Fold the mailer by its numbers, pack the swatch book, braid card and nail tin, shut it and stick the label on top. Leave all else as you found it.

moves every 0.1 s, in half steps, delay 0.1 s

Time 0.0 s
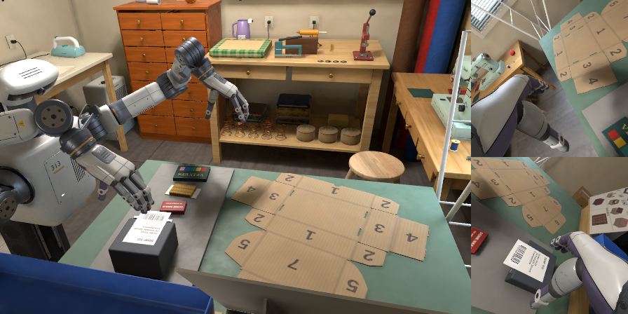C531 R434621404500600500598500478096t515488623i521606624m504606625r487607622l472604602e337575368 L486617503500600500402500522096t515512623i521394624m504394625r487393622l472396602e432612573

hold
R500496500 L500496500
R500488500e500488500 L500488500e500488500
R500474500e500474500 L500474500e500474500
R500462500e500460500 L500462500e500462500
R500454500e500456500 L500454500e499456498
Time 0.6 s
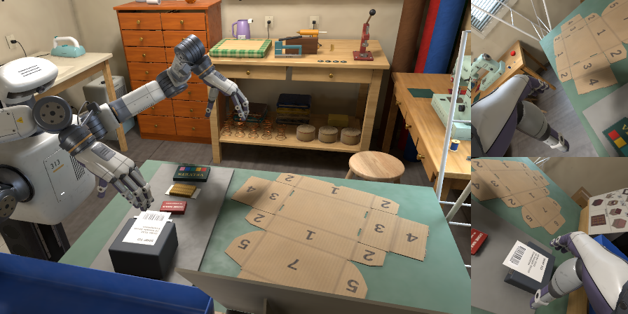C531 R434618404500600500598500478096t515488623i521606624m504606625r487607622l472604602e337572368 L486614503500600500402500522096t515512623i521394624m504394625r487393622l472396602e432609573

R500444500e501454502 L500444500e501450496
R500448500e501454502 L500448500e499452498
R500456500e500456500 L500454500e500456500
R500458500e500456500 L500458500e500456500
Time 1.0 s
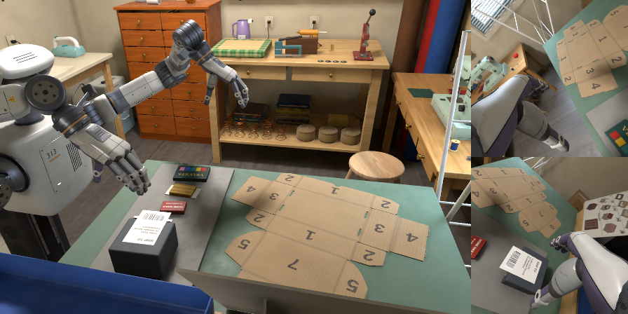C531 R434607404500600500598500478096t515488623i521606624m504606625r487607622l472604602e337563368 L486603503500600500402500522096t515512623i521394624m504394625r487393622l472396602e432600572

R500458500e500456500 L500458500e500456500
R500456500e500456500 L500456500e500456500
R500456500e500456500 L500456500e500456500
R500456500e500456500 L500456500e500456500
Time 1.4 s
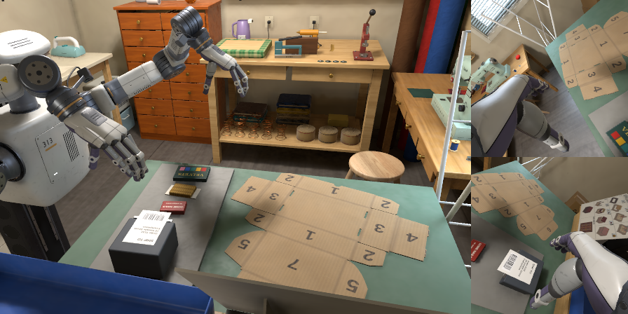C531 R434598404500600500598500478096t515488623i521606624m504606625r487607622l472604602e337554368 L486594503500600500402500522096t515512623i521394624m504394625r487393622l472396602e432590572

R500458500e500456500 L500458500e500456500
R500460500e500458500 L500460500e501458502
R500458500e500458500 L500458500e500458500
R500458500e500458500 L500458500e500458500
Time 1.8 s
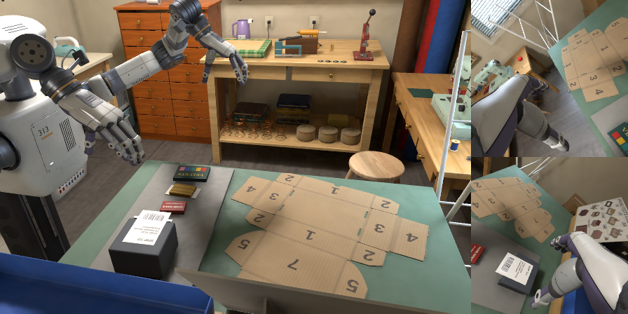C531 R434589404500600500598500478096t515488623i521606624m504606625r487607622l472604602e337545368 L486585503500600500402500522096t515512623i521394624m504394625r487393622l472396602e432581572

R500458500e500458500 L500456500e500458500
R500460500e500458500 L500460500e501460502
R500464500e499458498 L500466500e499462504
R500478500e501466498 L500478500e500470506
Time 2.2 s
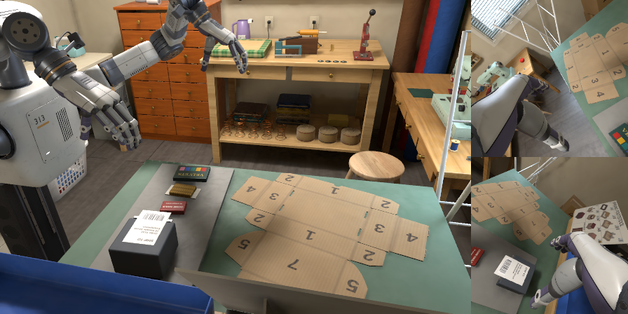C531 R434581404500600500598500478096t515488623i521606624m504606625r487607622l472604602e337536368 L486577503500600500402500522096t515512623i521394624m504394625r487393622l472396602e432573572

R500490500
hold
hold
hold
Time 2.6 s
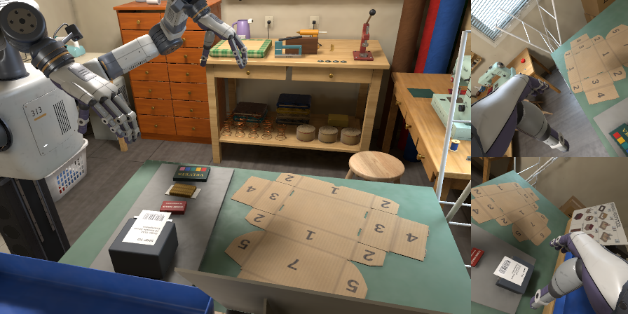C531 R434578404500600500598500478096t515488623i521606624m504606625r487607622l472604602e337532368 L486574503500600500402500522096t515512623i521394624m504394625r487393622l472396602e432569573

hold
B500501500
B500509500
B500524500
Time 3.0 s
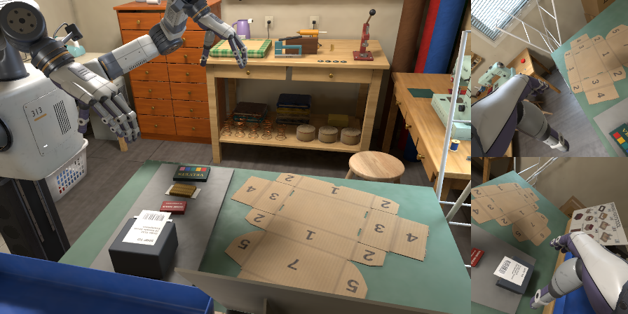C531 R434578404500600500598500478096t515488623i521606624m504606625r487607622l472604602e337532368 L486574503500600500402500522096t515512623i521394624m504394625r487393622l472396602e432569573

B500540500
B500550499
B500551499
B499545500
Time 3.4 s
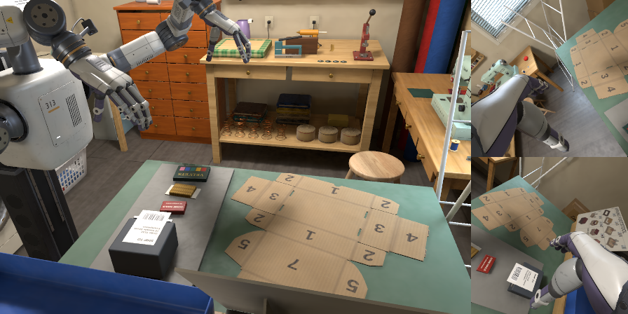C531 R438578421500600500597500478096t515488623i521606624m504606625r487607622l472604602e340532382 L490574520500600500402500522096t515512623i521394624m504394625r487393622l472396602e436569586

B499530500
B500513500
hold
hold
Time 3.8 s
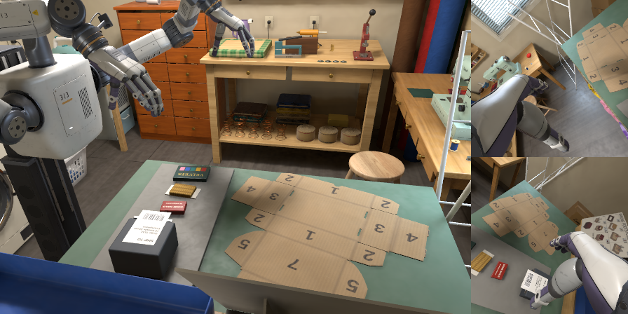C531 R440577432500600499597500478096t515488623i521606624m504606625r487607622l472604602e343532396 L493574531500600499402500522096t515512623i521394624m504394625r487393622l472396602e439569600

hold
hold
hold
hold
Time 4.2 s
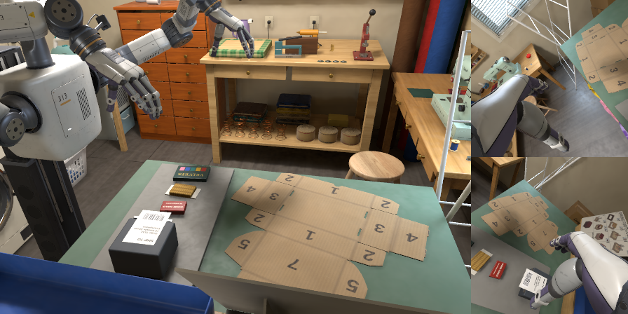C531 R440578431500600500597500478096t515488623i521606624m504606625r487607622l472604602e343532395 L492574530500600500402500522096t515512623i521394624m504394625r487393622l472396602e438569599

hold
hold
hold
hold
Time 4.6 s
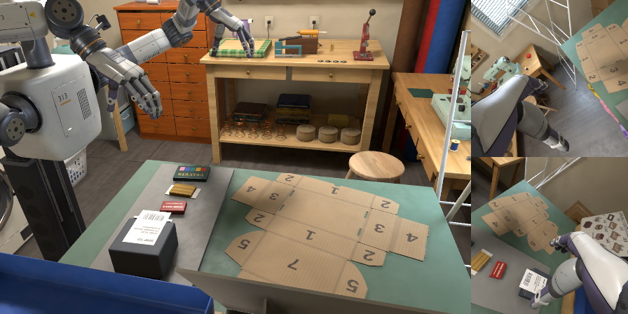C531 R440578430500600500597500478096t515488623i521606624m504606625r487607622l472604602e343532395 L492574529500600500402500522096t515512623i521394624m504394625r487393622l472396602e438569600

Rt500499500i500502500
Rt500493497i500508496m500504498r500502499
Rt500485492i500516491m500513492r500509495l500505497
Rt501481488i500520487m500518488r500513492l499509494
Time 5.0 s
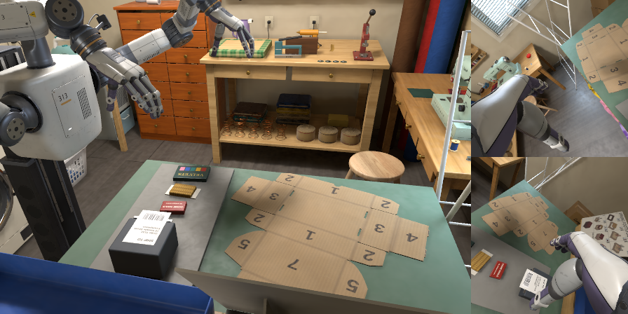C531 R440578431500600500597500478096t515485622i521608623m504608624r487608621l472604602e343532395 L492574530500600500402500522096t515512623i521394624m504394625r487393622l472396602e438569600

Rt501482486i500519485m500518486r500520485l498516486
Rt499490491m500513490l498516484
Rt499496495r500510492
Rt499499498r500504496
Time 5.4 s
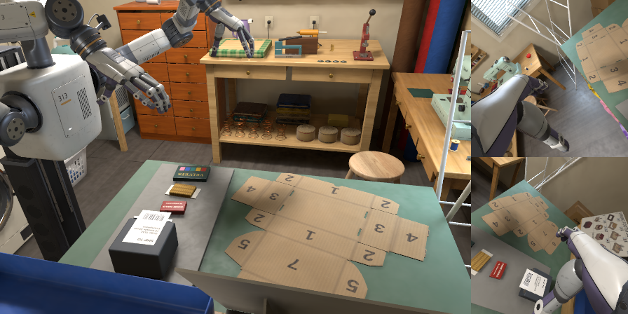C531 R440578431500600500597500478096t515465608i521629608m504629609r487628607l471620590e343532395 L492574530500600500402500522096t515512623i521394624m504394625r487393622l472396602e438569600

Rt500499499
Rr500501499l499503496
R498498494l499503496
R496496487501504498500
R493492475503506497500
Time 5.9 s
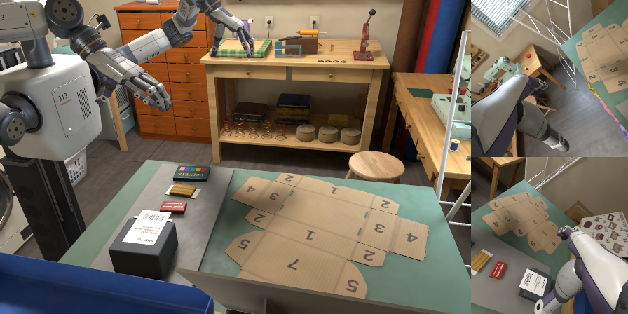C531 R440577430500600500597500478096t515464607i521630607m504630608r487631604l470622587e343532395 L492574530500600500402500522096t515512623i521394624m504394625r487393622l472396602e438569600

R490490465503508497500e474510491
R487488456505510494500e466512489
R483488449507512494500e460516485
R479488442508512491500e456524479
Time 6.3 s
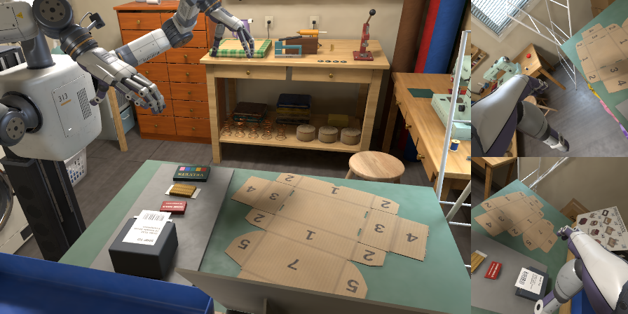C531 R438576424503600502596498472096t515464607i521630607m504630608r487631604l470623586e338534393 L492574530500600500402500522096t515512623i521394624m504394625r487393622l472396602e438569600

R475488436508514491500e452530479
R472492431510514491500e450538477
R469496430514516492500e449544475
R467502430516514491500e450552473
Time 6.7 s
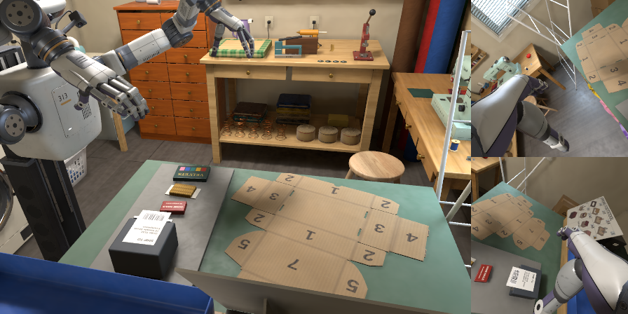C531 R433573411509599508593494463096t515464607i521630607m504630608r487631604l470623586e328541388 L492574530500600500402500522096t515512623i521394624m504394625r487393622l472396602e438569600

R467508430516512491500e454558472
R470516434519512492500e458564471
R474524441521510492500e466572468
R478532448521506492500e472580469
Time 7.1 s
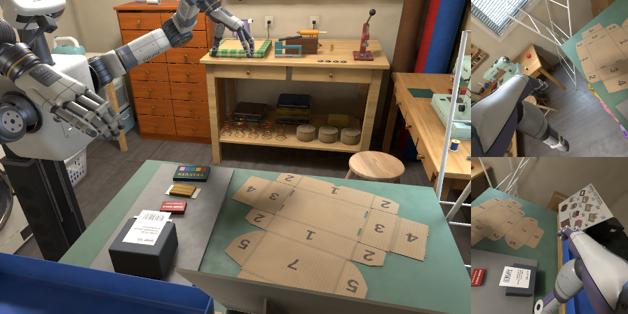C531 R427574397517597519588494454096t515464607i521630607m504630608r487631604l470623586e318553382 L492574530500600500402500522096t515512623i521394624m504394625r487393622l472396602e438569600

R488540458521504492500e483584470
R497546468521500494500
R506548479521496494500e508586471
R519550492519492494500e517584472
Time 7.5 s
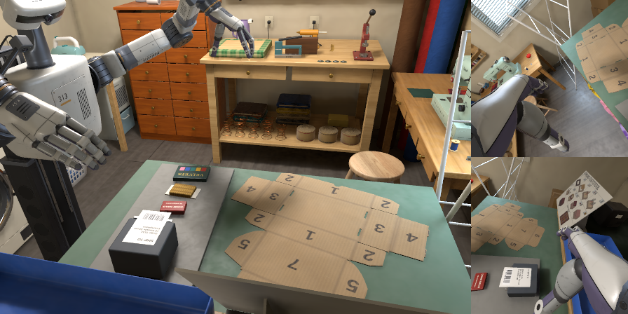C531 R424582389524591534587496450096t515464607i521630607m504630608r487631604l470623586e314570376 L492574530500600500402500522096t515512623i521394624m504394625r487393622l472396602e438569600

R529552506517490495500e534576475
R537550520514486498500e547572476
R546546537510482499500e560568478
R554540551508478498500e570558482
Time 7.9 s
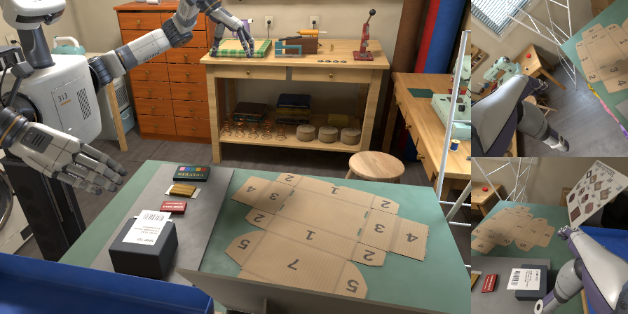C531 R429592390524585547590499456096t515464607i521630607m504630608r487631604l470623586e320587370 L492574530500600500402500522096t515512623i521394624m504394625r487393622l472396602e438569600

R557536560504476499500e575544486 Le500498500
R558528570499474498500e583532490
R560518584495472497500e590518494
R558516591491472498500e591506498
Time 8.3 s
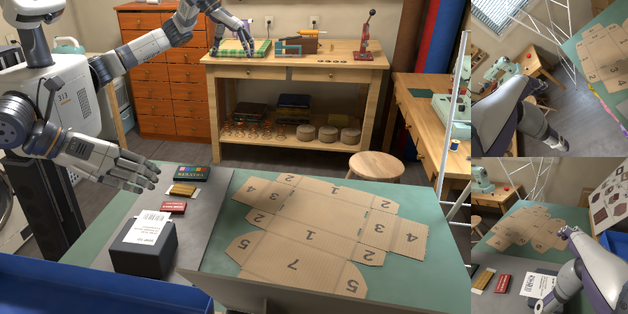C531 R440599401516583553596499471096t515464607i521630607m504631608r487631604l470623586e335596367 L492574530500600500402500522096t515512623i521394624m504394625r487393622l472396602e438569600

R551510587487474500500e585490504 Le498502501
R544506585484474501500e582480509 Le498502501
R539502582481476499500e579470512 Le498498501
R534500580479476498500e573464516
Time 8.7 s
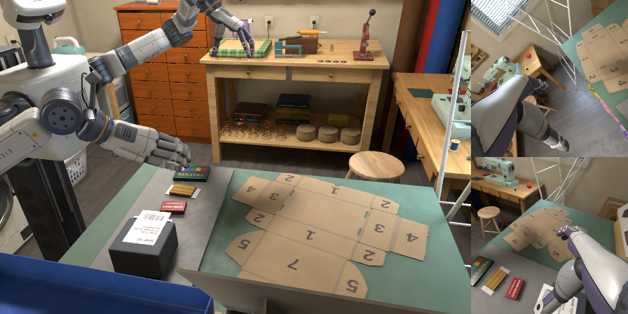C531 R451602419506587548600498491096t515464607i521630607m504631608r487631604l470623586e354595368 L492574530500600500402500522096t515512623i521394624m504394625r487393622l472396602e438569600

R528500573477478499500e566456518 Le502504499
R524498566475480499500e558452520
R521498556474484497500e550450523
R516496547474486497500e542448523
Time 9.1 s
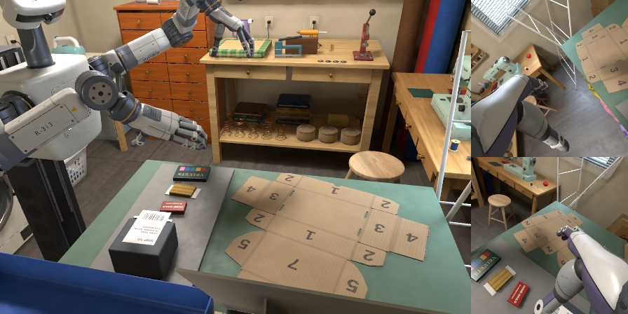C531 R457603434500594534600497508096t515464607i521630607m504631608r487631604l470623586e368587372 L492574530500600500402500522096t515512623i521394624m504394625r487393622l472396602e439569600

R512498540474488497500e536448525
R510498533477490499500e530450525
R510498526479492498500e523456522
R509498518480492497500e518460520
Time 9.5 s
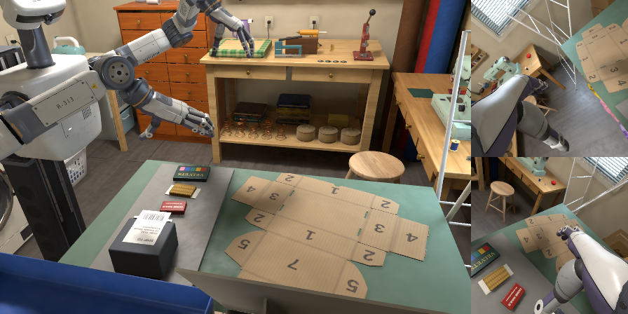C531 R460602442499599516599498517096t515464607i521630607m504631608r487631604l470623586e376576377 L492574530500600500402500522096t515512623i521394624m504394625r487393622l472396602e439569600

R506498515483494499500e513466517
R505498511487496498500e511472516
R504498507489498499500e505478511
R503498503493498498500e505484509
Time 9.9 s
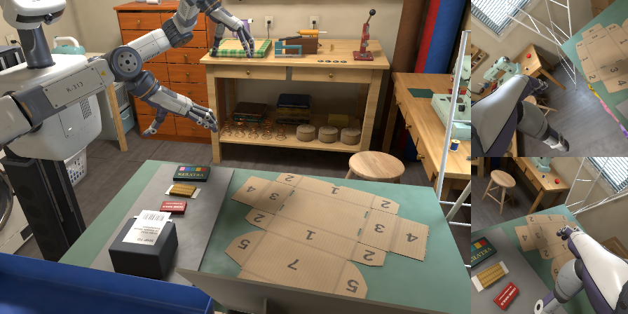C531 R461602445500600504598499522096t515464607i521630607m504631608r487631604l470623586e379569380 L492574530500600500402500522096t515512623i521394624m504394625r487393622l472396602e439569600

R501498502496498499500
hold
hold
R526530517500486500500
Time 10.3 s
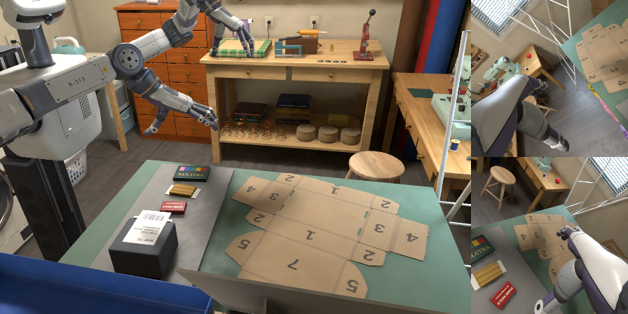C531 R462602445500600500597500523096t515464607i521630607m504631608r487631604l470623586e380567382 L492574530500600500402500522096t515512623i521394624m504394625r487393622l472396602e439569600

R552558535500470500500
R569576544500462500500
R569572544502460499500
R565572545502460499500
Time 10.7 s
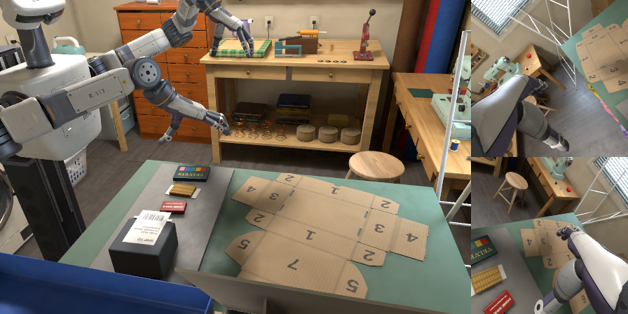C531 R470611451500600500592500539096t515464607i521630607m504631608r487631604l470623586e388572385 L492574530500600500402500522096t515512623i521394624m504394625r487393622l472396602e438569600

R563570544501462498500e562542540
R565572544501462498500e562544547
R567572543501462498500
R567574543501462498500
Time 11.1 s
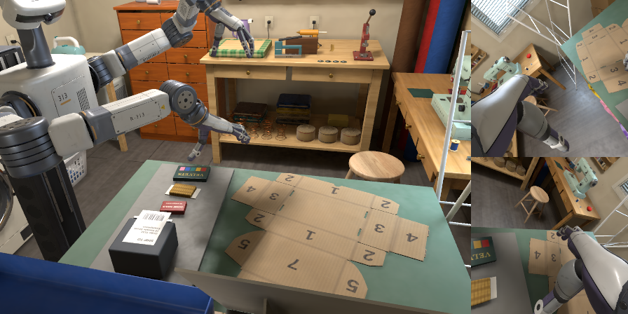C531 R484625460500600501578499563096t515464607i521630607m504631608r487631604l470623586e401581393 L492574530500600500402500522096t515512623i521394624m504394625r487393622l472396602e439569600

R565570544499462498500
R565570544499462498500
R560566541499464498500
R539544526499476498500
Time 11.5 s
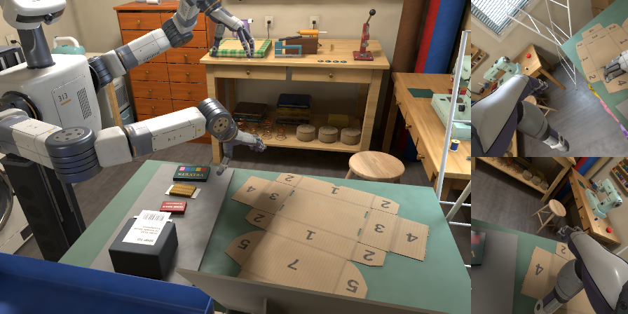C531 R497640469500600501557499582096t515464607i521630607m504631608r487631604l470623586e414593408 L492574530500600500402500522096t515512623i521394624m504394625r487393622l472396602e439569600

hold
R501498498
hold
hold
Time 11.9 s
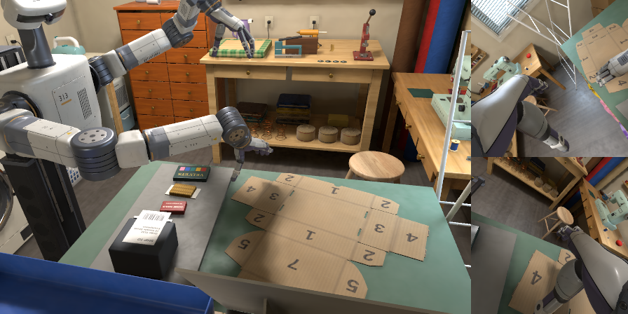C531 R502646472501600501548499588096t515464607i521630607m504631608r487631604l470623586e419598416 L492574530500600500402500522096t515512623i521394624m504394625r487393622l472396602e439569600

hold
hold
R502500499
hold
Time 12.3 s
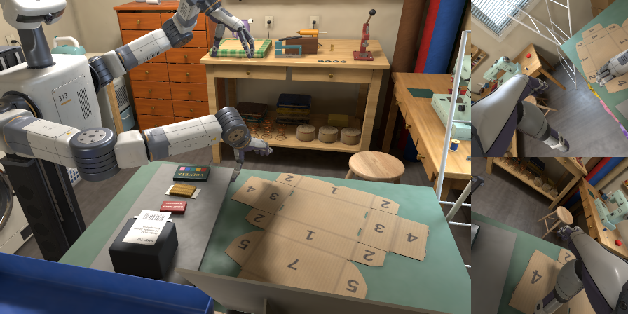C531 R502646472501600501549499587096t515464607i521630607m504631608r487631604l470623586e419598416 L492574530500600500402500522096t515512623i521394624m504394625r487393622l472396602e438569600

hold
hold
R500534500t500503502i500498501m500498501r500496504l500499501
R500568500t500510507i500494504m500496502e496532501
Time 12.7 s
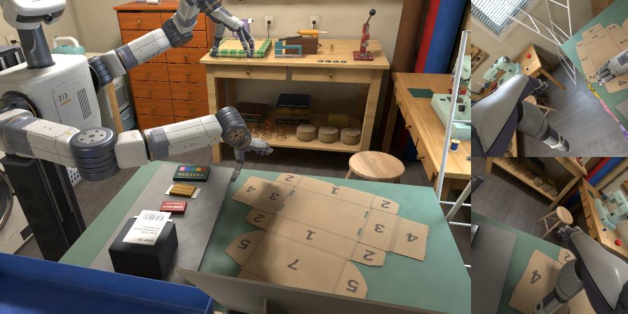C531 R503646472501600501549498587096t515464607i521630607m504631608r487631604l470623586e419598416 L492574530500600500402500522096t515512623i521394624m504394625r487393622l472396602e438569600

R499586498t500504503i500498501m500498500e500542506
R499576498t500511507i500494504m500496502e500538506
R498558501t500498499i500500501m500498502e500530506
R498536501t500505503i500497502m500499501e499516502
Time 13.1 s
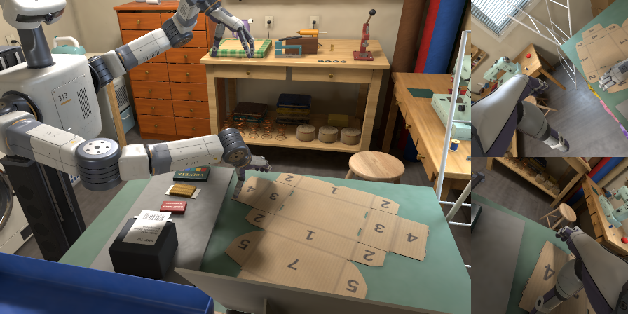C531 R502662472501600501549499587096t515473613i521624611m504626610r487627608l471620589e419605417 L492574530500600500402500522096t515512623i521394624m504394625r487393622l472396602e438569600

R500514500t500495497i500502499m500500501
R500508500t500502502i500499501r500495504l501498502
hold
hold
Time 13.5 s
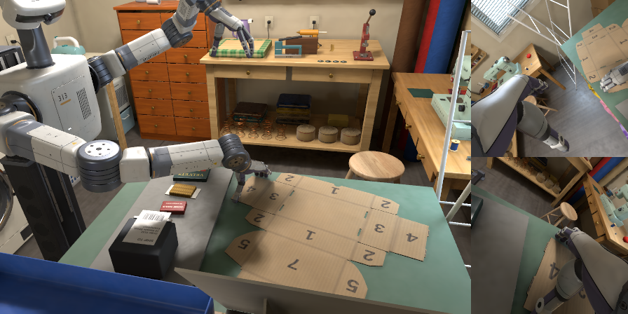C531 R502665472501600501549499587096t515469611i521624611m504626611r487625610l471618591e419607418 L492574530500600500402500522096t515512623i521394624m504394625r487393622l472396602e438569600

R500504500t500499499i500501499m500500501r500503497l499504496
R500506500t500498499
R500508500
R500510500i500501500m500499501
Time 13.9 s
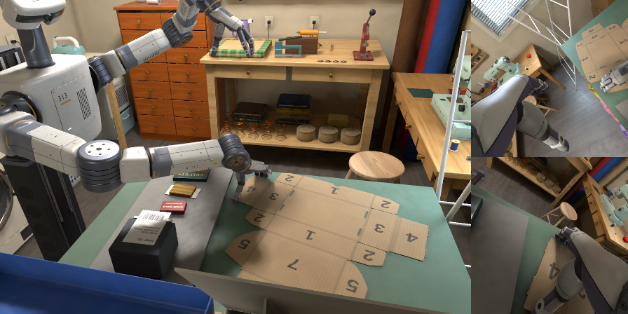C531 R502665472501600501549499587096t515468610i521625611m504627612r487626609l471621589e419607418 L492574530500600500402500522096t515512623i521394624m504394625r487393622l472396602e438569600

R500512500t501500500l500501499
hold
R500512500501500502500
hold
Rt501501501
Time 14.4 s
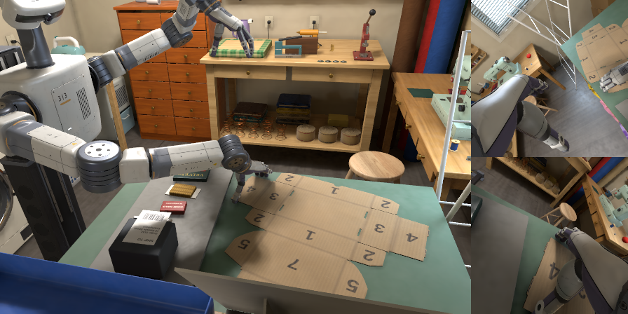C531 R502665472501600501549498587096t515467610i521626611m504626612r487626608l470622587e419608418 L492574530500600500402500522096t515512623i521394624m504394625r487393622l472396602e439569600

hold
Rt500505504i500494505m500494505r500496504l501495505
Rt500506504m500495504
Ri500493504m500495504r500495504
Ri500495503m500493505r500495504l501497503
hold
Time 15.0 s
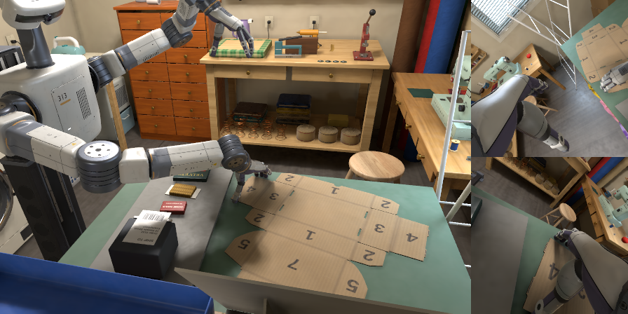C531 R502665472502600502549497587096t515467610i521621615m504626614r487622612l471617592e419608418 L492574530500600500402500522096t515512623i521394624m504394625r487393622l472396602e438569600

Rt500506504m500493504
Ri500496502m500494502
Rt500508505i500494503m500493502r500495503l500496503
Rt500506503i500495502l500496504
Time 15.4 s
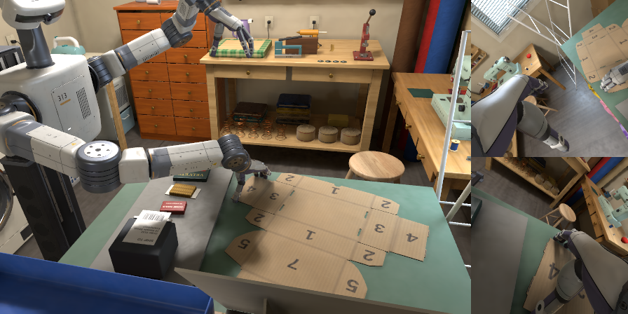C531 R502665472502600502549497587096t515470612i521619616m504625615r487619615l472615594e419608418 L492574530500600500402500522096t515512623i521394624m504394625r487393622l472396602e438569600

Rt500505503r500497501
Ri500495502r500496501
hold
Rr500497501
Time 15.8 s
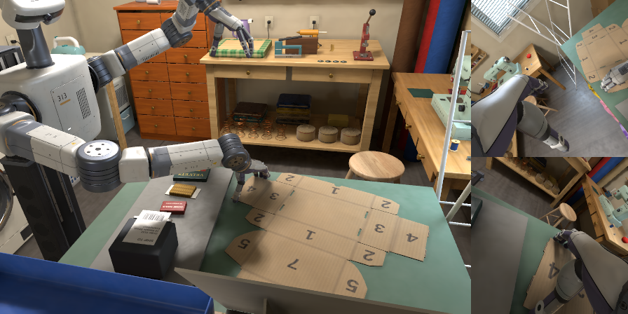C531 R502664472501600501549498587096t516472614i521619616m504623615r487618615l473609599e419607418 L492574530500600500402500522096t515512623i521394624m504394625r487393622l472396602e439569600

hold
R498520513501496502500t499503501i500494503r500498501
R494518537501490502500
R490518559501482502500t498502500
R489518568501480502500i501493503r501497501
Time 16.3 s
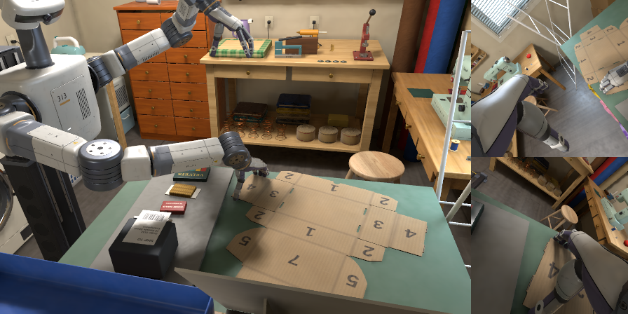C531 R502664476501600501545498589096t516473614i520619616m503621616r487618615l473609599e419607420 L492574529500600500402500522096t515512623i521394624m504394625r487393622l472396602e439569600

R489518568501480502500
R489516568501478502500t498501501m502498502
R493516554501482502500t499501501r500498501
R496516530
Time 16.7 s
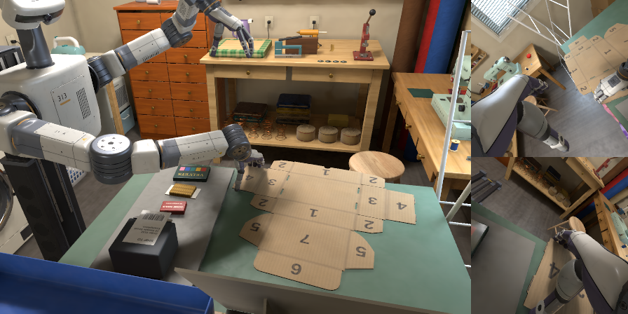C531 R500664489501600502532498595096t515472614i521618616m504620617r487618615l473609599e422609428 L492574530500600500402500522096t515512623i521394624m504394625r487393622l472396602e439569600

hold
hold
R502502499500500500500i500494503m500499500
hold
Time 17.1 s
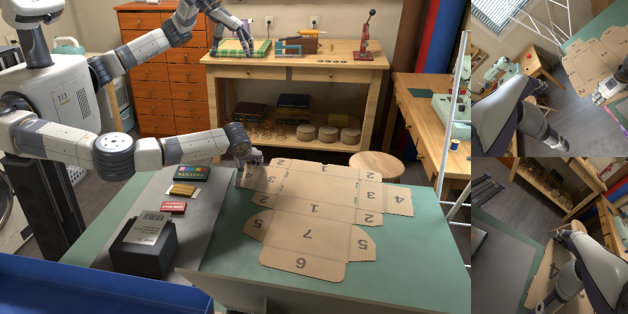C531 R500664490501600502531498595096t515472614i521618616m505620617r487618615l472610599e423609431 L492574530500600500402500522096t515512623i521394624m504394625r487393622l472396602e439569600

hold
hold
hold
R502500499
hold
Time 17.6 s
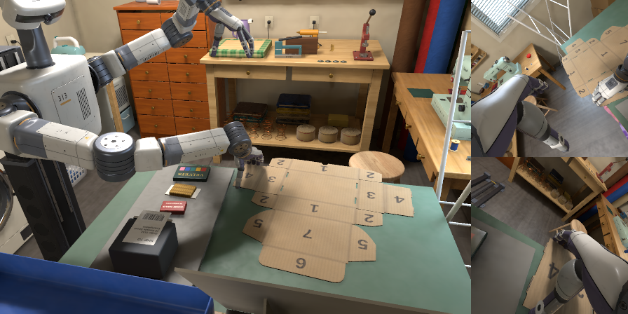C531 R500664490501600502531498595096t515473614i521618617m505620617r487617615l472610599e423609431 L492574530500600500402500522096t515512623i521394624m504394625r487393622l472396602e438569600

Rt500502501i499493504m499496502l499500500
Rt500505503i500495503
R500504500t500505502i500495502
Rt498501500i500500499m500501499r500504498l500504497
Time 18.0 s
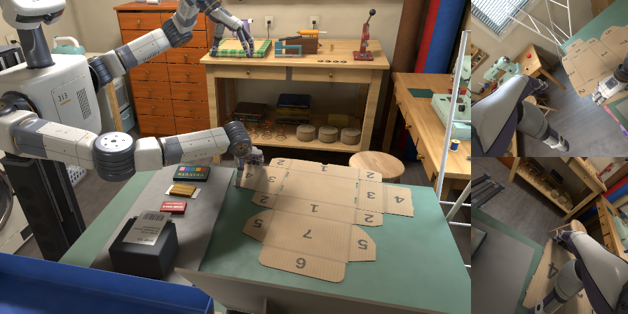C531 R500663490501600502531498595096t515474616i521617618m504618618r487616616l472608600e423609431 L492574530500600500402500522096t515512623i521394624m504394625r487393622l472396602e439569600

R501506502t498494496i500508494m500507495r500509494l499509492
Rt497490492i500511491m500507494r500508494l498513489
Rt500491493i500512490m500510492r500510492l499510491
Rt502495495i500507494m500506495
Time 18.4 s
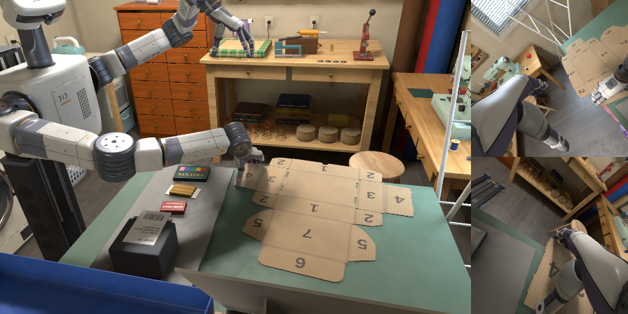C531 R500664490501600502531498595096t513468611i521624612m504624613r487624610l471617593e423609431 L492574530500600500402500522096t515512623i521394624m504394625r487393622l472396602e438569600

Rl499505495
Rl499504495
R500496500
R499478502500498500500
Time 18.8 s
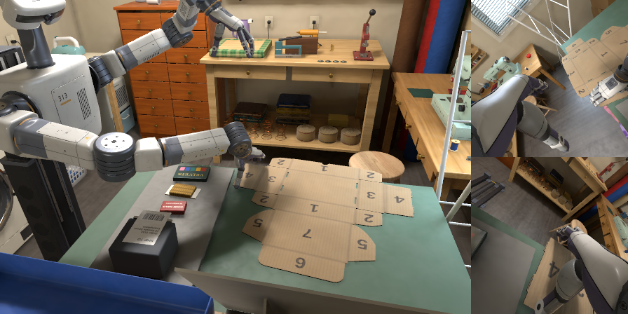C531 R500664490501600502531498595096t515465608i521629607m504629609r487630606l470623586e423609431 L492574530500600500402500522096t515512623i521394624m504394625r487393622l472396602e439569600

R497458503
R497438503
R498430501
R500424500
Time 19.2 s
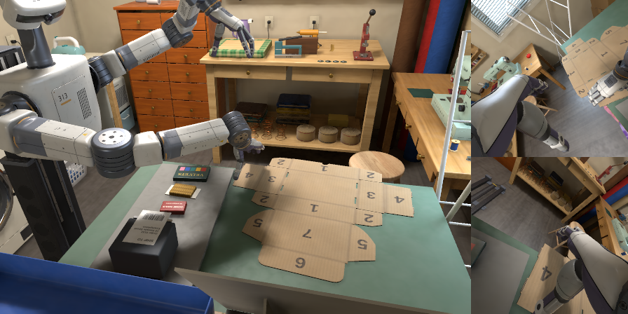C531 R500654491501600502530498595096t515465608i521629607m504629609r487630606l470623586e423605430 L492574530500600500402500522096t515512623i521394624m504394625r487393622l472396602e439569600

R500424500e504458499
R500426500e504452501
R499430498
R500456500
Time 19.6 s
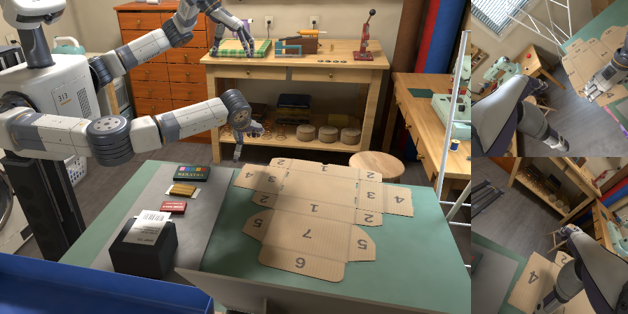C531 R500639491501600502530498595096t515465608i521629607m504629609r487630606l470623586e424597429 L492574530500600500402500522096t515512623i521394624m504394625r487393622l472396602e439569600

R500482500501500502500
hold
hold
hold
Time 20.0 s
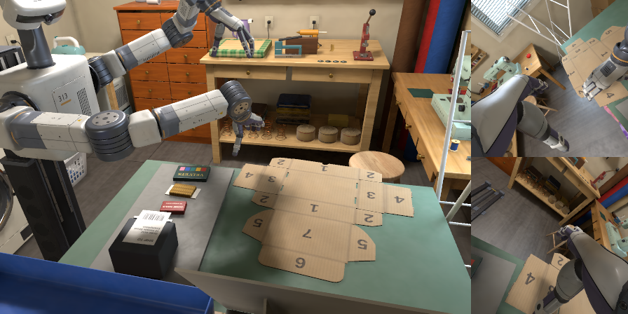C531 R500635491500600502530498595096t515465608i521629607m504629609r487630606l470623586e424594429 L492574530500600500402500522096t515512623i521394624m504394625r487393622l472396602e439569600

hold
hold
hold
R498500501
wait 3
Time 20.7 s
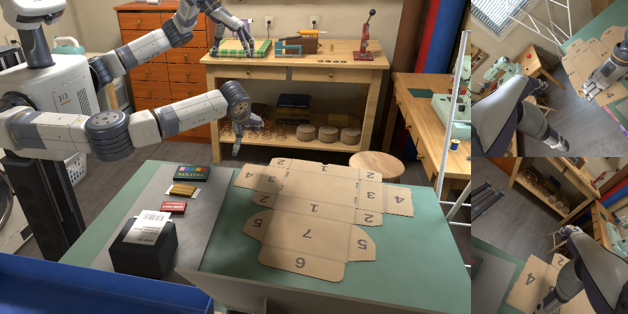C531 R500635491500600502530498595096t515465608i521629607m504629609r487630606l470623586e424594429 L492574530500600500402500522096t515512623i521394624m504394625r487393622l472396602e439569600

Rt504503502
Rt533524510i501504498m500504500r500501499
Rt559556504i503509494m500512499r499505498l498501498
Rt562587485i505511492m501517498r497508497l494501498
Rt528601464m501518493r496512494l492498501
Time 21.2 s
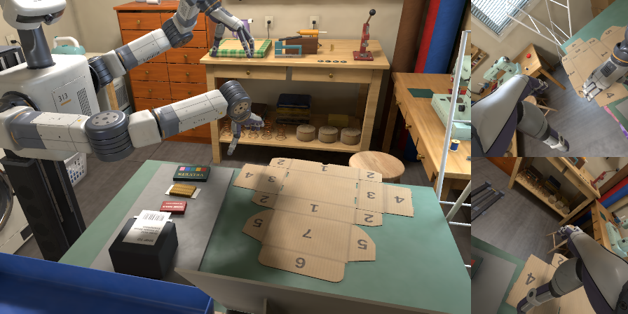C531 R500635491500600502530498595096t548486617i522633605m504635609r487632605l470623586e424594429 L492574530500600500402500522096t515512623i521394624m504394625r487393622l472396602e439569600

Rt488588459i502504496m501511495r496507496l492499501
Rt473555473i501503497r498503498l495499500
Rt480523489m500501499r499502498l498500499
Rt487507500l499501498
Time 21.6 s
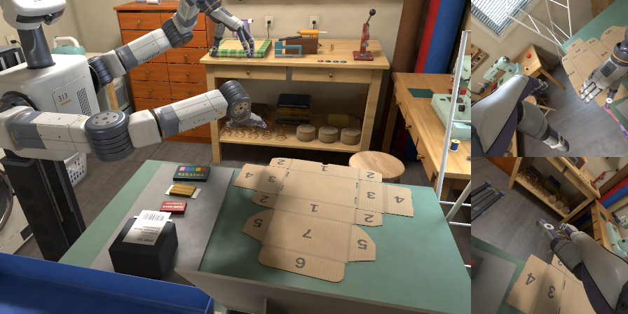C531 R500635491500600502530498595035t570597574i526642598m505653602r483642600l461620589e424594429 L492574530500600500402500522096t515512623i521394624m504394625r487393622l472396602e439569600

R497502474500508500500t492502502r500502498l499503496 L512516497499504498500t500489501i500511501m500512500r500512500l500509504
R491504428502524499500 L533546490499512496500
R488508389504536499500 L549572483500518494500i500512500m500512500r500511500
R486508375506540498500e445500385 L556580479500520492500t500495500i500504500m500505500l500504502
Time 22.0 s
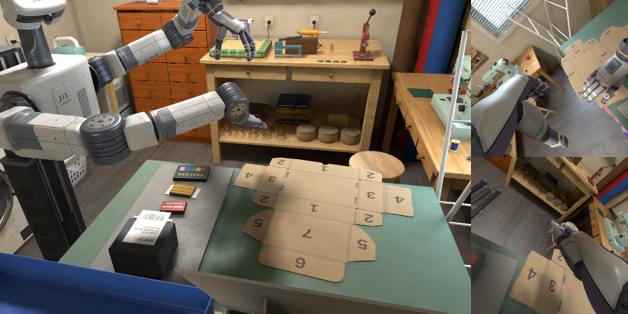C531 R499635485501600502536498593029t556604574i527643597m505653602r482645598l460623585e421594422 L495578529501600500403501526085t515504624i521404626m504403625r488403622l472403606e439572600

R484508375506540498500e437496393 L557580481498520492500t500494501i500502500m500501500r500503500e506530505
R484506382504540499500e438496408 L555576488498520492500t500484501i500507501m500504500e509542502
R482506382504540499500e437500419 L554574491498520492500t500495500i500503500m500501500e510548499
R484506380504540499500e434500425 L554580486498520492500t500490500i500506500m500504500
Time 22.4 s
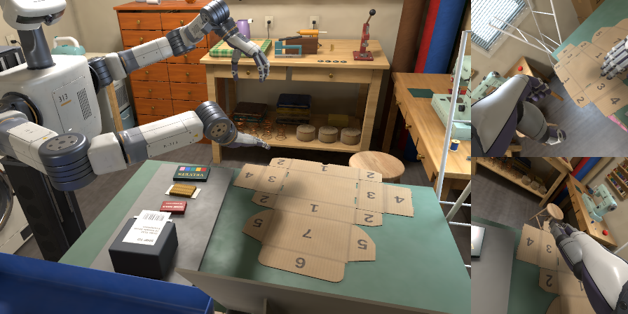C531 R496637460503600505561494579029t555604574i527643597m505653602r482645597l460623585e409594400 L507594525506600499408506539071t515495625i521409626m504408625r488407622l472406607e441580601

R485508379504538499500e435502434 L556580484500520492500t500508499i500496499m500499500l501501500
R485506377504540499500e435500442 L556580484500520492500i500496500
R484506380504540499500e435496448 L556576484498520492500
R484508380504540499500e437498454 L554578486498520492500l500501501
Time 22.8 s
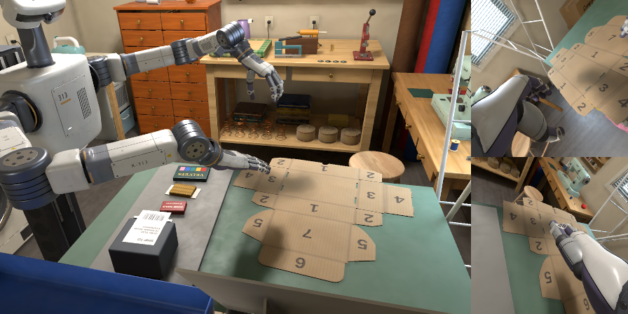C531 R492638435506600507581491558029t555604574i527643597m505653602r482645597l460623585e395594386 L518610522511599497415511552070t515494625i521410625m504409625r488408622l473408608e443589599

R486506381504538499500e443498462 L556576486498520492500
R486508381504538499500e447498468 L556578484498520492500
R484508380504540499500 L556578484500520492500l500499500
R484506380504540499500 L554578484499520490500
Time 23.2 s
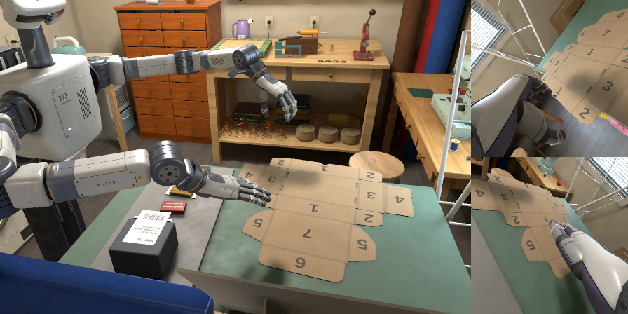C531 R489640410509599508594489533029t555604574i527643597m505653602r482645597l460623585e383594378 L530626519515599493425515564074t515498624i521409626m504409625r488408622l473408608e446598593

R486520389504536499500 L552578487498518492500
R491540411502530499500 L549580488498516492500
R496562445502520499500 L535576490500512494500
R500574477500510500500e500516500 L519574494501508496500
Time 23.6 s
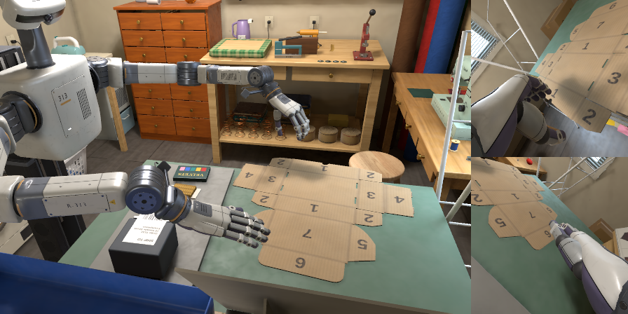C531 R486644388512599508599488507029t555604574i527643597m505653602r482645597l460623585e375596374 L541642516519598490435520573074t515498624i521409626m504409625r488408622l473408608e449607582

R501578498 L506568498
R504576505 L501566502
R502562506 L500552500
R501532502 L500526500
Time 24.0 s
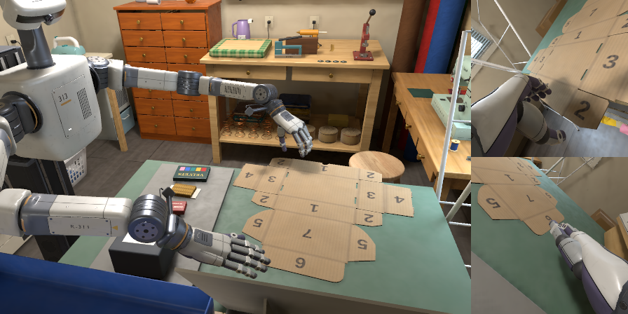C531 R486659385512599507599488503029t555604574i527643597m505653602r483645597l460623585e376600374 L543657515520597490438521575074t515498624i521409626m504409625r488408622l473408608e448614578

hold
hold
hold
hold
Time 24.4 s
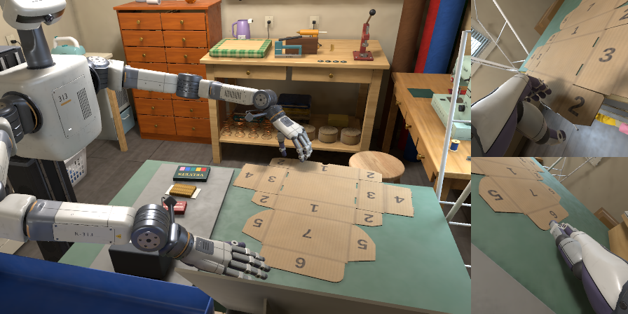C531 R486663385512599507599488503029t555604574i527643597m505653602r483645597l460623585e376602375 L543660515520597490438521575074t515498624i521409626m504409625r488408622l473408608e448616577

hold
R503508503 L500510500
R506514505 L500520500
R506514505 L500526500
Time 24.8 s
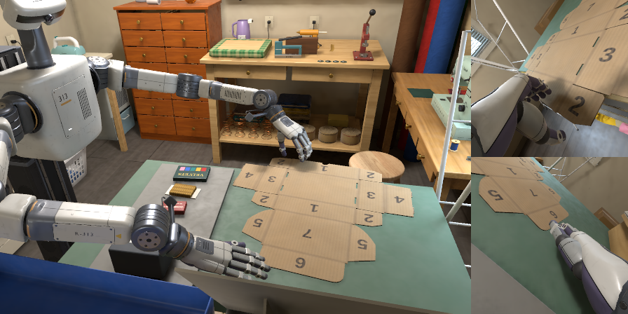C531 R486664386512599507599488503029t555604574i527643597m505653602r483645597l460623585e377602375 L543661515520597490438521575074t515498624i521409626m504409625r488408622l473408608e448616577

L502526499
L500526500
R501500504500498500500 L500528500
R511502530501490498500
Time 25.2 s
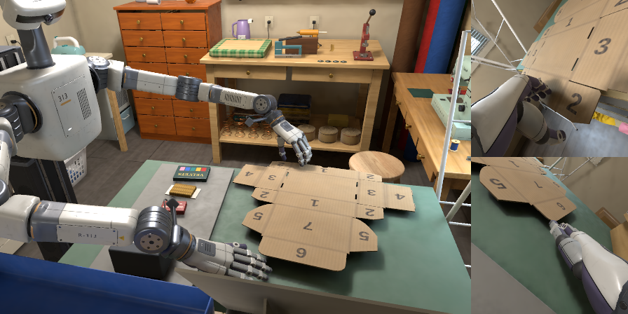C531 R487666386512599507599488503029t555604574i527643597m505653602r483645597l460623585e377603375 L543666515520597489438521575075t515498624i521408626m504409625r488408622l473408608e447618576

R522506560501484496500 L500510500
R527508579500480494500 Li500501500e502492501
R526506580500478494500 L501504502
R524506574502480493500 Li500502500
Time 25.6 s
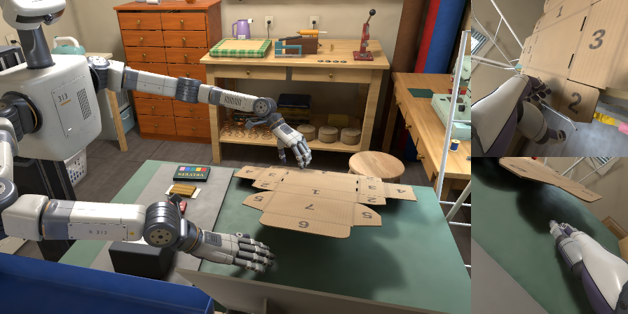C531 R490666396514599509598485512029t555604574i527643597m505653602r483645597l460623585e381605377 L543668515520597489438521575075t515498624i521408625m504409625r488408622l473408608e447619576

R525504570503484495500e528506519
R525502565501488496500
R524500562501490496500 Li501502500
R522502562501490498500 Li501502500
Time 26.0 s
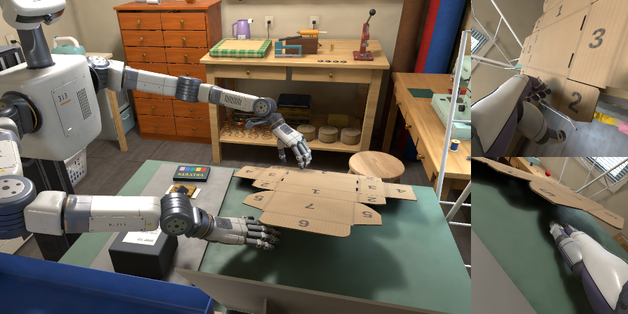C531 R496667411516598512595481524029t555604574i527643597m505653602r483645597l460623585e387606381 L543668515520597490438521575075t515498624i521408625m504409625r488408622l473408608e447618576

R521502558501490498500
R515502535
R506500513 Li501502500
hold
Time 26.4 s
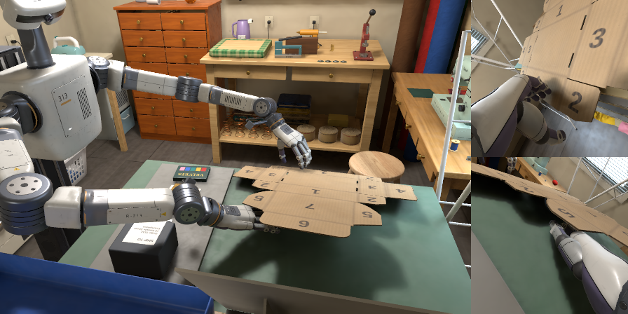C531 R500667422517598513593480530029t555604574i527643597m505653602r483645597l460623585e393608385 L543668515520597489437521575075t515498624i521408625m504409625r488408622l473408608e447618576

Li500502500
hold
hold
L500486500
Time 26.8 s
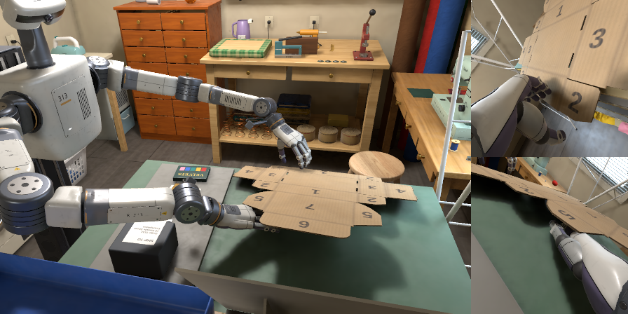C531 R500667422517598513593479530029t555604574i527643597m505653602r483645597l460623585e393608385 L543668515520597490437521575074t515498624i521409625m504409625r488408622l473408608e448618576

L500470500i500502501
L500454500
L494450495499500502500i500499500
L477450480496498509500
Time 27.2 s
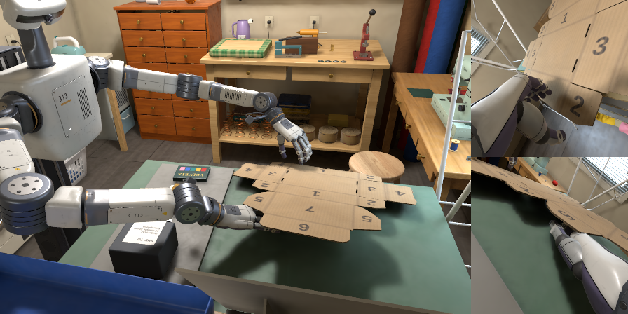C531 R500667422517598513593479530029t555604574i527643597m505653602r483645597l460623585e393608385 L543661515520597490437521575073t515498624i521410626m504409625r488408622l473408608e448616577

L454454463492494517500
L432466447490492524500i500499500
L421480436489492528500
R500500500 L415490431488492531500e502492506
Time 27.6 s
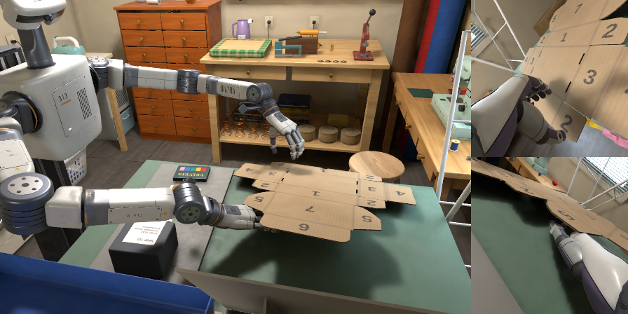C531 R500667422517598513593479530029t555604574i527643597m505653602r483645597l460623585e393608385 L532653506508599485432516571074t515498624i521409625m504409625r488408622l473408608e448612581

L415490431486490531500
L413490432486490531500
L419490436488492531500
L448494459494496521500
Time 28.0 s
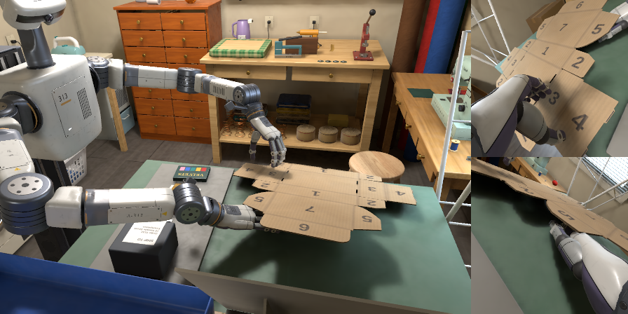C531 R500667422517598513593479530029t555604574i527643597m505653602r483645597l460623585e393608385 L514651492488596476425507566074t515498624i521409625m504409625r488408622l473408608e448612582

L480498483
hold
hold
hold
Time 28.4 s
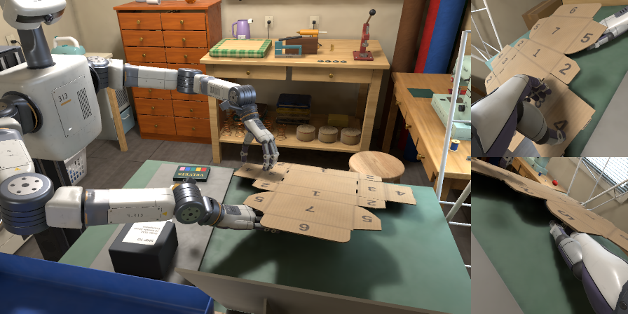C531 R500667422517598513593479530029t555604574i527643597m505653602r483645597l460623585e393608385 L509650488483595475424503565074t515498624i521409625m504409625r488408622l473408608e448612581

L499532496
L498558492
L496558493
L499534498
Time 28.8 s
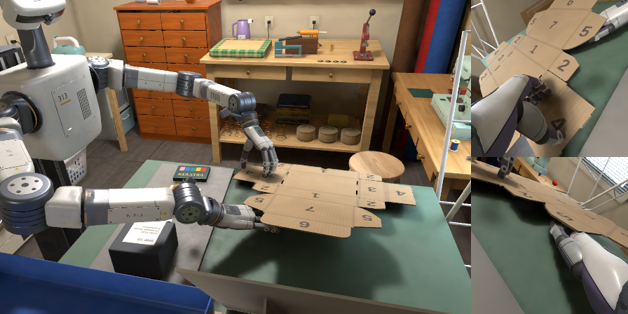C531 R500667422517598513593479530029t555604574i527643597m505653602r483645597l460623585e393608385 L509657487483595474424503565074t515498624i521409625m504409625r488408622l473408608e448615580

L498528501e498506501
L501528502
L501524502
Lr499501501
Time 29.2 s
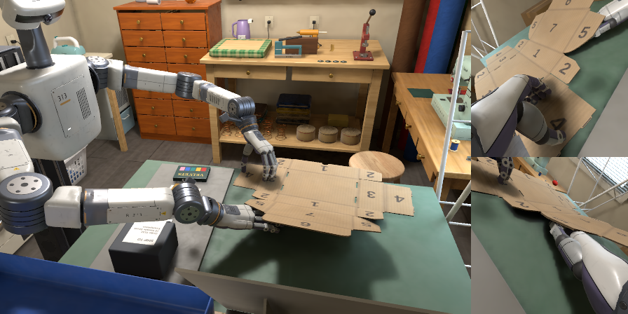C531 R499667422517598513593479530029t555604574i526643598m505653602r483645597l460623585e393608385 L509660487484595474424505565075t516498624i521409625m504409625r488408621l473408608e447616580

Ri500501499
hold
Lt499499500m499499500r498501501
R499490504501500498500i501501499
R493470512505498494500 Lt498499501
R495458524510498493500e486484487
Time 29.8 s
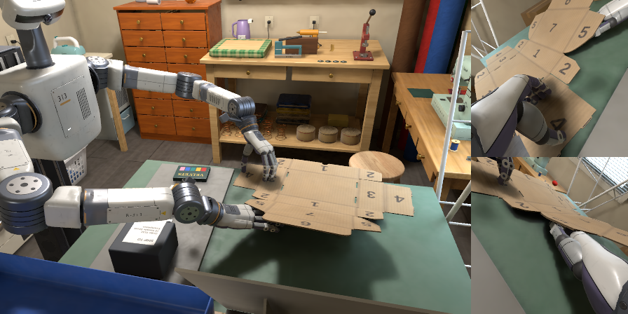C531 R499667422518597513593479529029t555604574i526643597m505653602r483645597l460623585e392608385 L509660487484595474424505565075t516499624i521409625m504408625r488408621l473408608e447616580

R504458536518498491500t501500500e492494494 Lm501500500r498500501
R513466544521498492500i500501499e505498503 L499524502
R517472549517500495500t500501500e513502509 Lt500496500i500503500m500501500r499500500
R516476554513502496500t501500499e518498511 Lt500489500i500507500m500503500
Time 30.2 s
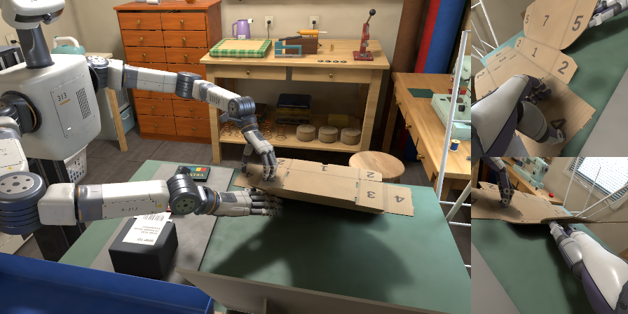C531 R500658429523594524591470528029t555604575i526643597m505653602r483645597l460623585e391606384 L509660487484595474424505565075t515498625i521409625m504408625r488408622l473408608e447616580

R516478556512502499500i502502497e521496515 Lt501480500i500510501m500506500
R517480558513502500500t502500499i503501498e519492515
R517484558511504501500 Lt500487500i500501500m500502500r500501501
R517488558509504502500t500500501i504500500 Lt499496500i500496500
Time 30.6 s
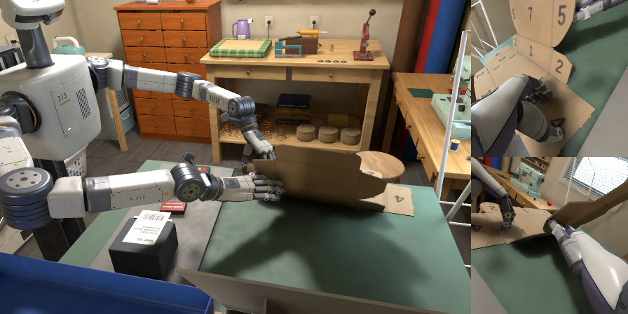C531 R503652440526591532591466522030t556604574i525644596m505653602r483645597l460623585e395605386 L508660487483595474424504565061t517491625i521418626m504412625r488407621l473408608e447616580

R517488559505504503500t499500501 Lt498501499i500495499m500499500
R519490559504504505500i505499501 Lt498504500i500495500m500498500
R519494559502504506500t497501500i505499501 Lt498505500
R519498559502504506500t498501500i504499501 Lt498506500i500497500m500498500
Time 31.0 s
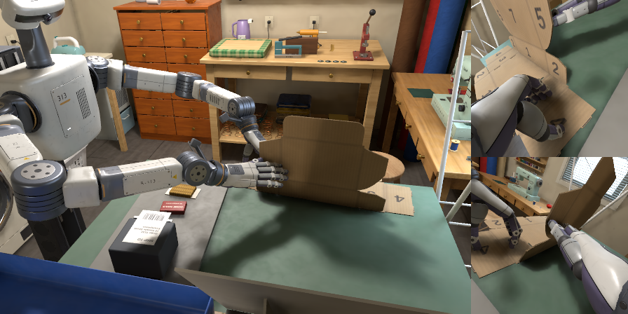C531 R506649452525590536593467517030t556604574i526645595m505653602r483645597l460623585e400603391 L509660487484595474424505565061t517489625i521413626m504412625r488408621l473408608e447616580

R518500561500504508500t501500500i503498502e533492536
R517504559500504508500t501500500e534490538 Lt498506500m500499500r499500500
R517508559498506509500t502499500 Lt498507500i500499500
R518514555498506509500i502499501
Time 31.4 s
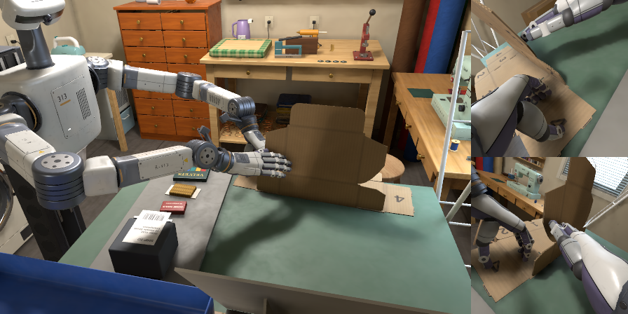C531 R509648464522590536595471513029t556604574i528643597m505653602r483645597l460623585e407602398 L509660487484595474424505564064t517489625i521410626m504410625r488408621l473408608e447616580

R517516551499506511500
R514516540498504509500t499500500i501499501
R508512529498504507500i501499501
R502506501498500501500i500499501 Lm500499500
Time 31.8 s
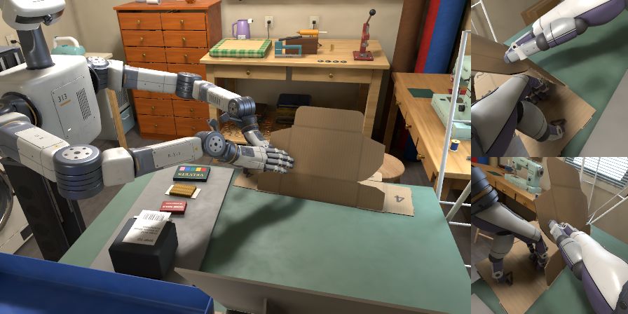C531 R511651475518592535597478509029t556603574i528642597m505653602r483645597l460623585e413603407 L509660487484595474424504565065t517489625i521410626m504410625r488408621l473408608e447616580

R494500466499496496500i500501500
R487496435499492490500
R482494416500490487500e452496435
R478496411499490488500i499498503e450492437
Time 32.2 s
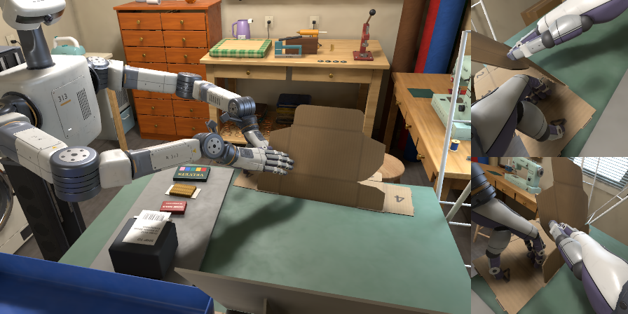C531 R510650470520592534596475511030t556604574i528644596m505653602r483645597l460623585e410604403 L509660487484595474424505565065t517489625i521410626m504409625r488408621l473408608e447616580

R474502410495490489500i499496504e447492440
R459500424490494495500e446492445
R439488443485500500500i500501498e445480447
R425464472485506504500i500502498
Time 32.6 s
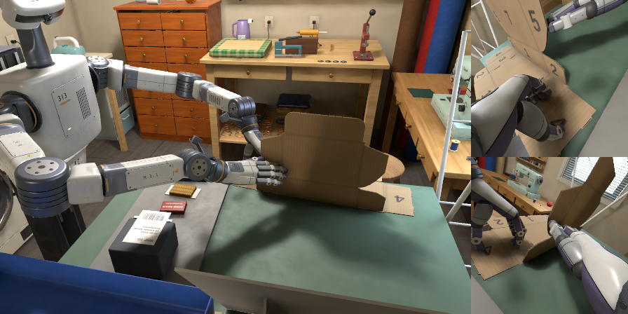C531 R503650452525591533593468517028t556604574i527640600m505653602r483645597l460623585e399602390 L509660487484595474424504565065t517489625i521410626m504409625r488408621l473408608e447616580

R418446497486512510500i500503496
R416434512487516512500i500502497
R416432518487518512500
R436446515490514509500e485460492
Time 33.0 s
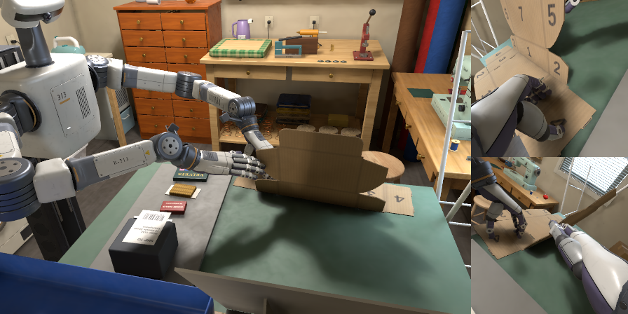C531 R486640449523595522596474513029t556604574i526643597m505653602r483645597l460623585e389596382 L509660487484595474424504565065t517489625i521410626m504409625r488408621l473408608e447616580

R469474507i500500501
R494494502497502505500
hold
R504502501
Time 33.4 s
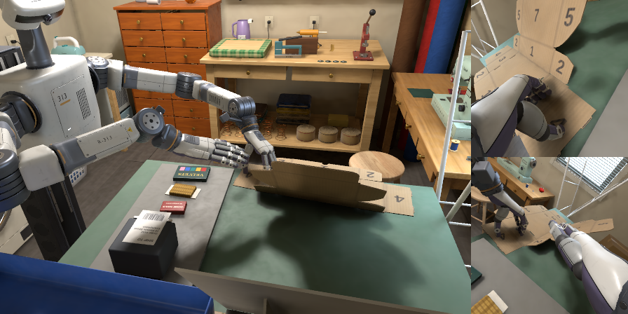C531 R477632450520597516597479508030t556604574i526644596m504653602r483645597l460623585e387591380 L509660487483595474424504565065t517489625i521410626m504409625r488408621l473408608e447616580

hold
hold
R506502500
R509504502
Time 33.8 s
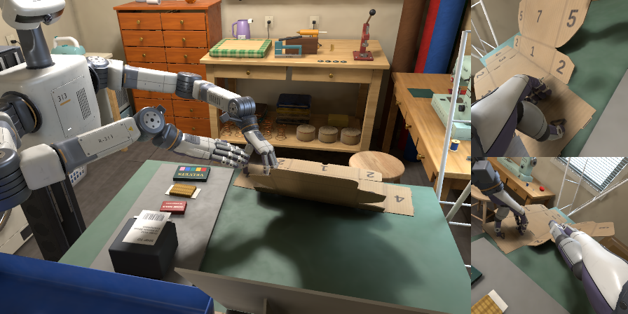C531 R477632450519597515598479508030t556604574i526644597m504653602r483645597l460623585e387590380 L509660487484595474424504565065t517489625i521410626m504409625r488408621l473408608e447616580

hold
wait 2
Rt501500500i500499501
Rt516486508i499492508m500496504r500499501
Rt522459526i497484515m500485513r501492509l501498503
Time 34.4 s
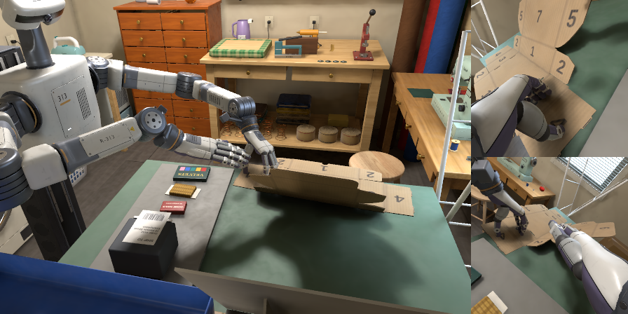C531 R478633451519597515598479508030t557603575i526643598m504653602r483645597l460623585e388591381 L509660487484595474424504565065t517489625i521410626m504409625r488408621l473408608e447616580

Rt506429542i495470523m500469520r503483514l504494508
Rt466411542i496470519m499465516r504468521l508487513
Rt445422526m500470511r503478513l509487513
Rt454453508m500482504r502483508l507491508
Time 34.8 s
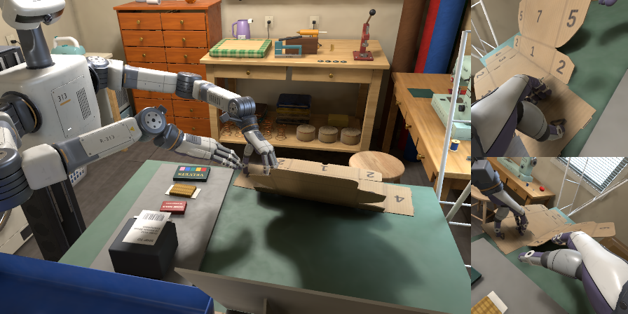C531 R478633451519597515597479508077t556523622i522611622m504619623r486620616l466614595e388591381 L509660487484595474424504565065t517489625i521410626m504409625r488408621l473408608e447616580

Rt475476498m500492502r501490503
Rt490491497l502495503
R504502499t493496499i500499501l501497502
R529506512499500502500l501499501 L499502502501500502500
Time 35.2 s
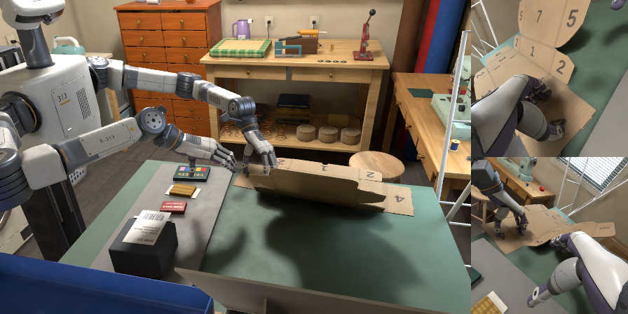C531 R478633451519597515598479508096t519488623i521606624m504607625r487607621l471606601e388591381 L509660487484595474424504565065t517489625i521410626m504409625r488408621l473408608e447616580

R566512535494502508500t497500500l501500501 L499468504
R595518555491502511500 L509450524498502494500
R601518560489504512500 L525456557497508482500t499503499i500499499
R598518559491504511500e587492599 L534484586498512473500
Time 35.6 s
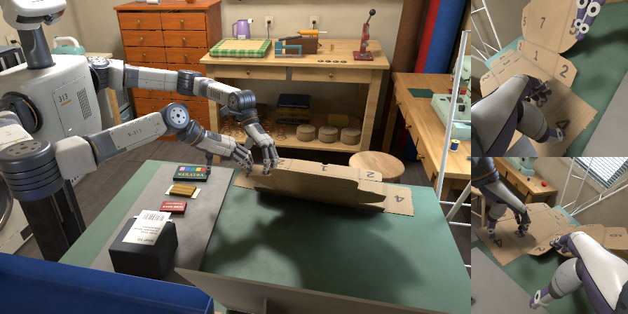C531 R492635458514598511599485508096t515488623i521606624m504607625r487607621l472604603e399590389 L510654490486596474425506565072t516496625i521410626m504409625r487408621l473408608e447614582

R598518559491504511500 L536502596497514470500i500499500e475508566
R602518558489504512500 L540516601497514470500
R602520558489504512500 L542522602497514470500
R587538549490502509500 L542524602497514470500
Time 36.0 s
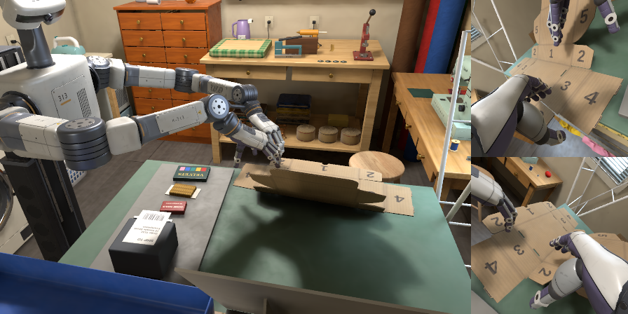C531 R512639469505600504600495506096t515488623i521605624m504607625r487607621l472603603e416589412 L519654509504596473435523572075t515498624i521409625m504409625r487408621l473408608e443615595

R565562537493502506500 L540520601499514467500
R539582520 L539520599499514467500
R517590508 L539520599499514467500
R504580501 L542522602499514467500
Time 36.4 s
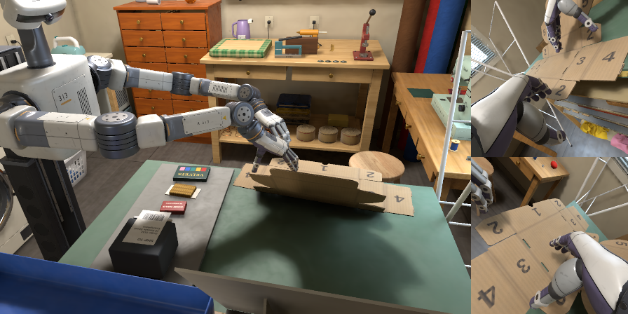C531 R523652476500600501600500505096t515488623i521605624m504607625r487607621l472603603e425596435 L528658530522593470449537577074t515498624i521409626m504409625r487408621l473408608e436622603

R500556500 L542522600499514467500e488528501
R499536498 L530518575499510475500
R500526500 L515508537500506487500
R499526498499500502500
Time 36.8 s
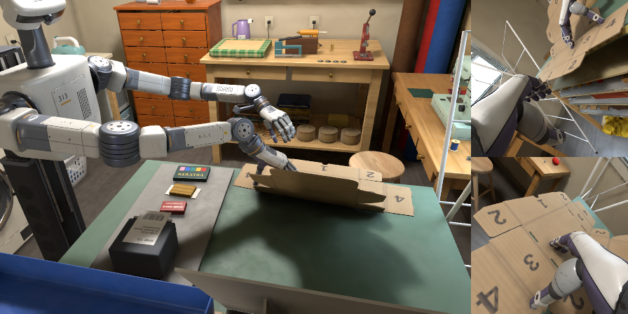C531 R524661476502600501600498505096t515488623i521605624m503606625r487607621l472603603e425603437 L535661548537586466464547580075t515498624i521409626m504409625r487408621l473408608e433628604

R499526498
Re499502504
L504506499500500500500
L504504499
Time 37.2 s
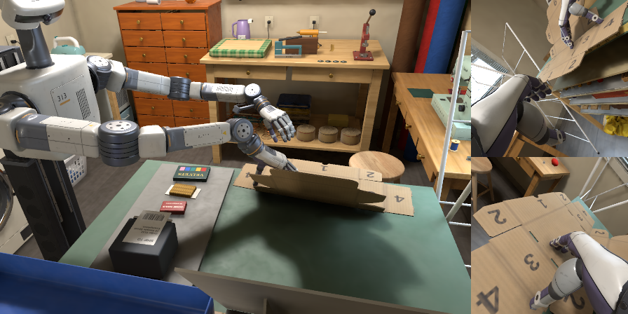C531 R524661476503600500600497505096t515487623i521605624m504606625r487607621l472603603e425603438 L535661548538586466464547581075t515498624i521409626m504409625r487408621l473408608e433628604

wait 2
Rt500502501
Rm501501502 L506506500
L510508499
hold
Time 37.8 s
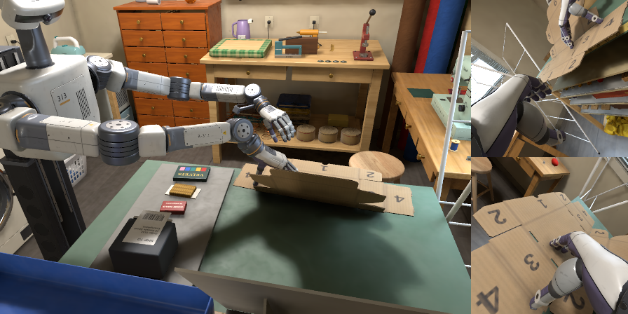C531 R524661476503600500600497505096t515487623i521605624m504606625r487607621l472603603e425603438 L535661548538586466465547581075t515498624i521409626m504409625r487408621l473408608e433628604

hold
hold
hold
Lt516491502i500491498m500496501
Lt545466495i502475492m500483500r499491499l499496498
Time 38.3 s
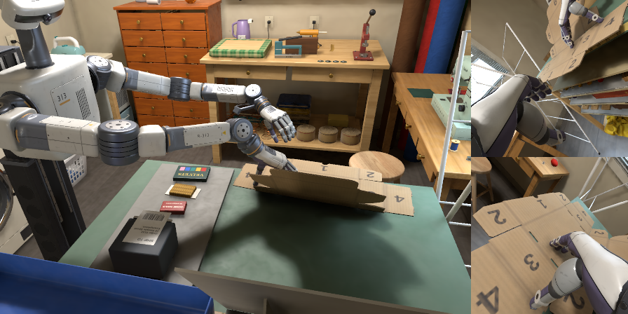C531 R524661476503600500600497504096t515487623i521605624m504606626r487607621l472603603e425603437 L536662548538586466465547581074t515498624i521409625m504409625r487408621l473408608e434628603

Rt501502500 Lt556441478i504465485m500461494r498472494l495488495
Rm501502500 Lt538424459i504464480m500452484r497462488l490477486
Lt500429455i504472480m500463482r496460479l489473479
Lt484453469m500481487r497474482l492481484
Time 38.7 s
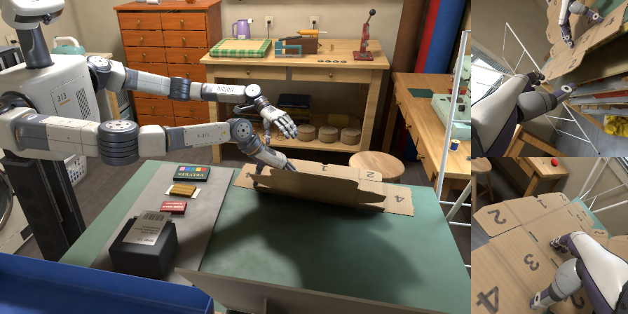C531 R524661476503600500600497505096t515487622i521605624m504606625r487607621l472603603e425603437 L536662548538586466465547581050t576431597i525368608m504363616r485375613l466393601e434628603

Rt500503501 Li501493492m500490491l496490489
Rt500504501 Li500497497m500493494r499496495l498496495
Lt495498500m500495495
Rt500505501 L506508498t497499500r500499499l499497497
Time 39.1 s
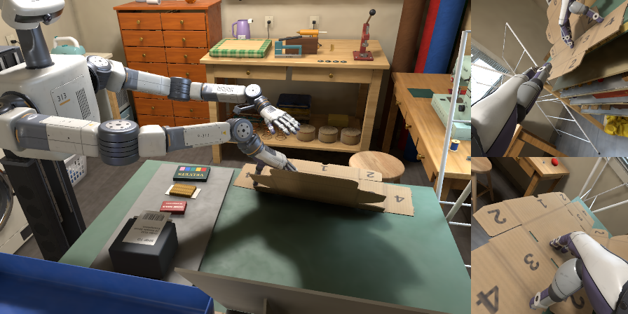C531 R524661476503600500600497504096t515488622i521605624m504606625r487607621l472603603e425603437 L536662548538586466465547581030t558397574i527356597m504348604r482356598l461381590e434628603

L507536490t498499500i500499499
L510574478i500499498
L512600471l500498497
Rm500500501 L514602469l500498497
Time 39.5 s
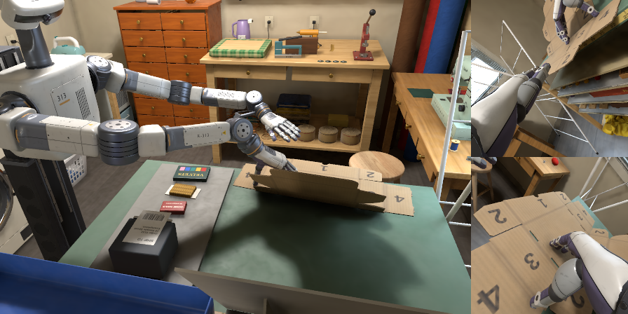C531 R523661476502600500600498504096t515489623i521605624m504608625r487607621l472603603e425603438 L536671545538586466465547581030t556396574i527356597m504347602r482355597l460378587e434631600

L513586461t501500500i500499498
L515562450i500499498
Rm500500502 L514536442l499498497
Rm501499502 L516512439
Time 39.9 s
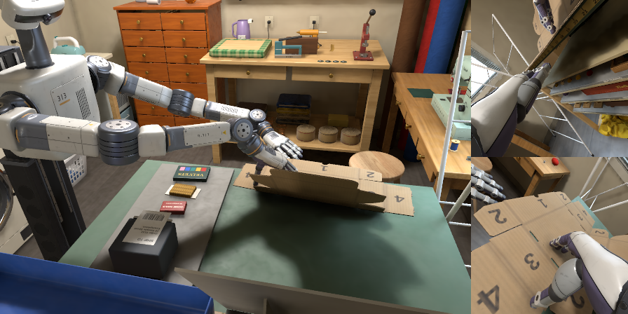C531 R523661476502600500600498505096t515489623i521605624m504607625r487607621l472603603e425603438 L538686536538586466465547581029t557397574i526359600m504347602r482355598l461379588e437637586

L514490448500500500500t499500500
L511476466499502498500e506488500
L506462486497504497500
L503452497
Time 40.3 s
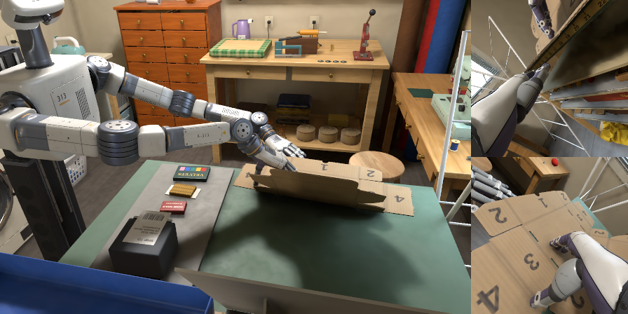C531 R524661476503600500600497505096t515489623i521605624m504607626r487607621l472603603e425603437 L540682528538586466466548581028t556396574i526359600m504348604r482355598l460379588e439636581

L501448496498504501500m501497497
Rm501500500 L496444493501504504500m501496496
L491448484503504512500m500496496
L489452476504504515500i501496496m501496495
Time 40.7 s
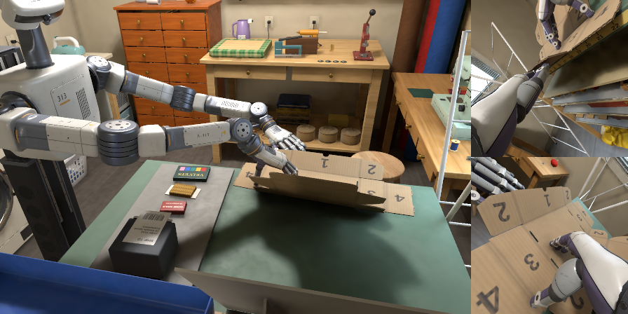C531 R524661476504600500600496504096t515489623i521605624m504606625r487607621l472603603e425603437 L538672527536587466467546582026t556396574i525361602m504351607r482355598l460379588e439633586

L486456467504506520500i502495494m501495494
L484460461502506522500i503494492m501495494
Rt501503500m501500502 L483472455502506522500i504493491m501494493
L482482453502506520500i505492490m501494492
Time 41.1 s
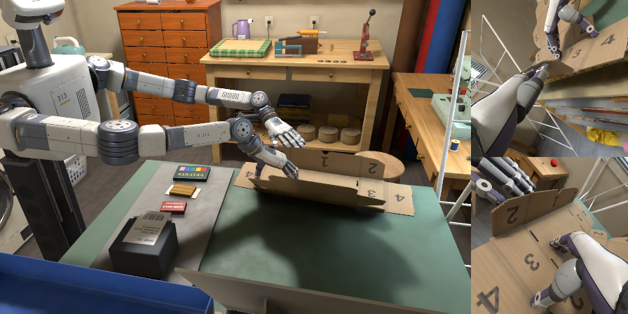C531 R524661476503600500600497504096t515489623i521605624m504606625r487607621l472603603e425602437 L534663521522592469462538584026t556397574i524364604m504348603r482355598l460379588e442626588

L483492451503506518500i506490489m500498498e514478475
Rt501503501 L486498452504504515500i506491489m500501502e514480475
L489502462503504512500i506493491m500503504e509486481
L495508476502502508500i505495493
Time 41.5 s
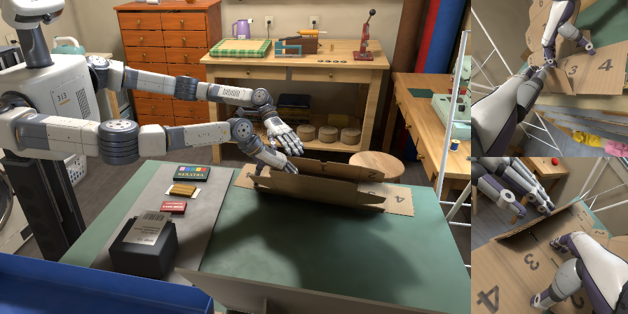C531 R524661475503600500600497504096t515490622i521605624m504607625r487607621l472603603e425603438 L530660512511595470460531586033t556397574i527354592m504345600r482355598l460379588e445621583

L506512505499502498500i500500501m501502502
L517514530499500490500i497504506m502502501
L526516559496498480500i497505508m502501501
L528516575495496474500i498504505m503502502
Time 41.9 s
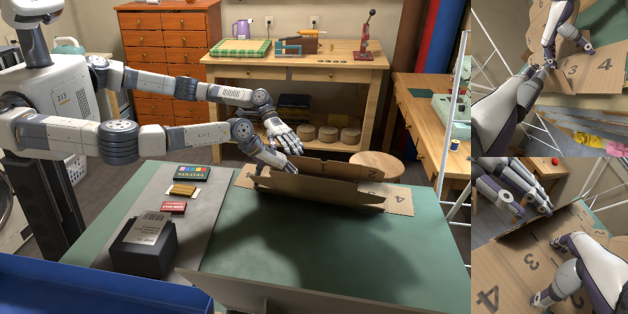C531 R524661475502600500600498504096t516490623i521605624m504607625r487607621l472603603e425603438 L531661515514594469461534586032t556397574i529353592m503346601r482355598l460379588e445621584

L519508586494496473500i498504506m503502502
Rt500502500 L506492586496498472500i499504505m503500500
L487458570498498480500e462496582
L468434549m499499499e465474581
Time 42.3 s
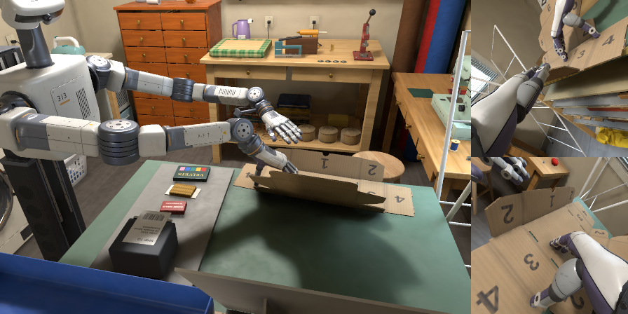C531 R524661475503600500600497504096t516490623i521605624m504607626r487607621l472603603e425603438 L534659532533588466467545583030t556397574i527357597m506348603r482355598l460379587e438627595

Rt500503501 L471444523e478472554
Rm501499500 L490478507
hold
hold
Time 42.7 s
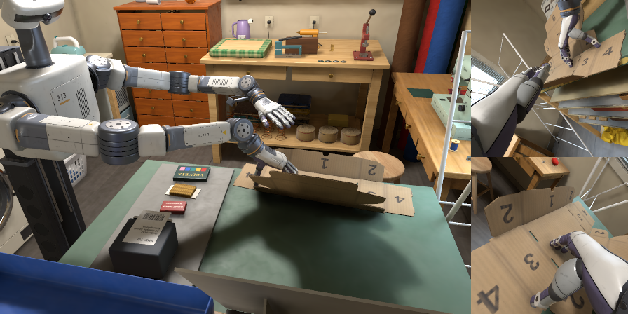C531 R524661475502600500600498504096t515490623i521605624m504607625r487607621l472603603e425603438 L529649536535587466467545583030t556397574i526357597m505347602r482355598l460379587e434623607

hold
Lt501500500
Rt500502500 Lt518513505i499502502m500501501
Rm501498502 Lt530543520i497507506m500506504r501503502l501497497
Lt518577535i496511508m499512505r503506504l504497496
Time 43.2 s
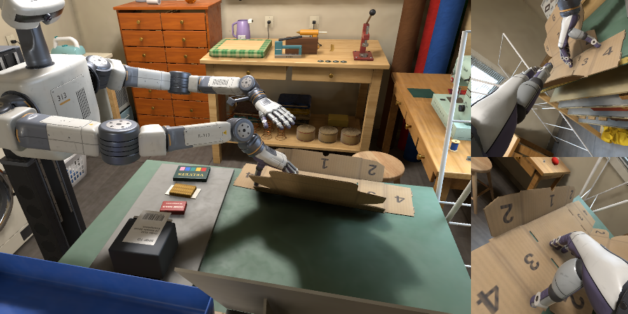C531 R524661475502600500600498504096t515490623i521605624m504607625r487607621l472603603e425603438 L529649536535587466467545583035t566403577i526358598m505348603r483355598l460378587e434623607

Lt479599536i496510507m499517504r504511506l507497497
Lt437598516i497507504m500516502r504508503l507498498
Lt438567498r502504501l505499499
Lt462535489m500504500r501503501
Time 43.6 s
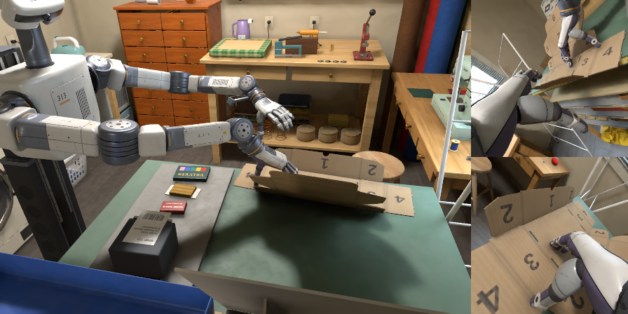C531 R524661475502600500600498504096t515490622i521605624m504607625r487607621l472603603e425603438 L529649536535587466467545583096t542514617i521370607m504368608r487366604l468375583e434623607

Lt485513492r500503501
hold
Rm501498501 Lt497500498i500501501m500501501r500503502l501501501
R498504501 L510502491501502498500t499492507i500512510m500512510r500512510l503510511
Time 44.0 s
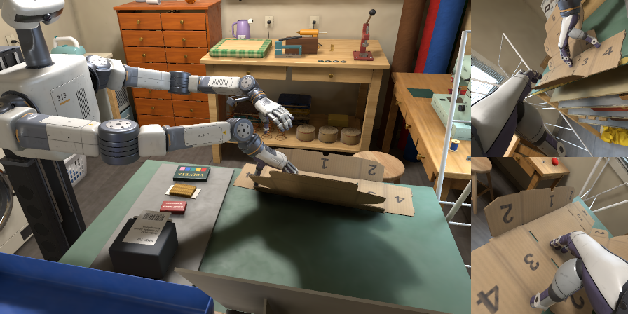C531 R524661475502600500600498504096t515490622i521605624m504607625r487607621l472603603e425603438 L529649536535587466467545583096t516536607i521371607m504370608r487369605l469375583e434623607

R494470500 L515496479506506492500t500488509r500512510
R477440499505500503500t500501501 L518490470509510487500t500489508i500512509m500513509r500513509
R444424494507504502500t500498501m499500500 L515486466510512485500t500492505i500512508m500513508r500513508l501510508
R412430490509506502500t500497500m499501499e471448400 L513484465510512485500t500495503i500512507m500512507r500512507l500511508
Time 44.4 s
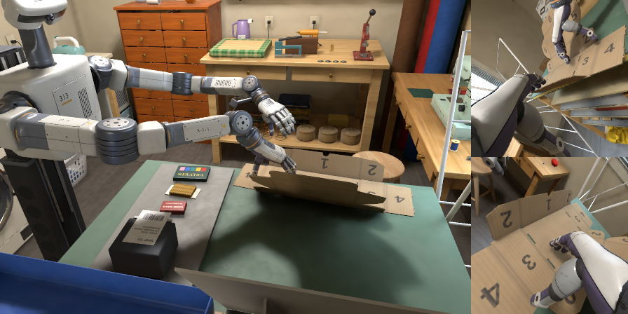C531 R521654476501600502600499504096t515491623i521605624m505605626r487607621l472603603e425599434 L532649532538586468474544586096t515525616i521383617m504383619r487383616l472385594e436622604

R401442489511506503500t500497500e459454397 L513486465510512485500i500512506m500512505r500511505l500510508
R398450486513506502500e455462403 L515490466511512486500t500497502i500512504m500512502r500512502l500510506
R397452482514506504500 L517490466511512486500t500495503i500510502m500511501r500512500l500508505
R405456461516506504500 L517486466508510485500t500492504i500510501m500512500r500512500
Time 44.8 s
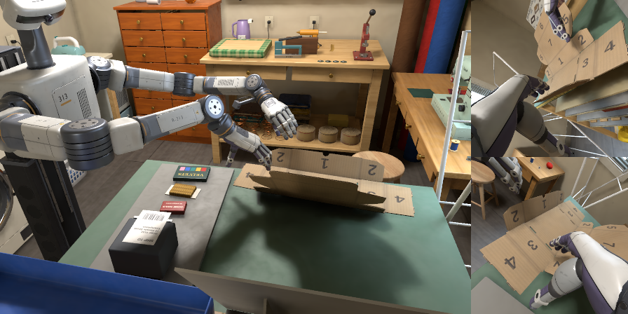C531 R501642474501600509600499499096t515487623i521605624m504606625r487607621l472603603e417590413 L535646525545584470486539591096t515519619i521399625m504399625r487399622l472398604e440621597

R420466434516508504500 L515486466508510485500t500488504i500512500m500512500r500512500l500503502
R439478405516508504500e425500407 L515488466510510485500t500487503i500512500m500512500r500512500l501509504
R458490391516508504500e421504415 L517490464510512485500i500511500m500512500r500512500l501510504
R470496384518508503500e419512424 L517492466510512485500t500487501i500512500m500512500r500512500l500510503
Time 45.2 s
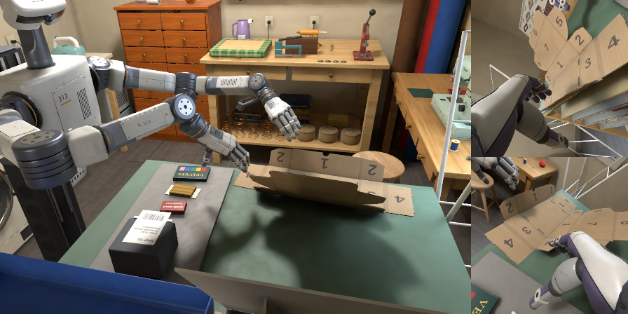C531 R485635460500598520600501494096t515488623i521605624m504606625r487607621l472603603e404588395 L539642518552581472497534594077t515506624i521413625m504414625r488414621l472406608e443619590

R473498385516508504500e420516434 L517496464511512486500t500487500i500511500m500507500r500505500l500511501
R472496383515508502500e418516441 L517502464509510487500t500488500i500505500m500505500r500505500l500510500
R473498385515508502500e418512449 L515516466505506490500t500489500i500503500m500503500r500503500l500508499
R472496383515508502500 L513526473503504495500t500488500l500503500
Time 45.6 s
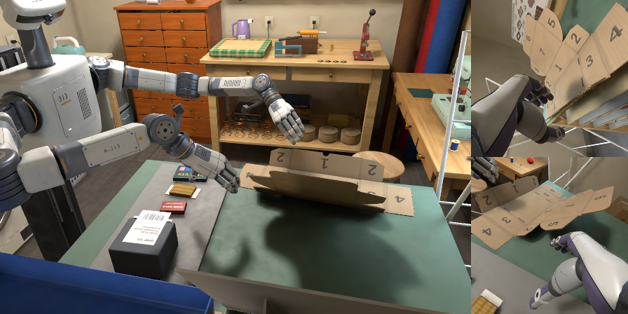C531 R479634436501595531599503488096t515488623i521605624m504606625r487607621l472603603e387591380 L542642511557578473508528596053t515492624i521424625m504424625r488423622l473421610e446617582

R473496385515508502500 L510530478501502498500t500495500i500504500m500502500l500502500
R473496387515508502500 L508530483t501483498i500511498m500506499
R473500387515510502500 L504532484t500495499i500503499m500502499
R479498414511508501500 L502528487t501482497i500507499m500504499
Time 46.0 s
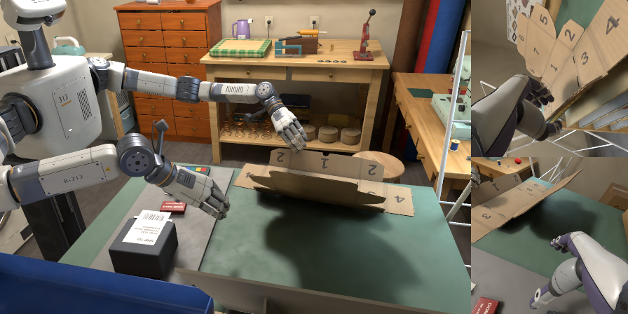C531 R473633413502591541598506483096t515488623i521605624m504606625r487607621l472603603e371594372 L544648506558577473510527596033t516478624i521432625m504428625r488425622l473423609e448619575

R490500457 L502526487t499505501i500493501m500497501
L502522491e500500487
L502520493
L500514494
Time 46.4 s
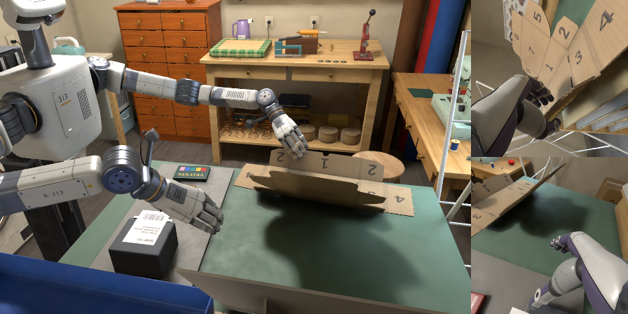C531 R471633405503590544598507481096t515488623i521605624m504606625r487607621l472603603e365595370 L545653504558577473510527596037t515478624i521427625m504427625r488425622l473423609e447621572

hold
hold
hold
hold
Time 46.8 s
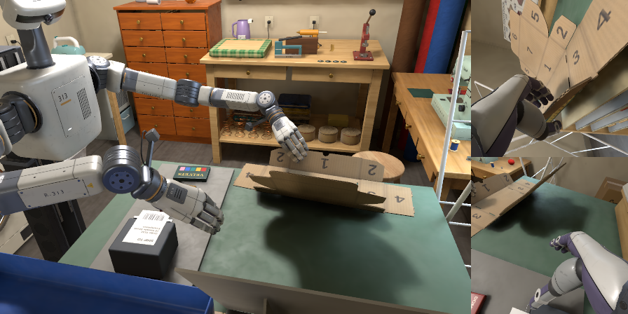C531 R471633405503590544598507481096t515488623i521605624m504606625r487607621l472603603e365595370 L545655503558577473510527596040t515481624i521426625m504426626r488425622l473423609e447621571

hold
hold
L498498501
R498498499 L496496501
hold
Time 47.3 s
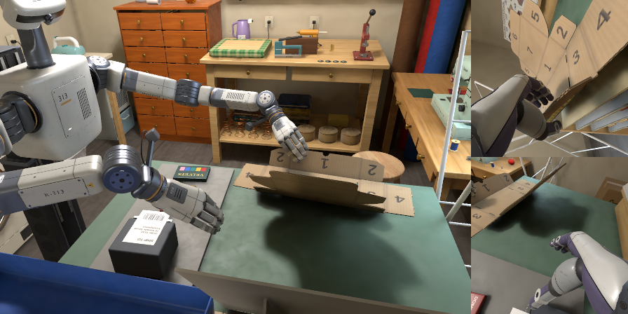C531 R471633405503590544598507481096t515488623i521605624m504606625r487607621l472603603e365595370 L545654503558577473510527596040t515481624i521426625m504426626r488425622l473423609e447621571

hold
hold
hold
L499502498t500494500i500505500m500505500r500505500l500504500
L499504496
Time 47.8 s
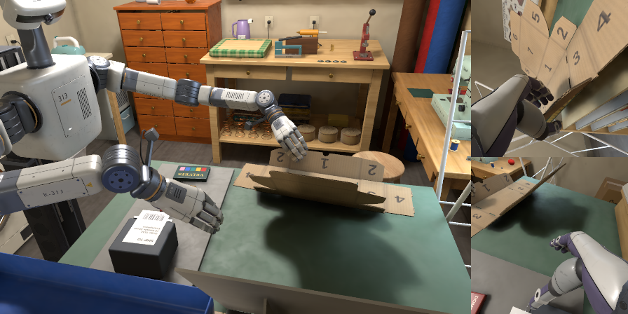C531 R471633405503590544598507481096t515488623i521605624m504606625r487607621l472603603e365594370 L544654503558577473510527596040t515481624i521426625m504426626r488425622l473423609e447621572

L499504496t500494500m500506500r500505500l500504500
Lt500495500i500505500m500506500r500505500l500505500
Lt500496500m500506500r500505500
Lt500496500i500505500m500506500r500505500l500505500
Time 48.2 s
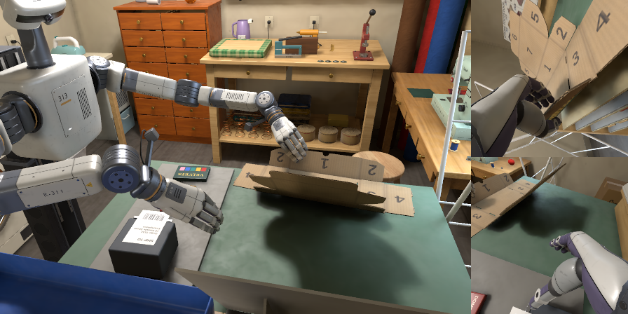C531 R471633405503590544598507481096t515488623i521605624m504606625r487607621l472603603e365594370 L544655503558577473510527596027t515474624i521431625m504433626r488431622l472429609e447621572

Lt500496500i500505500m500506500r500505500l500505500
Lt500496500i500505500m500506500r500505500l500505500
Lt500495500i500505500m500506500r500505500l500506500
Lt500495500i500505500m500506500r500505500l500506500
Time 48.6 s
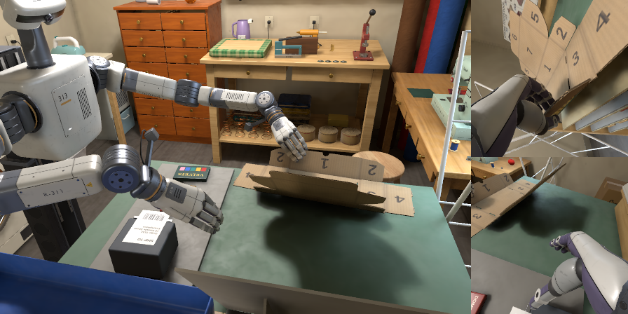C531 R471633405503590544598507481096t515488623i521605624m504606625r487607621l472603603e365594370 L544655503558577473510527596015t515469625i521438625m504440626r488438622l472435609e447621572

Lt500495500i500505500m500506500r500505500l500506500
Lt500495500i500505500m500506500r500505500l500506500
Lt500500499i500505500m500501499r500505500l500506500
Li500505500r500505500
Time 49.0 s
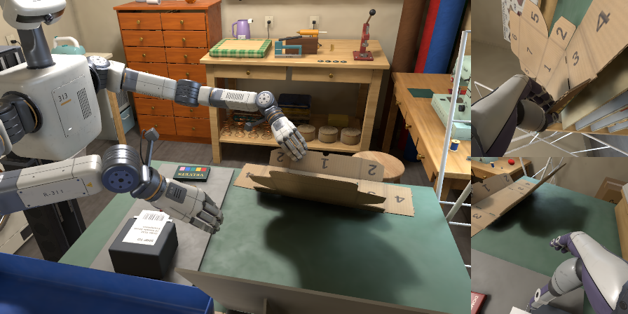C531 R471633405503590544598507481096t515488623i521605624m504606625r487607621l472603603e365594370 L544655503558577473510527596005t515464625i521443626m504446627r488444622l472442610e447621572

Lt501492498i500503499m500505498r500507500l501506500
L500502500t502476492i500510496m500509497
Lt504464483i499517491m501512495
Lt505462479i499520490m501513493r502508496
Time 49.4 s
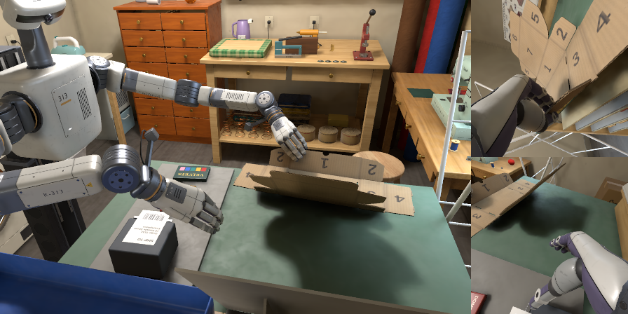C531 R471633405503590544598507481096t515488623i521605624m504606625r487607621l472603603e365594370 L544654503558577473510527596001t515462624i521446625m504447626r487449623l472449610e447621572

Lm501514492r502509495
Lt504464480
L497502497503492503500i500519490r501507496
L482500482502482506500i501520490m502512494r501504498
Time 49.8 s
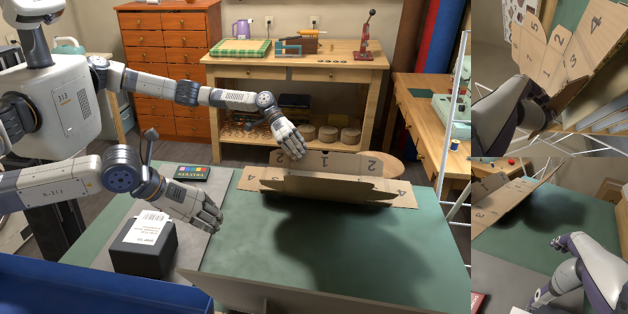C531 R471633405503590544598507481096t515488623i521605624m504606625r487607621l472603603e365594370 L544655503558576472510527596000t515460623i519447625m503449625r488452621l473450610e447622572

L470500467501474510500
R498500501 L463502461501472510500
L462502457501472510500i500519490m497514492r500502499
L464504456499472511500
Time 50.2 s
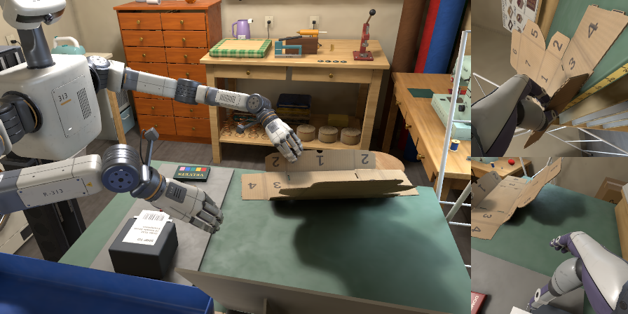C531 R471633405503590544598507481096t515488623i521605624m504606625r487607621l472603603e365594370 L539654498558579482494526596000t516460624i520448625m508448626r488452621l473450610e446621578

L468504455500472513500
L467504451498472513500e508482485
L465504450498472513500
L463504452497470511500
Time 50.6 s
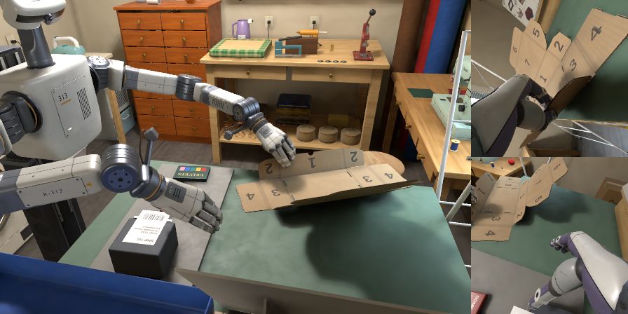C531 R471633405503590544598507481096t515488623i521605624m504606625r487607621l472603603e365594370 L532654490555583492474526593000t516460624i520448625m508448626r487452621l473450610e447618578

L461504453497470511500
L459504452497470511500
L459504454497470511500i499518491m498515491
L457504454495470510500
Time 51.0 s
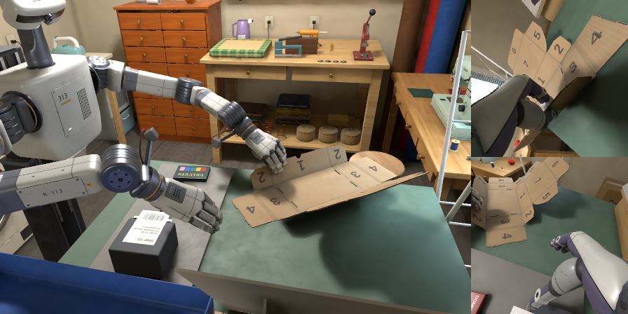C531 R471633405503590544598507481096t515488623i521605624m504606625r487607621l472603603e365595370 L524654481551586501454526585000t516461624i521448625m508448625r487452621l473450610e447620572

L456504457495472510500
L455502459495472510500m501512494r501503499
L452502458495472510500
L450502458494474508500
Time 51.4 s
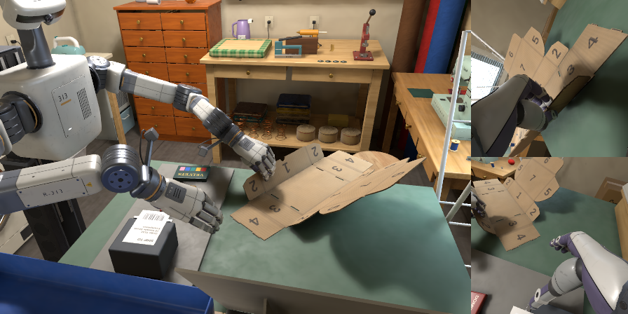C531 R471633405503590544598507481096t515488623i521605624m504606625r487607621l472603603e365594370 L515654472545589507437526573000t516460624i520447625m503450624r488453620l473450610e447624564

L451502460494474508500
L451502462492474509500e495506454
L449502463492474507500
L449502463493474506500
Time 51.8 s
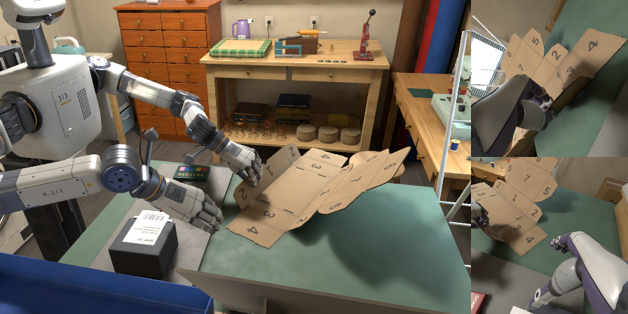C531 R471633405503590544598507481096t515488623i521605624m504606625r487607621l472603603e365595370 L505654465539591510424526559000t516460624i520447625m503450624r488453621l473450610e445627554

L448502465492474507500
L448502465492474507500
L448502465492474507500
L448502465492474507500e482504447
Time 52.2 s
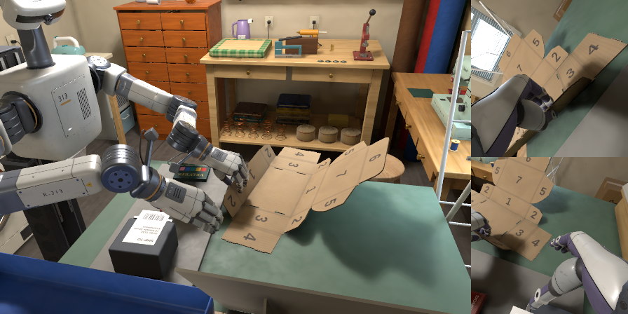C531 R471633405503590544598507481096t515488623i521605624m504606625r487607621l472603603e365595370 L494654458535593512414527543000t516461624i520447625m503450624r488452621l473450610e443629544

L448502465489472505500e490488451
L446504466489472505500e494474452
L456504471491476505500e496472459
L477502486
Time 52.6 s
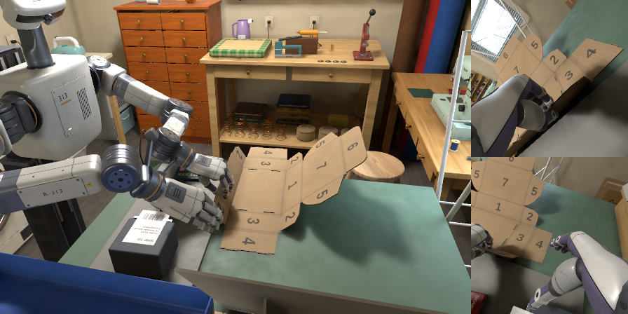C531 R471633405503590544598507481096t515488623i521605624m504606625r487607621l472603603e365594370 L483654451531594512407527524000t516461624i520447625m503450624r488453621l473450610e441627534

Lt502464480r500502499
L500504500499498502500
hold
L500500500500500500500
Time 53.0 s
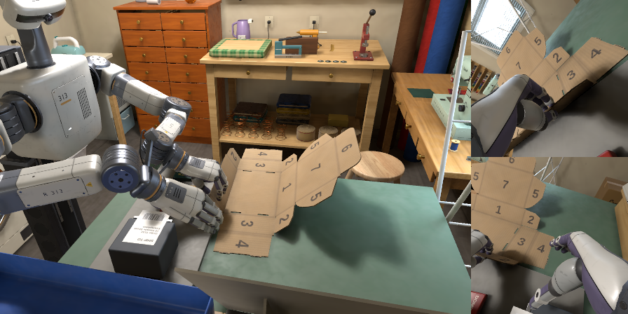C531 R471633405503590544598507481096t515488623i521605624m504606625r487607621l472603603e365594370 L480654449530595513406527519000t515461624i520448625m503449625r487451621l473450610e440624531

hold
hold
hold
Lt502468484i499516492
Lt500484494i500507497m501505498r500501499
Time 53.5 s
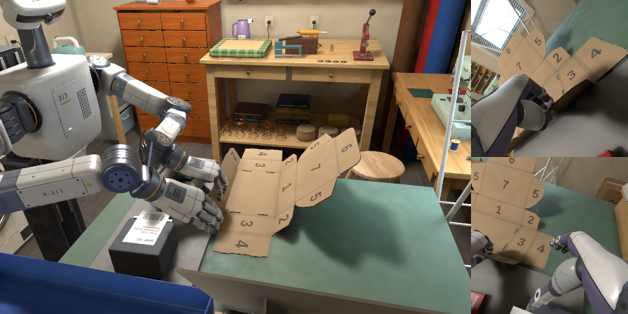C531 R471633405503590544598507481096t515488623i521605624m504606625r487607621l472603603e365594370 L480654449530594513406527520000t515461624i520448625m503449625r487451621l473450610e440624531

Lt500501500i499499500m500499500r500499500
Lt500502499i497497500m500497500r500497500l500497500
Lt500503499i498495500m499495500r500495500l499495500
Lt500511499i500486500m499483501r500483501l500479501
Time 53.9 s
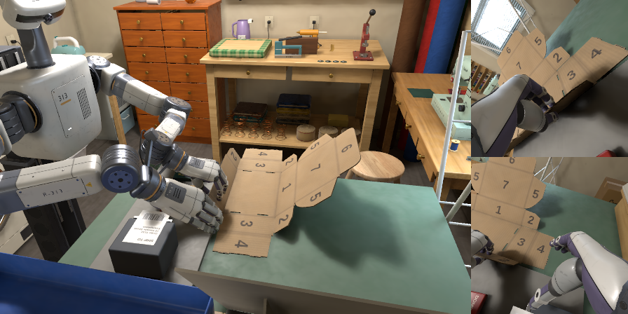C531 R471633405503590544598507481096t515488623i521605624m504606625r487607621l472603603e365594370 L480654449530595513406527519002t515464624i521446625m503448624r487449621l473449609e440624531

Lt500513500i500486500m501485500r500485501l500482500
Lt500508501i500491501r500488500l501488499
Lt500502501i500497501m502497500l501496499
Lr500498500
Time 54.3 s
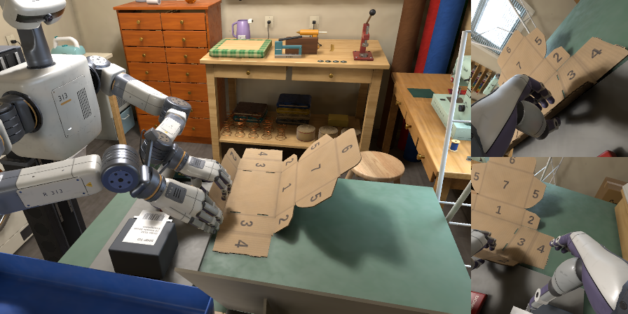C531 R471633405503590544598507481096t515488623i521605624m504606625r487607621l472603603e365594370 L480654449530595513406527519028t515475624i520433625m503432624r487433621l473431609e440624531

Ll500499500
L503500518496500501500e511496522
L505502540493500504500e521492550
L511502557491500505500e524496568
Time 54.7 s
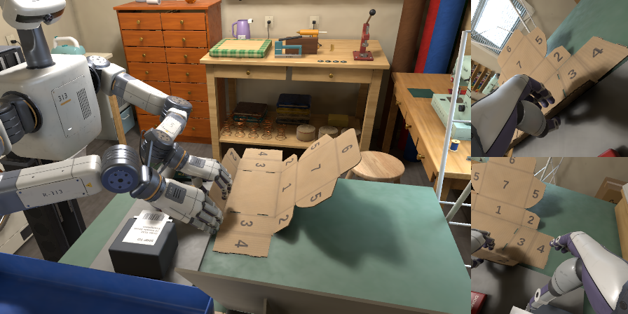C531 R471633405503590544598507481096t515488623i521605624m504606625r487607621l472603603e365594370 L481654451529595511405527518027t515474624i521433626m504432625r487432622l473430609e441624532

L510500562490500503500e518504570
L509500560490500503500e513510571
L509500558490500503500e508510571
L509500560490500503500
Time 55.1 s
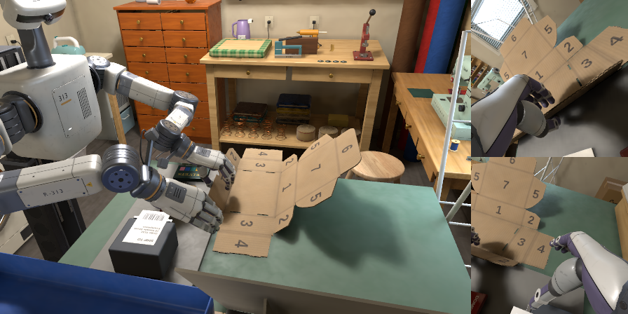C531 R471633405503590544598507481096t515488623i521605624m504606625r487607621l472603603e365594370 L483654463527596504405526517027t515474624i521433626m504432625r487432622l473430609e445625547

L509500560491500505500e499518567
L509500560491502505500e494522566
L511500559492502502500
L509500543494500502500
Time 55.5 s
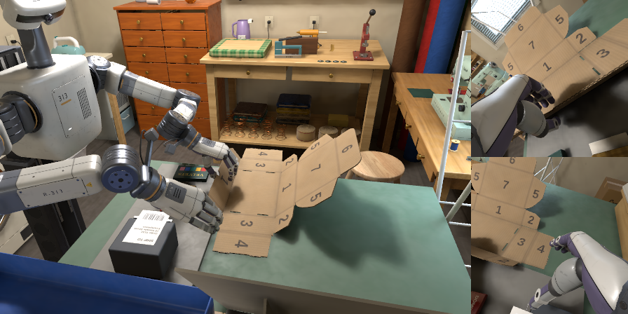C531 R471633405503590544598507481096t515488623i521605624m504606625r487607621l472603603e365594370 L485654475524597498404525516027t515474624i521433626m504432625r487432622l473430609e445628561

L503500518
hold
L499500498
hold
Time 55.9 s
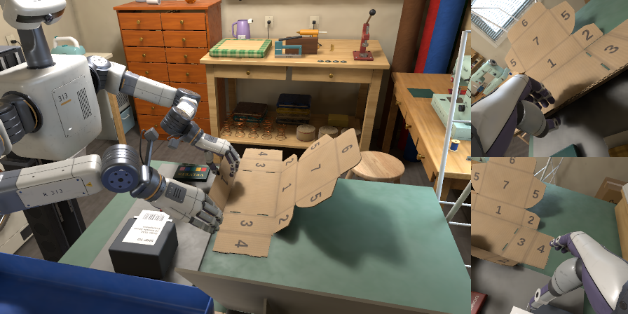C531 R471633405503590544598507481096t515488623i521605624m504606625r487607621l472603603e365595370 L485654479524597496404524515027t515474624i521433626m504432625r487432622l473430609e445629567

Lt500495500i500505500m500504500r500505500l500505500
hold
Lt500495500i500506500m500505500r500505500l500505500
Lt500495500i500506500m500505500r500505500l500505500
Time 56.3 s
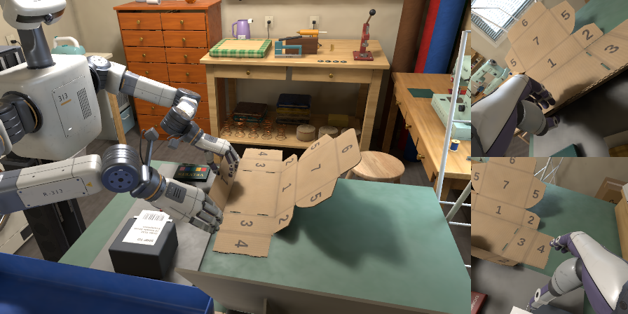C531 R471633405503590544598507481096t515488623i521605624m504606625r487607621l472603603e365595370 L485654479524597496404524515019t515470625i521437626m504436625r487436622l473434609e445629567

Lt500496500i500506500m500505500r500505500l500505500
Lt500495500i500506500m500505500r500505500l500505500
Lt500495500i500506500m500505500r500505500l500506500
Lt500495500i500506500m500505500r500505500l500506500
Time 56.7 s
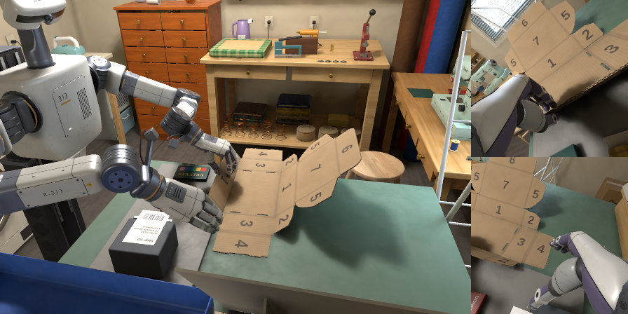C531 R471633405503590544598507481096t515488623i521605624m504606625r487607621l472603603e365595370 L485654479524597496404524515007t515465625i521444626m504442625r487442622l472440609e445629567

Lt500495500m500505500r500505500l500506500
Lt500500499i500502499m500505500r500505500
Lt500495498i500506498m500500499r500507500l500506500
Lt502479492i499513495m500503498r501506499
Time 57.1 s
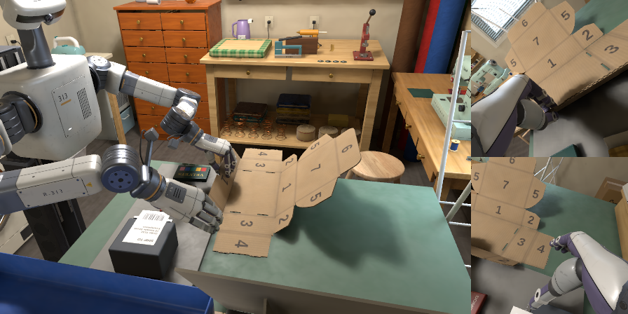C531 R471633405503590544598507481096t515488623i521605624m504606625r487607621l472603603e365595370 L485654479524597496404524515002t515464625i521447626m504447626r487448622l472447610e445629567

Lt504465484i498520492m501506496r501505498
R500500500 Lt505460478i498523489m501509495r502507496
Li498523488r502508496
Li497524488m500509496l501502499
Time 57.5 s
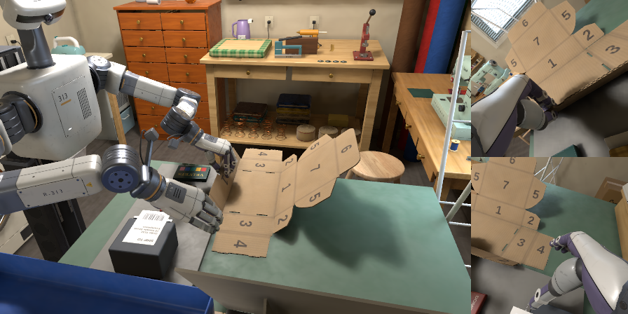C531 R471633405503590544598507481096t515488623i521605624m504606625r487607621l472603603e365595370 L485654479524597496404525515000t516461624i522448626m505447624r487448622l472451610e445629567

hold
Li498524488
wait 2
L500500500501500504500
L508500498502502514500
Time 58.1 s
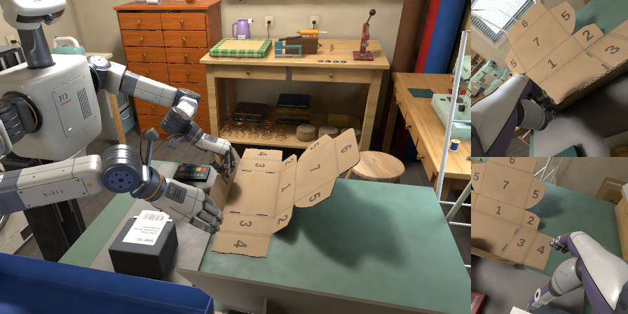C531 R471633405503590544598507481096t515488623i521605624m504606625r487607621l472603603e365595370 L486654479524597496404525516000t515460624i521448626m504448624r488448622l472451609e445629567

L514498498502502522500
L518498497503502526500
L518500497505504526500
L518500497505504526500
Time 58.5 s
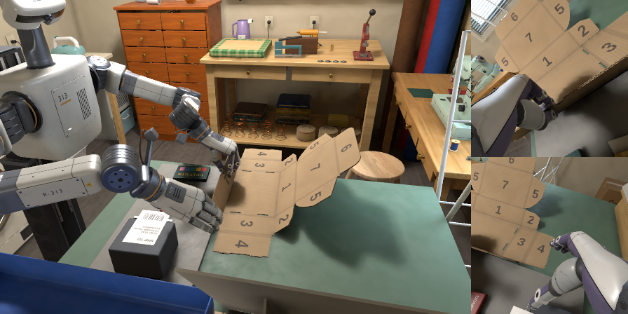C531 R471633405503590544598507481096t515488623i521605624m504606625r487607621l472603603e365595370 L488653479510599498402510519000t516460624i521448626m504448624r488449622l472452609e446627565

L520500496506504527500
L520500496506504527500
L519500494505504526500
L519500494505504524500
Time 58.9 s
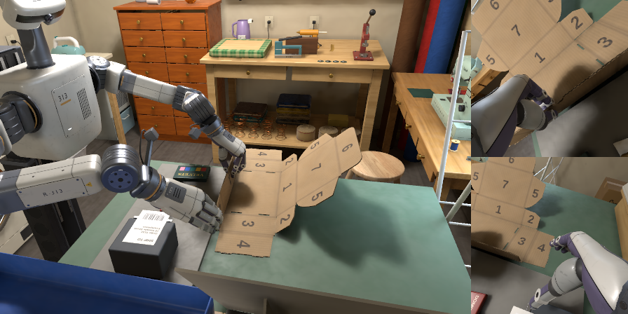C531 R471633405503590544598507481096t515488623i521605624m504606625r487607621l472603603e365595370 L491653478491600502403491522000t516460624i521448626m504448624r488450622l473452609e447624561

L516500497504504522500
L510498497502504514500
L504500499
hold
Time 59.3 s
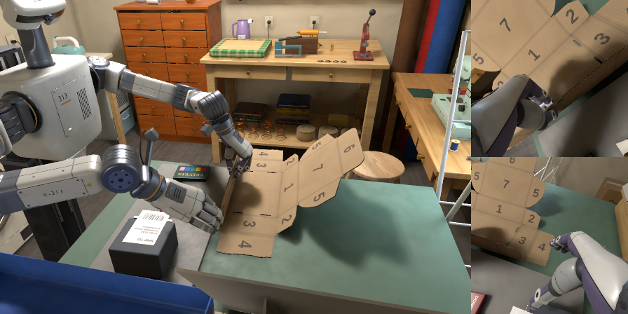C531 R471633405503590544598507481096t515488623i521605624m504606625r487607621l472603603e365595370 L493653477479598505406478525000t516460624i521448626m504449624r488451622l473452609e448621556

hold
hold
hold
L500502500
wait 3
L502504499
L502510499
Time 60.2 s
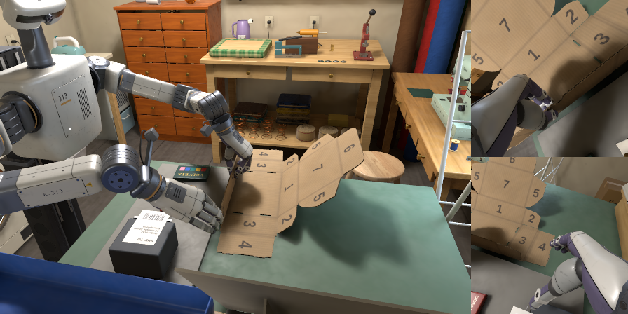C531 R471633405503590544598507481096t515488623i521605624m504606625r487607621l472603603e365595370 L493653477479598505405479525000t516460624i521448626m504449624r488451622l473452609e448621556

L500512500
L500514500
hold
L500514500
hold
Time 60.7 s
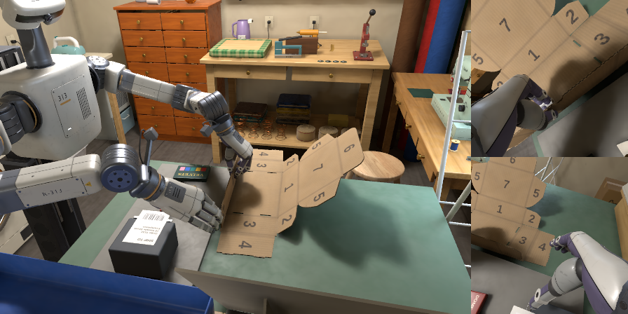C531 R471633405503590544598506481096t515488623i521605624m504606625r487607621l472603603e365594370 L493653477480598505405479525000t516460624i521448626m504449624r488451621l473452609e448621556

hold
Ri500501500
Rt500496499i500506498m500503499r500501500
Rt497488494i500514493m500510495r500506497l499504498
Rt500480488i500519488m500514491r500513493l498511492
Rt500480486i500518486m500520485r500520486l498514489
Rt503487489r501515489l499514487
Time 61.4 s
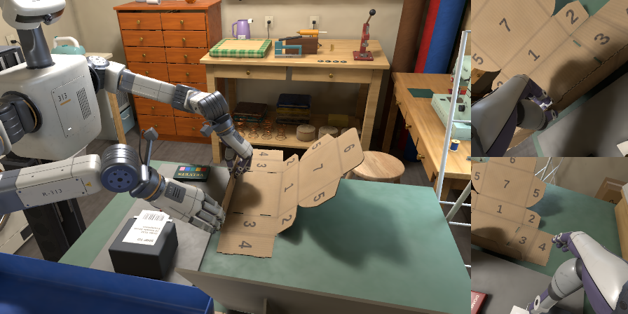C531 R471633405503590544598506481096t514477618i521618618m504615621r487613618l471608600e365595370 L493653477480598505405479525000t516460624i521448626m504449624r488451621l473452609e448621556

Ri500506494m500510492l500509491
Rt504497497i500503497r500506495l499508492
Rt503499499
hold
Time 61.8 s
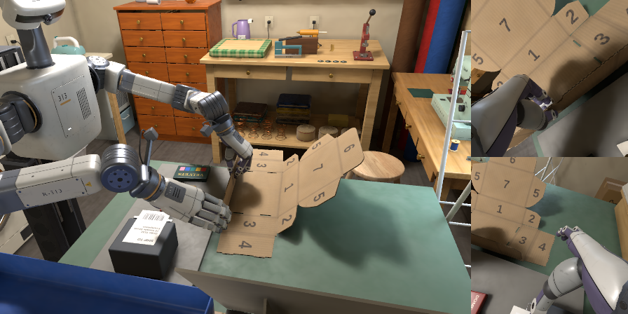C531 R471633405503590544598506481096t517464608i521629608m504630609r488628607l470622587e365595370 L493653477480598505405479525000t516460624i521448626m504449624r488451621l473452609e448621556

R525508507504500501500t496500499 L500516500
R562518519508500498500
R588528530510500497500t497500499 L500514500
R597530534510500497500
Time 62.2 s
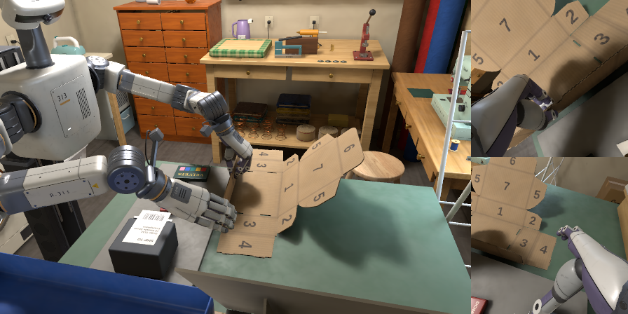C531 R476634407503588547598507481096t516463607i521630607m504630608r487631604l470624585e370596372 L493653477480598505405480525000t516460624i521448626m504449624r488451621l473452609e448621556

R596528535510500497500 L500516500
R595526533509500495500e579514548
R593528531509502495500 L500514500
R594528531509502495500 Lt504463480
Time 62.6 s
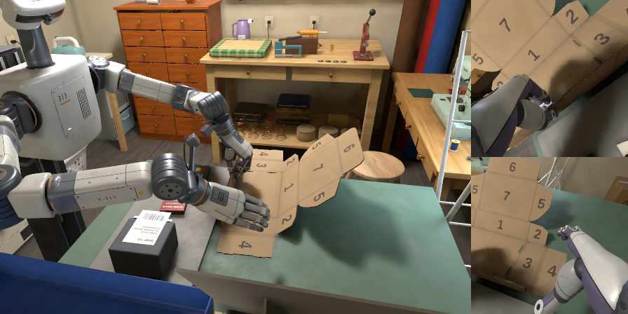C531 R495639414505585553598506482096t515463606i521630607m504630608r487631604l470624585e387600381 L493653477480598505405480525000t516460624i521448626m504449624r488451621l473452609e448621556

R591532534507502496500
R583536536508500498500
R561542538
R534548538502498501500
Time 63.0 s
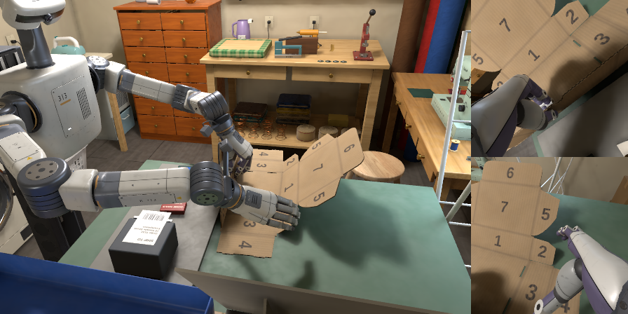C531 R513645421507581558598505482096t515463606i521630607m504630608r487631604l470624585e404605395 L493653477480598505405479525000t516460624i521448626m504449624r488451621l473452609e448621556

R515548535501498504500
R508550533502498506500
R498534530502500508500
R486512525501504512500
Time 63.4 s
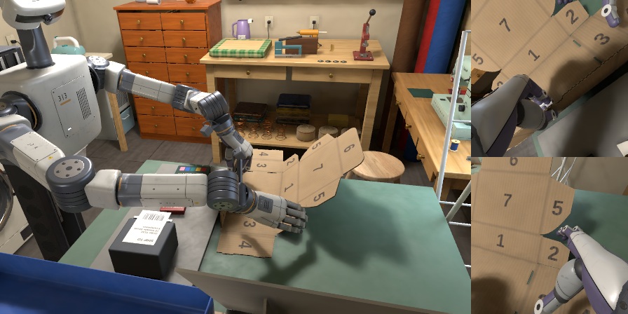C531 R517654429504580559598507484096t515463606i521630607m504630608r487631604l470624585e410610403 L493653477480598505405479525000t516460624i521448626m504449624r488451621l473452609e448621556

R477488519502508514500
R473480516503510516500e484468473
R471480515503510516500i500499501
R470480513504508515500i499497502
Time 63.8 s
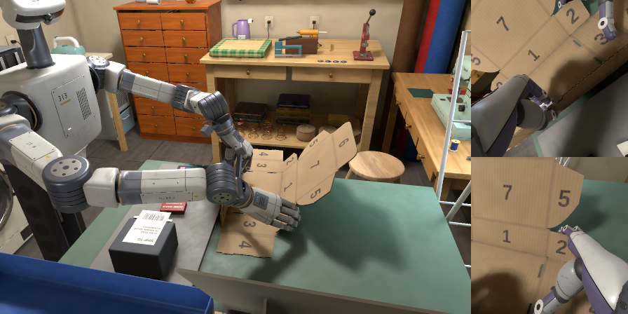C531 R513654434500580560596516479096t515463606i522632605m504630608r487631604l470624585e408607400 L493653477480598505405479525000t516460624i521448626m504449624r488451621l473452609e448621556

R472482517504510513500
R473488521503516512500i499496503r500499501
R478496523501520504500i499496503
R483502522499522496500r500498501
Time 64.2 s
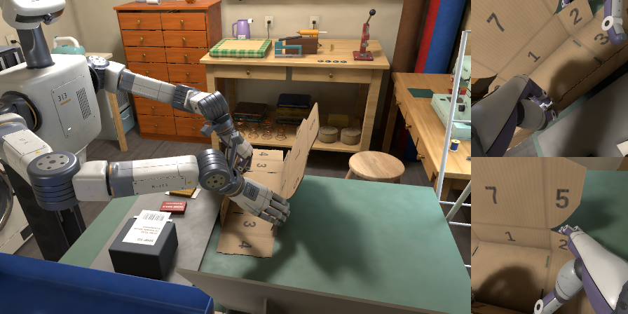C531 R507649437498578562592525471096t515463606i521631606m504630608r487632604l470624585e405601395 L493653477480598505405479525000t516460624i521448626m504449624r488451621l473452609e448621556

R491508517497516490500
R495512510497508488500i500497502
R499514504494502487500
R501514502494498485500
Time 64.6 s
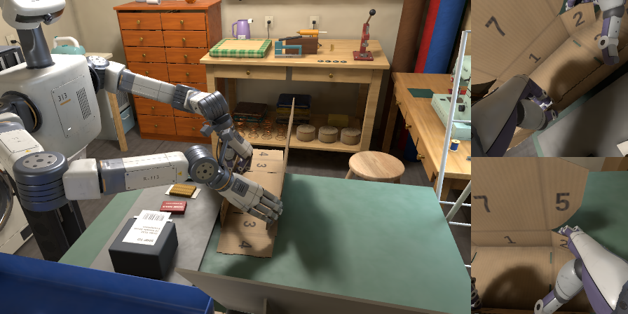C531 R505650440510579560590519460096t515463606i521630607m504630608r487630605l470624585e401599391 L493653477480598504405479525000t516460624i521448626m504449624r488451621l473452609e448621556

R502514501494498485500r500501500e494498493
R502516501494498487500l500501498
R502516501495500489500t497501501
R502518501t495502502i500499501
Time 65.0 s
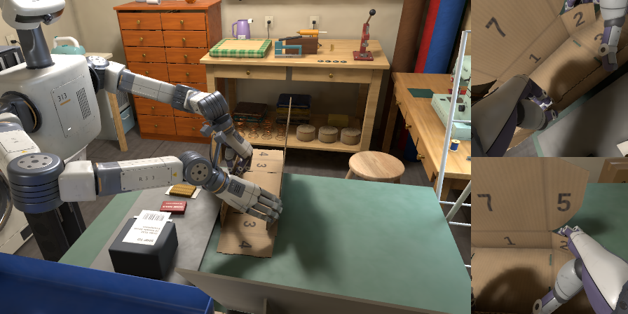C531 R505651440518580557591508460096t519462605i521629608m504630608r487631605l469624585e399598390 L493653477480598505405480525000t516460624i521448626m504449624r488451621l473452609e448621556

Rt493502502l500501499 L500516500
Rt492502502i501499500
Rt491502502l500502497
Rt490502502i501499501l500502497
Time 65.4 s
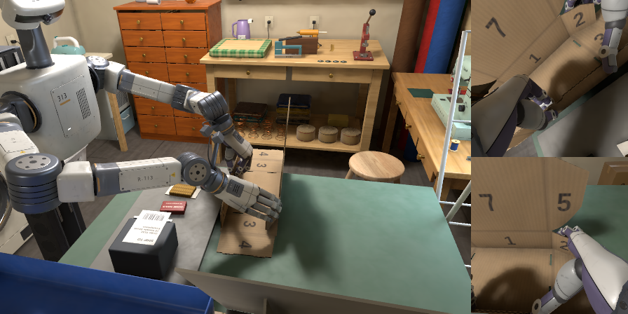C531 R505651440519580557591507460096t520463606i520629607m504630608r487631605l470624585e399599389 L493653477480598504405480525000t516460624i521448626m504449624r488451621l473452609e448621556

Ri501500501 Lt503473488i498518492m501505497r500503498
Rt489503501 Lt501492497i500505498m500502499r500501500
Rt488503501 Lt500501500i499499500m500499500r500499500l500499500
Rt488503501l499502497 Lt499503500i499497500m499497500r500496500l500496500
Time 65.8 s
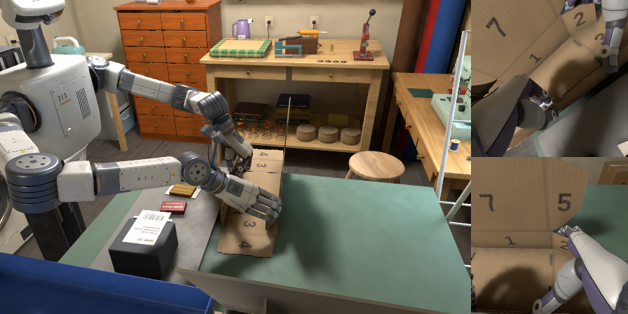C531 R505651441519580557591508460096t518463606i521630607m504630608r487631605l470624584e399598389 L493653478480598504405480525000t517461624i522447626m504449624r488451622l473452609e448621556

Rt488503502 Lt499505500i499494500m500494500r500493500l499494500
Ri500498501l499503496 Lt499518500i500482499m500483501r499481500l498479501
Lt499518500i499476498m500480501r500479500l499476501
Rt488503502l500501498 Lt500513500i500484499r500486500
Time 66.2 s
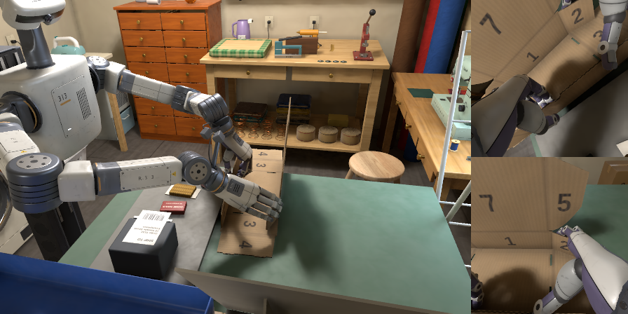C531 R505651441518580557591508460096t517463606i521630607m504630608r487631605l469626583e399598389 L492655478479598505405479525021t515472625i521435626m504437625r487438622l471439610e447622556

Rl501499501 Li500494500r500491500l501490499
Rt488503501 Lt500501500i500501500
Rl500499501 Li500502500l501498500
hold
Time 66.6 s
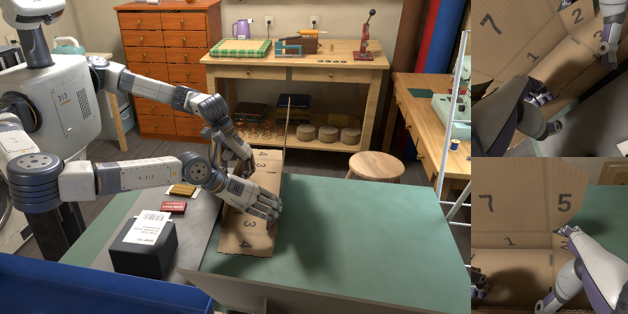C531 R505651441519580557591507459096t515464606i521630607m504630608r487631605l469625583e399598389 L492655478479598505405479525041t515481624i521425625m504426625r487425622l472424609e447622556

Rr500500499l500500501 L502496499500498500500
Rt490503501l501499502 L501476504500494494500
R501518498l500500501 L498454507499488488500
L498442509497486484500
Ri501499500r500500501 L499448511498488486500
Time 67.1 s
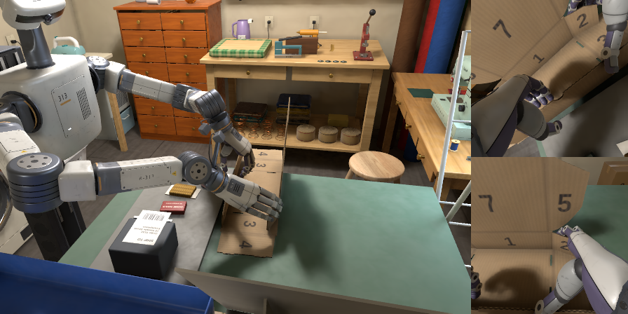C531 R505651441519580557591507459096t514464606i521630607m504630608r487631604l469625583e399598389 L492650478484599504404483521040t515481624i521426625m504426625r487425622l473423609e448620557

R501520496t491503501l500501499 L502468506498492492500
L502490501
Ri500499501
hold
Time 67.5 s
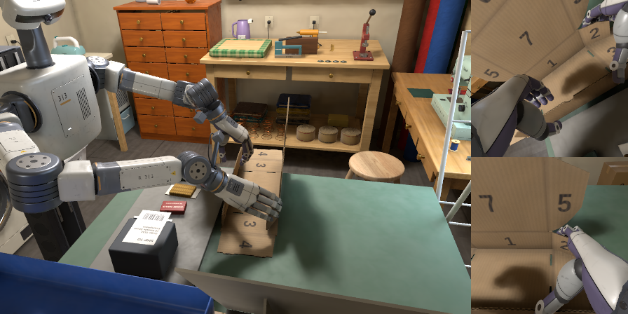C531 R505651441519580557591507459096t514463606i522630606m504630608r487631605l469625583e399598389 L492642480490599501402490515040t515481624i521426625m504426625r487425622l473423609e449618558

hold
Rt492503502
hold
Rr501499500 L503504497
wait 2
Ri499498502
R501522498498498501500
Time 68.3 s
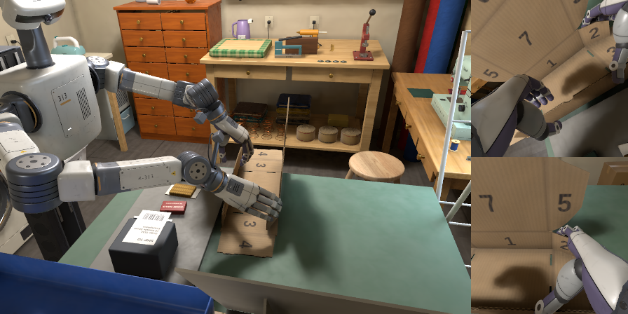C531 R505651441519580557591507459096t515464606i522630607m504630608r488631604l469625583e399598389 L492642480490599501402490515040t515481624i521426625m504426625r487425622l473423609e449618558

R498522499499496502500
R496524499499496504500
R494524500499498504500r499500500
R496524499499498502500t492503502l501499501
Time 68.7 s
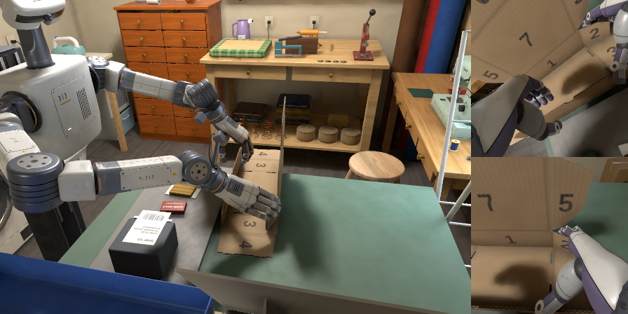C531 R504651441515580557591510461096t515464606i521630607m504630608r488631604l469626583e399598389 L492643480490599501402490515040t515481624i521426625m504426625r487425622l473423609e449618558

hold
hold
Ri501506494m500495506r497495506
Rt491503501i503510492
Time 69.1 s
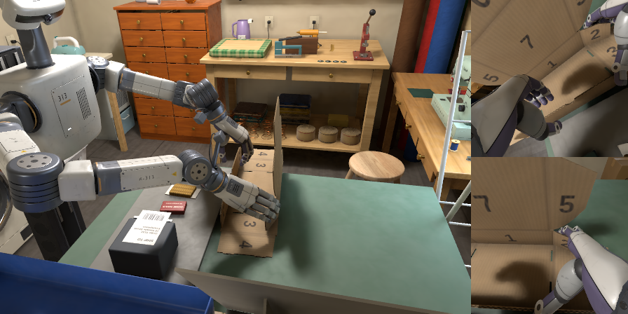C531 R503652441514581557591512461096t515464606i521631607m504630608r487631604l469625583e399598390 L492642480490599501402490515040t515481624i521426625m504426625r487425622l473423609e449618558

Ri505509492m501495506r497495506
Ri502503498m501495506r496495506
Ri499498503m501495506r496494506
Ri497495506m501494506r496494506
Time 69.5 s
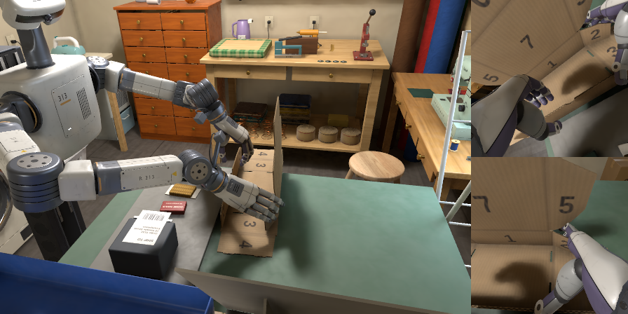C531 R503652441514581557591511461096t515463606i525639599m504628615r484630608l469625584e399598390 L492643480490599501402490515040t515481624i521426625m504426625r487425622l473423609e449618558

Ri498495506m501494506r498494506
hold
hold
hold
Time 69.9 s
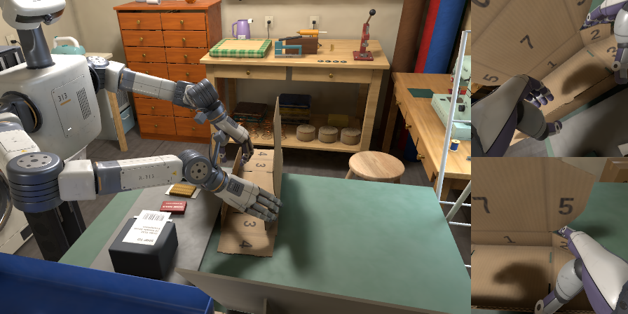C531 R504651441515581556591510461096t515463606i522634606m505627619r483631610l469625584e399598389 L492643480490599501402490515040t515481624i521426625m504426625r487425622l473423609e449618558

hold
Rt501500500i501502497m500514492r498513488
Rt501500500m501516490r497513488
Rm501515490r496513487
Rt497501500m501514488r495511486
Rm500510491r496509486 L504502499
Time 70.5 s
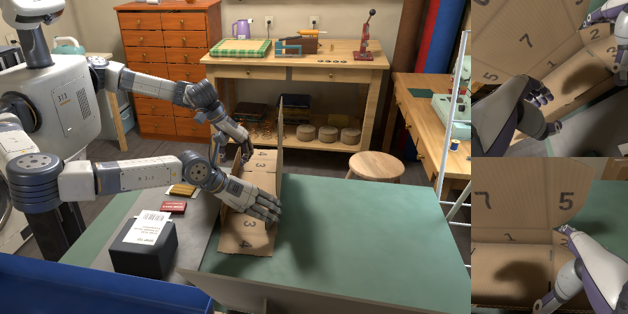C531 R503652441513581557592512462096t518463606i523636603m506641610r480644598l469625584e399598389 L492642479490599501402490515040t515481624i521426625m504426625r487425622l473423609e449618558

Ri499499501m500506496r498504493
Rm499502499r502496505
hold
hold
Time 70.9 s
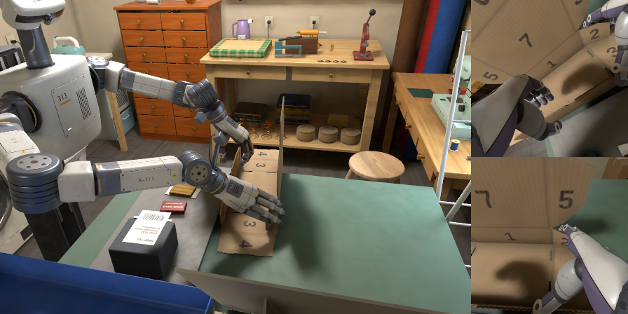C531 R503652441513581558592512462096t518462605i523637602m506651603r477651588l469625583e399599389 L492642479490599501402490515040t515481624i521426625m504426625r487425622l473423609e449618558

L516490547485494504500t500506500i500494500m500494500r500494500l500494500
R504516501496500495500 L531478597467490510500t500518500i500482500m500482500r500484500l500483498e490518607
L542470629458486512500t500526500i500472500m501475502r500477501l499475494e479522633
R505514503496502493500i500499501m500502499r501497504 L541472626456486513500t500533494i500466493m501469496r500466494l499471486e471522621
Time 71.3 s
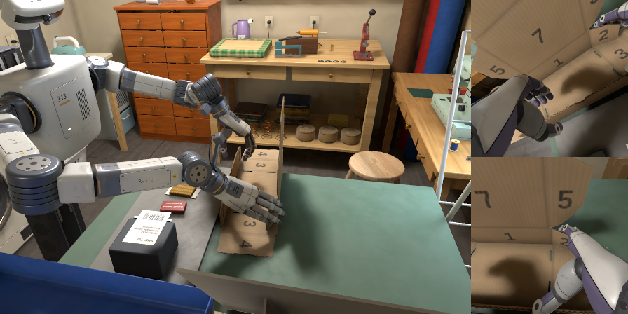C531 R503652441513581558592512462096t519462605i523636603m505651602r479647593l469625583e399599389 L495640488487599491402488513053t515487625i521419625m504419625r487418622l473416610e448620568

R504514499498502492500i501498502 L550484608458486512500t500530490i500465484m500464486r500465487l498470479
L564498592458488512500t498528483i500477485m500470482r500470483
R504516499498500494500i501497502 L577516565464492511500t497519487i500486489
L582534538467494510500t500510492i500493493l499496495
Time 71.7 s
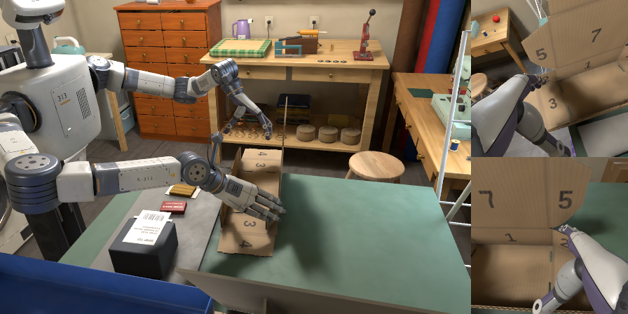C531 R503652441516581557592509462096t518462605i523636603m505653601r480645597l469625583e399598389 L504636509481590460402483508096t515525616i521378614m504377614r487377611l471380590e442625589

Ri500498502 L567546501477496507500t501508493l499496495
L545550476485496506500t502503496
L521546456493496504500i500499499l499497496
L504544451497496503500
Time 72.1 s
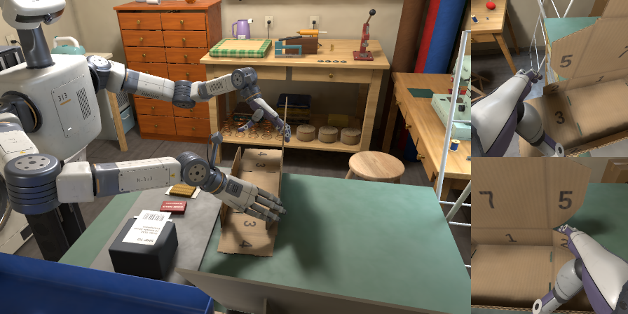C531 R503652441516580557592509462096t519462605i524635604m505653601r480645597l469625584e398599389 L517643512477580444403478509096t515536607i521371608m504370608r487370605l470377586e441629586

L488536458501496502500
L474530468502496499500
Ri499501499 L466520483501496496500
Ri499501498 L463514494500496492500
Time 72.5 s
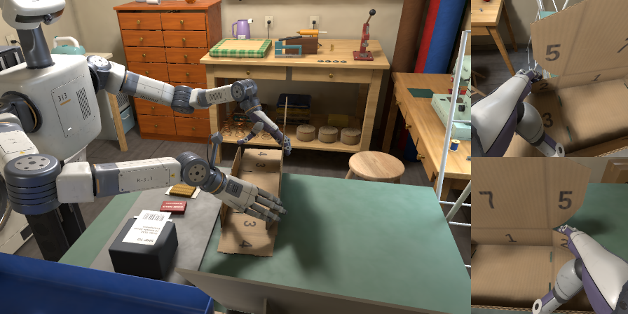C531 R503652441516580557592509462096t519462605i523635604m505653601r480645597l469625584e398599389 L515650503478579443403477506096t515537606i521370607m504370608r487370605l470377586e440633582

Ri499502498 L474512503503496482500
Ri499501499 L483514507507498473500
L492514507509500468500
Ri501499501 L495514506508502471500
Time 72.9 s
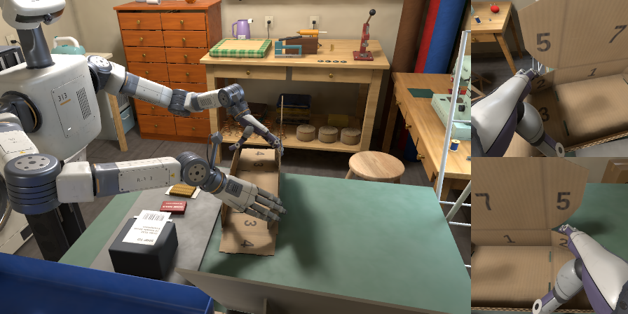C531 R503652441516580557592509462096t519462605i522637602m505653601r480645597l469625584e398599389 L510652503489582444401489503096t516537606i521369606m504370608r487370605l470377586e436638588

L499518504505502482500i500502501e487508518
Lt494499501
hold
Lt491498501
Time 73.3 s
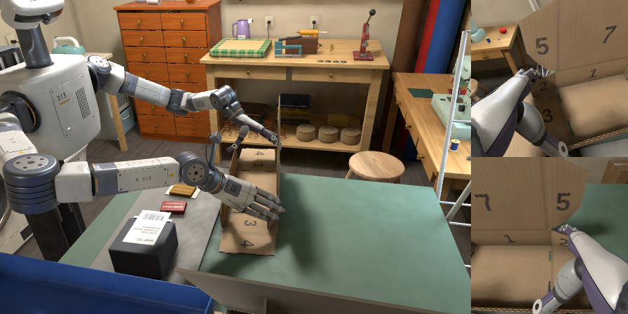C531 R502652441516580557592508462096t519462605i523636603m505653601r480645597l469625584e398599389 L509651505500584446400502504096t521537606i521370607m504370608r487370605l470377586e434639592

Lt490498501
L504516499t489498500
L504506499t488498500i501502501
L499504498501498496500t488498500
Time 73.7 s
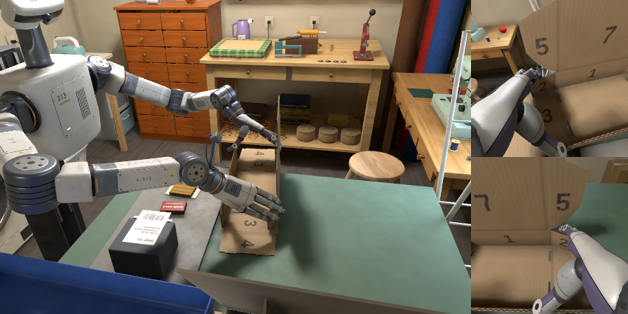C531 R503652441516580557592509462096t519462605i523636603m505653601r480645597l469625584e398599389 L509651504499584446400501504096t518537606i521370606m504370608r487370605l470377586e434638592

L489506499501494496500t490498501
L485516500501494498500
L494526500501496498500
L502530499t496499501i499501501
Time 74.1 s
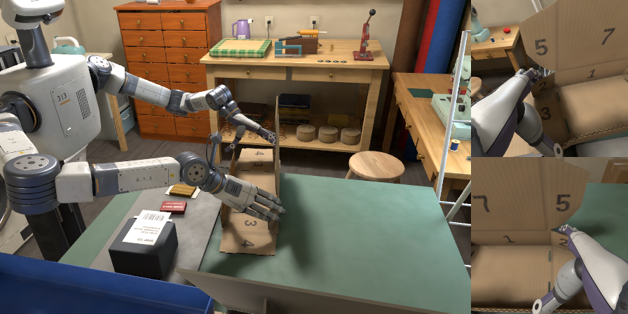C531 R503652441516580557592509462096t519462605i523636603m505653601r480645597l469625584e398599389 L507650504502585447400503500096t512536606i522371607m504369607r487370605l470377585e433639592

Lt501500500
L504512499t504500500
Lt505500500i499503503
Lt504500500i499504503
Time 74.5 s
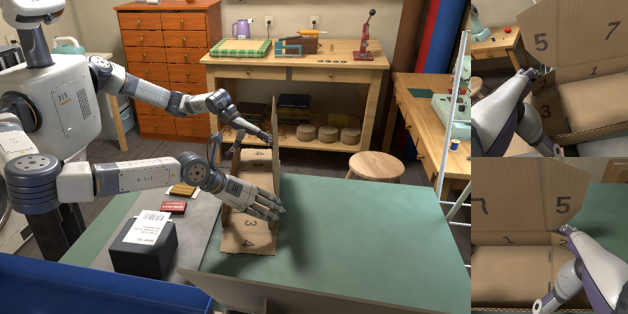C531 R503652441516580557592509462096t519462605i523636603m505653601r480645597l469625584e398599389 L507654504504585447400504500096t511536606i522369606m504370608r487370605l470376585e432641592

Lt504500500i499503502m500505504r500504504l502505506
L504504501505502503500i499502501m500512510r500512510l502511511
L507502502509504504500r500512510l502511511
L511500503512504505500t500496504i500503503m500498498r500502501l500498498
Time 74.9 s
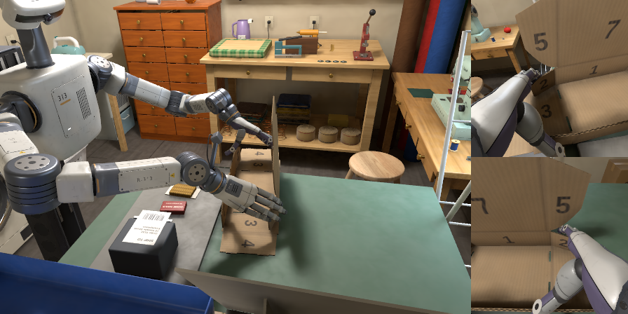C531 R503652441516580557592509462096t519462605i523636603m505653601r480645597l469625584e398599389 L507654505503586449400503501096t515537606i521370607m504375613r487377611l472385594e432640592

L511502503514504504500t499484511i500508505m500497495
L511500503513506502500t500473516i500514508m500501497
L509500504513506502500t500472514i500516508m500508502
Rr499500501 L509500502511504503500t500477509i500516507m500510504r500502502l500502502
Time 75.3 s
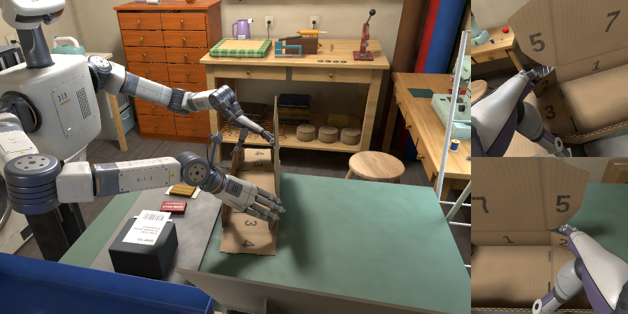C531 R503652441516580557592509462096t519462605i523636603m505653601r481645597l469625584e398599389 L509653506499590457400501504096t515519618i521378612m504376611r487376610l471380589e435637590

Rr499499502 L504502499509500502500t500483505i500516507m500508505r500504503l501503503
L503502497507500502500t500488503i500515506m500505503r500504503l501503503
Rr499497503 L501502498506500500500t500489502i500514505m500505503r500504503l500503503
L504502499508500500500t501488501i500513505m500505503r500504503l500504504
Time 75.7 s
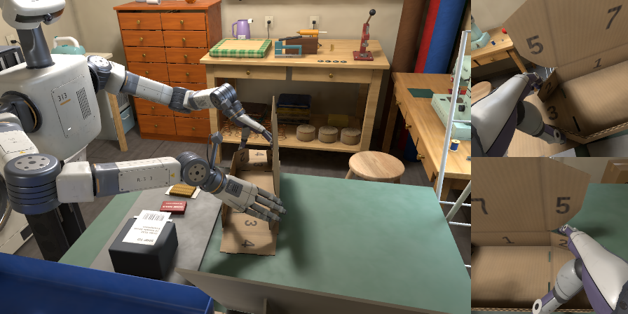C531 R503652441516580557592509462096t519462605i523636603m505653601r480645597l469625584e398599389 L509653506498593463400500505096t514500625i521390618m504385616r487380613l472383592e437635589

L501502498508500500500t501487500i500513505m500506504r500505504l500505504
L503502497507500502500t501488499i500513504m500506503r500505504l500505504
L501502498507500502500t500488499i500514504m500507503r500506504l500505504
L503500495508502500500t500481500i500521506m500514506r500513505l500510507
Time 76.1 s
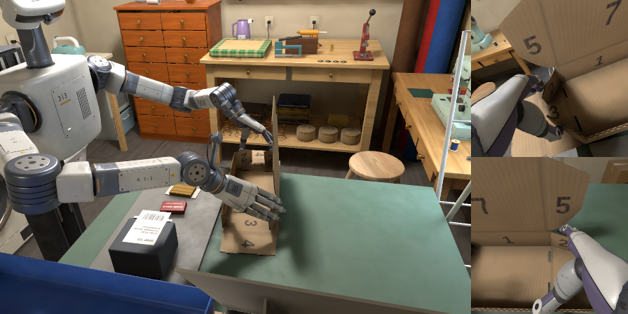C531 R503652441516580557592509462096t519462605i523636603m505653601r480644598l469625584e398599389 L509653506499595468400500504077t514488625i520399622m504393620r487385618l472389597e438634587

L504500493508502500500
L506502492506500500500t502475494i501528501m500523502r500514502l501512507
L506502492506500500500t504479493i501521498r500518500l501515506
L508500491t504487493i500515496m500515498r500515500l500518506
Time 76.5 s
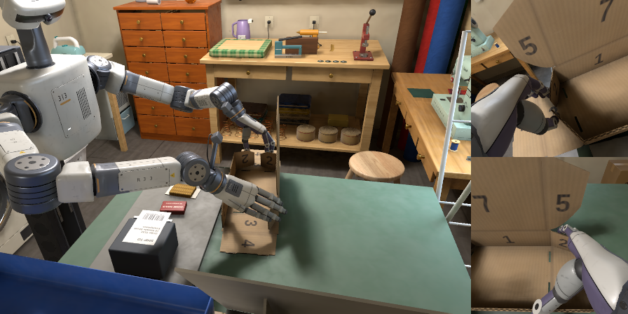C531 R503652441516580557592508462096t519462605i523636603m505653601r480644598l469625584e398599389 L510653506499596473400500505033t514466623i520423627m504413625r487401622l472401605e440633585

L507500490502502499500t502505501i500500499m500504500r500508500l500506502
L507500490500504500500t500518504i500492500m500498500
L505500490t499526505i501487501m500494501
Lt500524503i501487501m500494501l500499500
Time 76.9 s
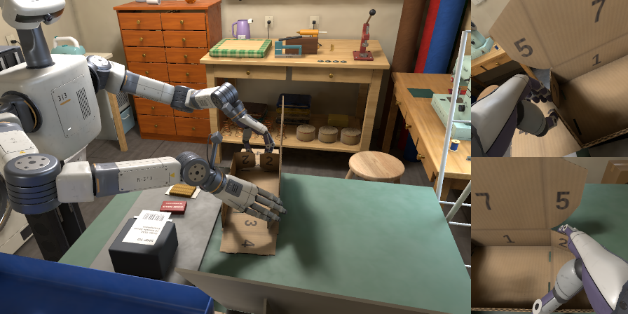C531 R503652441516581557592508462096t519462605i523636603m505653601r480644598l469625584e398599389 L511652504499597474400500506032t515469622i520426625m504419625r487413622l472411609e441632583

L505502496
hold
Lm500499500
Lt501502500
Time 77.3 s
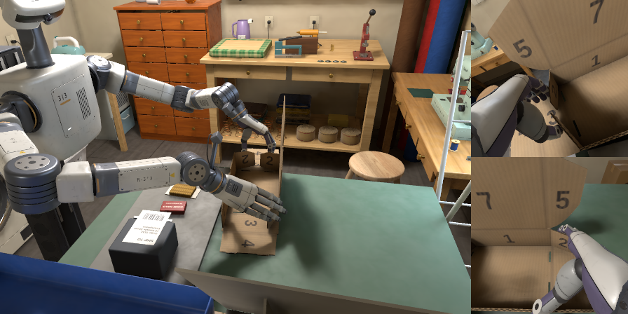C531 R503652441516581557592508462096t519462605i523636603m505653601r480644598l469625584e398599389 L511652504499597474400500507059t514488624i521415626m504415625r487413622l472410609e441632583

L503504495t501503500i500499500m500499500
L504504491500502500500
L504504484i500498500
L505502482500502500500
L506502479501502502500t501501500
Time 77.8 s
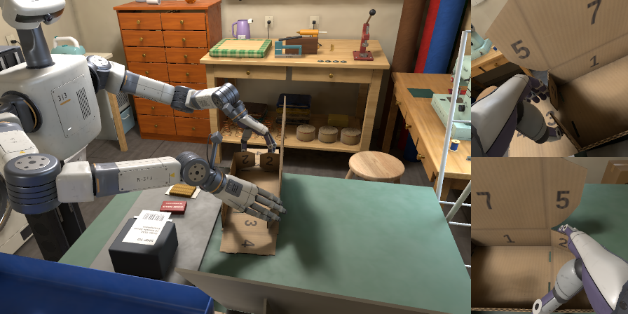C531 R503652441516581557592508462096t519462605i523636603m505653601r480644598l469625584e398599389 L511652502498596474400500507062t514491624i520415626m504414625r487413622l472410609e441632582

L504502478501504502500
L503504474m500499500
L501504475500502500500t502502500
L501504477500502500500
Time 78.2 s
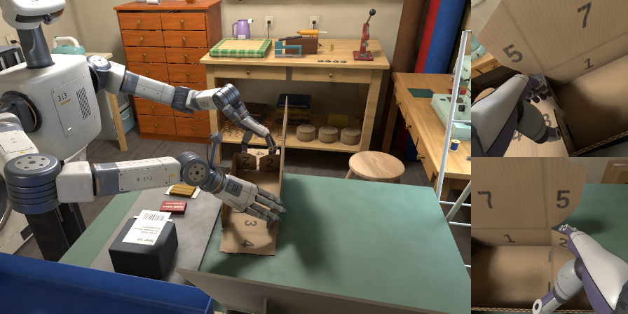C531 R503652441516581557592508462096t519462605i523636603m505653601r480644598l469625584e398599389 L511652498497597474400500509062t513491624i520414626m504414625r487413622l472410609e442631578

hold
hold
hold
L500502479i501499500r500499500l500499500
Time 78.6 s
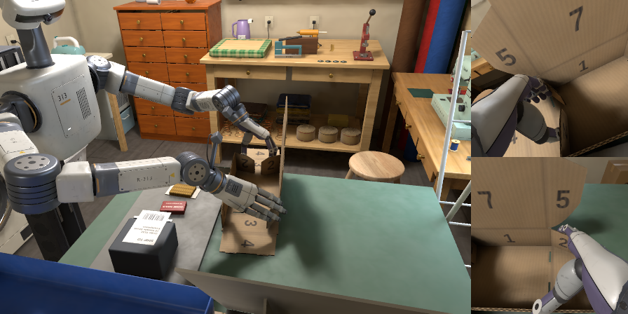C531 R503652441516581557592508462096t519462605i523636603m505653601r480644598l469625584e398599389 L511652496497597474401500510064t514492624i520413626m504413625r487413622l472410609e443631576

L499502461t501505501i501495500m500495500r500495500l500496499e509492472
L497502449t501510501i501490500m500490500r500490500l500492497
L499502454t502512500i500489500m500489500r500489500l500492496
L499504469t502510499i500490499
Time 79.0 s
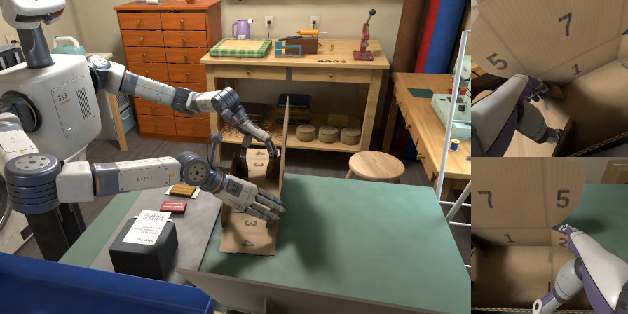C531 R503652441516580557592508462096t519462605i523636603m505653601r480644598l469625584e398598389 L511652490497597474401500510073t513497625i521409626m504408626r487408622l472407608e444630572

Lt502508499m500495500
Ri499498502r500501498 Lt502506499i500499500
Rr501502497 Lm500497499
Ri498496503r501503497
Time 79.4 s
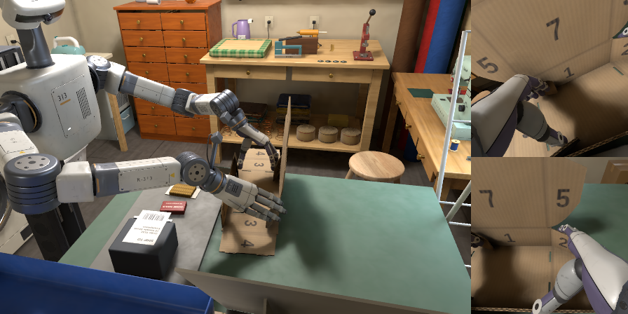C531 R503652441516580557592508462096t519462605i523637602m505653601r480644598l469625584e398598389 L510652486497597474401500510091t515507624i521400625m504401626r487400622l473404606e444630569

Ri498495504r500501500
Ri498494505r500499502
L504500501t501501500
hold
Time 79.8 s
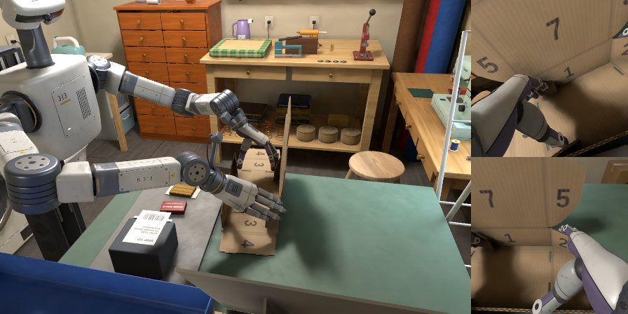C531 R503652441516580557592508462096t519462605i523635604m505653601r481646596l469625584e398599389 L510652486497597474401500510092t515508624i521400626m504401625r487400622l473404606e444630569

Lt501500500
Lt500499500
Lm500498500
Lt499500500
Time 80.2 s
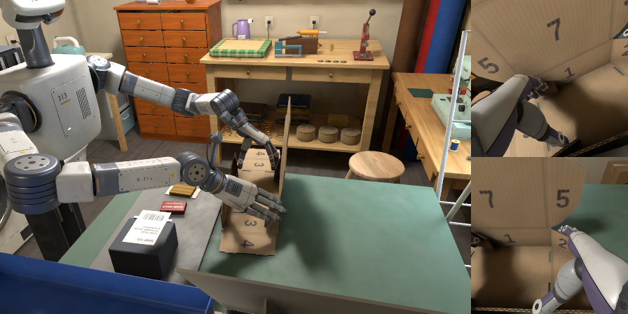C531 R503652441517580557592508462096t519462605i522634605m505653601r481645597l469625584e398599389 L510652486497597474401500510091t516507624i521400626m504401625r487400622l473404606e444630569

hold
Lm500498500
Lt499506499i500495499m500492500r500495500l499494497
Lt499507498m500491500
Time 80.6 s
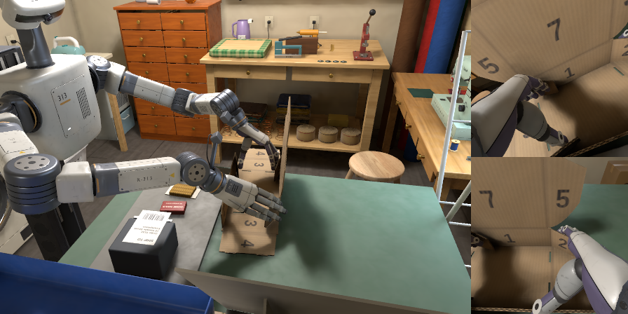C531 R503652441517580557592508462096t519462605i522634605m505653601r481645597l469625584e398599389 L510652486497597474401500510091t515506625i521400626m504400625r487400622l473404606e444630569

Lt499507498m500492499l499494497
Lm500495499
Lt500503499
hold
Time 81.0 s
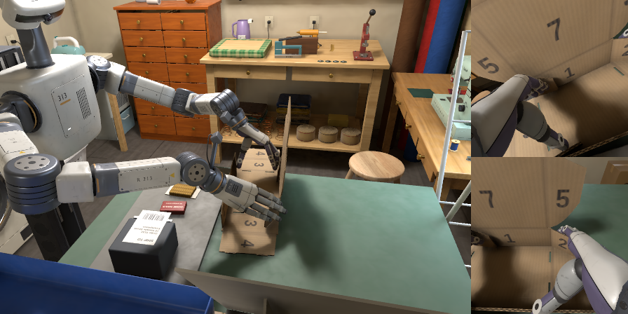C531 R503652441517580557592508462096t519462605i522634605m505653601r481645597l469625584e398599389 L510652486497597474401500510096t515511623i521395625m504394625r487396622l472398604e444630569

L504502513m500497499
L508502541m500498499
L511502568500502500500
L514502577m500500499
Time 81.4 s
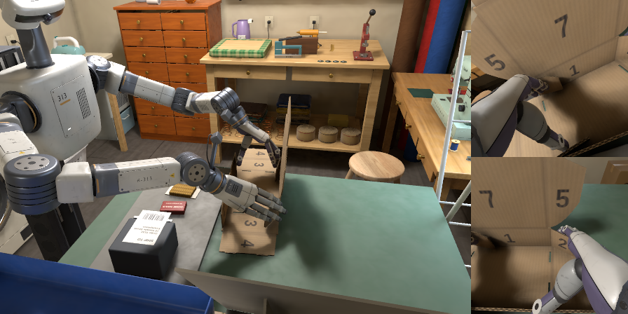C531 R503652441517580557592508462096t519462605i522634605m505653601r481645597l469625584e398599389 L511652492497597474401500510096t515512623i521396625m504393625r487396622l472398603e444630572

L509504581501506496500t500501499m500502500
L500506585500512487500t500499501m500503501
L490510595500518477500t500498501e455510609
L482514601497524470500t500498501
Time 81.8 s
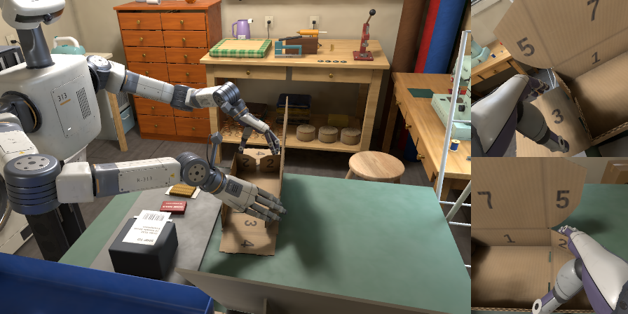C531 R503652441517580557592508462096t519462605i522633605m505653601r481645597l469625584e398599389 L512652509502597474402507516096t515513623i521396625m504394625r487396622l472398603e440632586

L475518605498528463500m500501500
L473520606497530461500
L473524602497530461500
L477534592493530462500
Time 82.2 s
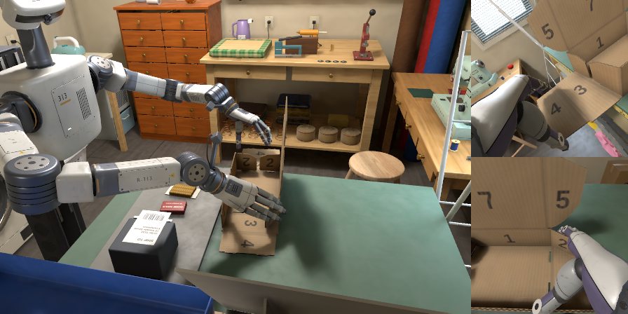C531 R503652441517580557592508462096t519462605i522633605m505653601r481645597l469625584e398599389 L507655530522593470412532535096t515511623i521396625m504396625r487395622l472398603e424633612

L483536570491526469500
L493528540491518482500
L501522516493510490500
L502520506494508493500
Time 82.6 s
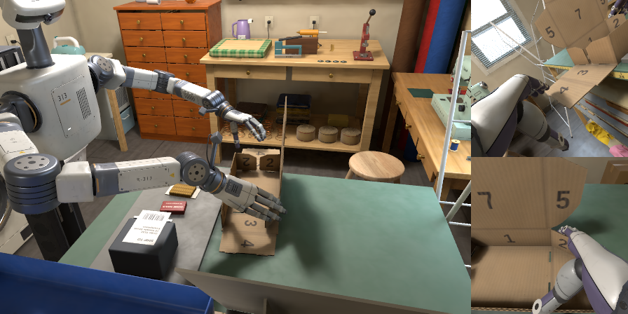C531 R503652441517580557592508462096t519462605i522633605m505653601r481645597l469625584e398599389 L504661543534586461426550546096t515511623i521396625m504396625r487395622l472398603e410627627

L498520501494510495500e504476507
L502520506494508495500e509468508
L507520508494504493500e512462507
L507520502494504493500e523450500
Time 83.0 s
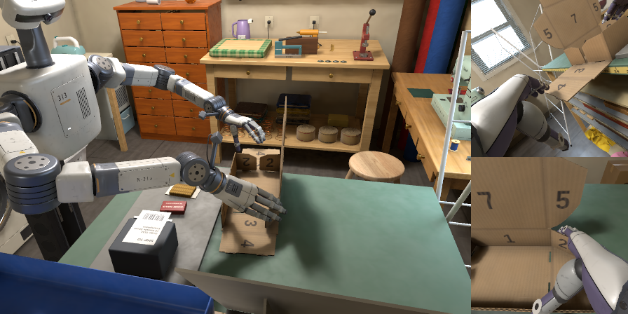C531 R503652441517580557592508462096t519462605i522633605m505653601r481645597l469625584e398598389 L504665544535582456431555547096t515511623i521396625m504396625r487395622l472398603e411623629

L506518505496506493500e529438500
L501528516493508492500e530442495
L497556524487518485500
L495574518484522482500
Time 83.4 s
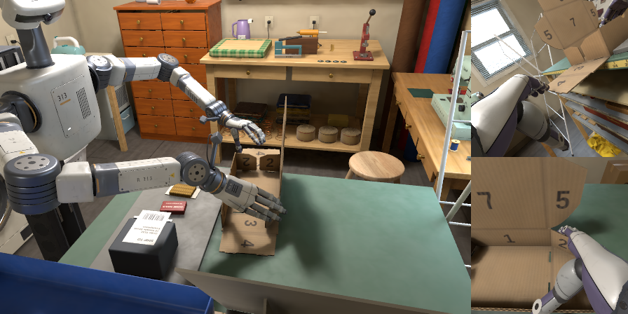C531 R503652441517580557592508462096t519462605i522633606m505653601r481645597l469625584e398598389 L505669546539577450437562547096t515511623i521396625m504396625r487395622l472398603e416612629

L490564486488518489500
L491536463495508497500
L497504455500504500500
L500482465502504501500
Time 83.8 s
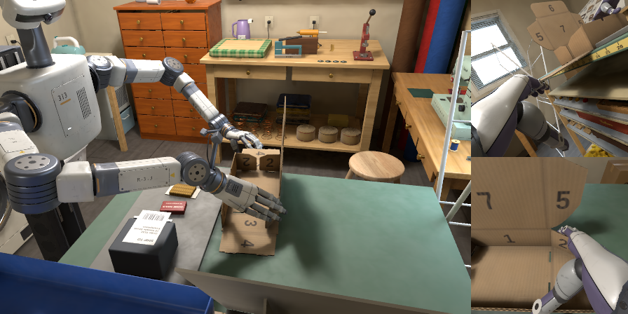C531 R503652441517580557592508462096t519462605i521633606m505653601r481645597l469625584e398598389 L503678542538571441447570549096t515511623i521396625m504396625r487395622l472398603e421615624

L502466479503506503500
L503454489504508505500
L506446492506512507500
L508450493506514507500
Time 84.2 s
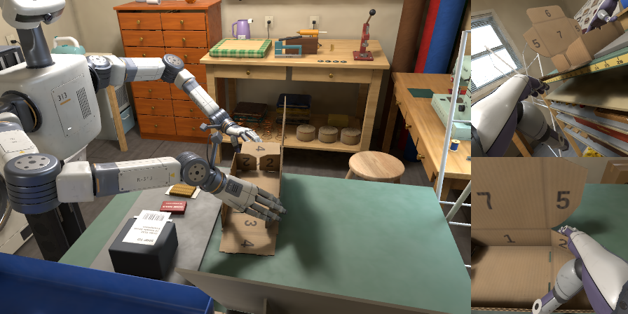C531 R503652441517580557592508462096t519462605i521633606m505653601r481645597l469625584e398598389 L503671538534573440448567553096t515511623i521396625m504396625r487395622l472398603e422612624

L508472498506510505500m500499500
hold
hold
hold
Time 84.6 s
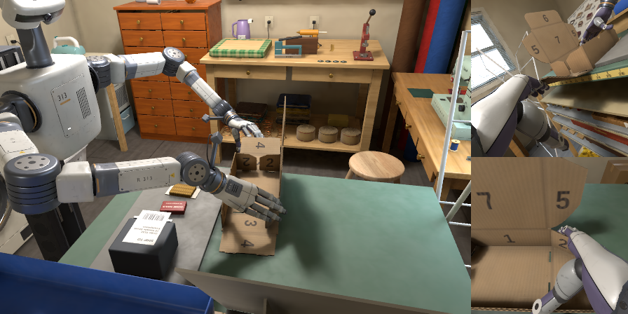C531 R503652441517580557592508462096t519462605i521633606m505653601r481645597l469625584e398598389 L503665538529575441450564558096t515511623i521396625m504396626r487395622l472398603e424604624

L505488494502504499500t500489501i500509501m500507500r500507500l500507503
L509472489502508501500t500485501i500512501m500511500r500511500l500510505
L511460482504512501500t500486501i500512500m500511500r500511500l500511505
L513462480504514499500t500489500i500509500m500511500r500511500l500512502
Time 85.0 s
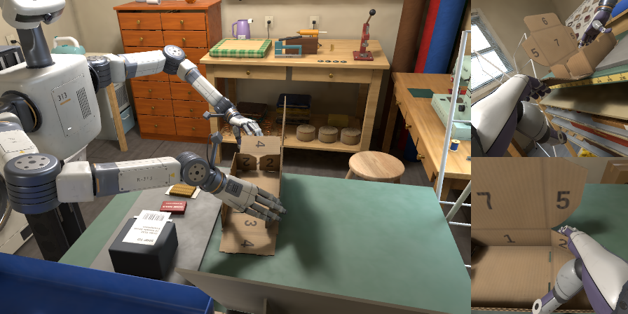C531 R503652441517580557592508462096t519462605i521633606m505653601r481645597l469625584e398598389 L504662537526576441452564560078t515499625i521407626m504405626r487404622l472407608e425602623

L513462473503514497500t500489500i500510500m500512500r500511500l500512501e525464478
L514464469503514497500t500489500i501510500m500512500r500511500l500511500
L514464463503512497500t500490500i501509500m500512500r500511500l500504500
L512468461501510498500t500496500i500506500m500507500l500501500
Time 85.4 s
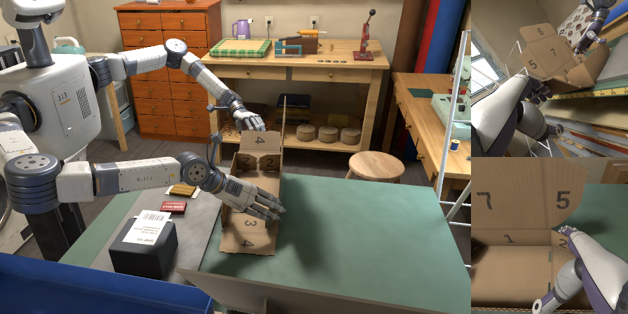C531 R503652441517580557592508462096t519462605i521633606m505653601r481645597l469625584e398598389 L506653531522577440460563566052t515486625i521420626m504419626r487417622l472421609e430595619

L512472461501510496500t501491499i500505499m500503499r500507500l500503500
L512474461500508494500t502477494i500513497m500507498r500505500l500504500
L512480457498506494500t503463488i500520495m501511497
L512484455499506496500t503467487i499519495m501512497
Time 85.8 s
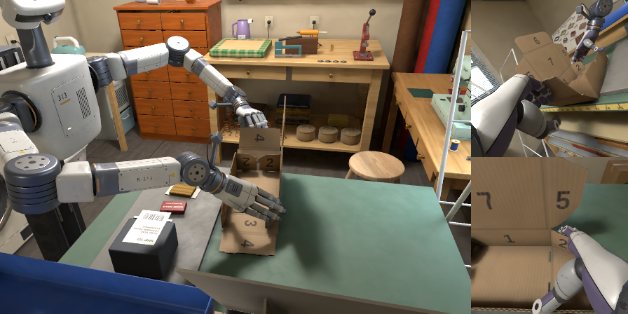C531 R503652441517580557592508462096t519462605i521633606m505653601r481645597l469624584e398598389 L508647523521576439466565569025t516469622i521432624m504427624r487426622l472424609e434592614

L512488455499504496500t498517504i500492502m500498501
L511488453501504496500m500492503
L512492455501502496500t498526508m499490504
L514494454499502496500i500494501m500496501
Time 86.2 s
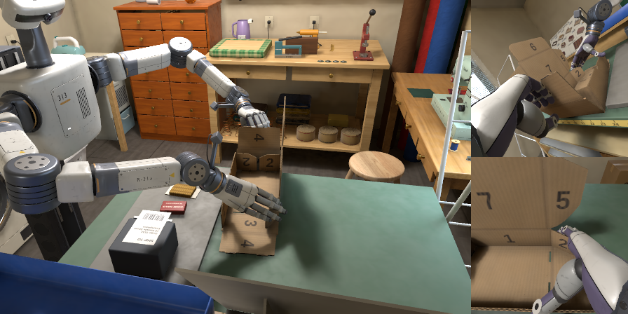C531 R503652441517580557592508462096t519462605i521633606m505653601r481645597l469624584e398598389 L509644514521575438471566569029t515473623i521431625m504428625r487427622l472425609e437591609

L512498457499502496500i500496501m500501500
L513498459501504496500
L512500461i500497501
L513500465501504498500
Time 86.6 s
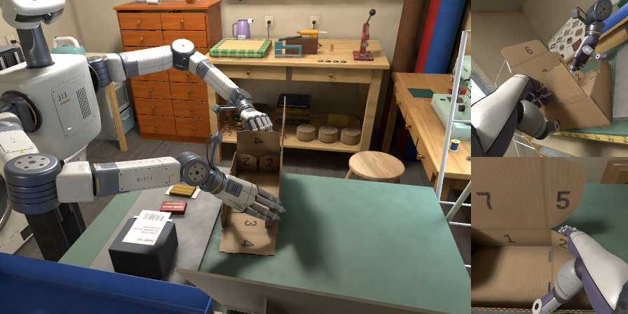C531 R503652441517580557592508462096t519462605i521633606m505653601r481645597l469624584e398598389 L512642505522574437474567570036t515479624i521428626m504427626r487427622l472425609e441592604

L508502477
Li501495500
hold
Li501493501
Li501493501
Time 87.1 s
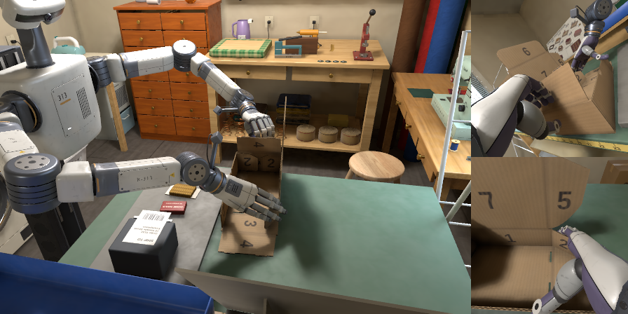C531 R503652441517580557592508461096t519462605i521633606m505653601r481645597l469624584e398598389 L513642502522574437476567570035t515479624i521431625m504428626r487427622l472425609e443592600

L502504491t500504500i501487501m500496500r500496500l500496500
L506506484501504502500i501486501
L510508478502508501500i501486501
L512508476502510501500i502488501
L509510474505510503500
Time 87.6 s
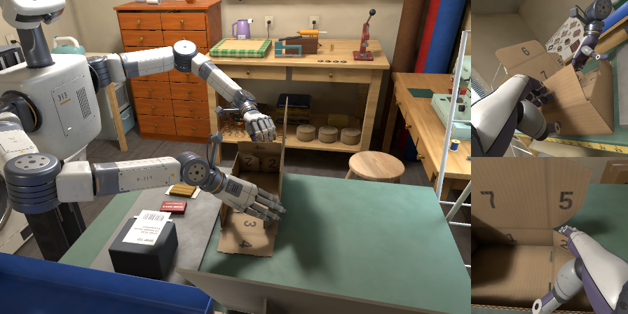C531 R503652441517580557592508461096t519462605i521633605m505653601r481645597l469624584e398598389 L514643500521575437477567571044t515482624i521423625m504424626r487423622l472421609e444592597

L506510471509510504500
L506508471518512505500i500498500
L505508476527514507500i500501500
L505508480533518507500i499503500e514460435
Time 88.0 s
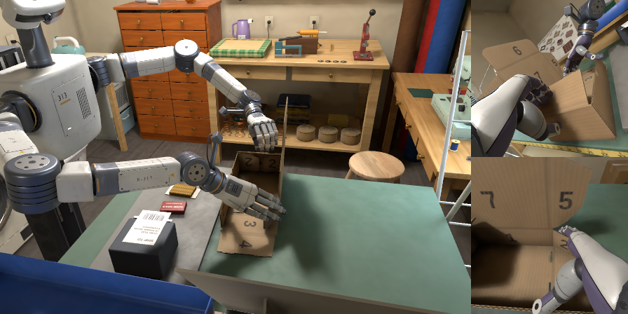C531 R503652441517580557592508461096t519462605i521633605m505653601r481645597l469624584e398598389 L514644495515579440481562576048t515482624i522416626m504424625r487423622l472421609e447589589

L504510484535522506500i499506500e514476433
L501514489537524506500i499506500m500498501e512486434
L500516492537524504500e511496436
L499518490538524501500i500503500e507504438
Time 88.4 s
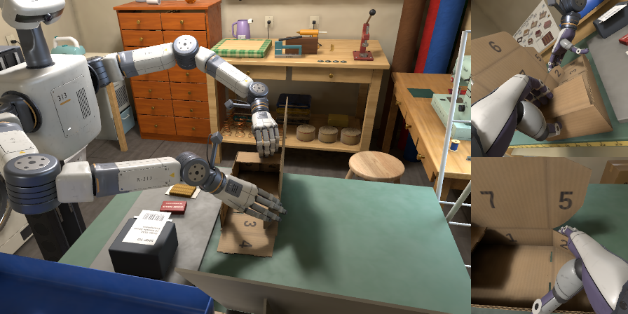C531 R503652441517580557592508461096t519462605i521633605m505653601r481645597l469624584e398599389 L514645493504591459491542591045t515483624i521421626m504424625r487423622l472421609e450583576

L499522490538522501500m500499500e506510434
L499526490540518501500e503510432
L500532492539514499500e502516437
L500528494530508497500e503512453
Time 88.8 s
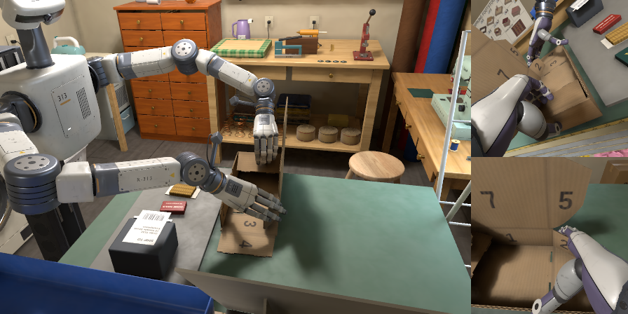C531 R503652441517580557592508461096t519462605i521633605m505653601r481645597l469624584e398599389 L513649492499599484506516599045t515483624i521424626m504422625r487423622l472421609e451585562

L501518498516504499500m500501500e499506475
Li500500499e499500490
Lm500502500
hold
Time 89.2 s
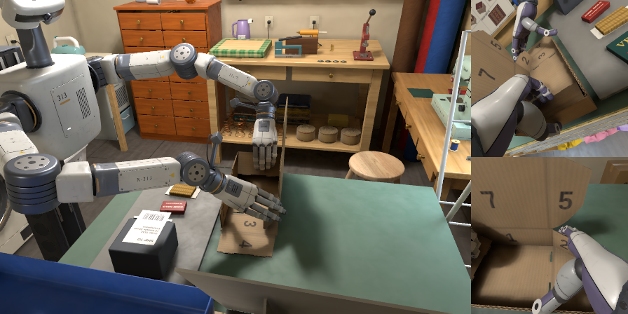C531 R503652441517580557592508461096t519462605i521633605m505653601r481645597l469624584e398598389 L513652491500600498510502599045t515483624i521424626m504422625r487423622l472421609e451586556

Lm501503500
L504506501502500499500t500495500i500504500m501501500r500506500l500504500
L506516498513502494500m501500500e499502488
L508528498524502491500t500495500i500501501m499500500r500506500l500504500e498506473
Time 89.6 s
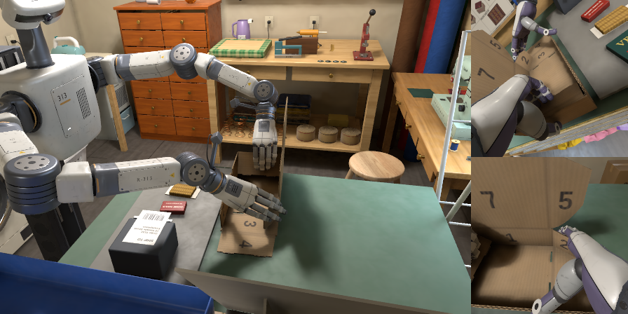C531 R503652441517580557592508461096t519462605i521633605m505653601r481645597l469624584e398598389 L513652492500600499510501599042t515481625i521425625m504422625r487426622l472423609e451586556

L506532498525502493500t500496500i500498500m499500500r500500499l500504500e499510469
L505530503518500497500t500493499i500503500m500502500r500502499l500502500e500514479
L504524505i500505499r500501500e501514496
L505516509500500500500t501494498i500507499m500503499r500501500l500501500e501510510
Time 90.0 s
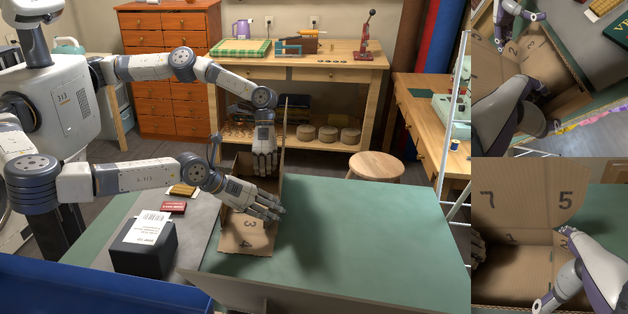C531 R503652441517580557592508461096t519462605i521633605m505653601r481645597l469624584e398598389 L514657492505599514511486598036t515476624i521426625m504424625r487428621l472427609e451588551

L505510509492500502500t501494498i500506499m500504499r500501500l500502500e502512520
L505508509488500503500t501494499r500502500e502516527
L505506511485500506500t500495499i499505499r500501500e501522525
L506504513483500507500t500494499i499507499m500502500r500502500l500501500e504526522
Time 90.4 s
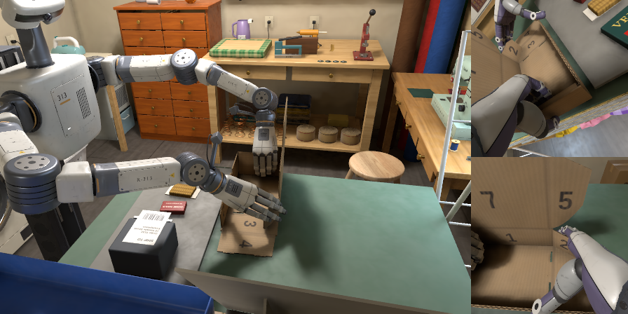C531 R503652441517580557592508462096t519462605i521633605m505653601r481645597l469624584e398598389 L514659494504600508511492599028t516471623i521429625m504427624r487429622l472429609e451591554

L506504513481500508500t500493499i499509499m500503500l500501500e502524522
L506504513481500506500t500493499r500503499l500502500
L506504513480500504500t500493498i500511497m500504499r501504499l500502500
L505504511480500502500t500492498i500513497m500506499l500503500
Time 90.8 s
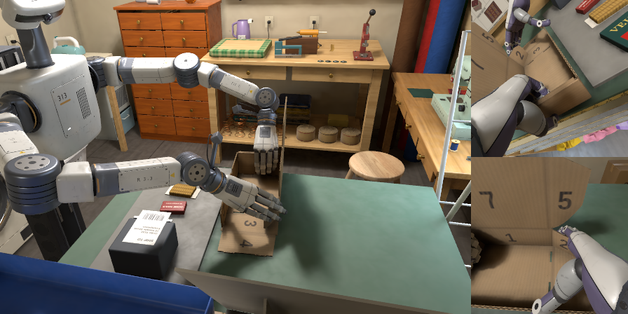C531 R503652441517580557592508462096t519462605i522633606m505653601r481645597l469624584e398598389 L514659495499600495512505599024t515468623i521429625m504428625r487429622l472430609e452595559

L507502508482500501500t500491498
L507502508484498503500t500490498i500513497r500504499
L506502507488498501500t500488497i499514496m500506498r500504499l500502500
L506502507490498501500t500487496i499515496m500507498
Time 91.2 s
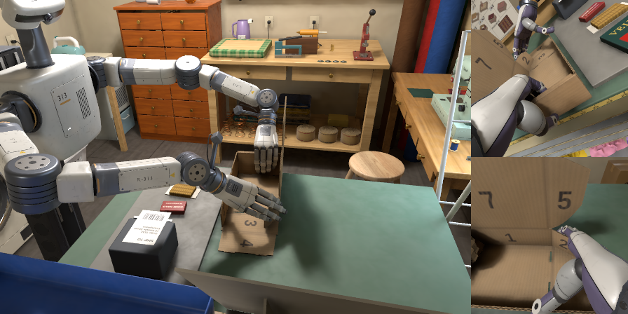C531 R503652441516580557592508462096t520462605i522633606m505653601r481645597l469624584e398598389 L514659495498599483512517598022t516467623i521431625m504429625r488430621l472432610e452599563

Lt501486496i499516496r500505499
Lt501485495m500507498l501503499
Lt501484495i500516496m500507498l501504499
Lt501483494i500516495m500507498r500504499
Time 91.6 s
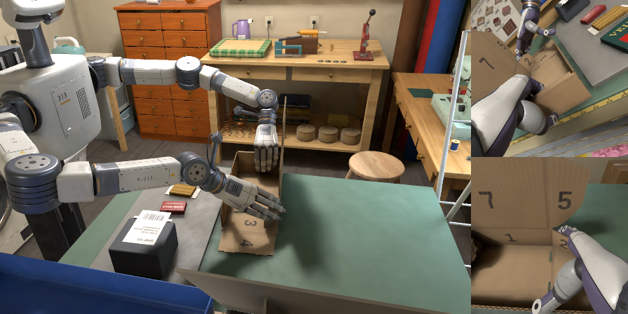C531 R503652441516580557592508462096t520462605i522633606m505653601r481645597l469624584e398598389 L514659496498598480511520597017t516465623i521434625m504433625r488432621l473433609e452600565

Lt501482494r500504499l500502500
L504502501498500501500t501481493i499515495m501506498r500504499
Lt501480492i499515495m501506498l500502500
L504502499t501480492i499516495m500506498r500504499l500503500
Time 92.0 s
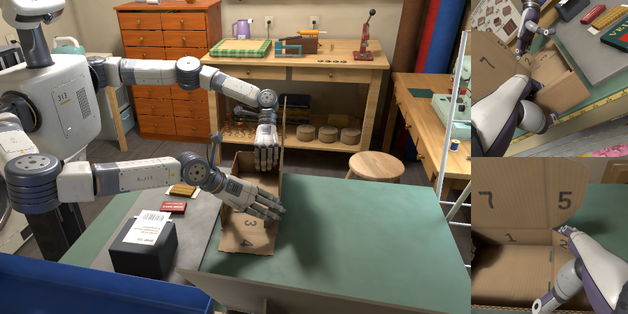C531 R503652441516580557592508462096t520462605i522633606m505653601r481645597l469624584e398598389 L514659496498598479511521597012t516463623i521437625m504436624r488435621l473434609e452600565

Lt501479491i499516494m500506498
Lt501478491m500506498l501503499
Lt502478490i499514494r500502500l501504499
Lt502477490i499514495m500504499r500501501
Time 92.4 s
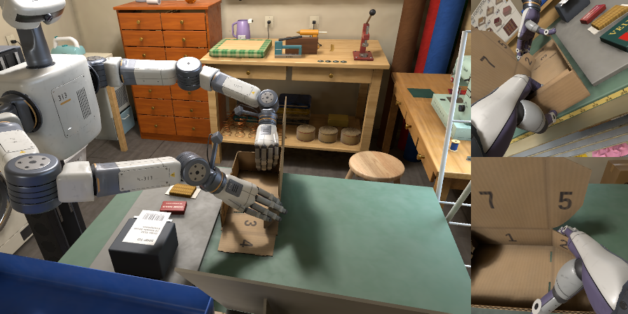C531 R503652441517580557592508462096t520462605i521633606m505653601r481645597l469624584e398598389 L514659497498598479511521597005t515460622i521442624m504440623r488438620l473436609e452600565

Lt502476489i499515494m500505499r500501500l500502500
Lt502475488i499516494m500505498r500502500l500502500
Lt503473487i499517493m500506498r500503499l500503500
Lt501486495i500509497m500503499r500501500l500501500
Lt501500500i500499500m500499500r500499500l501500500
Lt500502500i500497500m500497500r500497500l500497500
Lt500503500i500495500m500495500r500495500l500497500
Lt500509500i500492500m500492500r500493500l500492500
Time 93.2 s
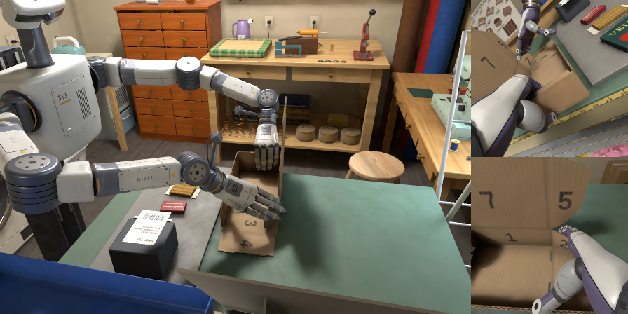C531 R503652441517580557592508462096t520462605i521633606m505653601r481645597l469624584e398598389 L514659496498598479512521597008t515463623i521440624m504439624r487438621l473436609e452600565

Lt500512501i500493501m500494501r500495501
Lt500511501i500495501r500497501l500495500
Lt500506501m500498501r500498501
L502482499506500500500i500498500m500499501
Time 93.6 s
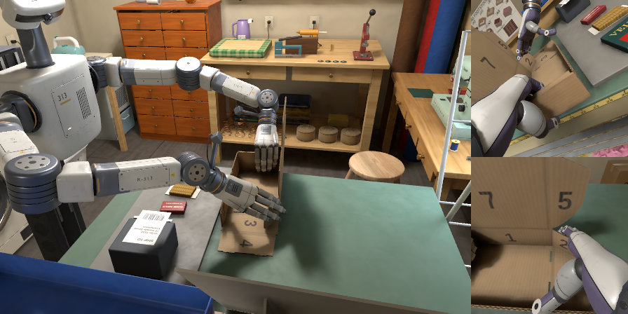C531 R503652441517580557592508462096t520462605i522633606m505653601r481645597l469624584e398598389 L514659496498598479511521597027t515474624i521433625m504432624r487431621l473429609e452600565

L500442500516500497500i500499500
L499414504520500498500
L500414513520500498500
L503446518516500499500
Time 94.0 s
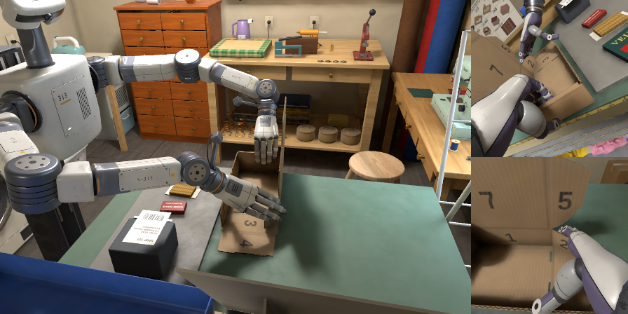C531 R503652441517580557592508462096t520462605i522633606m505653601r481645597l469624584e398598389 L514649497499599487512513598030t515476624i521431625m504431625r487430622l473428609e452591565

L506490519
L504524515
L505530509
L504530505
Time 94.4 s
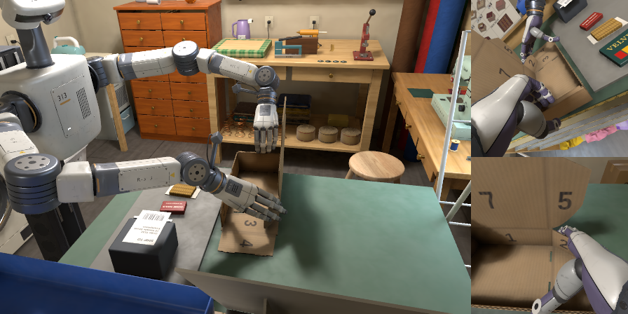C531 R503652441517580557592508462096t520462605i522633606m505653601r481645597l469624584e398598389 L514643500500600494512506599031t515476624i521431625m504430625r487430622l473428609e451586566

L503538503
L504540505
Li500499501
Lm500500503
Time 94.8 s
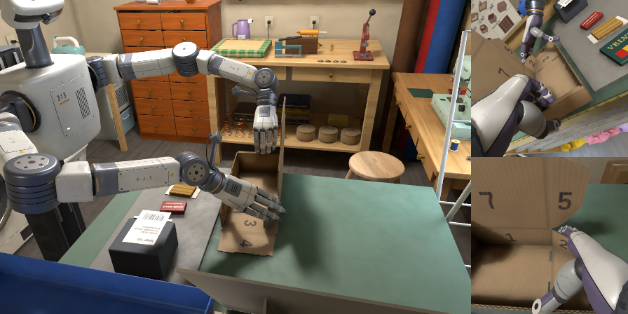C531 R503652441517580557592508462096t520462605i522633606m505653601r481645597l469624584e399599389 L514644500500600492512508599030t515476624i521432625m504431623r487430622l473428609e451588567

Li500498501
Lm500499504
L506506500500500500500
Li500501500m500499505
Lm500498504
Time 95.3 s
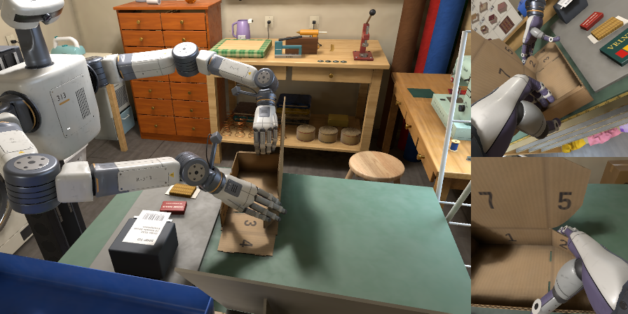C531 R503652441517580557592508461096t520462605i522633606m505653601r481645597l469624584e399599389 L514644500501600491512508599031t515476624i521429626m504432624r487430622l473428609e451587567

hold
Li500501499m500499501
Lm500499500
L504504499500500500500
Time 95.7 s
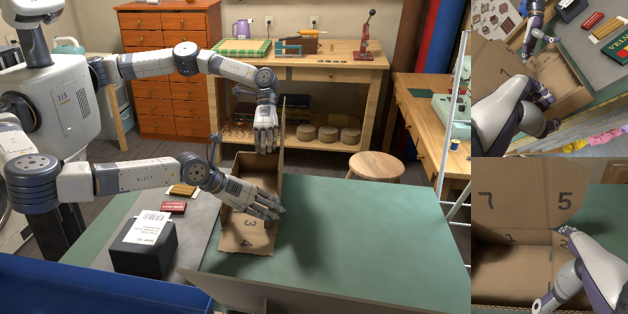C531 R503652441517580557592508461096t520462605i521633606m505653601r481645597l469624584e398599389 L514644500501600491512509599031t515476624i521431625m504431627r487430622l473428609e451587568

Lm500499500
Lm500499499
hold
Lt500503500i500496500m500496499r500496500l500496500
Lt500505500i500495500m500494499r500495500l500495500
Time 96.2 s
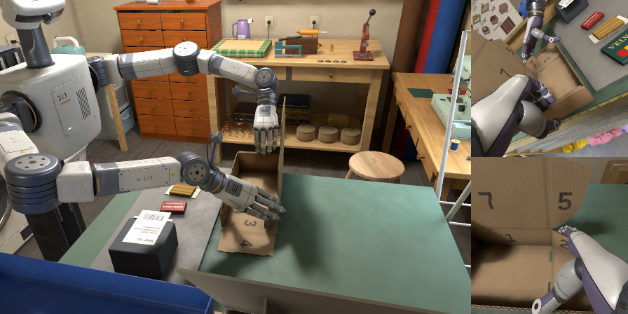C531 R503652441517580557592508461096t520462605i521633606m505653601r481645597l469624584e398598389 L514644500501600491512509599031t515476624i521431625m504430626r487430622l473428609e451587568

Lt500504500m500496499
hold
L502500499m500501500
L500488500505496503500
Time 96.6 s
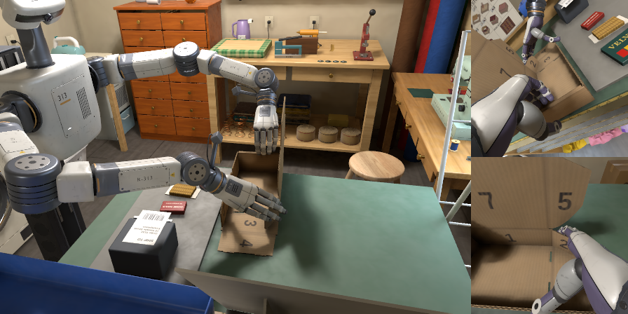C531 R503652441517580557592508461096t520462605i521633606m505653601r481645597l469624584e398598389 L514644500501600491512509599040t515480624i521426625m504425625r487425622l473423609e451587568

L497472503504492505500
L489468499493484504500
L482476497484474503500
L475484493478468502500
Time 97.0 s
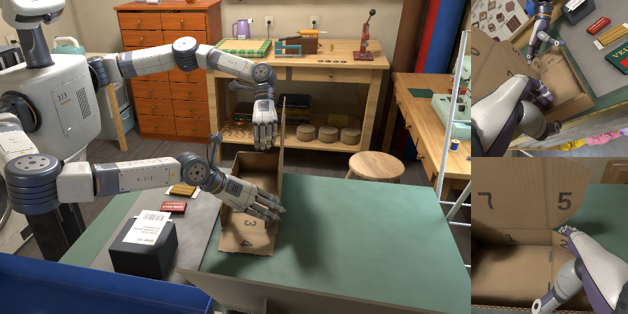C531 R503652441517580557592508461096t520462605i522633606m505653601r481645597l469624584e398598389 L513638500500599489503511599040t515481624i521426625m504426625r487425622l473423609e451584571

L472488489474466503500
L471492486474462503500
L470492484474460503500
L470494484474460505500
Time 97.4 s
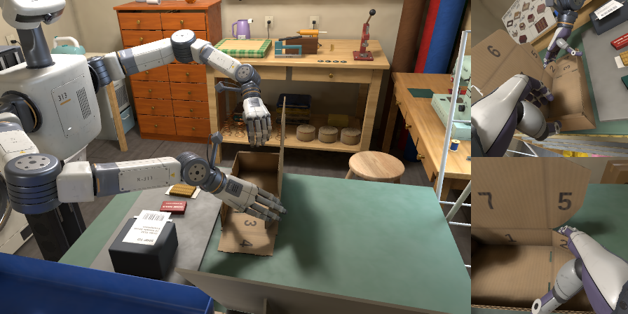C531 R503652441517580557592508461096t520462605i521633606m505653601r481645597l469624584e398598389 L507635497503596473478527594040t515481624i521426625m504426625r487425622l473423609e447580587

L472496483477460507500
L475500478482458511500
L476500476488458516500
L480502475495458520500
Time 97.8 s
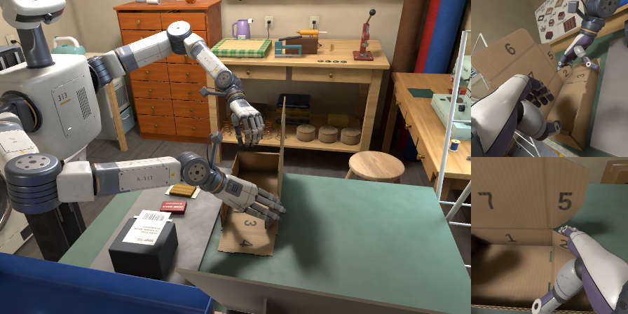C531 R503652441517580557592508461096t520462605i521633606m505653601r481645597l469624584e398598389 L500634493507591460450538578040t515481624i521426625m504426625r487425622l473423609e443574595

L484502475500460521500
L492502481501470518500
L499502490502482514500
L503504495503488510500
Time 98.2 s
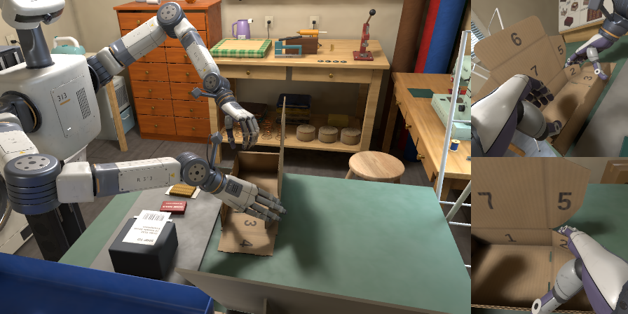C531 R503652441517580557592508462096t520462605i522633606m505653601r481645597l469624584e398598389 L497634489504592460428530563040t515481624i521426625m504426625r487425622l473423609e440556583

L500502494504490507500e494478473
L497504490504492507500
L500502492502490508500
L502502491500490508500e498494486
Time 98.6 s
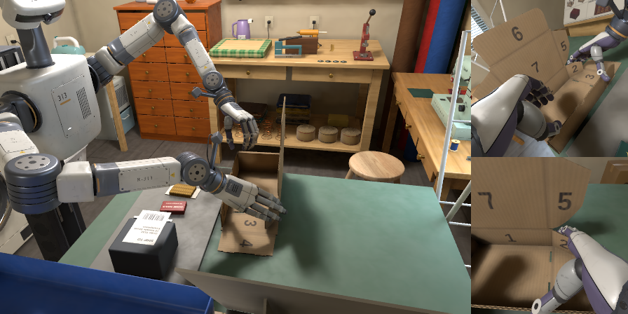C531 R503652441517580557592508461096t520462605i521633606m505653601r481645597l469624584e398598389 L496635488502593463423525558040t515481624i521426625m504426625r487425622l473423609e439552577

L500504494502490508500e500498492
L499506490503486512500e499494484
L498504486504484515500e498488473
L498504486505482517500e498490471
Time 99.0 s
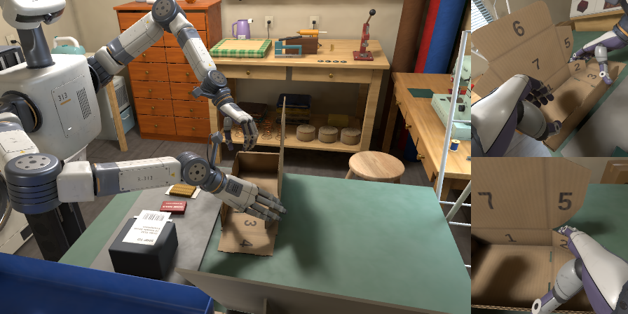C531 R503652441517581557592508461096t520462605i521633606m505653601r481645597l469624584e398598389 L496635487499593464416519551040t515481624i521426625m504426625r487425622l473423609e438550574

L498504486508482519500e500496477
L497508484509476524500e509514487
L498512478509470531500e519530492
L498518478510466533500e526542490
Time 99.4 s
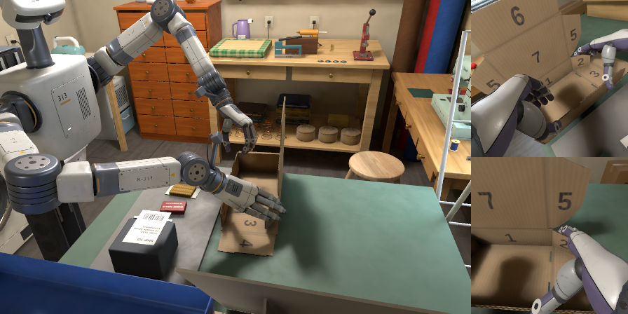C531 R503652441517580557592508461096t520462605i522633606m505653601r481645597l469624584e398599389 L494636484490594468408503539040t515481624i521426625m504426625r487425622l473423609e438550569

L496526478511468530500e528548488
L497546484508478521500e528556490
L502564491503488512500e529564498
L505570496e527568507
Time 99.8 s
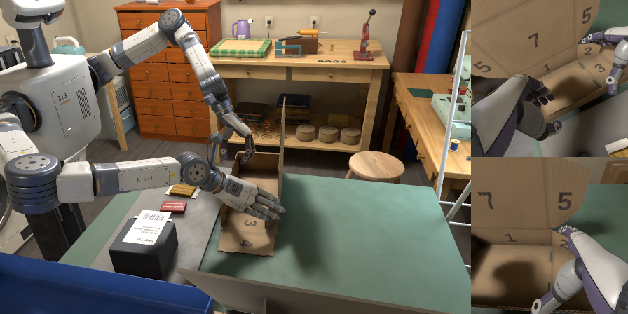C531 R503652441517580557592508461096t520462605i522633606m505653601r481645597l469624584e398599389 L493643480479593471403484520040t515481624i521426625m504426625r487425622l473423609e444559567

L504564499501498502500e522564510
L502542499
hold
hold
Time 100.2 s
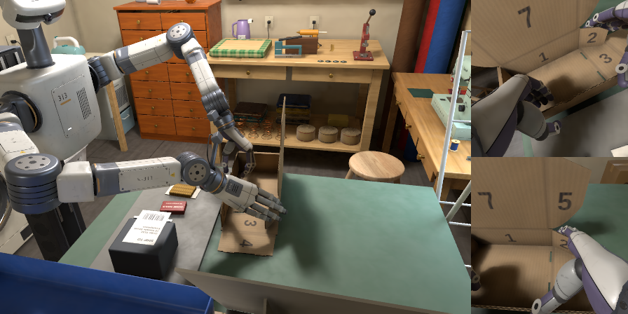C531 R503652441517580557592508462096t520462605i521633606m505653601r481645597l469624584e398599389 L493653480478593471403483518040t515481624i521426625m504426625r487425622l473423609e448571568

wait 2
L502502501t500495500i500504500m500505500r500505500l500504500
L503502503
Lm500505500r500505500l500504500
Lt500496500i500504500m500505500r500505500l500505500
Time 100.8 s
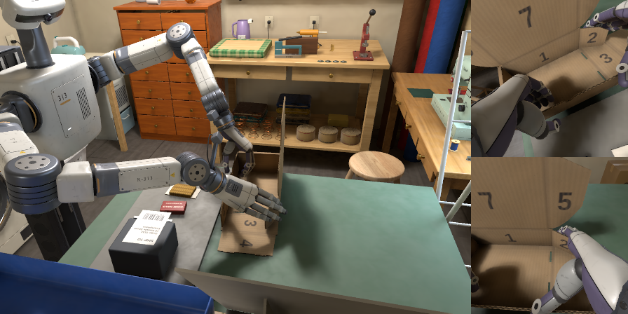C531 R503652441517580557592508462096t520462605i521633606m505653601r481645597l469624584e398599389 L493653480478593471403483519032t515476624i521429625m504430625r487429622l473427609e448571569

Lt500496500m500505500r500505500
Lt500496500i500504500m500505500r500505500l500505500
Lt500496500i500504500m500505500r500505500l500505500
L502502499t500496500m500505500r500505500l500505500
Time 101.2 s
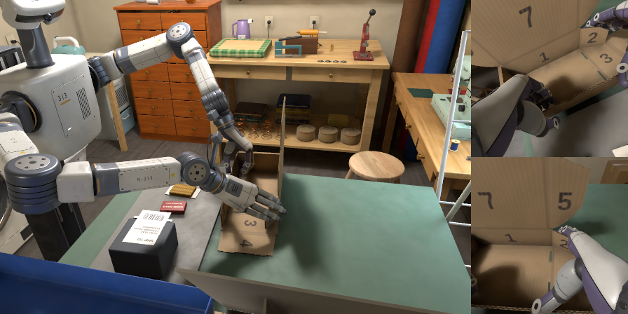C531 R503652441517580557592508462096t520462605i521633606m505653601r481645597l469624584e398599389 L493653480478593471403483519023t515472624i521433625m504436625r487435622l473432609e448571569

Lt500496500i500504500m500505500r500505500l500505500
Lt500496500i500504500m500505500r500506500l500505500
Lt500496500m500505500r500506500l500505500
Lt500496500i500504500m500505500r500506500l500505500
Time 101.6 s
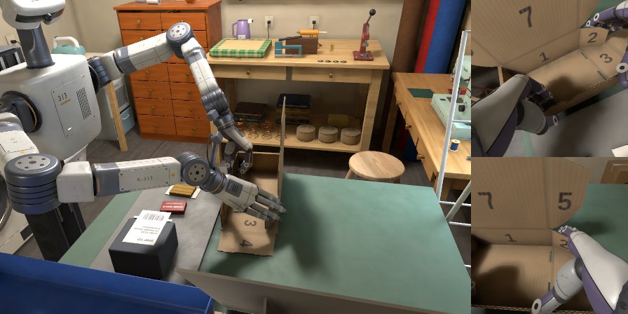C531 R503652441517580557592508462096t520462605i521633606m505653601r481645597l469624584e398599389 L493653481478593471403483519013t515468624i521438625m504442625r487442622l473438609e448571569

L504502499502500506500t500496500i500504500m500505500r500506500l500505500
L504502499501502510500t500496500i500504500m500505500l500505500
L504502499501504510500t500495500i500504500l500505500
Lt499500500i500504501m500501500
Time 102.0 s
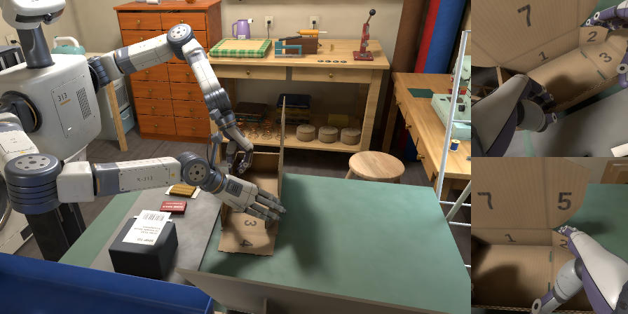C531 R503652441517580557592508462096t520462605i522633606m505653601r481645597l469624584e398599389 L493653481474592472404479519004t515464625i521443625m504447626r487448622l473445609e449572569

Lt500500499i500504500m500500499
Li500505500
Lt502482495i499507497m500506498r501503499l500503500
R500516494 L501502496t503468487i499513493m501510496r501505498 B500500501
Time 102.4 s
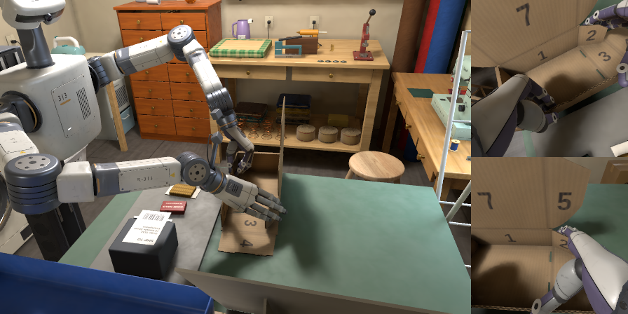C531 R503652441517580557592508462096t520462605i522633606m505653601r481645597l469624584e398599389 L493653481472592472405477520002t515464624i521447626m504447625r487448622l473447609e449573569

R496516485498502499500 L498502486500502500500t505459478i498518489m501513493r501506497 B500500505
R490518474498504499500 L497502476500504500500t505461478r501507497 B500500510
R487516464498506499500 L496502466500506500500m501513493l500501500 B500500514
R483516457499508498500 L495502460500506500500i497517491 B500500517
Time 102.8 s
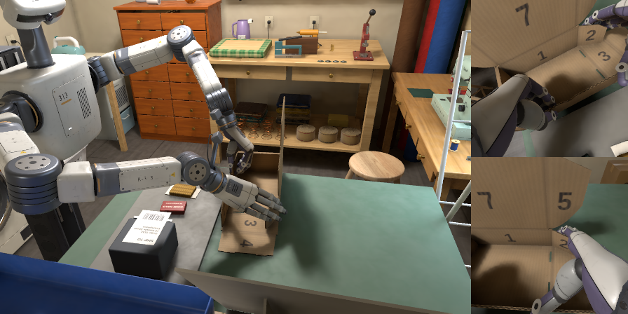C531 R503652441516581557592508462096t520462605i522633606m505653601r481645597l469624584e399598388 L493653481473592472405478520000t515461624i523449624m503448625r487449622l473450609e448574569

R482516451499508498500 L493502456501506502500 B500500519
R479516450498508499500 L493502454501506502500e503506466 B500500520
R480516454498508499500 L494502458501506502500e503504466 B500500519
R484516461 L496502464500506500500r501507496l501502499e502502470 B500500516
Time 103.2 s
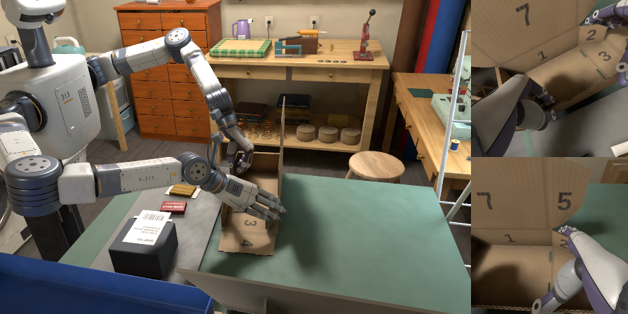C531 R503652441516581557592509461096t520462605i522633606m505653601r481645597l469624584e400598387 L493653481473592473404478520000t516461624i521449624m506448626r487449622l473450610e446575568

R489518470499504498500 L498502473501504502500 B500500512
R492518481 L499502484501502502500 B500500508
hold
hold
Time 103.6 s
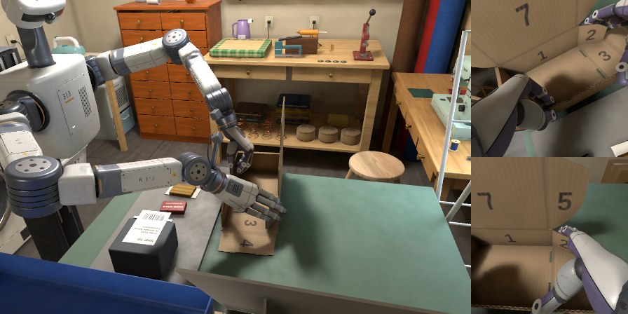C531 R504652441516580557592509462096t519462605i522633606m505653601r481645597l469624584e400598386 L493653481473592473405478520000t516461624i521449624m506448626r487449622l473451609e444576568

R500516500497500497500
hold
R501518498
hold
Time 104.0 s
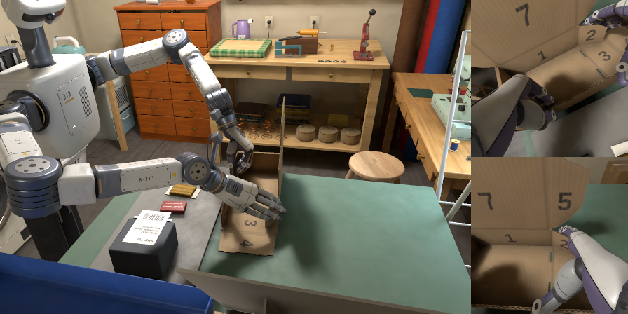C531 R503652441517580557592508462096t519462605i522633606m505653601r481645597l469624584e400598386 L493653481473592473405478520000t516461624i521449624m506448626r487449622l473451609e444576568

hold
R502502499500500500500 L502502499500500500500
L502506499
L502512499i498516492m499513493
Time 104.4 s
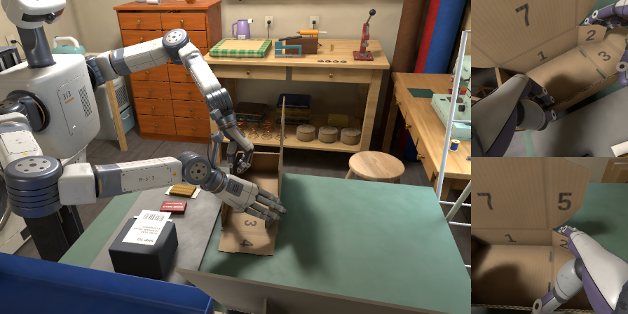C531 R503651441515580557592510462096t518463605i521633606m505653601r481645597l469624584e400598386 L493653481473592473405479521000t516461624i521449624m506448625r487449622l473451609e444576568

Ri503506495 L502518499
Ri505509492 L502522499
Ri507510490 L500524500
Ri502502498 L500528500
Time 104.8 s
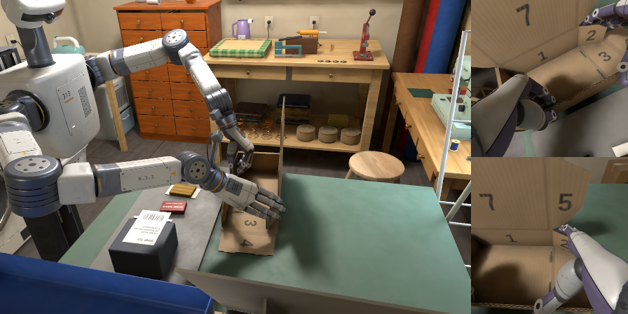C531 R503651442516580557592509462096t516464606i525639600m505653601r481645597l469625584e400598386 L493653481474592472404479521000t516461624i523449624m506449625r487450621l474452609e444577568

Ri498496503
Ri495491508r499500499 Li496516492m499511494r501504499l499500500
Rr499499500
hold
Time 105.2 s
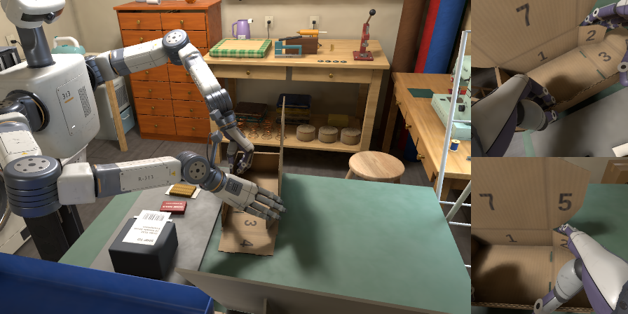C531 R503651442516580557592509462096t517464606i523635603m505653601r481645597l469625584e400598386 L493653480474592472404480521000t516462624i522450624m502449625r487450621l473452609e444577568

hold
R507504494503500510500 L500528500
R507502490506498519500 L500530500
R503502482504492515500 L501532502
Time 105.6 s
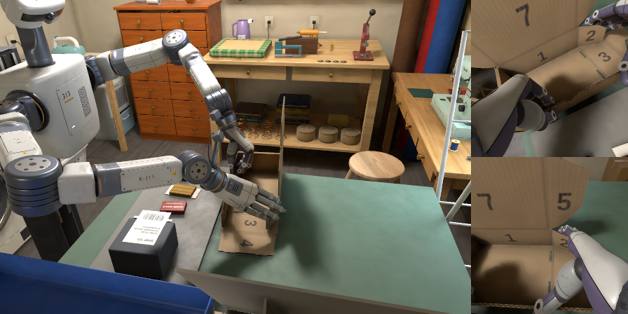C531 R503651441513580558592513462096t515464606i522634604m505653601r480644597l469625584e401598386 L493653480474592472404480521000t516462624i521450624m501449625r487450621l473452609e444577568

R495504476502486506500
R490508474499486498500
R497508482
R502506493
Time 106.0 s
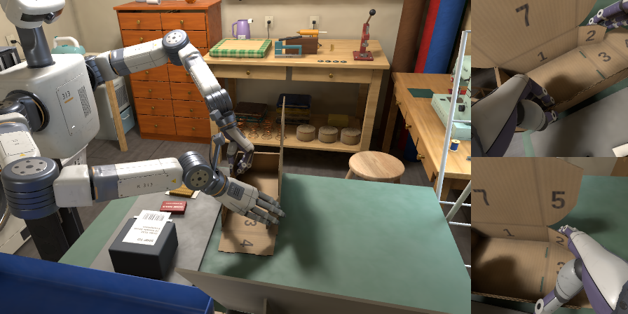C531 R501651437505580560594516470096t515464606i522634605m505653601r480644597l469625584e400599385 L493654480474592472404480521000t516462624i521450624m502450624r488450621l473452609e444577568

hold
hold
R506506498500498500500
R505508494
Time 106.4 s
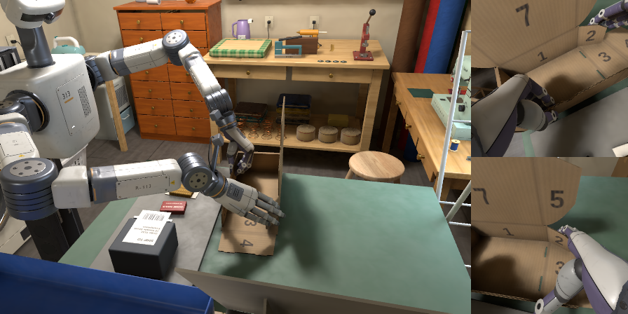C531 R501651437505580560594516470096t515464606i522634605m505653601r480644597l469625584e399599385 L493654480474592472404480521000t516462624i521450624m502450624r488450621l473452609e444577568

R504508493498496501500
R504508493498496499500
R504510491496496493500
R500512487490496486500
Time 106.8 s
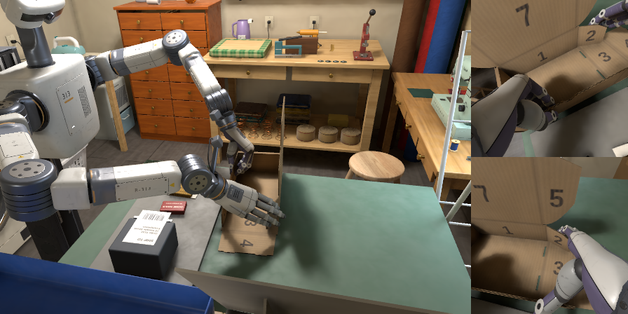C531 R500652436505581559595514473096t515464606i522634605m505653601r480644597l469625584e399600385 L493654480474592472404480521000t516462624i521450624m502450624r488451621l473452609e444577568

R498514486486496481500 L498532501
R498514486486496479500
R499512490491496484500
hold
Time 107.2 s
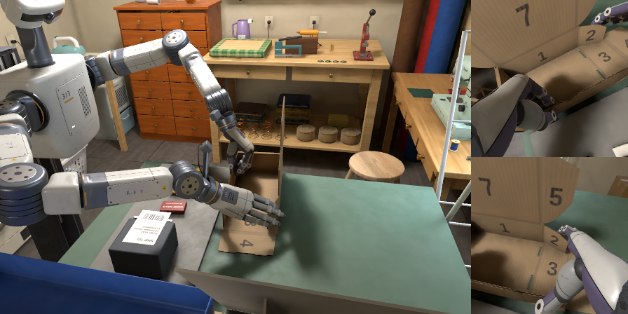C531 R500653433515585551597499475096t515464605i522633605m505653601r480644597l469625584e395600382 L493654480474592472404480521000t516462624i521450624m502450624r488450621l473452609e444577568

hold
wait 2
R506506498
R508508498
R510510499
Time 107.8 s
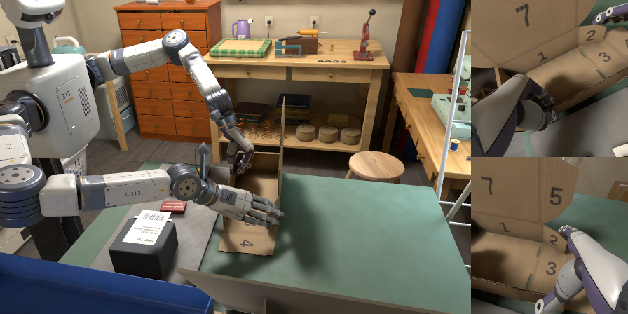C531 R499654432516585551597497476096t515464605i522633605m505653601r480644597l469625584e394601382 L493654480474592472404480521000t516462624i521450624m502450624r488450621l473452609e444577568

hold
hold
R506506498
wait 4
Ri500501499m500502498r500502498
Rm500503495r500503495
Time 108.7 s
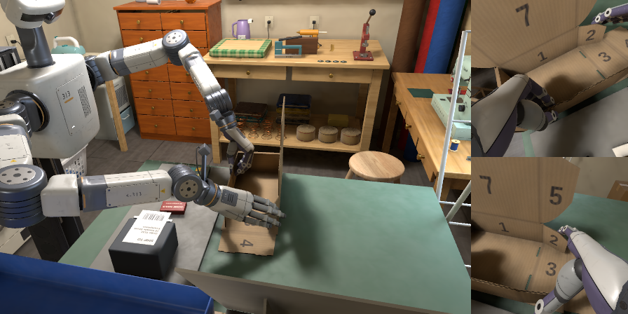C531 R500654432516585551597497475096t515464605i522633605m505653601r480644597l469625584e394601382 L493654480474592472404480521000t516462624i521450624m502450624r488450621l473452609e444577568

Ri500501499m500504495r500504494
hold
Ri500498501m500496500r503498501
Ri500497502m499487506r505492507
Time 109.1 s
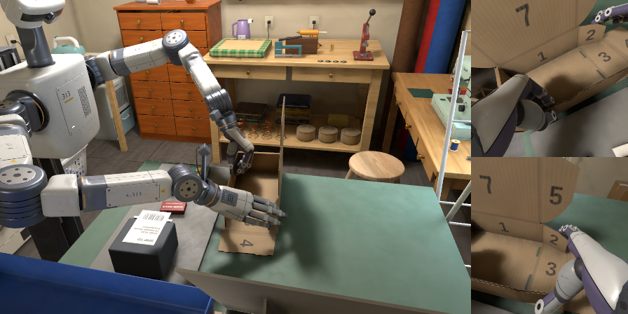C531 R500654432516585551597497475096t515464605i522635604m505658596r480648592l469625584e394601382 L493654480474592472404480521000t516462624i521450624m502450624r488450621l473452609e444577568

Rm499491502r504493506
Rt501500501i499496503m499488508r504483512l501498503
R508504498496498501500m500470518r503477517l502491510
R509504495491496505500m500472517
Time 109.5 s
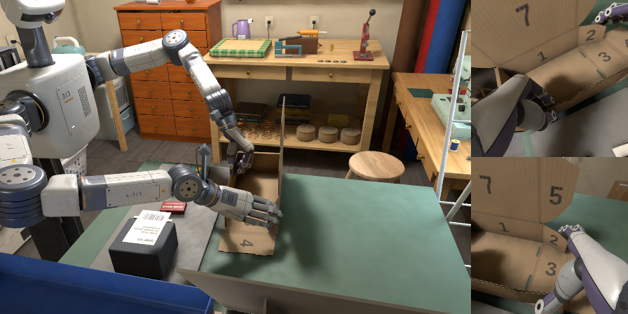C531 R500654432516585551597497475096t515464606i521632605m504645602r485638600l470624584e394601382 L493654480474592472404480521000t516462624i521450624m502450624r488450621l473452609e444577568

R511502495488496508500m500475513r501487510l502490510
R511502495488496508500t499502502i500498502m500492504l501497503
R512502497487496506500t500514509i500492504m500498499r500501500l500501500
R512502497487496506500t500526514i500486507m500498498r500502498
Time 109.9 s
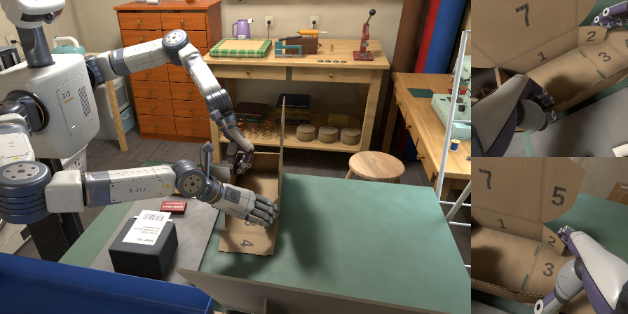C531 R501654431511589545598499478096t515464607i521629608m504616620r488617616l472614595e396600383 L493654480474592472404480521000t516462624i521450624m502450624r488450621l473452609e444577568

R510504497489496505500t501531515i500484508m500494500
R510504497493498504500t501522509i500488505m500492501
R508504498492500502500t500515505i500487505m500491503r500498502l500499501
R506504500492500502500t500511503i500487505m500492503r500496503l500497502
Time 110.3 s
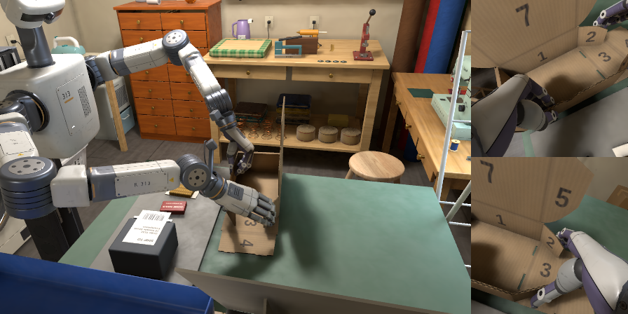C531 R501654431507592538598500481096t516492622i520615615m504611619r487619614l472615595e399598385 L493654480474592472404480521000t516462624i521450624m502450624r488450621l473452609e444577568

R504504501494500502500t500512503i500487506m500493504r500494504l500496503
R506504500494500502500t501515501i500488505m500493503r500493504l500495504
R506504498492500502500t501515500i500487505m500490504r500493504l500494505
R506504500492500502500t501522500i500480507m500481501r500486503l500488507e507486504
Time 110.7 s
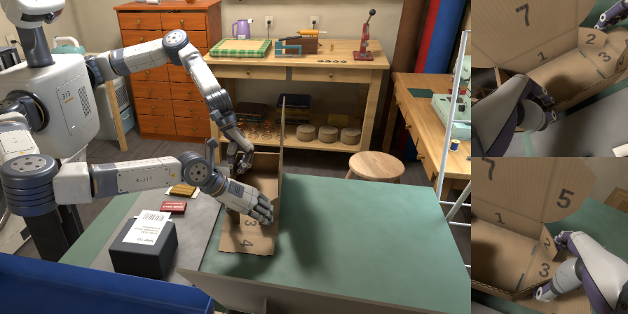C531 R501653430507594534598500480083t515504625i520602621m504602623r488613618l472611598e400597385 L493654480474592472404480521000t516462624i521450624m502450624r488450621l473452609e444577568

R509504502492500502500t501527500i500476507m500479500r500482502l501485508
R511502503492500502500t502530494i500473500m500479498r500477501l501481507
R512504505492500502500t502523493
R511504503494500502500t502517491i500486494m500497500r500495500l500494502
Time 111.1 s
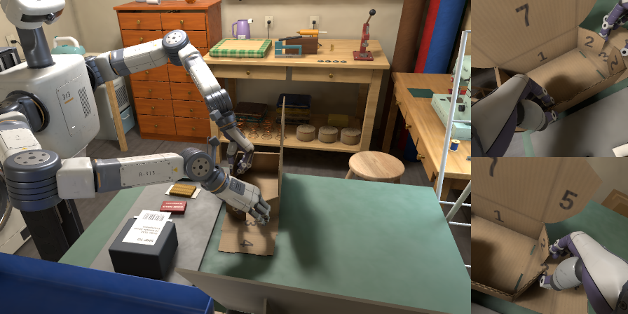C531 R502653431506596528598500480032t515531625i520578629m504579624r488593621l472594607e401595387 L493654480474592472404480521000t516462624i521450624m502450624r488450621l473452609e444577568

R512502505496498501500t501499499i501500498m500504501l500502500
R510502507t500486503i501508500m500508501l500503500
R511504509t499475506i501514502m500508501
R510504507501498502500t499472505i500515502m500508501
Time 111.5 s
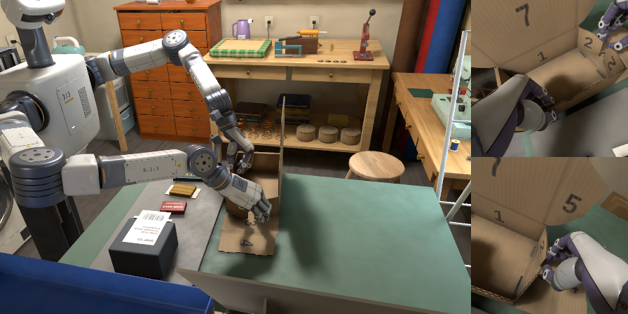C531 R503653432505597525598500481018t516540620i520569624m504578624r488588621l473590609e403594388 L493654480474592472404480521000t516462624i521450624m502450624r488450621l473452609e444577568

Rt500479503i500511501
R507506502
hold
Rt501498500m500501500
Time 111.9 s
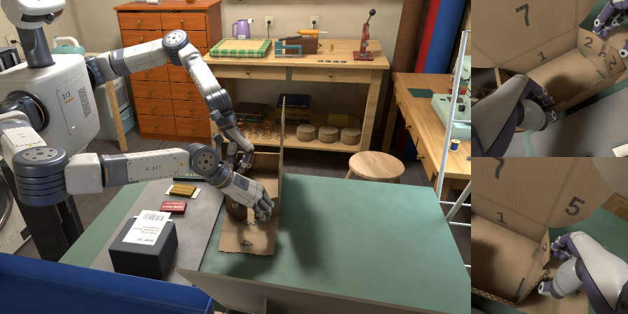C531 R504653433504597526598500482057t514512625i520584626m504585625r488588621l473590609e404594389 L493654480474592472404480521000t516462624i521450624m502450624r488450621l473452609e444577568

Rt501498500
R507504502t501497500i501501500
R509504508500498500500m500501500
R512504513
R513506515500496500500
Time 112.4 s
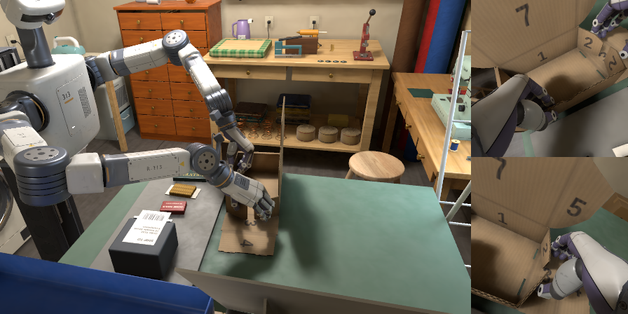C531 R504653434504597526598500483062t514509625i521586626m504587625r488588621l473590609e404595389 L493654480474592472404480521000t516462624i521450624m502450624r488450621l473452609e444577568

R513506517t501499500i500501500
R510504520
R511504522501498502500
R511504524500496500500
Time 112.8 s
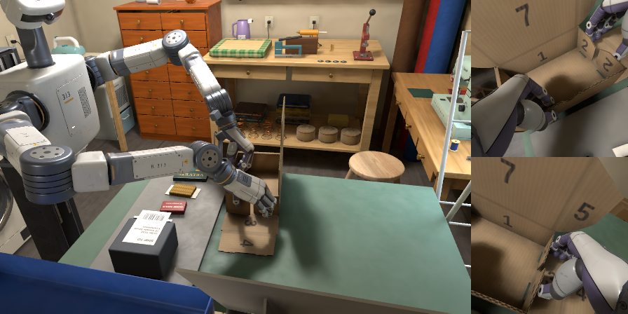C531 R505653437504597526599500484063t514509625i520586626m504587625r488588621l473590609e406595391 L493654480474592472404480521000t516462624i521450624m502450624r488450621l473452609e444577568

R510504520
R508504512
hold
hold
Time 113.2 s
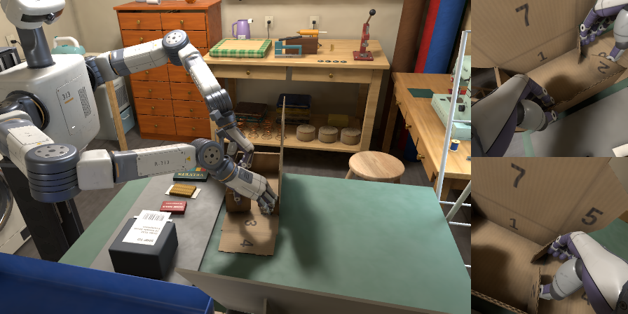C531 R506653440504597526599500485064t513508625i520586626m504587625r488588621l473590609e408595393 L493654480474592472404480521000t516462624i521450624m502450624r488450621l473452609e444577568

hold
R508504519t502499500i501501500m500501500r500501500
R511504536t502495500i501505500m500505500r500504500l500504499
R513504550t502490500i501510500m500510500r500509500l500508497
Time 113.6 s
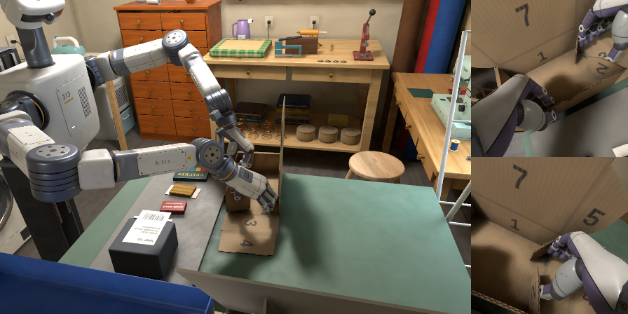C531 R506653442504597526599500485065t513507625i520586626m504587625r488588621l473590609e408595393 L493654480474592472404480521000t516462624i521450624m502450624r488450621l473452609e444577568

R512506547t502488500i501511500m500511500r500511500l500509496e521496523
R509506531t502489500i501510499m500509500e515494516
Rt502492499i500505499m500507499
Ri500502500 L499534502
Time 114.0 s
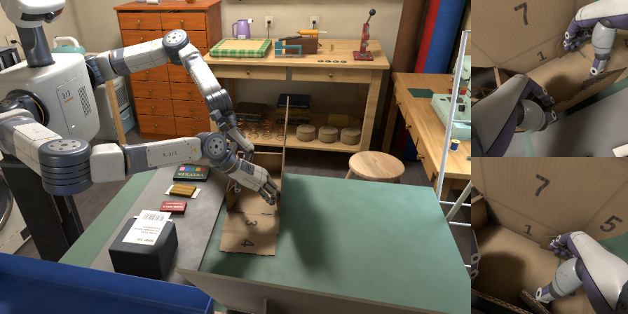C531 R508653450504597525599500485088t514495625i521599625m504598626r487599622l473597606e412594397 L494654480474592472404480521000t516462624i521450624m502450624r488451621l473452609e444577568

Rt501497499m501504499
Ri500499500m501504500
hold
Rt500493498i500504499m501509499r500505500l499506497
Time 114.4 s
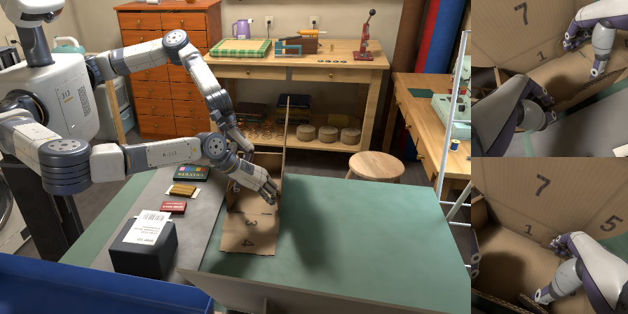C531 R507653450504597526599500485091t516493624i521599626m504600625r487600622l473597606e412594397 L494654480474592472404480521000t516462624i521450624m502450624r488451621l473452609e444577568

Rm501509499
Rt500493498m501510499
Ri500501500
hold
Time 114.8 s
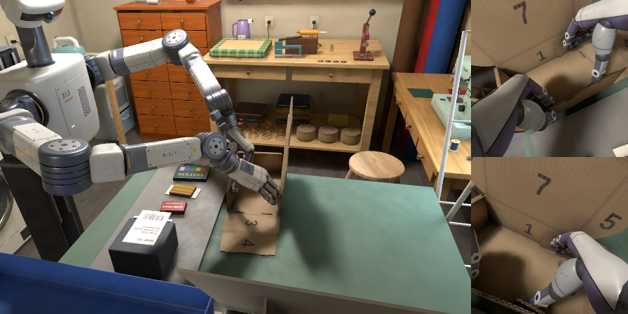C531 R507653450504597526599500485096t515488623i521604625m504604626r487605622l472602604e412594397 L494654480475592472404480521000t516462624i521450624m502450624r488451621l473452609e444577568

hold
Rm500506498
Rt500498498
hold
Rt501498499
Rt497500499
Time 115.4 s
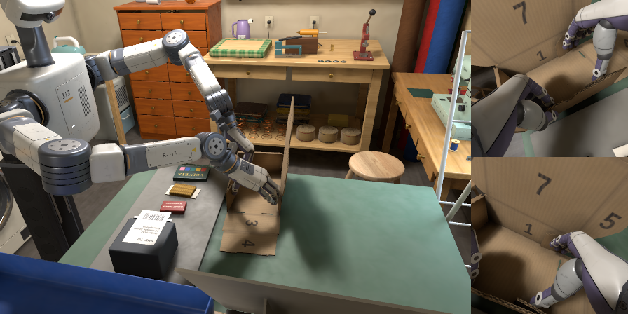C531 R507653450504597526599500485096t515488622i521604625m504605626r487605622l472602603e412594397 L494654480475592471404480521000t516462624i521450624m502450624r488451621l473452609e444577568

Rt500501500m499506498
Rt500499500i500499500m499505499
Rt501499500i500491503m500496501
Rt502512503i499482504m500491501
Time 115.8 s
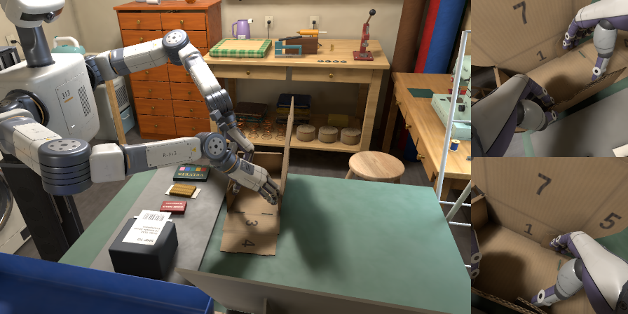C531 R507653450504597526599500485096t514490622i521604625m504605625r487605622l472602603e412594397 L494654480475592471404480521000t516462624i521450624m502450624r488451621l473452609e444577568

Rt502524504i499478504m500487501
Rt502522503
Rt501516501i500497500m500497500
R504504491t500507500i500507499m500503500
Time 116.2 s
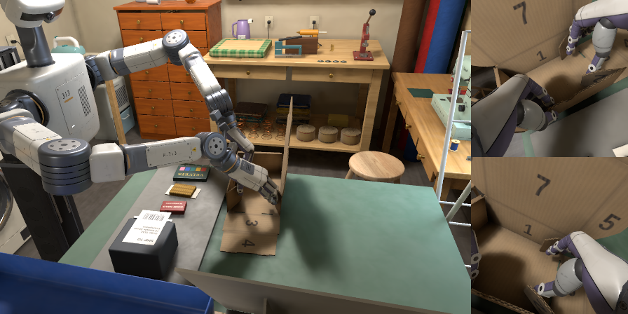C531 R508653450504597526599499485062t516509626i520581629m504593627r487605622l472602603e412594397 L494654480475592472404480521000t516462624i521450624m502450624r488451621l473452609e444577568

R501504468t499495501i500513499m500507500
R497502447501500502500t499487500i501517497m500508499
R494500431t499484499i501515497m500507499
R491500428t500486498i501511497m500505499
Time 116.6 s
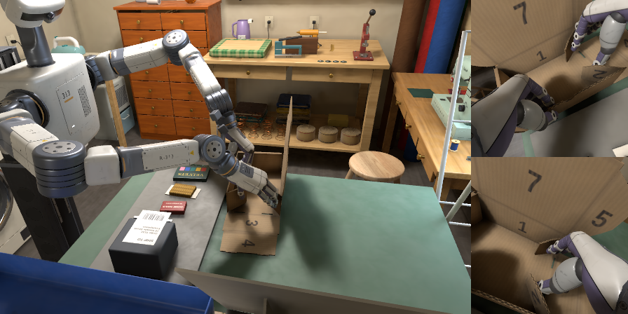C531 R507652444504597526599500485069t515510627i520589628m504598626r487605622l472602603e410595394 L494654480474592471404480521000t516462624i521450624m502450624r488451621l473452609e444577568

R484498425502502501500t500486497i500512497m500504499
R473496422506504505500t500489498m500503500e453494460 Le503514495
R456490419510508505500e438490452
R444486414512512507500 L499530502
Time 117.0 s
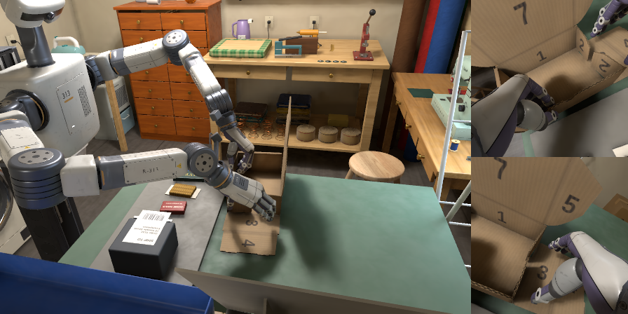C531 R502651429503596527599501484095t515492624i521601626m504603625r487605622l472602603e401595387 L494654480474592471404480521000t516462624i521450624m502450624r488451621l473452609e444577568

R438484416515512508500 L499526502
R436488417517512508500 L501516502e504518505
R435492419519512507500 L505506503502498508500e506524505
R432502426521510506500 L511494501503498510500
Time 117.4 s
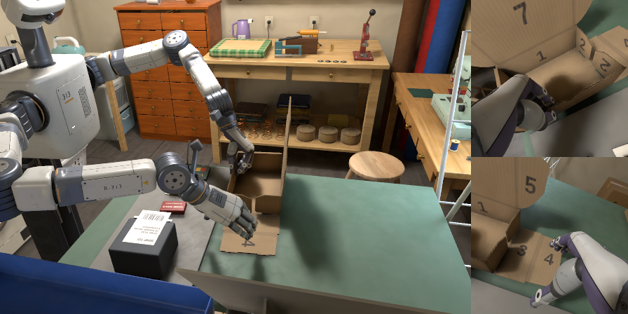C531 R489647412502593537597507476096t515490623i521604625m504604626r487605622l472602603e385594377 L494653480474592472404479521000t516462624i521450624m502449625r488450621l473452609e445578568

R431518435524508503500 L516480499503500510500r501505498
R438534453523504501500 L518468497501500510500
R466546483515502502500 L518466497501500510500
R493546510 L520470496501500510500i499517491
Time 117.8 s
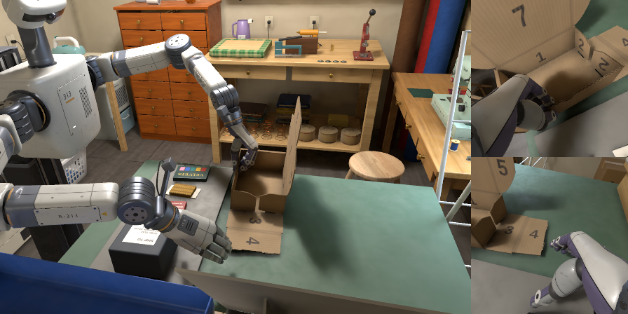C531 R475650400503586551595513472096t515489623i521604625m504604626r487605622l472602603e369597371 L496650480469591473406473520000t515461624i521449624m502450625r488450622l473452609e445580568

R507532529 L522476498502500508500
R506516536 L518482499502498506500
R505506538 L508488500i500519490
R503502532
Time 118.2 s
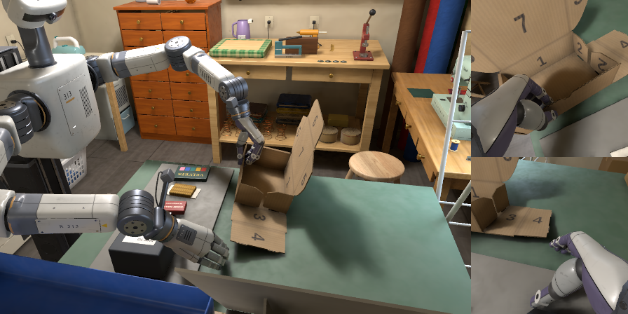C531 R474656404502585553595515472096t515489623i521604625m504604626r487605622l472602603e369598371 L500644480464589474407468520000t515460624i519448624m502449625r488451622l473452609e445581564

R503500518
hold
R500502500
hold
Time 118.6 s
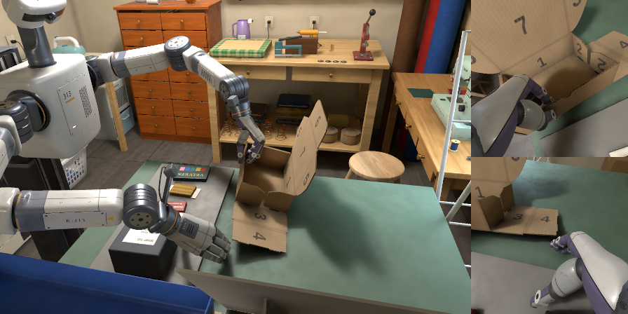C531 R475656408502585553595515472096t515489623i521604625m504604626r487605622l472602603e371598371 L500643480463589473407468519000t515460624i520448624m502450625r488451621l473452609e445581564

hold
hold
R500500500
R496498499 L498500499
R496496499
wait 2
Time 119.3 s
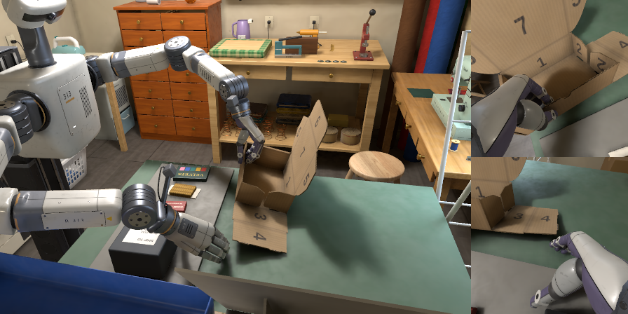C531 R474656408502585553595515472096t515489623i521604625m504604626r487605622l472602603e370598371 L500643480463589473407468519000t515460624i520448624m502450625r488451621l473452609e445581564

hold
R499494504499500498500 L494500500499502496500
R498488507 L485502500498502492500
R497482505496492495500 L478516502497502490500t505463480
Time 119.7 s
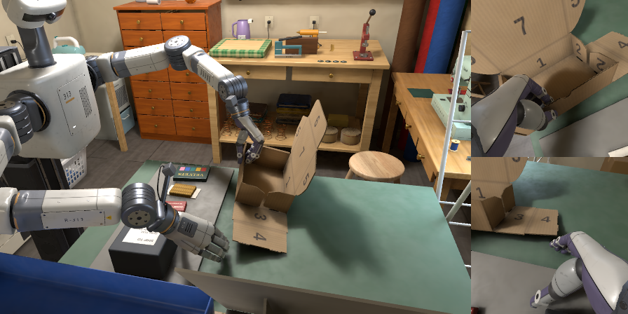C531 R474655409503585553595514472096t515489623i521604625m504604626r487605622l472602603e370598371 L499643479465590473407470520000t515460624i520448624m502450625r488451621l473452609e445581564

R499482502494484493500 L476530505499500490500e497490520
R504486499493478490500e502494499 L478540504499500490500e498494515
R508488498492472488500 L482540503500500492500e499498511
R510488499491466482500 L486540502500500494500e501504504
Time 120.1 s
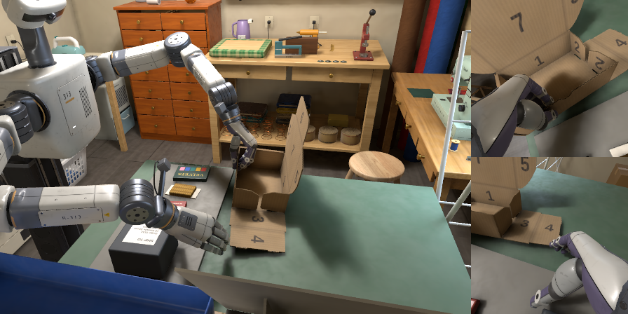C531 R474652409502587549598508483096t515489623i521604625m504604626r487605622l472602603e370597371 L495649480472592472405477521000t516460624i520448624m502450625r488451621l473452609e445579569

R511490501492466479500 L490536501501500496500
R507496502494478485500 L494524500
L496516499
R502502499
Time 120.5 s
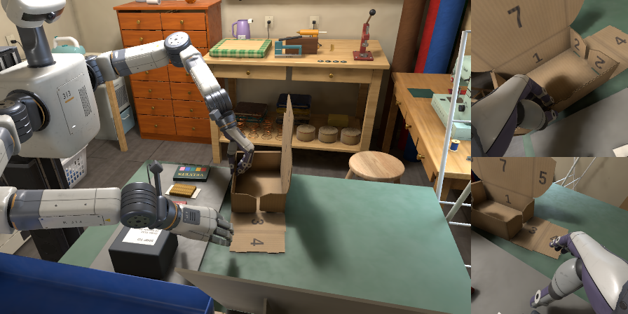C531 R476650409502589545600496502096t515489623i521604625m504604626r487605622l472602603e371598371 L494653480475593471404481521000t516461624i520449624m502450625r488452621l473452609e445579570

hold
hold
R496500487504512507500 L498508501501500502500
R490500474508524512500 L500502500500502500500
R486500467508530514500 L500498500501506502500
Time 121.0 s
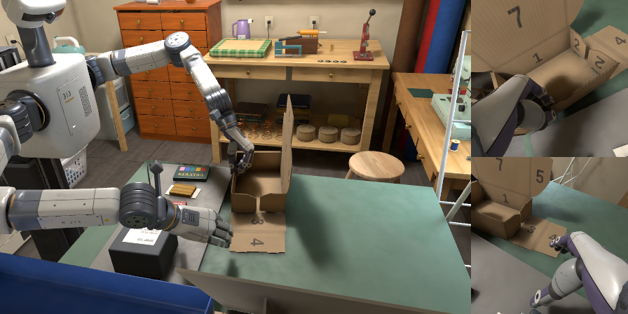C531 R475650407502589546600499497096t515489623i521604625m504604626r487605622l472602603e370598371 L494653480475593471404481521000t516461624i520449624m502450625r488452621l473452609e445579570

R486500467509530516500 L502494499501510502500
R486500467509530516500 L503492497501512504500
R487502468508528514500 L505490496501512504500
R491508482505518509500 L505482496502510506500
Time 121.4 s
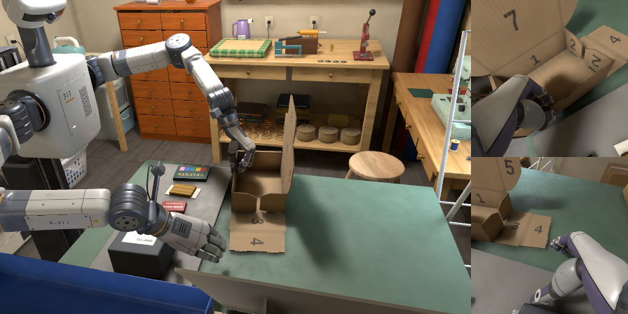C531 R472650401504586551596511476096t516492624i521604625m504604626r487605622l472602603e366597370 L494652480472592474406480528000t516461624i520448624m502450625r488453621l473452609e445580570

R494516495t499497499 L510474497500506506500i499521489r500501499
R499520504t498496499 L515468496500502508500
R500522506 L518468497502502508500
R502522506 L518468497502502508500
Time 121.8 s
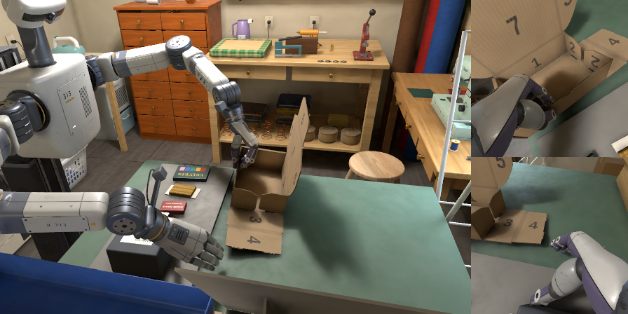C531 R472653400504585553595514471096t516490624i521604625m504604626r487605622l472602603e365597370 L496647480467591475408475531000t516460624i520448624m502450624r488453620l473452609e445582569

R499520504t499498499 L518472497502500508500
R499512502 L516478497
L510484497501500504500
Rt499499499
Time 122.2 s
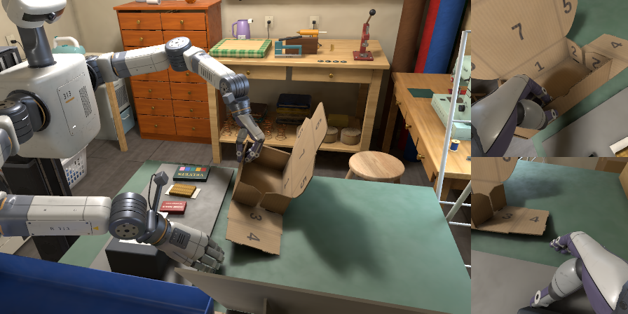C531 R471656400504585552595514471096t515489623i521604625m504604626r487605622l472602603e366598370 L500641479463590476409471531000t516460624i520447625m502450625r488453620l473452609e445582565

R500500500 L502498499
Rt500501500
Rt501501501 Lt503464480i499523488
L500500500r500501500
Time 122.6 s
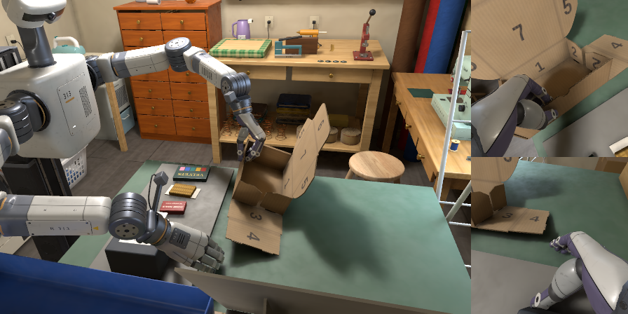C531 R471656400504585552595514471096t514489622i521604625m504604626r487605622l472602603e366598370 L500641479462589476410470531000t516460624i520447625m502450625r488452620l473452609e445582564

R510500499500498500500
R528500496500494500500
R534500501500492500500
R525502515
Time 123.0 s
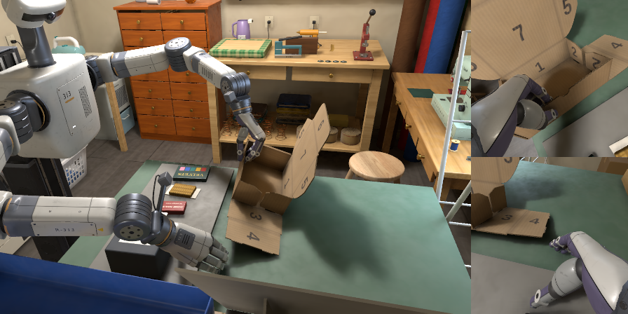C531 R475656400502585552595514473096t515489623i521604625m504604626r487605622l472602603e368598371 L500641479463590476410470531000t516460624i520447625m502450625r487452621l473452609e445582564

R514500527500498500500
R506500534
R504500528
hold
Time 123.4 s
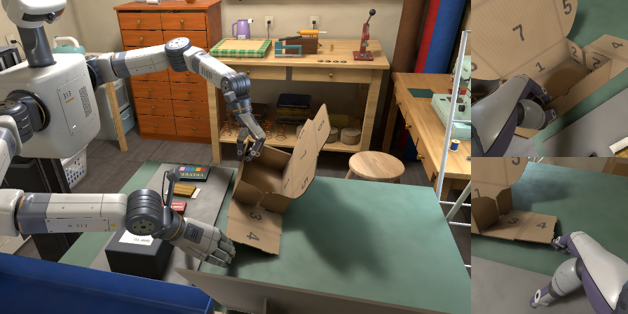C531 R478656405501585553596514475096t515489623i521604625m504604626r487605622l472602603e373599372 L500641479463590476410470531000t516460624i520447625m502450625r487452621l473452609e445582564

R501500504
hold
Ri501500500
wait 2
R501492502i501501500e500490500 L494510502499500498500i499524487e498492507
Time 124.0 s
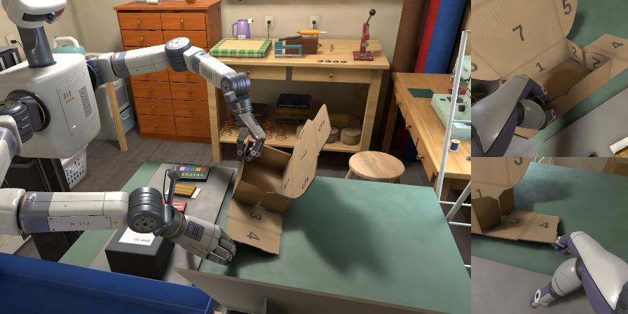C531 R478656406502585553596514475096t515489623i521604625m504604626r487605622l472602603e373599372 L500641479462590476410470531000t516460624i520447625m502450625r487452621l473452609e445582564

R500484506500498500500 L486520502500500494500
R500480506497492497500 L480530504500500492500
R499482504494484493500 L478534504500500492500
R502484501493476490500 L476540503498500492500
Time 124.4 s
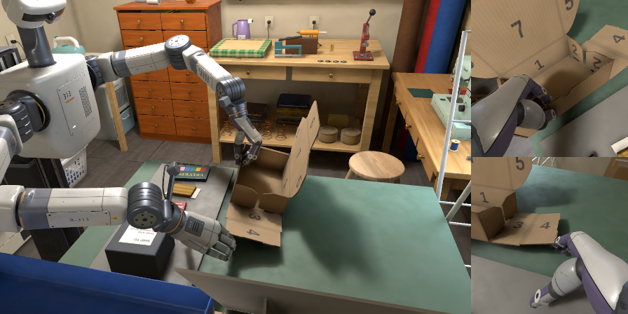C531 R478653407501586552597512478096t515489623i521604625m504604626r487605622l472602603e373597372 L497645480466591475408475531000t516460624i520447625m502450625r487452621l473452609e445581567

R504488499494472485500 L480542502498500492500
R506490500492466481500 L484542501500500494500
R509488502492466479500 L488536501
R507492502494478485500 L494524500
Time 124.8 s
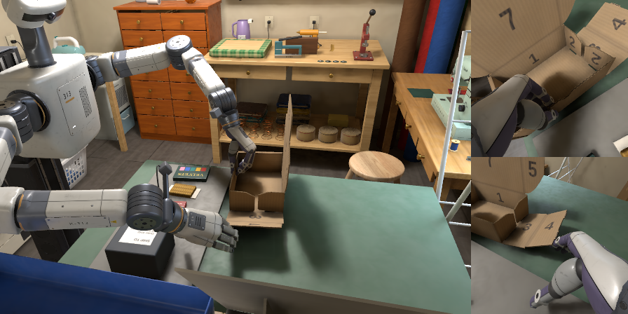C531 R479651407500588547600501499096t515489623i521603625m504604626r487605622l472602603e374598372 L494653480472592474407480531000t516460624i520448625m502450625r487452621l473452609e445582570

L496516501
R502502501 L496516501t502464480
Ri500502499
hold
Ri500503499
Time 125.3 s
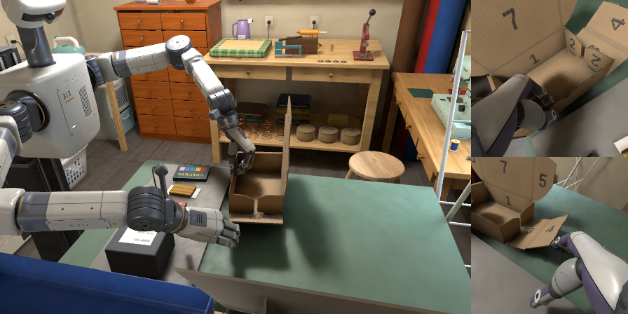C531 R479650407502589545600496505096t515489623i521603625m504604626r487605622l472602603e374599372 L494653480473593474407481531000t516460624i520448624m502450624r487452621l473452609e445582570

Lr500500501
Ri501505498
Ri501504499
Lr501502499
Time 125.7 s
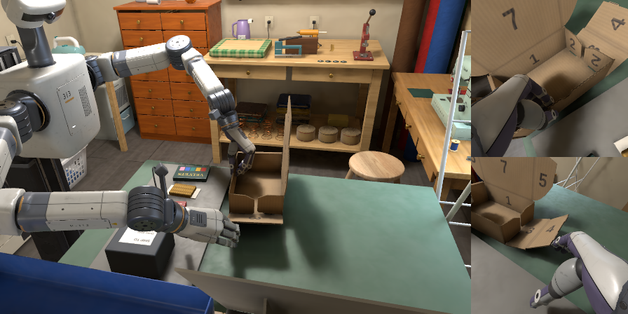C531 R479650407501589545600496505096t515489623i521604625m504604626r487605622l472602603e374599372 L494653480473593474407481531000t516460624i520448624m502450624r487452622l473452609e445582570

R502502501
hold
hold
R512494505498482492500t500515501i500490501m500489500r500488500l500490505
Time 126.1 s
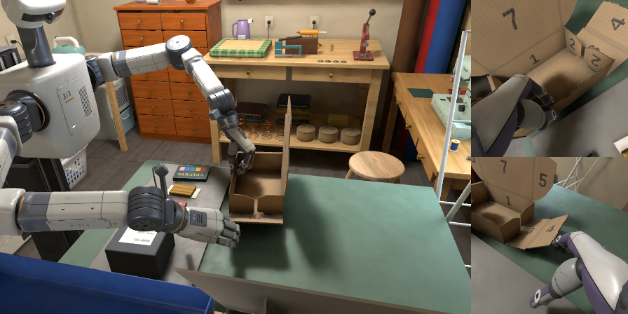C531 R479650407501589545600496505096t515489623i521606624m504604626r487605622l472602603e374599372 L494653480473593474407481531000t516460624i520448624m502450624r488452622l473452609e445582570

R521488508496468485500i500489501
R527486515494468479500t500513500i500490500m500489499r500488500l500490504
R526488517493474477500t500510500i500488500m500489500r500488500l500489502
R527488521495478474500t500513500i500487500m500488500r500488500l500488501
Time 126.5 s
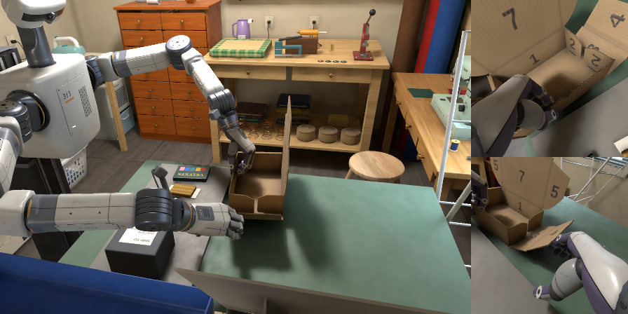C531 R483648409504590543596485523073t515505624i521593625m504592625r488591622l472590609e378601374 L494653480472593474407481531000t516461624i520448624m502450624r488452622l473452609e445582570

R528488523495480474500t500514500i501487500m500488500r500488500l500490500
R529488527495480474500t500511500i501488500m500488500r500488500l500491499e519510509
R529488527495480474500t500502500i500498500m500499500r500495500l500498500e522510510
R531490528497478476500t501514497i500492499m500496499r500496500l500497500e523516514
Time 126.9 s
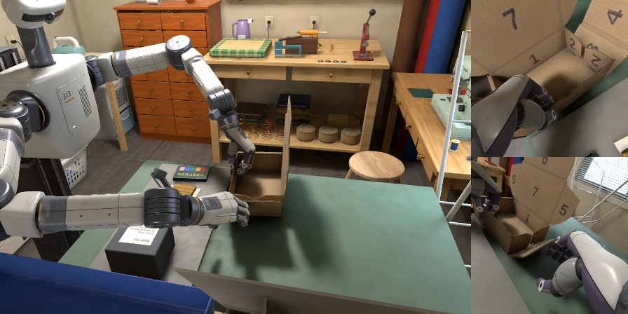C531 R489645414514590540587470538043t515519625i521576625m504577625r488576622l472577609e381604375 L494653480473593474407481531000t516461624i520448624m502450624r488452622l473452609e445582570

R531492526499478475500t502530491i500484497m500491498r500498500 Lt501464480
R531494528499480475500t503538486i500479495m501487497
R530496531500480477500t503527490i500483496m501488498
R530498531501480477500t498476507i500512503m500503502
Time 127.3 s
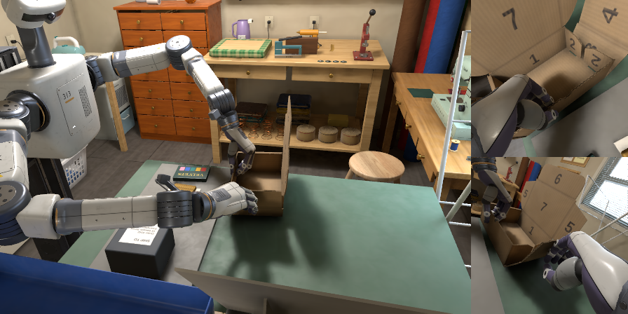C531 R495643420524588542574456551000t517550615i521559622m504567623r488573622l472575609e387608378 L494653480473593474407481531000t516461624i520448624m502450624r488452622l473452609e445582570

R530500531504482478500i500517504
R528500531504484478500i500518503
R526500532505482480500i500512501
R524502533505482482500
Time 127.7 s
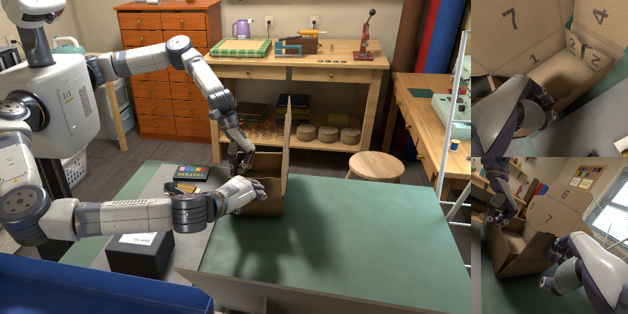C531 R501642427532582547559444558036t515523624i521575626m504572625r488573622l472575609e393614383 L494653480473593474407481531000t516461624i520448624m502450624r488452622l473452609e445582570

R524502533506484484500
R524502533506484484500i500501501
R521502529506486486500i500499500e532530539
R514504521506492492500i500499500
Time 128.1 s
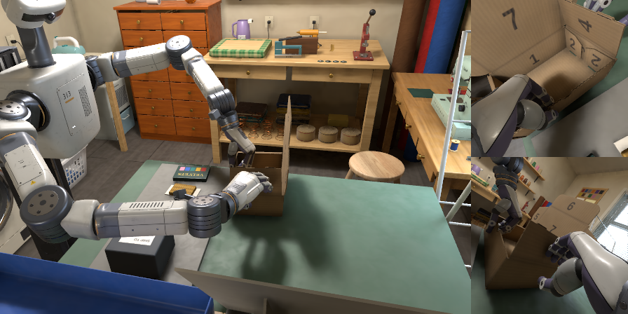C531 R506642433535576555544435562038t515521624i521576626m504572626r488573622l472575609e400619390 L494653480473593474407481531000t516461624i520448624m502450624r488452622l473452609e445582570

R507506510501496498500
Lt501464481i498523487m503509496
hold
Ri501503501
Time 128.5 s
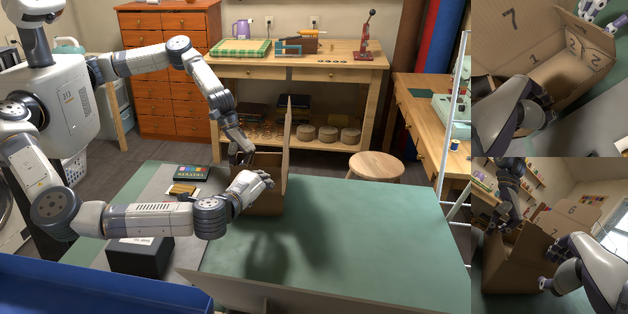C531 R507642435536574557540433562036t515521624i521573625m504572626r488573622l472575609e403622394 L494653480473593474407481531000t516461624i521448624m503450625r488452622l473452609e445582570

R504506507t500496500i501508501m500504500r500504500l500504500
R508508514498496501500
R511510522496492501500t500497500i501509500
R511510524496490501500i501509500
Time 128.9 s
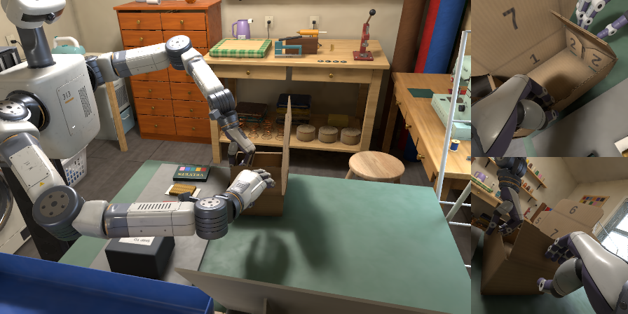C531 R507642436535574557539433563042t515518624i521574626m504576626r488576622l472579609e403622395 L494653480473593474407481531000t517461624i522448624m504450625r488452622l473452609e445582570

R512510526492490502500
R512508526489490505500i500504500
R510506526482488509500
R511506522475486514500i499500500
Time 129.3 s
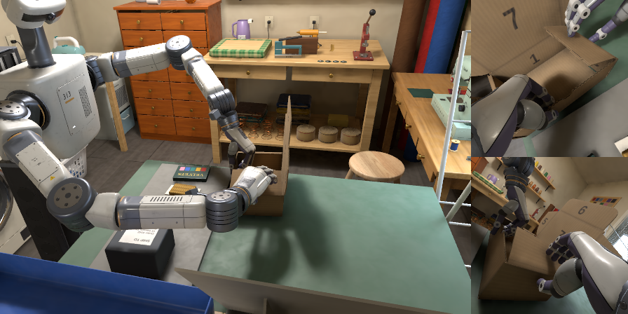C531 R509643441529578556535437569046t515517624i521581625m504576626r488577622l472579609e409621399 L494653480473593474407481531000t517461624i522448624m504450625r488452622l473452609e445582570

R507508517468482511500i500498500
R504510513467478508500t501505499m500499500r500496500l500496500
R500512513465476502500t501509499i500497500
R497514511463478496500t501509499
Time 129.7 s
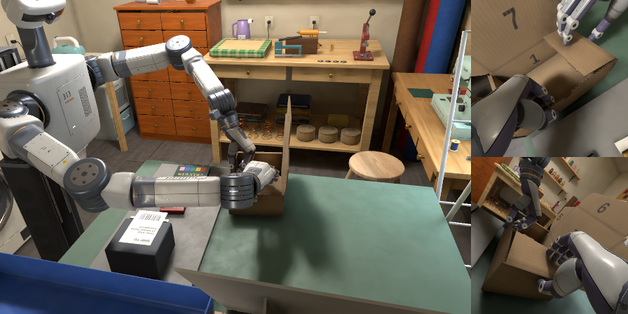C531 R510645443518589541529455585046t515517624i521580625m504575625r488575622l472577609e417613406 L494653480473593474407481531000t517461624i522448624m504450625r488452622l473452609e445582570

R496518514462478497500
R498522513461480501500i500499500
R500528515460486505500
R501534512460492505500t501508499i500499500m500499500e519474523
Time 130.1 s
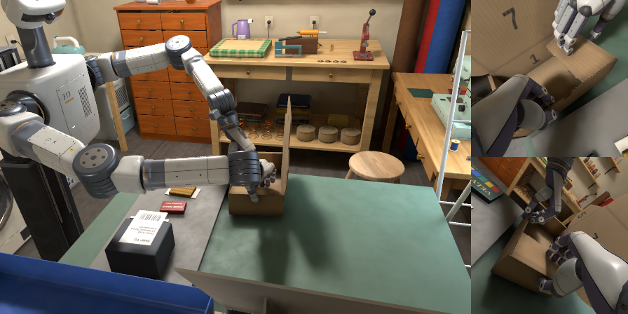C531 R509647444514597518515480597043t514519624i521578625m504574625r488573622l472575609e421607412 L494653480473593474407481531000t517461624i522448624m504450625r488452622l473452609e445582570

R501532510468494505500t501507499
R502520506482496503500t501505500i500501500
Rt501504500i500502500m500501501
Rt501503500
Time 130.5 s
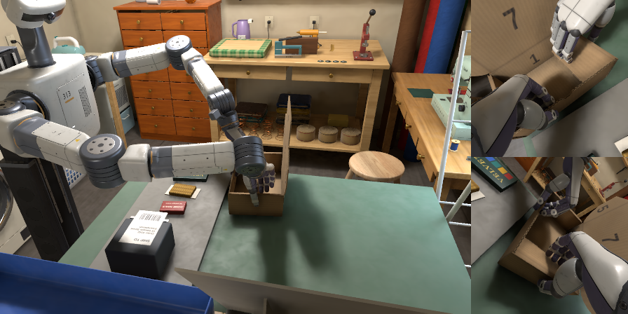C531 R508651445511599501512498599044t514517624i521578625m504574625r488573622l472575609e424603415 L494653480473593474407481531000t517461624i522448624m504450625r488452622l473452609e445582570

R502508501i500502500
R502510501498502501500t501507499i500499500
R502520499486504502500t502515497i500495499m500497499
R501530498476504503500t502516497
R499532498476502503500t502516497i500494499m500495499r500499500l500499500
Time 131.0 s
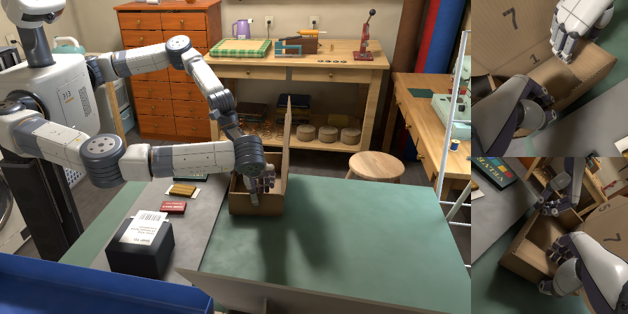C531 R508652445511599497513502599043t514518624i521578625m504575625r488573622l472575609e424602416 L494653480473593474407481531000t517461624i522448624m504450625r488452622l473452609e445582570

R500532500482502503500t501515498i500496500m501495500r500498500l500498500
R501526498t501515498i500495500m501495500
R501522496501500502500t501516497i500496500m500495500r500498500l500498500
R500514494508500500500t502517496i500495499m500495499r500497500l500497500
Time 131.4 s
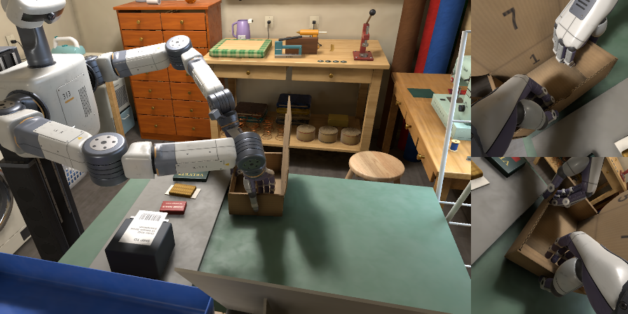C531 R508657443509598484514515598031t515525623i521572625m504570624r488571622l472574609e425602417 L494653480473593474407481531000t517461624i522448624m504450625r488452622l473452609e445582570

R500510494514500498500t502517496i500494499m500494499r500496500l500496500
R500508492516498499500t502517496i500494499m500493499
R499508490518498499500t502518495i499493499m500492498r500498500l501497500
R499510490519498494500t502518494i499491498m500490497r500496499
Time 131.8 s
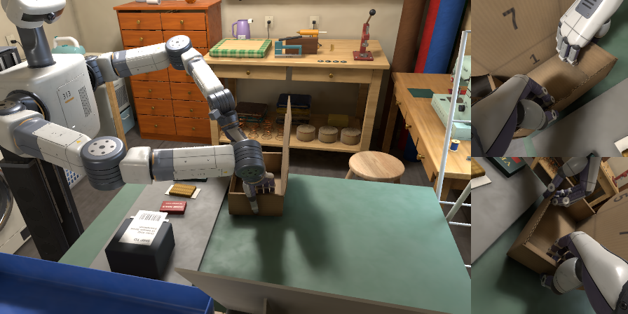C531 R508658442510599492513507599024t514530623i521569624m504569625r488568622l472570609e424604416 L494653480473593474407481531000t517461624i522448624m504450625r488452622l473452609e445582570

R499510488521498492500t503519494i500491498m500490497r500496499l500497500
R499508490521498492500t503519494i500490498m501489497r500496499
R499508490519498494500t503519494i500489497m501488496r500496499
R500508492517498495500t503520493i499487496m501487495r501495499l500499500
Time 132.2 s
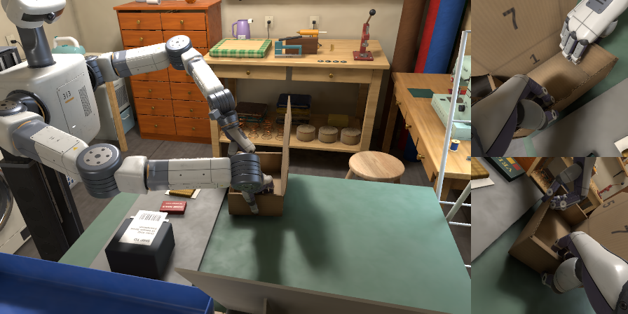C531 R508658441515599505511493599019t514533622i521568625m504568625r487567622l472567609e422608412 L494653480473593474407481531000t517461624i522448624m504450625r488452622l473452609e445582570

R500508494515498494500t503520493i499487496m500487495l500499500
R499508496513500494500t503520493r501495499l500498500
R499508498512500497500t504520493i500489497m500489496
Rt504520492i500490497m501490496r500496499l501498500
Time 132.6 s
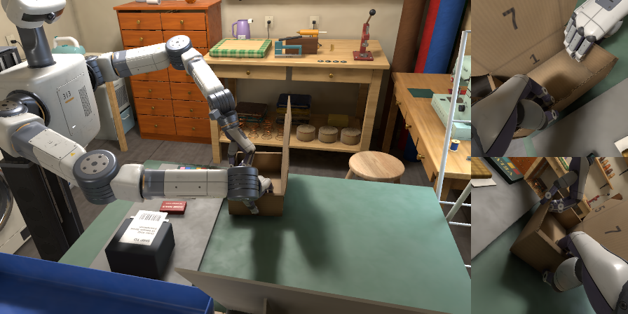C531 R507658440519597515509483598009t514538621i520562623m504562624r488564621l472565609e420611410 L494653480472593474407481531000t517461624i522448624m504450625r488452622l473452609e445582570

Rt504520492i500490497m501490496r500496499l501497500
Rt505522491i500490497m501490496
Rt505523490i500489496m500489496
Rt505524489r500497499l500497499
Rt505525488i500489495m500489495
Rt505526487
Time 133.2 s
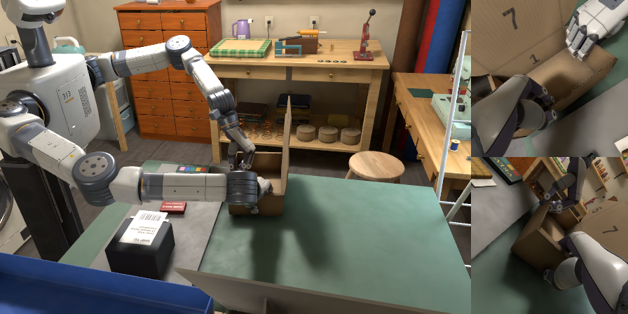C531 R507658439520596518509480598003t514540622i521558623m504559624r488561621l472563609e420611410 L494653480473593474407481531000t517461624i522448624m504450625r488452621l473452609e445582570

Rt506527486i499488495r500496499
hold
hold
hold
R502502499500500500500
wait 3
R502502499500500500500t505526487m501488494r501495498l500498500
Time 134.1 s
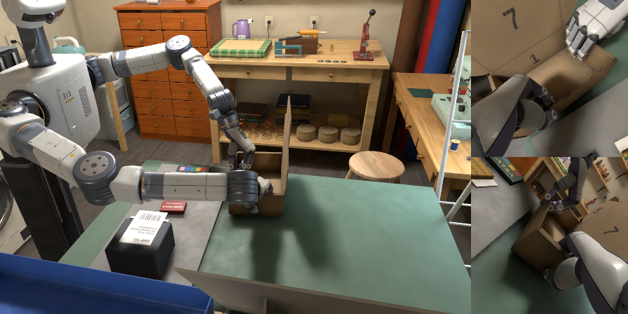C531 R507658439520596518508481598003t514541621i520559623m504559624r488561621l472563609e420611411 L494653480472593474407481531000t517461624i522448624m504450625r488452621l473452609e445582570

hold
Lt501464481m501508496r500503499
hold
Rt504519492i500491497m500492496r500497499
Rt501506498i500497499m500497499r500499500l500499500
Rt500499500i500501500m500501500r500501500l500501500
Rt500497500i500503500m500503500r500503500l500503500
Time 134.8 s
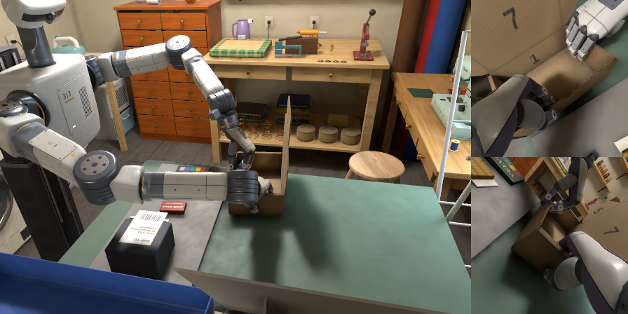C531 R507658439520597517507481598004t514540622i520559624m504559625r488561621l472563610e420611411 L494653480472593474407481531000t517461624i522448624m504450625r488453622l473452609e445582570

Rt500494500i500506500m500506500r500505500l500506500
Rt501488501i500511501m500509500r500508500l500509500
Rt501487502i501509501l500507500
Rt501491502i501503501m500504500l500503500 Lr501504498
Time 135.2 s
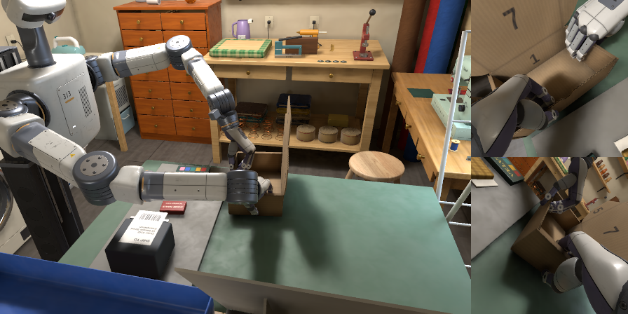C531 R507658439520596517508481598017t514533622i520566624m504565625r488566621l472569610e420611411 L494653480472593474407481531000t517461624i522449624m504450625r488453622l473452609e445582570

R502494499501502502500
R501460502493504506500
R501426504484504511500r499500500
R500414494480504510500
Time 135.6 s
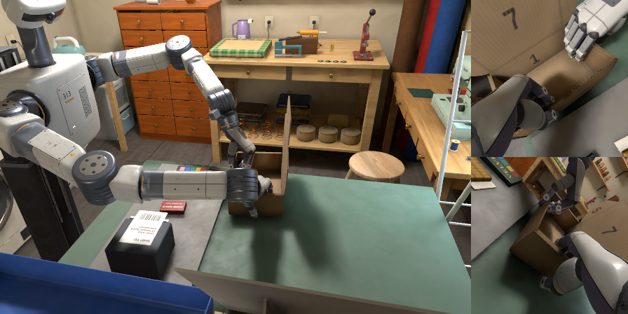C531 R507656439518597516509482598030t515524624i521569625m504569625r488570621l472572610e420610410 L494654480472593474407481531000t517461624i522449624m504450625r488453621l473452609e445582570

R497430484481502508500
R498472478488502501500
R499510482
R500530487499500498500
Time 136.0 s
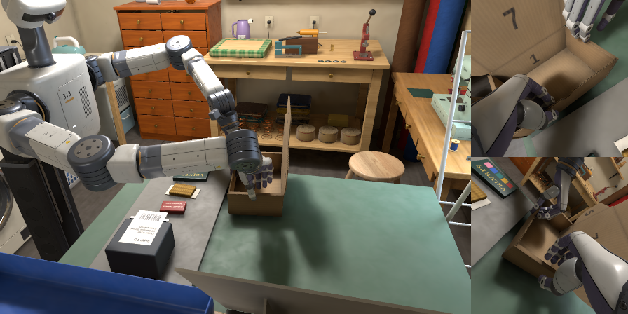C531 R506641437514599504512495599030t515524624i521569625m504569625r487570621l472572610e421600409 L494653480472593474407481531000t517461624i522449624m504450625r488453621l473452609e445582570

R502526493
R503530495i500500501m500500501
R502536493
hold
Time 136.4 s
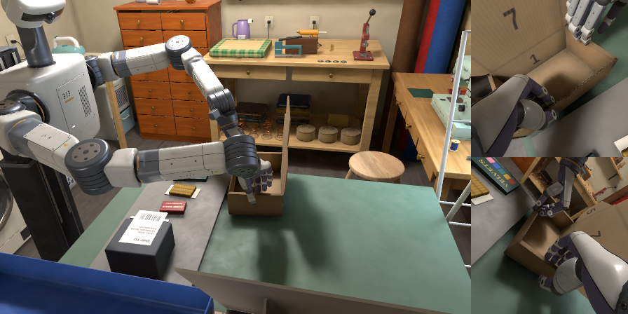C531 R506644436516599505511494599030t515524624i521570625m504569623r487570621l472572610e420602408 L493653480473593474407481531000t517461624i522448624m504450625r488453621l473452609e445582570

Ri500498500m500501503
Rm500502504
Ri500497499
Rm500503505
L506504498500500500500
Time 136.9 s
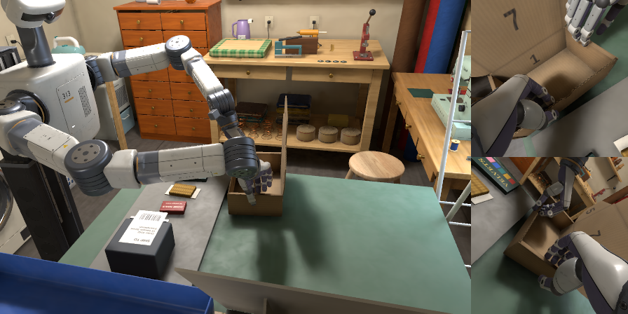C531 R506645436517598505511493599030t515524624i521570626m504568623r487570621l472572610e420603408 L493653480473593474407481531000t517461624i522448624m504450625r488453621l473452609e445582570

hold
R504532491m500504505
Ri500498500m499505505
L506504498
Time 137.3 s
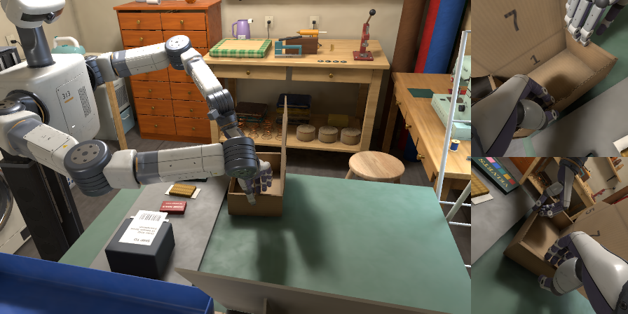C531 R506644436517598506511493599029t515524624i521569625m504567624r487570621l472572610e420603408 L493653480474593474407482531000t517461624i522448624m504450625r488453621l473452609e445582570

Rm499506505
Ri500498500m500507505
hold
L506504498500500500500t499472487i498517491m500506496r501503499
Rm500508504 Lt499490497i499506498m500502499r500501500
Ri500497499 Lt500501500i501499500m500499500r500499500l500499500
Rm499509504 L506506498t500503500i501497500m501497500r500496500l500496500
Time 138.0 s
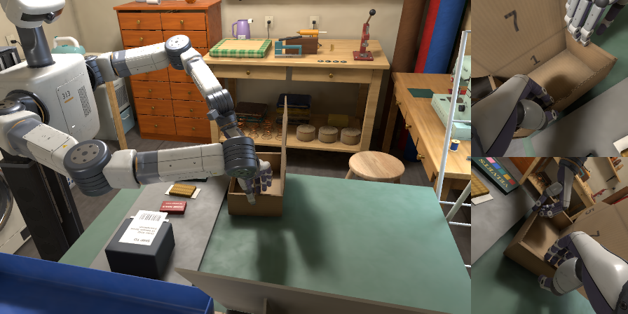C531 R506644436517598506511492599029t515524624i521569626m504567625r487570621l472572610e420603408 L493653479474593474406483531000t517461625i520448624m503450625r488453622l473452609e445582570

Lt500505500i501495500m500495500r500497499l500495500
Lt499516499i501482500m500476502r499475502l499479501
Rm500510505 Lt499526499i500474500m500476500r499466501l498472501
Lt499534500i499468502m500466500r500462500l498466500
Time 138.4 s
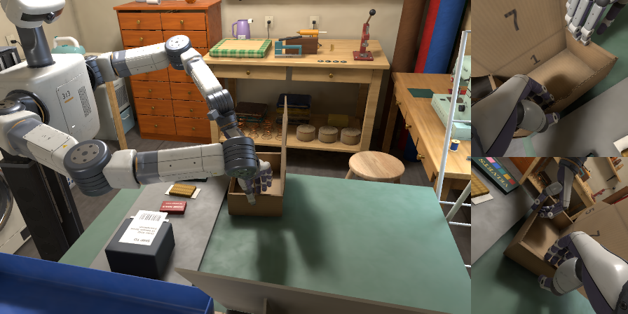C531 R506644436517598505511493599029t515524624i521569625m504568625r487570621l472572610e420603408 L493653480474593474407482531012t517468625i522441625m504442626r487446622l472444609e445582570

Rm500511505 Lt499532499i499468500m500467499r501469500l500466494
Lt499521499i499479500m500473499r501481499l501480494
Lt499512498m500485499r500486499l501487494
Rm500512505 Li500494499
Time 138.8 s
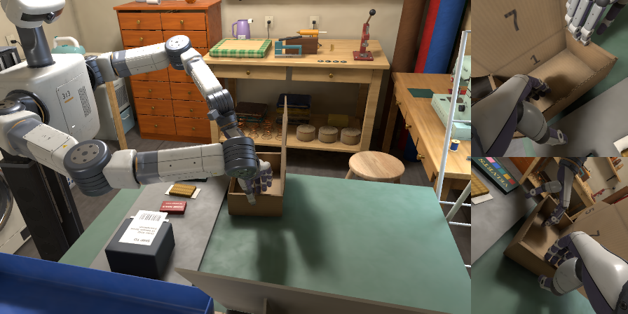C531 R506644436517598505511493599029t515524624i521569625m504568625r487570621l472572610e420603408 L493653480474593474407482531090t515506624i521401626m504400626r487402623l471403606e445582570

Lt500502500r500495499l500497499
Ll500499499
Rm499512505
hold
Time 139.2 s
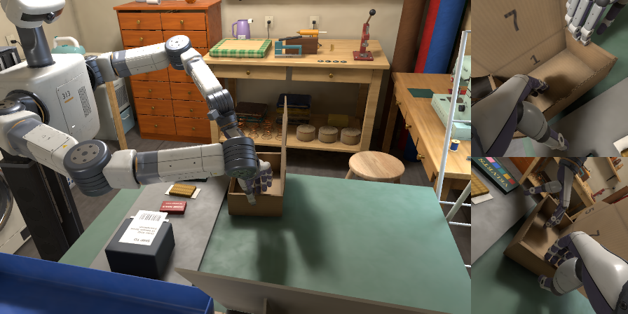C531 R506644436517598505512493599030t515524624i521570625m504568625r487570621l472572610e420603408 L493653480474593474407482531096t515511623i521395625m504395625r487395622l472398603e445582570

Rm499513505 L506498498501500502500
L502468499502502506500
Rm500506502 L499436502503504503500
Ri500501500m501492497 L487420506501514498500
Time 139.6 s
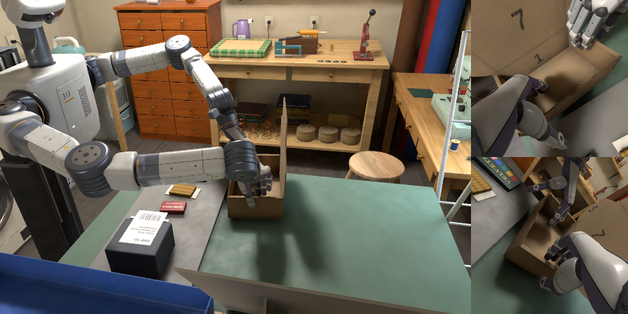C531 R506648435515599504512494599034t515524624i521567625m503579629r487570621l472572610e420604408 L493651479472592474407481531096t515511623i521395625m504395625r487395622l472400605e445581571

R497488503i500502500m501490496 L471430508500526492500e491468526
R496458501500502500500 L464454506501534489500
R496430499500504500500m500497498 L466480506501538489500
R481422493501516502500 L462496505500542487500
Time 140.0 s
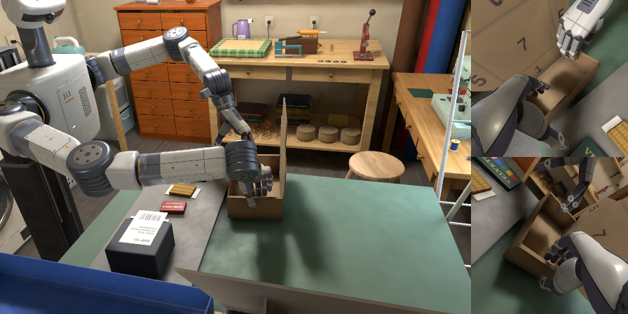C531 R506645435515599504512495599030t515524624i521568625m504571626r487570621l472572610e420603408 L489637481473594479412485545096t515511624i521395625m504395625r487394622l472400605e443575575

R464436490501528504500 L457500509500548485500
R452458485503534503500 L446498509501556483500
R450474485503536503500e434492425 L441500511501560483500e497516532
R450488487503538503500 L441502511501562481500
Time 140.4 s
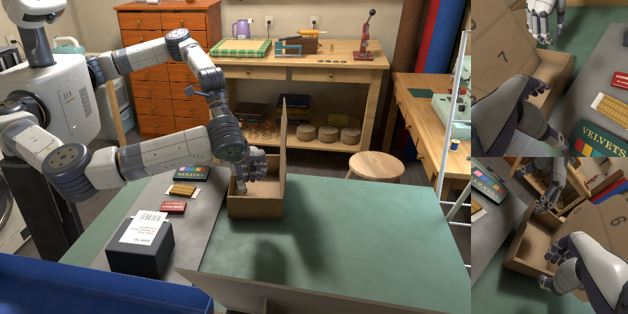C531 R500632433514599502528494596030t515524624i521569625m504570625r487570621l472572610e412599397 L480636483477597489431492572096t515511624i521395625m504395625r487394622l472400605e443578582

R450490487503538503500 L443504512501564481500
R449492488504538505500 L441504513501564481500
R450490487504538505500 L439502514501564481500
R450490487503538503500 L439502514501564481500e497516518
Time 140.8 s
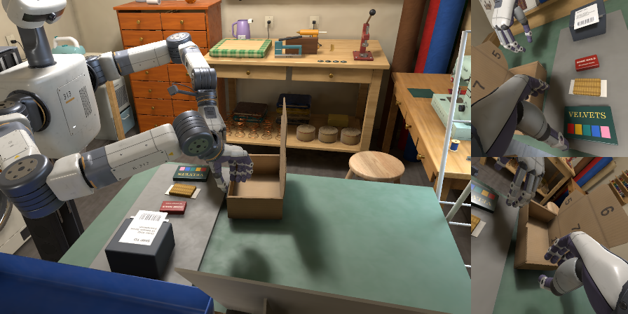C531 R490630430511599500553494584030t515524624i521569625m504570625r487570621l472572610e398598384 L468637486488599497469499595096t515511624i521395625m504395625r487394622l472400605e442582588

R450490487503538503500 L445502512501560481500
R450490487503538503500 L464500506500540487500
R450490487503536503500 L486500502
R452490487503538503500
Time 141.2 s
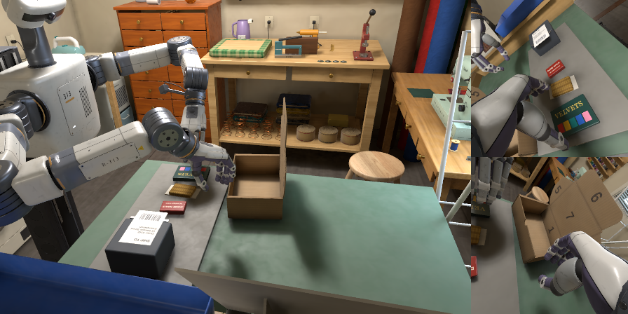C531 R479627428509600499574494567030t515524624i521569625m504570625r487570621l472572610e386596377 L458637488500600500508500600096t515511624i521395625m504395625r487394622l472400605e442585591

R452490487504538505500
R450490485504538505500
R450490485502538506500
R450490485501538504500
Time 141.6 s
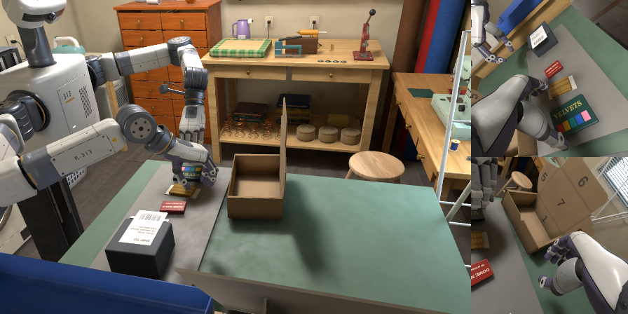C531 R469625425506600499589495545030t515524624i521569625m504570625r487570621l472572610e376594373 L458637488500600500509500600096t515511624i521395625m504395625r487394622l472400605e442585591

R452490487501536504500e462486490
R452490487504538505500
R452488487504538505500
R452490485501538504500
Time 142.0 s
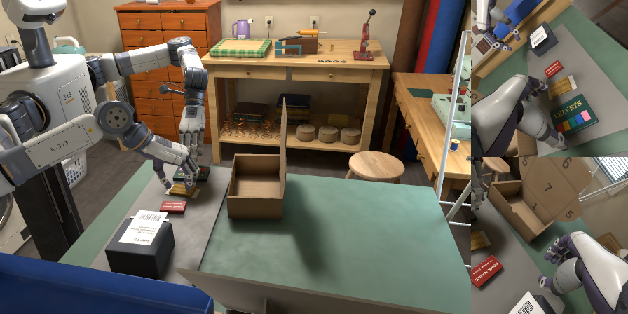C531 R459623422503600499598497519030t515524624i521569625m504570625r487570621l472572610e368592370 L458637488500600500509500600096t515511624i521395625m504395625r487394622l472400605e442586591

R454490486501534504500
R471494492501522504500
R489498497
R500500500500502500500
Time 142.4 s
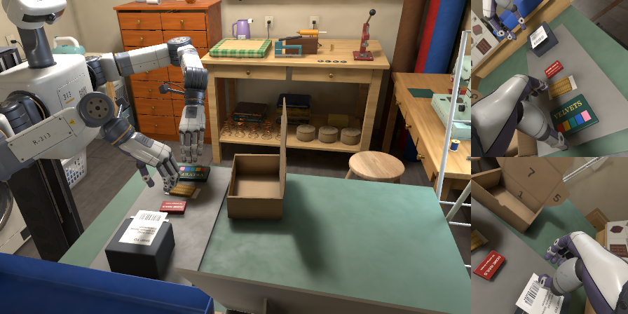C531 R450621420501600500600499496030t515524624i521569625m504570625r487570621l472572610e362592369 L458637488500600500509500600096t515511624i521395625m504395625r487394622l472400605e442586591

hold
hold
L496538501500504500500
L494576500500508500500e504536499
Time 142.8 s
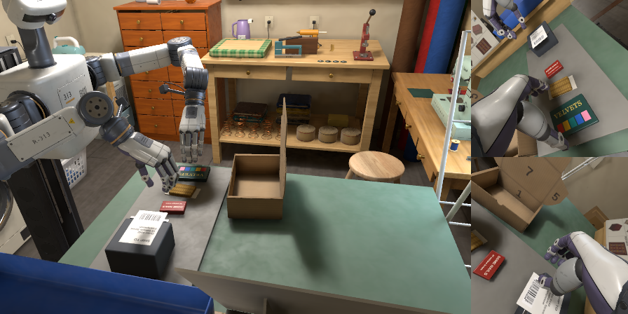C531 R450621420501600500600499495030t515524624i521569625m504570625r487570621l472572610e362592369 L458637488500600500509500600096t515511624i521395625m504395625r487394622l472400605e442586591

R502502499 L492594502500508500500
L496580501500506500500
L496562501
L498540499
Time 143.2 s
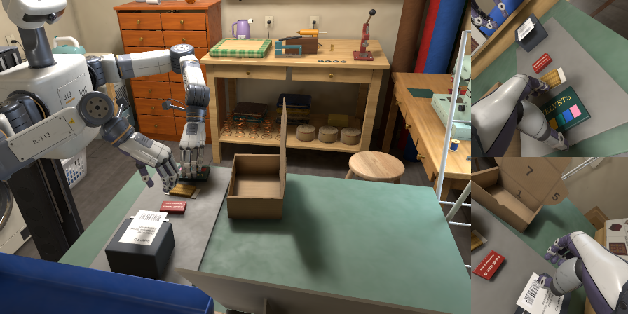C531 R450621420501600500600499495030t515524624i521569625m504570625r487570621l472572610e362591369 L457653489500600500513500599096t515511624i521395625m504395625r487394622l472400605e442594590

L500520500
hold
hold
Lt500490501i500510501m500513501r500512500l500511505
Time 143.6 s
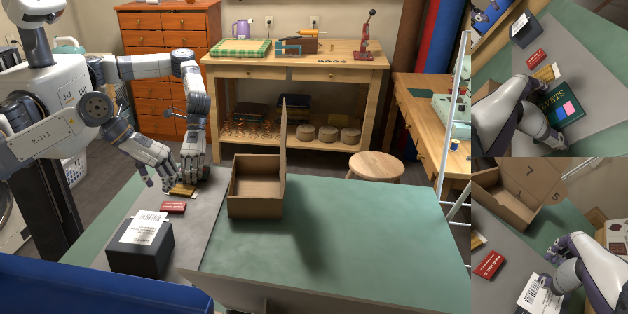C531 R450621420501600500600499495030t515524624i521569625m504570625r487570621l472572610e362591369 L457658489500600500514500599096t515511624i521395625m504395625r487394622l472400605e442597590

Ll500512505
L500502500t500487500i500512500m500513500r500511500l500512503
Lt500489500i500510500m500512500r500512500l500508501
Lt500489500i500511500m500512500r500512500l500501499
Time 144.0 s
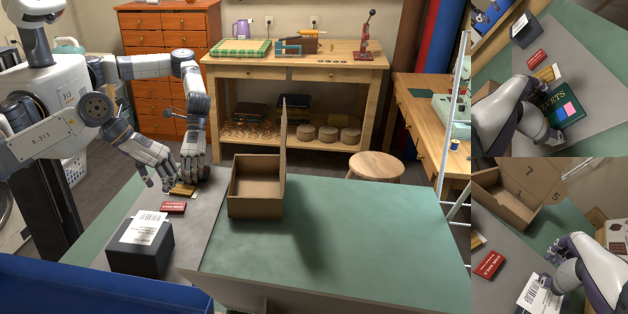C531 R450621420501600500600499495030t515524624i521569625m504570625r487570621l472572610e362591369 L457658488500600499514501599081t515500625i521406626m504403625r488406622l473413610e442597590

Lt500496500i500499500m500512500r500512500
Lt500498500m500512500r500498500
Lt499498500m500512500l499496498
Lt499491501i500504500m500499500r500501500l499496498
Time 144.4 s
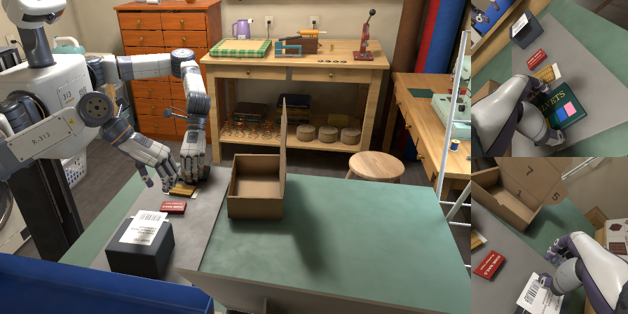C531 R450621420501600500600499495030t515524624i521569625m504570625r487570621l472572610e362591369 L457658488500600499514501599073t516499624i521410626m504412625r487414622l474418611e442597590

Lt500484500i499508500m500501500r500501500
Lt501479500i499511500m500503500r500502500
Lm500505500
Li500510500m500507499l499497498
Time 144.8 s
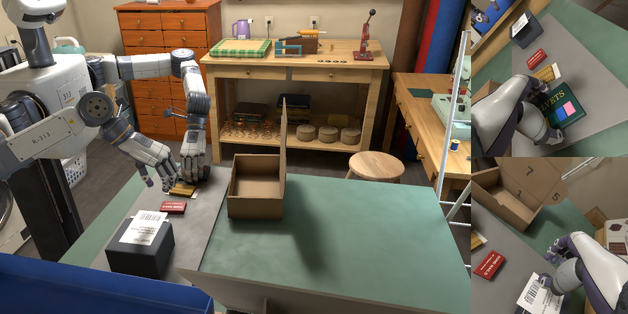C531 R450621420501600500600499495030t515524624i521569625m504570625r487570621l472572610e362591369 L457658488500600499514501599071t516496625i521411625m504411625r487412622l474417611e442597590

Lr500503500l499497498
Lm500506500l499497498
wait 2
Re500500500 L500466500e500476500
L502428499e499454502
L512404497500492500500
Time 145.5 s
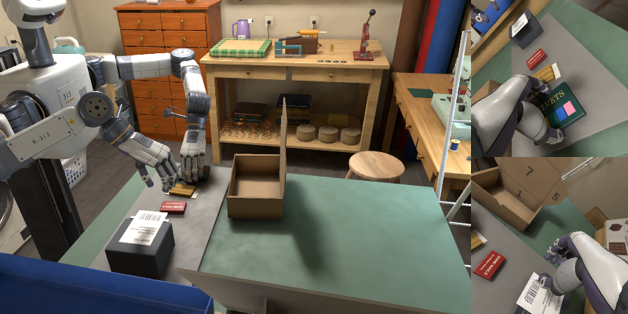C531 R450621420501600500600499495030t515524624i521569625m504570625r487570621l472572610e362592369 L456657489500600500514500599070t516496625i521411625m504411625r487412622l474418611e442596590

L517412495500482500500
L531434491500472500500
L540460488500464500500
L546482487500460500500
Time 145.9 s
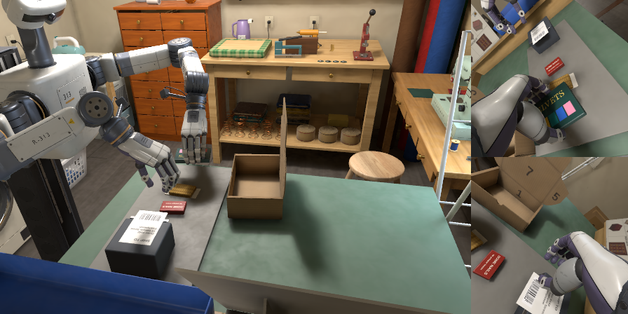C531 R450621420501600500600499495030t515524624i521569625m504570625r487570621l472572610e362592369 L460639487500600500503500600070t516496625i521411625m504411625r487412622l474418611e442586590

L548492486500456500500
L558498483500448500500e502464472
L568498482502440499500e503458460
L573500479500436500500e503462453
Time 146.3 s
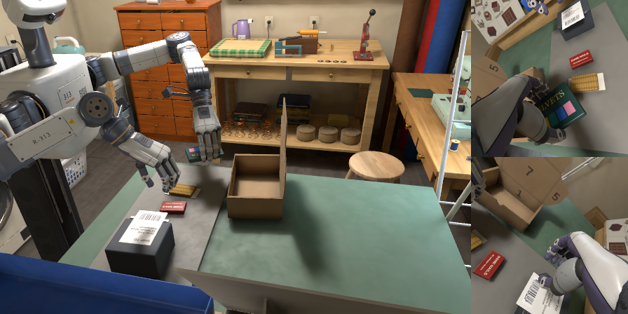C531 R450621420501600500600499495030t515524624i521569625m504570625r487570621l472572610e362591369 L471637484500600500471500596070t516496625i521411625m504411625r487412622l474417611e442580586

L573502479500434500500e505472444
L573502479499434498500e504474436
L573502479501434498500e503480430
L573500479501434498500e502488422
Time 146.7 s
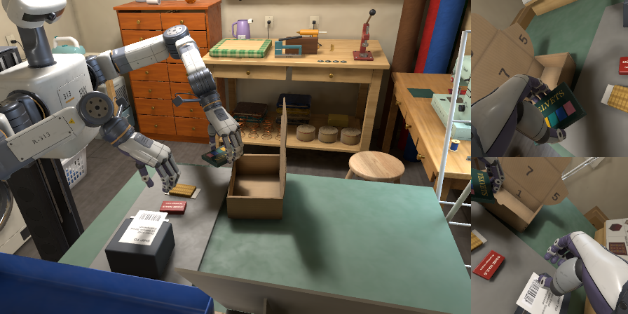C531 R450621420501600500600499495030t515524624i521569625m504570625r487570621l472572610e362591369 L486637480499600500431499573070t516496625i521411625m504411625r487412622l474417611e443573575

L573502479500434500500e501498418
L575510478500434500500e500510408
L571522479502436499500e498524401
L556552484501450498500t499481499l499497498e500550423
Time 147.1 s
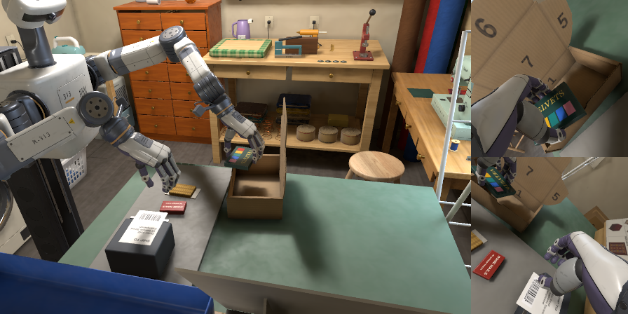C531 R450621420501600500600499495030t515524624i521569625m504570625r487570621l472572610e362591369 L501637476499600500406499534070t516496625i521411625m504411625r487412622l474417611e443573559

L536578489499466498500e508578448
L516592497500484500500e510590478
L504586501e507584496
L500564500e504564501
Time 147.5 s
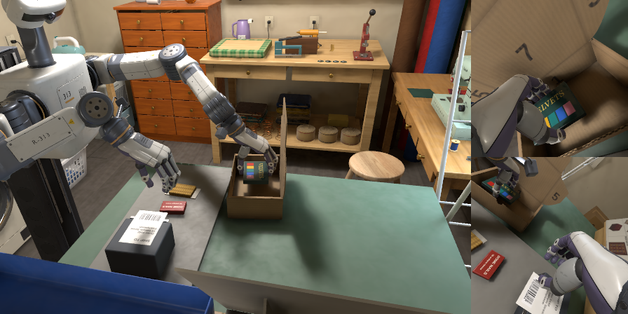C531 R450621420501600500600499495030t515524624i521569625m504570625r487570621l472572610e362591369 L509651473500600500400500508070t516496624i521411625m504411625r487412622l474417611e444586547

L500538500e501538502
L500518500
L498506501
L498502501500498500500
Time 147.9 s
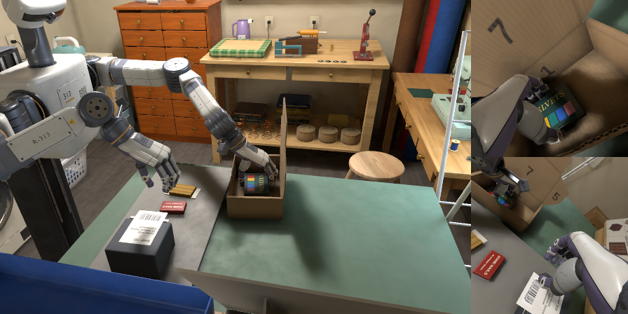C531 R450621420501600500600499495030t515524624i521569625m504570625r487570621l472572610e362591369 L510660473500600500400500508070t516496624i521411625m504411625r487412622l474417611e444595547

hold
hold
hold
Lt500491500i500505500m500503500r500501500l499498500
Lt500501500i500501500m500501500r500501500l500500501
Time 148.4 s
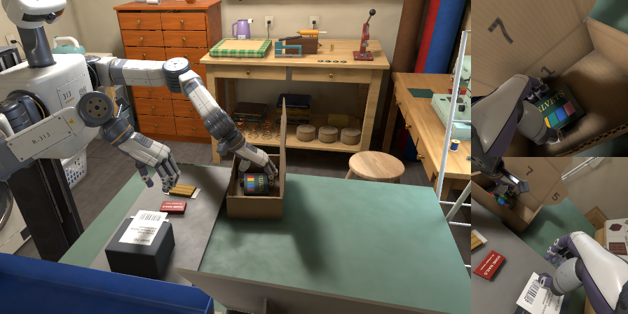C531 R450621420501600500600499495030t515524624i521569625m504570625r487570621l472572610e362591369 L509660473500600500400500507070t516496624i521411625m504411625r487412622l474417611e444595547

Lt500502500i500498500m500498500r500498500l500498500
Lt500503500i500495500m500495500r500495500l500497499
Lt500506500i500491500m500490500r500490500l499490497
Lt500506500i500493500m500489500l499489496
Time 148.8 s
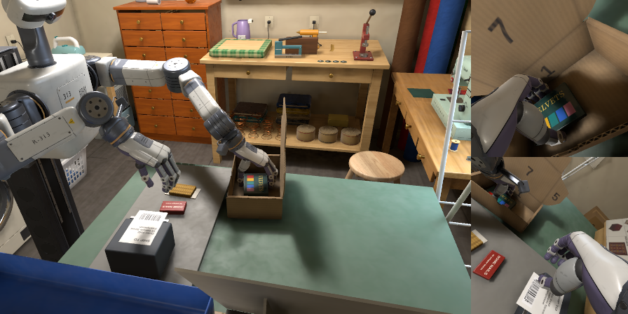C531 R450621420501600500600499495030t515524624i521569625m504570625r487570621l472572610e362591369 L509660473500600500400500507077t516500624i521407625m504409625r487409622l474415610e444595547

Lt500504500i500497500m500491500l499490496
Lt500501500m501494500
L500480500l499495498e503498503
L502440499l499495498e502488508
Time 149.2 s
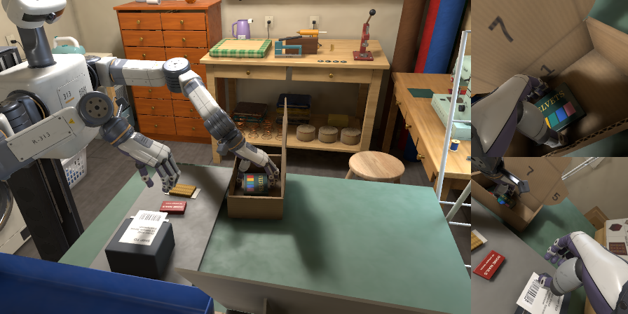C531 R450621420501600500600499495030t515524624i521569625m504570625r487570621l472572610e362591369 L509660473500600500400500507090t515505624i521402625m504399625r487402622l473407608e444595547

L499408498500504500500m500503500
L491396498500508500500
L480412497500516500500m499504500
L468442497500528500500
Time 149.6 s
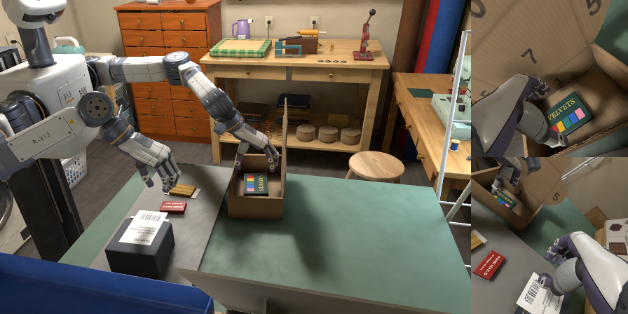C531 R450621420501600500600499495030t515524624i521569625m504570625r487570621l472572610e362592369 L508642473500600500401500511089t515505624i521402625m504401625r487402622l472402606e445590549

L459472495500540500500m500501500
L450488494501546502500e503490551
L441498492501552502500e503496547
L435500490500558500500e502504549
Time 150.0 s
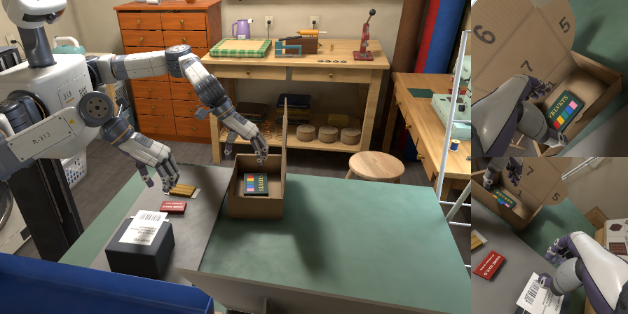C531 R450621420501600500600499495030t515524624i521569625m504570625r487570621l472572610e362591369 L499636472500600500408500538088t515505624i521402625m504402625r487402622l472402606e446586558

L430502489500564500500e501512548
L428502490501566502500e500512542
L426502490499566502500
L426502490499566502500
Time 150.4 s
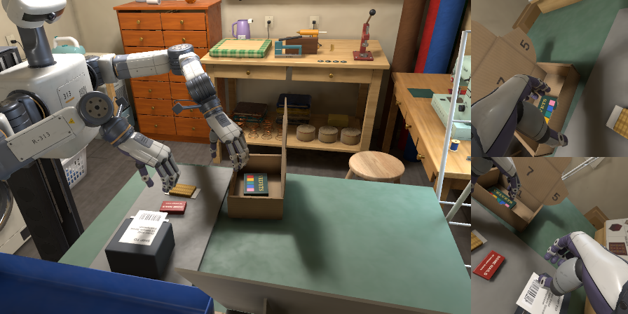C531 R450621420501600500600499495030t515524624i521569625m504570625r487570621l472572610e362591369 L484637470500600501434500575088t515505624i521402625m504402625r487402622l472402606e446587567

L428502490500564500500
L430502489500564500500
L428502490501566502500
L428502490501566502500
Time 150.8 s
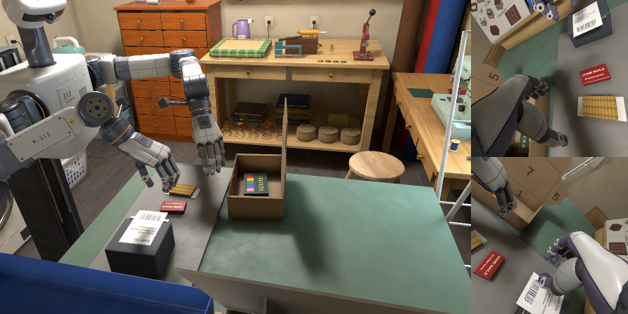C531 R450621420501600500600499495030t515524624i521569625m504570625r487570621l472572610e362591369 L470637468500600500475500597088t515505624i521402625m504402625r487402622l472402606e446592571

L428502490500566500500
L428502490500566500500e501520481
L443502492500552500500e501510481
L472500496500526500500e500508487
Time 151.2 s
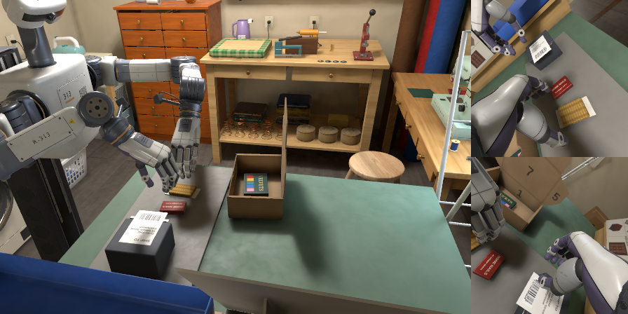C531 R450621420501600500600499495030t515524624i521569625m504570625r487570621l472572610e362591369 L455637466500600500521500598088t515505624i521402625m504402625r487402622l472402606e446597569

L494500500e500506494
L502500501501500502500
L500500500
hold
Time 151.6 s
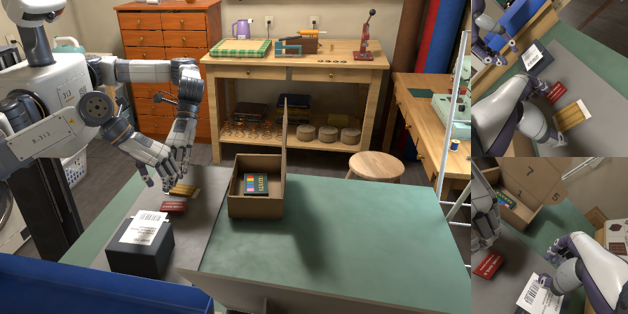C531 R450621420501600500600499495030t515524624i521569625m504570625r487570621l472572610e362591369 L453637466500600500528500596088t515505624i521402625m504402625r487402622l472402606e446598567

hold
hold
L504538499500494500500t500494500i500505500m500505500r500504500l500504502
L507576496500488500500e498530507
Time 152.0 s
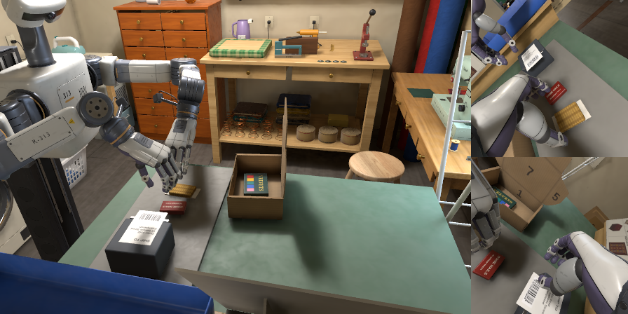C531 R450621420501600500600499495030t515524624i521569625m504570625r487570621l472572610e362591369 L453637465500600500527500596088t515505624i521402625m504402625r487402622l472402606e446598567

L505594496500486500500i500504500m500505500r500504500l500504502
L506580498500490500500t499498500m500501500r500504500
L502560499t500492500i500504500m500503500
L500538500t500496500i500502500m500501500
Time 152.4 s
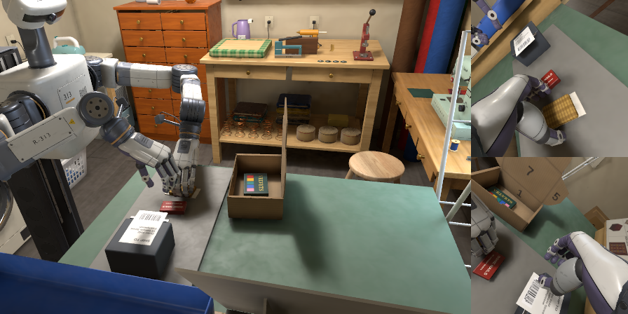C531 R450621420501600500600499495030t515524624i521569625m504570625r487570621l472572610e362592369 L454655465499600501519500598077t515499624i521407626m504407625r487408622l472406608e446606568

L500518500t500489500i500505500m500504500l500501500
Lt500503500i500499500m500501500
Li500499500
L500504500t500506500
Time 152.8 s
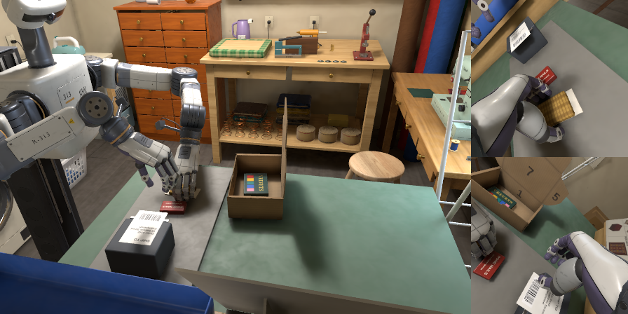C531 R450621420501600500600499495030t515524624i521569625m504570625r487570621l472572610e362592369 L454658465500600500519500598068t515492625i521410626m504409625r487409622l473408608e445608568

Lt499506500
Lt500489500i500511500m500512501r500511500l500517502
Lt500489500
Li500511500m500512500r500511500
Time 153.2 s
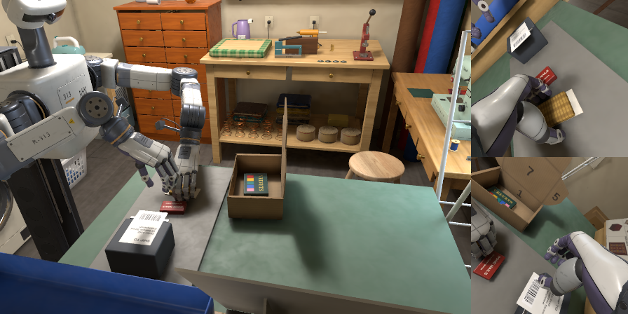C531 R450621420501600500600499495030t515524624i521569625m504570625r487570621l472572610e362592369 L454658465500600500519501598065t515494625i521415626m504412626r487415622l472417609e445609568

Lt500490500i500512500m500512500r500512500l500510500
Lt500490500i500512500m500513500r500512500l500503500
Lt500502500i500508500m500512500r501500500l500503499
Lt500498499i500504499m500500499r501502499
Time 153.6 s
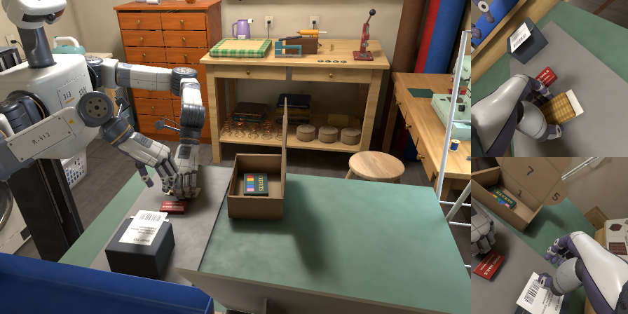C531 R450621420501600500600499495030t515524624i521569625m504570625r487570621l472572610e362592369 L454658464500600500519500598048t516487625i521425626m504424626r487425623l473428610e445608568

Lt500490499i500505499m500500499r501503499
Lt501481498i500507498m500500499r500503499
Lt500480497i500509498m500504499
Lt500481497i500512498m500506499l500502500
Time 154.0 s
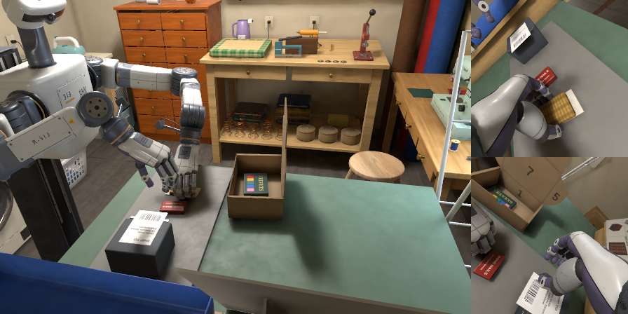C531 R450621420501600500600499495030t515524624i521569625m504570625r487570621l472572610e362592369 L454658465500600500519500598047t516487625i521425626m504424625r488425622l473429609e445609568

Li500513498
hold
hold
R500506508 L501468502
R501510516 L502430501502498499500e505456503
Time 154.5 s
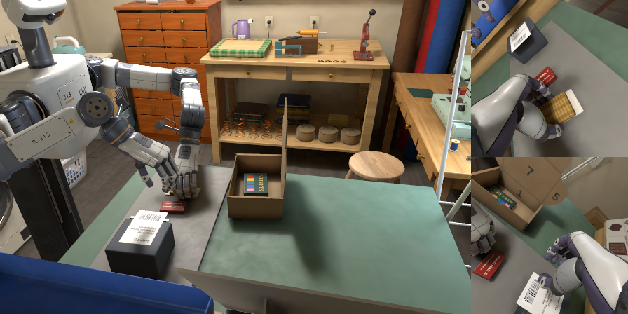C531 R450621420501600500600499495030t515524624i521569625m504570625r487570621l472572610e362592369 L454658465499600500519500598046t516486624i521425626m504425625r487424622l473430609e445609568

R500514521 L511404501499492498500e506444505
R498514521 L518414503500484500500e504448505
R500514521 L530436504500474500500e502458506
R502514520 L542460507500466500500e501464510
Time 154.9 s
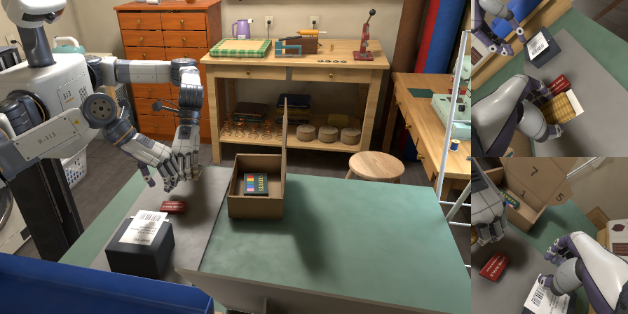C531 R449624424501600500600499495030t515524624i521569625m504570625r487570621l472572610e364592370 L456641465500600500511500599046t516486624i521426626m504425625r487425622l473430609e446599569

R501514518 L546482507500460500500
R499514519 L550492508500456500500
R499512519 L559496508500450500500
R499512519 L567500509500442500500
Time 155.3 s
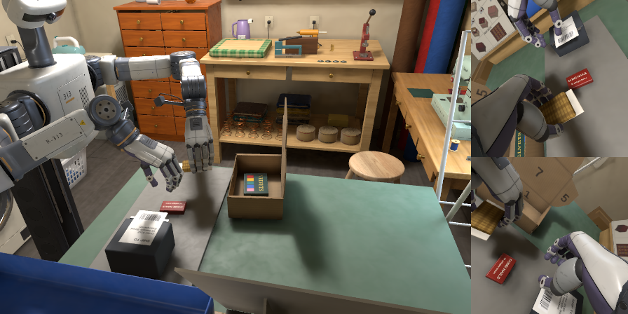C531 R450627428501600500600499495030t515524624i521569625m504570625r487570621l472572610e367592370 L466637466500600500482500598046t516486624i521426626m504425625r487425622l473430609e446593570

R501512518 L574500510500436500500
R502514520 L576502509500436500500e499470484
R500514521 L574502512500436500500e500472477
R499514519 L574500512499436498500t499481497i499512498
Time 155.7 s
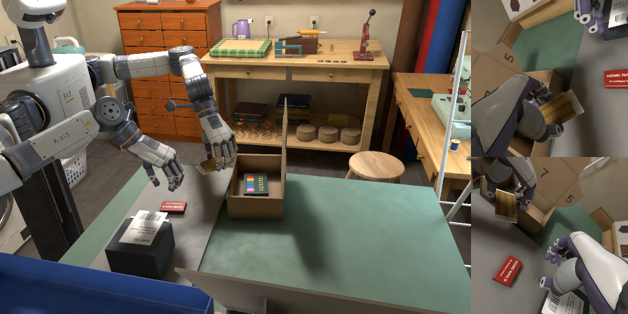C531 R450629432501600500600499495030t515524624i521569625m504570625r487570621l472572610e370593371 L481637469499600500441499581046t516486624i521426626m504425625r487425622l473430609e446589569

R499512519 L574500510501434498500
R499512519 L574502510502434499500
R499514519 L574504510500436500500
R499514519 L574510510499438498500
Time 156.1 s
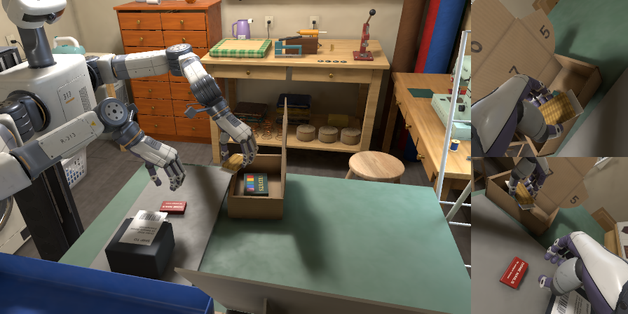C531 R450632436501600500600499495030t515524624i521569625m504570625r487570621l472572610e373593372 L497637471499600500411499546046t515486624i521426626m504425625r487425622l473430609e446586562

R502514520 L565536508499444498500
R502512520 L552564508500454500500e495530441
R501514518 L531582506502472499500e496534457
R499514519 L511578501e499544482
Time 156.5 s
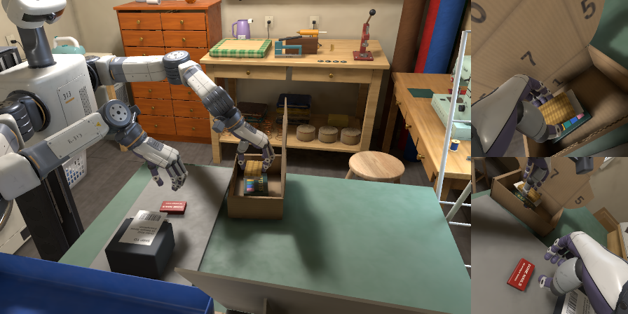C531 R450635440501600500600499495030t515524624i521569625m504570625r487570621l472572610e377594373 L509646473499600500401499511046t515486624i521426626m504425625r487425622l473430609e445589550

R498514521 L500560500e499546496
R499510519 L498538501e500536500
R501506512 L500516500500500500500
hold
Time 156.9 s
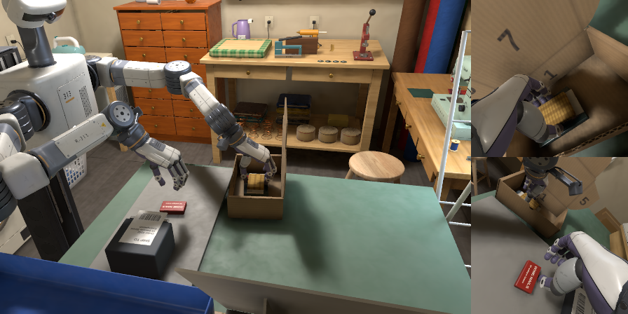C531 R450637444501600500600499495030t515524624i521569625m504570625r487570621l472572610e380595374 L510657473500600500400500509046t515486624i521426626m504425625r487425622l473430609e444597547

L498504499
hold
R500500500
hold
hold
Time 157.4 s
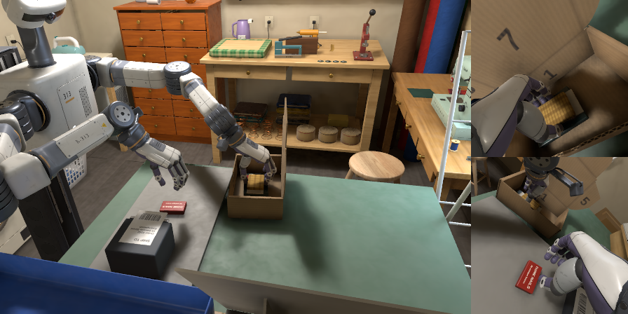C531 R450637444501600500600499495030t515524624i521569625m504570625r487570621l472572610e381595375 L510657473500600500400500509046t515486624i521426626m504425625r487425622l473430609e444598547

R499500498
hold
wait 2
Rt500487500i500514500m500512500r500513500l500513500 Lt499491499i500506499m500503499r500501500
Rt500475500i500525500m500523500r500524501l499523497 Lt500499500i500501500m500501500r500501500
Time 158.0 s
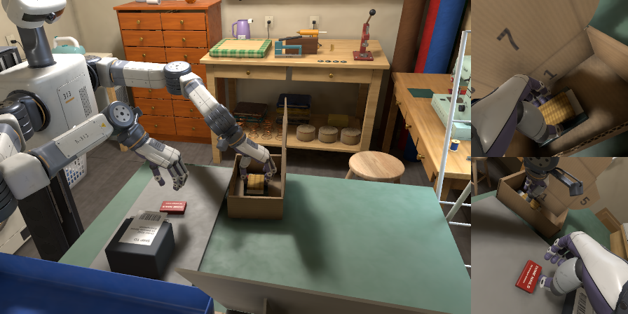C531 R450637444501600500600499495031t515524624i521569625m504570625r487570621l472572610e381595374 L510657473500600500400500509046t515486624i521426626m504425625r487425622l473430609e444598547

Rt500472500i500531500m500530500r501523501l499526495 Lt500502500i500498500m500498500r500498500l500498500
Rt500480500r501518499l500517494 L500504500t500504500i500495500m500495500r500495500l500495500
Rt500488500r500512499 Lt500507500i500487500m500489500r500490500l500485500
Rl501502499 L500504500t500507500i500486500m500491500l500485501
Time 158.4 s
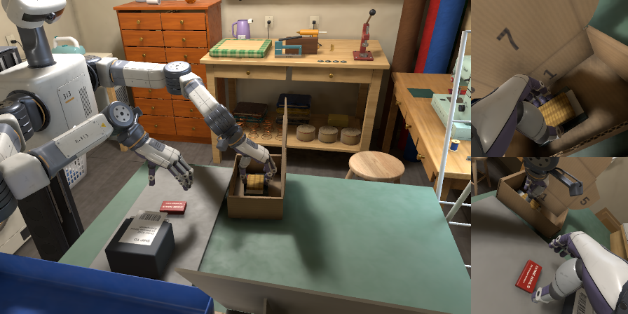C531 R450637444501600500600499495092t515494625i521602625m504601625r488597622l471600605e381595374 L510657473500600500400500509053t515490624i520424626m504422625r487421622l473427609e444598547

Rl501500501 Lt500501500i501487499m500495500
Li501497499l500497500
Rl500501500 Lt500497500i500502500l500499500
Lt500497500i500504500
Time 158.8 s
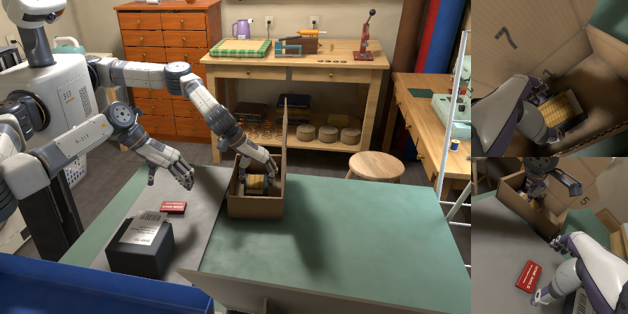C531 R450637444501600500600499495096t515491624i521603625m504602625r487603622l473599605e381595374 L510657473500600500400500509066t515494624i521411625m504415625r487415622l473414610e444598547

Lt500497500
hold
Lt500498500
R499506498 Lt500498500
R499538496501500502500
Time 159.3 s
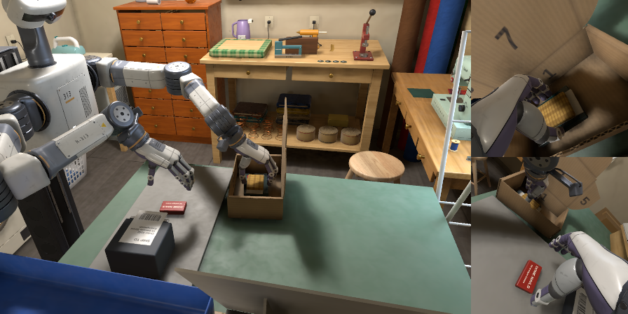C531 R450637444501600500600499495096t515491624i521603625m504602625r487603622l472602604e381595374 L510657473500600500400500509062t515491624i521415625m504415625r487414622l473413610e444598547

R500572494 L500494500
R500586494 L502460499
R501582496e496524499 L501422504498500501500t500501500
R499560498 L501400518492498500500
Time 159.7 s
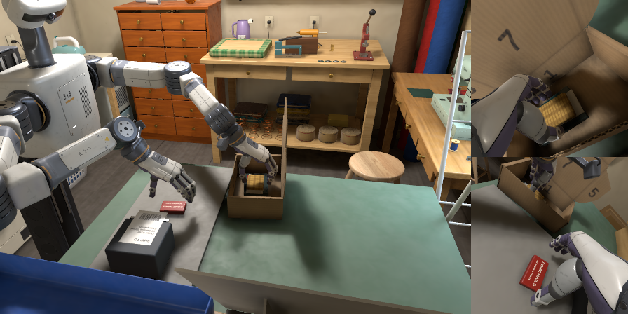C531 R450649443500600500600500495096t515491624i521603625m504602625r487603622l472602604e380600374 L510654473500600501400500509061t515490624i521415625m504415625r487414622l473413610e445597548

R498538501 L500402542484496501500
R501520502 L503420574471492500500e508470612
L504440599463490501500e499488646
R501502502500502500500 L505450617456488500500e487508662
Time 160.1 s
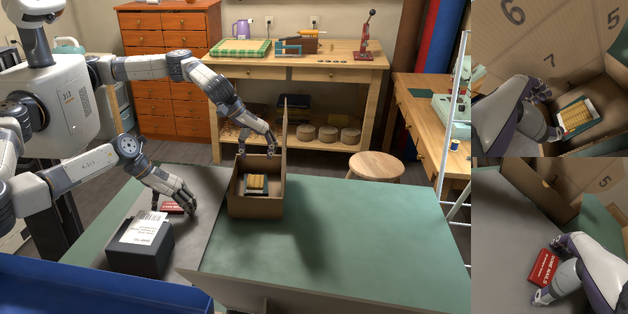C531 R450658443500600500600500495096t515491624i521602625m504601625r487603622l472602604e379602374 L510635480500599489400501506062t515491624i521415625m504415625r487414622l473413610e446589561

L506452619452486501500e471516658
Rm500502500 L506454621450486500500
L509456610452488499500
Rm501502501 L536464575458488500500
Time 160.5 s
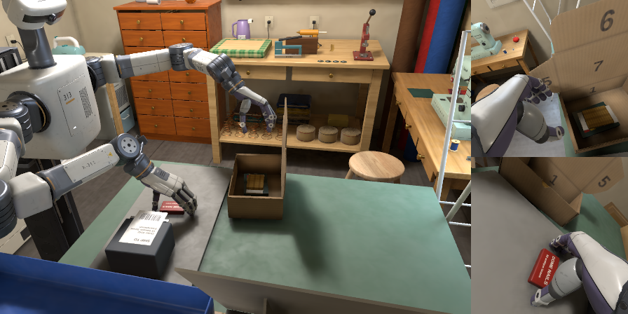C531 R450658443501600500600499494096t515491624i521602625m504602625r487603622l472602604e379603374 L511625503503590458400501496062t515491624i521415625m504415625r487414622l473413610e441591593

L566478533462488499500
L588488493468488497500e514516471
L588496472476490497500
L558500477487492498500
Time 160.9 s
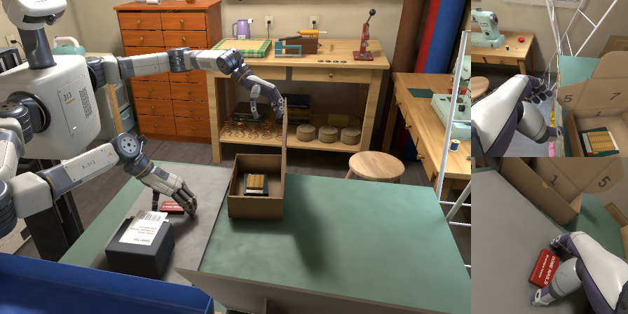C531 R450658443501600500600499494096t515491624i521602625m505603626r487603622l472602604e379603374 L523618511509575435401500487062t515491624i521415625m504415625r487414622l473413610e439597600

Rm499500499
L504498499
L500500500500500500500
Rm499500500
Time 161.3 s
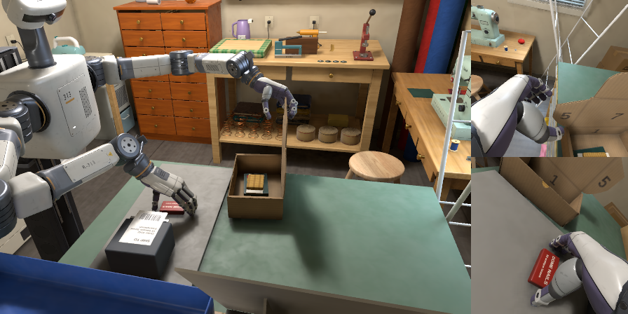C531 R450658443501600500600499494096t515491624i521602625m504603625r487603622l472602604e379603374 L530618508511571431401500484062t515491624i521415625m504415625r487414622l473413610e441598595

Rm499500501
Rt500514501i500487501m500487501r500488500l500495503
Ri500487500
Rt500512500i500489500r500488500
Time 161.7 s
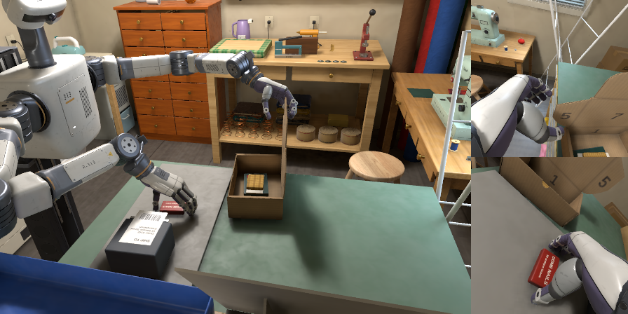C531 R450658443501600500600499494084t515498625i521595626m504599625r487596622l472599605e379603374 L530618508511571431401500484062t515491624i521415625m504415625r487414622l473413610e441598595

Rt500509499i500491499m500488500r500488500l500492503
Rt500510500i500489500m500488500r500488500l500492503
Rt500502500i500499500m500488500r500494500l500492502
Rt500502500i500499500m500497500r500499500l500492501
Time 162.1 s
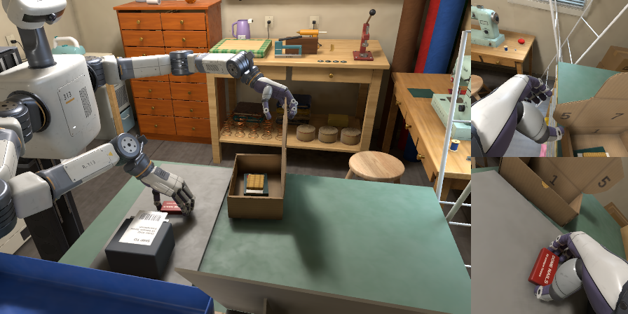C531 R450658443501600500600499494067t515505624i521586625m504588625r487581622l472591609e379603374 L530618508511571431401500484062t515491624i521415625m504415625r487414622l473413610e441598595

Rt500510500i500496500m500501500
Rt501517500i500492500m500499500r500501500
Rt501521499i499490500m500497500
hold
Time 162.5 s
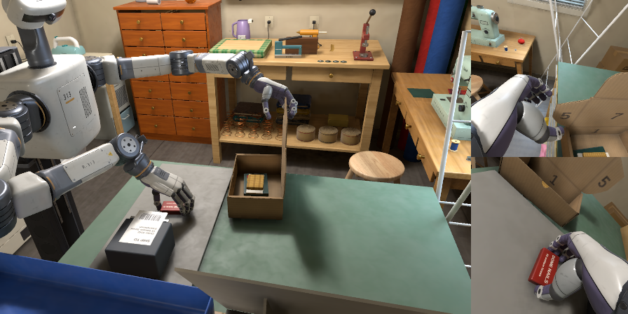C531 R450658443500600500600500494066t515507625i521587625m504588625r487582622l472584609e379603374 L530618508511571431401500484062t515491624i521415625m504415625r487414622l473413610e441598595

Rt501518499i499489500m500495500
hold
Ri500488500
hold
R500496500 Lt500494500i500507500m500506500r500506500l500504500
R500466500 Lt500488500i500513500m500512500r500512500l500510500
R502428499 Lt500488500i500513500m500512500r500512500l500510499
R511406501 L500498500t500489500i500512500m500512500r500512500l500509499
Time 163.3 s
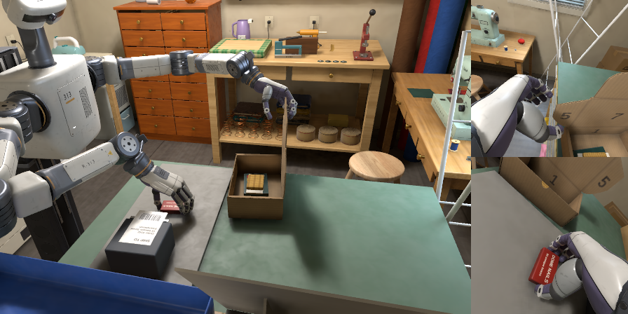C531 R450656443500600500600500494065t515507625i521587626m504588626r487582622l472584609e379602374 L530618508511571431401500484051t515486624i521421625m504420626r487420622l473418610e441598595

R526410505e523462508 Lt500492500i500504500m500505500r500505500l500508500
R564434512 Lt500498500i500504500m500505500r500505500
R599460517 Lt500497500r500502500
R623484520500502500500 Lt500497499m500502499
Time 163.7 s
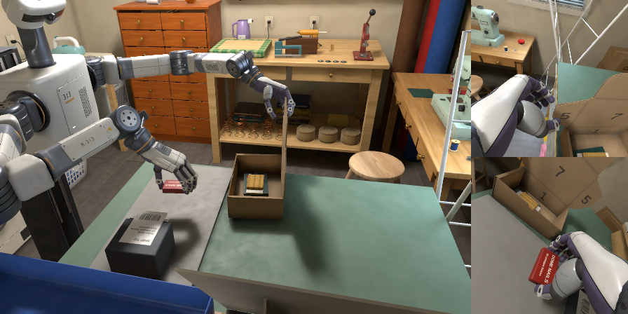C531 R456639444500600500600500494065t515507625i521587626m504588626r487582622l472584609e384595376 L530617508511571431401500484030t515475625i521431625m504431626r487430622l473429609e441597595

R631496522e590498557 Lt500498500m500501500
R630502522499502498500e585498563 Lt500495499i500502500m500502500
R631502522499502498500e580500566 Lt500501500i500499500m500499500
R630510522e576506574 Lt500501500i500500501m500499500
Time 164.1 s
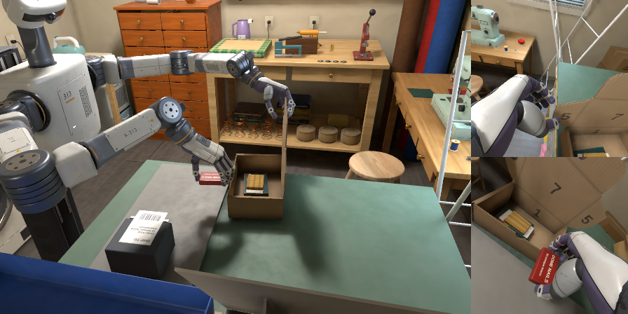C531 R482637448499600500600501493065t515507625i521587626m504588626r487582622l472584609e402595387 L530618508511571431401500484025t515473624i521433625m504433625r487432622l473430610e441597595

R621522521499502498500e568506574 Li500499500m500499500
R588552516
R552578508
R521590500
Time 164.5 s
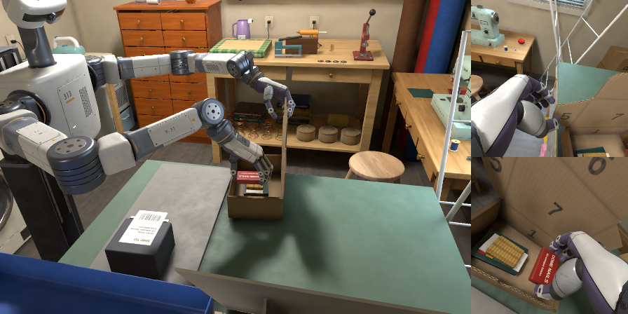C531 R505642452499600500600501492065t515508625i521587626m504588626r487582622l472584609e416596402 L531618508511571431401500484026t515473624i521433625m504432625r487432622l473430610e441597595

R505584496
R499564498
R498540501
R498518501
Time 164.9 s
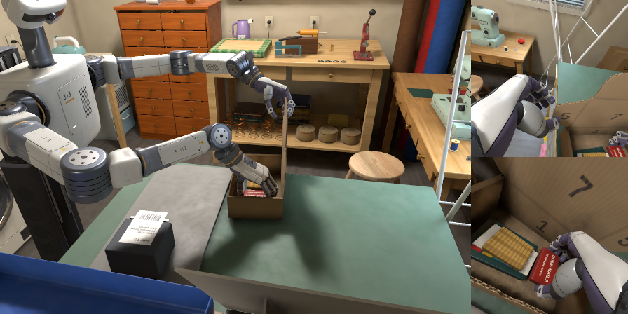C531 R508658452500600500600500492065t515508625i521587626m504588626r487582622l472584609e417605404 L530618508511571431401500484026t515473624i521432625m504432625r487432622l473430610e441597595

hold
R500500500
hold
hold
R500502500
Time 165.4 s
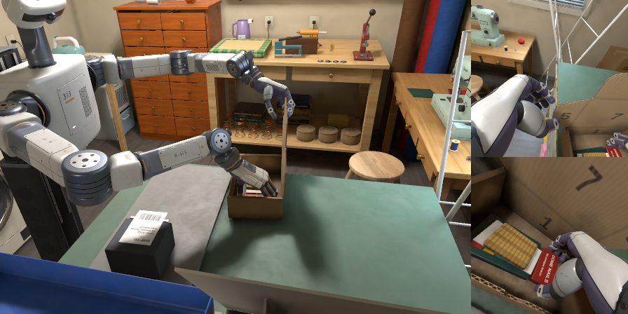C531 R508660452500600500600500492065t515508625i521587626m504588626r487582622l472584609e417606404 L530618508511571431401500484026t515473624i521432625m504432625r487432622l473430610e441597595

R500508500
R500512500
R500516500
hold
R499518498
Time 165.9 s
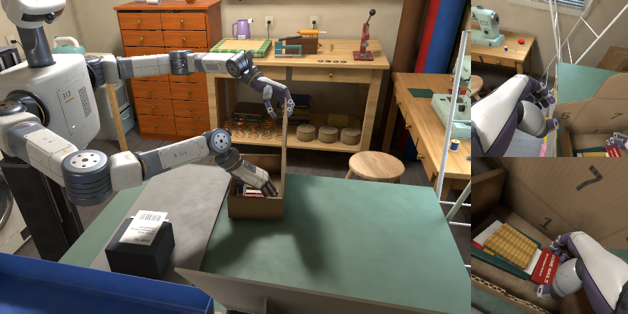C531 R508661452501600500600499492065t515507625i521587626m504588626r487582622l472584609e417606404 L530617508511571431401500484026t515473624i521432625m504432625r487432622l473430610e441597595

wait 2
L506516486500506500500
L509528474500512500500
L509536468500514500500
L511532472500512500500
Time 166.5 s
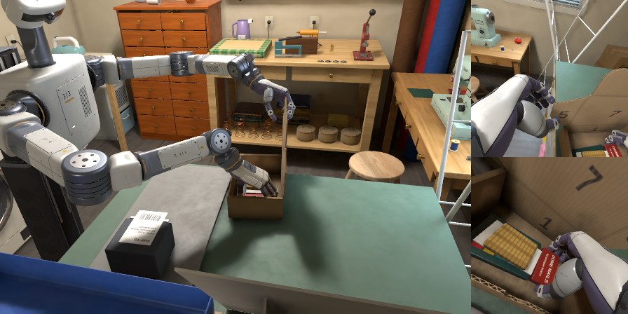C531 R508661452501600500600499492065t515507625i521587626m504588626r487582622l472584609e417606404 L530620506509571430401500488026t515473624i521432625m504432625r487432622l473430610e442599593

L511530472500512500500
L509528474500512500500
L506520484
L504508493
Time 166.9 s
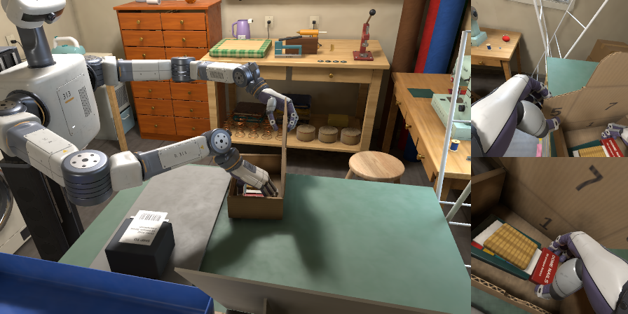C531 R508661452501600500600499492065t515507625i521587626m504588625r487582622l472584609e417606404 L531626500502571430400501497026t515473624i521432625m504432625r487432622l473430610e443603587

hold
hold
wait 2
L506504498
hold
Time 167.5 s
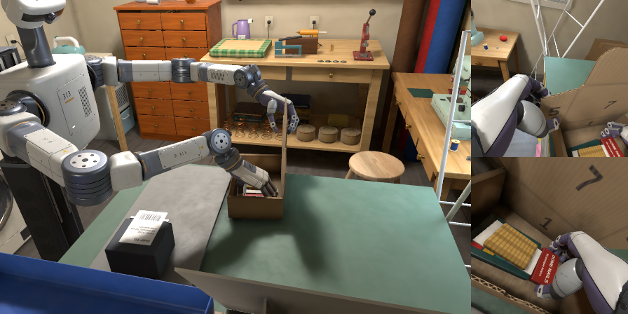C531 R508661452501600500600499492065t515507625i521587626m504588625r487582622l472584609e417606404 L532627499502571430400501498026t515473624i521432625m504432625r487432622l473430610e443603586

hold
hold
Lt500496500i500504500m500505500r500505500l500505500
hold
Li500504500m500505500r500505500l500505500
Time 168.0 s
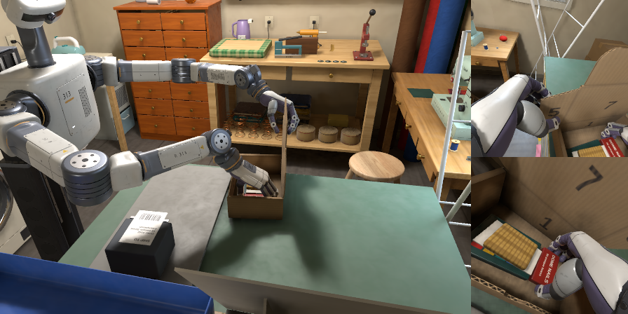C531 R508661452501600500600499492065t515507625i521587626m504588625r487582622l472584609e417606404 L532627499502571430400501498022t515472624i521434625m504435625r487434622l473432610e443603586

Lt500497500i500504500m500505500r500505500l500506500
Lt500497500i500504500m500505500r500505500l500506500
Lt500497500i500504500m500505500r500506500l500506500
Lt500497500i500504500m500505500r500506500l500506500
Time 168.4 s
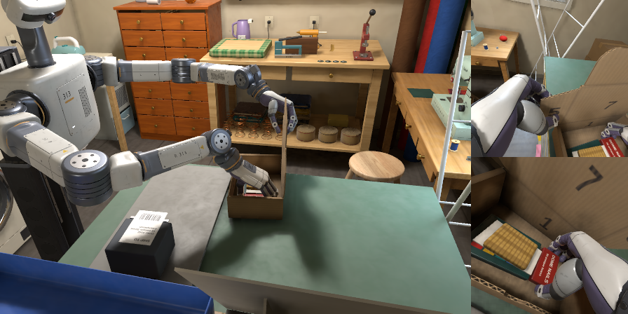C531 R508661452501600500600499492065t515507625i521587626m504588625r487582622l472584609e417606404 L532627499502571430400501498013t515468624i521439625m504441625r487441622l473439610e443603586

Lt500497500i500504500m500505500r500506500l500506500
Lt499496500i500505500m500505500r500506500l500505499
Lt499496500i500505500m500505500
Lt500496500i500505500r500500499
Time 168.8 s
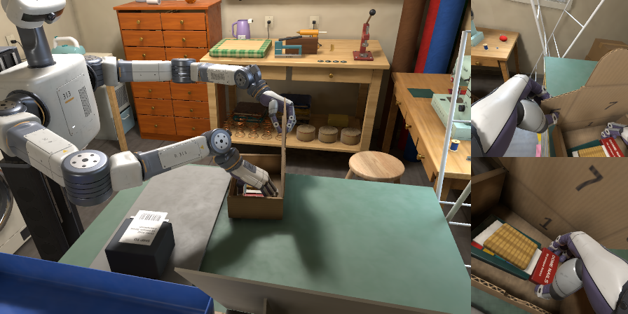C531 R508661452501600500600499492065t515507625i521587626m504588625r487582622l472584609e417606404 L532627499502571430400501498004t515464624i521444625m504447626r487447622l473446609e443603586

Lt500499500i500501500m500501500r500502499l500503500
Lt502485494i499506497m500504497r501503499
Lt503471486i499513493m501508495r501504498
Lt505463479i499518490m501511493r501506497
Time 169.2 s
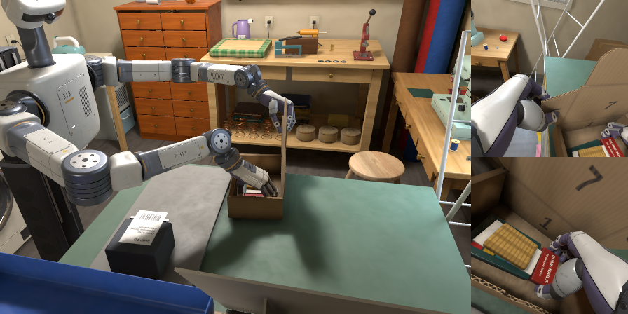C531 R508661452501600500600499492065t515507625i521587626m504588625r487582622l472584609e417606404 L532627499502571430400501498000t515462624i521448625m504448625r487448622l473449609e443603586

Lt505465481
Li498518491m501512494l499501500
Li500519491
Ll500501500
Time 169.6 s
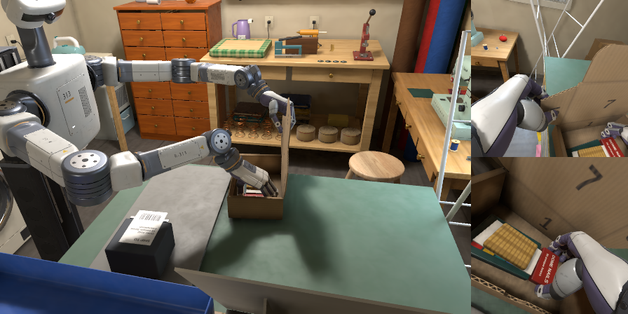C531 R508661452501600500600499492065t515507625i521587626m504588625r487582622l472584609e417606404 L532627499502571430400501498000t516460623i521448624m506449625r487449621l472450609e443603586

Lt504466481m498512493
hold
hold
L502502499501498502500
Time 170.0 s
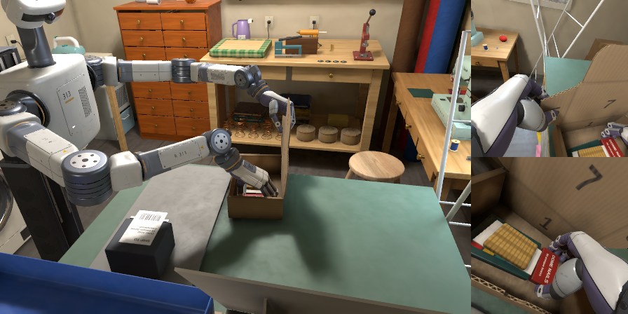C531 R508661452501600500600499492065t515507625i521587626m504588625r487582622l472584609e417606404 L532627499502571430400501498000t515460623i520448625m505449625r487449621l473451609e443603586

L496504501501484502500
L491504498501470502500
L487504498501462504500
L487504498501460504500
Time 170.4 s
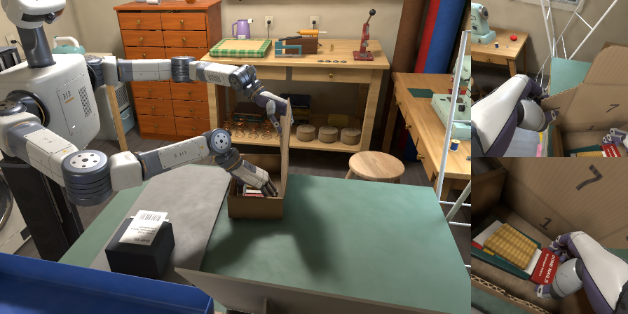C531 R508661452501600500600499492065t515507625i521587626m504588625r487582622l472584609e417606404 L531627499511571431401501485000t515460623i520449624m504449625r487449621l473451609e443602587

L488504495501458502500
L488504495501458502500e506490484
L488502493501458502500
L490502493501458504500
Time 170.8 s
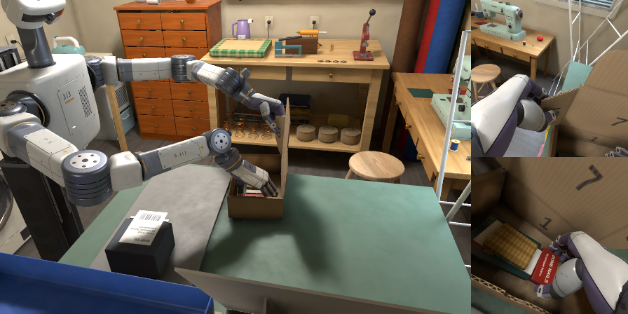C531 R508661452501600500600499492065t515507625i521587626m504588625r487582622l472584609e417606404 L528627499530572437410500457000t515461623i520449624m504449625r487448621l473451609e443601586

L489502491501460504500
Rt502518499 L489502491501460504500
L488502489501458502500
L490502488501458502500
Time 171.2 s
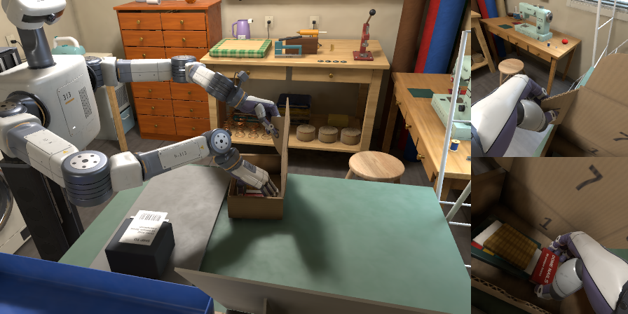C531 R508661452501600500600499492065t515507625i521587626m504588625r487582622l472584609e417607404 L526627497546573449426500433000t515461623i520449624m504449625r487448622l473451609e445600579

L492502486503458503500e504490436
L492502486503460503500e505488426
L492502486502458501500e501492425
L492502486501462502500e498496430
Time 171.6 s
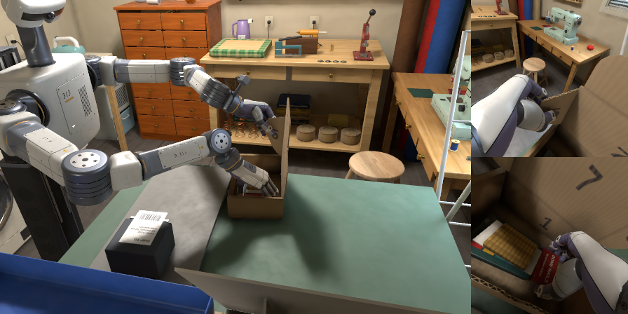C531 R508661452501600500600499492065t515507625i521587626m504588625r487582622l472584609e417606404 L524626495558574465448500415000t515461623i520449624m504449625r487448622l473451609e446598566

L495502491501476502500e499496452
L501502496501490502500
hold
hold
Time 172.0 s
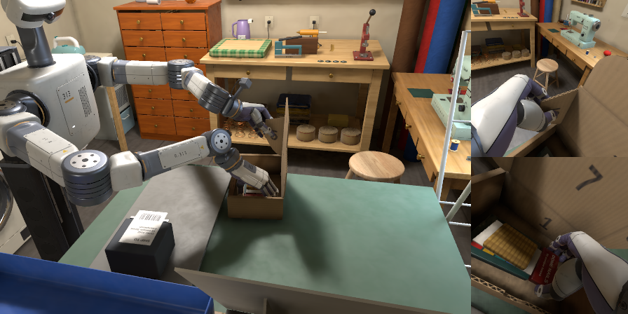C531 R508661452501600500600499492065t515507625i521587626m504588625r487582622l472584609e417606404 L523627494562574474461501408000t515461623i520449624m504449625r487448622l473451609e446597556

L490506495497514497500t503473488i500513494m501509495r501504498
L476512488494528493500t501490497i500505498m500503498r500502499
L468516482494536493500t500501500i499499500m500499500r500498500l500499500
L469518472494540493500t499504500i498498500m499497500r500495501l500496500
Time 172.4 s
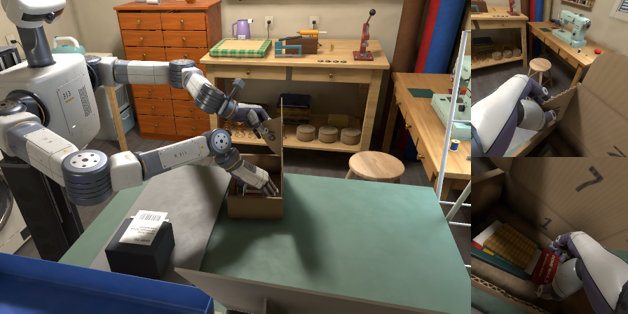C531 R508661452501600500600499492065t515507625i521587626m504588625r487582622l472584609e417606404 L520628493561571465450500413000t516461624i522447625m505448625r487449621l473451609e446599562

L478522461494540493500t499505500i499498499m500495500r500493501l500495500
L488528453494538495500t499516500i499485500m500483500r500485500l499482501e497516526
L507530446498534499500t498516500i500488498m500487500r500487500l499485501e499510502
L524524445500528500500t499514499i500492497m500489500l500490500e500504485
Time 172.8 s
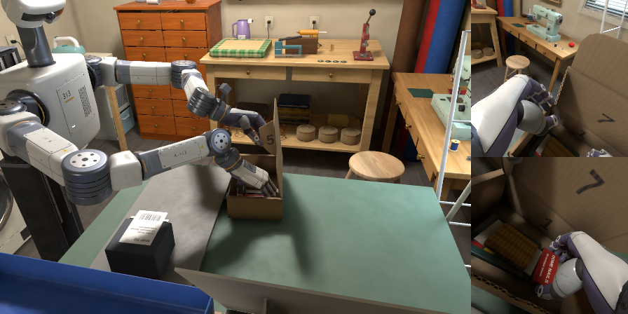C531 R508661452501600500600499492065t514507625i521587626m504588626r487582622l472584609e417606404 L515631486553567448430500429023t515472624i520431627m504437625r487438622l472439610e446602571

L537516454500520500500t500502500i501498497r500495500l500493499
L544510466500512500500t501497501
L540508480t500495501i501501500
L527506492t500497500i501501501l500498500
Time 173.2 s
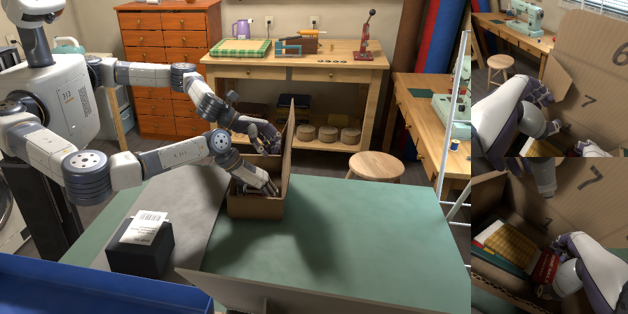C531 R508661452501600500600499492065t514507625i521587626m504588626r487582622l472584609e417606404 L522634478546567442422500438034t515478624i520427623m504430625r487430622l472429609e446603566

Rt504518499i499489499 L516506497i501502502r501500500
L508504500
hold
Li501500501
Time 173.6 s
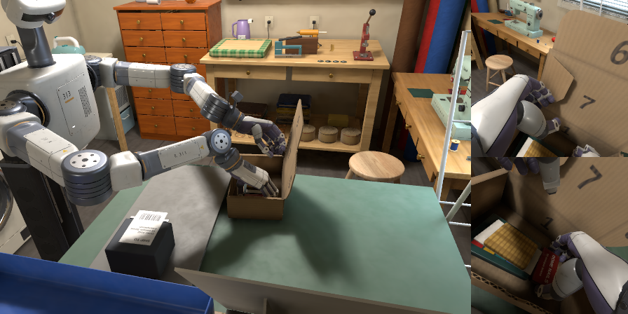C531 R508661452501600500600499492065t514507625i521587625m504588625r487582622l472584609e417606404 L524634477546567442422500438030t515476624i521431625m504430625r488430622l472428609e446604563

hold
hold
hold
Li500498501
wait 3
Li499497500
hold
L502504499
L485502504500502500500
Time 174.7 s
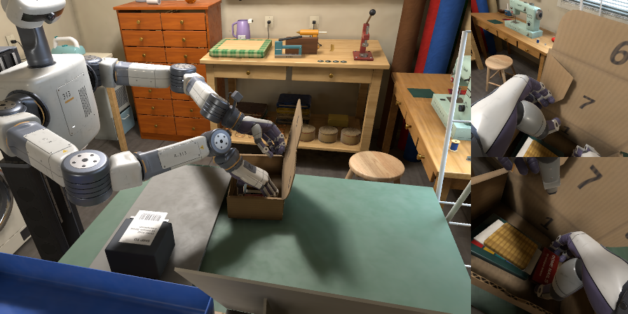C531 R508661452501600500600499492065t515507625i521587625m504588625r487582622l472584609e417606404 L524634477546567442422501438030t515476624i521432625m504430625r488430622l472428609e446604564

L466500512500504500500
L447496520501506502500e499496546
L438492522503512503500i501498500e497490555
L435488525508520506500i501499500e495482562
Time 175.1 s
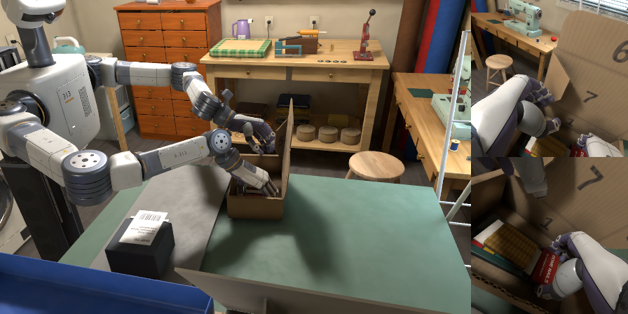C531 R508661452500600500600500492065t515507625i521587625m504588625r487582622l472584609e417606404 L516633480544567441420500441031t515476624i520429626m504430625r488430622l472428609e446604569

L439488526513528509500e493476562
L454488522515532510500i500501500e492472557
L467492514517534509500i500502500
R500520500 L476492509519534509500
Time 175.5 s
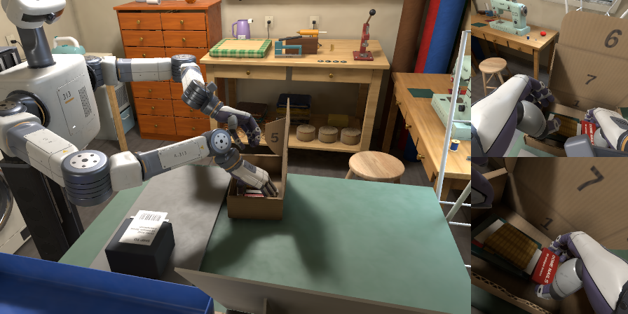C531 R508661452500600500600500492065t515507625i521587625m504588625r487582622l472584609e417606404 L503630485529575440410501457031t515476624i521429625m504430625r488430622l472428609e445600582

L478496509519532509500
L489496505512520505500
R500518500
hold
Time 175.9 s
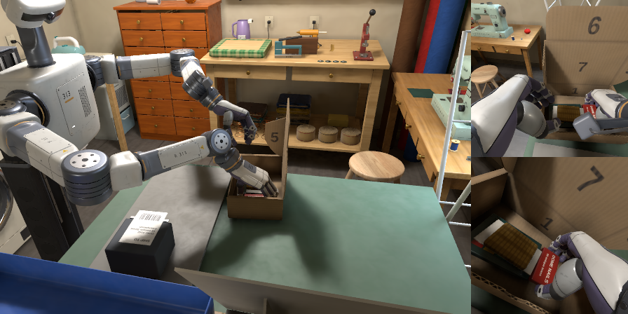C531 R508661452500600500600500492065t515507625i521587625m504588625r487582622l472584609e417606404 L499629486515582444403500474030t515476624i521431625m504430625r488430622l472428609e444596586

hold
Rt502509500i500494500m500498500
Rt500501500i500500501m500500501
Rt500498500i500502500m500502500r500502500l500502500
Rt500496500i500504500m500505500r500505500l500504500
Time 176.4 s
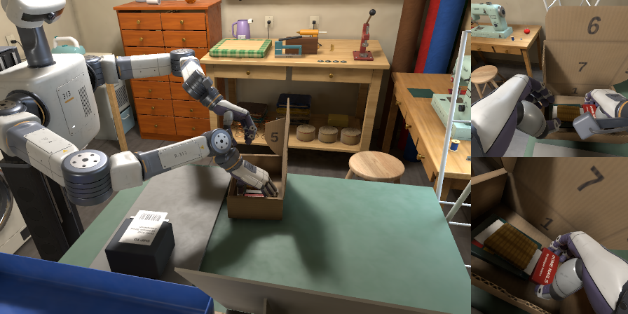C531 R508661452500600500600500492066t514507624i521588625m504588625r487582622l472584609e417606405 L499629486515582444403500474030t515476624i521431625m504430625r488430622l472428609e443595587

Rt500489500i500510499m500512500r500515500l500514497
R498518499t501484499i500510500m500516500r500515500l500515495
Rt501482498i500508500m500516499r500512500
Rt501487497i500504500m500514499r500507500
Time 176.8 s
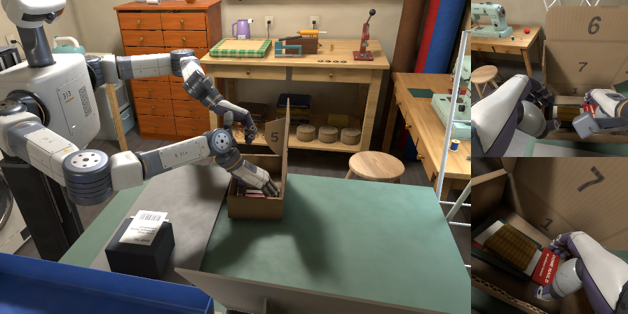C531 R508661452500600500600500492083t514499625i521597625m504596625r487595622l472596606e417606405 L499630486515582444403500474030t515476624i521431625m504430625r488430622l472428609e443596587

Rt501493498m500512499
hold
Rt501499500m500500501
Rt500503501
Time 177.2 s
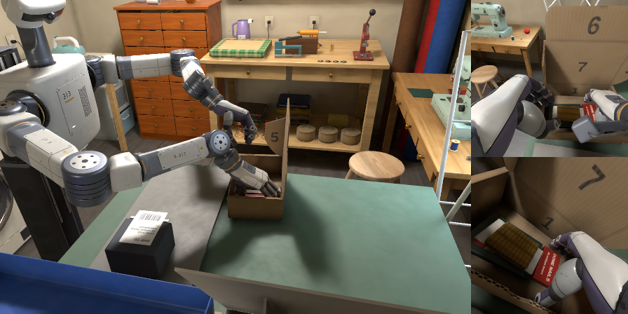C531 R508661452502600500600498492096t515486622i521601625m504607624r487602622l472601604e417607404 L499630486515582444403500474030t515476624i521431625m504430625r488430622l472428609e444596587

Rt500506502m500498501
Rt500506502m500497501
hold
R499506498t500511501i500494500m500491501r500494500l500495502 L504504499502502499500t500496500i500505500m500505500r500505500l500505500
R499474498t500516501i500487500m500501500r500489500l500492504 L508506491512518492500
R499436498t500515501i500487500r500489500 L512510484523536485500t500496500i500506500m500505500r500505500l500505500
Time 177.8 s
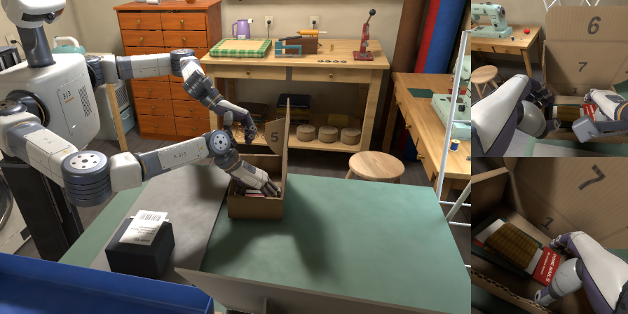C531 R508661452501600500600499492096t515490624i521600625m504607624r487600622l472600605e417607404 L499630486515582445403501475029t515475624i521431626m504431625r488431622l472429609e444596586

R501406498t500513500i500488500r500489500l500497501e501480498 L513510482527546479500t500496500i500506500m500505500r500505500l500505500e502482493
R498400492504502499500t500513500i500487500r500489500l500490502e500454492 L511508482529548477500i500506500m500505500r500505500l500505500
R493410471514504498500t500513500i500488500m500501500r500489500l500485501e483452472 L511508482529546477500t500497500i500506500m500505500r500505500l500505500
R494418443524508497500t500511500i500488500r500488500l500485501 L513510480527546479500t500497500i500506500m500505500r500505500l500505500
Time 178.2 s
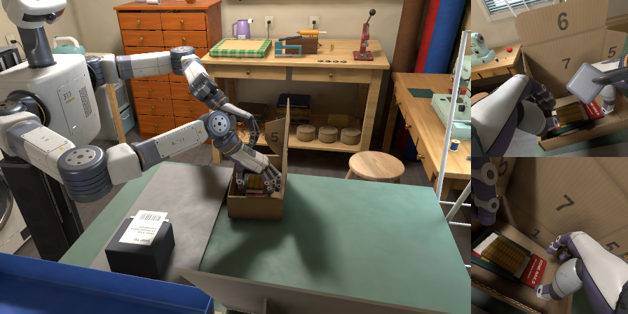C531 R508646452500600501600500491071t515509624i521582625m504608624r487585622l472591608e416601403 L501632483512589456401515505016t515470624i521439626m504438626r488438622l472436609e444593585

R490438417534510496500t500509500i500489500r500488500l500488500 L512512478527548479500t500496500i500506500m500505500r500505500l500505500
R488450403540512493500t500508500i500495500r500493500l500495500 L512512478529548477500t500496500i500506500m500506500r500505500l500505500
R487456398543512491500t500501500i500499500m500499500r500502500l500502501 L511512480529546477500t500496500i500505499m500506499r500505500l500505500
R486456402544512493500t501509498i500494499m500494502r500511500l500510500 L509512481527546478500t500496500m500505499r500505500l500505500
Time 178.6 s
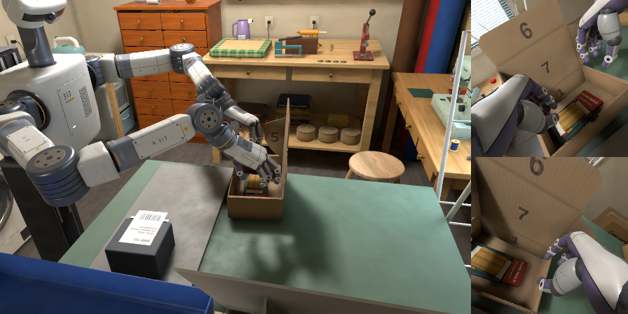C531 R506631437505597522599498484052t515522624i521569625m504609624r487571622l472574609e407598392 L504634480513595471412525541006t515466624i521446626m504444626r488444622l472442609e445590581

R491456405544512493500t500502500i500498500m500495501r500496500l500496500 L511516482526546476500t500496500m500503500e502486479
R501460412544514493500m500489500r500494499l500491499 L511522482526546474500t500496500
R532470439540514493500t499500501m500489500r500494499 L511534482523546470500t500495500
R564482471534512494500m500488500r500496500 L511546482518544470500t500495500
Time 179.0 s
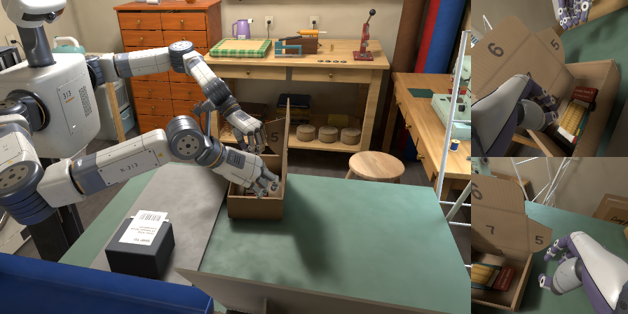C531 R504621419514585550597499475044t516525624i521567625m504602625r487572622l472573609e396600383 L506637476523596483435528571000t515462624i521449625m504449625r488449622l472447609e445587576

R588492503527510494500m500487500e560502547 L511556488510536470500t501491497i499505499m500503499
R590496515520510496500m500488500 L511560495504528472500t502478490i498513495m500506497
R558498514512508497500m500488500 L505554496500518479500t501485494i499510497m500504498
Rm500488500 L503540497498510486500t501495498i500505498m500501499
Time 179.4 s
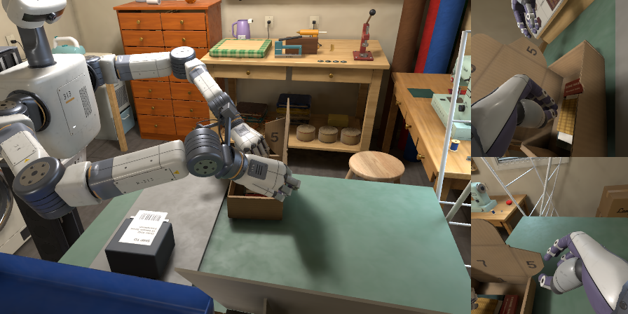C531 R520618417521573565595501468035t515526625i521567625m504585625r487568622l472570609e405601391 L509648473538591484463531587000t515457624i521449626m504451625r488449622l472447609e446593574

Rm500488500 L499530496t501500500i501503499m500499500
Rt500503499i500498500m500494500 L499524496499502498500i500502499
R502502501t502517495i500491498m500499499 L500520500t502493497i500504498m500501499
Rt500499500i500501500m500496500 Lt504480490i499511495m501506497
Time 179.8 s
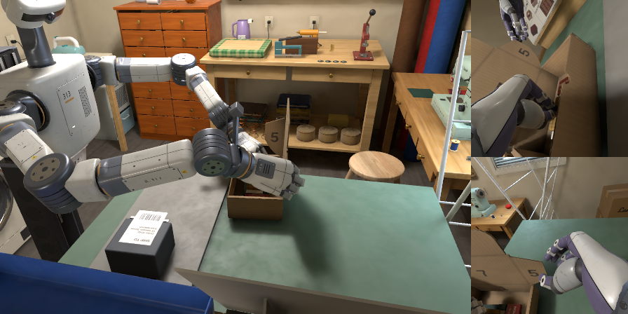C531 R522618418523571566594501466027t515527624i521567625m504572625r487568622l472570609e407601393 L510653473543588480470535589000t513458624i521450625m504450625r488449622l472447609e446599574

Ri500503500m500495500 Lt507467480i498518490m501510494
Ri500505501 Lt507466480i497518490
Lm501510495
Lt508470482
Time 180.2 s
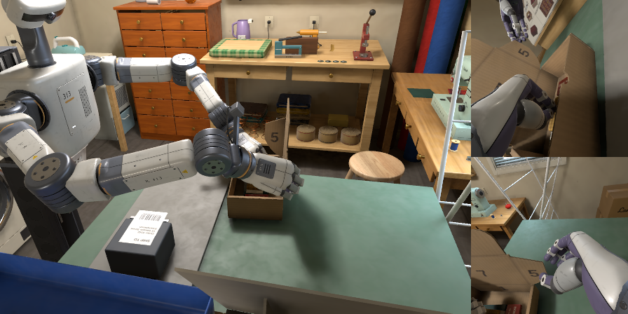C531 R522618418523571566594501466025t515527624i521567625m504568625r487568622l472570609e408602393 L509653472543588480470535589000t512453621i521452625m503450625r488449622l472447609e446599574

Lt508470482i498519490
R506502500 Lm501512494
R508504500 Li498519490
hold
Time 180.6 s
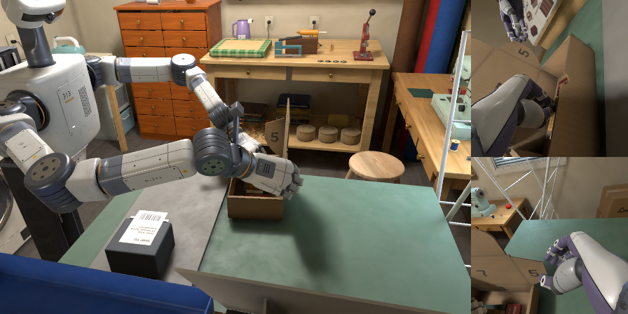C531 R523618418523571566594501466026t515526624i521567625m504567625r487568622l472570609e408601393 L509653472543588480470535589000t512451621i521452625m503449625r488449622l472447609e446599574

R504504499 Lt505486493i499510496m503507497
Lt504492496i500507498m503505498
Lt503498498i500503499m502503498
Lt501502500i500501500m501502499
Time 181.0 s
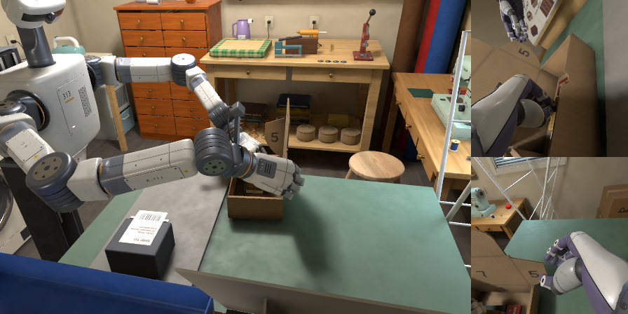C531 R523618418523571566594501466026t515526624i521567625m504567625r487568622l472570609e408601393 L510653473543588480470535589000t513451621i522452625m503449626r488449622l472447609e446599574

R504508501501498502500 Lt501504501i500498501m500501500
R508518506501492502500 Lt501503500
R513528515501488502500 Li501498501
R514534521501488502500 L502518499t500502500
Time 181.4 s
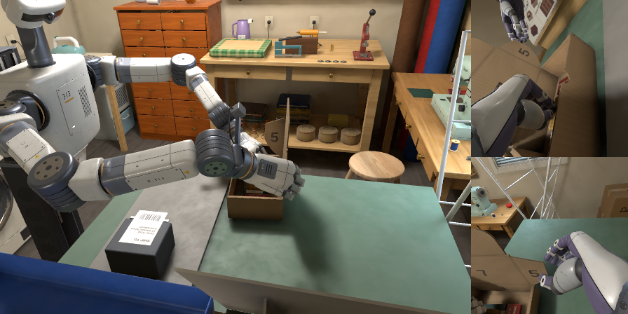C531 R523619419521571567595502468026t515526624i521567625m504567625r487568622l472570609e409602394 L510653473543588480470535589000t513455621i522451625m503450626r488449622l472447609e446599575

R515532523501488502500
R513532523501488502500 Lm500499500
R511528522500490500500
R508516512500494500500 Lt500502500i501497501
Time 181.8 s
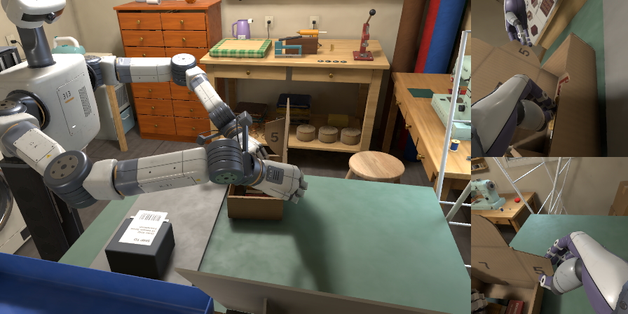C531 R525625423514571569597503477026t515526624i521567625m504567625r487568622l472570609e414604400 L510653473543588480470535589000t512455621i523452625m503450626r488449622l472447609e446599575

R505506503
hold
hold
hold
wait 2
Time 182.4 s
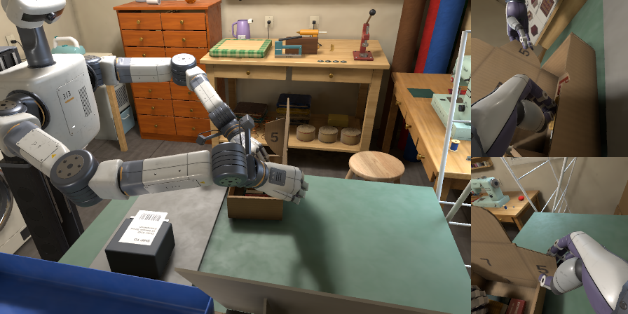C531 R526627425513571569598503480026t515526624i521567625m504567625r487568622l472570609e415605402 L510653473543588480470535589000t512456621i523451625m503449626r488449622l472447609e446599575

R503504495 Lm500501500
hold
Lm500501499
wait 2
R504502501t500505500i500495500m500495500r500494500l500495500 Li501498501
R505502503 Lm501501500
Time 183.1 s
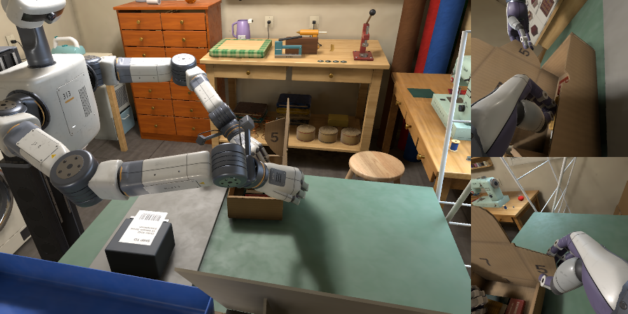C531 R526627425513571569598503479026t515526624i521567625m504567625r487568622l472570609e415605401 L510653473543588480470535589000t512457621i523451625m503449626r488449622l472447609e446599575

Rt500505500i500495500m500495500r500494499l500495500
Rt500504500i500495500m500495500r500494499l500495500
Rt500504500i500495500m500495500r500494500l500495500 Lm500502499
Rt500504500i500495500m500495500l500495500
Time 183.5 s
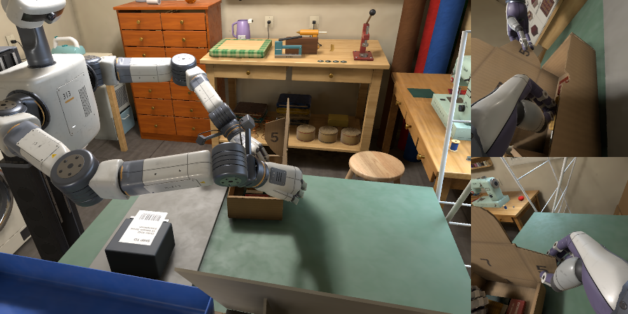C531 R526627425513571569598503479013t515532624i521560626m504560625r487559621l472563609e415605402 L510653473543588480470535589000t512457621i523451625m504449626r488449622l472447609e446599575

Rt500504500i500494500m500495500r500495500l500495500 Lt500500501
Rt500504500i500495500m500495500r500494500l500495500
Rt500505500i500494500m500495500l500495500 Li500499500
R502502499500502500500t500501500i500499500m500500499l500494500
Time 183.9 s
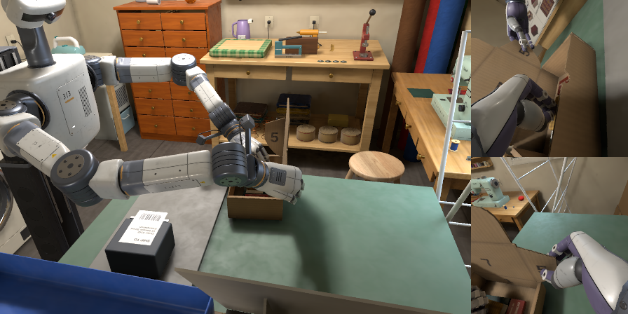C531 R526627425513571569598503480003t515536625i521554626m504554625r487553622l472556609e415605402 L510653473543588480470535589000t512456621i523451625m503449626r488449622l472447609e446599575

R498502499500516500500t502515494i499492496m500498498r501496498
R492504500498532501500t504529486i499486492m500494496r501494497
R486504502498540501500t505538478i499481489m501491495r501493497
R487502504500540500500t505536480
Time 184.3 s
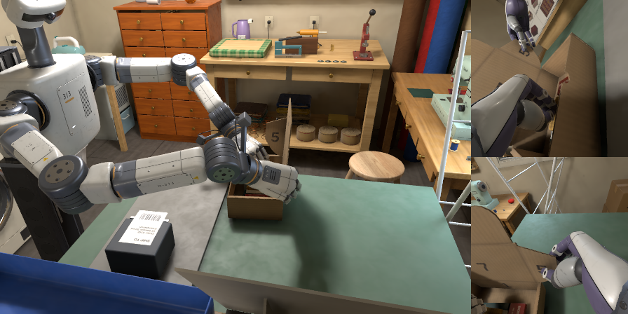C531 R525627425523572566594502465000t515539624i521551624m504553624r487553622l472551609e411606397 L510653473543588480470535589000t512456621i523451625m503449626r488449622l472447609e446599575

R487502506501540502500m501491495r502493497l500499500
R488502508501540502500r502492496
R490502509501540502500e488486489
R491502511501540502500e497490497
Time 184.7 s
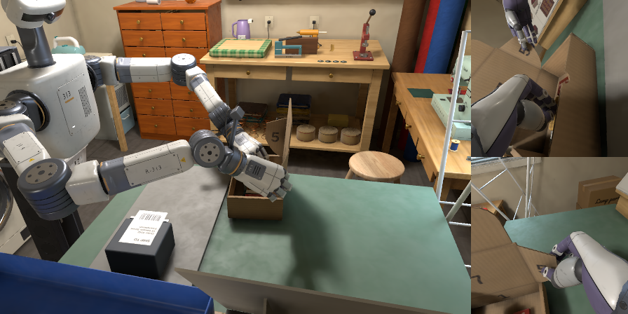C531 R522627426540573556581501441000t515540623i520551624m505553624r487553622l472551609e405603390 L510653473543588480470535589000t512456621i523451625m503449626r488449622l472447609e446599575

R491502511501542502500e506494505
R491502513501542502500e512498511
R491502513501542502500e520496517
R494502514498542501500
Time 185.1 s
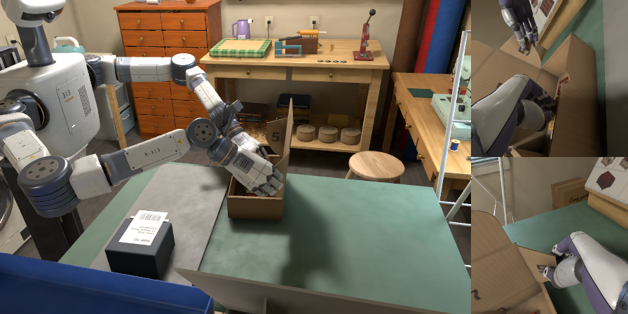C531 R520627428554573542561501420000t515540623i520551624m505553624r487553622l472550609e405602390 L510653473543588480470535589000t512456621i523451625m503449626r488449622l472447609e446599574

R494502514498542501500
R496502516501542502500
R496502516501542502500
R496502516501538502500
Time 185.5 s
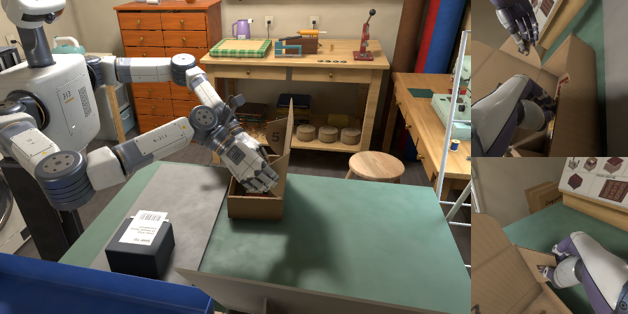C531 R518626431563574524535500406000t515540623i520551624m505553624r487553622l472550609e410602395 L510653473543588480470535589000t512456621i523451625m503449626r488449622l472447609e446599575

R498502509501526502500
hold
hold
hold
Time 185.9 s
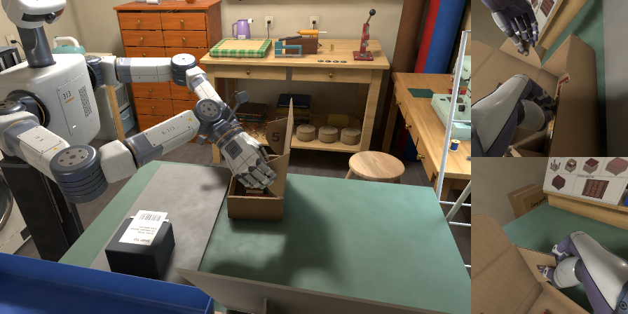C531 R517626432566574514521500402000t515540623i520551624m505553624r487552622l472550609e415602401 L510653473543588480470535589000t512456621i523451625m503449626r488449622l472447609e446599574

R492508507503486497500t503530484i500484492m500492496r501494497e481500477
R478512517504472493500t501513495i500493497m500497498r501497499
R471516521504464491500t500499500i501500500m500501500r500501500l500501500
R474518526504462491500t500497500i501502500m500503500r500504501l500503500
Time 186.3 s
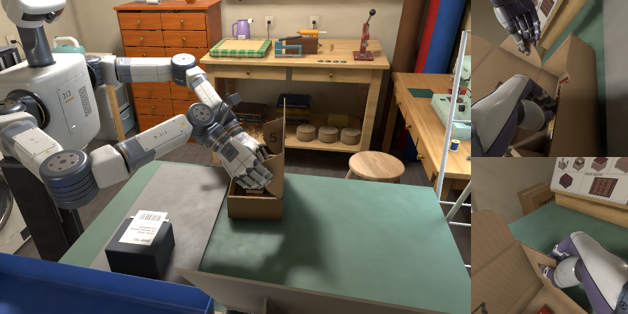C531 R514627434566572523533500406000t515540623i519553625m504553624r487551621l472550609e411602397 L510653473543588480470535589000t512456621i523451625m503449626r488449622l472447609e446599574

R486524537506460492500t500495500i500502499m500505500r499507501l499505500
R499530546505462494500t499485500i500513500m500514501r500515500l499516500 Lm500501499
R517530549503466497500t499484500i501512498m500513501r501512500
R533526549502472499500t498487500i502508498m500510501r501509500l500511500e515504514
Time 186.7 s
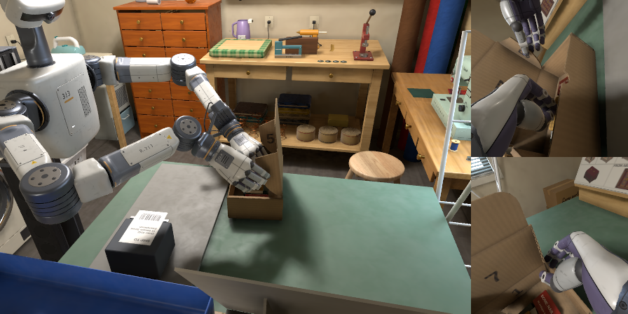C531 R511631441562567541556499417021t516529624i520568626m504562624r487562622l471561609e404606390 L510653473543588480470535589000t512456622i523451625m503449626r488449622l472447609e446599574

R548516536501482502500t500496500r500506500l501508500
R552510527501490502500t500502501m500502501
R543508512i501500500r500502500
R530508502500498500500t500503500i501499500 Li500501500
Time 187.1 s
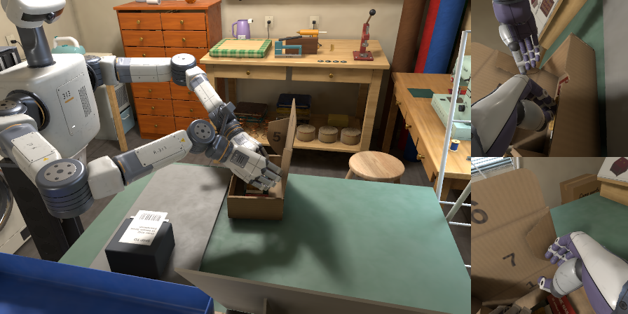C531 R520633449556567549565500424033t515522624i521572624m504569625r487570622l472571609e409606395 L510653473543588480470535589000t512456621i523451625m503449626r488449622l472447609e446599575

Ri501499501
R508504498
Ri500500502
Lt501500500m501502499
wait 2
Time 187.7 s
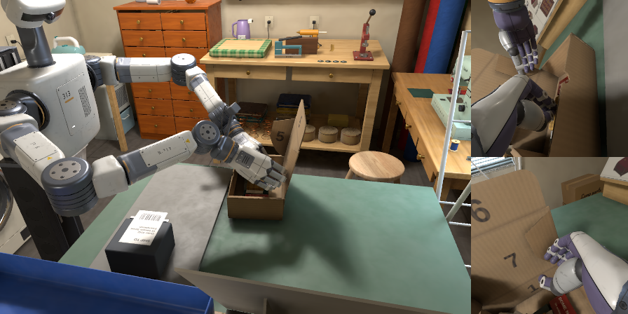C531 R522634448556567549566500425029t515525624i521569625m504569625r487570622l473572609e411607397 L510653473543588480470535589000t512457622i523451625m504449626r488449622l472447609e446599574

Lm500502499
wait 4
Ri500503500
hold
R502506499
R485504498
R463500494500498500500
R445496489499492502500e460488457
R435492486497488503500
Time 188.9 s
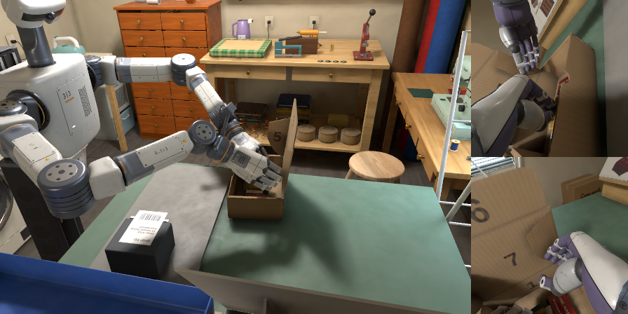C531 R518634448556567549566500425030t515525624i521570625m504569625r487570622l473572609e408607394 L510653473543588480470535588000t512457622i523451625m504449626r488449622l472447609e446599575

R433488484493480506500
R437488483490472509500i499500500
R450488485487468512500i500499500
R466492489483466513500i500498500
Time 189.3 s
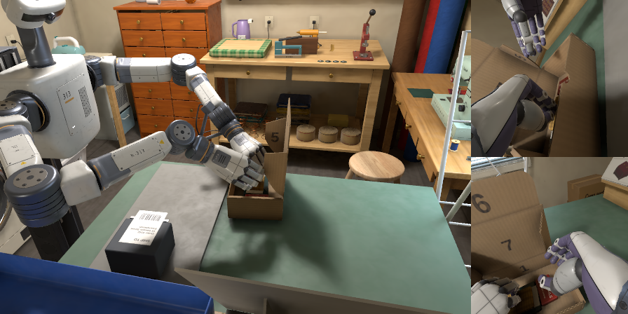C531 R504631446547571553575499434031t515525624i521571625m504569625r487570622l473572609e398603385 L510653473543588480470535589000t512457622i523451625m504449626r488449622l472447609e446599575

R475496493483466513500
R479496494482468511500
R488498495490480507500
R497500497
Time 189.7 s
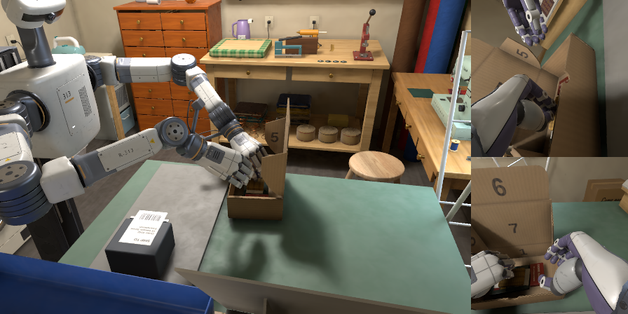C531 R496630444528581552589500454030t515525624i521569625m504569625r487570622l473572609e394599382 L510653473543588480470535589000t512457622i523451625m504449626r488449622l472447609e446599575

hold
hold
hold
Re502486501
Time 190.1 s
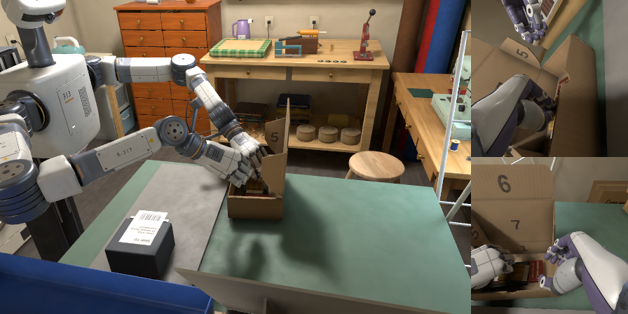C531 R495629444525582552590500457030t515525624i521569625m504569625r487570622l473572609e394598381 L510653473543588480470535589000t512457622i523451625m504449626r488449622l472447609e446599575

R504504499e500468500 Le501506496
Re502456501
Re498458501
R504502499e501450504
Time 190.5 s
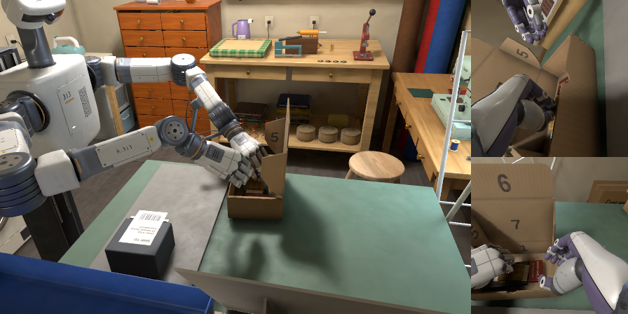C531 R495629444525582552590500457030t515525624i521569625m504569625r487570622l473572609e393594381 L510653473543588480470535589000t512457622i523451625m504449626r488449622l472447609e446599575

R504502499498500501500e502450506
Re502460506
hold
hold
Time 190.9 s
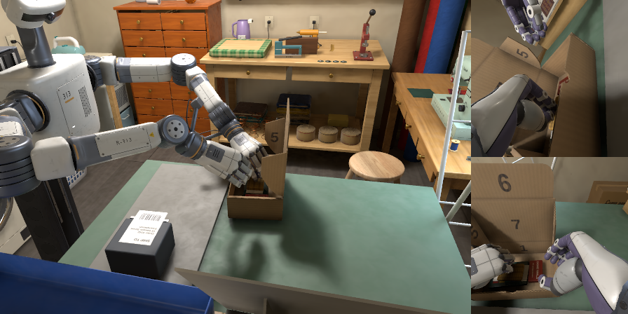C531 R495629444525582551590500456030t515525624i521569625m504569625r487570622l473572609e394584382 L510653473543588480470535589000t512457622i523451625m504449626r488449622l472447609e446599574

hold
hold
R504480501487492500500i500499500m500499500r500499500l500499500
R507456502476486497500t500504499i500497499m500498499
R509442504469482494500t500499500i500499500m500499500
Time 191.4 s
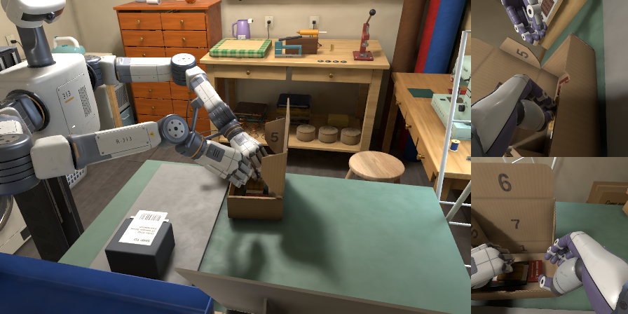C531 R495628444524584549591498458029t515525624i521569625m504569625r487570622l473572609e394582382 L510653473543588480470535589000t512457622i523452625m504449626r488449622l472447609e446599574

R507446504467480495500t500500501e509460516
R509446504467482495500e510454520
R514440504469482493500
R522430510471484488500
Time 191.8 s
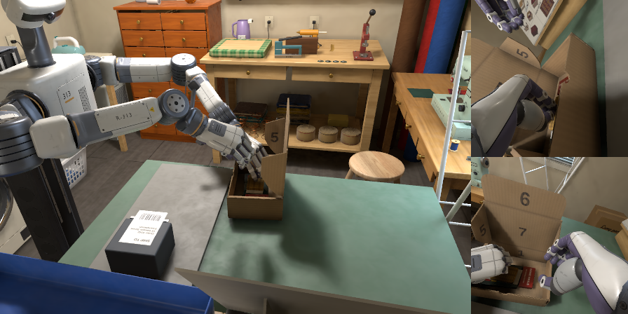C531 R496617444522592533595487472028t515525625i521568625m504568625r487569622l473571609e396574386 L510653473543588480470535589000t512457622i523451625m504449626r488449622l472447609e446599574

R532422518475486485500
R542414523479490479500
R549416525485492477500e522468533
R565434514491494482500e528476538
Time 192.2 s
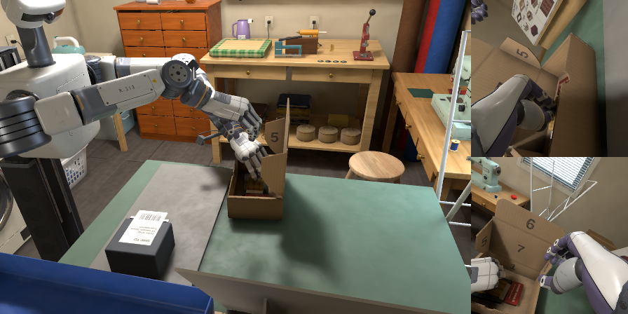C531 R502600447530594518595473485028t515525625i521568625m504568625r487569622l473571609e399568391 L510653473543588480470535589000t512457622i523451625m504449626r488449622l472447609e446599574

R580456502497494488500e538488543
R591480492
R590496486504498501500
R569518492
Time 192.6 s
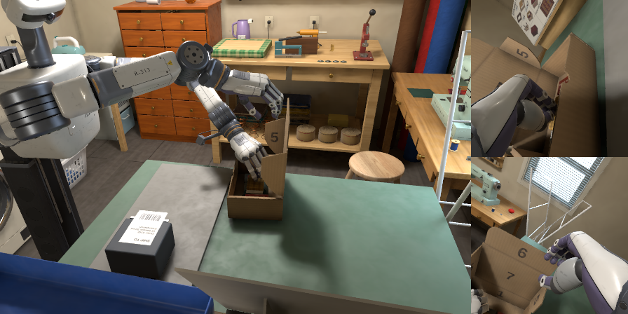C531 R517589448537592515593464491028t515525625i521568625m504568625r487569622l473571609e407565400 L510653473543588480470535589000t512457622i523451625m504449626r488449622l472447609e446599574

R546536499503500503500
R531548506501500504500
R524544505501500504500
R516530504 Li499500500
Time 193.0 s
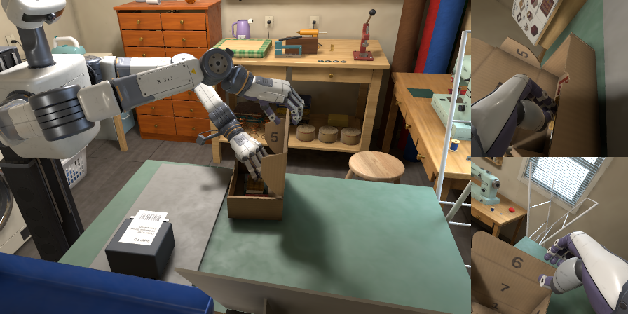C531 R527595448535592517594466491028t515525625i521568625m504568625r487569622l473571609e414569406 L510653473543588480470535589000t512457622i523451625m504449626r488449622l472447609e446599574

R506514500
hold
hold
hold
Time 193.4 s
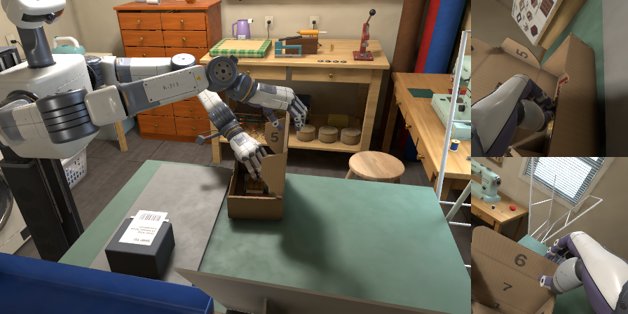C531 R529598449534592517594467491028t515525625i521568625m504568625r487569622l473571609e415571407 L509653473543588480470535589000t512457622i522451625m504449626r488449622l472447609e446599574

Rt500507500i500495500m500495500r500495500l500495500 Li501500500
hold
Rt500507500i500495500m500495500r500495500l500495500
Rt500506500i500494500m500494500r500494500l500495500
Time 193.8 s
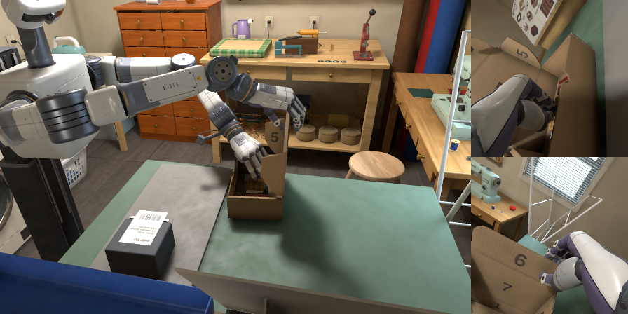C531 R529598448534592517594467491018t515531625i521564625m504564626r487565622l473567609e415571407 L510653473543588480470535589000t512457622i522451625m504449626r488449622l472447609e446599575

Rt500506500i500495500m500495500r500495500l500495500
Rt500506500i500494500m500494500r500494500l500495500
Rt500506500i500494500m500494500r500494500l500495500
Rt500507499i500494500m500494500r500494500l500495500
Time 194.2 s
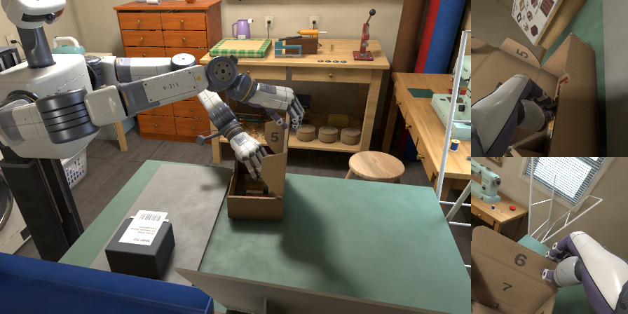C531 R529598448534592517594467491005t515537625i521558626m504558626r487558622l473561609e415571407 L510653473543588480470535589000t512457622i522451625m504449626r488449622l472447609e446599574

Rt500504499i500494499m500494499r500494500l500495500
Rt501510497i500495498m500498499r500494500l500493500
Rt503526489i499488495m500496497
Rt505539479i498482491m500493495r501494497l501498499
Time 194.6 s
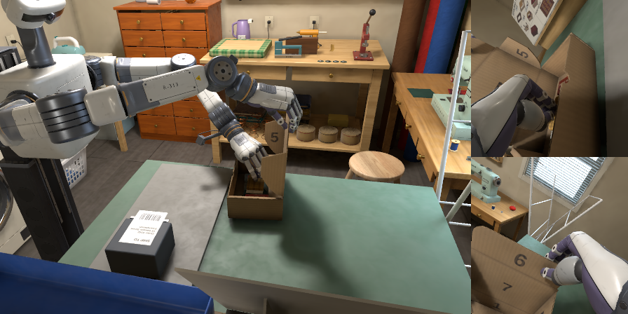C531 R529598448534592517594467491000t515538625i521554626m504553625r487552623l472555610e415571407 L510653473543588480470535589000t512457622i522451625m504449626r488449622l472447609e446599574

Rt506542475i498481490m500491495r501494497l502496499
Rt505541476i497480490r501492496
Rr501493497l501497499
Rt505540477l501496498
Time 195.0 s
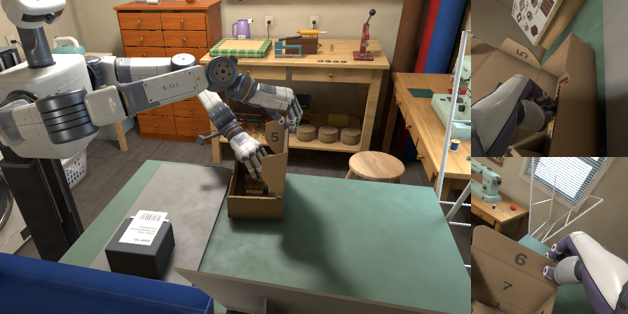C531 R529598449534593517594467491000t515541625i522554625m503553625r486552622l472555610e415571407 L510653473543588480470535589000t512457622i522451625m504449626r488449622l472447609e446599574

Rr502492496
hold
R496504499501502496500e491490490
R477506500499504490500
R467512501498504480500
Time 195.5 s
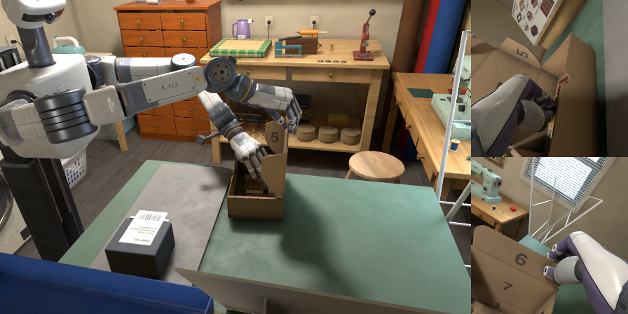C531 R528598449535592517593466491000t515541625i521554625m503553625r487552622l472555609e415570406 L510653473543588480470535589000t512457622i522451625m504449626r488449622l472447609e446599574

R471518500498502471500
R481524499499502467500
R489528499499502467500
R496532499498502465500 Li499501500
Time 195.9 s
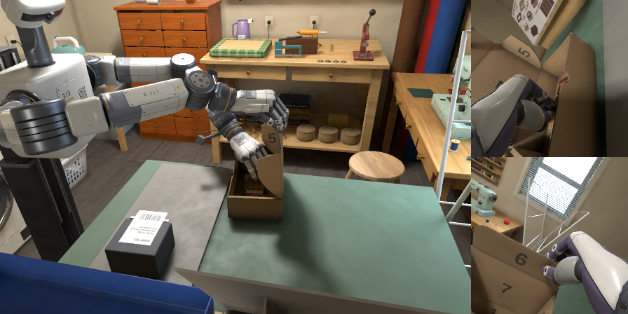C531 R522599449554583515584446492000t515541624i521554625m503553625r487552622l472555609e408572397 L509653473543588480470535589000t513457622i522451625m504449626r488449622l472447609e446599574

R502536499498502465500
R506542500499502467500e499576484
R510544499499502467500m502490495r502493497l501497499e501580489
R510548499499502467500e502586493
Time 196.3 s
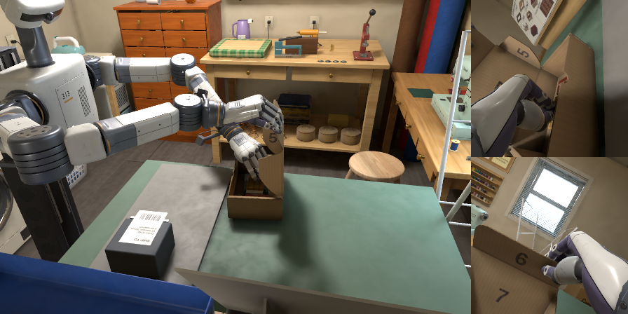C531 R521600449573567513568427494000t515542624i521554625m503554625r486553623l472555610e406584392 L509653473544588480470535589000t512457622i521451625m504449626r488449622l472447609e446599574

R512550499499502467500e502590499 Le499502498
R514548498501502466500e504590507
R516546499501502466500e503584512 Lt500499500
R516546499500500465500e505580517 Li501500500
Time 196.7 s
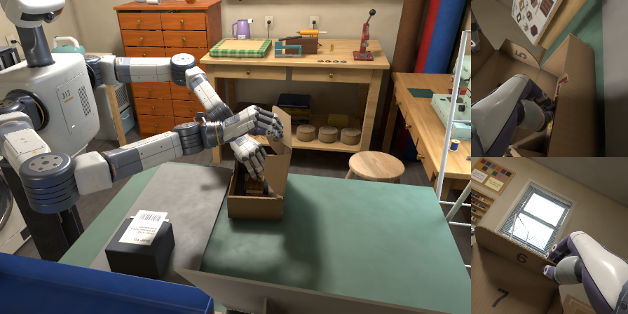C531 R522604449588546512547412496000t515542624i521554625m504554625r487554623l472555609e406600391 L509653473543588480470535589000t512457622i521451625m504449626r488449622l472447609e446599574

R518544499498500465500
R518544499499500467500 Lt502486494i500508497m501505497
R518542499499502467500 Lt505472486i498515493m501509495
R516538499500500473500 Lt506466481i497519490m501511494
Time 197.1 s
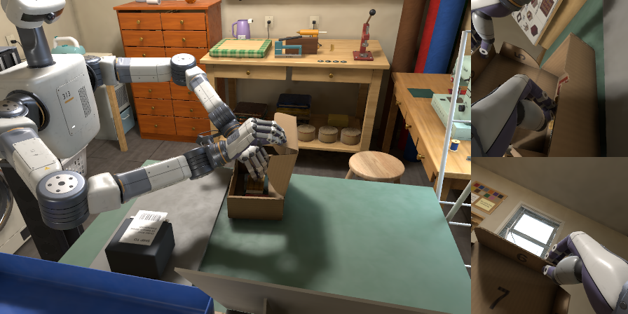C531 R524609449597523511523403499000t515542624i521554625m504554625r487554623l472554609e407613394 L510653473544588480470535589000t512455621i523452625m504449625r488449622l472447609e446599574

hold
R508520500 Li500518490
hold
Lt507475485i500515492m504511494
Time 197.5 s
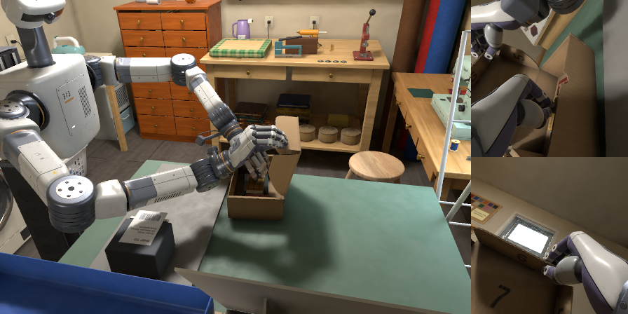C531 R525611449599513511513401500000t515542624i521554625m504554625r487554623l472554609e408619398 L509653472543588480470535589000t511450620i520454624m501448626r488449622l472447609e446599574

R506516500t504531484i499485493m500492496r501493497l500499500 Lt505483490i499511495m503509495
R502528501502500508500t501511496i500495498m500497499r500498499l500499500 Lt504490495i501506498m502507497
R499536504503502512500t500499500i500501500m500501500r500501500l500501500 Lt503498499i502502500m500506498
R500534506502506522500t500497500i500503500m500503500r500503500l500503500 Lt501506501i501497501m501503499
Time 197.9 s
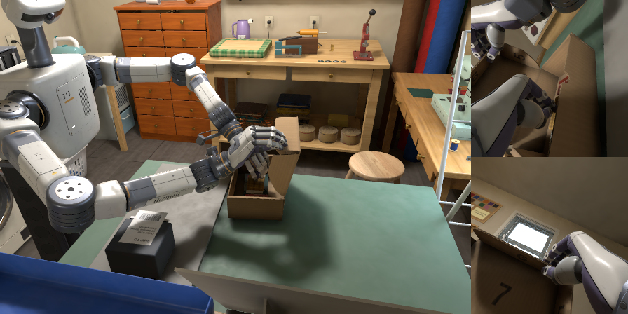C531 R524612449598514510515401499000t515541625i522554625m504555625r487555623l472553609e408619397 L510653473544588480470535589000t512450620i522453625m503447626r488449622l472447609e446599574

R505526509501510531500t500496500i500505500m500504500r500504500l500506500 Lt500506501i501497501
R512520511501510537500t501485499i500515500m501513500r501511499l500514500
R518520513501510539500t501484498i500515499m501512498r501510498l500511500e516470506
R523520514499512540500t500489499i499513499m500510498r501509498l500508500e524458512
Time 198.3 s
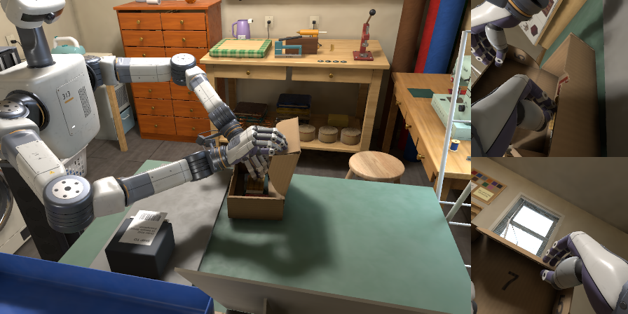C531 R524616450594534504534406497020t515531625i522565626m504567626r487566623l472564609e407618396 L510653473544588480470535589000t512454620i523453625m503448626r488449622l472447609e446599574

R525518514497512540500t500498500i499504499r502504497l500504500e528454517
R525518515497510540500i499498500r502500497e529450521
R525518514498508542500i500495501m500497500r501497498 Lt500503500
R520512511497508538500m500494499r500497500
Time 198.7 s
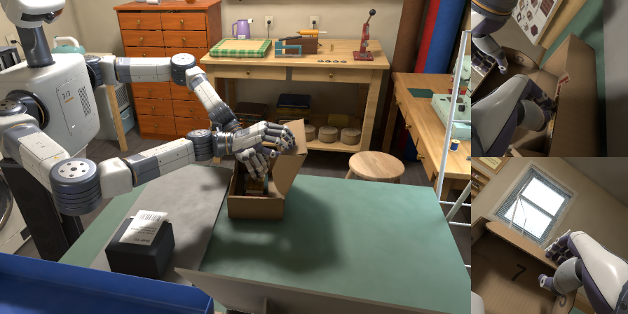C531 R528619453582557497557418494035t515525624i521573625m504577625r489572620l472569609e412608399 L510653473543588480470535589000t512455620i523453625m503448626r488449622l472447609e446599574

R509506510497508534500i500494500m500493499r499496501
R482494509497504524500i500494499m500493499r499497502
R457482509498502515500i501493499m500494500 Li502496501
R443472506500500508500i501493499m500496501e482470474
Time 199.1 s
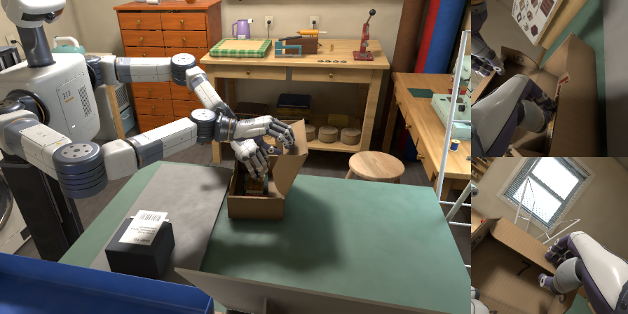C531 R526618455569572493572431493029t515526624i520571626m504570624r488568621l472570609e416600402 L510653473543588480470535589000t512455620i523453625m503449626r488449622l472447609e446599574

R443462506500500508500m500498501
R456446505500500508500
R471428502501500510500i500502500
R496416499501500510500i500503500
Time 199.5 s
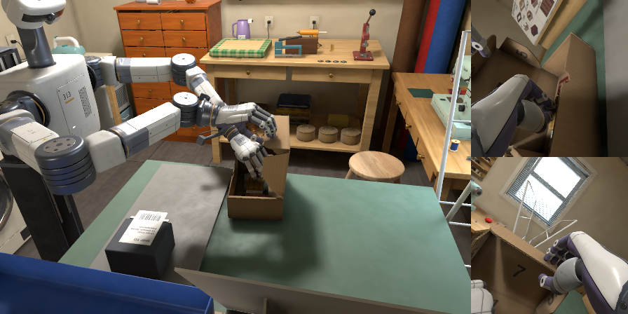C531 R515608456565576493575434492025t515526624i521565625m504567625r487568622l472570609e412593397 L510653473543588480470535589000t512456620i523454624m503449626r488449622l472447609e446599574

R518416497500500508500i500502500e506444515
R549432496
R565456494501500502500
R548482494
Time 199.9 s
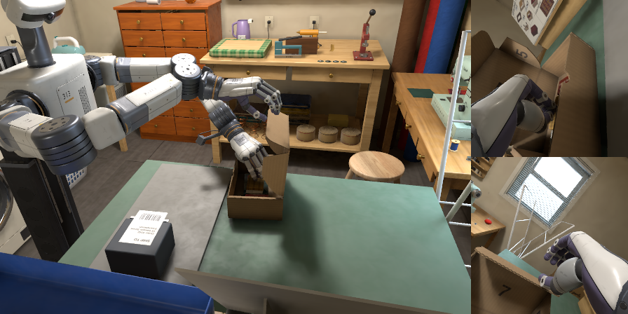C531 R519593456562579494578438492026t515526624i521568625m504567625r487568622l472570609e413583400 L510653473543588480470535589000t512456620i523454624m503449626r488449622l472447609e446599574

R522496496
hold
hold
hold
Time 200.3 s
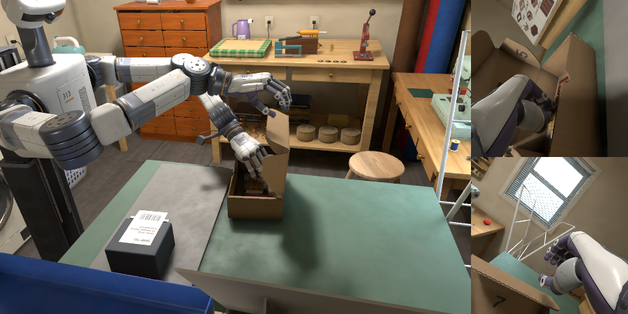C531 R523591455561579494578438492026t515526624i521568625m504567625r487568622l472570609e416582403 L510653473543588480470535589000t512456620i523454624m503449626r488449622l472447609e446599574

R509528504501500502500t500498500i500502500m500502500r500502500l500502500 Lt499502501
R512552507
R506560507500500506500
R495548504501500510500e499506498
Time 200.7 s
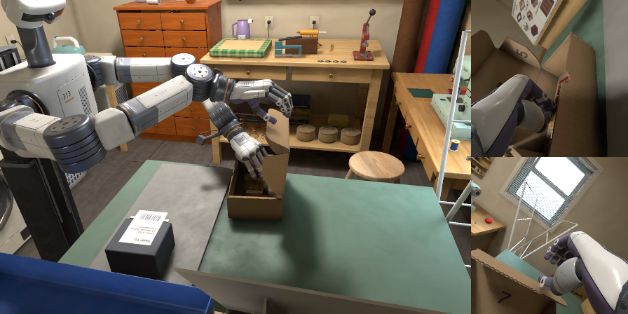C531 R524597456561579494579439492029t515524624i521569625m504569625r487570622l472571609e416585403 L510653473543588480470535589000t511456620i523454624m503449626r488449622l472447609e446599574

R488540501501500518500
R489540499502500527500
R496542499503500530500
R502544499503500530500
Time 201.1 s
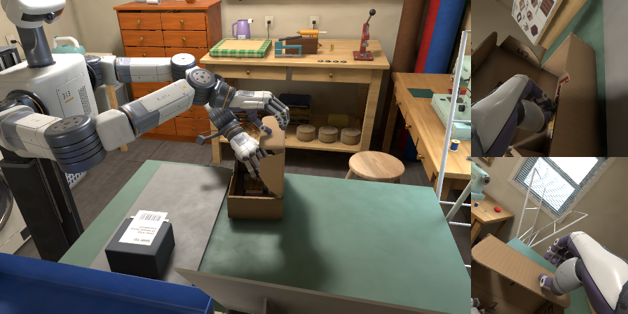C531 R521605457549587495587451491028t516526624i521569625m504569625r487570622l472571609e417585404 L510653473543588480470535589000t511456620i523453624m503449626r488449622l472447609e446599574

R506540498504500534500t499497501
R510534497502500535500t499496501
R508522498501500525500t499496501
R506512498
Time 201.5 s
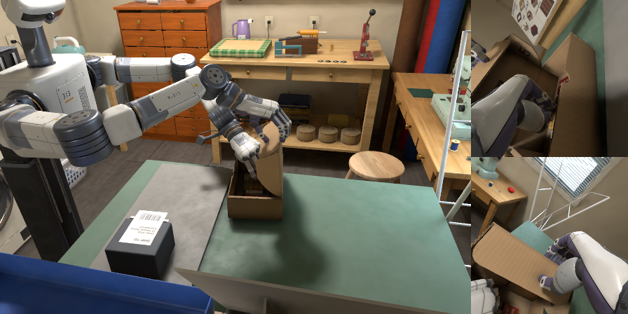C531 R521612457527596497596472491030t515524624i521570625m504570625r487570622l472571609e419584408 L510653473543588480470535589000t511456620i523453624m503449626r488449622l472447609e446599574

R503506497501500502500
hold
R506504498
hold
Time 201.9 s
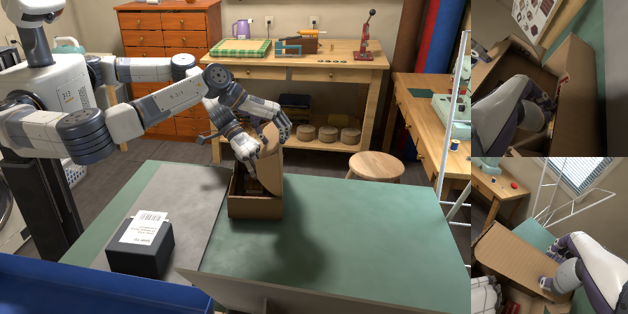C531 R521613457525597498596475491031t515523625i521570625m504570625r487570622l472571609e420584409 L510653473543588480470535589000t511456620i523453624m503449626r488449622l472447609e446599574

hold
L484490501
Rt500500501 L466464504t500503500
L454434507e495468539
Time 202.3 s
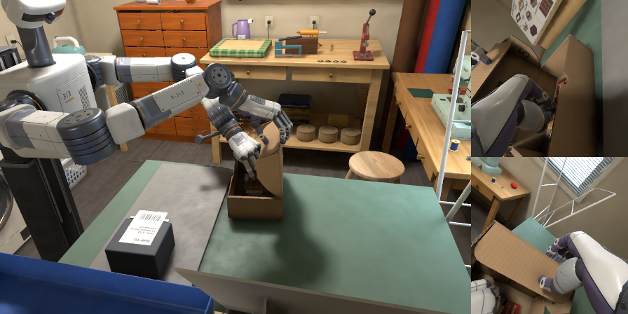C531 R521613457525597498596475491032t515523625i521570625m504569625r487570622l472571609e420584410 L507652473543588481469534589000t511456620i523453624m503449626r488449622l472447609e446599575

Rt500501500 L446426516498498501500e492460544
L436436529488500501500e485488569
R499504498500500500500e499500498 L426458547476502503500t500501501e474528595
R490512501501500512500i499499500e501494502 L424474560468502503500
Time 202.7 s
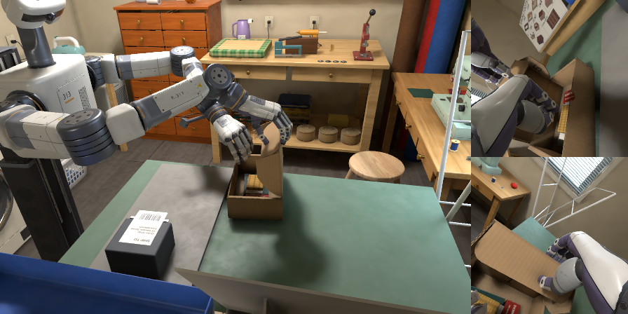C531 R521613457525597498596475491031t515523625i522570625m504570625r487570622l472571609e420584410 L495638477543587476469539587000t511457620i523453625m503449626r488449622l472447609e444594585

R478524502501500525500e502494506 L422482562464502504500
R466532504500500523500 L420488563460502505500i501497501
R459538502501500512500 L427490557462502505500m500501499
R457540502501500496500t501501499 L454494536476502503500i500497501
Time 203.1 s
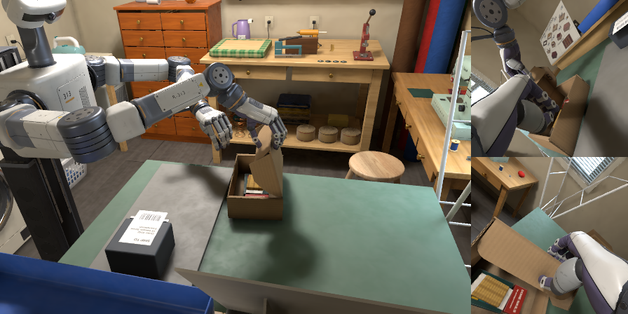C531 R515617458512599499599487491031t514524625i521570625m504570625r487570622l472571609e420583410 L479634489540579454469559574000t511457620i523453625m503449626r488449622l472447609e434608607

R456540500498500480500m501499500 L483498513t499501501
R461540501497500470500
R465540500497500468500r500496500l500497500 Lm501502500
R468540503496500466500t500508499i500496500m500498500r500495500l500496500e472534462 Li500499500
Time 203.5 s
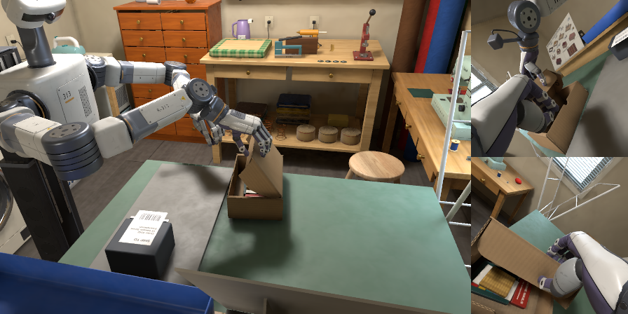C531 R507624458527596497596473491033t515522624i521570625m505570625r487570622l472571609e415588401 L475633492539576448469564570000t511457620i523452625m503449626r488449622l472447609e428615614

R470542503498500465500l500496500e476538469
R471544502498500465500i500497499r500498499e478544475 Le500502500
R475548501498500465500r500498499e482550482
R478550502498500465500
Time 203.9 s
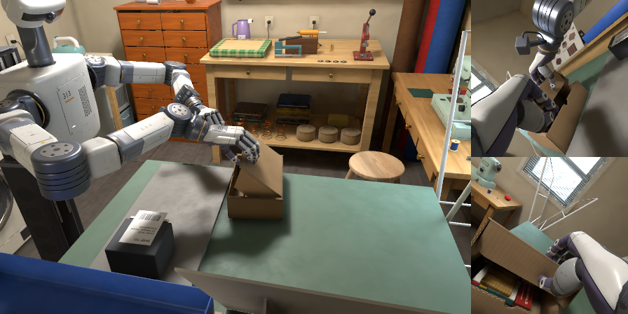C531 R502631459550587495586450492031t515523624i521569625m505570625r487568622l472567609e410595395 L475633492539576448469564570000t511457621i522453624m504449626r488449622l472447609e428615614

R480550502499500467500r500499500
R488536501500500479500t499507499
R496518501m499498499
R502504501499500498500
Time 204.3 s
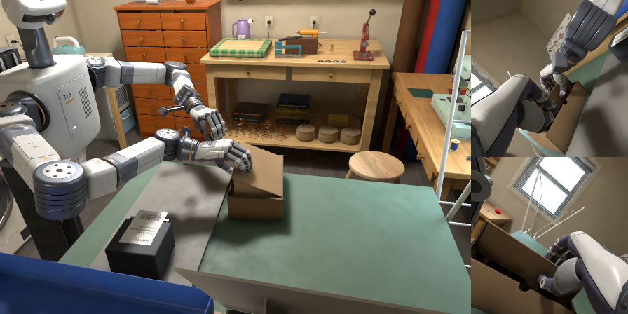C531 R499638459565576493575435492030t515524624i521569625m504570625r487567622l472567609e407605393 L475633492539576448469564570000t511457621i522453624m504449626r488449622l472447609e428615614

hold
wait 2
Li500498501
R502502499 L499502498
hold
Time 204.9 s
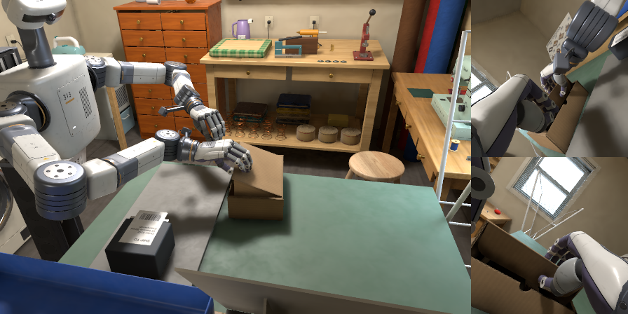C531 R499638459565576493575434493030t514524624i521569625m504570625r487568622l472567609e407606393 L475633492539576448469564570000t511457621i522453624m504449626r488449622l472447609e428615614

L500500500
hold
hold
hold
R504500499503500516500t500503499i500499500m500499500
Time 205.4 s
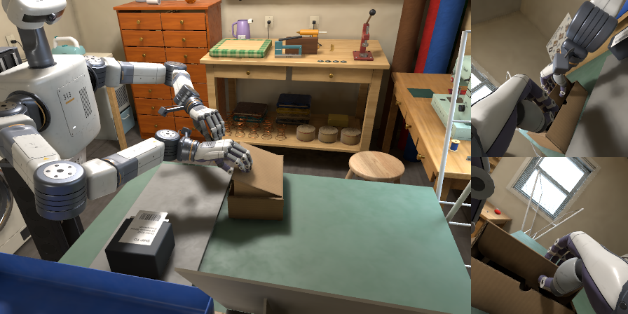C531 R499638459565576493575434493030t514524624i521569625m504570625r487568622l472567609e407606393 L475633492539576448469564570000t511457621i522452625m504449626r488449622l472447609e428615614

R504496499503500530500t500501500i500500501m500500501r500499500 Li499501500
R504492499502500537500t500498500i500502500m500502500r500502500l500502500
R502494499503500539500t500497500i500504500m500504500r500505500l500505500e510458507
R504494499505500538500t500492499i500511499m500510499r500514500l500516500
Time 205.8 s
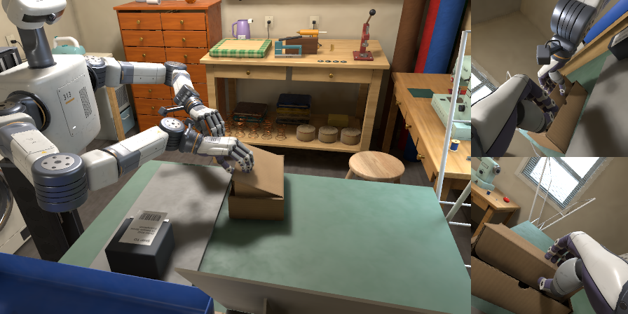C531 R499637459549587495587451491037t514519625i520571625m503572626r487569622l473568609e408601393 L475633492539576448469564570000t511457621i522452625m504449626r488449622l472447609e428615614

R502492499505500538500t501488499i500517500m500514499r500514500l500516500
R499494498503500539500t501489499i500516499m501513499r500512500
R498490501503500539500t501495500i500505500m501505500l500505500e516462520
R494494502503500539500t500500501i500498501l500503500
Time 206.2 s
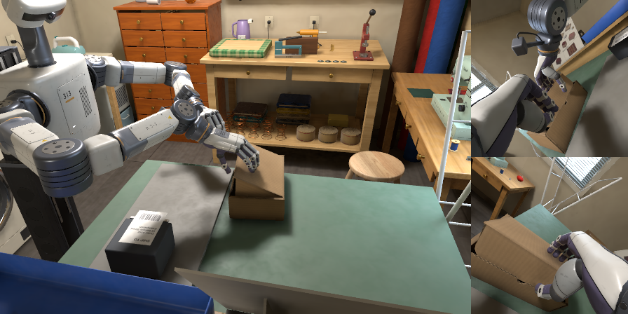C531 R498636459524597497597476490065t515507624i521588625m504587624r487584622l473585609e411594396 L475633492539576448469564570000t511457621i522452625m504449626r488449622l472447609e428615614

R494498502504500536500t500502501m500497501
R490510501503500526500i501497500m500496500
R488524501501500516500t500501500m500495501
R486536502500500508500i501498500
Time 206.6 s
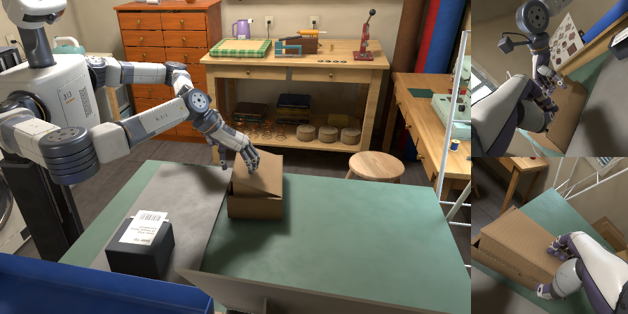C531 R495636459502600500599498490062t515509625i521585625m504587625r487585622l473587609e414589399 L475633492539576448469564570000t511457621i522452625m504449626r488449622l472447609e428615614

R490534501m500495500
R492530500i499500500
R494522500
R498512501
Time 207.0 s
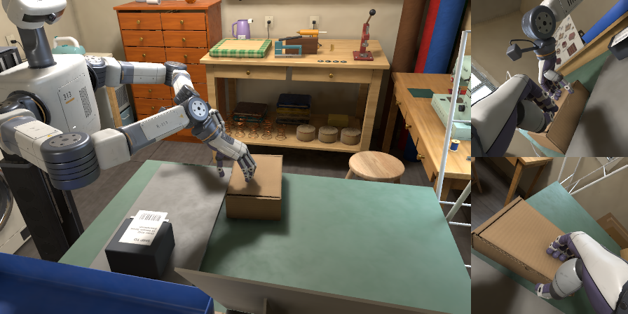C531 R493643459500600500600500490059t515509625i521584625m504583625r487585622l473587609e414592399 L475633492539576448469564570000t511457621i522452625m504449626r488449622l472447609e428615614

hold
R500502500 Lm500501499
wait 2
R501502502m500500501 L501500502 B500500499
R503502510501498502500 L500500508500498500500 B500500496
R506502519501496502500 L501500516500496500500 B500500492
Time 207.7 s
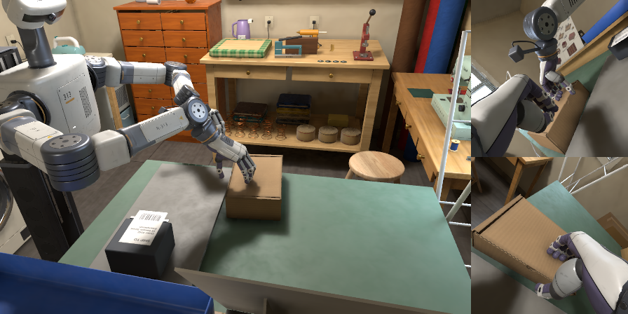C531 R493643459500600500599500490059t515509625i521584625m504583625r487585622l473587609e413592399 L475633492539576448469564570000t511457621i522452625m504449626r488449622l472447609e428615614

R509502531500494500500m500501500 L503502526500494500500 B500500487
R511502538500492500500e521492527 L503502532501494502500m500502499 B500500483
R513502544500492500500e521496527 L504500536501492502500 B500500481
R513502546500492500500m500501500e524496533 L505498540500492500500 B500500480
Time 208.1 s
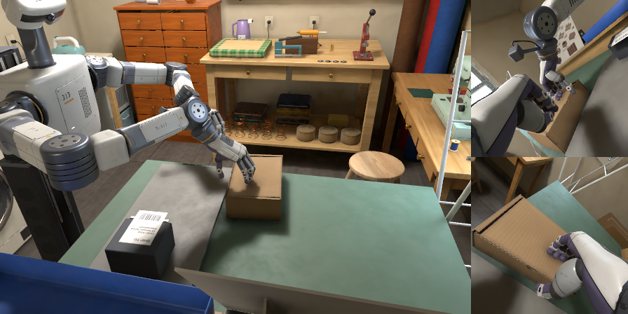C531 R493643460500600500600500490059t515509625i521584625m504583625r487585622l473587609e413592400 L475633492539576448468564570000t511457621i522452625m504449626r488449622l472447609e429615615

R514502548500492500500e524504533 L504500541500492500500 B500500479
R514502548501490502500e525502534 L504502541500492500500 B500500479
R515500544501492502500m500501500 L504500536500492500500 B500500480
R513502536500494500500 L503502532500492500500 B500500483
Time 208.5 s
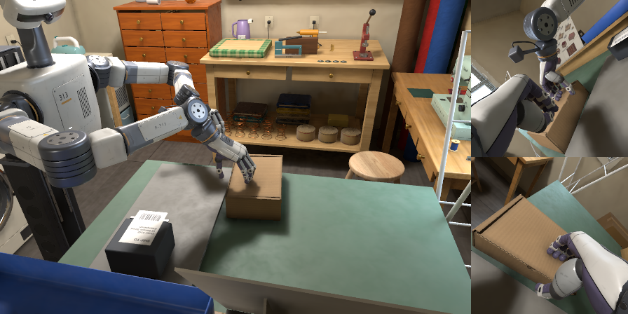C531 R493644460500600500600500490060t515509625i521584625m504584625r487585622l473587609e411592402 L475633492539576448468564570000t511457621i522452625m504449626r488449622l472447609e430615615

R510502528500494500500m500502501 L503500526500494500500 B500500487
R506502519 L503502518 B500500491
R503500510 L502500508 B500500495
hold
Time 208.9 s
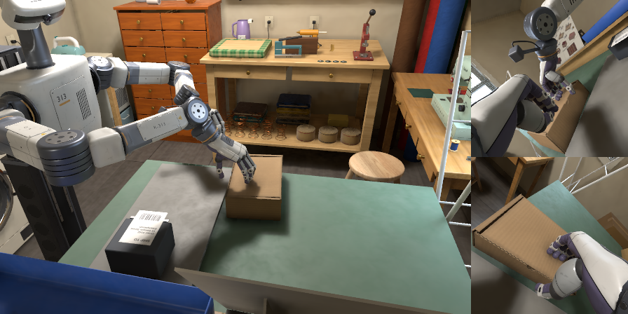C531 R493643460500600500600500490060t515509625i521584625m504584625r487585622l473587609e409592403 L475633492539576448468564570000t511457621i522452625m504449626r488449622l472447609e431615615

R502502499500500500500
hold
hold
R503462495500498500500t500504500i500495500m500495500r500495500l500495500 L484500475492514500500m500501499
R507428488501492498500 L466498449484528503500t500506501i500495502m500496500r499494501l499495501
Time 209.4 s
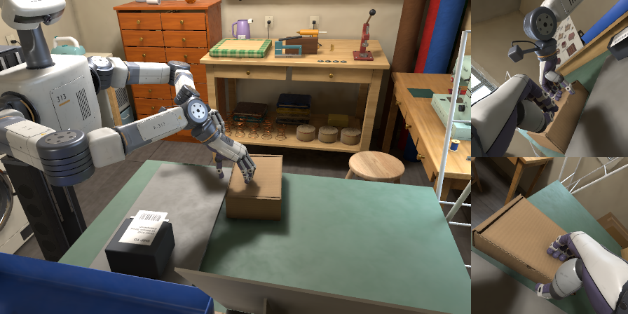C531 R493643460500600500600500490060t515509625i521584625m504584626r487585622l473587609e409592403 L475633492539576448469564570000t511457621i522452625m504449626r488449622l472447609e431615615

R518424470502480491500t500504500i500495501m500495500r500495500 L458498433482536503500t499516501i501486502m500487500r499486501l499487501
R524454453503470489500t500504500i501495501m500494500r500495500l500496500 L458498433482538501500t499520502i501483501m500483500r500481501l500484500
R531470443504466486500t500504500i501495500m500494500r500495500l500496500 L459498433480538502500t500515501i500484500m500486499r500487499
R533480442504464486500t500504500i500494500m500494500r500494500l500496500 L460500435480536504500t502508501i499493498r500493499l501492499
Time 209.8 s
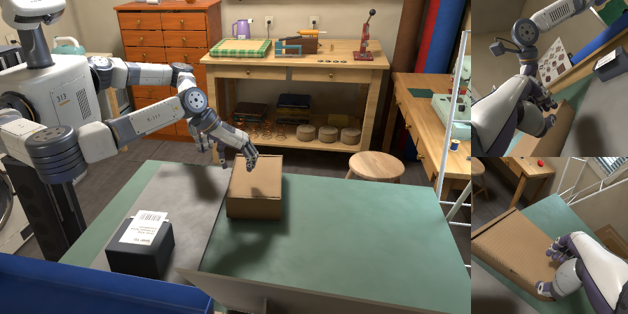C531 R496631454505600501600495503050t515513625i521578626m504578626r487579622l473582609e406589399 L467633480524569432484572568015t510470622i522442628m504438626r487437623l472436610e436615609

R534484444504462486500t500504500i500493500m500494500r500494500l500496500 L460500435480536504500i499494499r500498499
R532484445504462486500t500504500i500494500m500494500r500494500l500496500 L460500435482536503500t502500501
R531482443504462484500t500505500i500493500m500494500r500494500l500496500 L458504427482536501500t502499501i500497500
R533484440504464484500t500505500i500493500m500494500r500494500l500496500 L457510417482536501500
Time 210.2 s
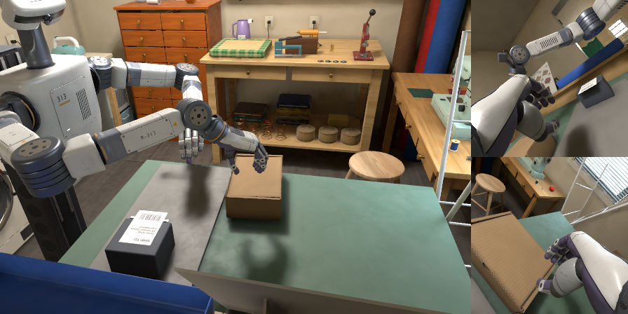C531 R503627443513599507595486528037t515518625i521570626m504570626r487572622l473576609e402593394 L458632466503559420499581559032t512478623i521432626m504431625r487430622l473428609e443614598

R533484442504464484500t500505500i500493500m500494500r500494500l500496500 L462524407486528502500
R532486447502464487500t500505500i500493500m500494500r500494500l500496500 L469534403490518503500t501500500
R520492467500476492500t500505500i500493500m500494500r500494500l500496500 L476542405t501500500
R507496490t500506500i500493500m500494500r500494500l500495500 L482542411498502501500
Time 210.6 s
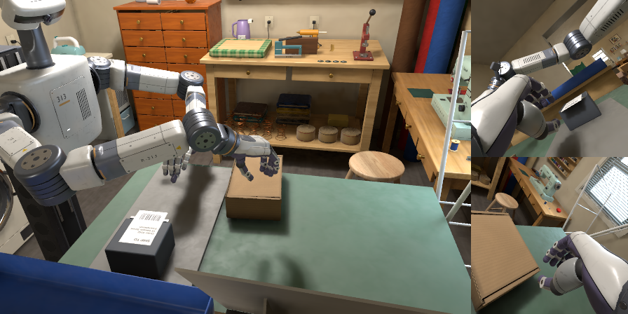C531 R510623431520597514583475551023t515524625i521562626m504563626r487564622l473571609e403598395 L449636447485551415509586550031t514477624i521431626m504431625r487430622l473428609e448618578

Rt500506499i500493499m500494499r500494499l500495500 L485530419
Rt500506499i500493499m500494499r500494499l500495500 L486516429
Rt500505500m500494500r500494500l500495500 L493506454
Rm500495500r500495500l500495500
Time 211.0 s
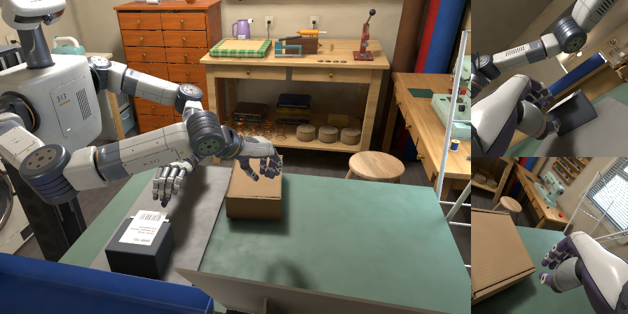C531 R511623430521597514580474554008t516531624i521553625m504555625r487557621l473565609e404598396 L445642430484550415509587549031t514477624i521431626m504431625r487430622l473428609e448625561

Rt499504500r500496500l500495500
Rt499505500l500495500
Rt500505500l500495500
Rt500505500l500494500
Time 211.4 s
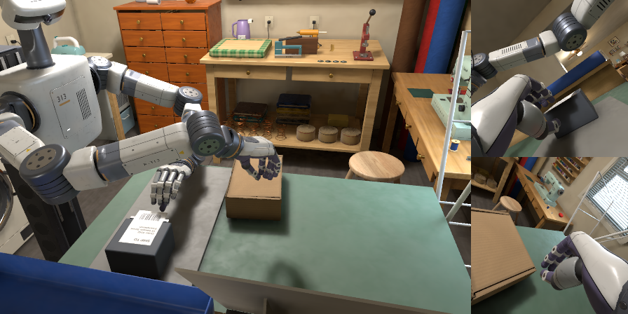C531 R511623430521597514580474554000t515536624i521550625m504551625r487552622l473559609e404598396 L445643428484550415509587549031t514477624i521431626m504431625r487430622l473428609e448626560

Rt500505500
R498498501t500504499i500498500m500499500
R496498501t502516494i499491497m500496498
Rt504529486i498483493m501492496
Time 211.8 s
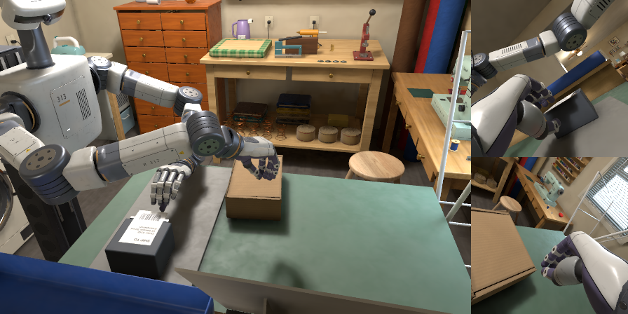C531 R511623430521597514580474554000t515540625i521552626m504550625r487551622l473553609e404598396 L445643428484550415509587549031t514477624i521431626m504431625r487430622l473428609e448626560

Rt505532483i498481491m501492496
Rt504522489i498486493m501495497
Rt502512495i499490496m500497499
Rt501503498i501495498m499499500 L497500490
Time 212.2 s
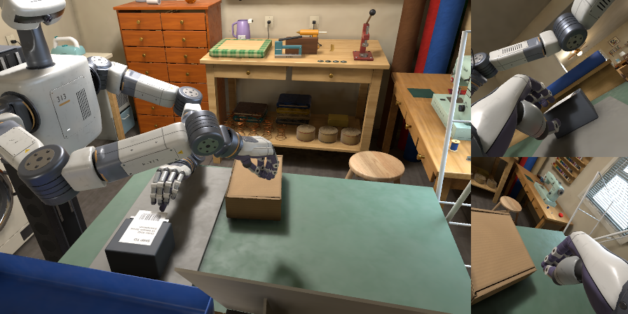C531 R510623430521597514580474554000t514546623i520552626m504549625r487551622l473553609e403598396 L445643428484550415509587549031t514477624i521431626m504431625r487430622l473428609e448626560

Rt501498499i503497499m499501500 L495500474
L493500462
Rt500499500 L495502462
L494500466
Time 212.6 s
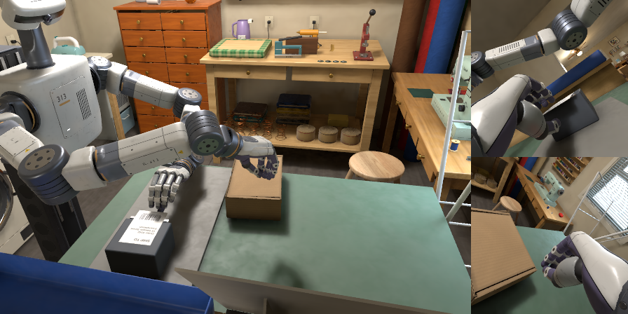C531 R510623430521597514580474554000t514542622i522551626m503550625r487551622l473553609e404598396 L444643424484550415509587549031t514477624i521431626m504431625r487430622l473428609e447626555

L494500473
Rt501501500m500499500 L497500482
L498500492
Rm501499500
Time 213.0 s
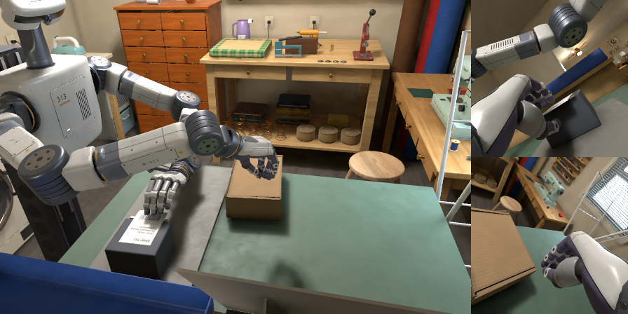C531 R510623430521597514580474554000t514542623i522551625m503550625r487551622l473553609e404598396 L443643418484550415509587549031t514477624i521431626m504431625r487430622l473428609e447627550

hold
Rt501502500
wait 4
L500498500
hold
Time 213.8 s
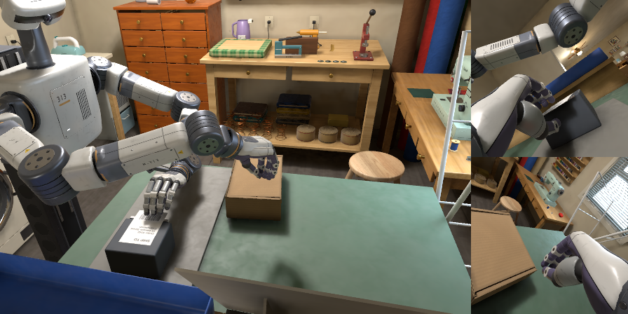C531 R510623430521597514580474554000t514542623i522551626m504550625r487551622l473553609e404598396 L443643418484550415509587549031t514477624i521431626m504431625r487430622l473428609e447627550

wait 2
Lt501496500i500507499m500504500r500505500l500505500
Ri499497499
Li500506499m500504500r500505500l500505500
Lt500497500i500505500m500505500r500505500l500505500
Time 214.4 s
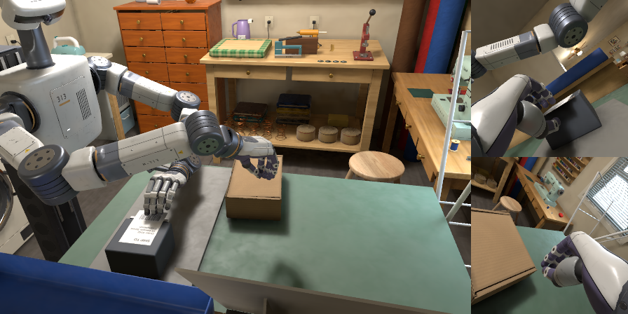C531 R510623430521597514580474554000t514542623i522551626m504550625r487551622l473553609e404598396 L443643418484550415509587549025t515474624i521436625m504433625r487433622l473432609e447627550

Lr500505500l500505500
Lt500497500i500504500m500505500r500505500l500505500
Lt500497500i500505500m500505500r500505500l500505500
Lt500496500m500505500r500505500l500505500
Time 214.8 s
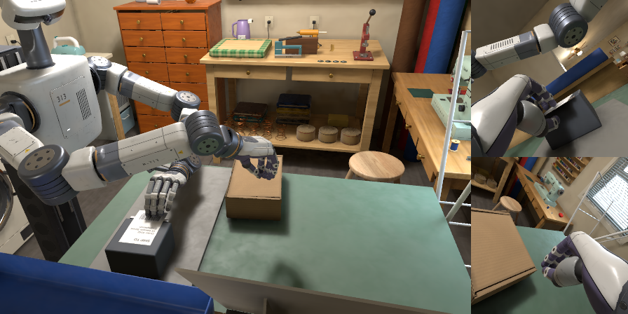C531 R510623430521597514580474554000t514542623i521551626m504550625r487551622l473553609e404598396 L443643418484550415509587549017t515471624i521441625m504439625r487439622l473437609e447627550

Li500505500m500505500r500505500l500505500
Lt500496500i499500500m500505500r500505500l500505500
Lt500496501i500499500m500505500r500505500l500505500
Lm501500500
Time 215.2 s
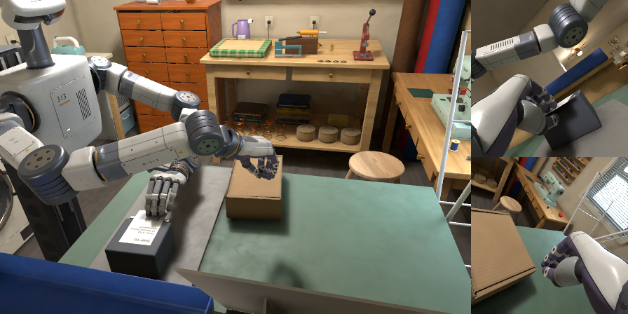C531 R510623430521597514580474554000t514542623i521551626m504550625r487551622l473553609e404598396 L443642418484550415509587549009t515467624i521444626m503444626r487445622l472444609e447627550

Lt500495500
Lt500494500r500501499
Lt500494500
Li500501500m500501500l500501500
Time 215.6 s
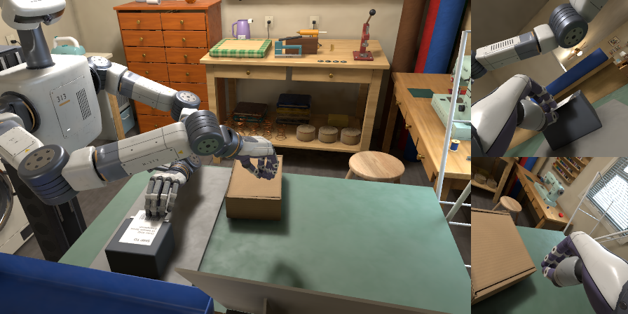C531 R510623430521597514580474554000t514542623i521551626m504550625r487551622l473553609e404598396 L443642418485550415509587549005t515463625i521443626m504444626r487447622l473447609e447627550

Lt500495498i500504499m500503499
Lt501491496i499506498m500504498
Lt501489495i499507498m500505498r501503499
hold
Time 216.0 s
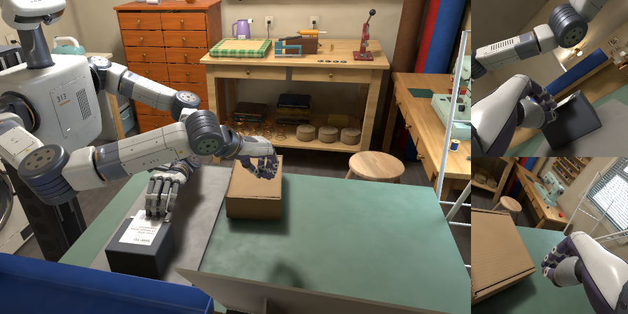C531 R510623430521597514580474554000t514542623i521551626m504550625r487551622l473553609e404598396 L443642418485550415509587549002t515460625i521444625m504444626r487447622l473448609e447627550

Lt501491497
Lt501492497i500505498m500504498
hold
Ri500498499
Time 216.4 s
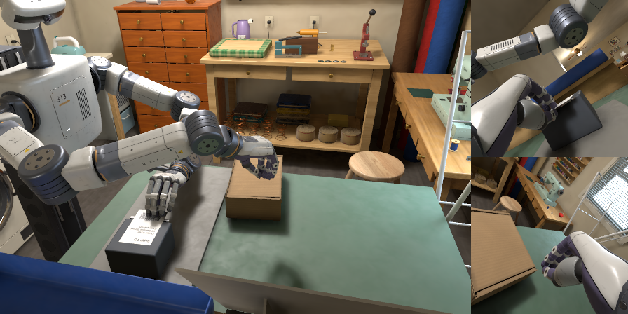C531 R510623430521597514580474554000t514542623i521551626m504550625r487551622l473553609e403598396 L443642418485550415509587549000t515459624i521445625m504444625r487447622l473448609e447627550

L499498498
L501486496
L500476492
L499470490
L497464490r500503499
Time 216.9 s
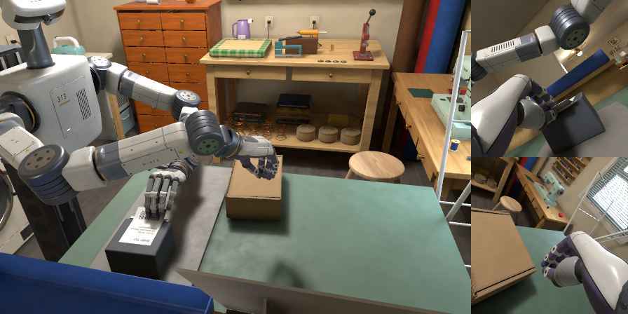C531 R510623430521597514580474554000t514542623i521551625m504550625r487551622l473553609e404598396 L443640417485550415509587549000t516458623i521446625m504446625r487447622l473448609e447625549

L498456492r500501499
L498450494
L500442500
L505446524t500494498
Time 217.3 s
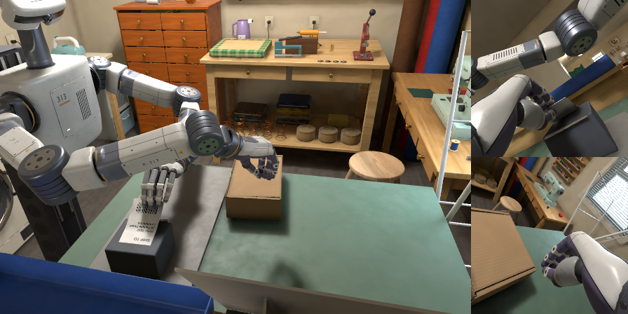C531 R510623430521597514580474554000t514542623i521551625m504550625r487551622l473553609e404598396 L443631415485550415509587549000t515458623i521446625m504446625r488449621l473448609e449620548

L510454555
L518466584
Rt501502499 L524474597
R501500502 L538482595
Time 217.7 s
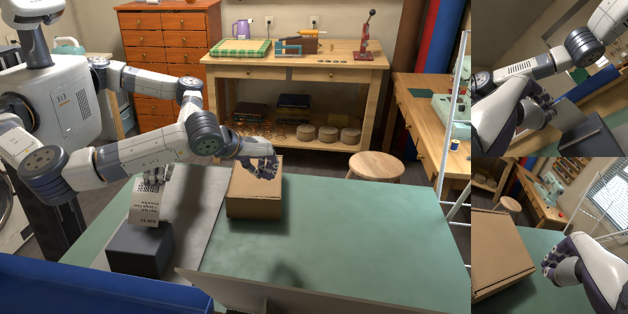C531 R510623430521597514580474554000t514542623i521551625m504550625r487551622l473553609e403598396 L445622425485550415509587549000t515458623i521446625m504446625r488449621l473448609e451614559

L557488588500500500500
L576494574500498500500
L593502560
Ri500497500 L603506553500496500500
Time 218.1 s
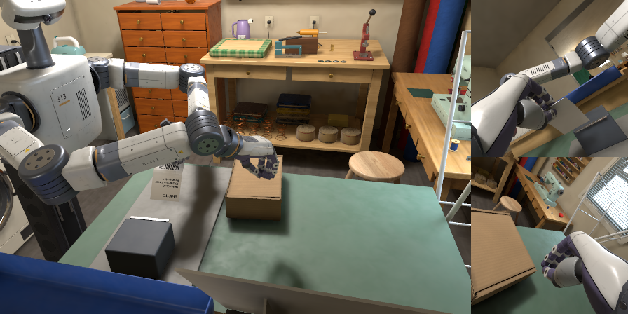C531 R510623430521597514580474554000t514542623i521551625m504550625r487551622l473553609e404598396 L456619443486550415508587549000t515458623i521446625m504446625r488449621l473448609e452607575

L606506548
L604506549500496500500
Ri499497499 L603506547e502480491
Rt501503500 L606506548502496499500
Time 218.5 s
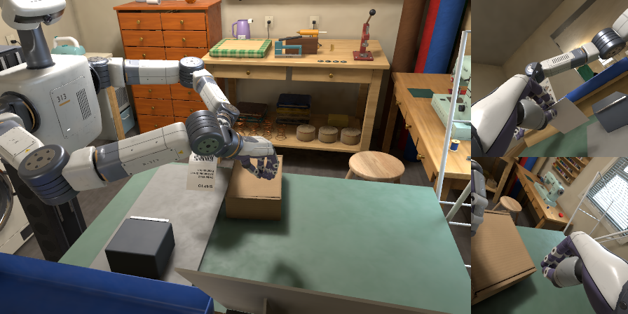C531 R510623430521597514580474554000t514542623i522551626m504550625r487551622l473553609e404598396 L477620454487550414507587549000t515458623i521446625m504446625r488449621l473448609e452602577

L605504546502496499500
L605508546500496500500
Rt501502499 L603508547500496500500
Rt501502499 L584506538500496500500
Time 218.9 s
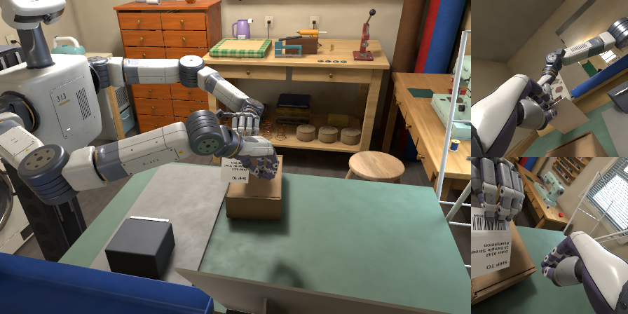C531 R510623430521597514580474554000t514542624i521551626m504550625r487551622l473553609e404598396 L499621463489550414506587550000t515458623i521446625m504446625r488449621l473448609e453600571

L543502519
hold
Lt500495499i500505498m500503499
hold
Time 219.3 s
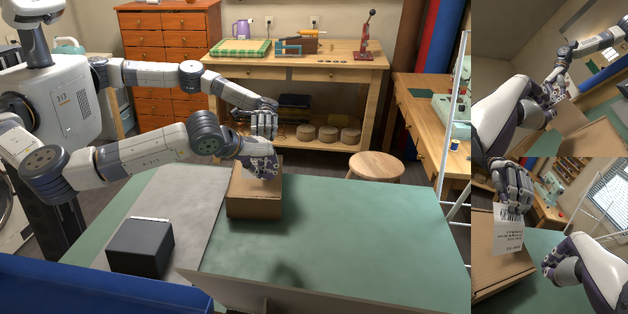C531 R510623430521597514580474554000t514542623i521551626m504550625r487551622l473553609e404598396 L510622468490550414505587550000t515458623i521446625m504446625r488449621l473448609e453602564

R501502504 L502502499
R500510523499492502500 L500512494
R498518544497486503500e513502517 L499526488t500493497i499505498m500504498l500501500
R496520557497482503500e516500520 L500532494
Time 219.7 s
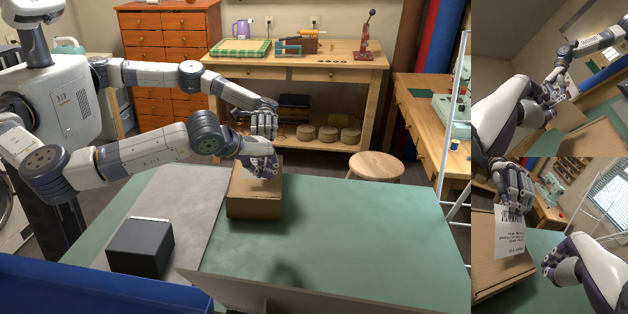C531 R510623432521597514579475556000t514542623i521551626m504550625r487551622l473553609e404598397 L510622468491550414505587550000t515458624i522446625m504446625r488449621l473448609e453603564

R497520559497482505500 L502532506
R497522559495482506500 L503528516
R497524559495482506500 L502530522
R498526557497484503500 L503530526
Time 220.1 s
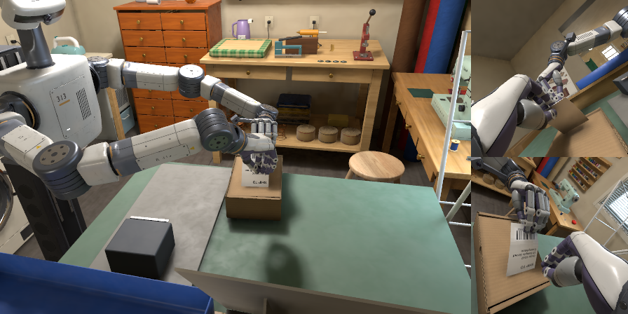C531 R510628444516598514572479566000t514542623i521551626m504550625r487551622l473553609e408599402 L510629468491550414505587550000t515458623i521446625m504447625r488449621l473449609e453607562

R500528550497486503500 L503530524
R500534535497490503500 L502532520
R499536525499494502500 L503534516
R500540513 L500536513
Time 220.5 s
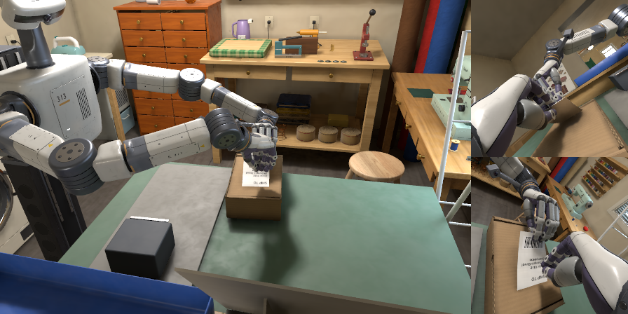C531 R509634454512598513566482573000t514542623i521551626m504550625r487551622l473553609e412601408 L511635473491550414505587549000t515458623i521446625m504447625r488449621l473449609e452610564

R500536508 L501534510
R501532504 L500522506
R501528502
R500526500i500498499 L500500500
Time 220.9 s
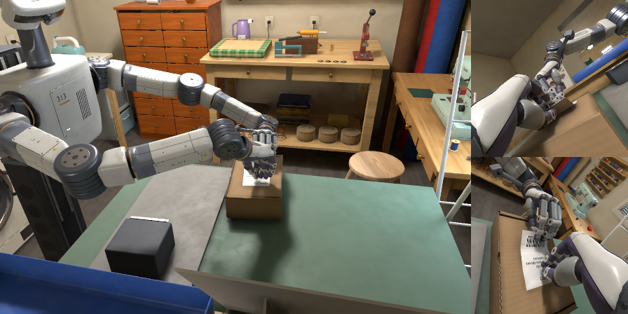C531 R509641456511599513565483574000t514542623i521551626m504550625r487551622l473553609e412605409 L511641475491550414505587550000t515458623i521446625m504447625r487449621l473449609e451614562

R500526500e498508499
R500524500t502515494i499490496m500495498
Rt504528486i498482492m500491496
Rt506534480i497478489m501489494
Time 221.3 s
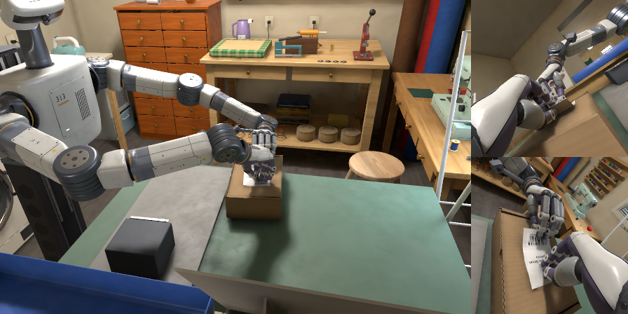C531 R509643456512598513565482574000t514544623i522551626m504550625r487551622l473553609e412606409 L510641475491550414506587550000t514458623i521447625m504447625r487449621l473449609e451614562

hold
hold
Ri497479489
Rm499491495
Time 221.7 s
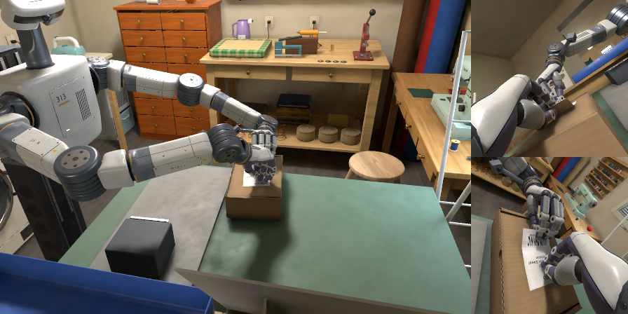C531 R509643456513598514565482574000t515547622i522550625m506549624r487551622l473553609e412606409 L510641475491550414505587550000t515458623i521447625m504447625r487449621l473449609e451614562

L506502500
hold
Rt506530482
Rt505527484i498481491m500492496
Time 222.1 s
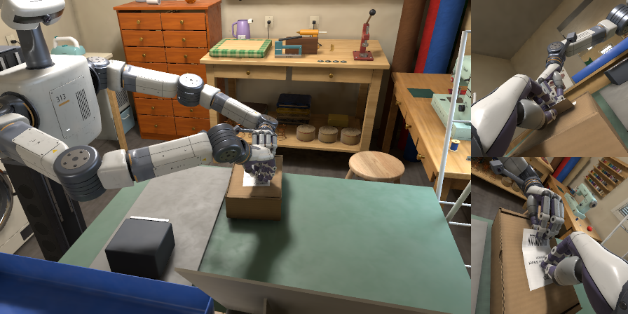C531 R509643457513598514565481574000t514548621i522550625m505549624r487551622l473553609e412606409 L511641475491550414505587550000t515458623i521447625m504447625r487449621l473449609e451615561

Rt504519489i498486493m499494497
Rt502511494i500491496m499497499
Rt502503497i502495498m500499500 Lt500497499i500503499m500502499
Rt501495501i503499501m500502502 L504502499t501500500i500501500m500501500
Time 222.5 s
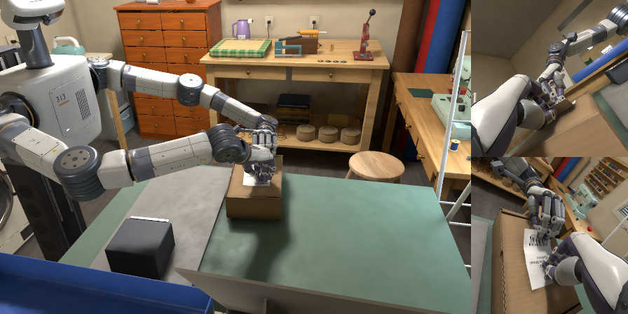C531 R509643457512598514565481574000t512547621i519551625m503549624r487551622l473553609e412606409 L511641475491550414505587550000t515458623i521447625m504447625r487449621l473449609e451615561

Rt500495501i500501501 L504498501t500502500i500498500m500498500r500498500l500498500
Lt500504500i500495500m500495500r500495500l500495500
Rt500498500 L502498499t500508500i500492500m500491500r500491500l499488500
Rt502512495i499493498m500499500 Lt500509500r500491501l500489500
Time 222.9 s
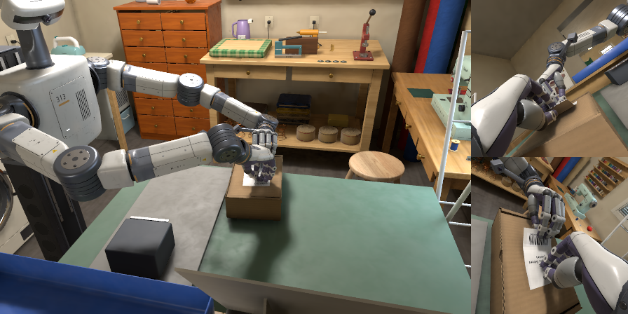C531 R509643456512598514565482574000t513543621i522550625m503549624r487551622l473553609e412606409 L511641475491550414505587550001t515461624i521445624m503445625r487447621l473447609e451614562

Rt504526487i498485493m501495498 Lt500509501i500495501r500493501l500491500
Rt506532482i497481490m501492496 Lt500506501
Ri499481490 Lt500504500
Rt508530483m502492496 L504504501
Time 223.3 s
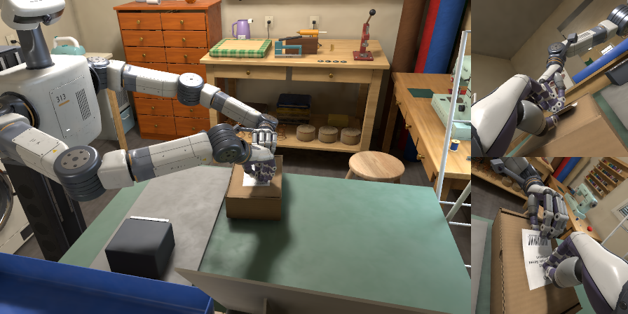C531 R509644457512598514565482574000t511546620i517551625m502549624r487551622l473553609e412606409 L511640475491550414505587549018t515470624i521438625m503437625r487438621l473435609e451614562

Ri500480490 Lt501503500
Ri499481490 L504504507t501502501
Rt508528484i498480490m503491496 L504502515
Rt506521488i499485492m502493497 L504502528
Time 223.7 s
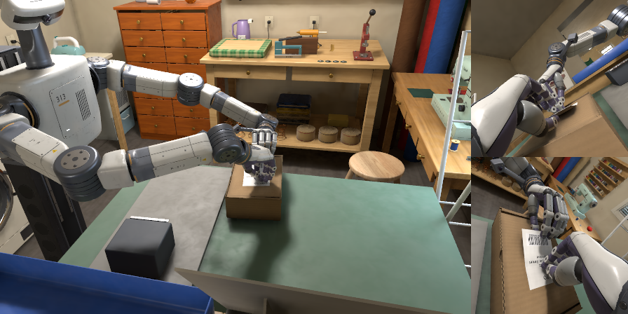C531 R509644456512598514565482574000t512549620i521549625m502549624r487551622l473553609e412606409 L511640475491550414505587549018t515470624i521437626m503437625r487437621l473435609e451614562

Rt504513493i500490496m502495499 L500500542e500484542
Rt502505497i500494498m501497500 L485494554
Rt501497500i501498500m501499501 L463488565t501502500
Rt500493501i499501500m500500501 L437480570
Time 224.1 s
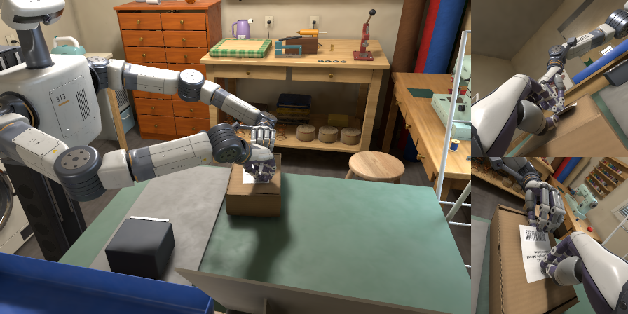C531 R509643457512598514565481574000t514549620i524549625m503550624r487551622l473553609e412606409 L509640481491550414505587549019t514471625i521437626m503437625r487437621l473435609e451612570

Rm500501501 L419474563t501498500
L408472554t500497500
Rt500498501 L404472549
Rt500498501 L422478540
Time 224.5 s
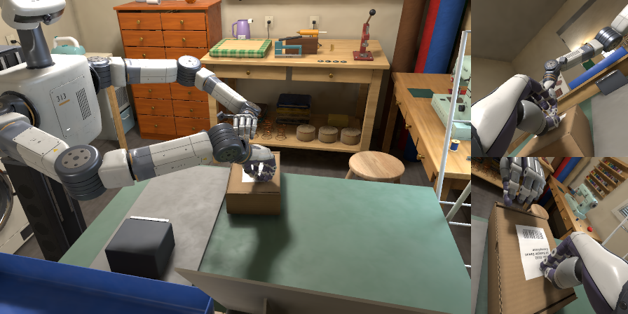C531 R509644457513598514565482574000t513544621i523548625m503549624r487551622l473553609e412606409 L494635495492550414505587550019t515471625i521437626m503437625r487437621l473435609e445605597

R500520494499500502500i501503501m499501502 L460488520
Rt502512495i499495498m500497500
Rt504525487i498487493m501493497
Rt506531482i497483490m501491496
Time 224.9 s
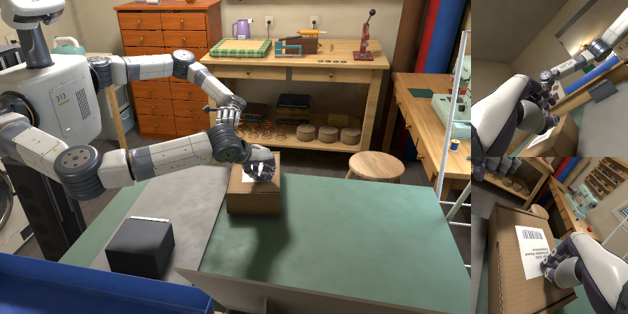C531 R509644457513598514565481574000t513544621i523548625m503550624r487551622l473553609e412606409 L483632501491550414505587550017t515469625i521437626m503437625r487437621l473435609e439603608

Rt507530483i499483490
hold
Ri501485492m503490496 L505506496
hold
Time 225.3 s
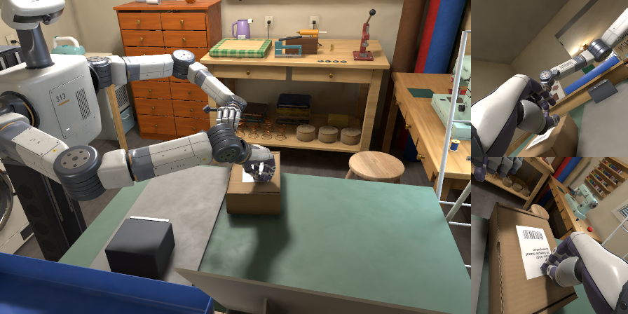C531 R509644457513598514565482574000t511549620i520545623m502550624r487551621l473553609e412606409 L483632500491550414505587550017t515469625i521437626m503437625r487437621l473435609e439603608

Rt509528484i499484492
R502520493t507521488i500488494m503492497
Rt505514493i501493497m502494499
Rt503505497i502497499m501496500
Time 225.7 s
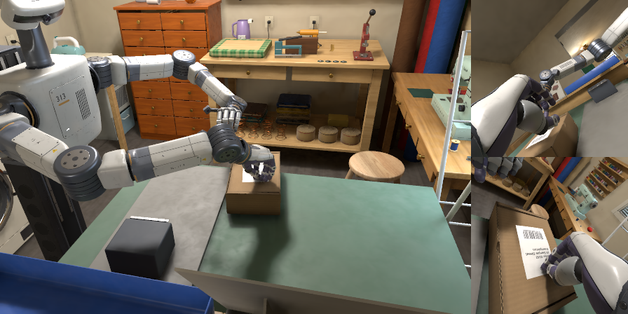C531 R509644457513598514565481574000t511549620i520546624m502551624r487551621l473553609e412606409 L483632500491550414505587550017t515469625i521437626m503437625r487437621l473435609e439603607

R501518498t502497500i502502501m500498501
R500510508499498502500t500494501i500504501m500500501
R499498523t500495501i500503501
R497488538501496502500
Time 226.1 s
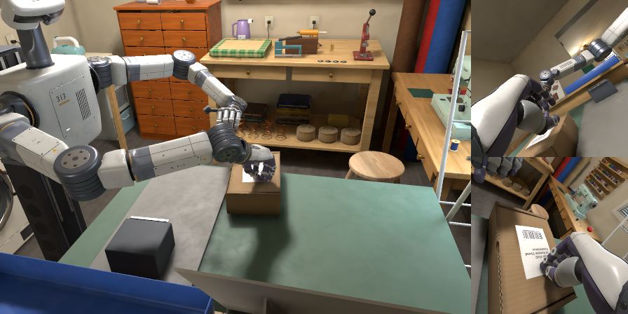C531 R509643457513598513564482574000t512546620i523548625m503550624r487551621l473553609e412606409 L483632500491550414505587550017t515469625i521437626m503437625r487437621l473435609e439603607

R498480544501496502500i501502501m500501501
R500484550
R501496554
R503514539m500499500
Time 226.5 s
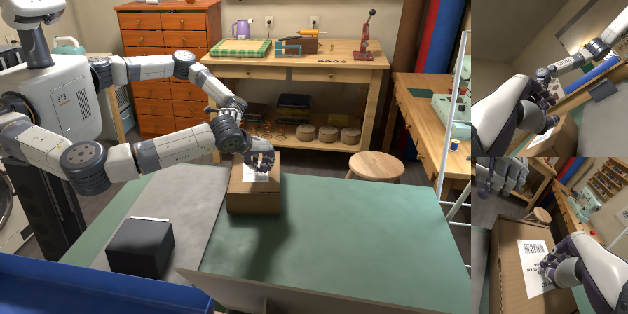C531 R509641466511598514563482576000t513545621i524550626m503552626r487551621l473553609e414605412 L484632500491550414505587550017t515469625i521437626m503437625r487437621l473435609e439603607

R503524518i499499500
R501520504t500499501
R499506502
R499494511
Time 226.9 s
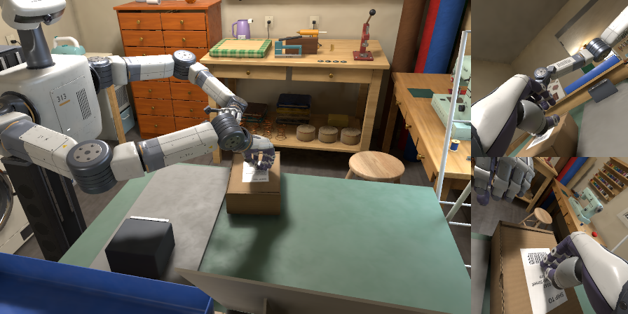C531 R510643471511598514563482576000t513543621i523550626m503550625r487551621l473553609e416606415 L484632500491550414505587550017t515469625i521437626m503437625r487437621l473435609e439603607

R502482522
R504484541m501499500e512480519
R504496549 Le503492497
R501514537i500499500m501499499
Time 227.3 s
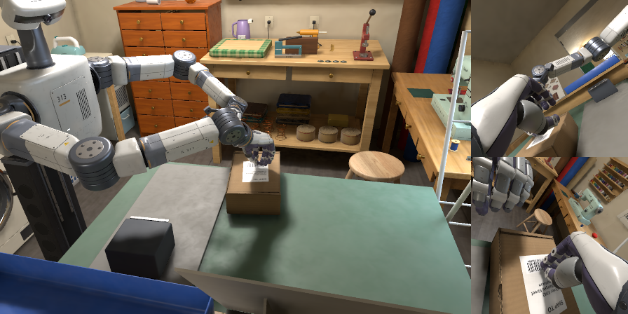C531 R510641475511598514563482576000t513543622i523550626m503551626r487551621l473553609e417604417 L484632500491550414505587550017t515469625i521437626m503437625r487437621l473435609e439603607

R501520518t500501500
R501518502m500499499
hold
Rm500499500
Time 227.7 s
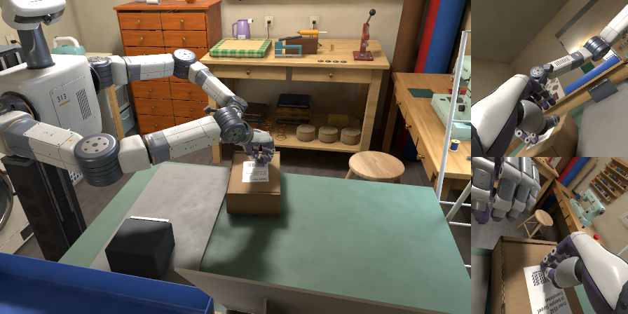C531 R510643480511598514563482576000t513544622i523550626m504550625r487551621l473553609e418604420 L484632500491550414505587550017t515469625i521437626m503437625r487437621l473435609e440602607

Ri499499500
hold
Ri499498499
hold
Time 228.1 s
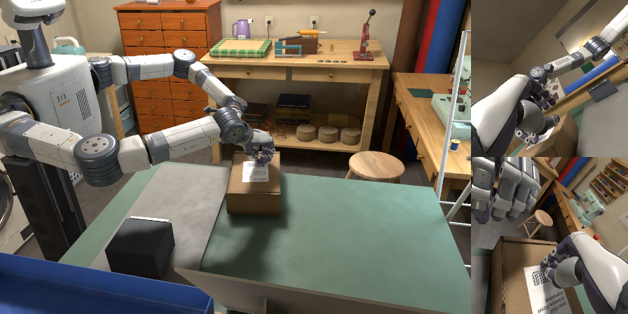C531 R510643480511598514563482576000t513543622i522550625m503550625r487551621l473553609e418605420 L484632500491550414505587550017t515469625i521437626m503437625r487437621l473435609e440602607

R500488500t500497501i500502501m500502501r500503501l499503500 Lt500512500i500488500m501488501r500489500l500489500
R499456498t500485502i502518504m499509501r500510501l498511502 Lt500522500i500478500m501480501r500478500l499480500
R496428487500502500500t500471502i501530503m499527502r499528501l499525501 Lm500481500
R490424465501506498500t501469501i500532501m500529501r500530499l501524501 Ll501490500
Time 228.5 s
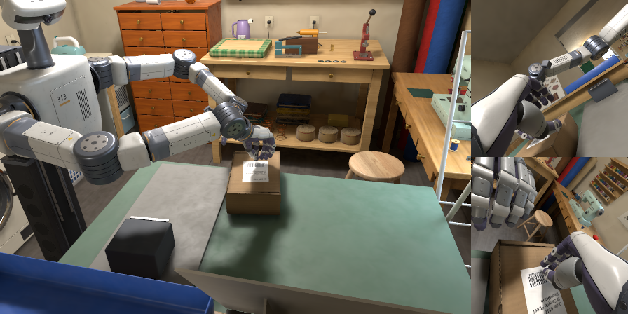C531 R510638480511598514563482576006t512535623i523556627m503556626r487558622l471560611e418603420 L484632500491550414505587550046t515483625i521422626m504423626r487422622l472420610e440602607

R484436438501512498500i499521498m501519499r501522499l502521498 Ll501496500
R479452414503518497500i498511498m501511498l501512498e461474424
R475462401503520497500t501497500
R474466397505522496500i499501499
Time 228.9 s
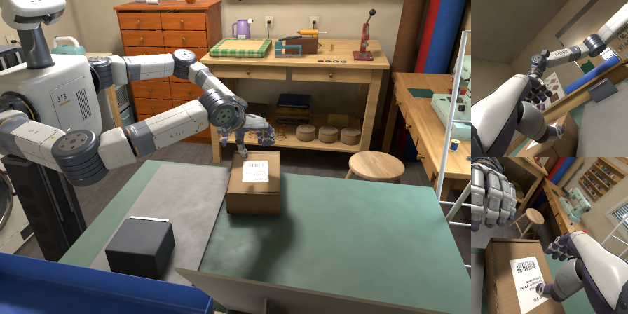C531 R507626467515598513570480569059t513509624i522584627m503582626r488584622l472585610e413597410 L484632500491550414505587550061t515491625i521415626m504416625r487415621l473413609e440602607

R473466400505520496500
R473466400503520497500i500500499 L500500500
R475466399503520497500t501501500
R475466399503522497500e442484446
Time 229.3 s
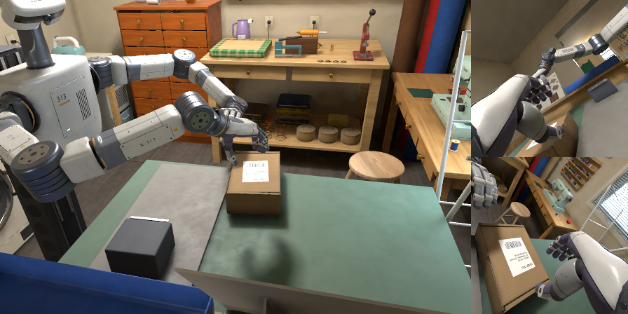C531 R501618446519597514579476557060t514509624i521584626m503584626r488584622l472587609e402595394 L484632500491550414505587550061t515491625i521415626m504416625r487415621l473413609e440602607

R479474421501516498500
R488486460502508499500
R498496492500502500500
R503502503
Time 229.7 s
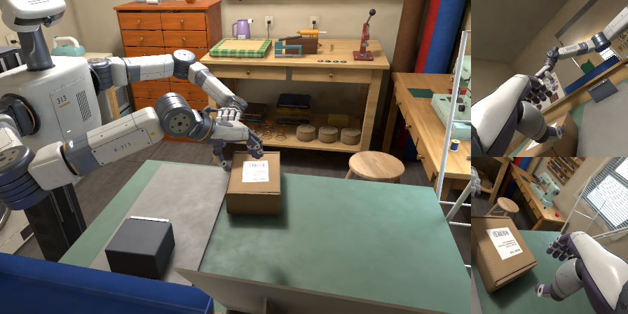C531 R497614432522597514583474549060t514509624i521584625m503584626r488584622l472587609e393593386 L483632500491550414505587550061t515491625i521415626m504416625r487415621l473413610e440603607

hold
hold
hold
L498500501
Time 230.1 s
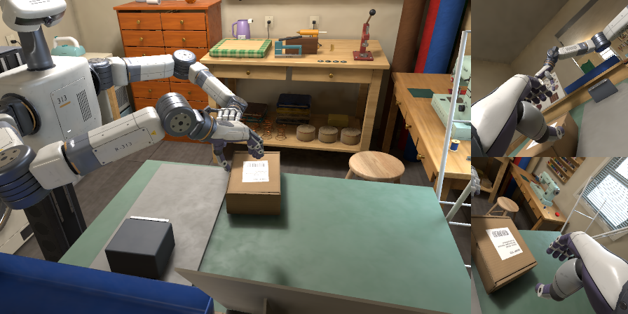C531 R498614433522597513583474549060t514509624i521584625m503584626r488584622l472587609e393593386 L484632500491550414505587550061t515491625i521415626m504416625r487415621l473413610e440603607

L496498501
hold
hold
hold
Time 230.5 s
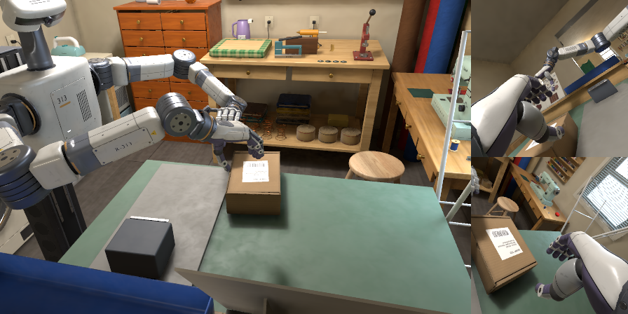C531 R498614433522597513583474549060t514509624i521584625m503584626r488584622l472587609e393593386 L483632500491550414505587550061t515491625i521415626m504416625r487415621l473413609e439603608

hold
L500500500
hold
hold
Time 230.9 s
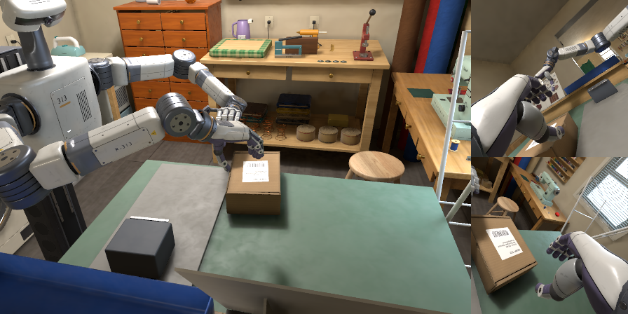C531 R498614433522597513583474549060t514509624i521584625m503584626r488584622l472587609e393593386 L483632500491550414505587550061t515491625i521415626m504416625r487415621l473413609e439603608

hold
hold
hold
hold
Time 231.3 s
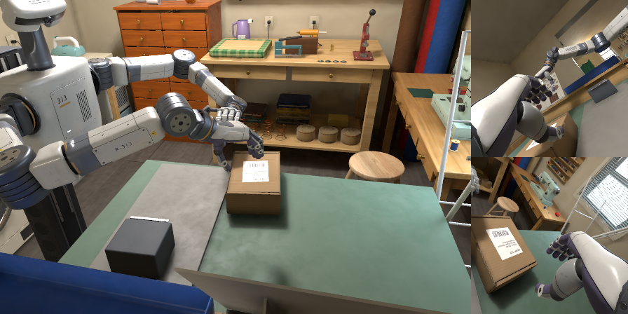C531 R498614433522597513583474549060t514509624i521584625m503584626r488584622l472587609e393593386 L483632500491550414505587550061t515491625i521415626m504416625r487415621l473413609e439603608

done
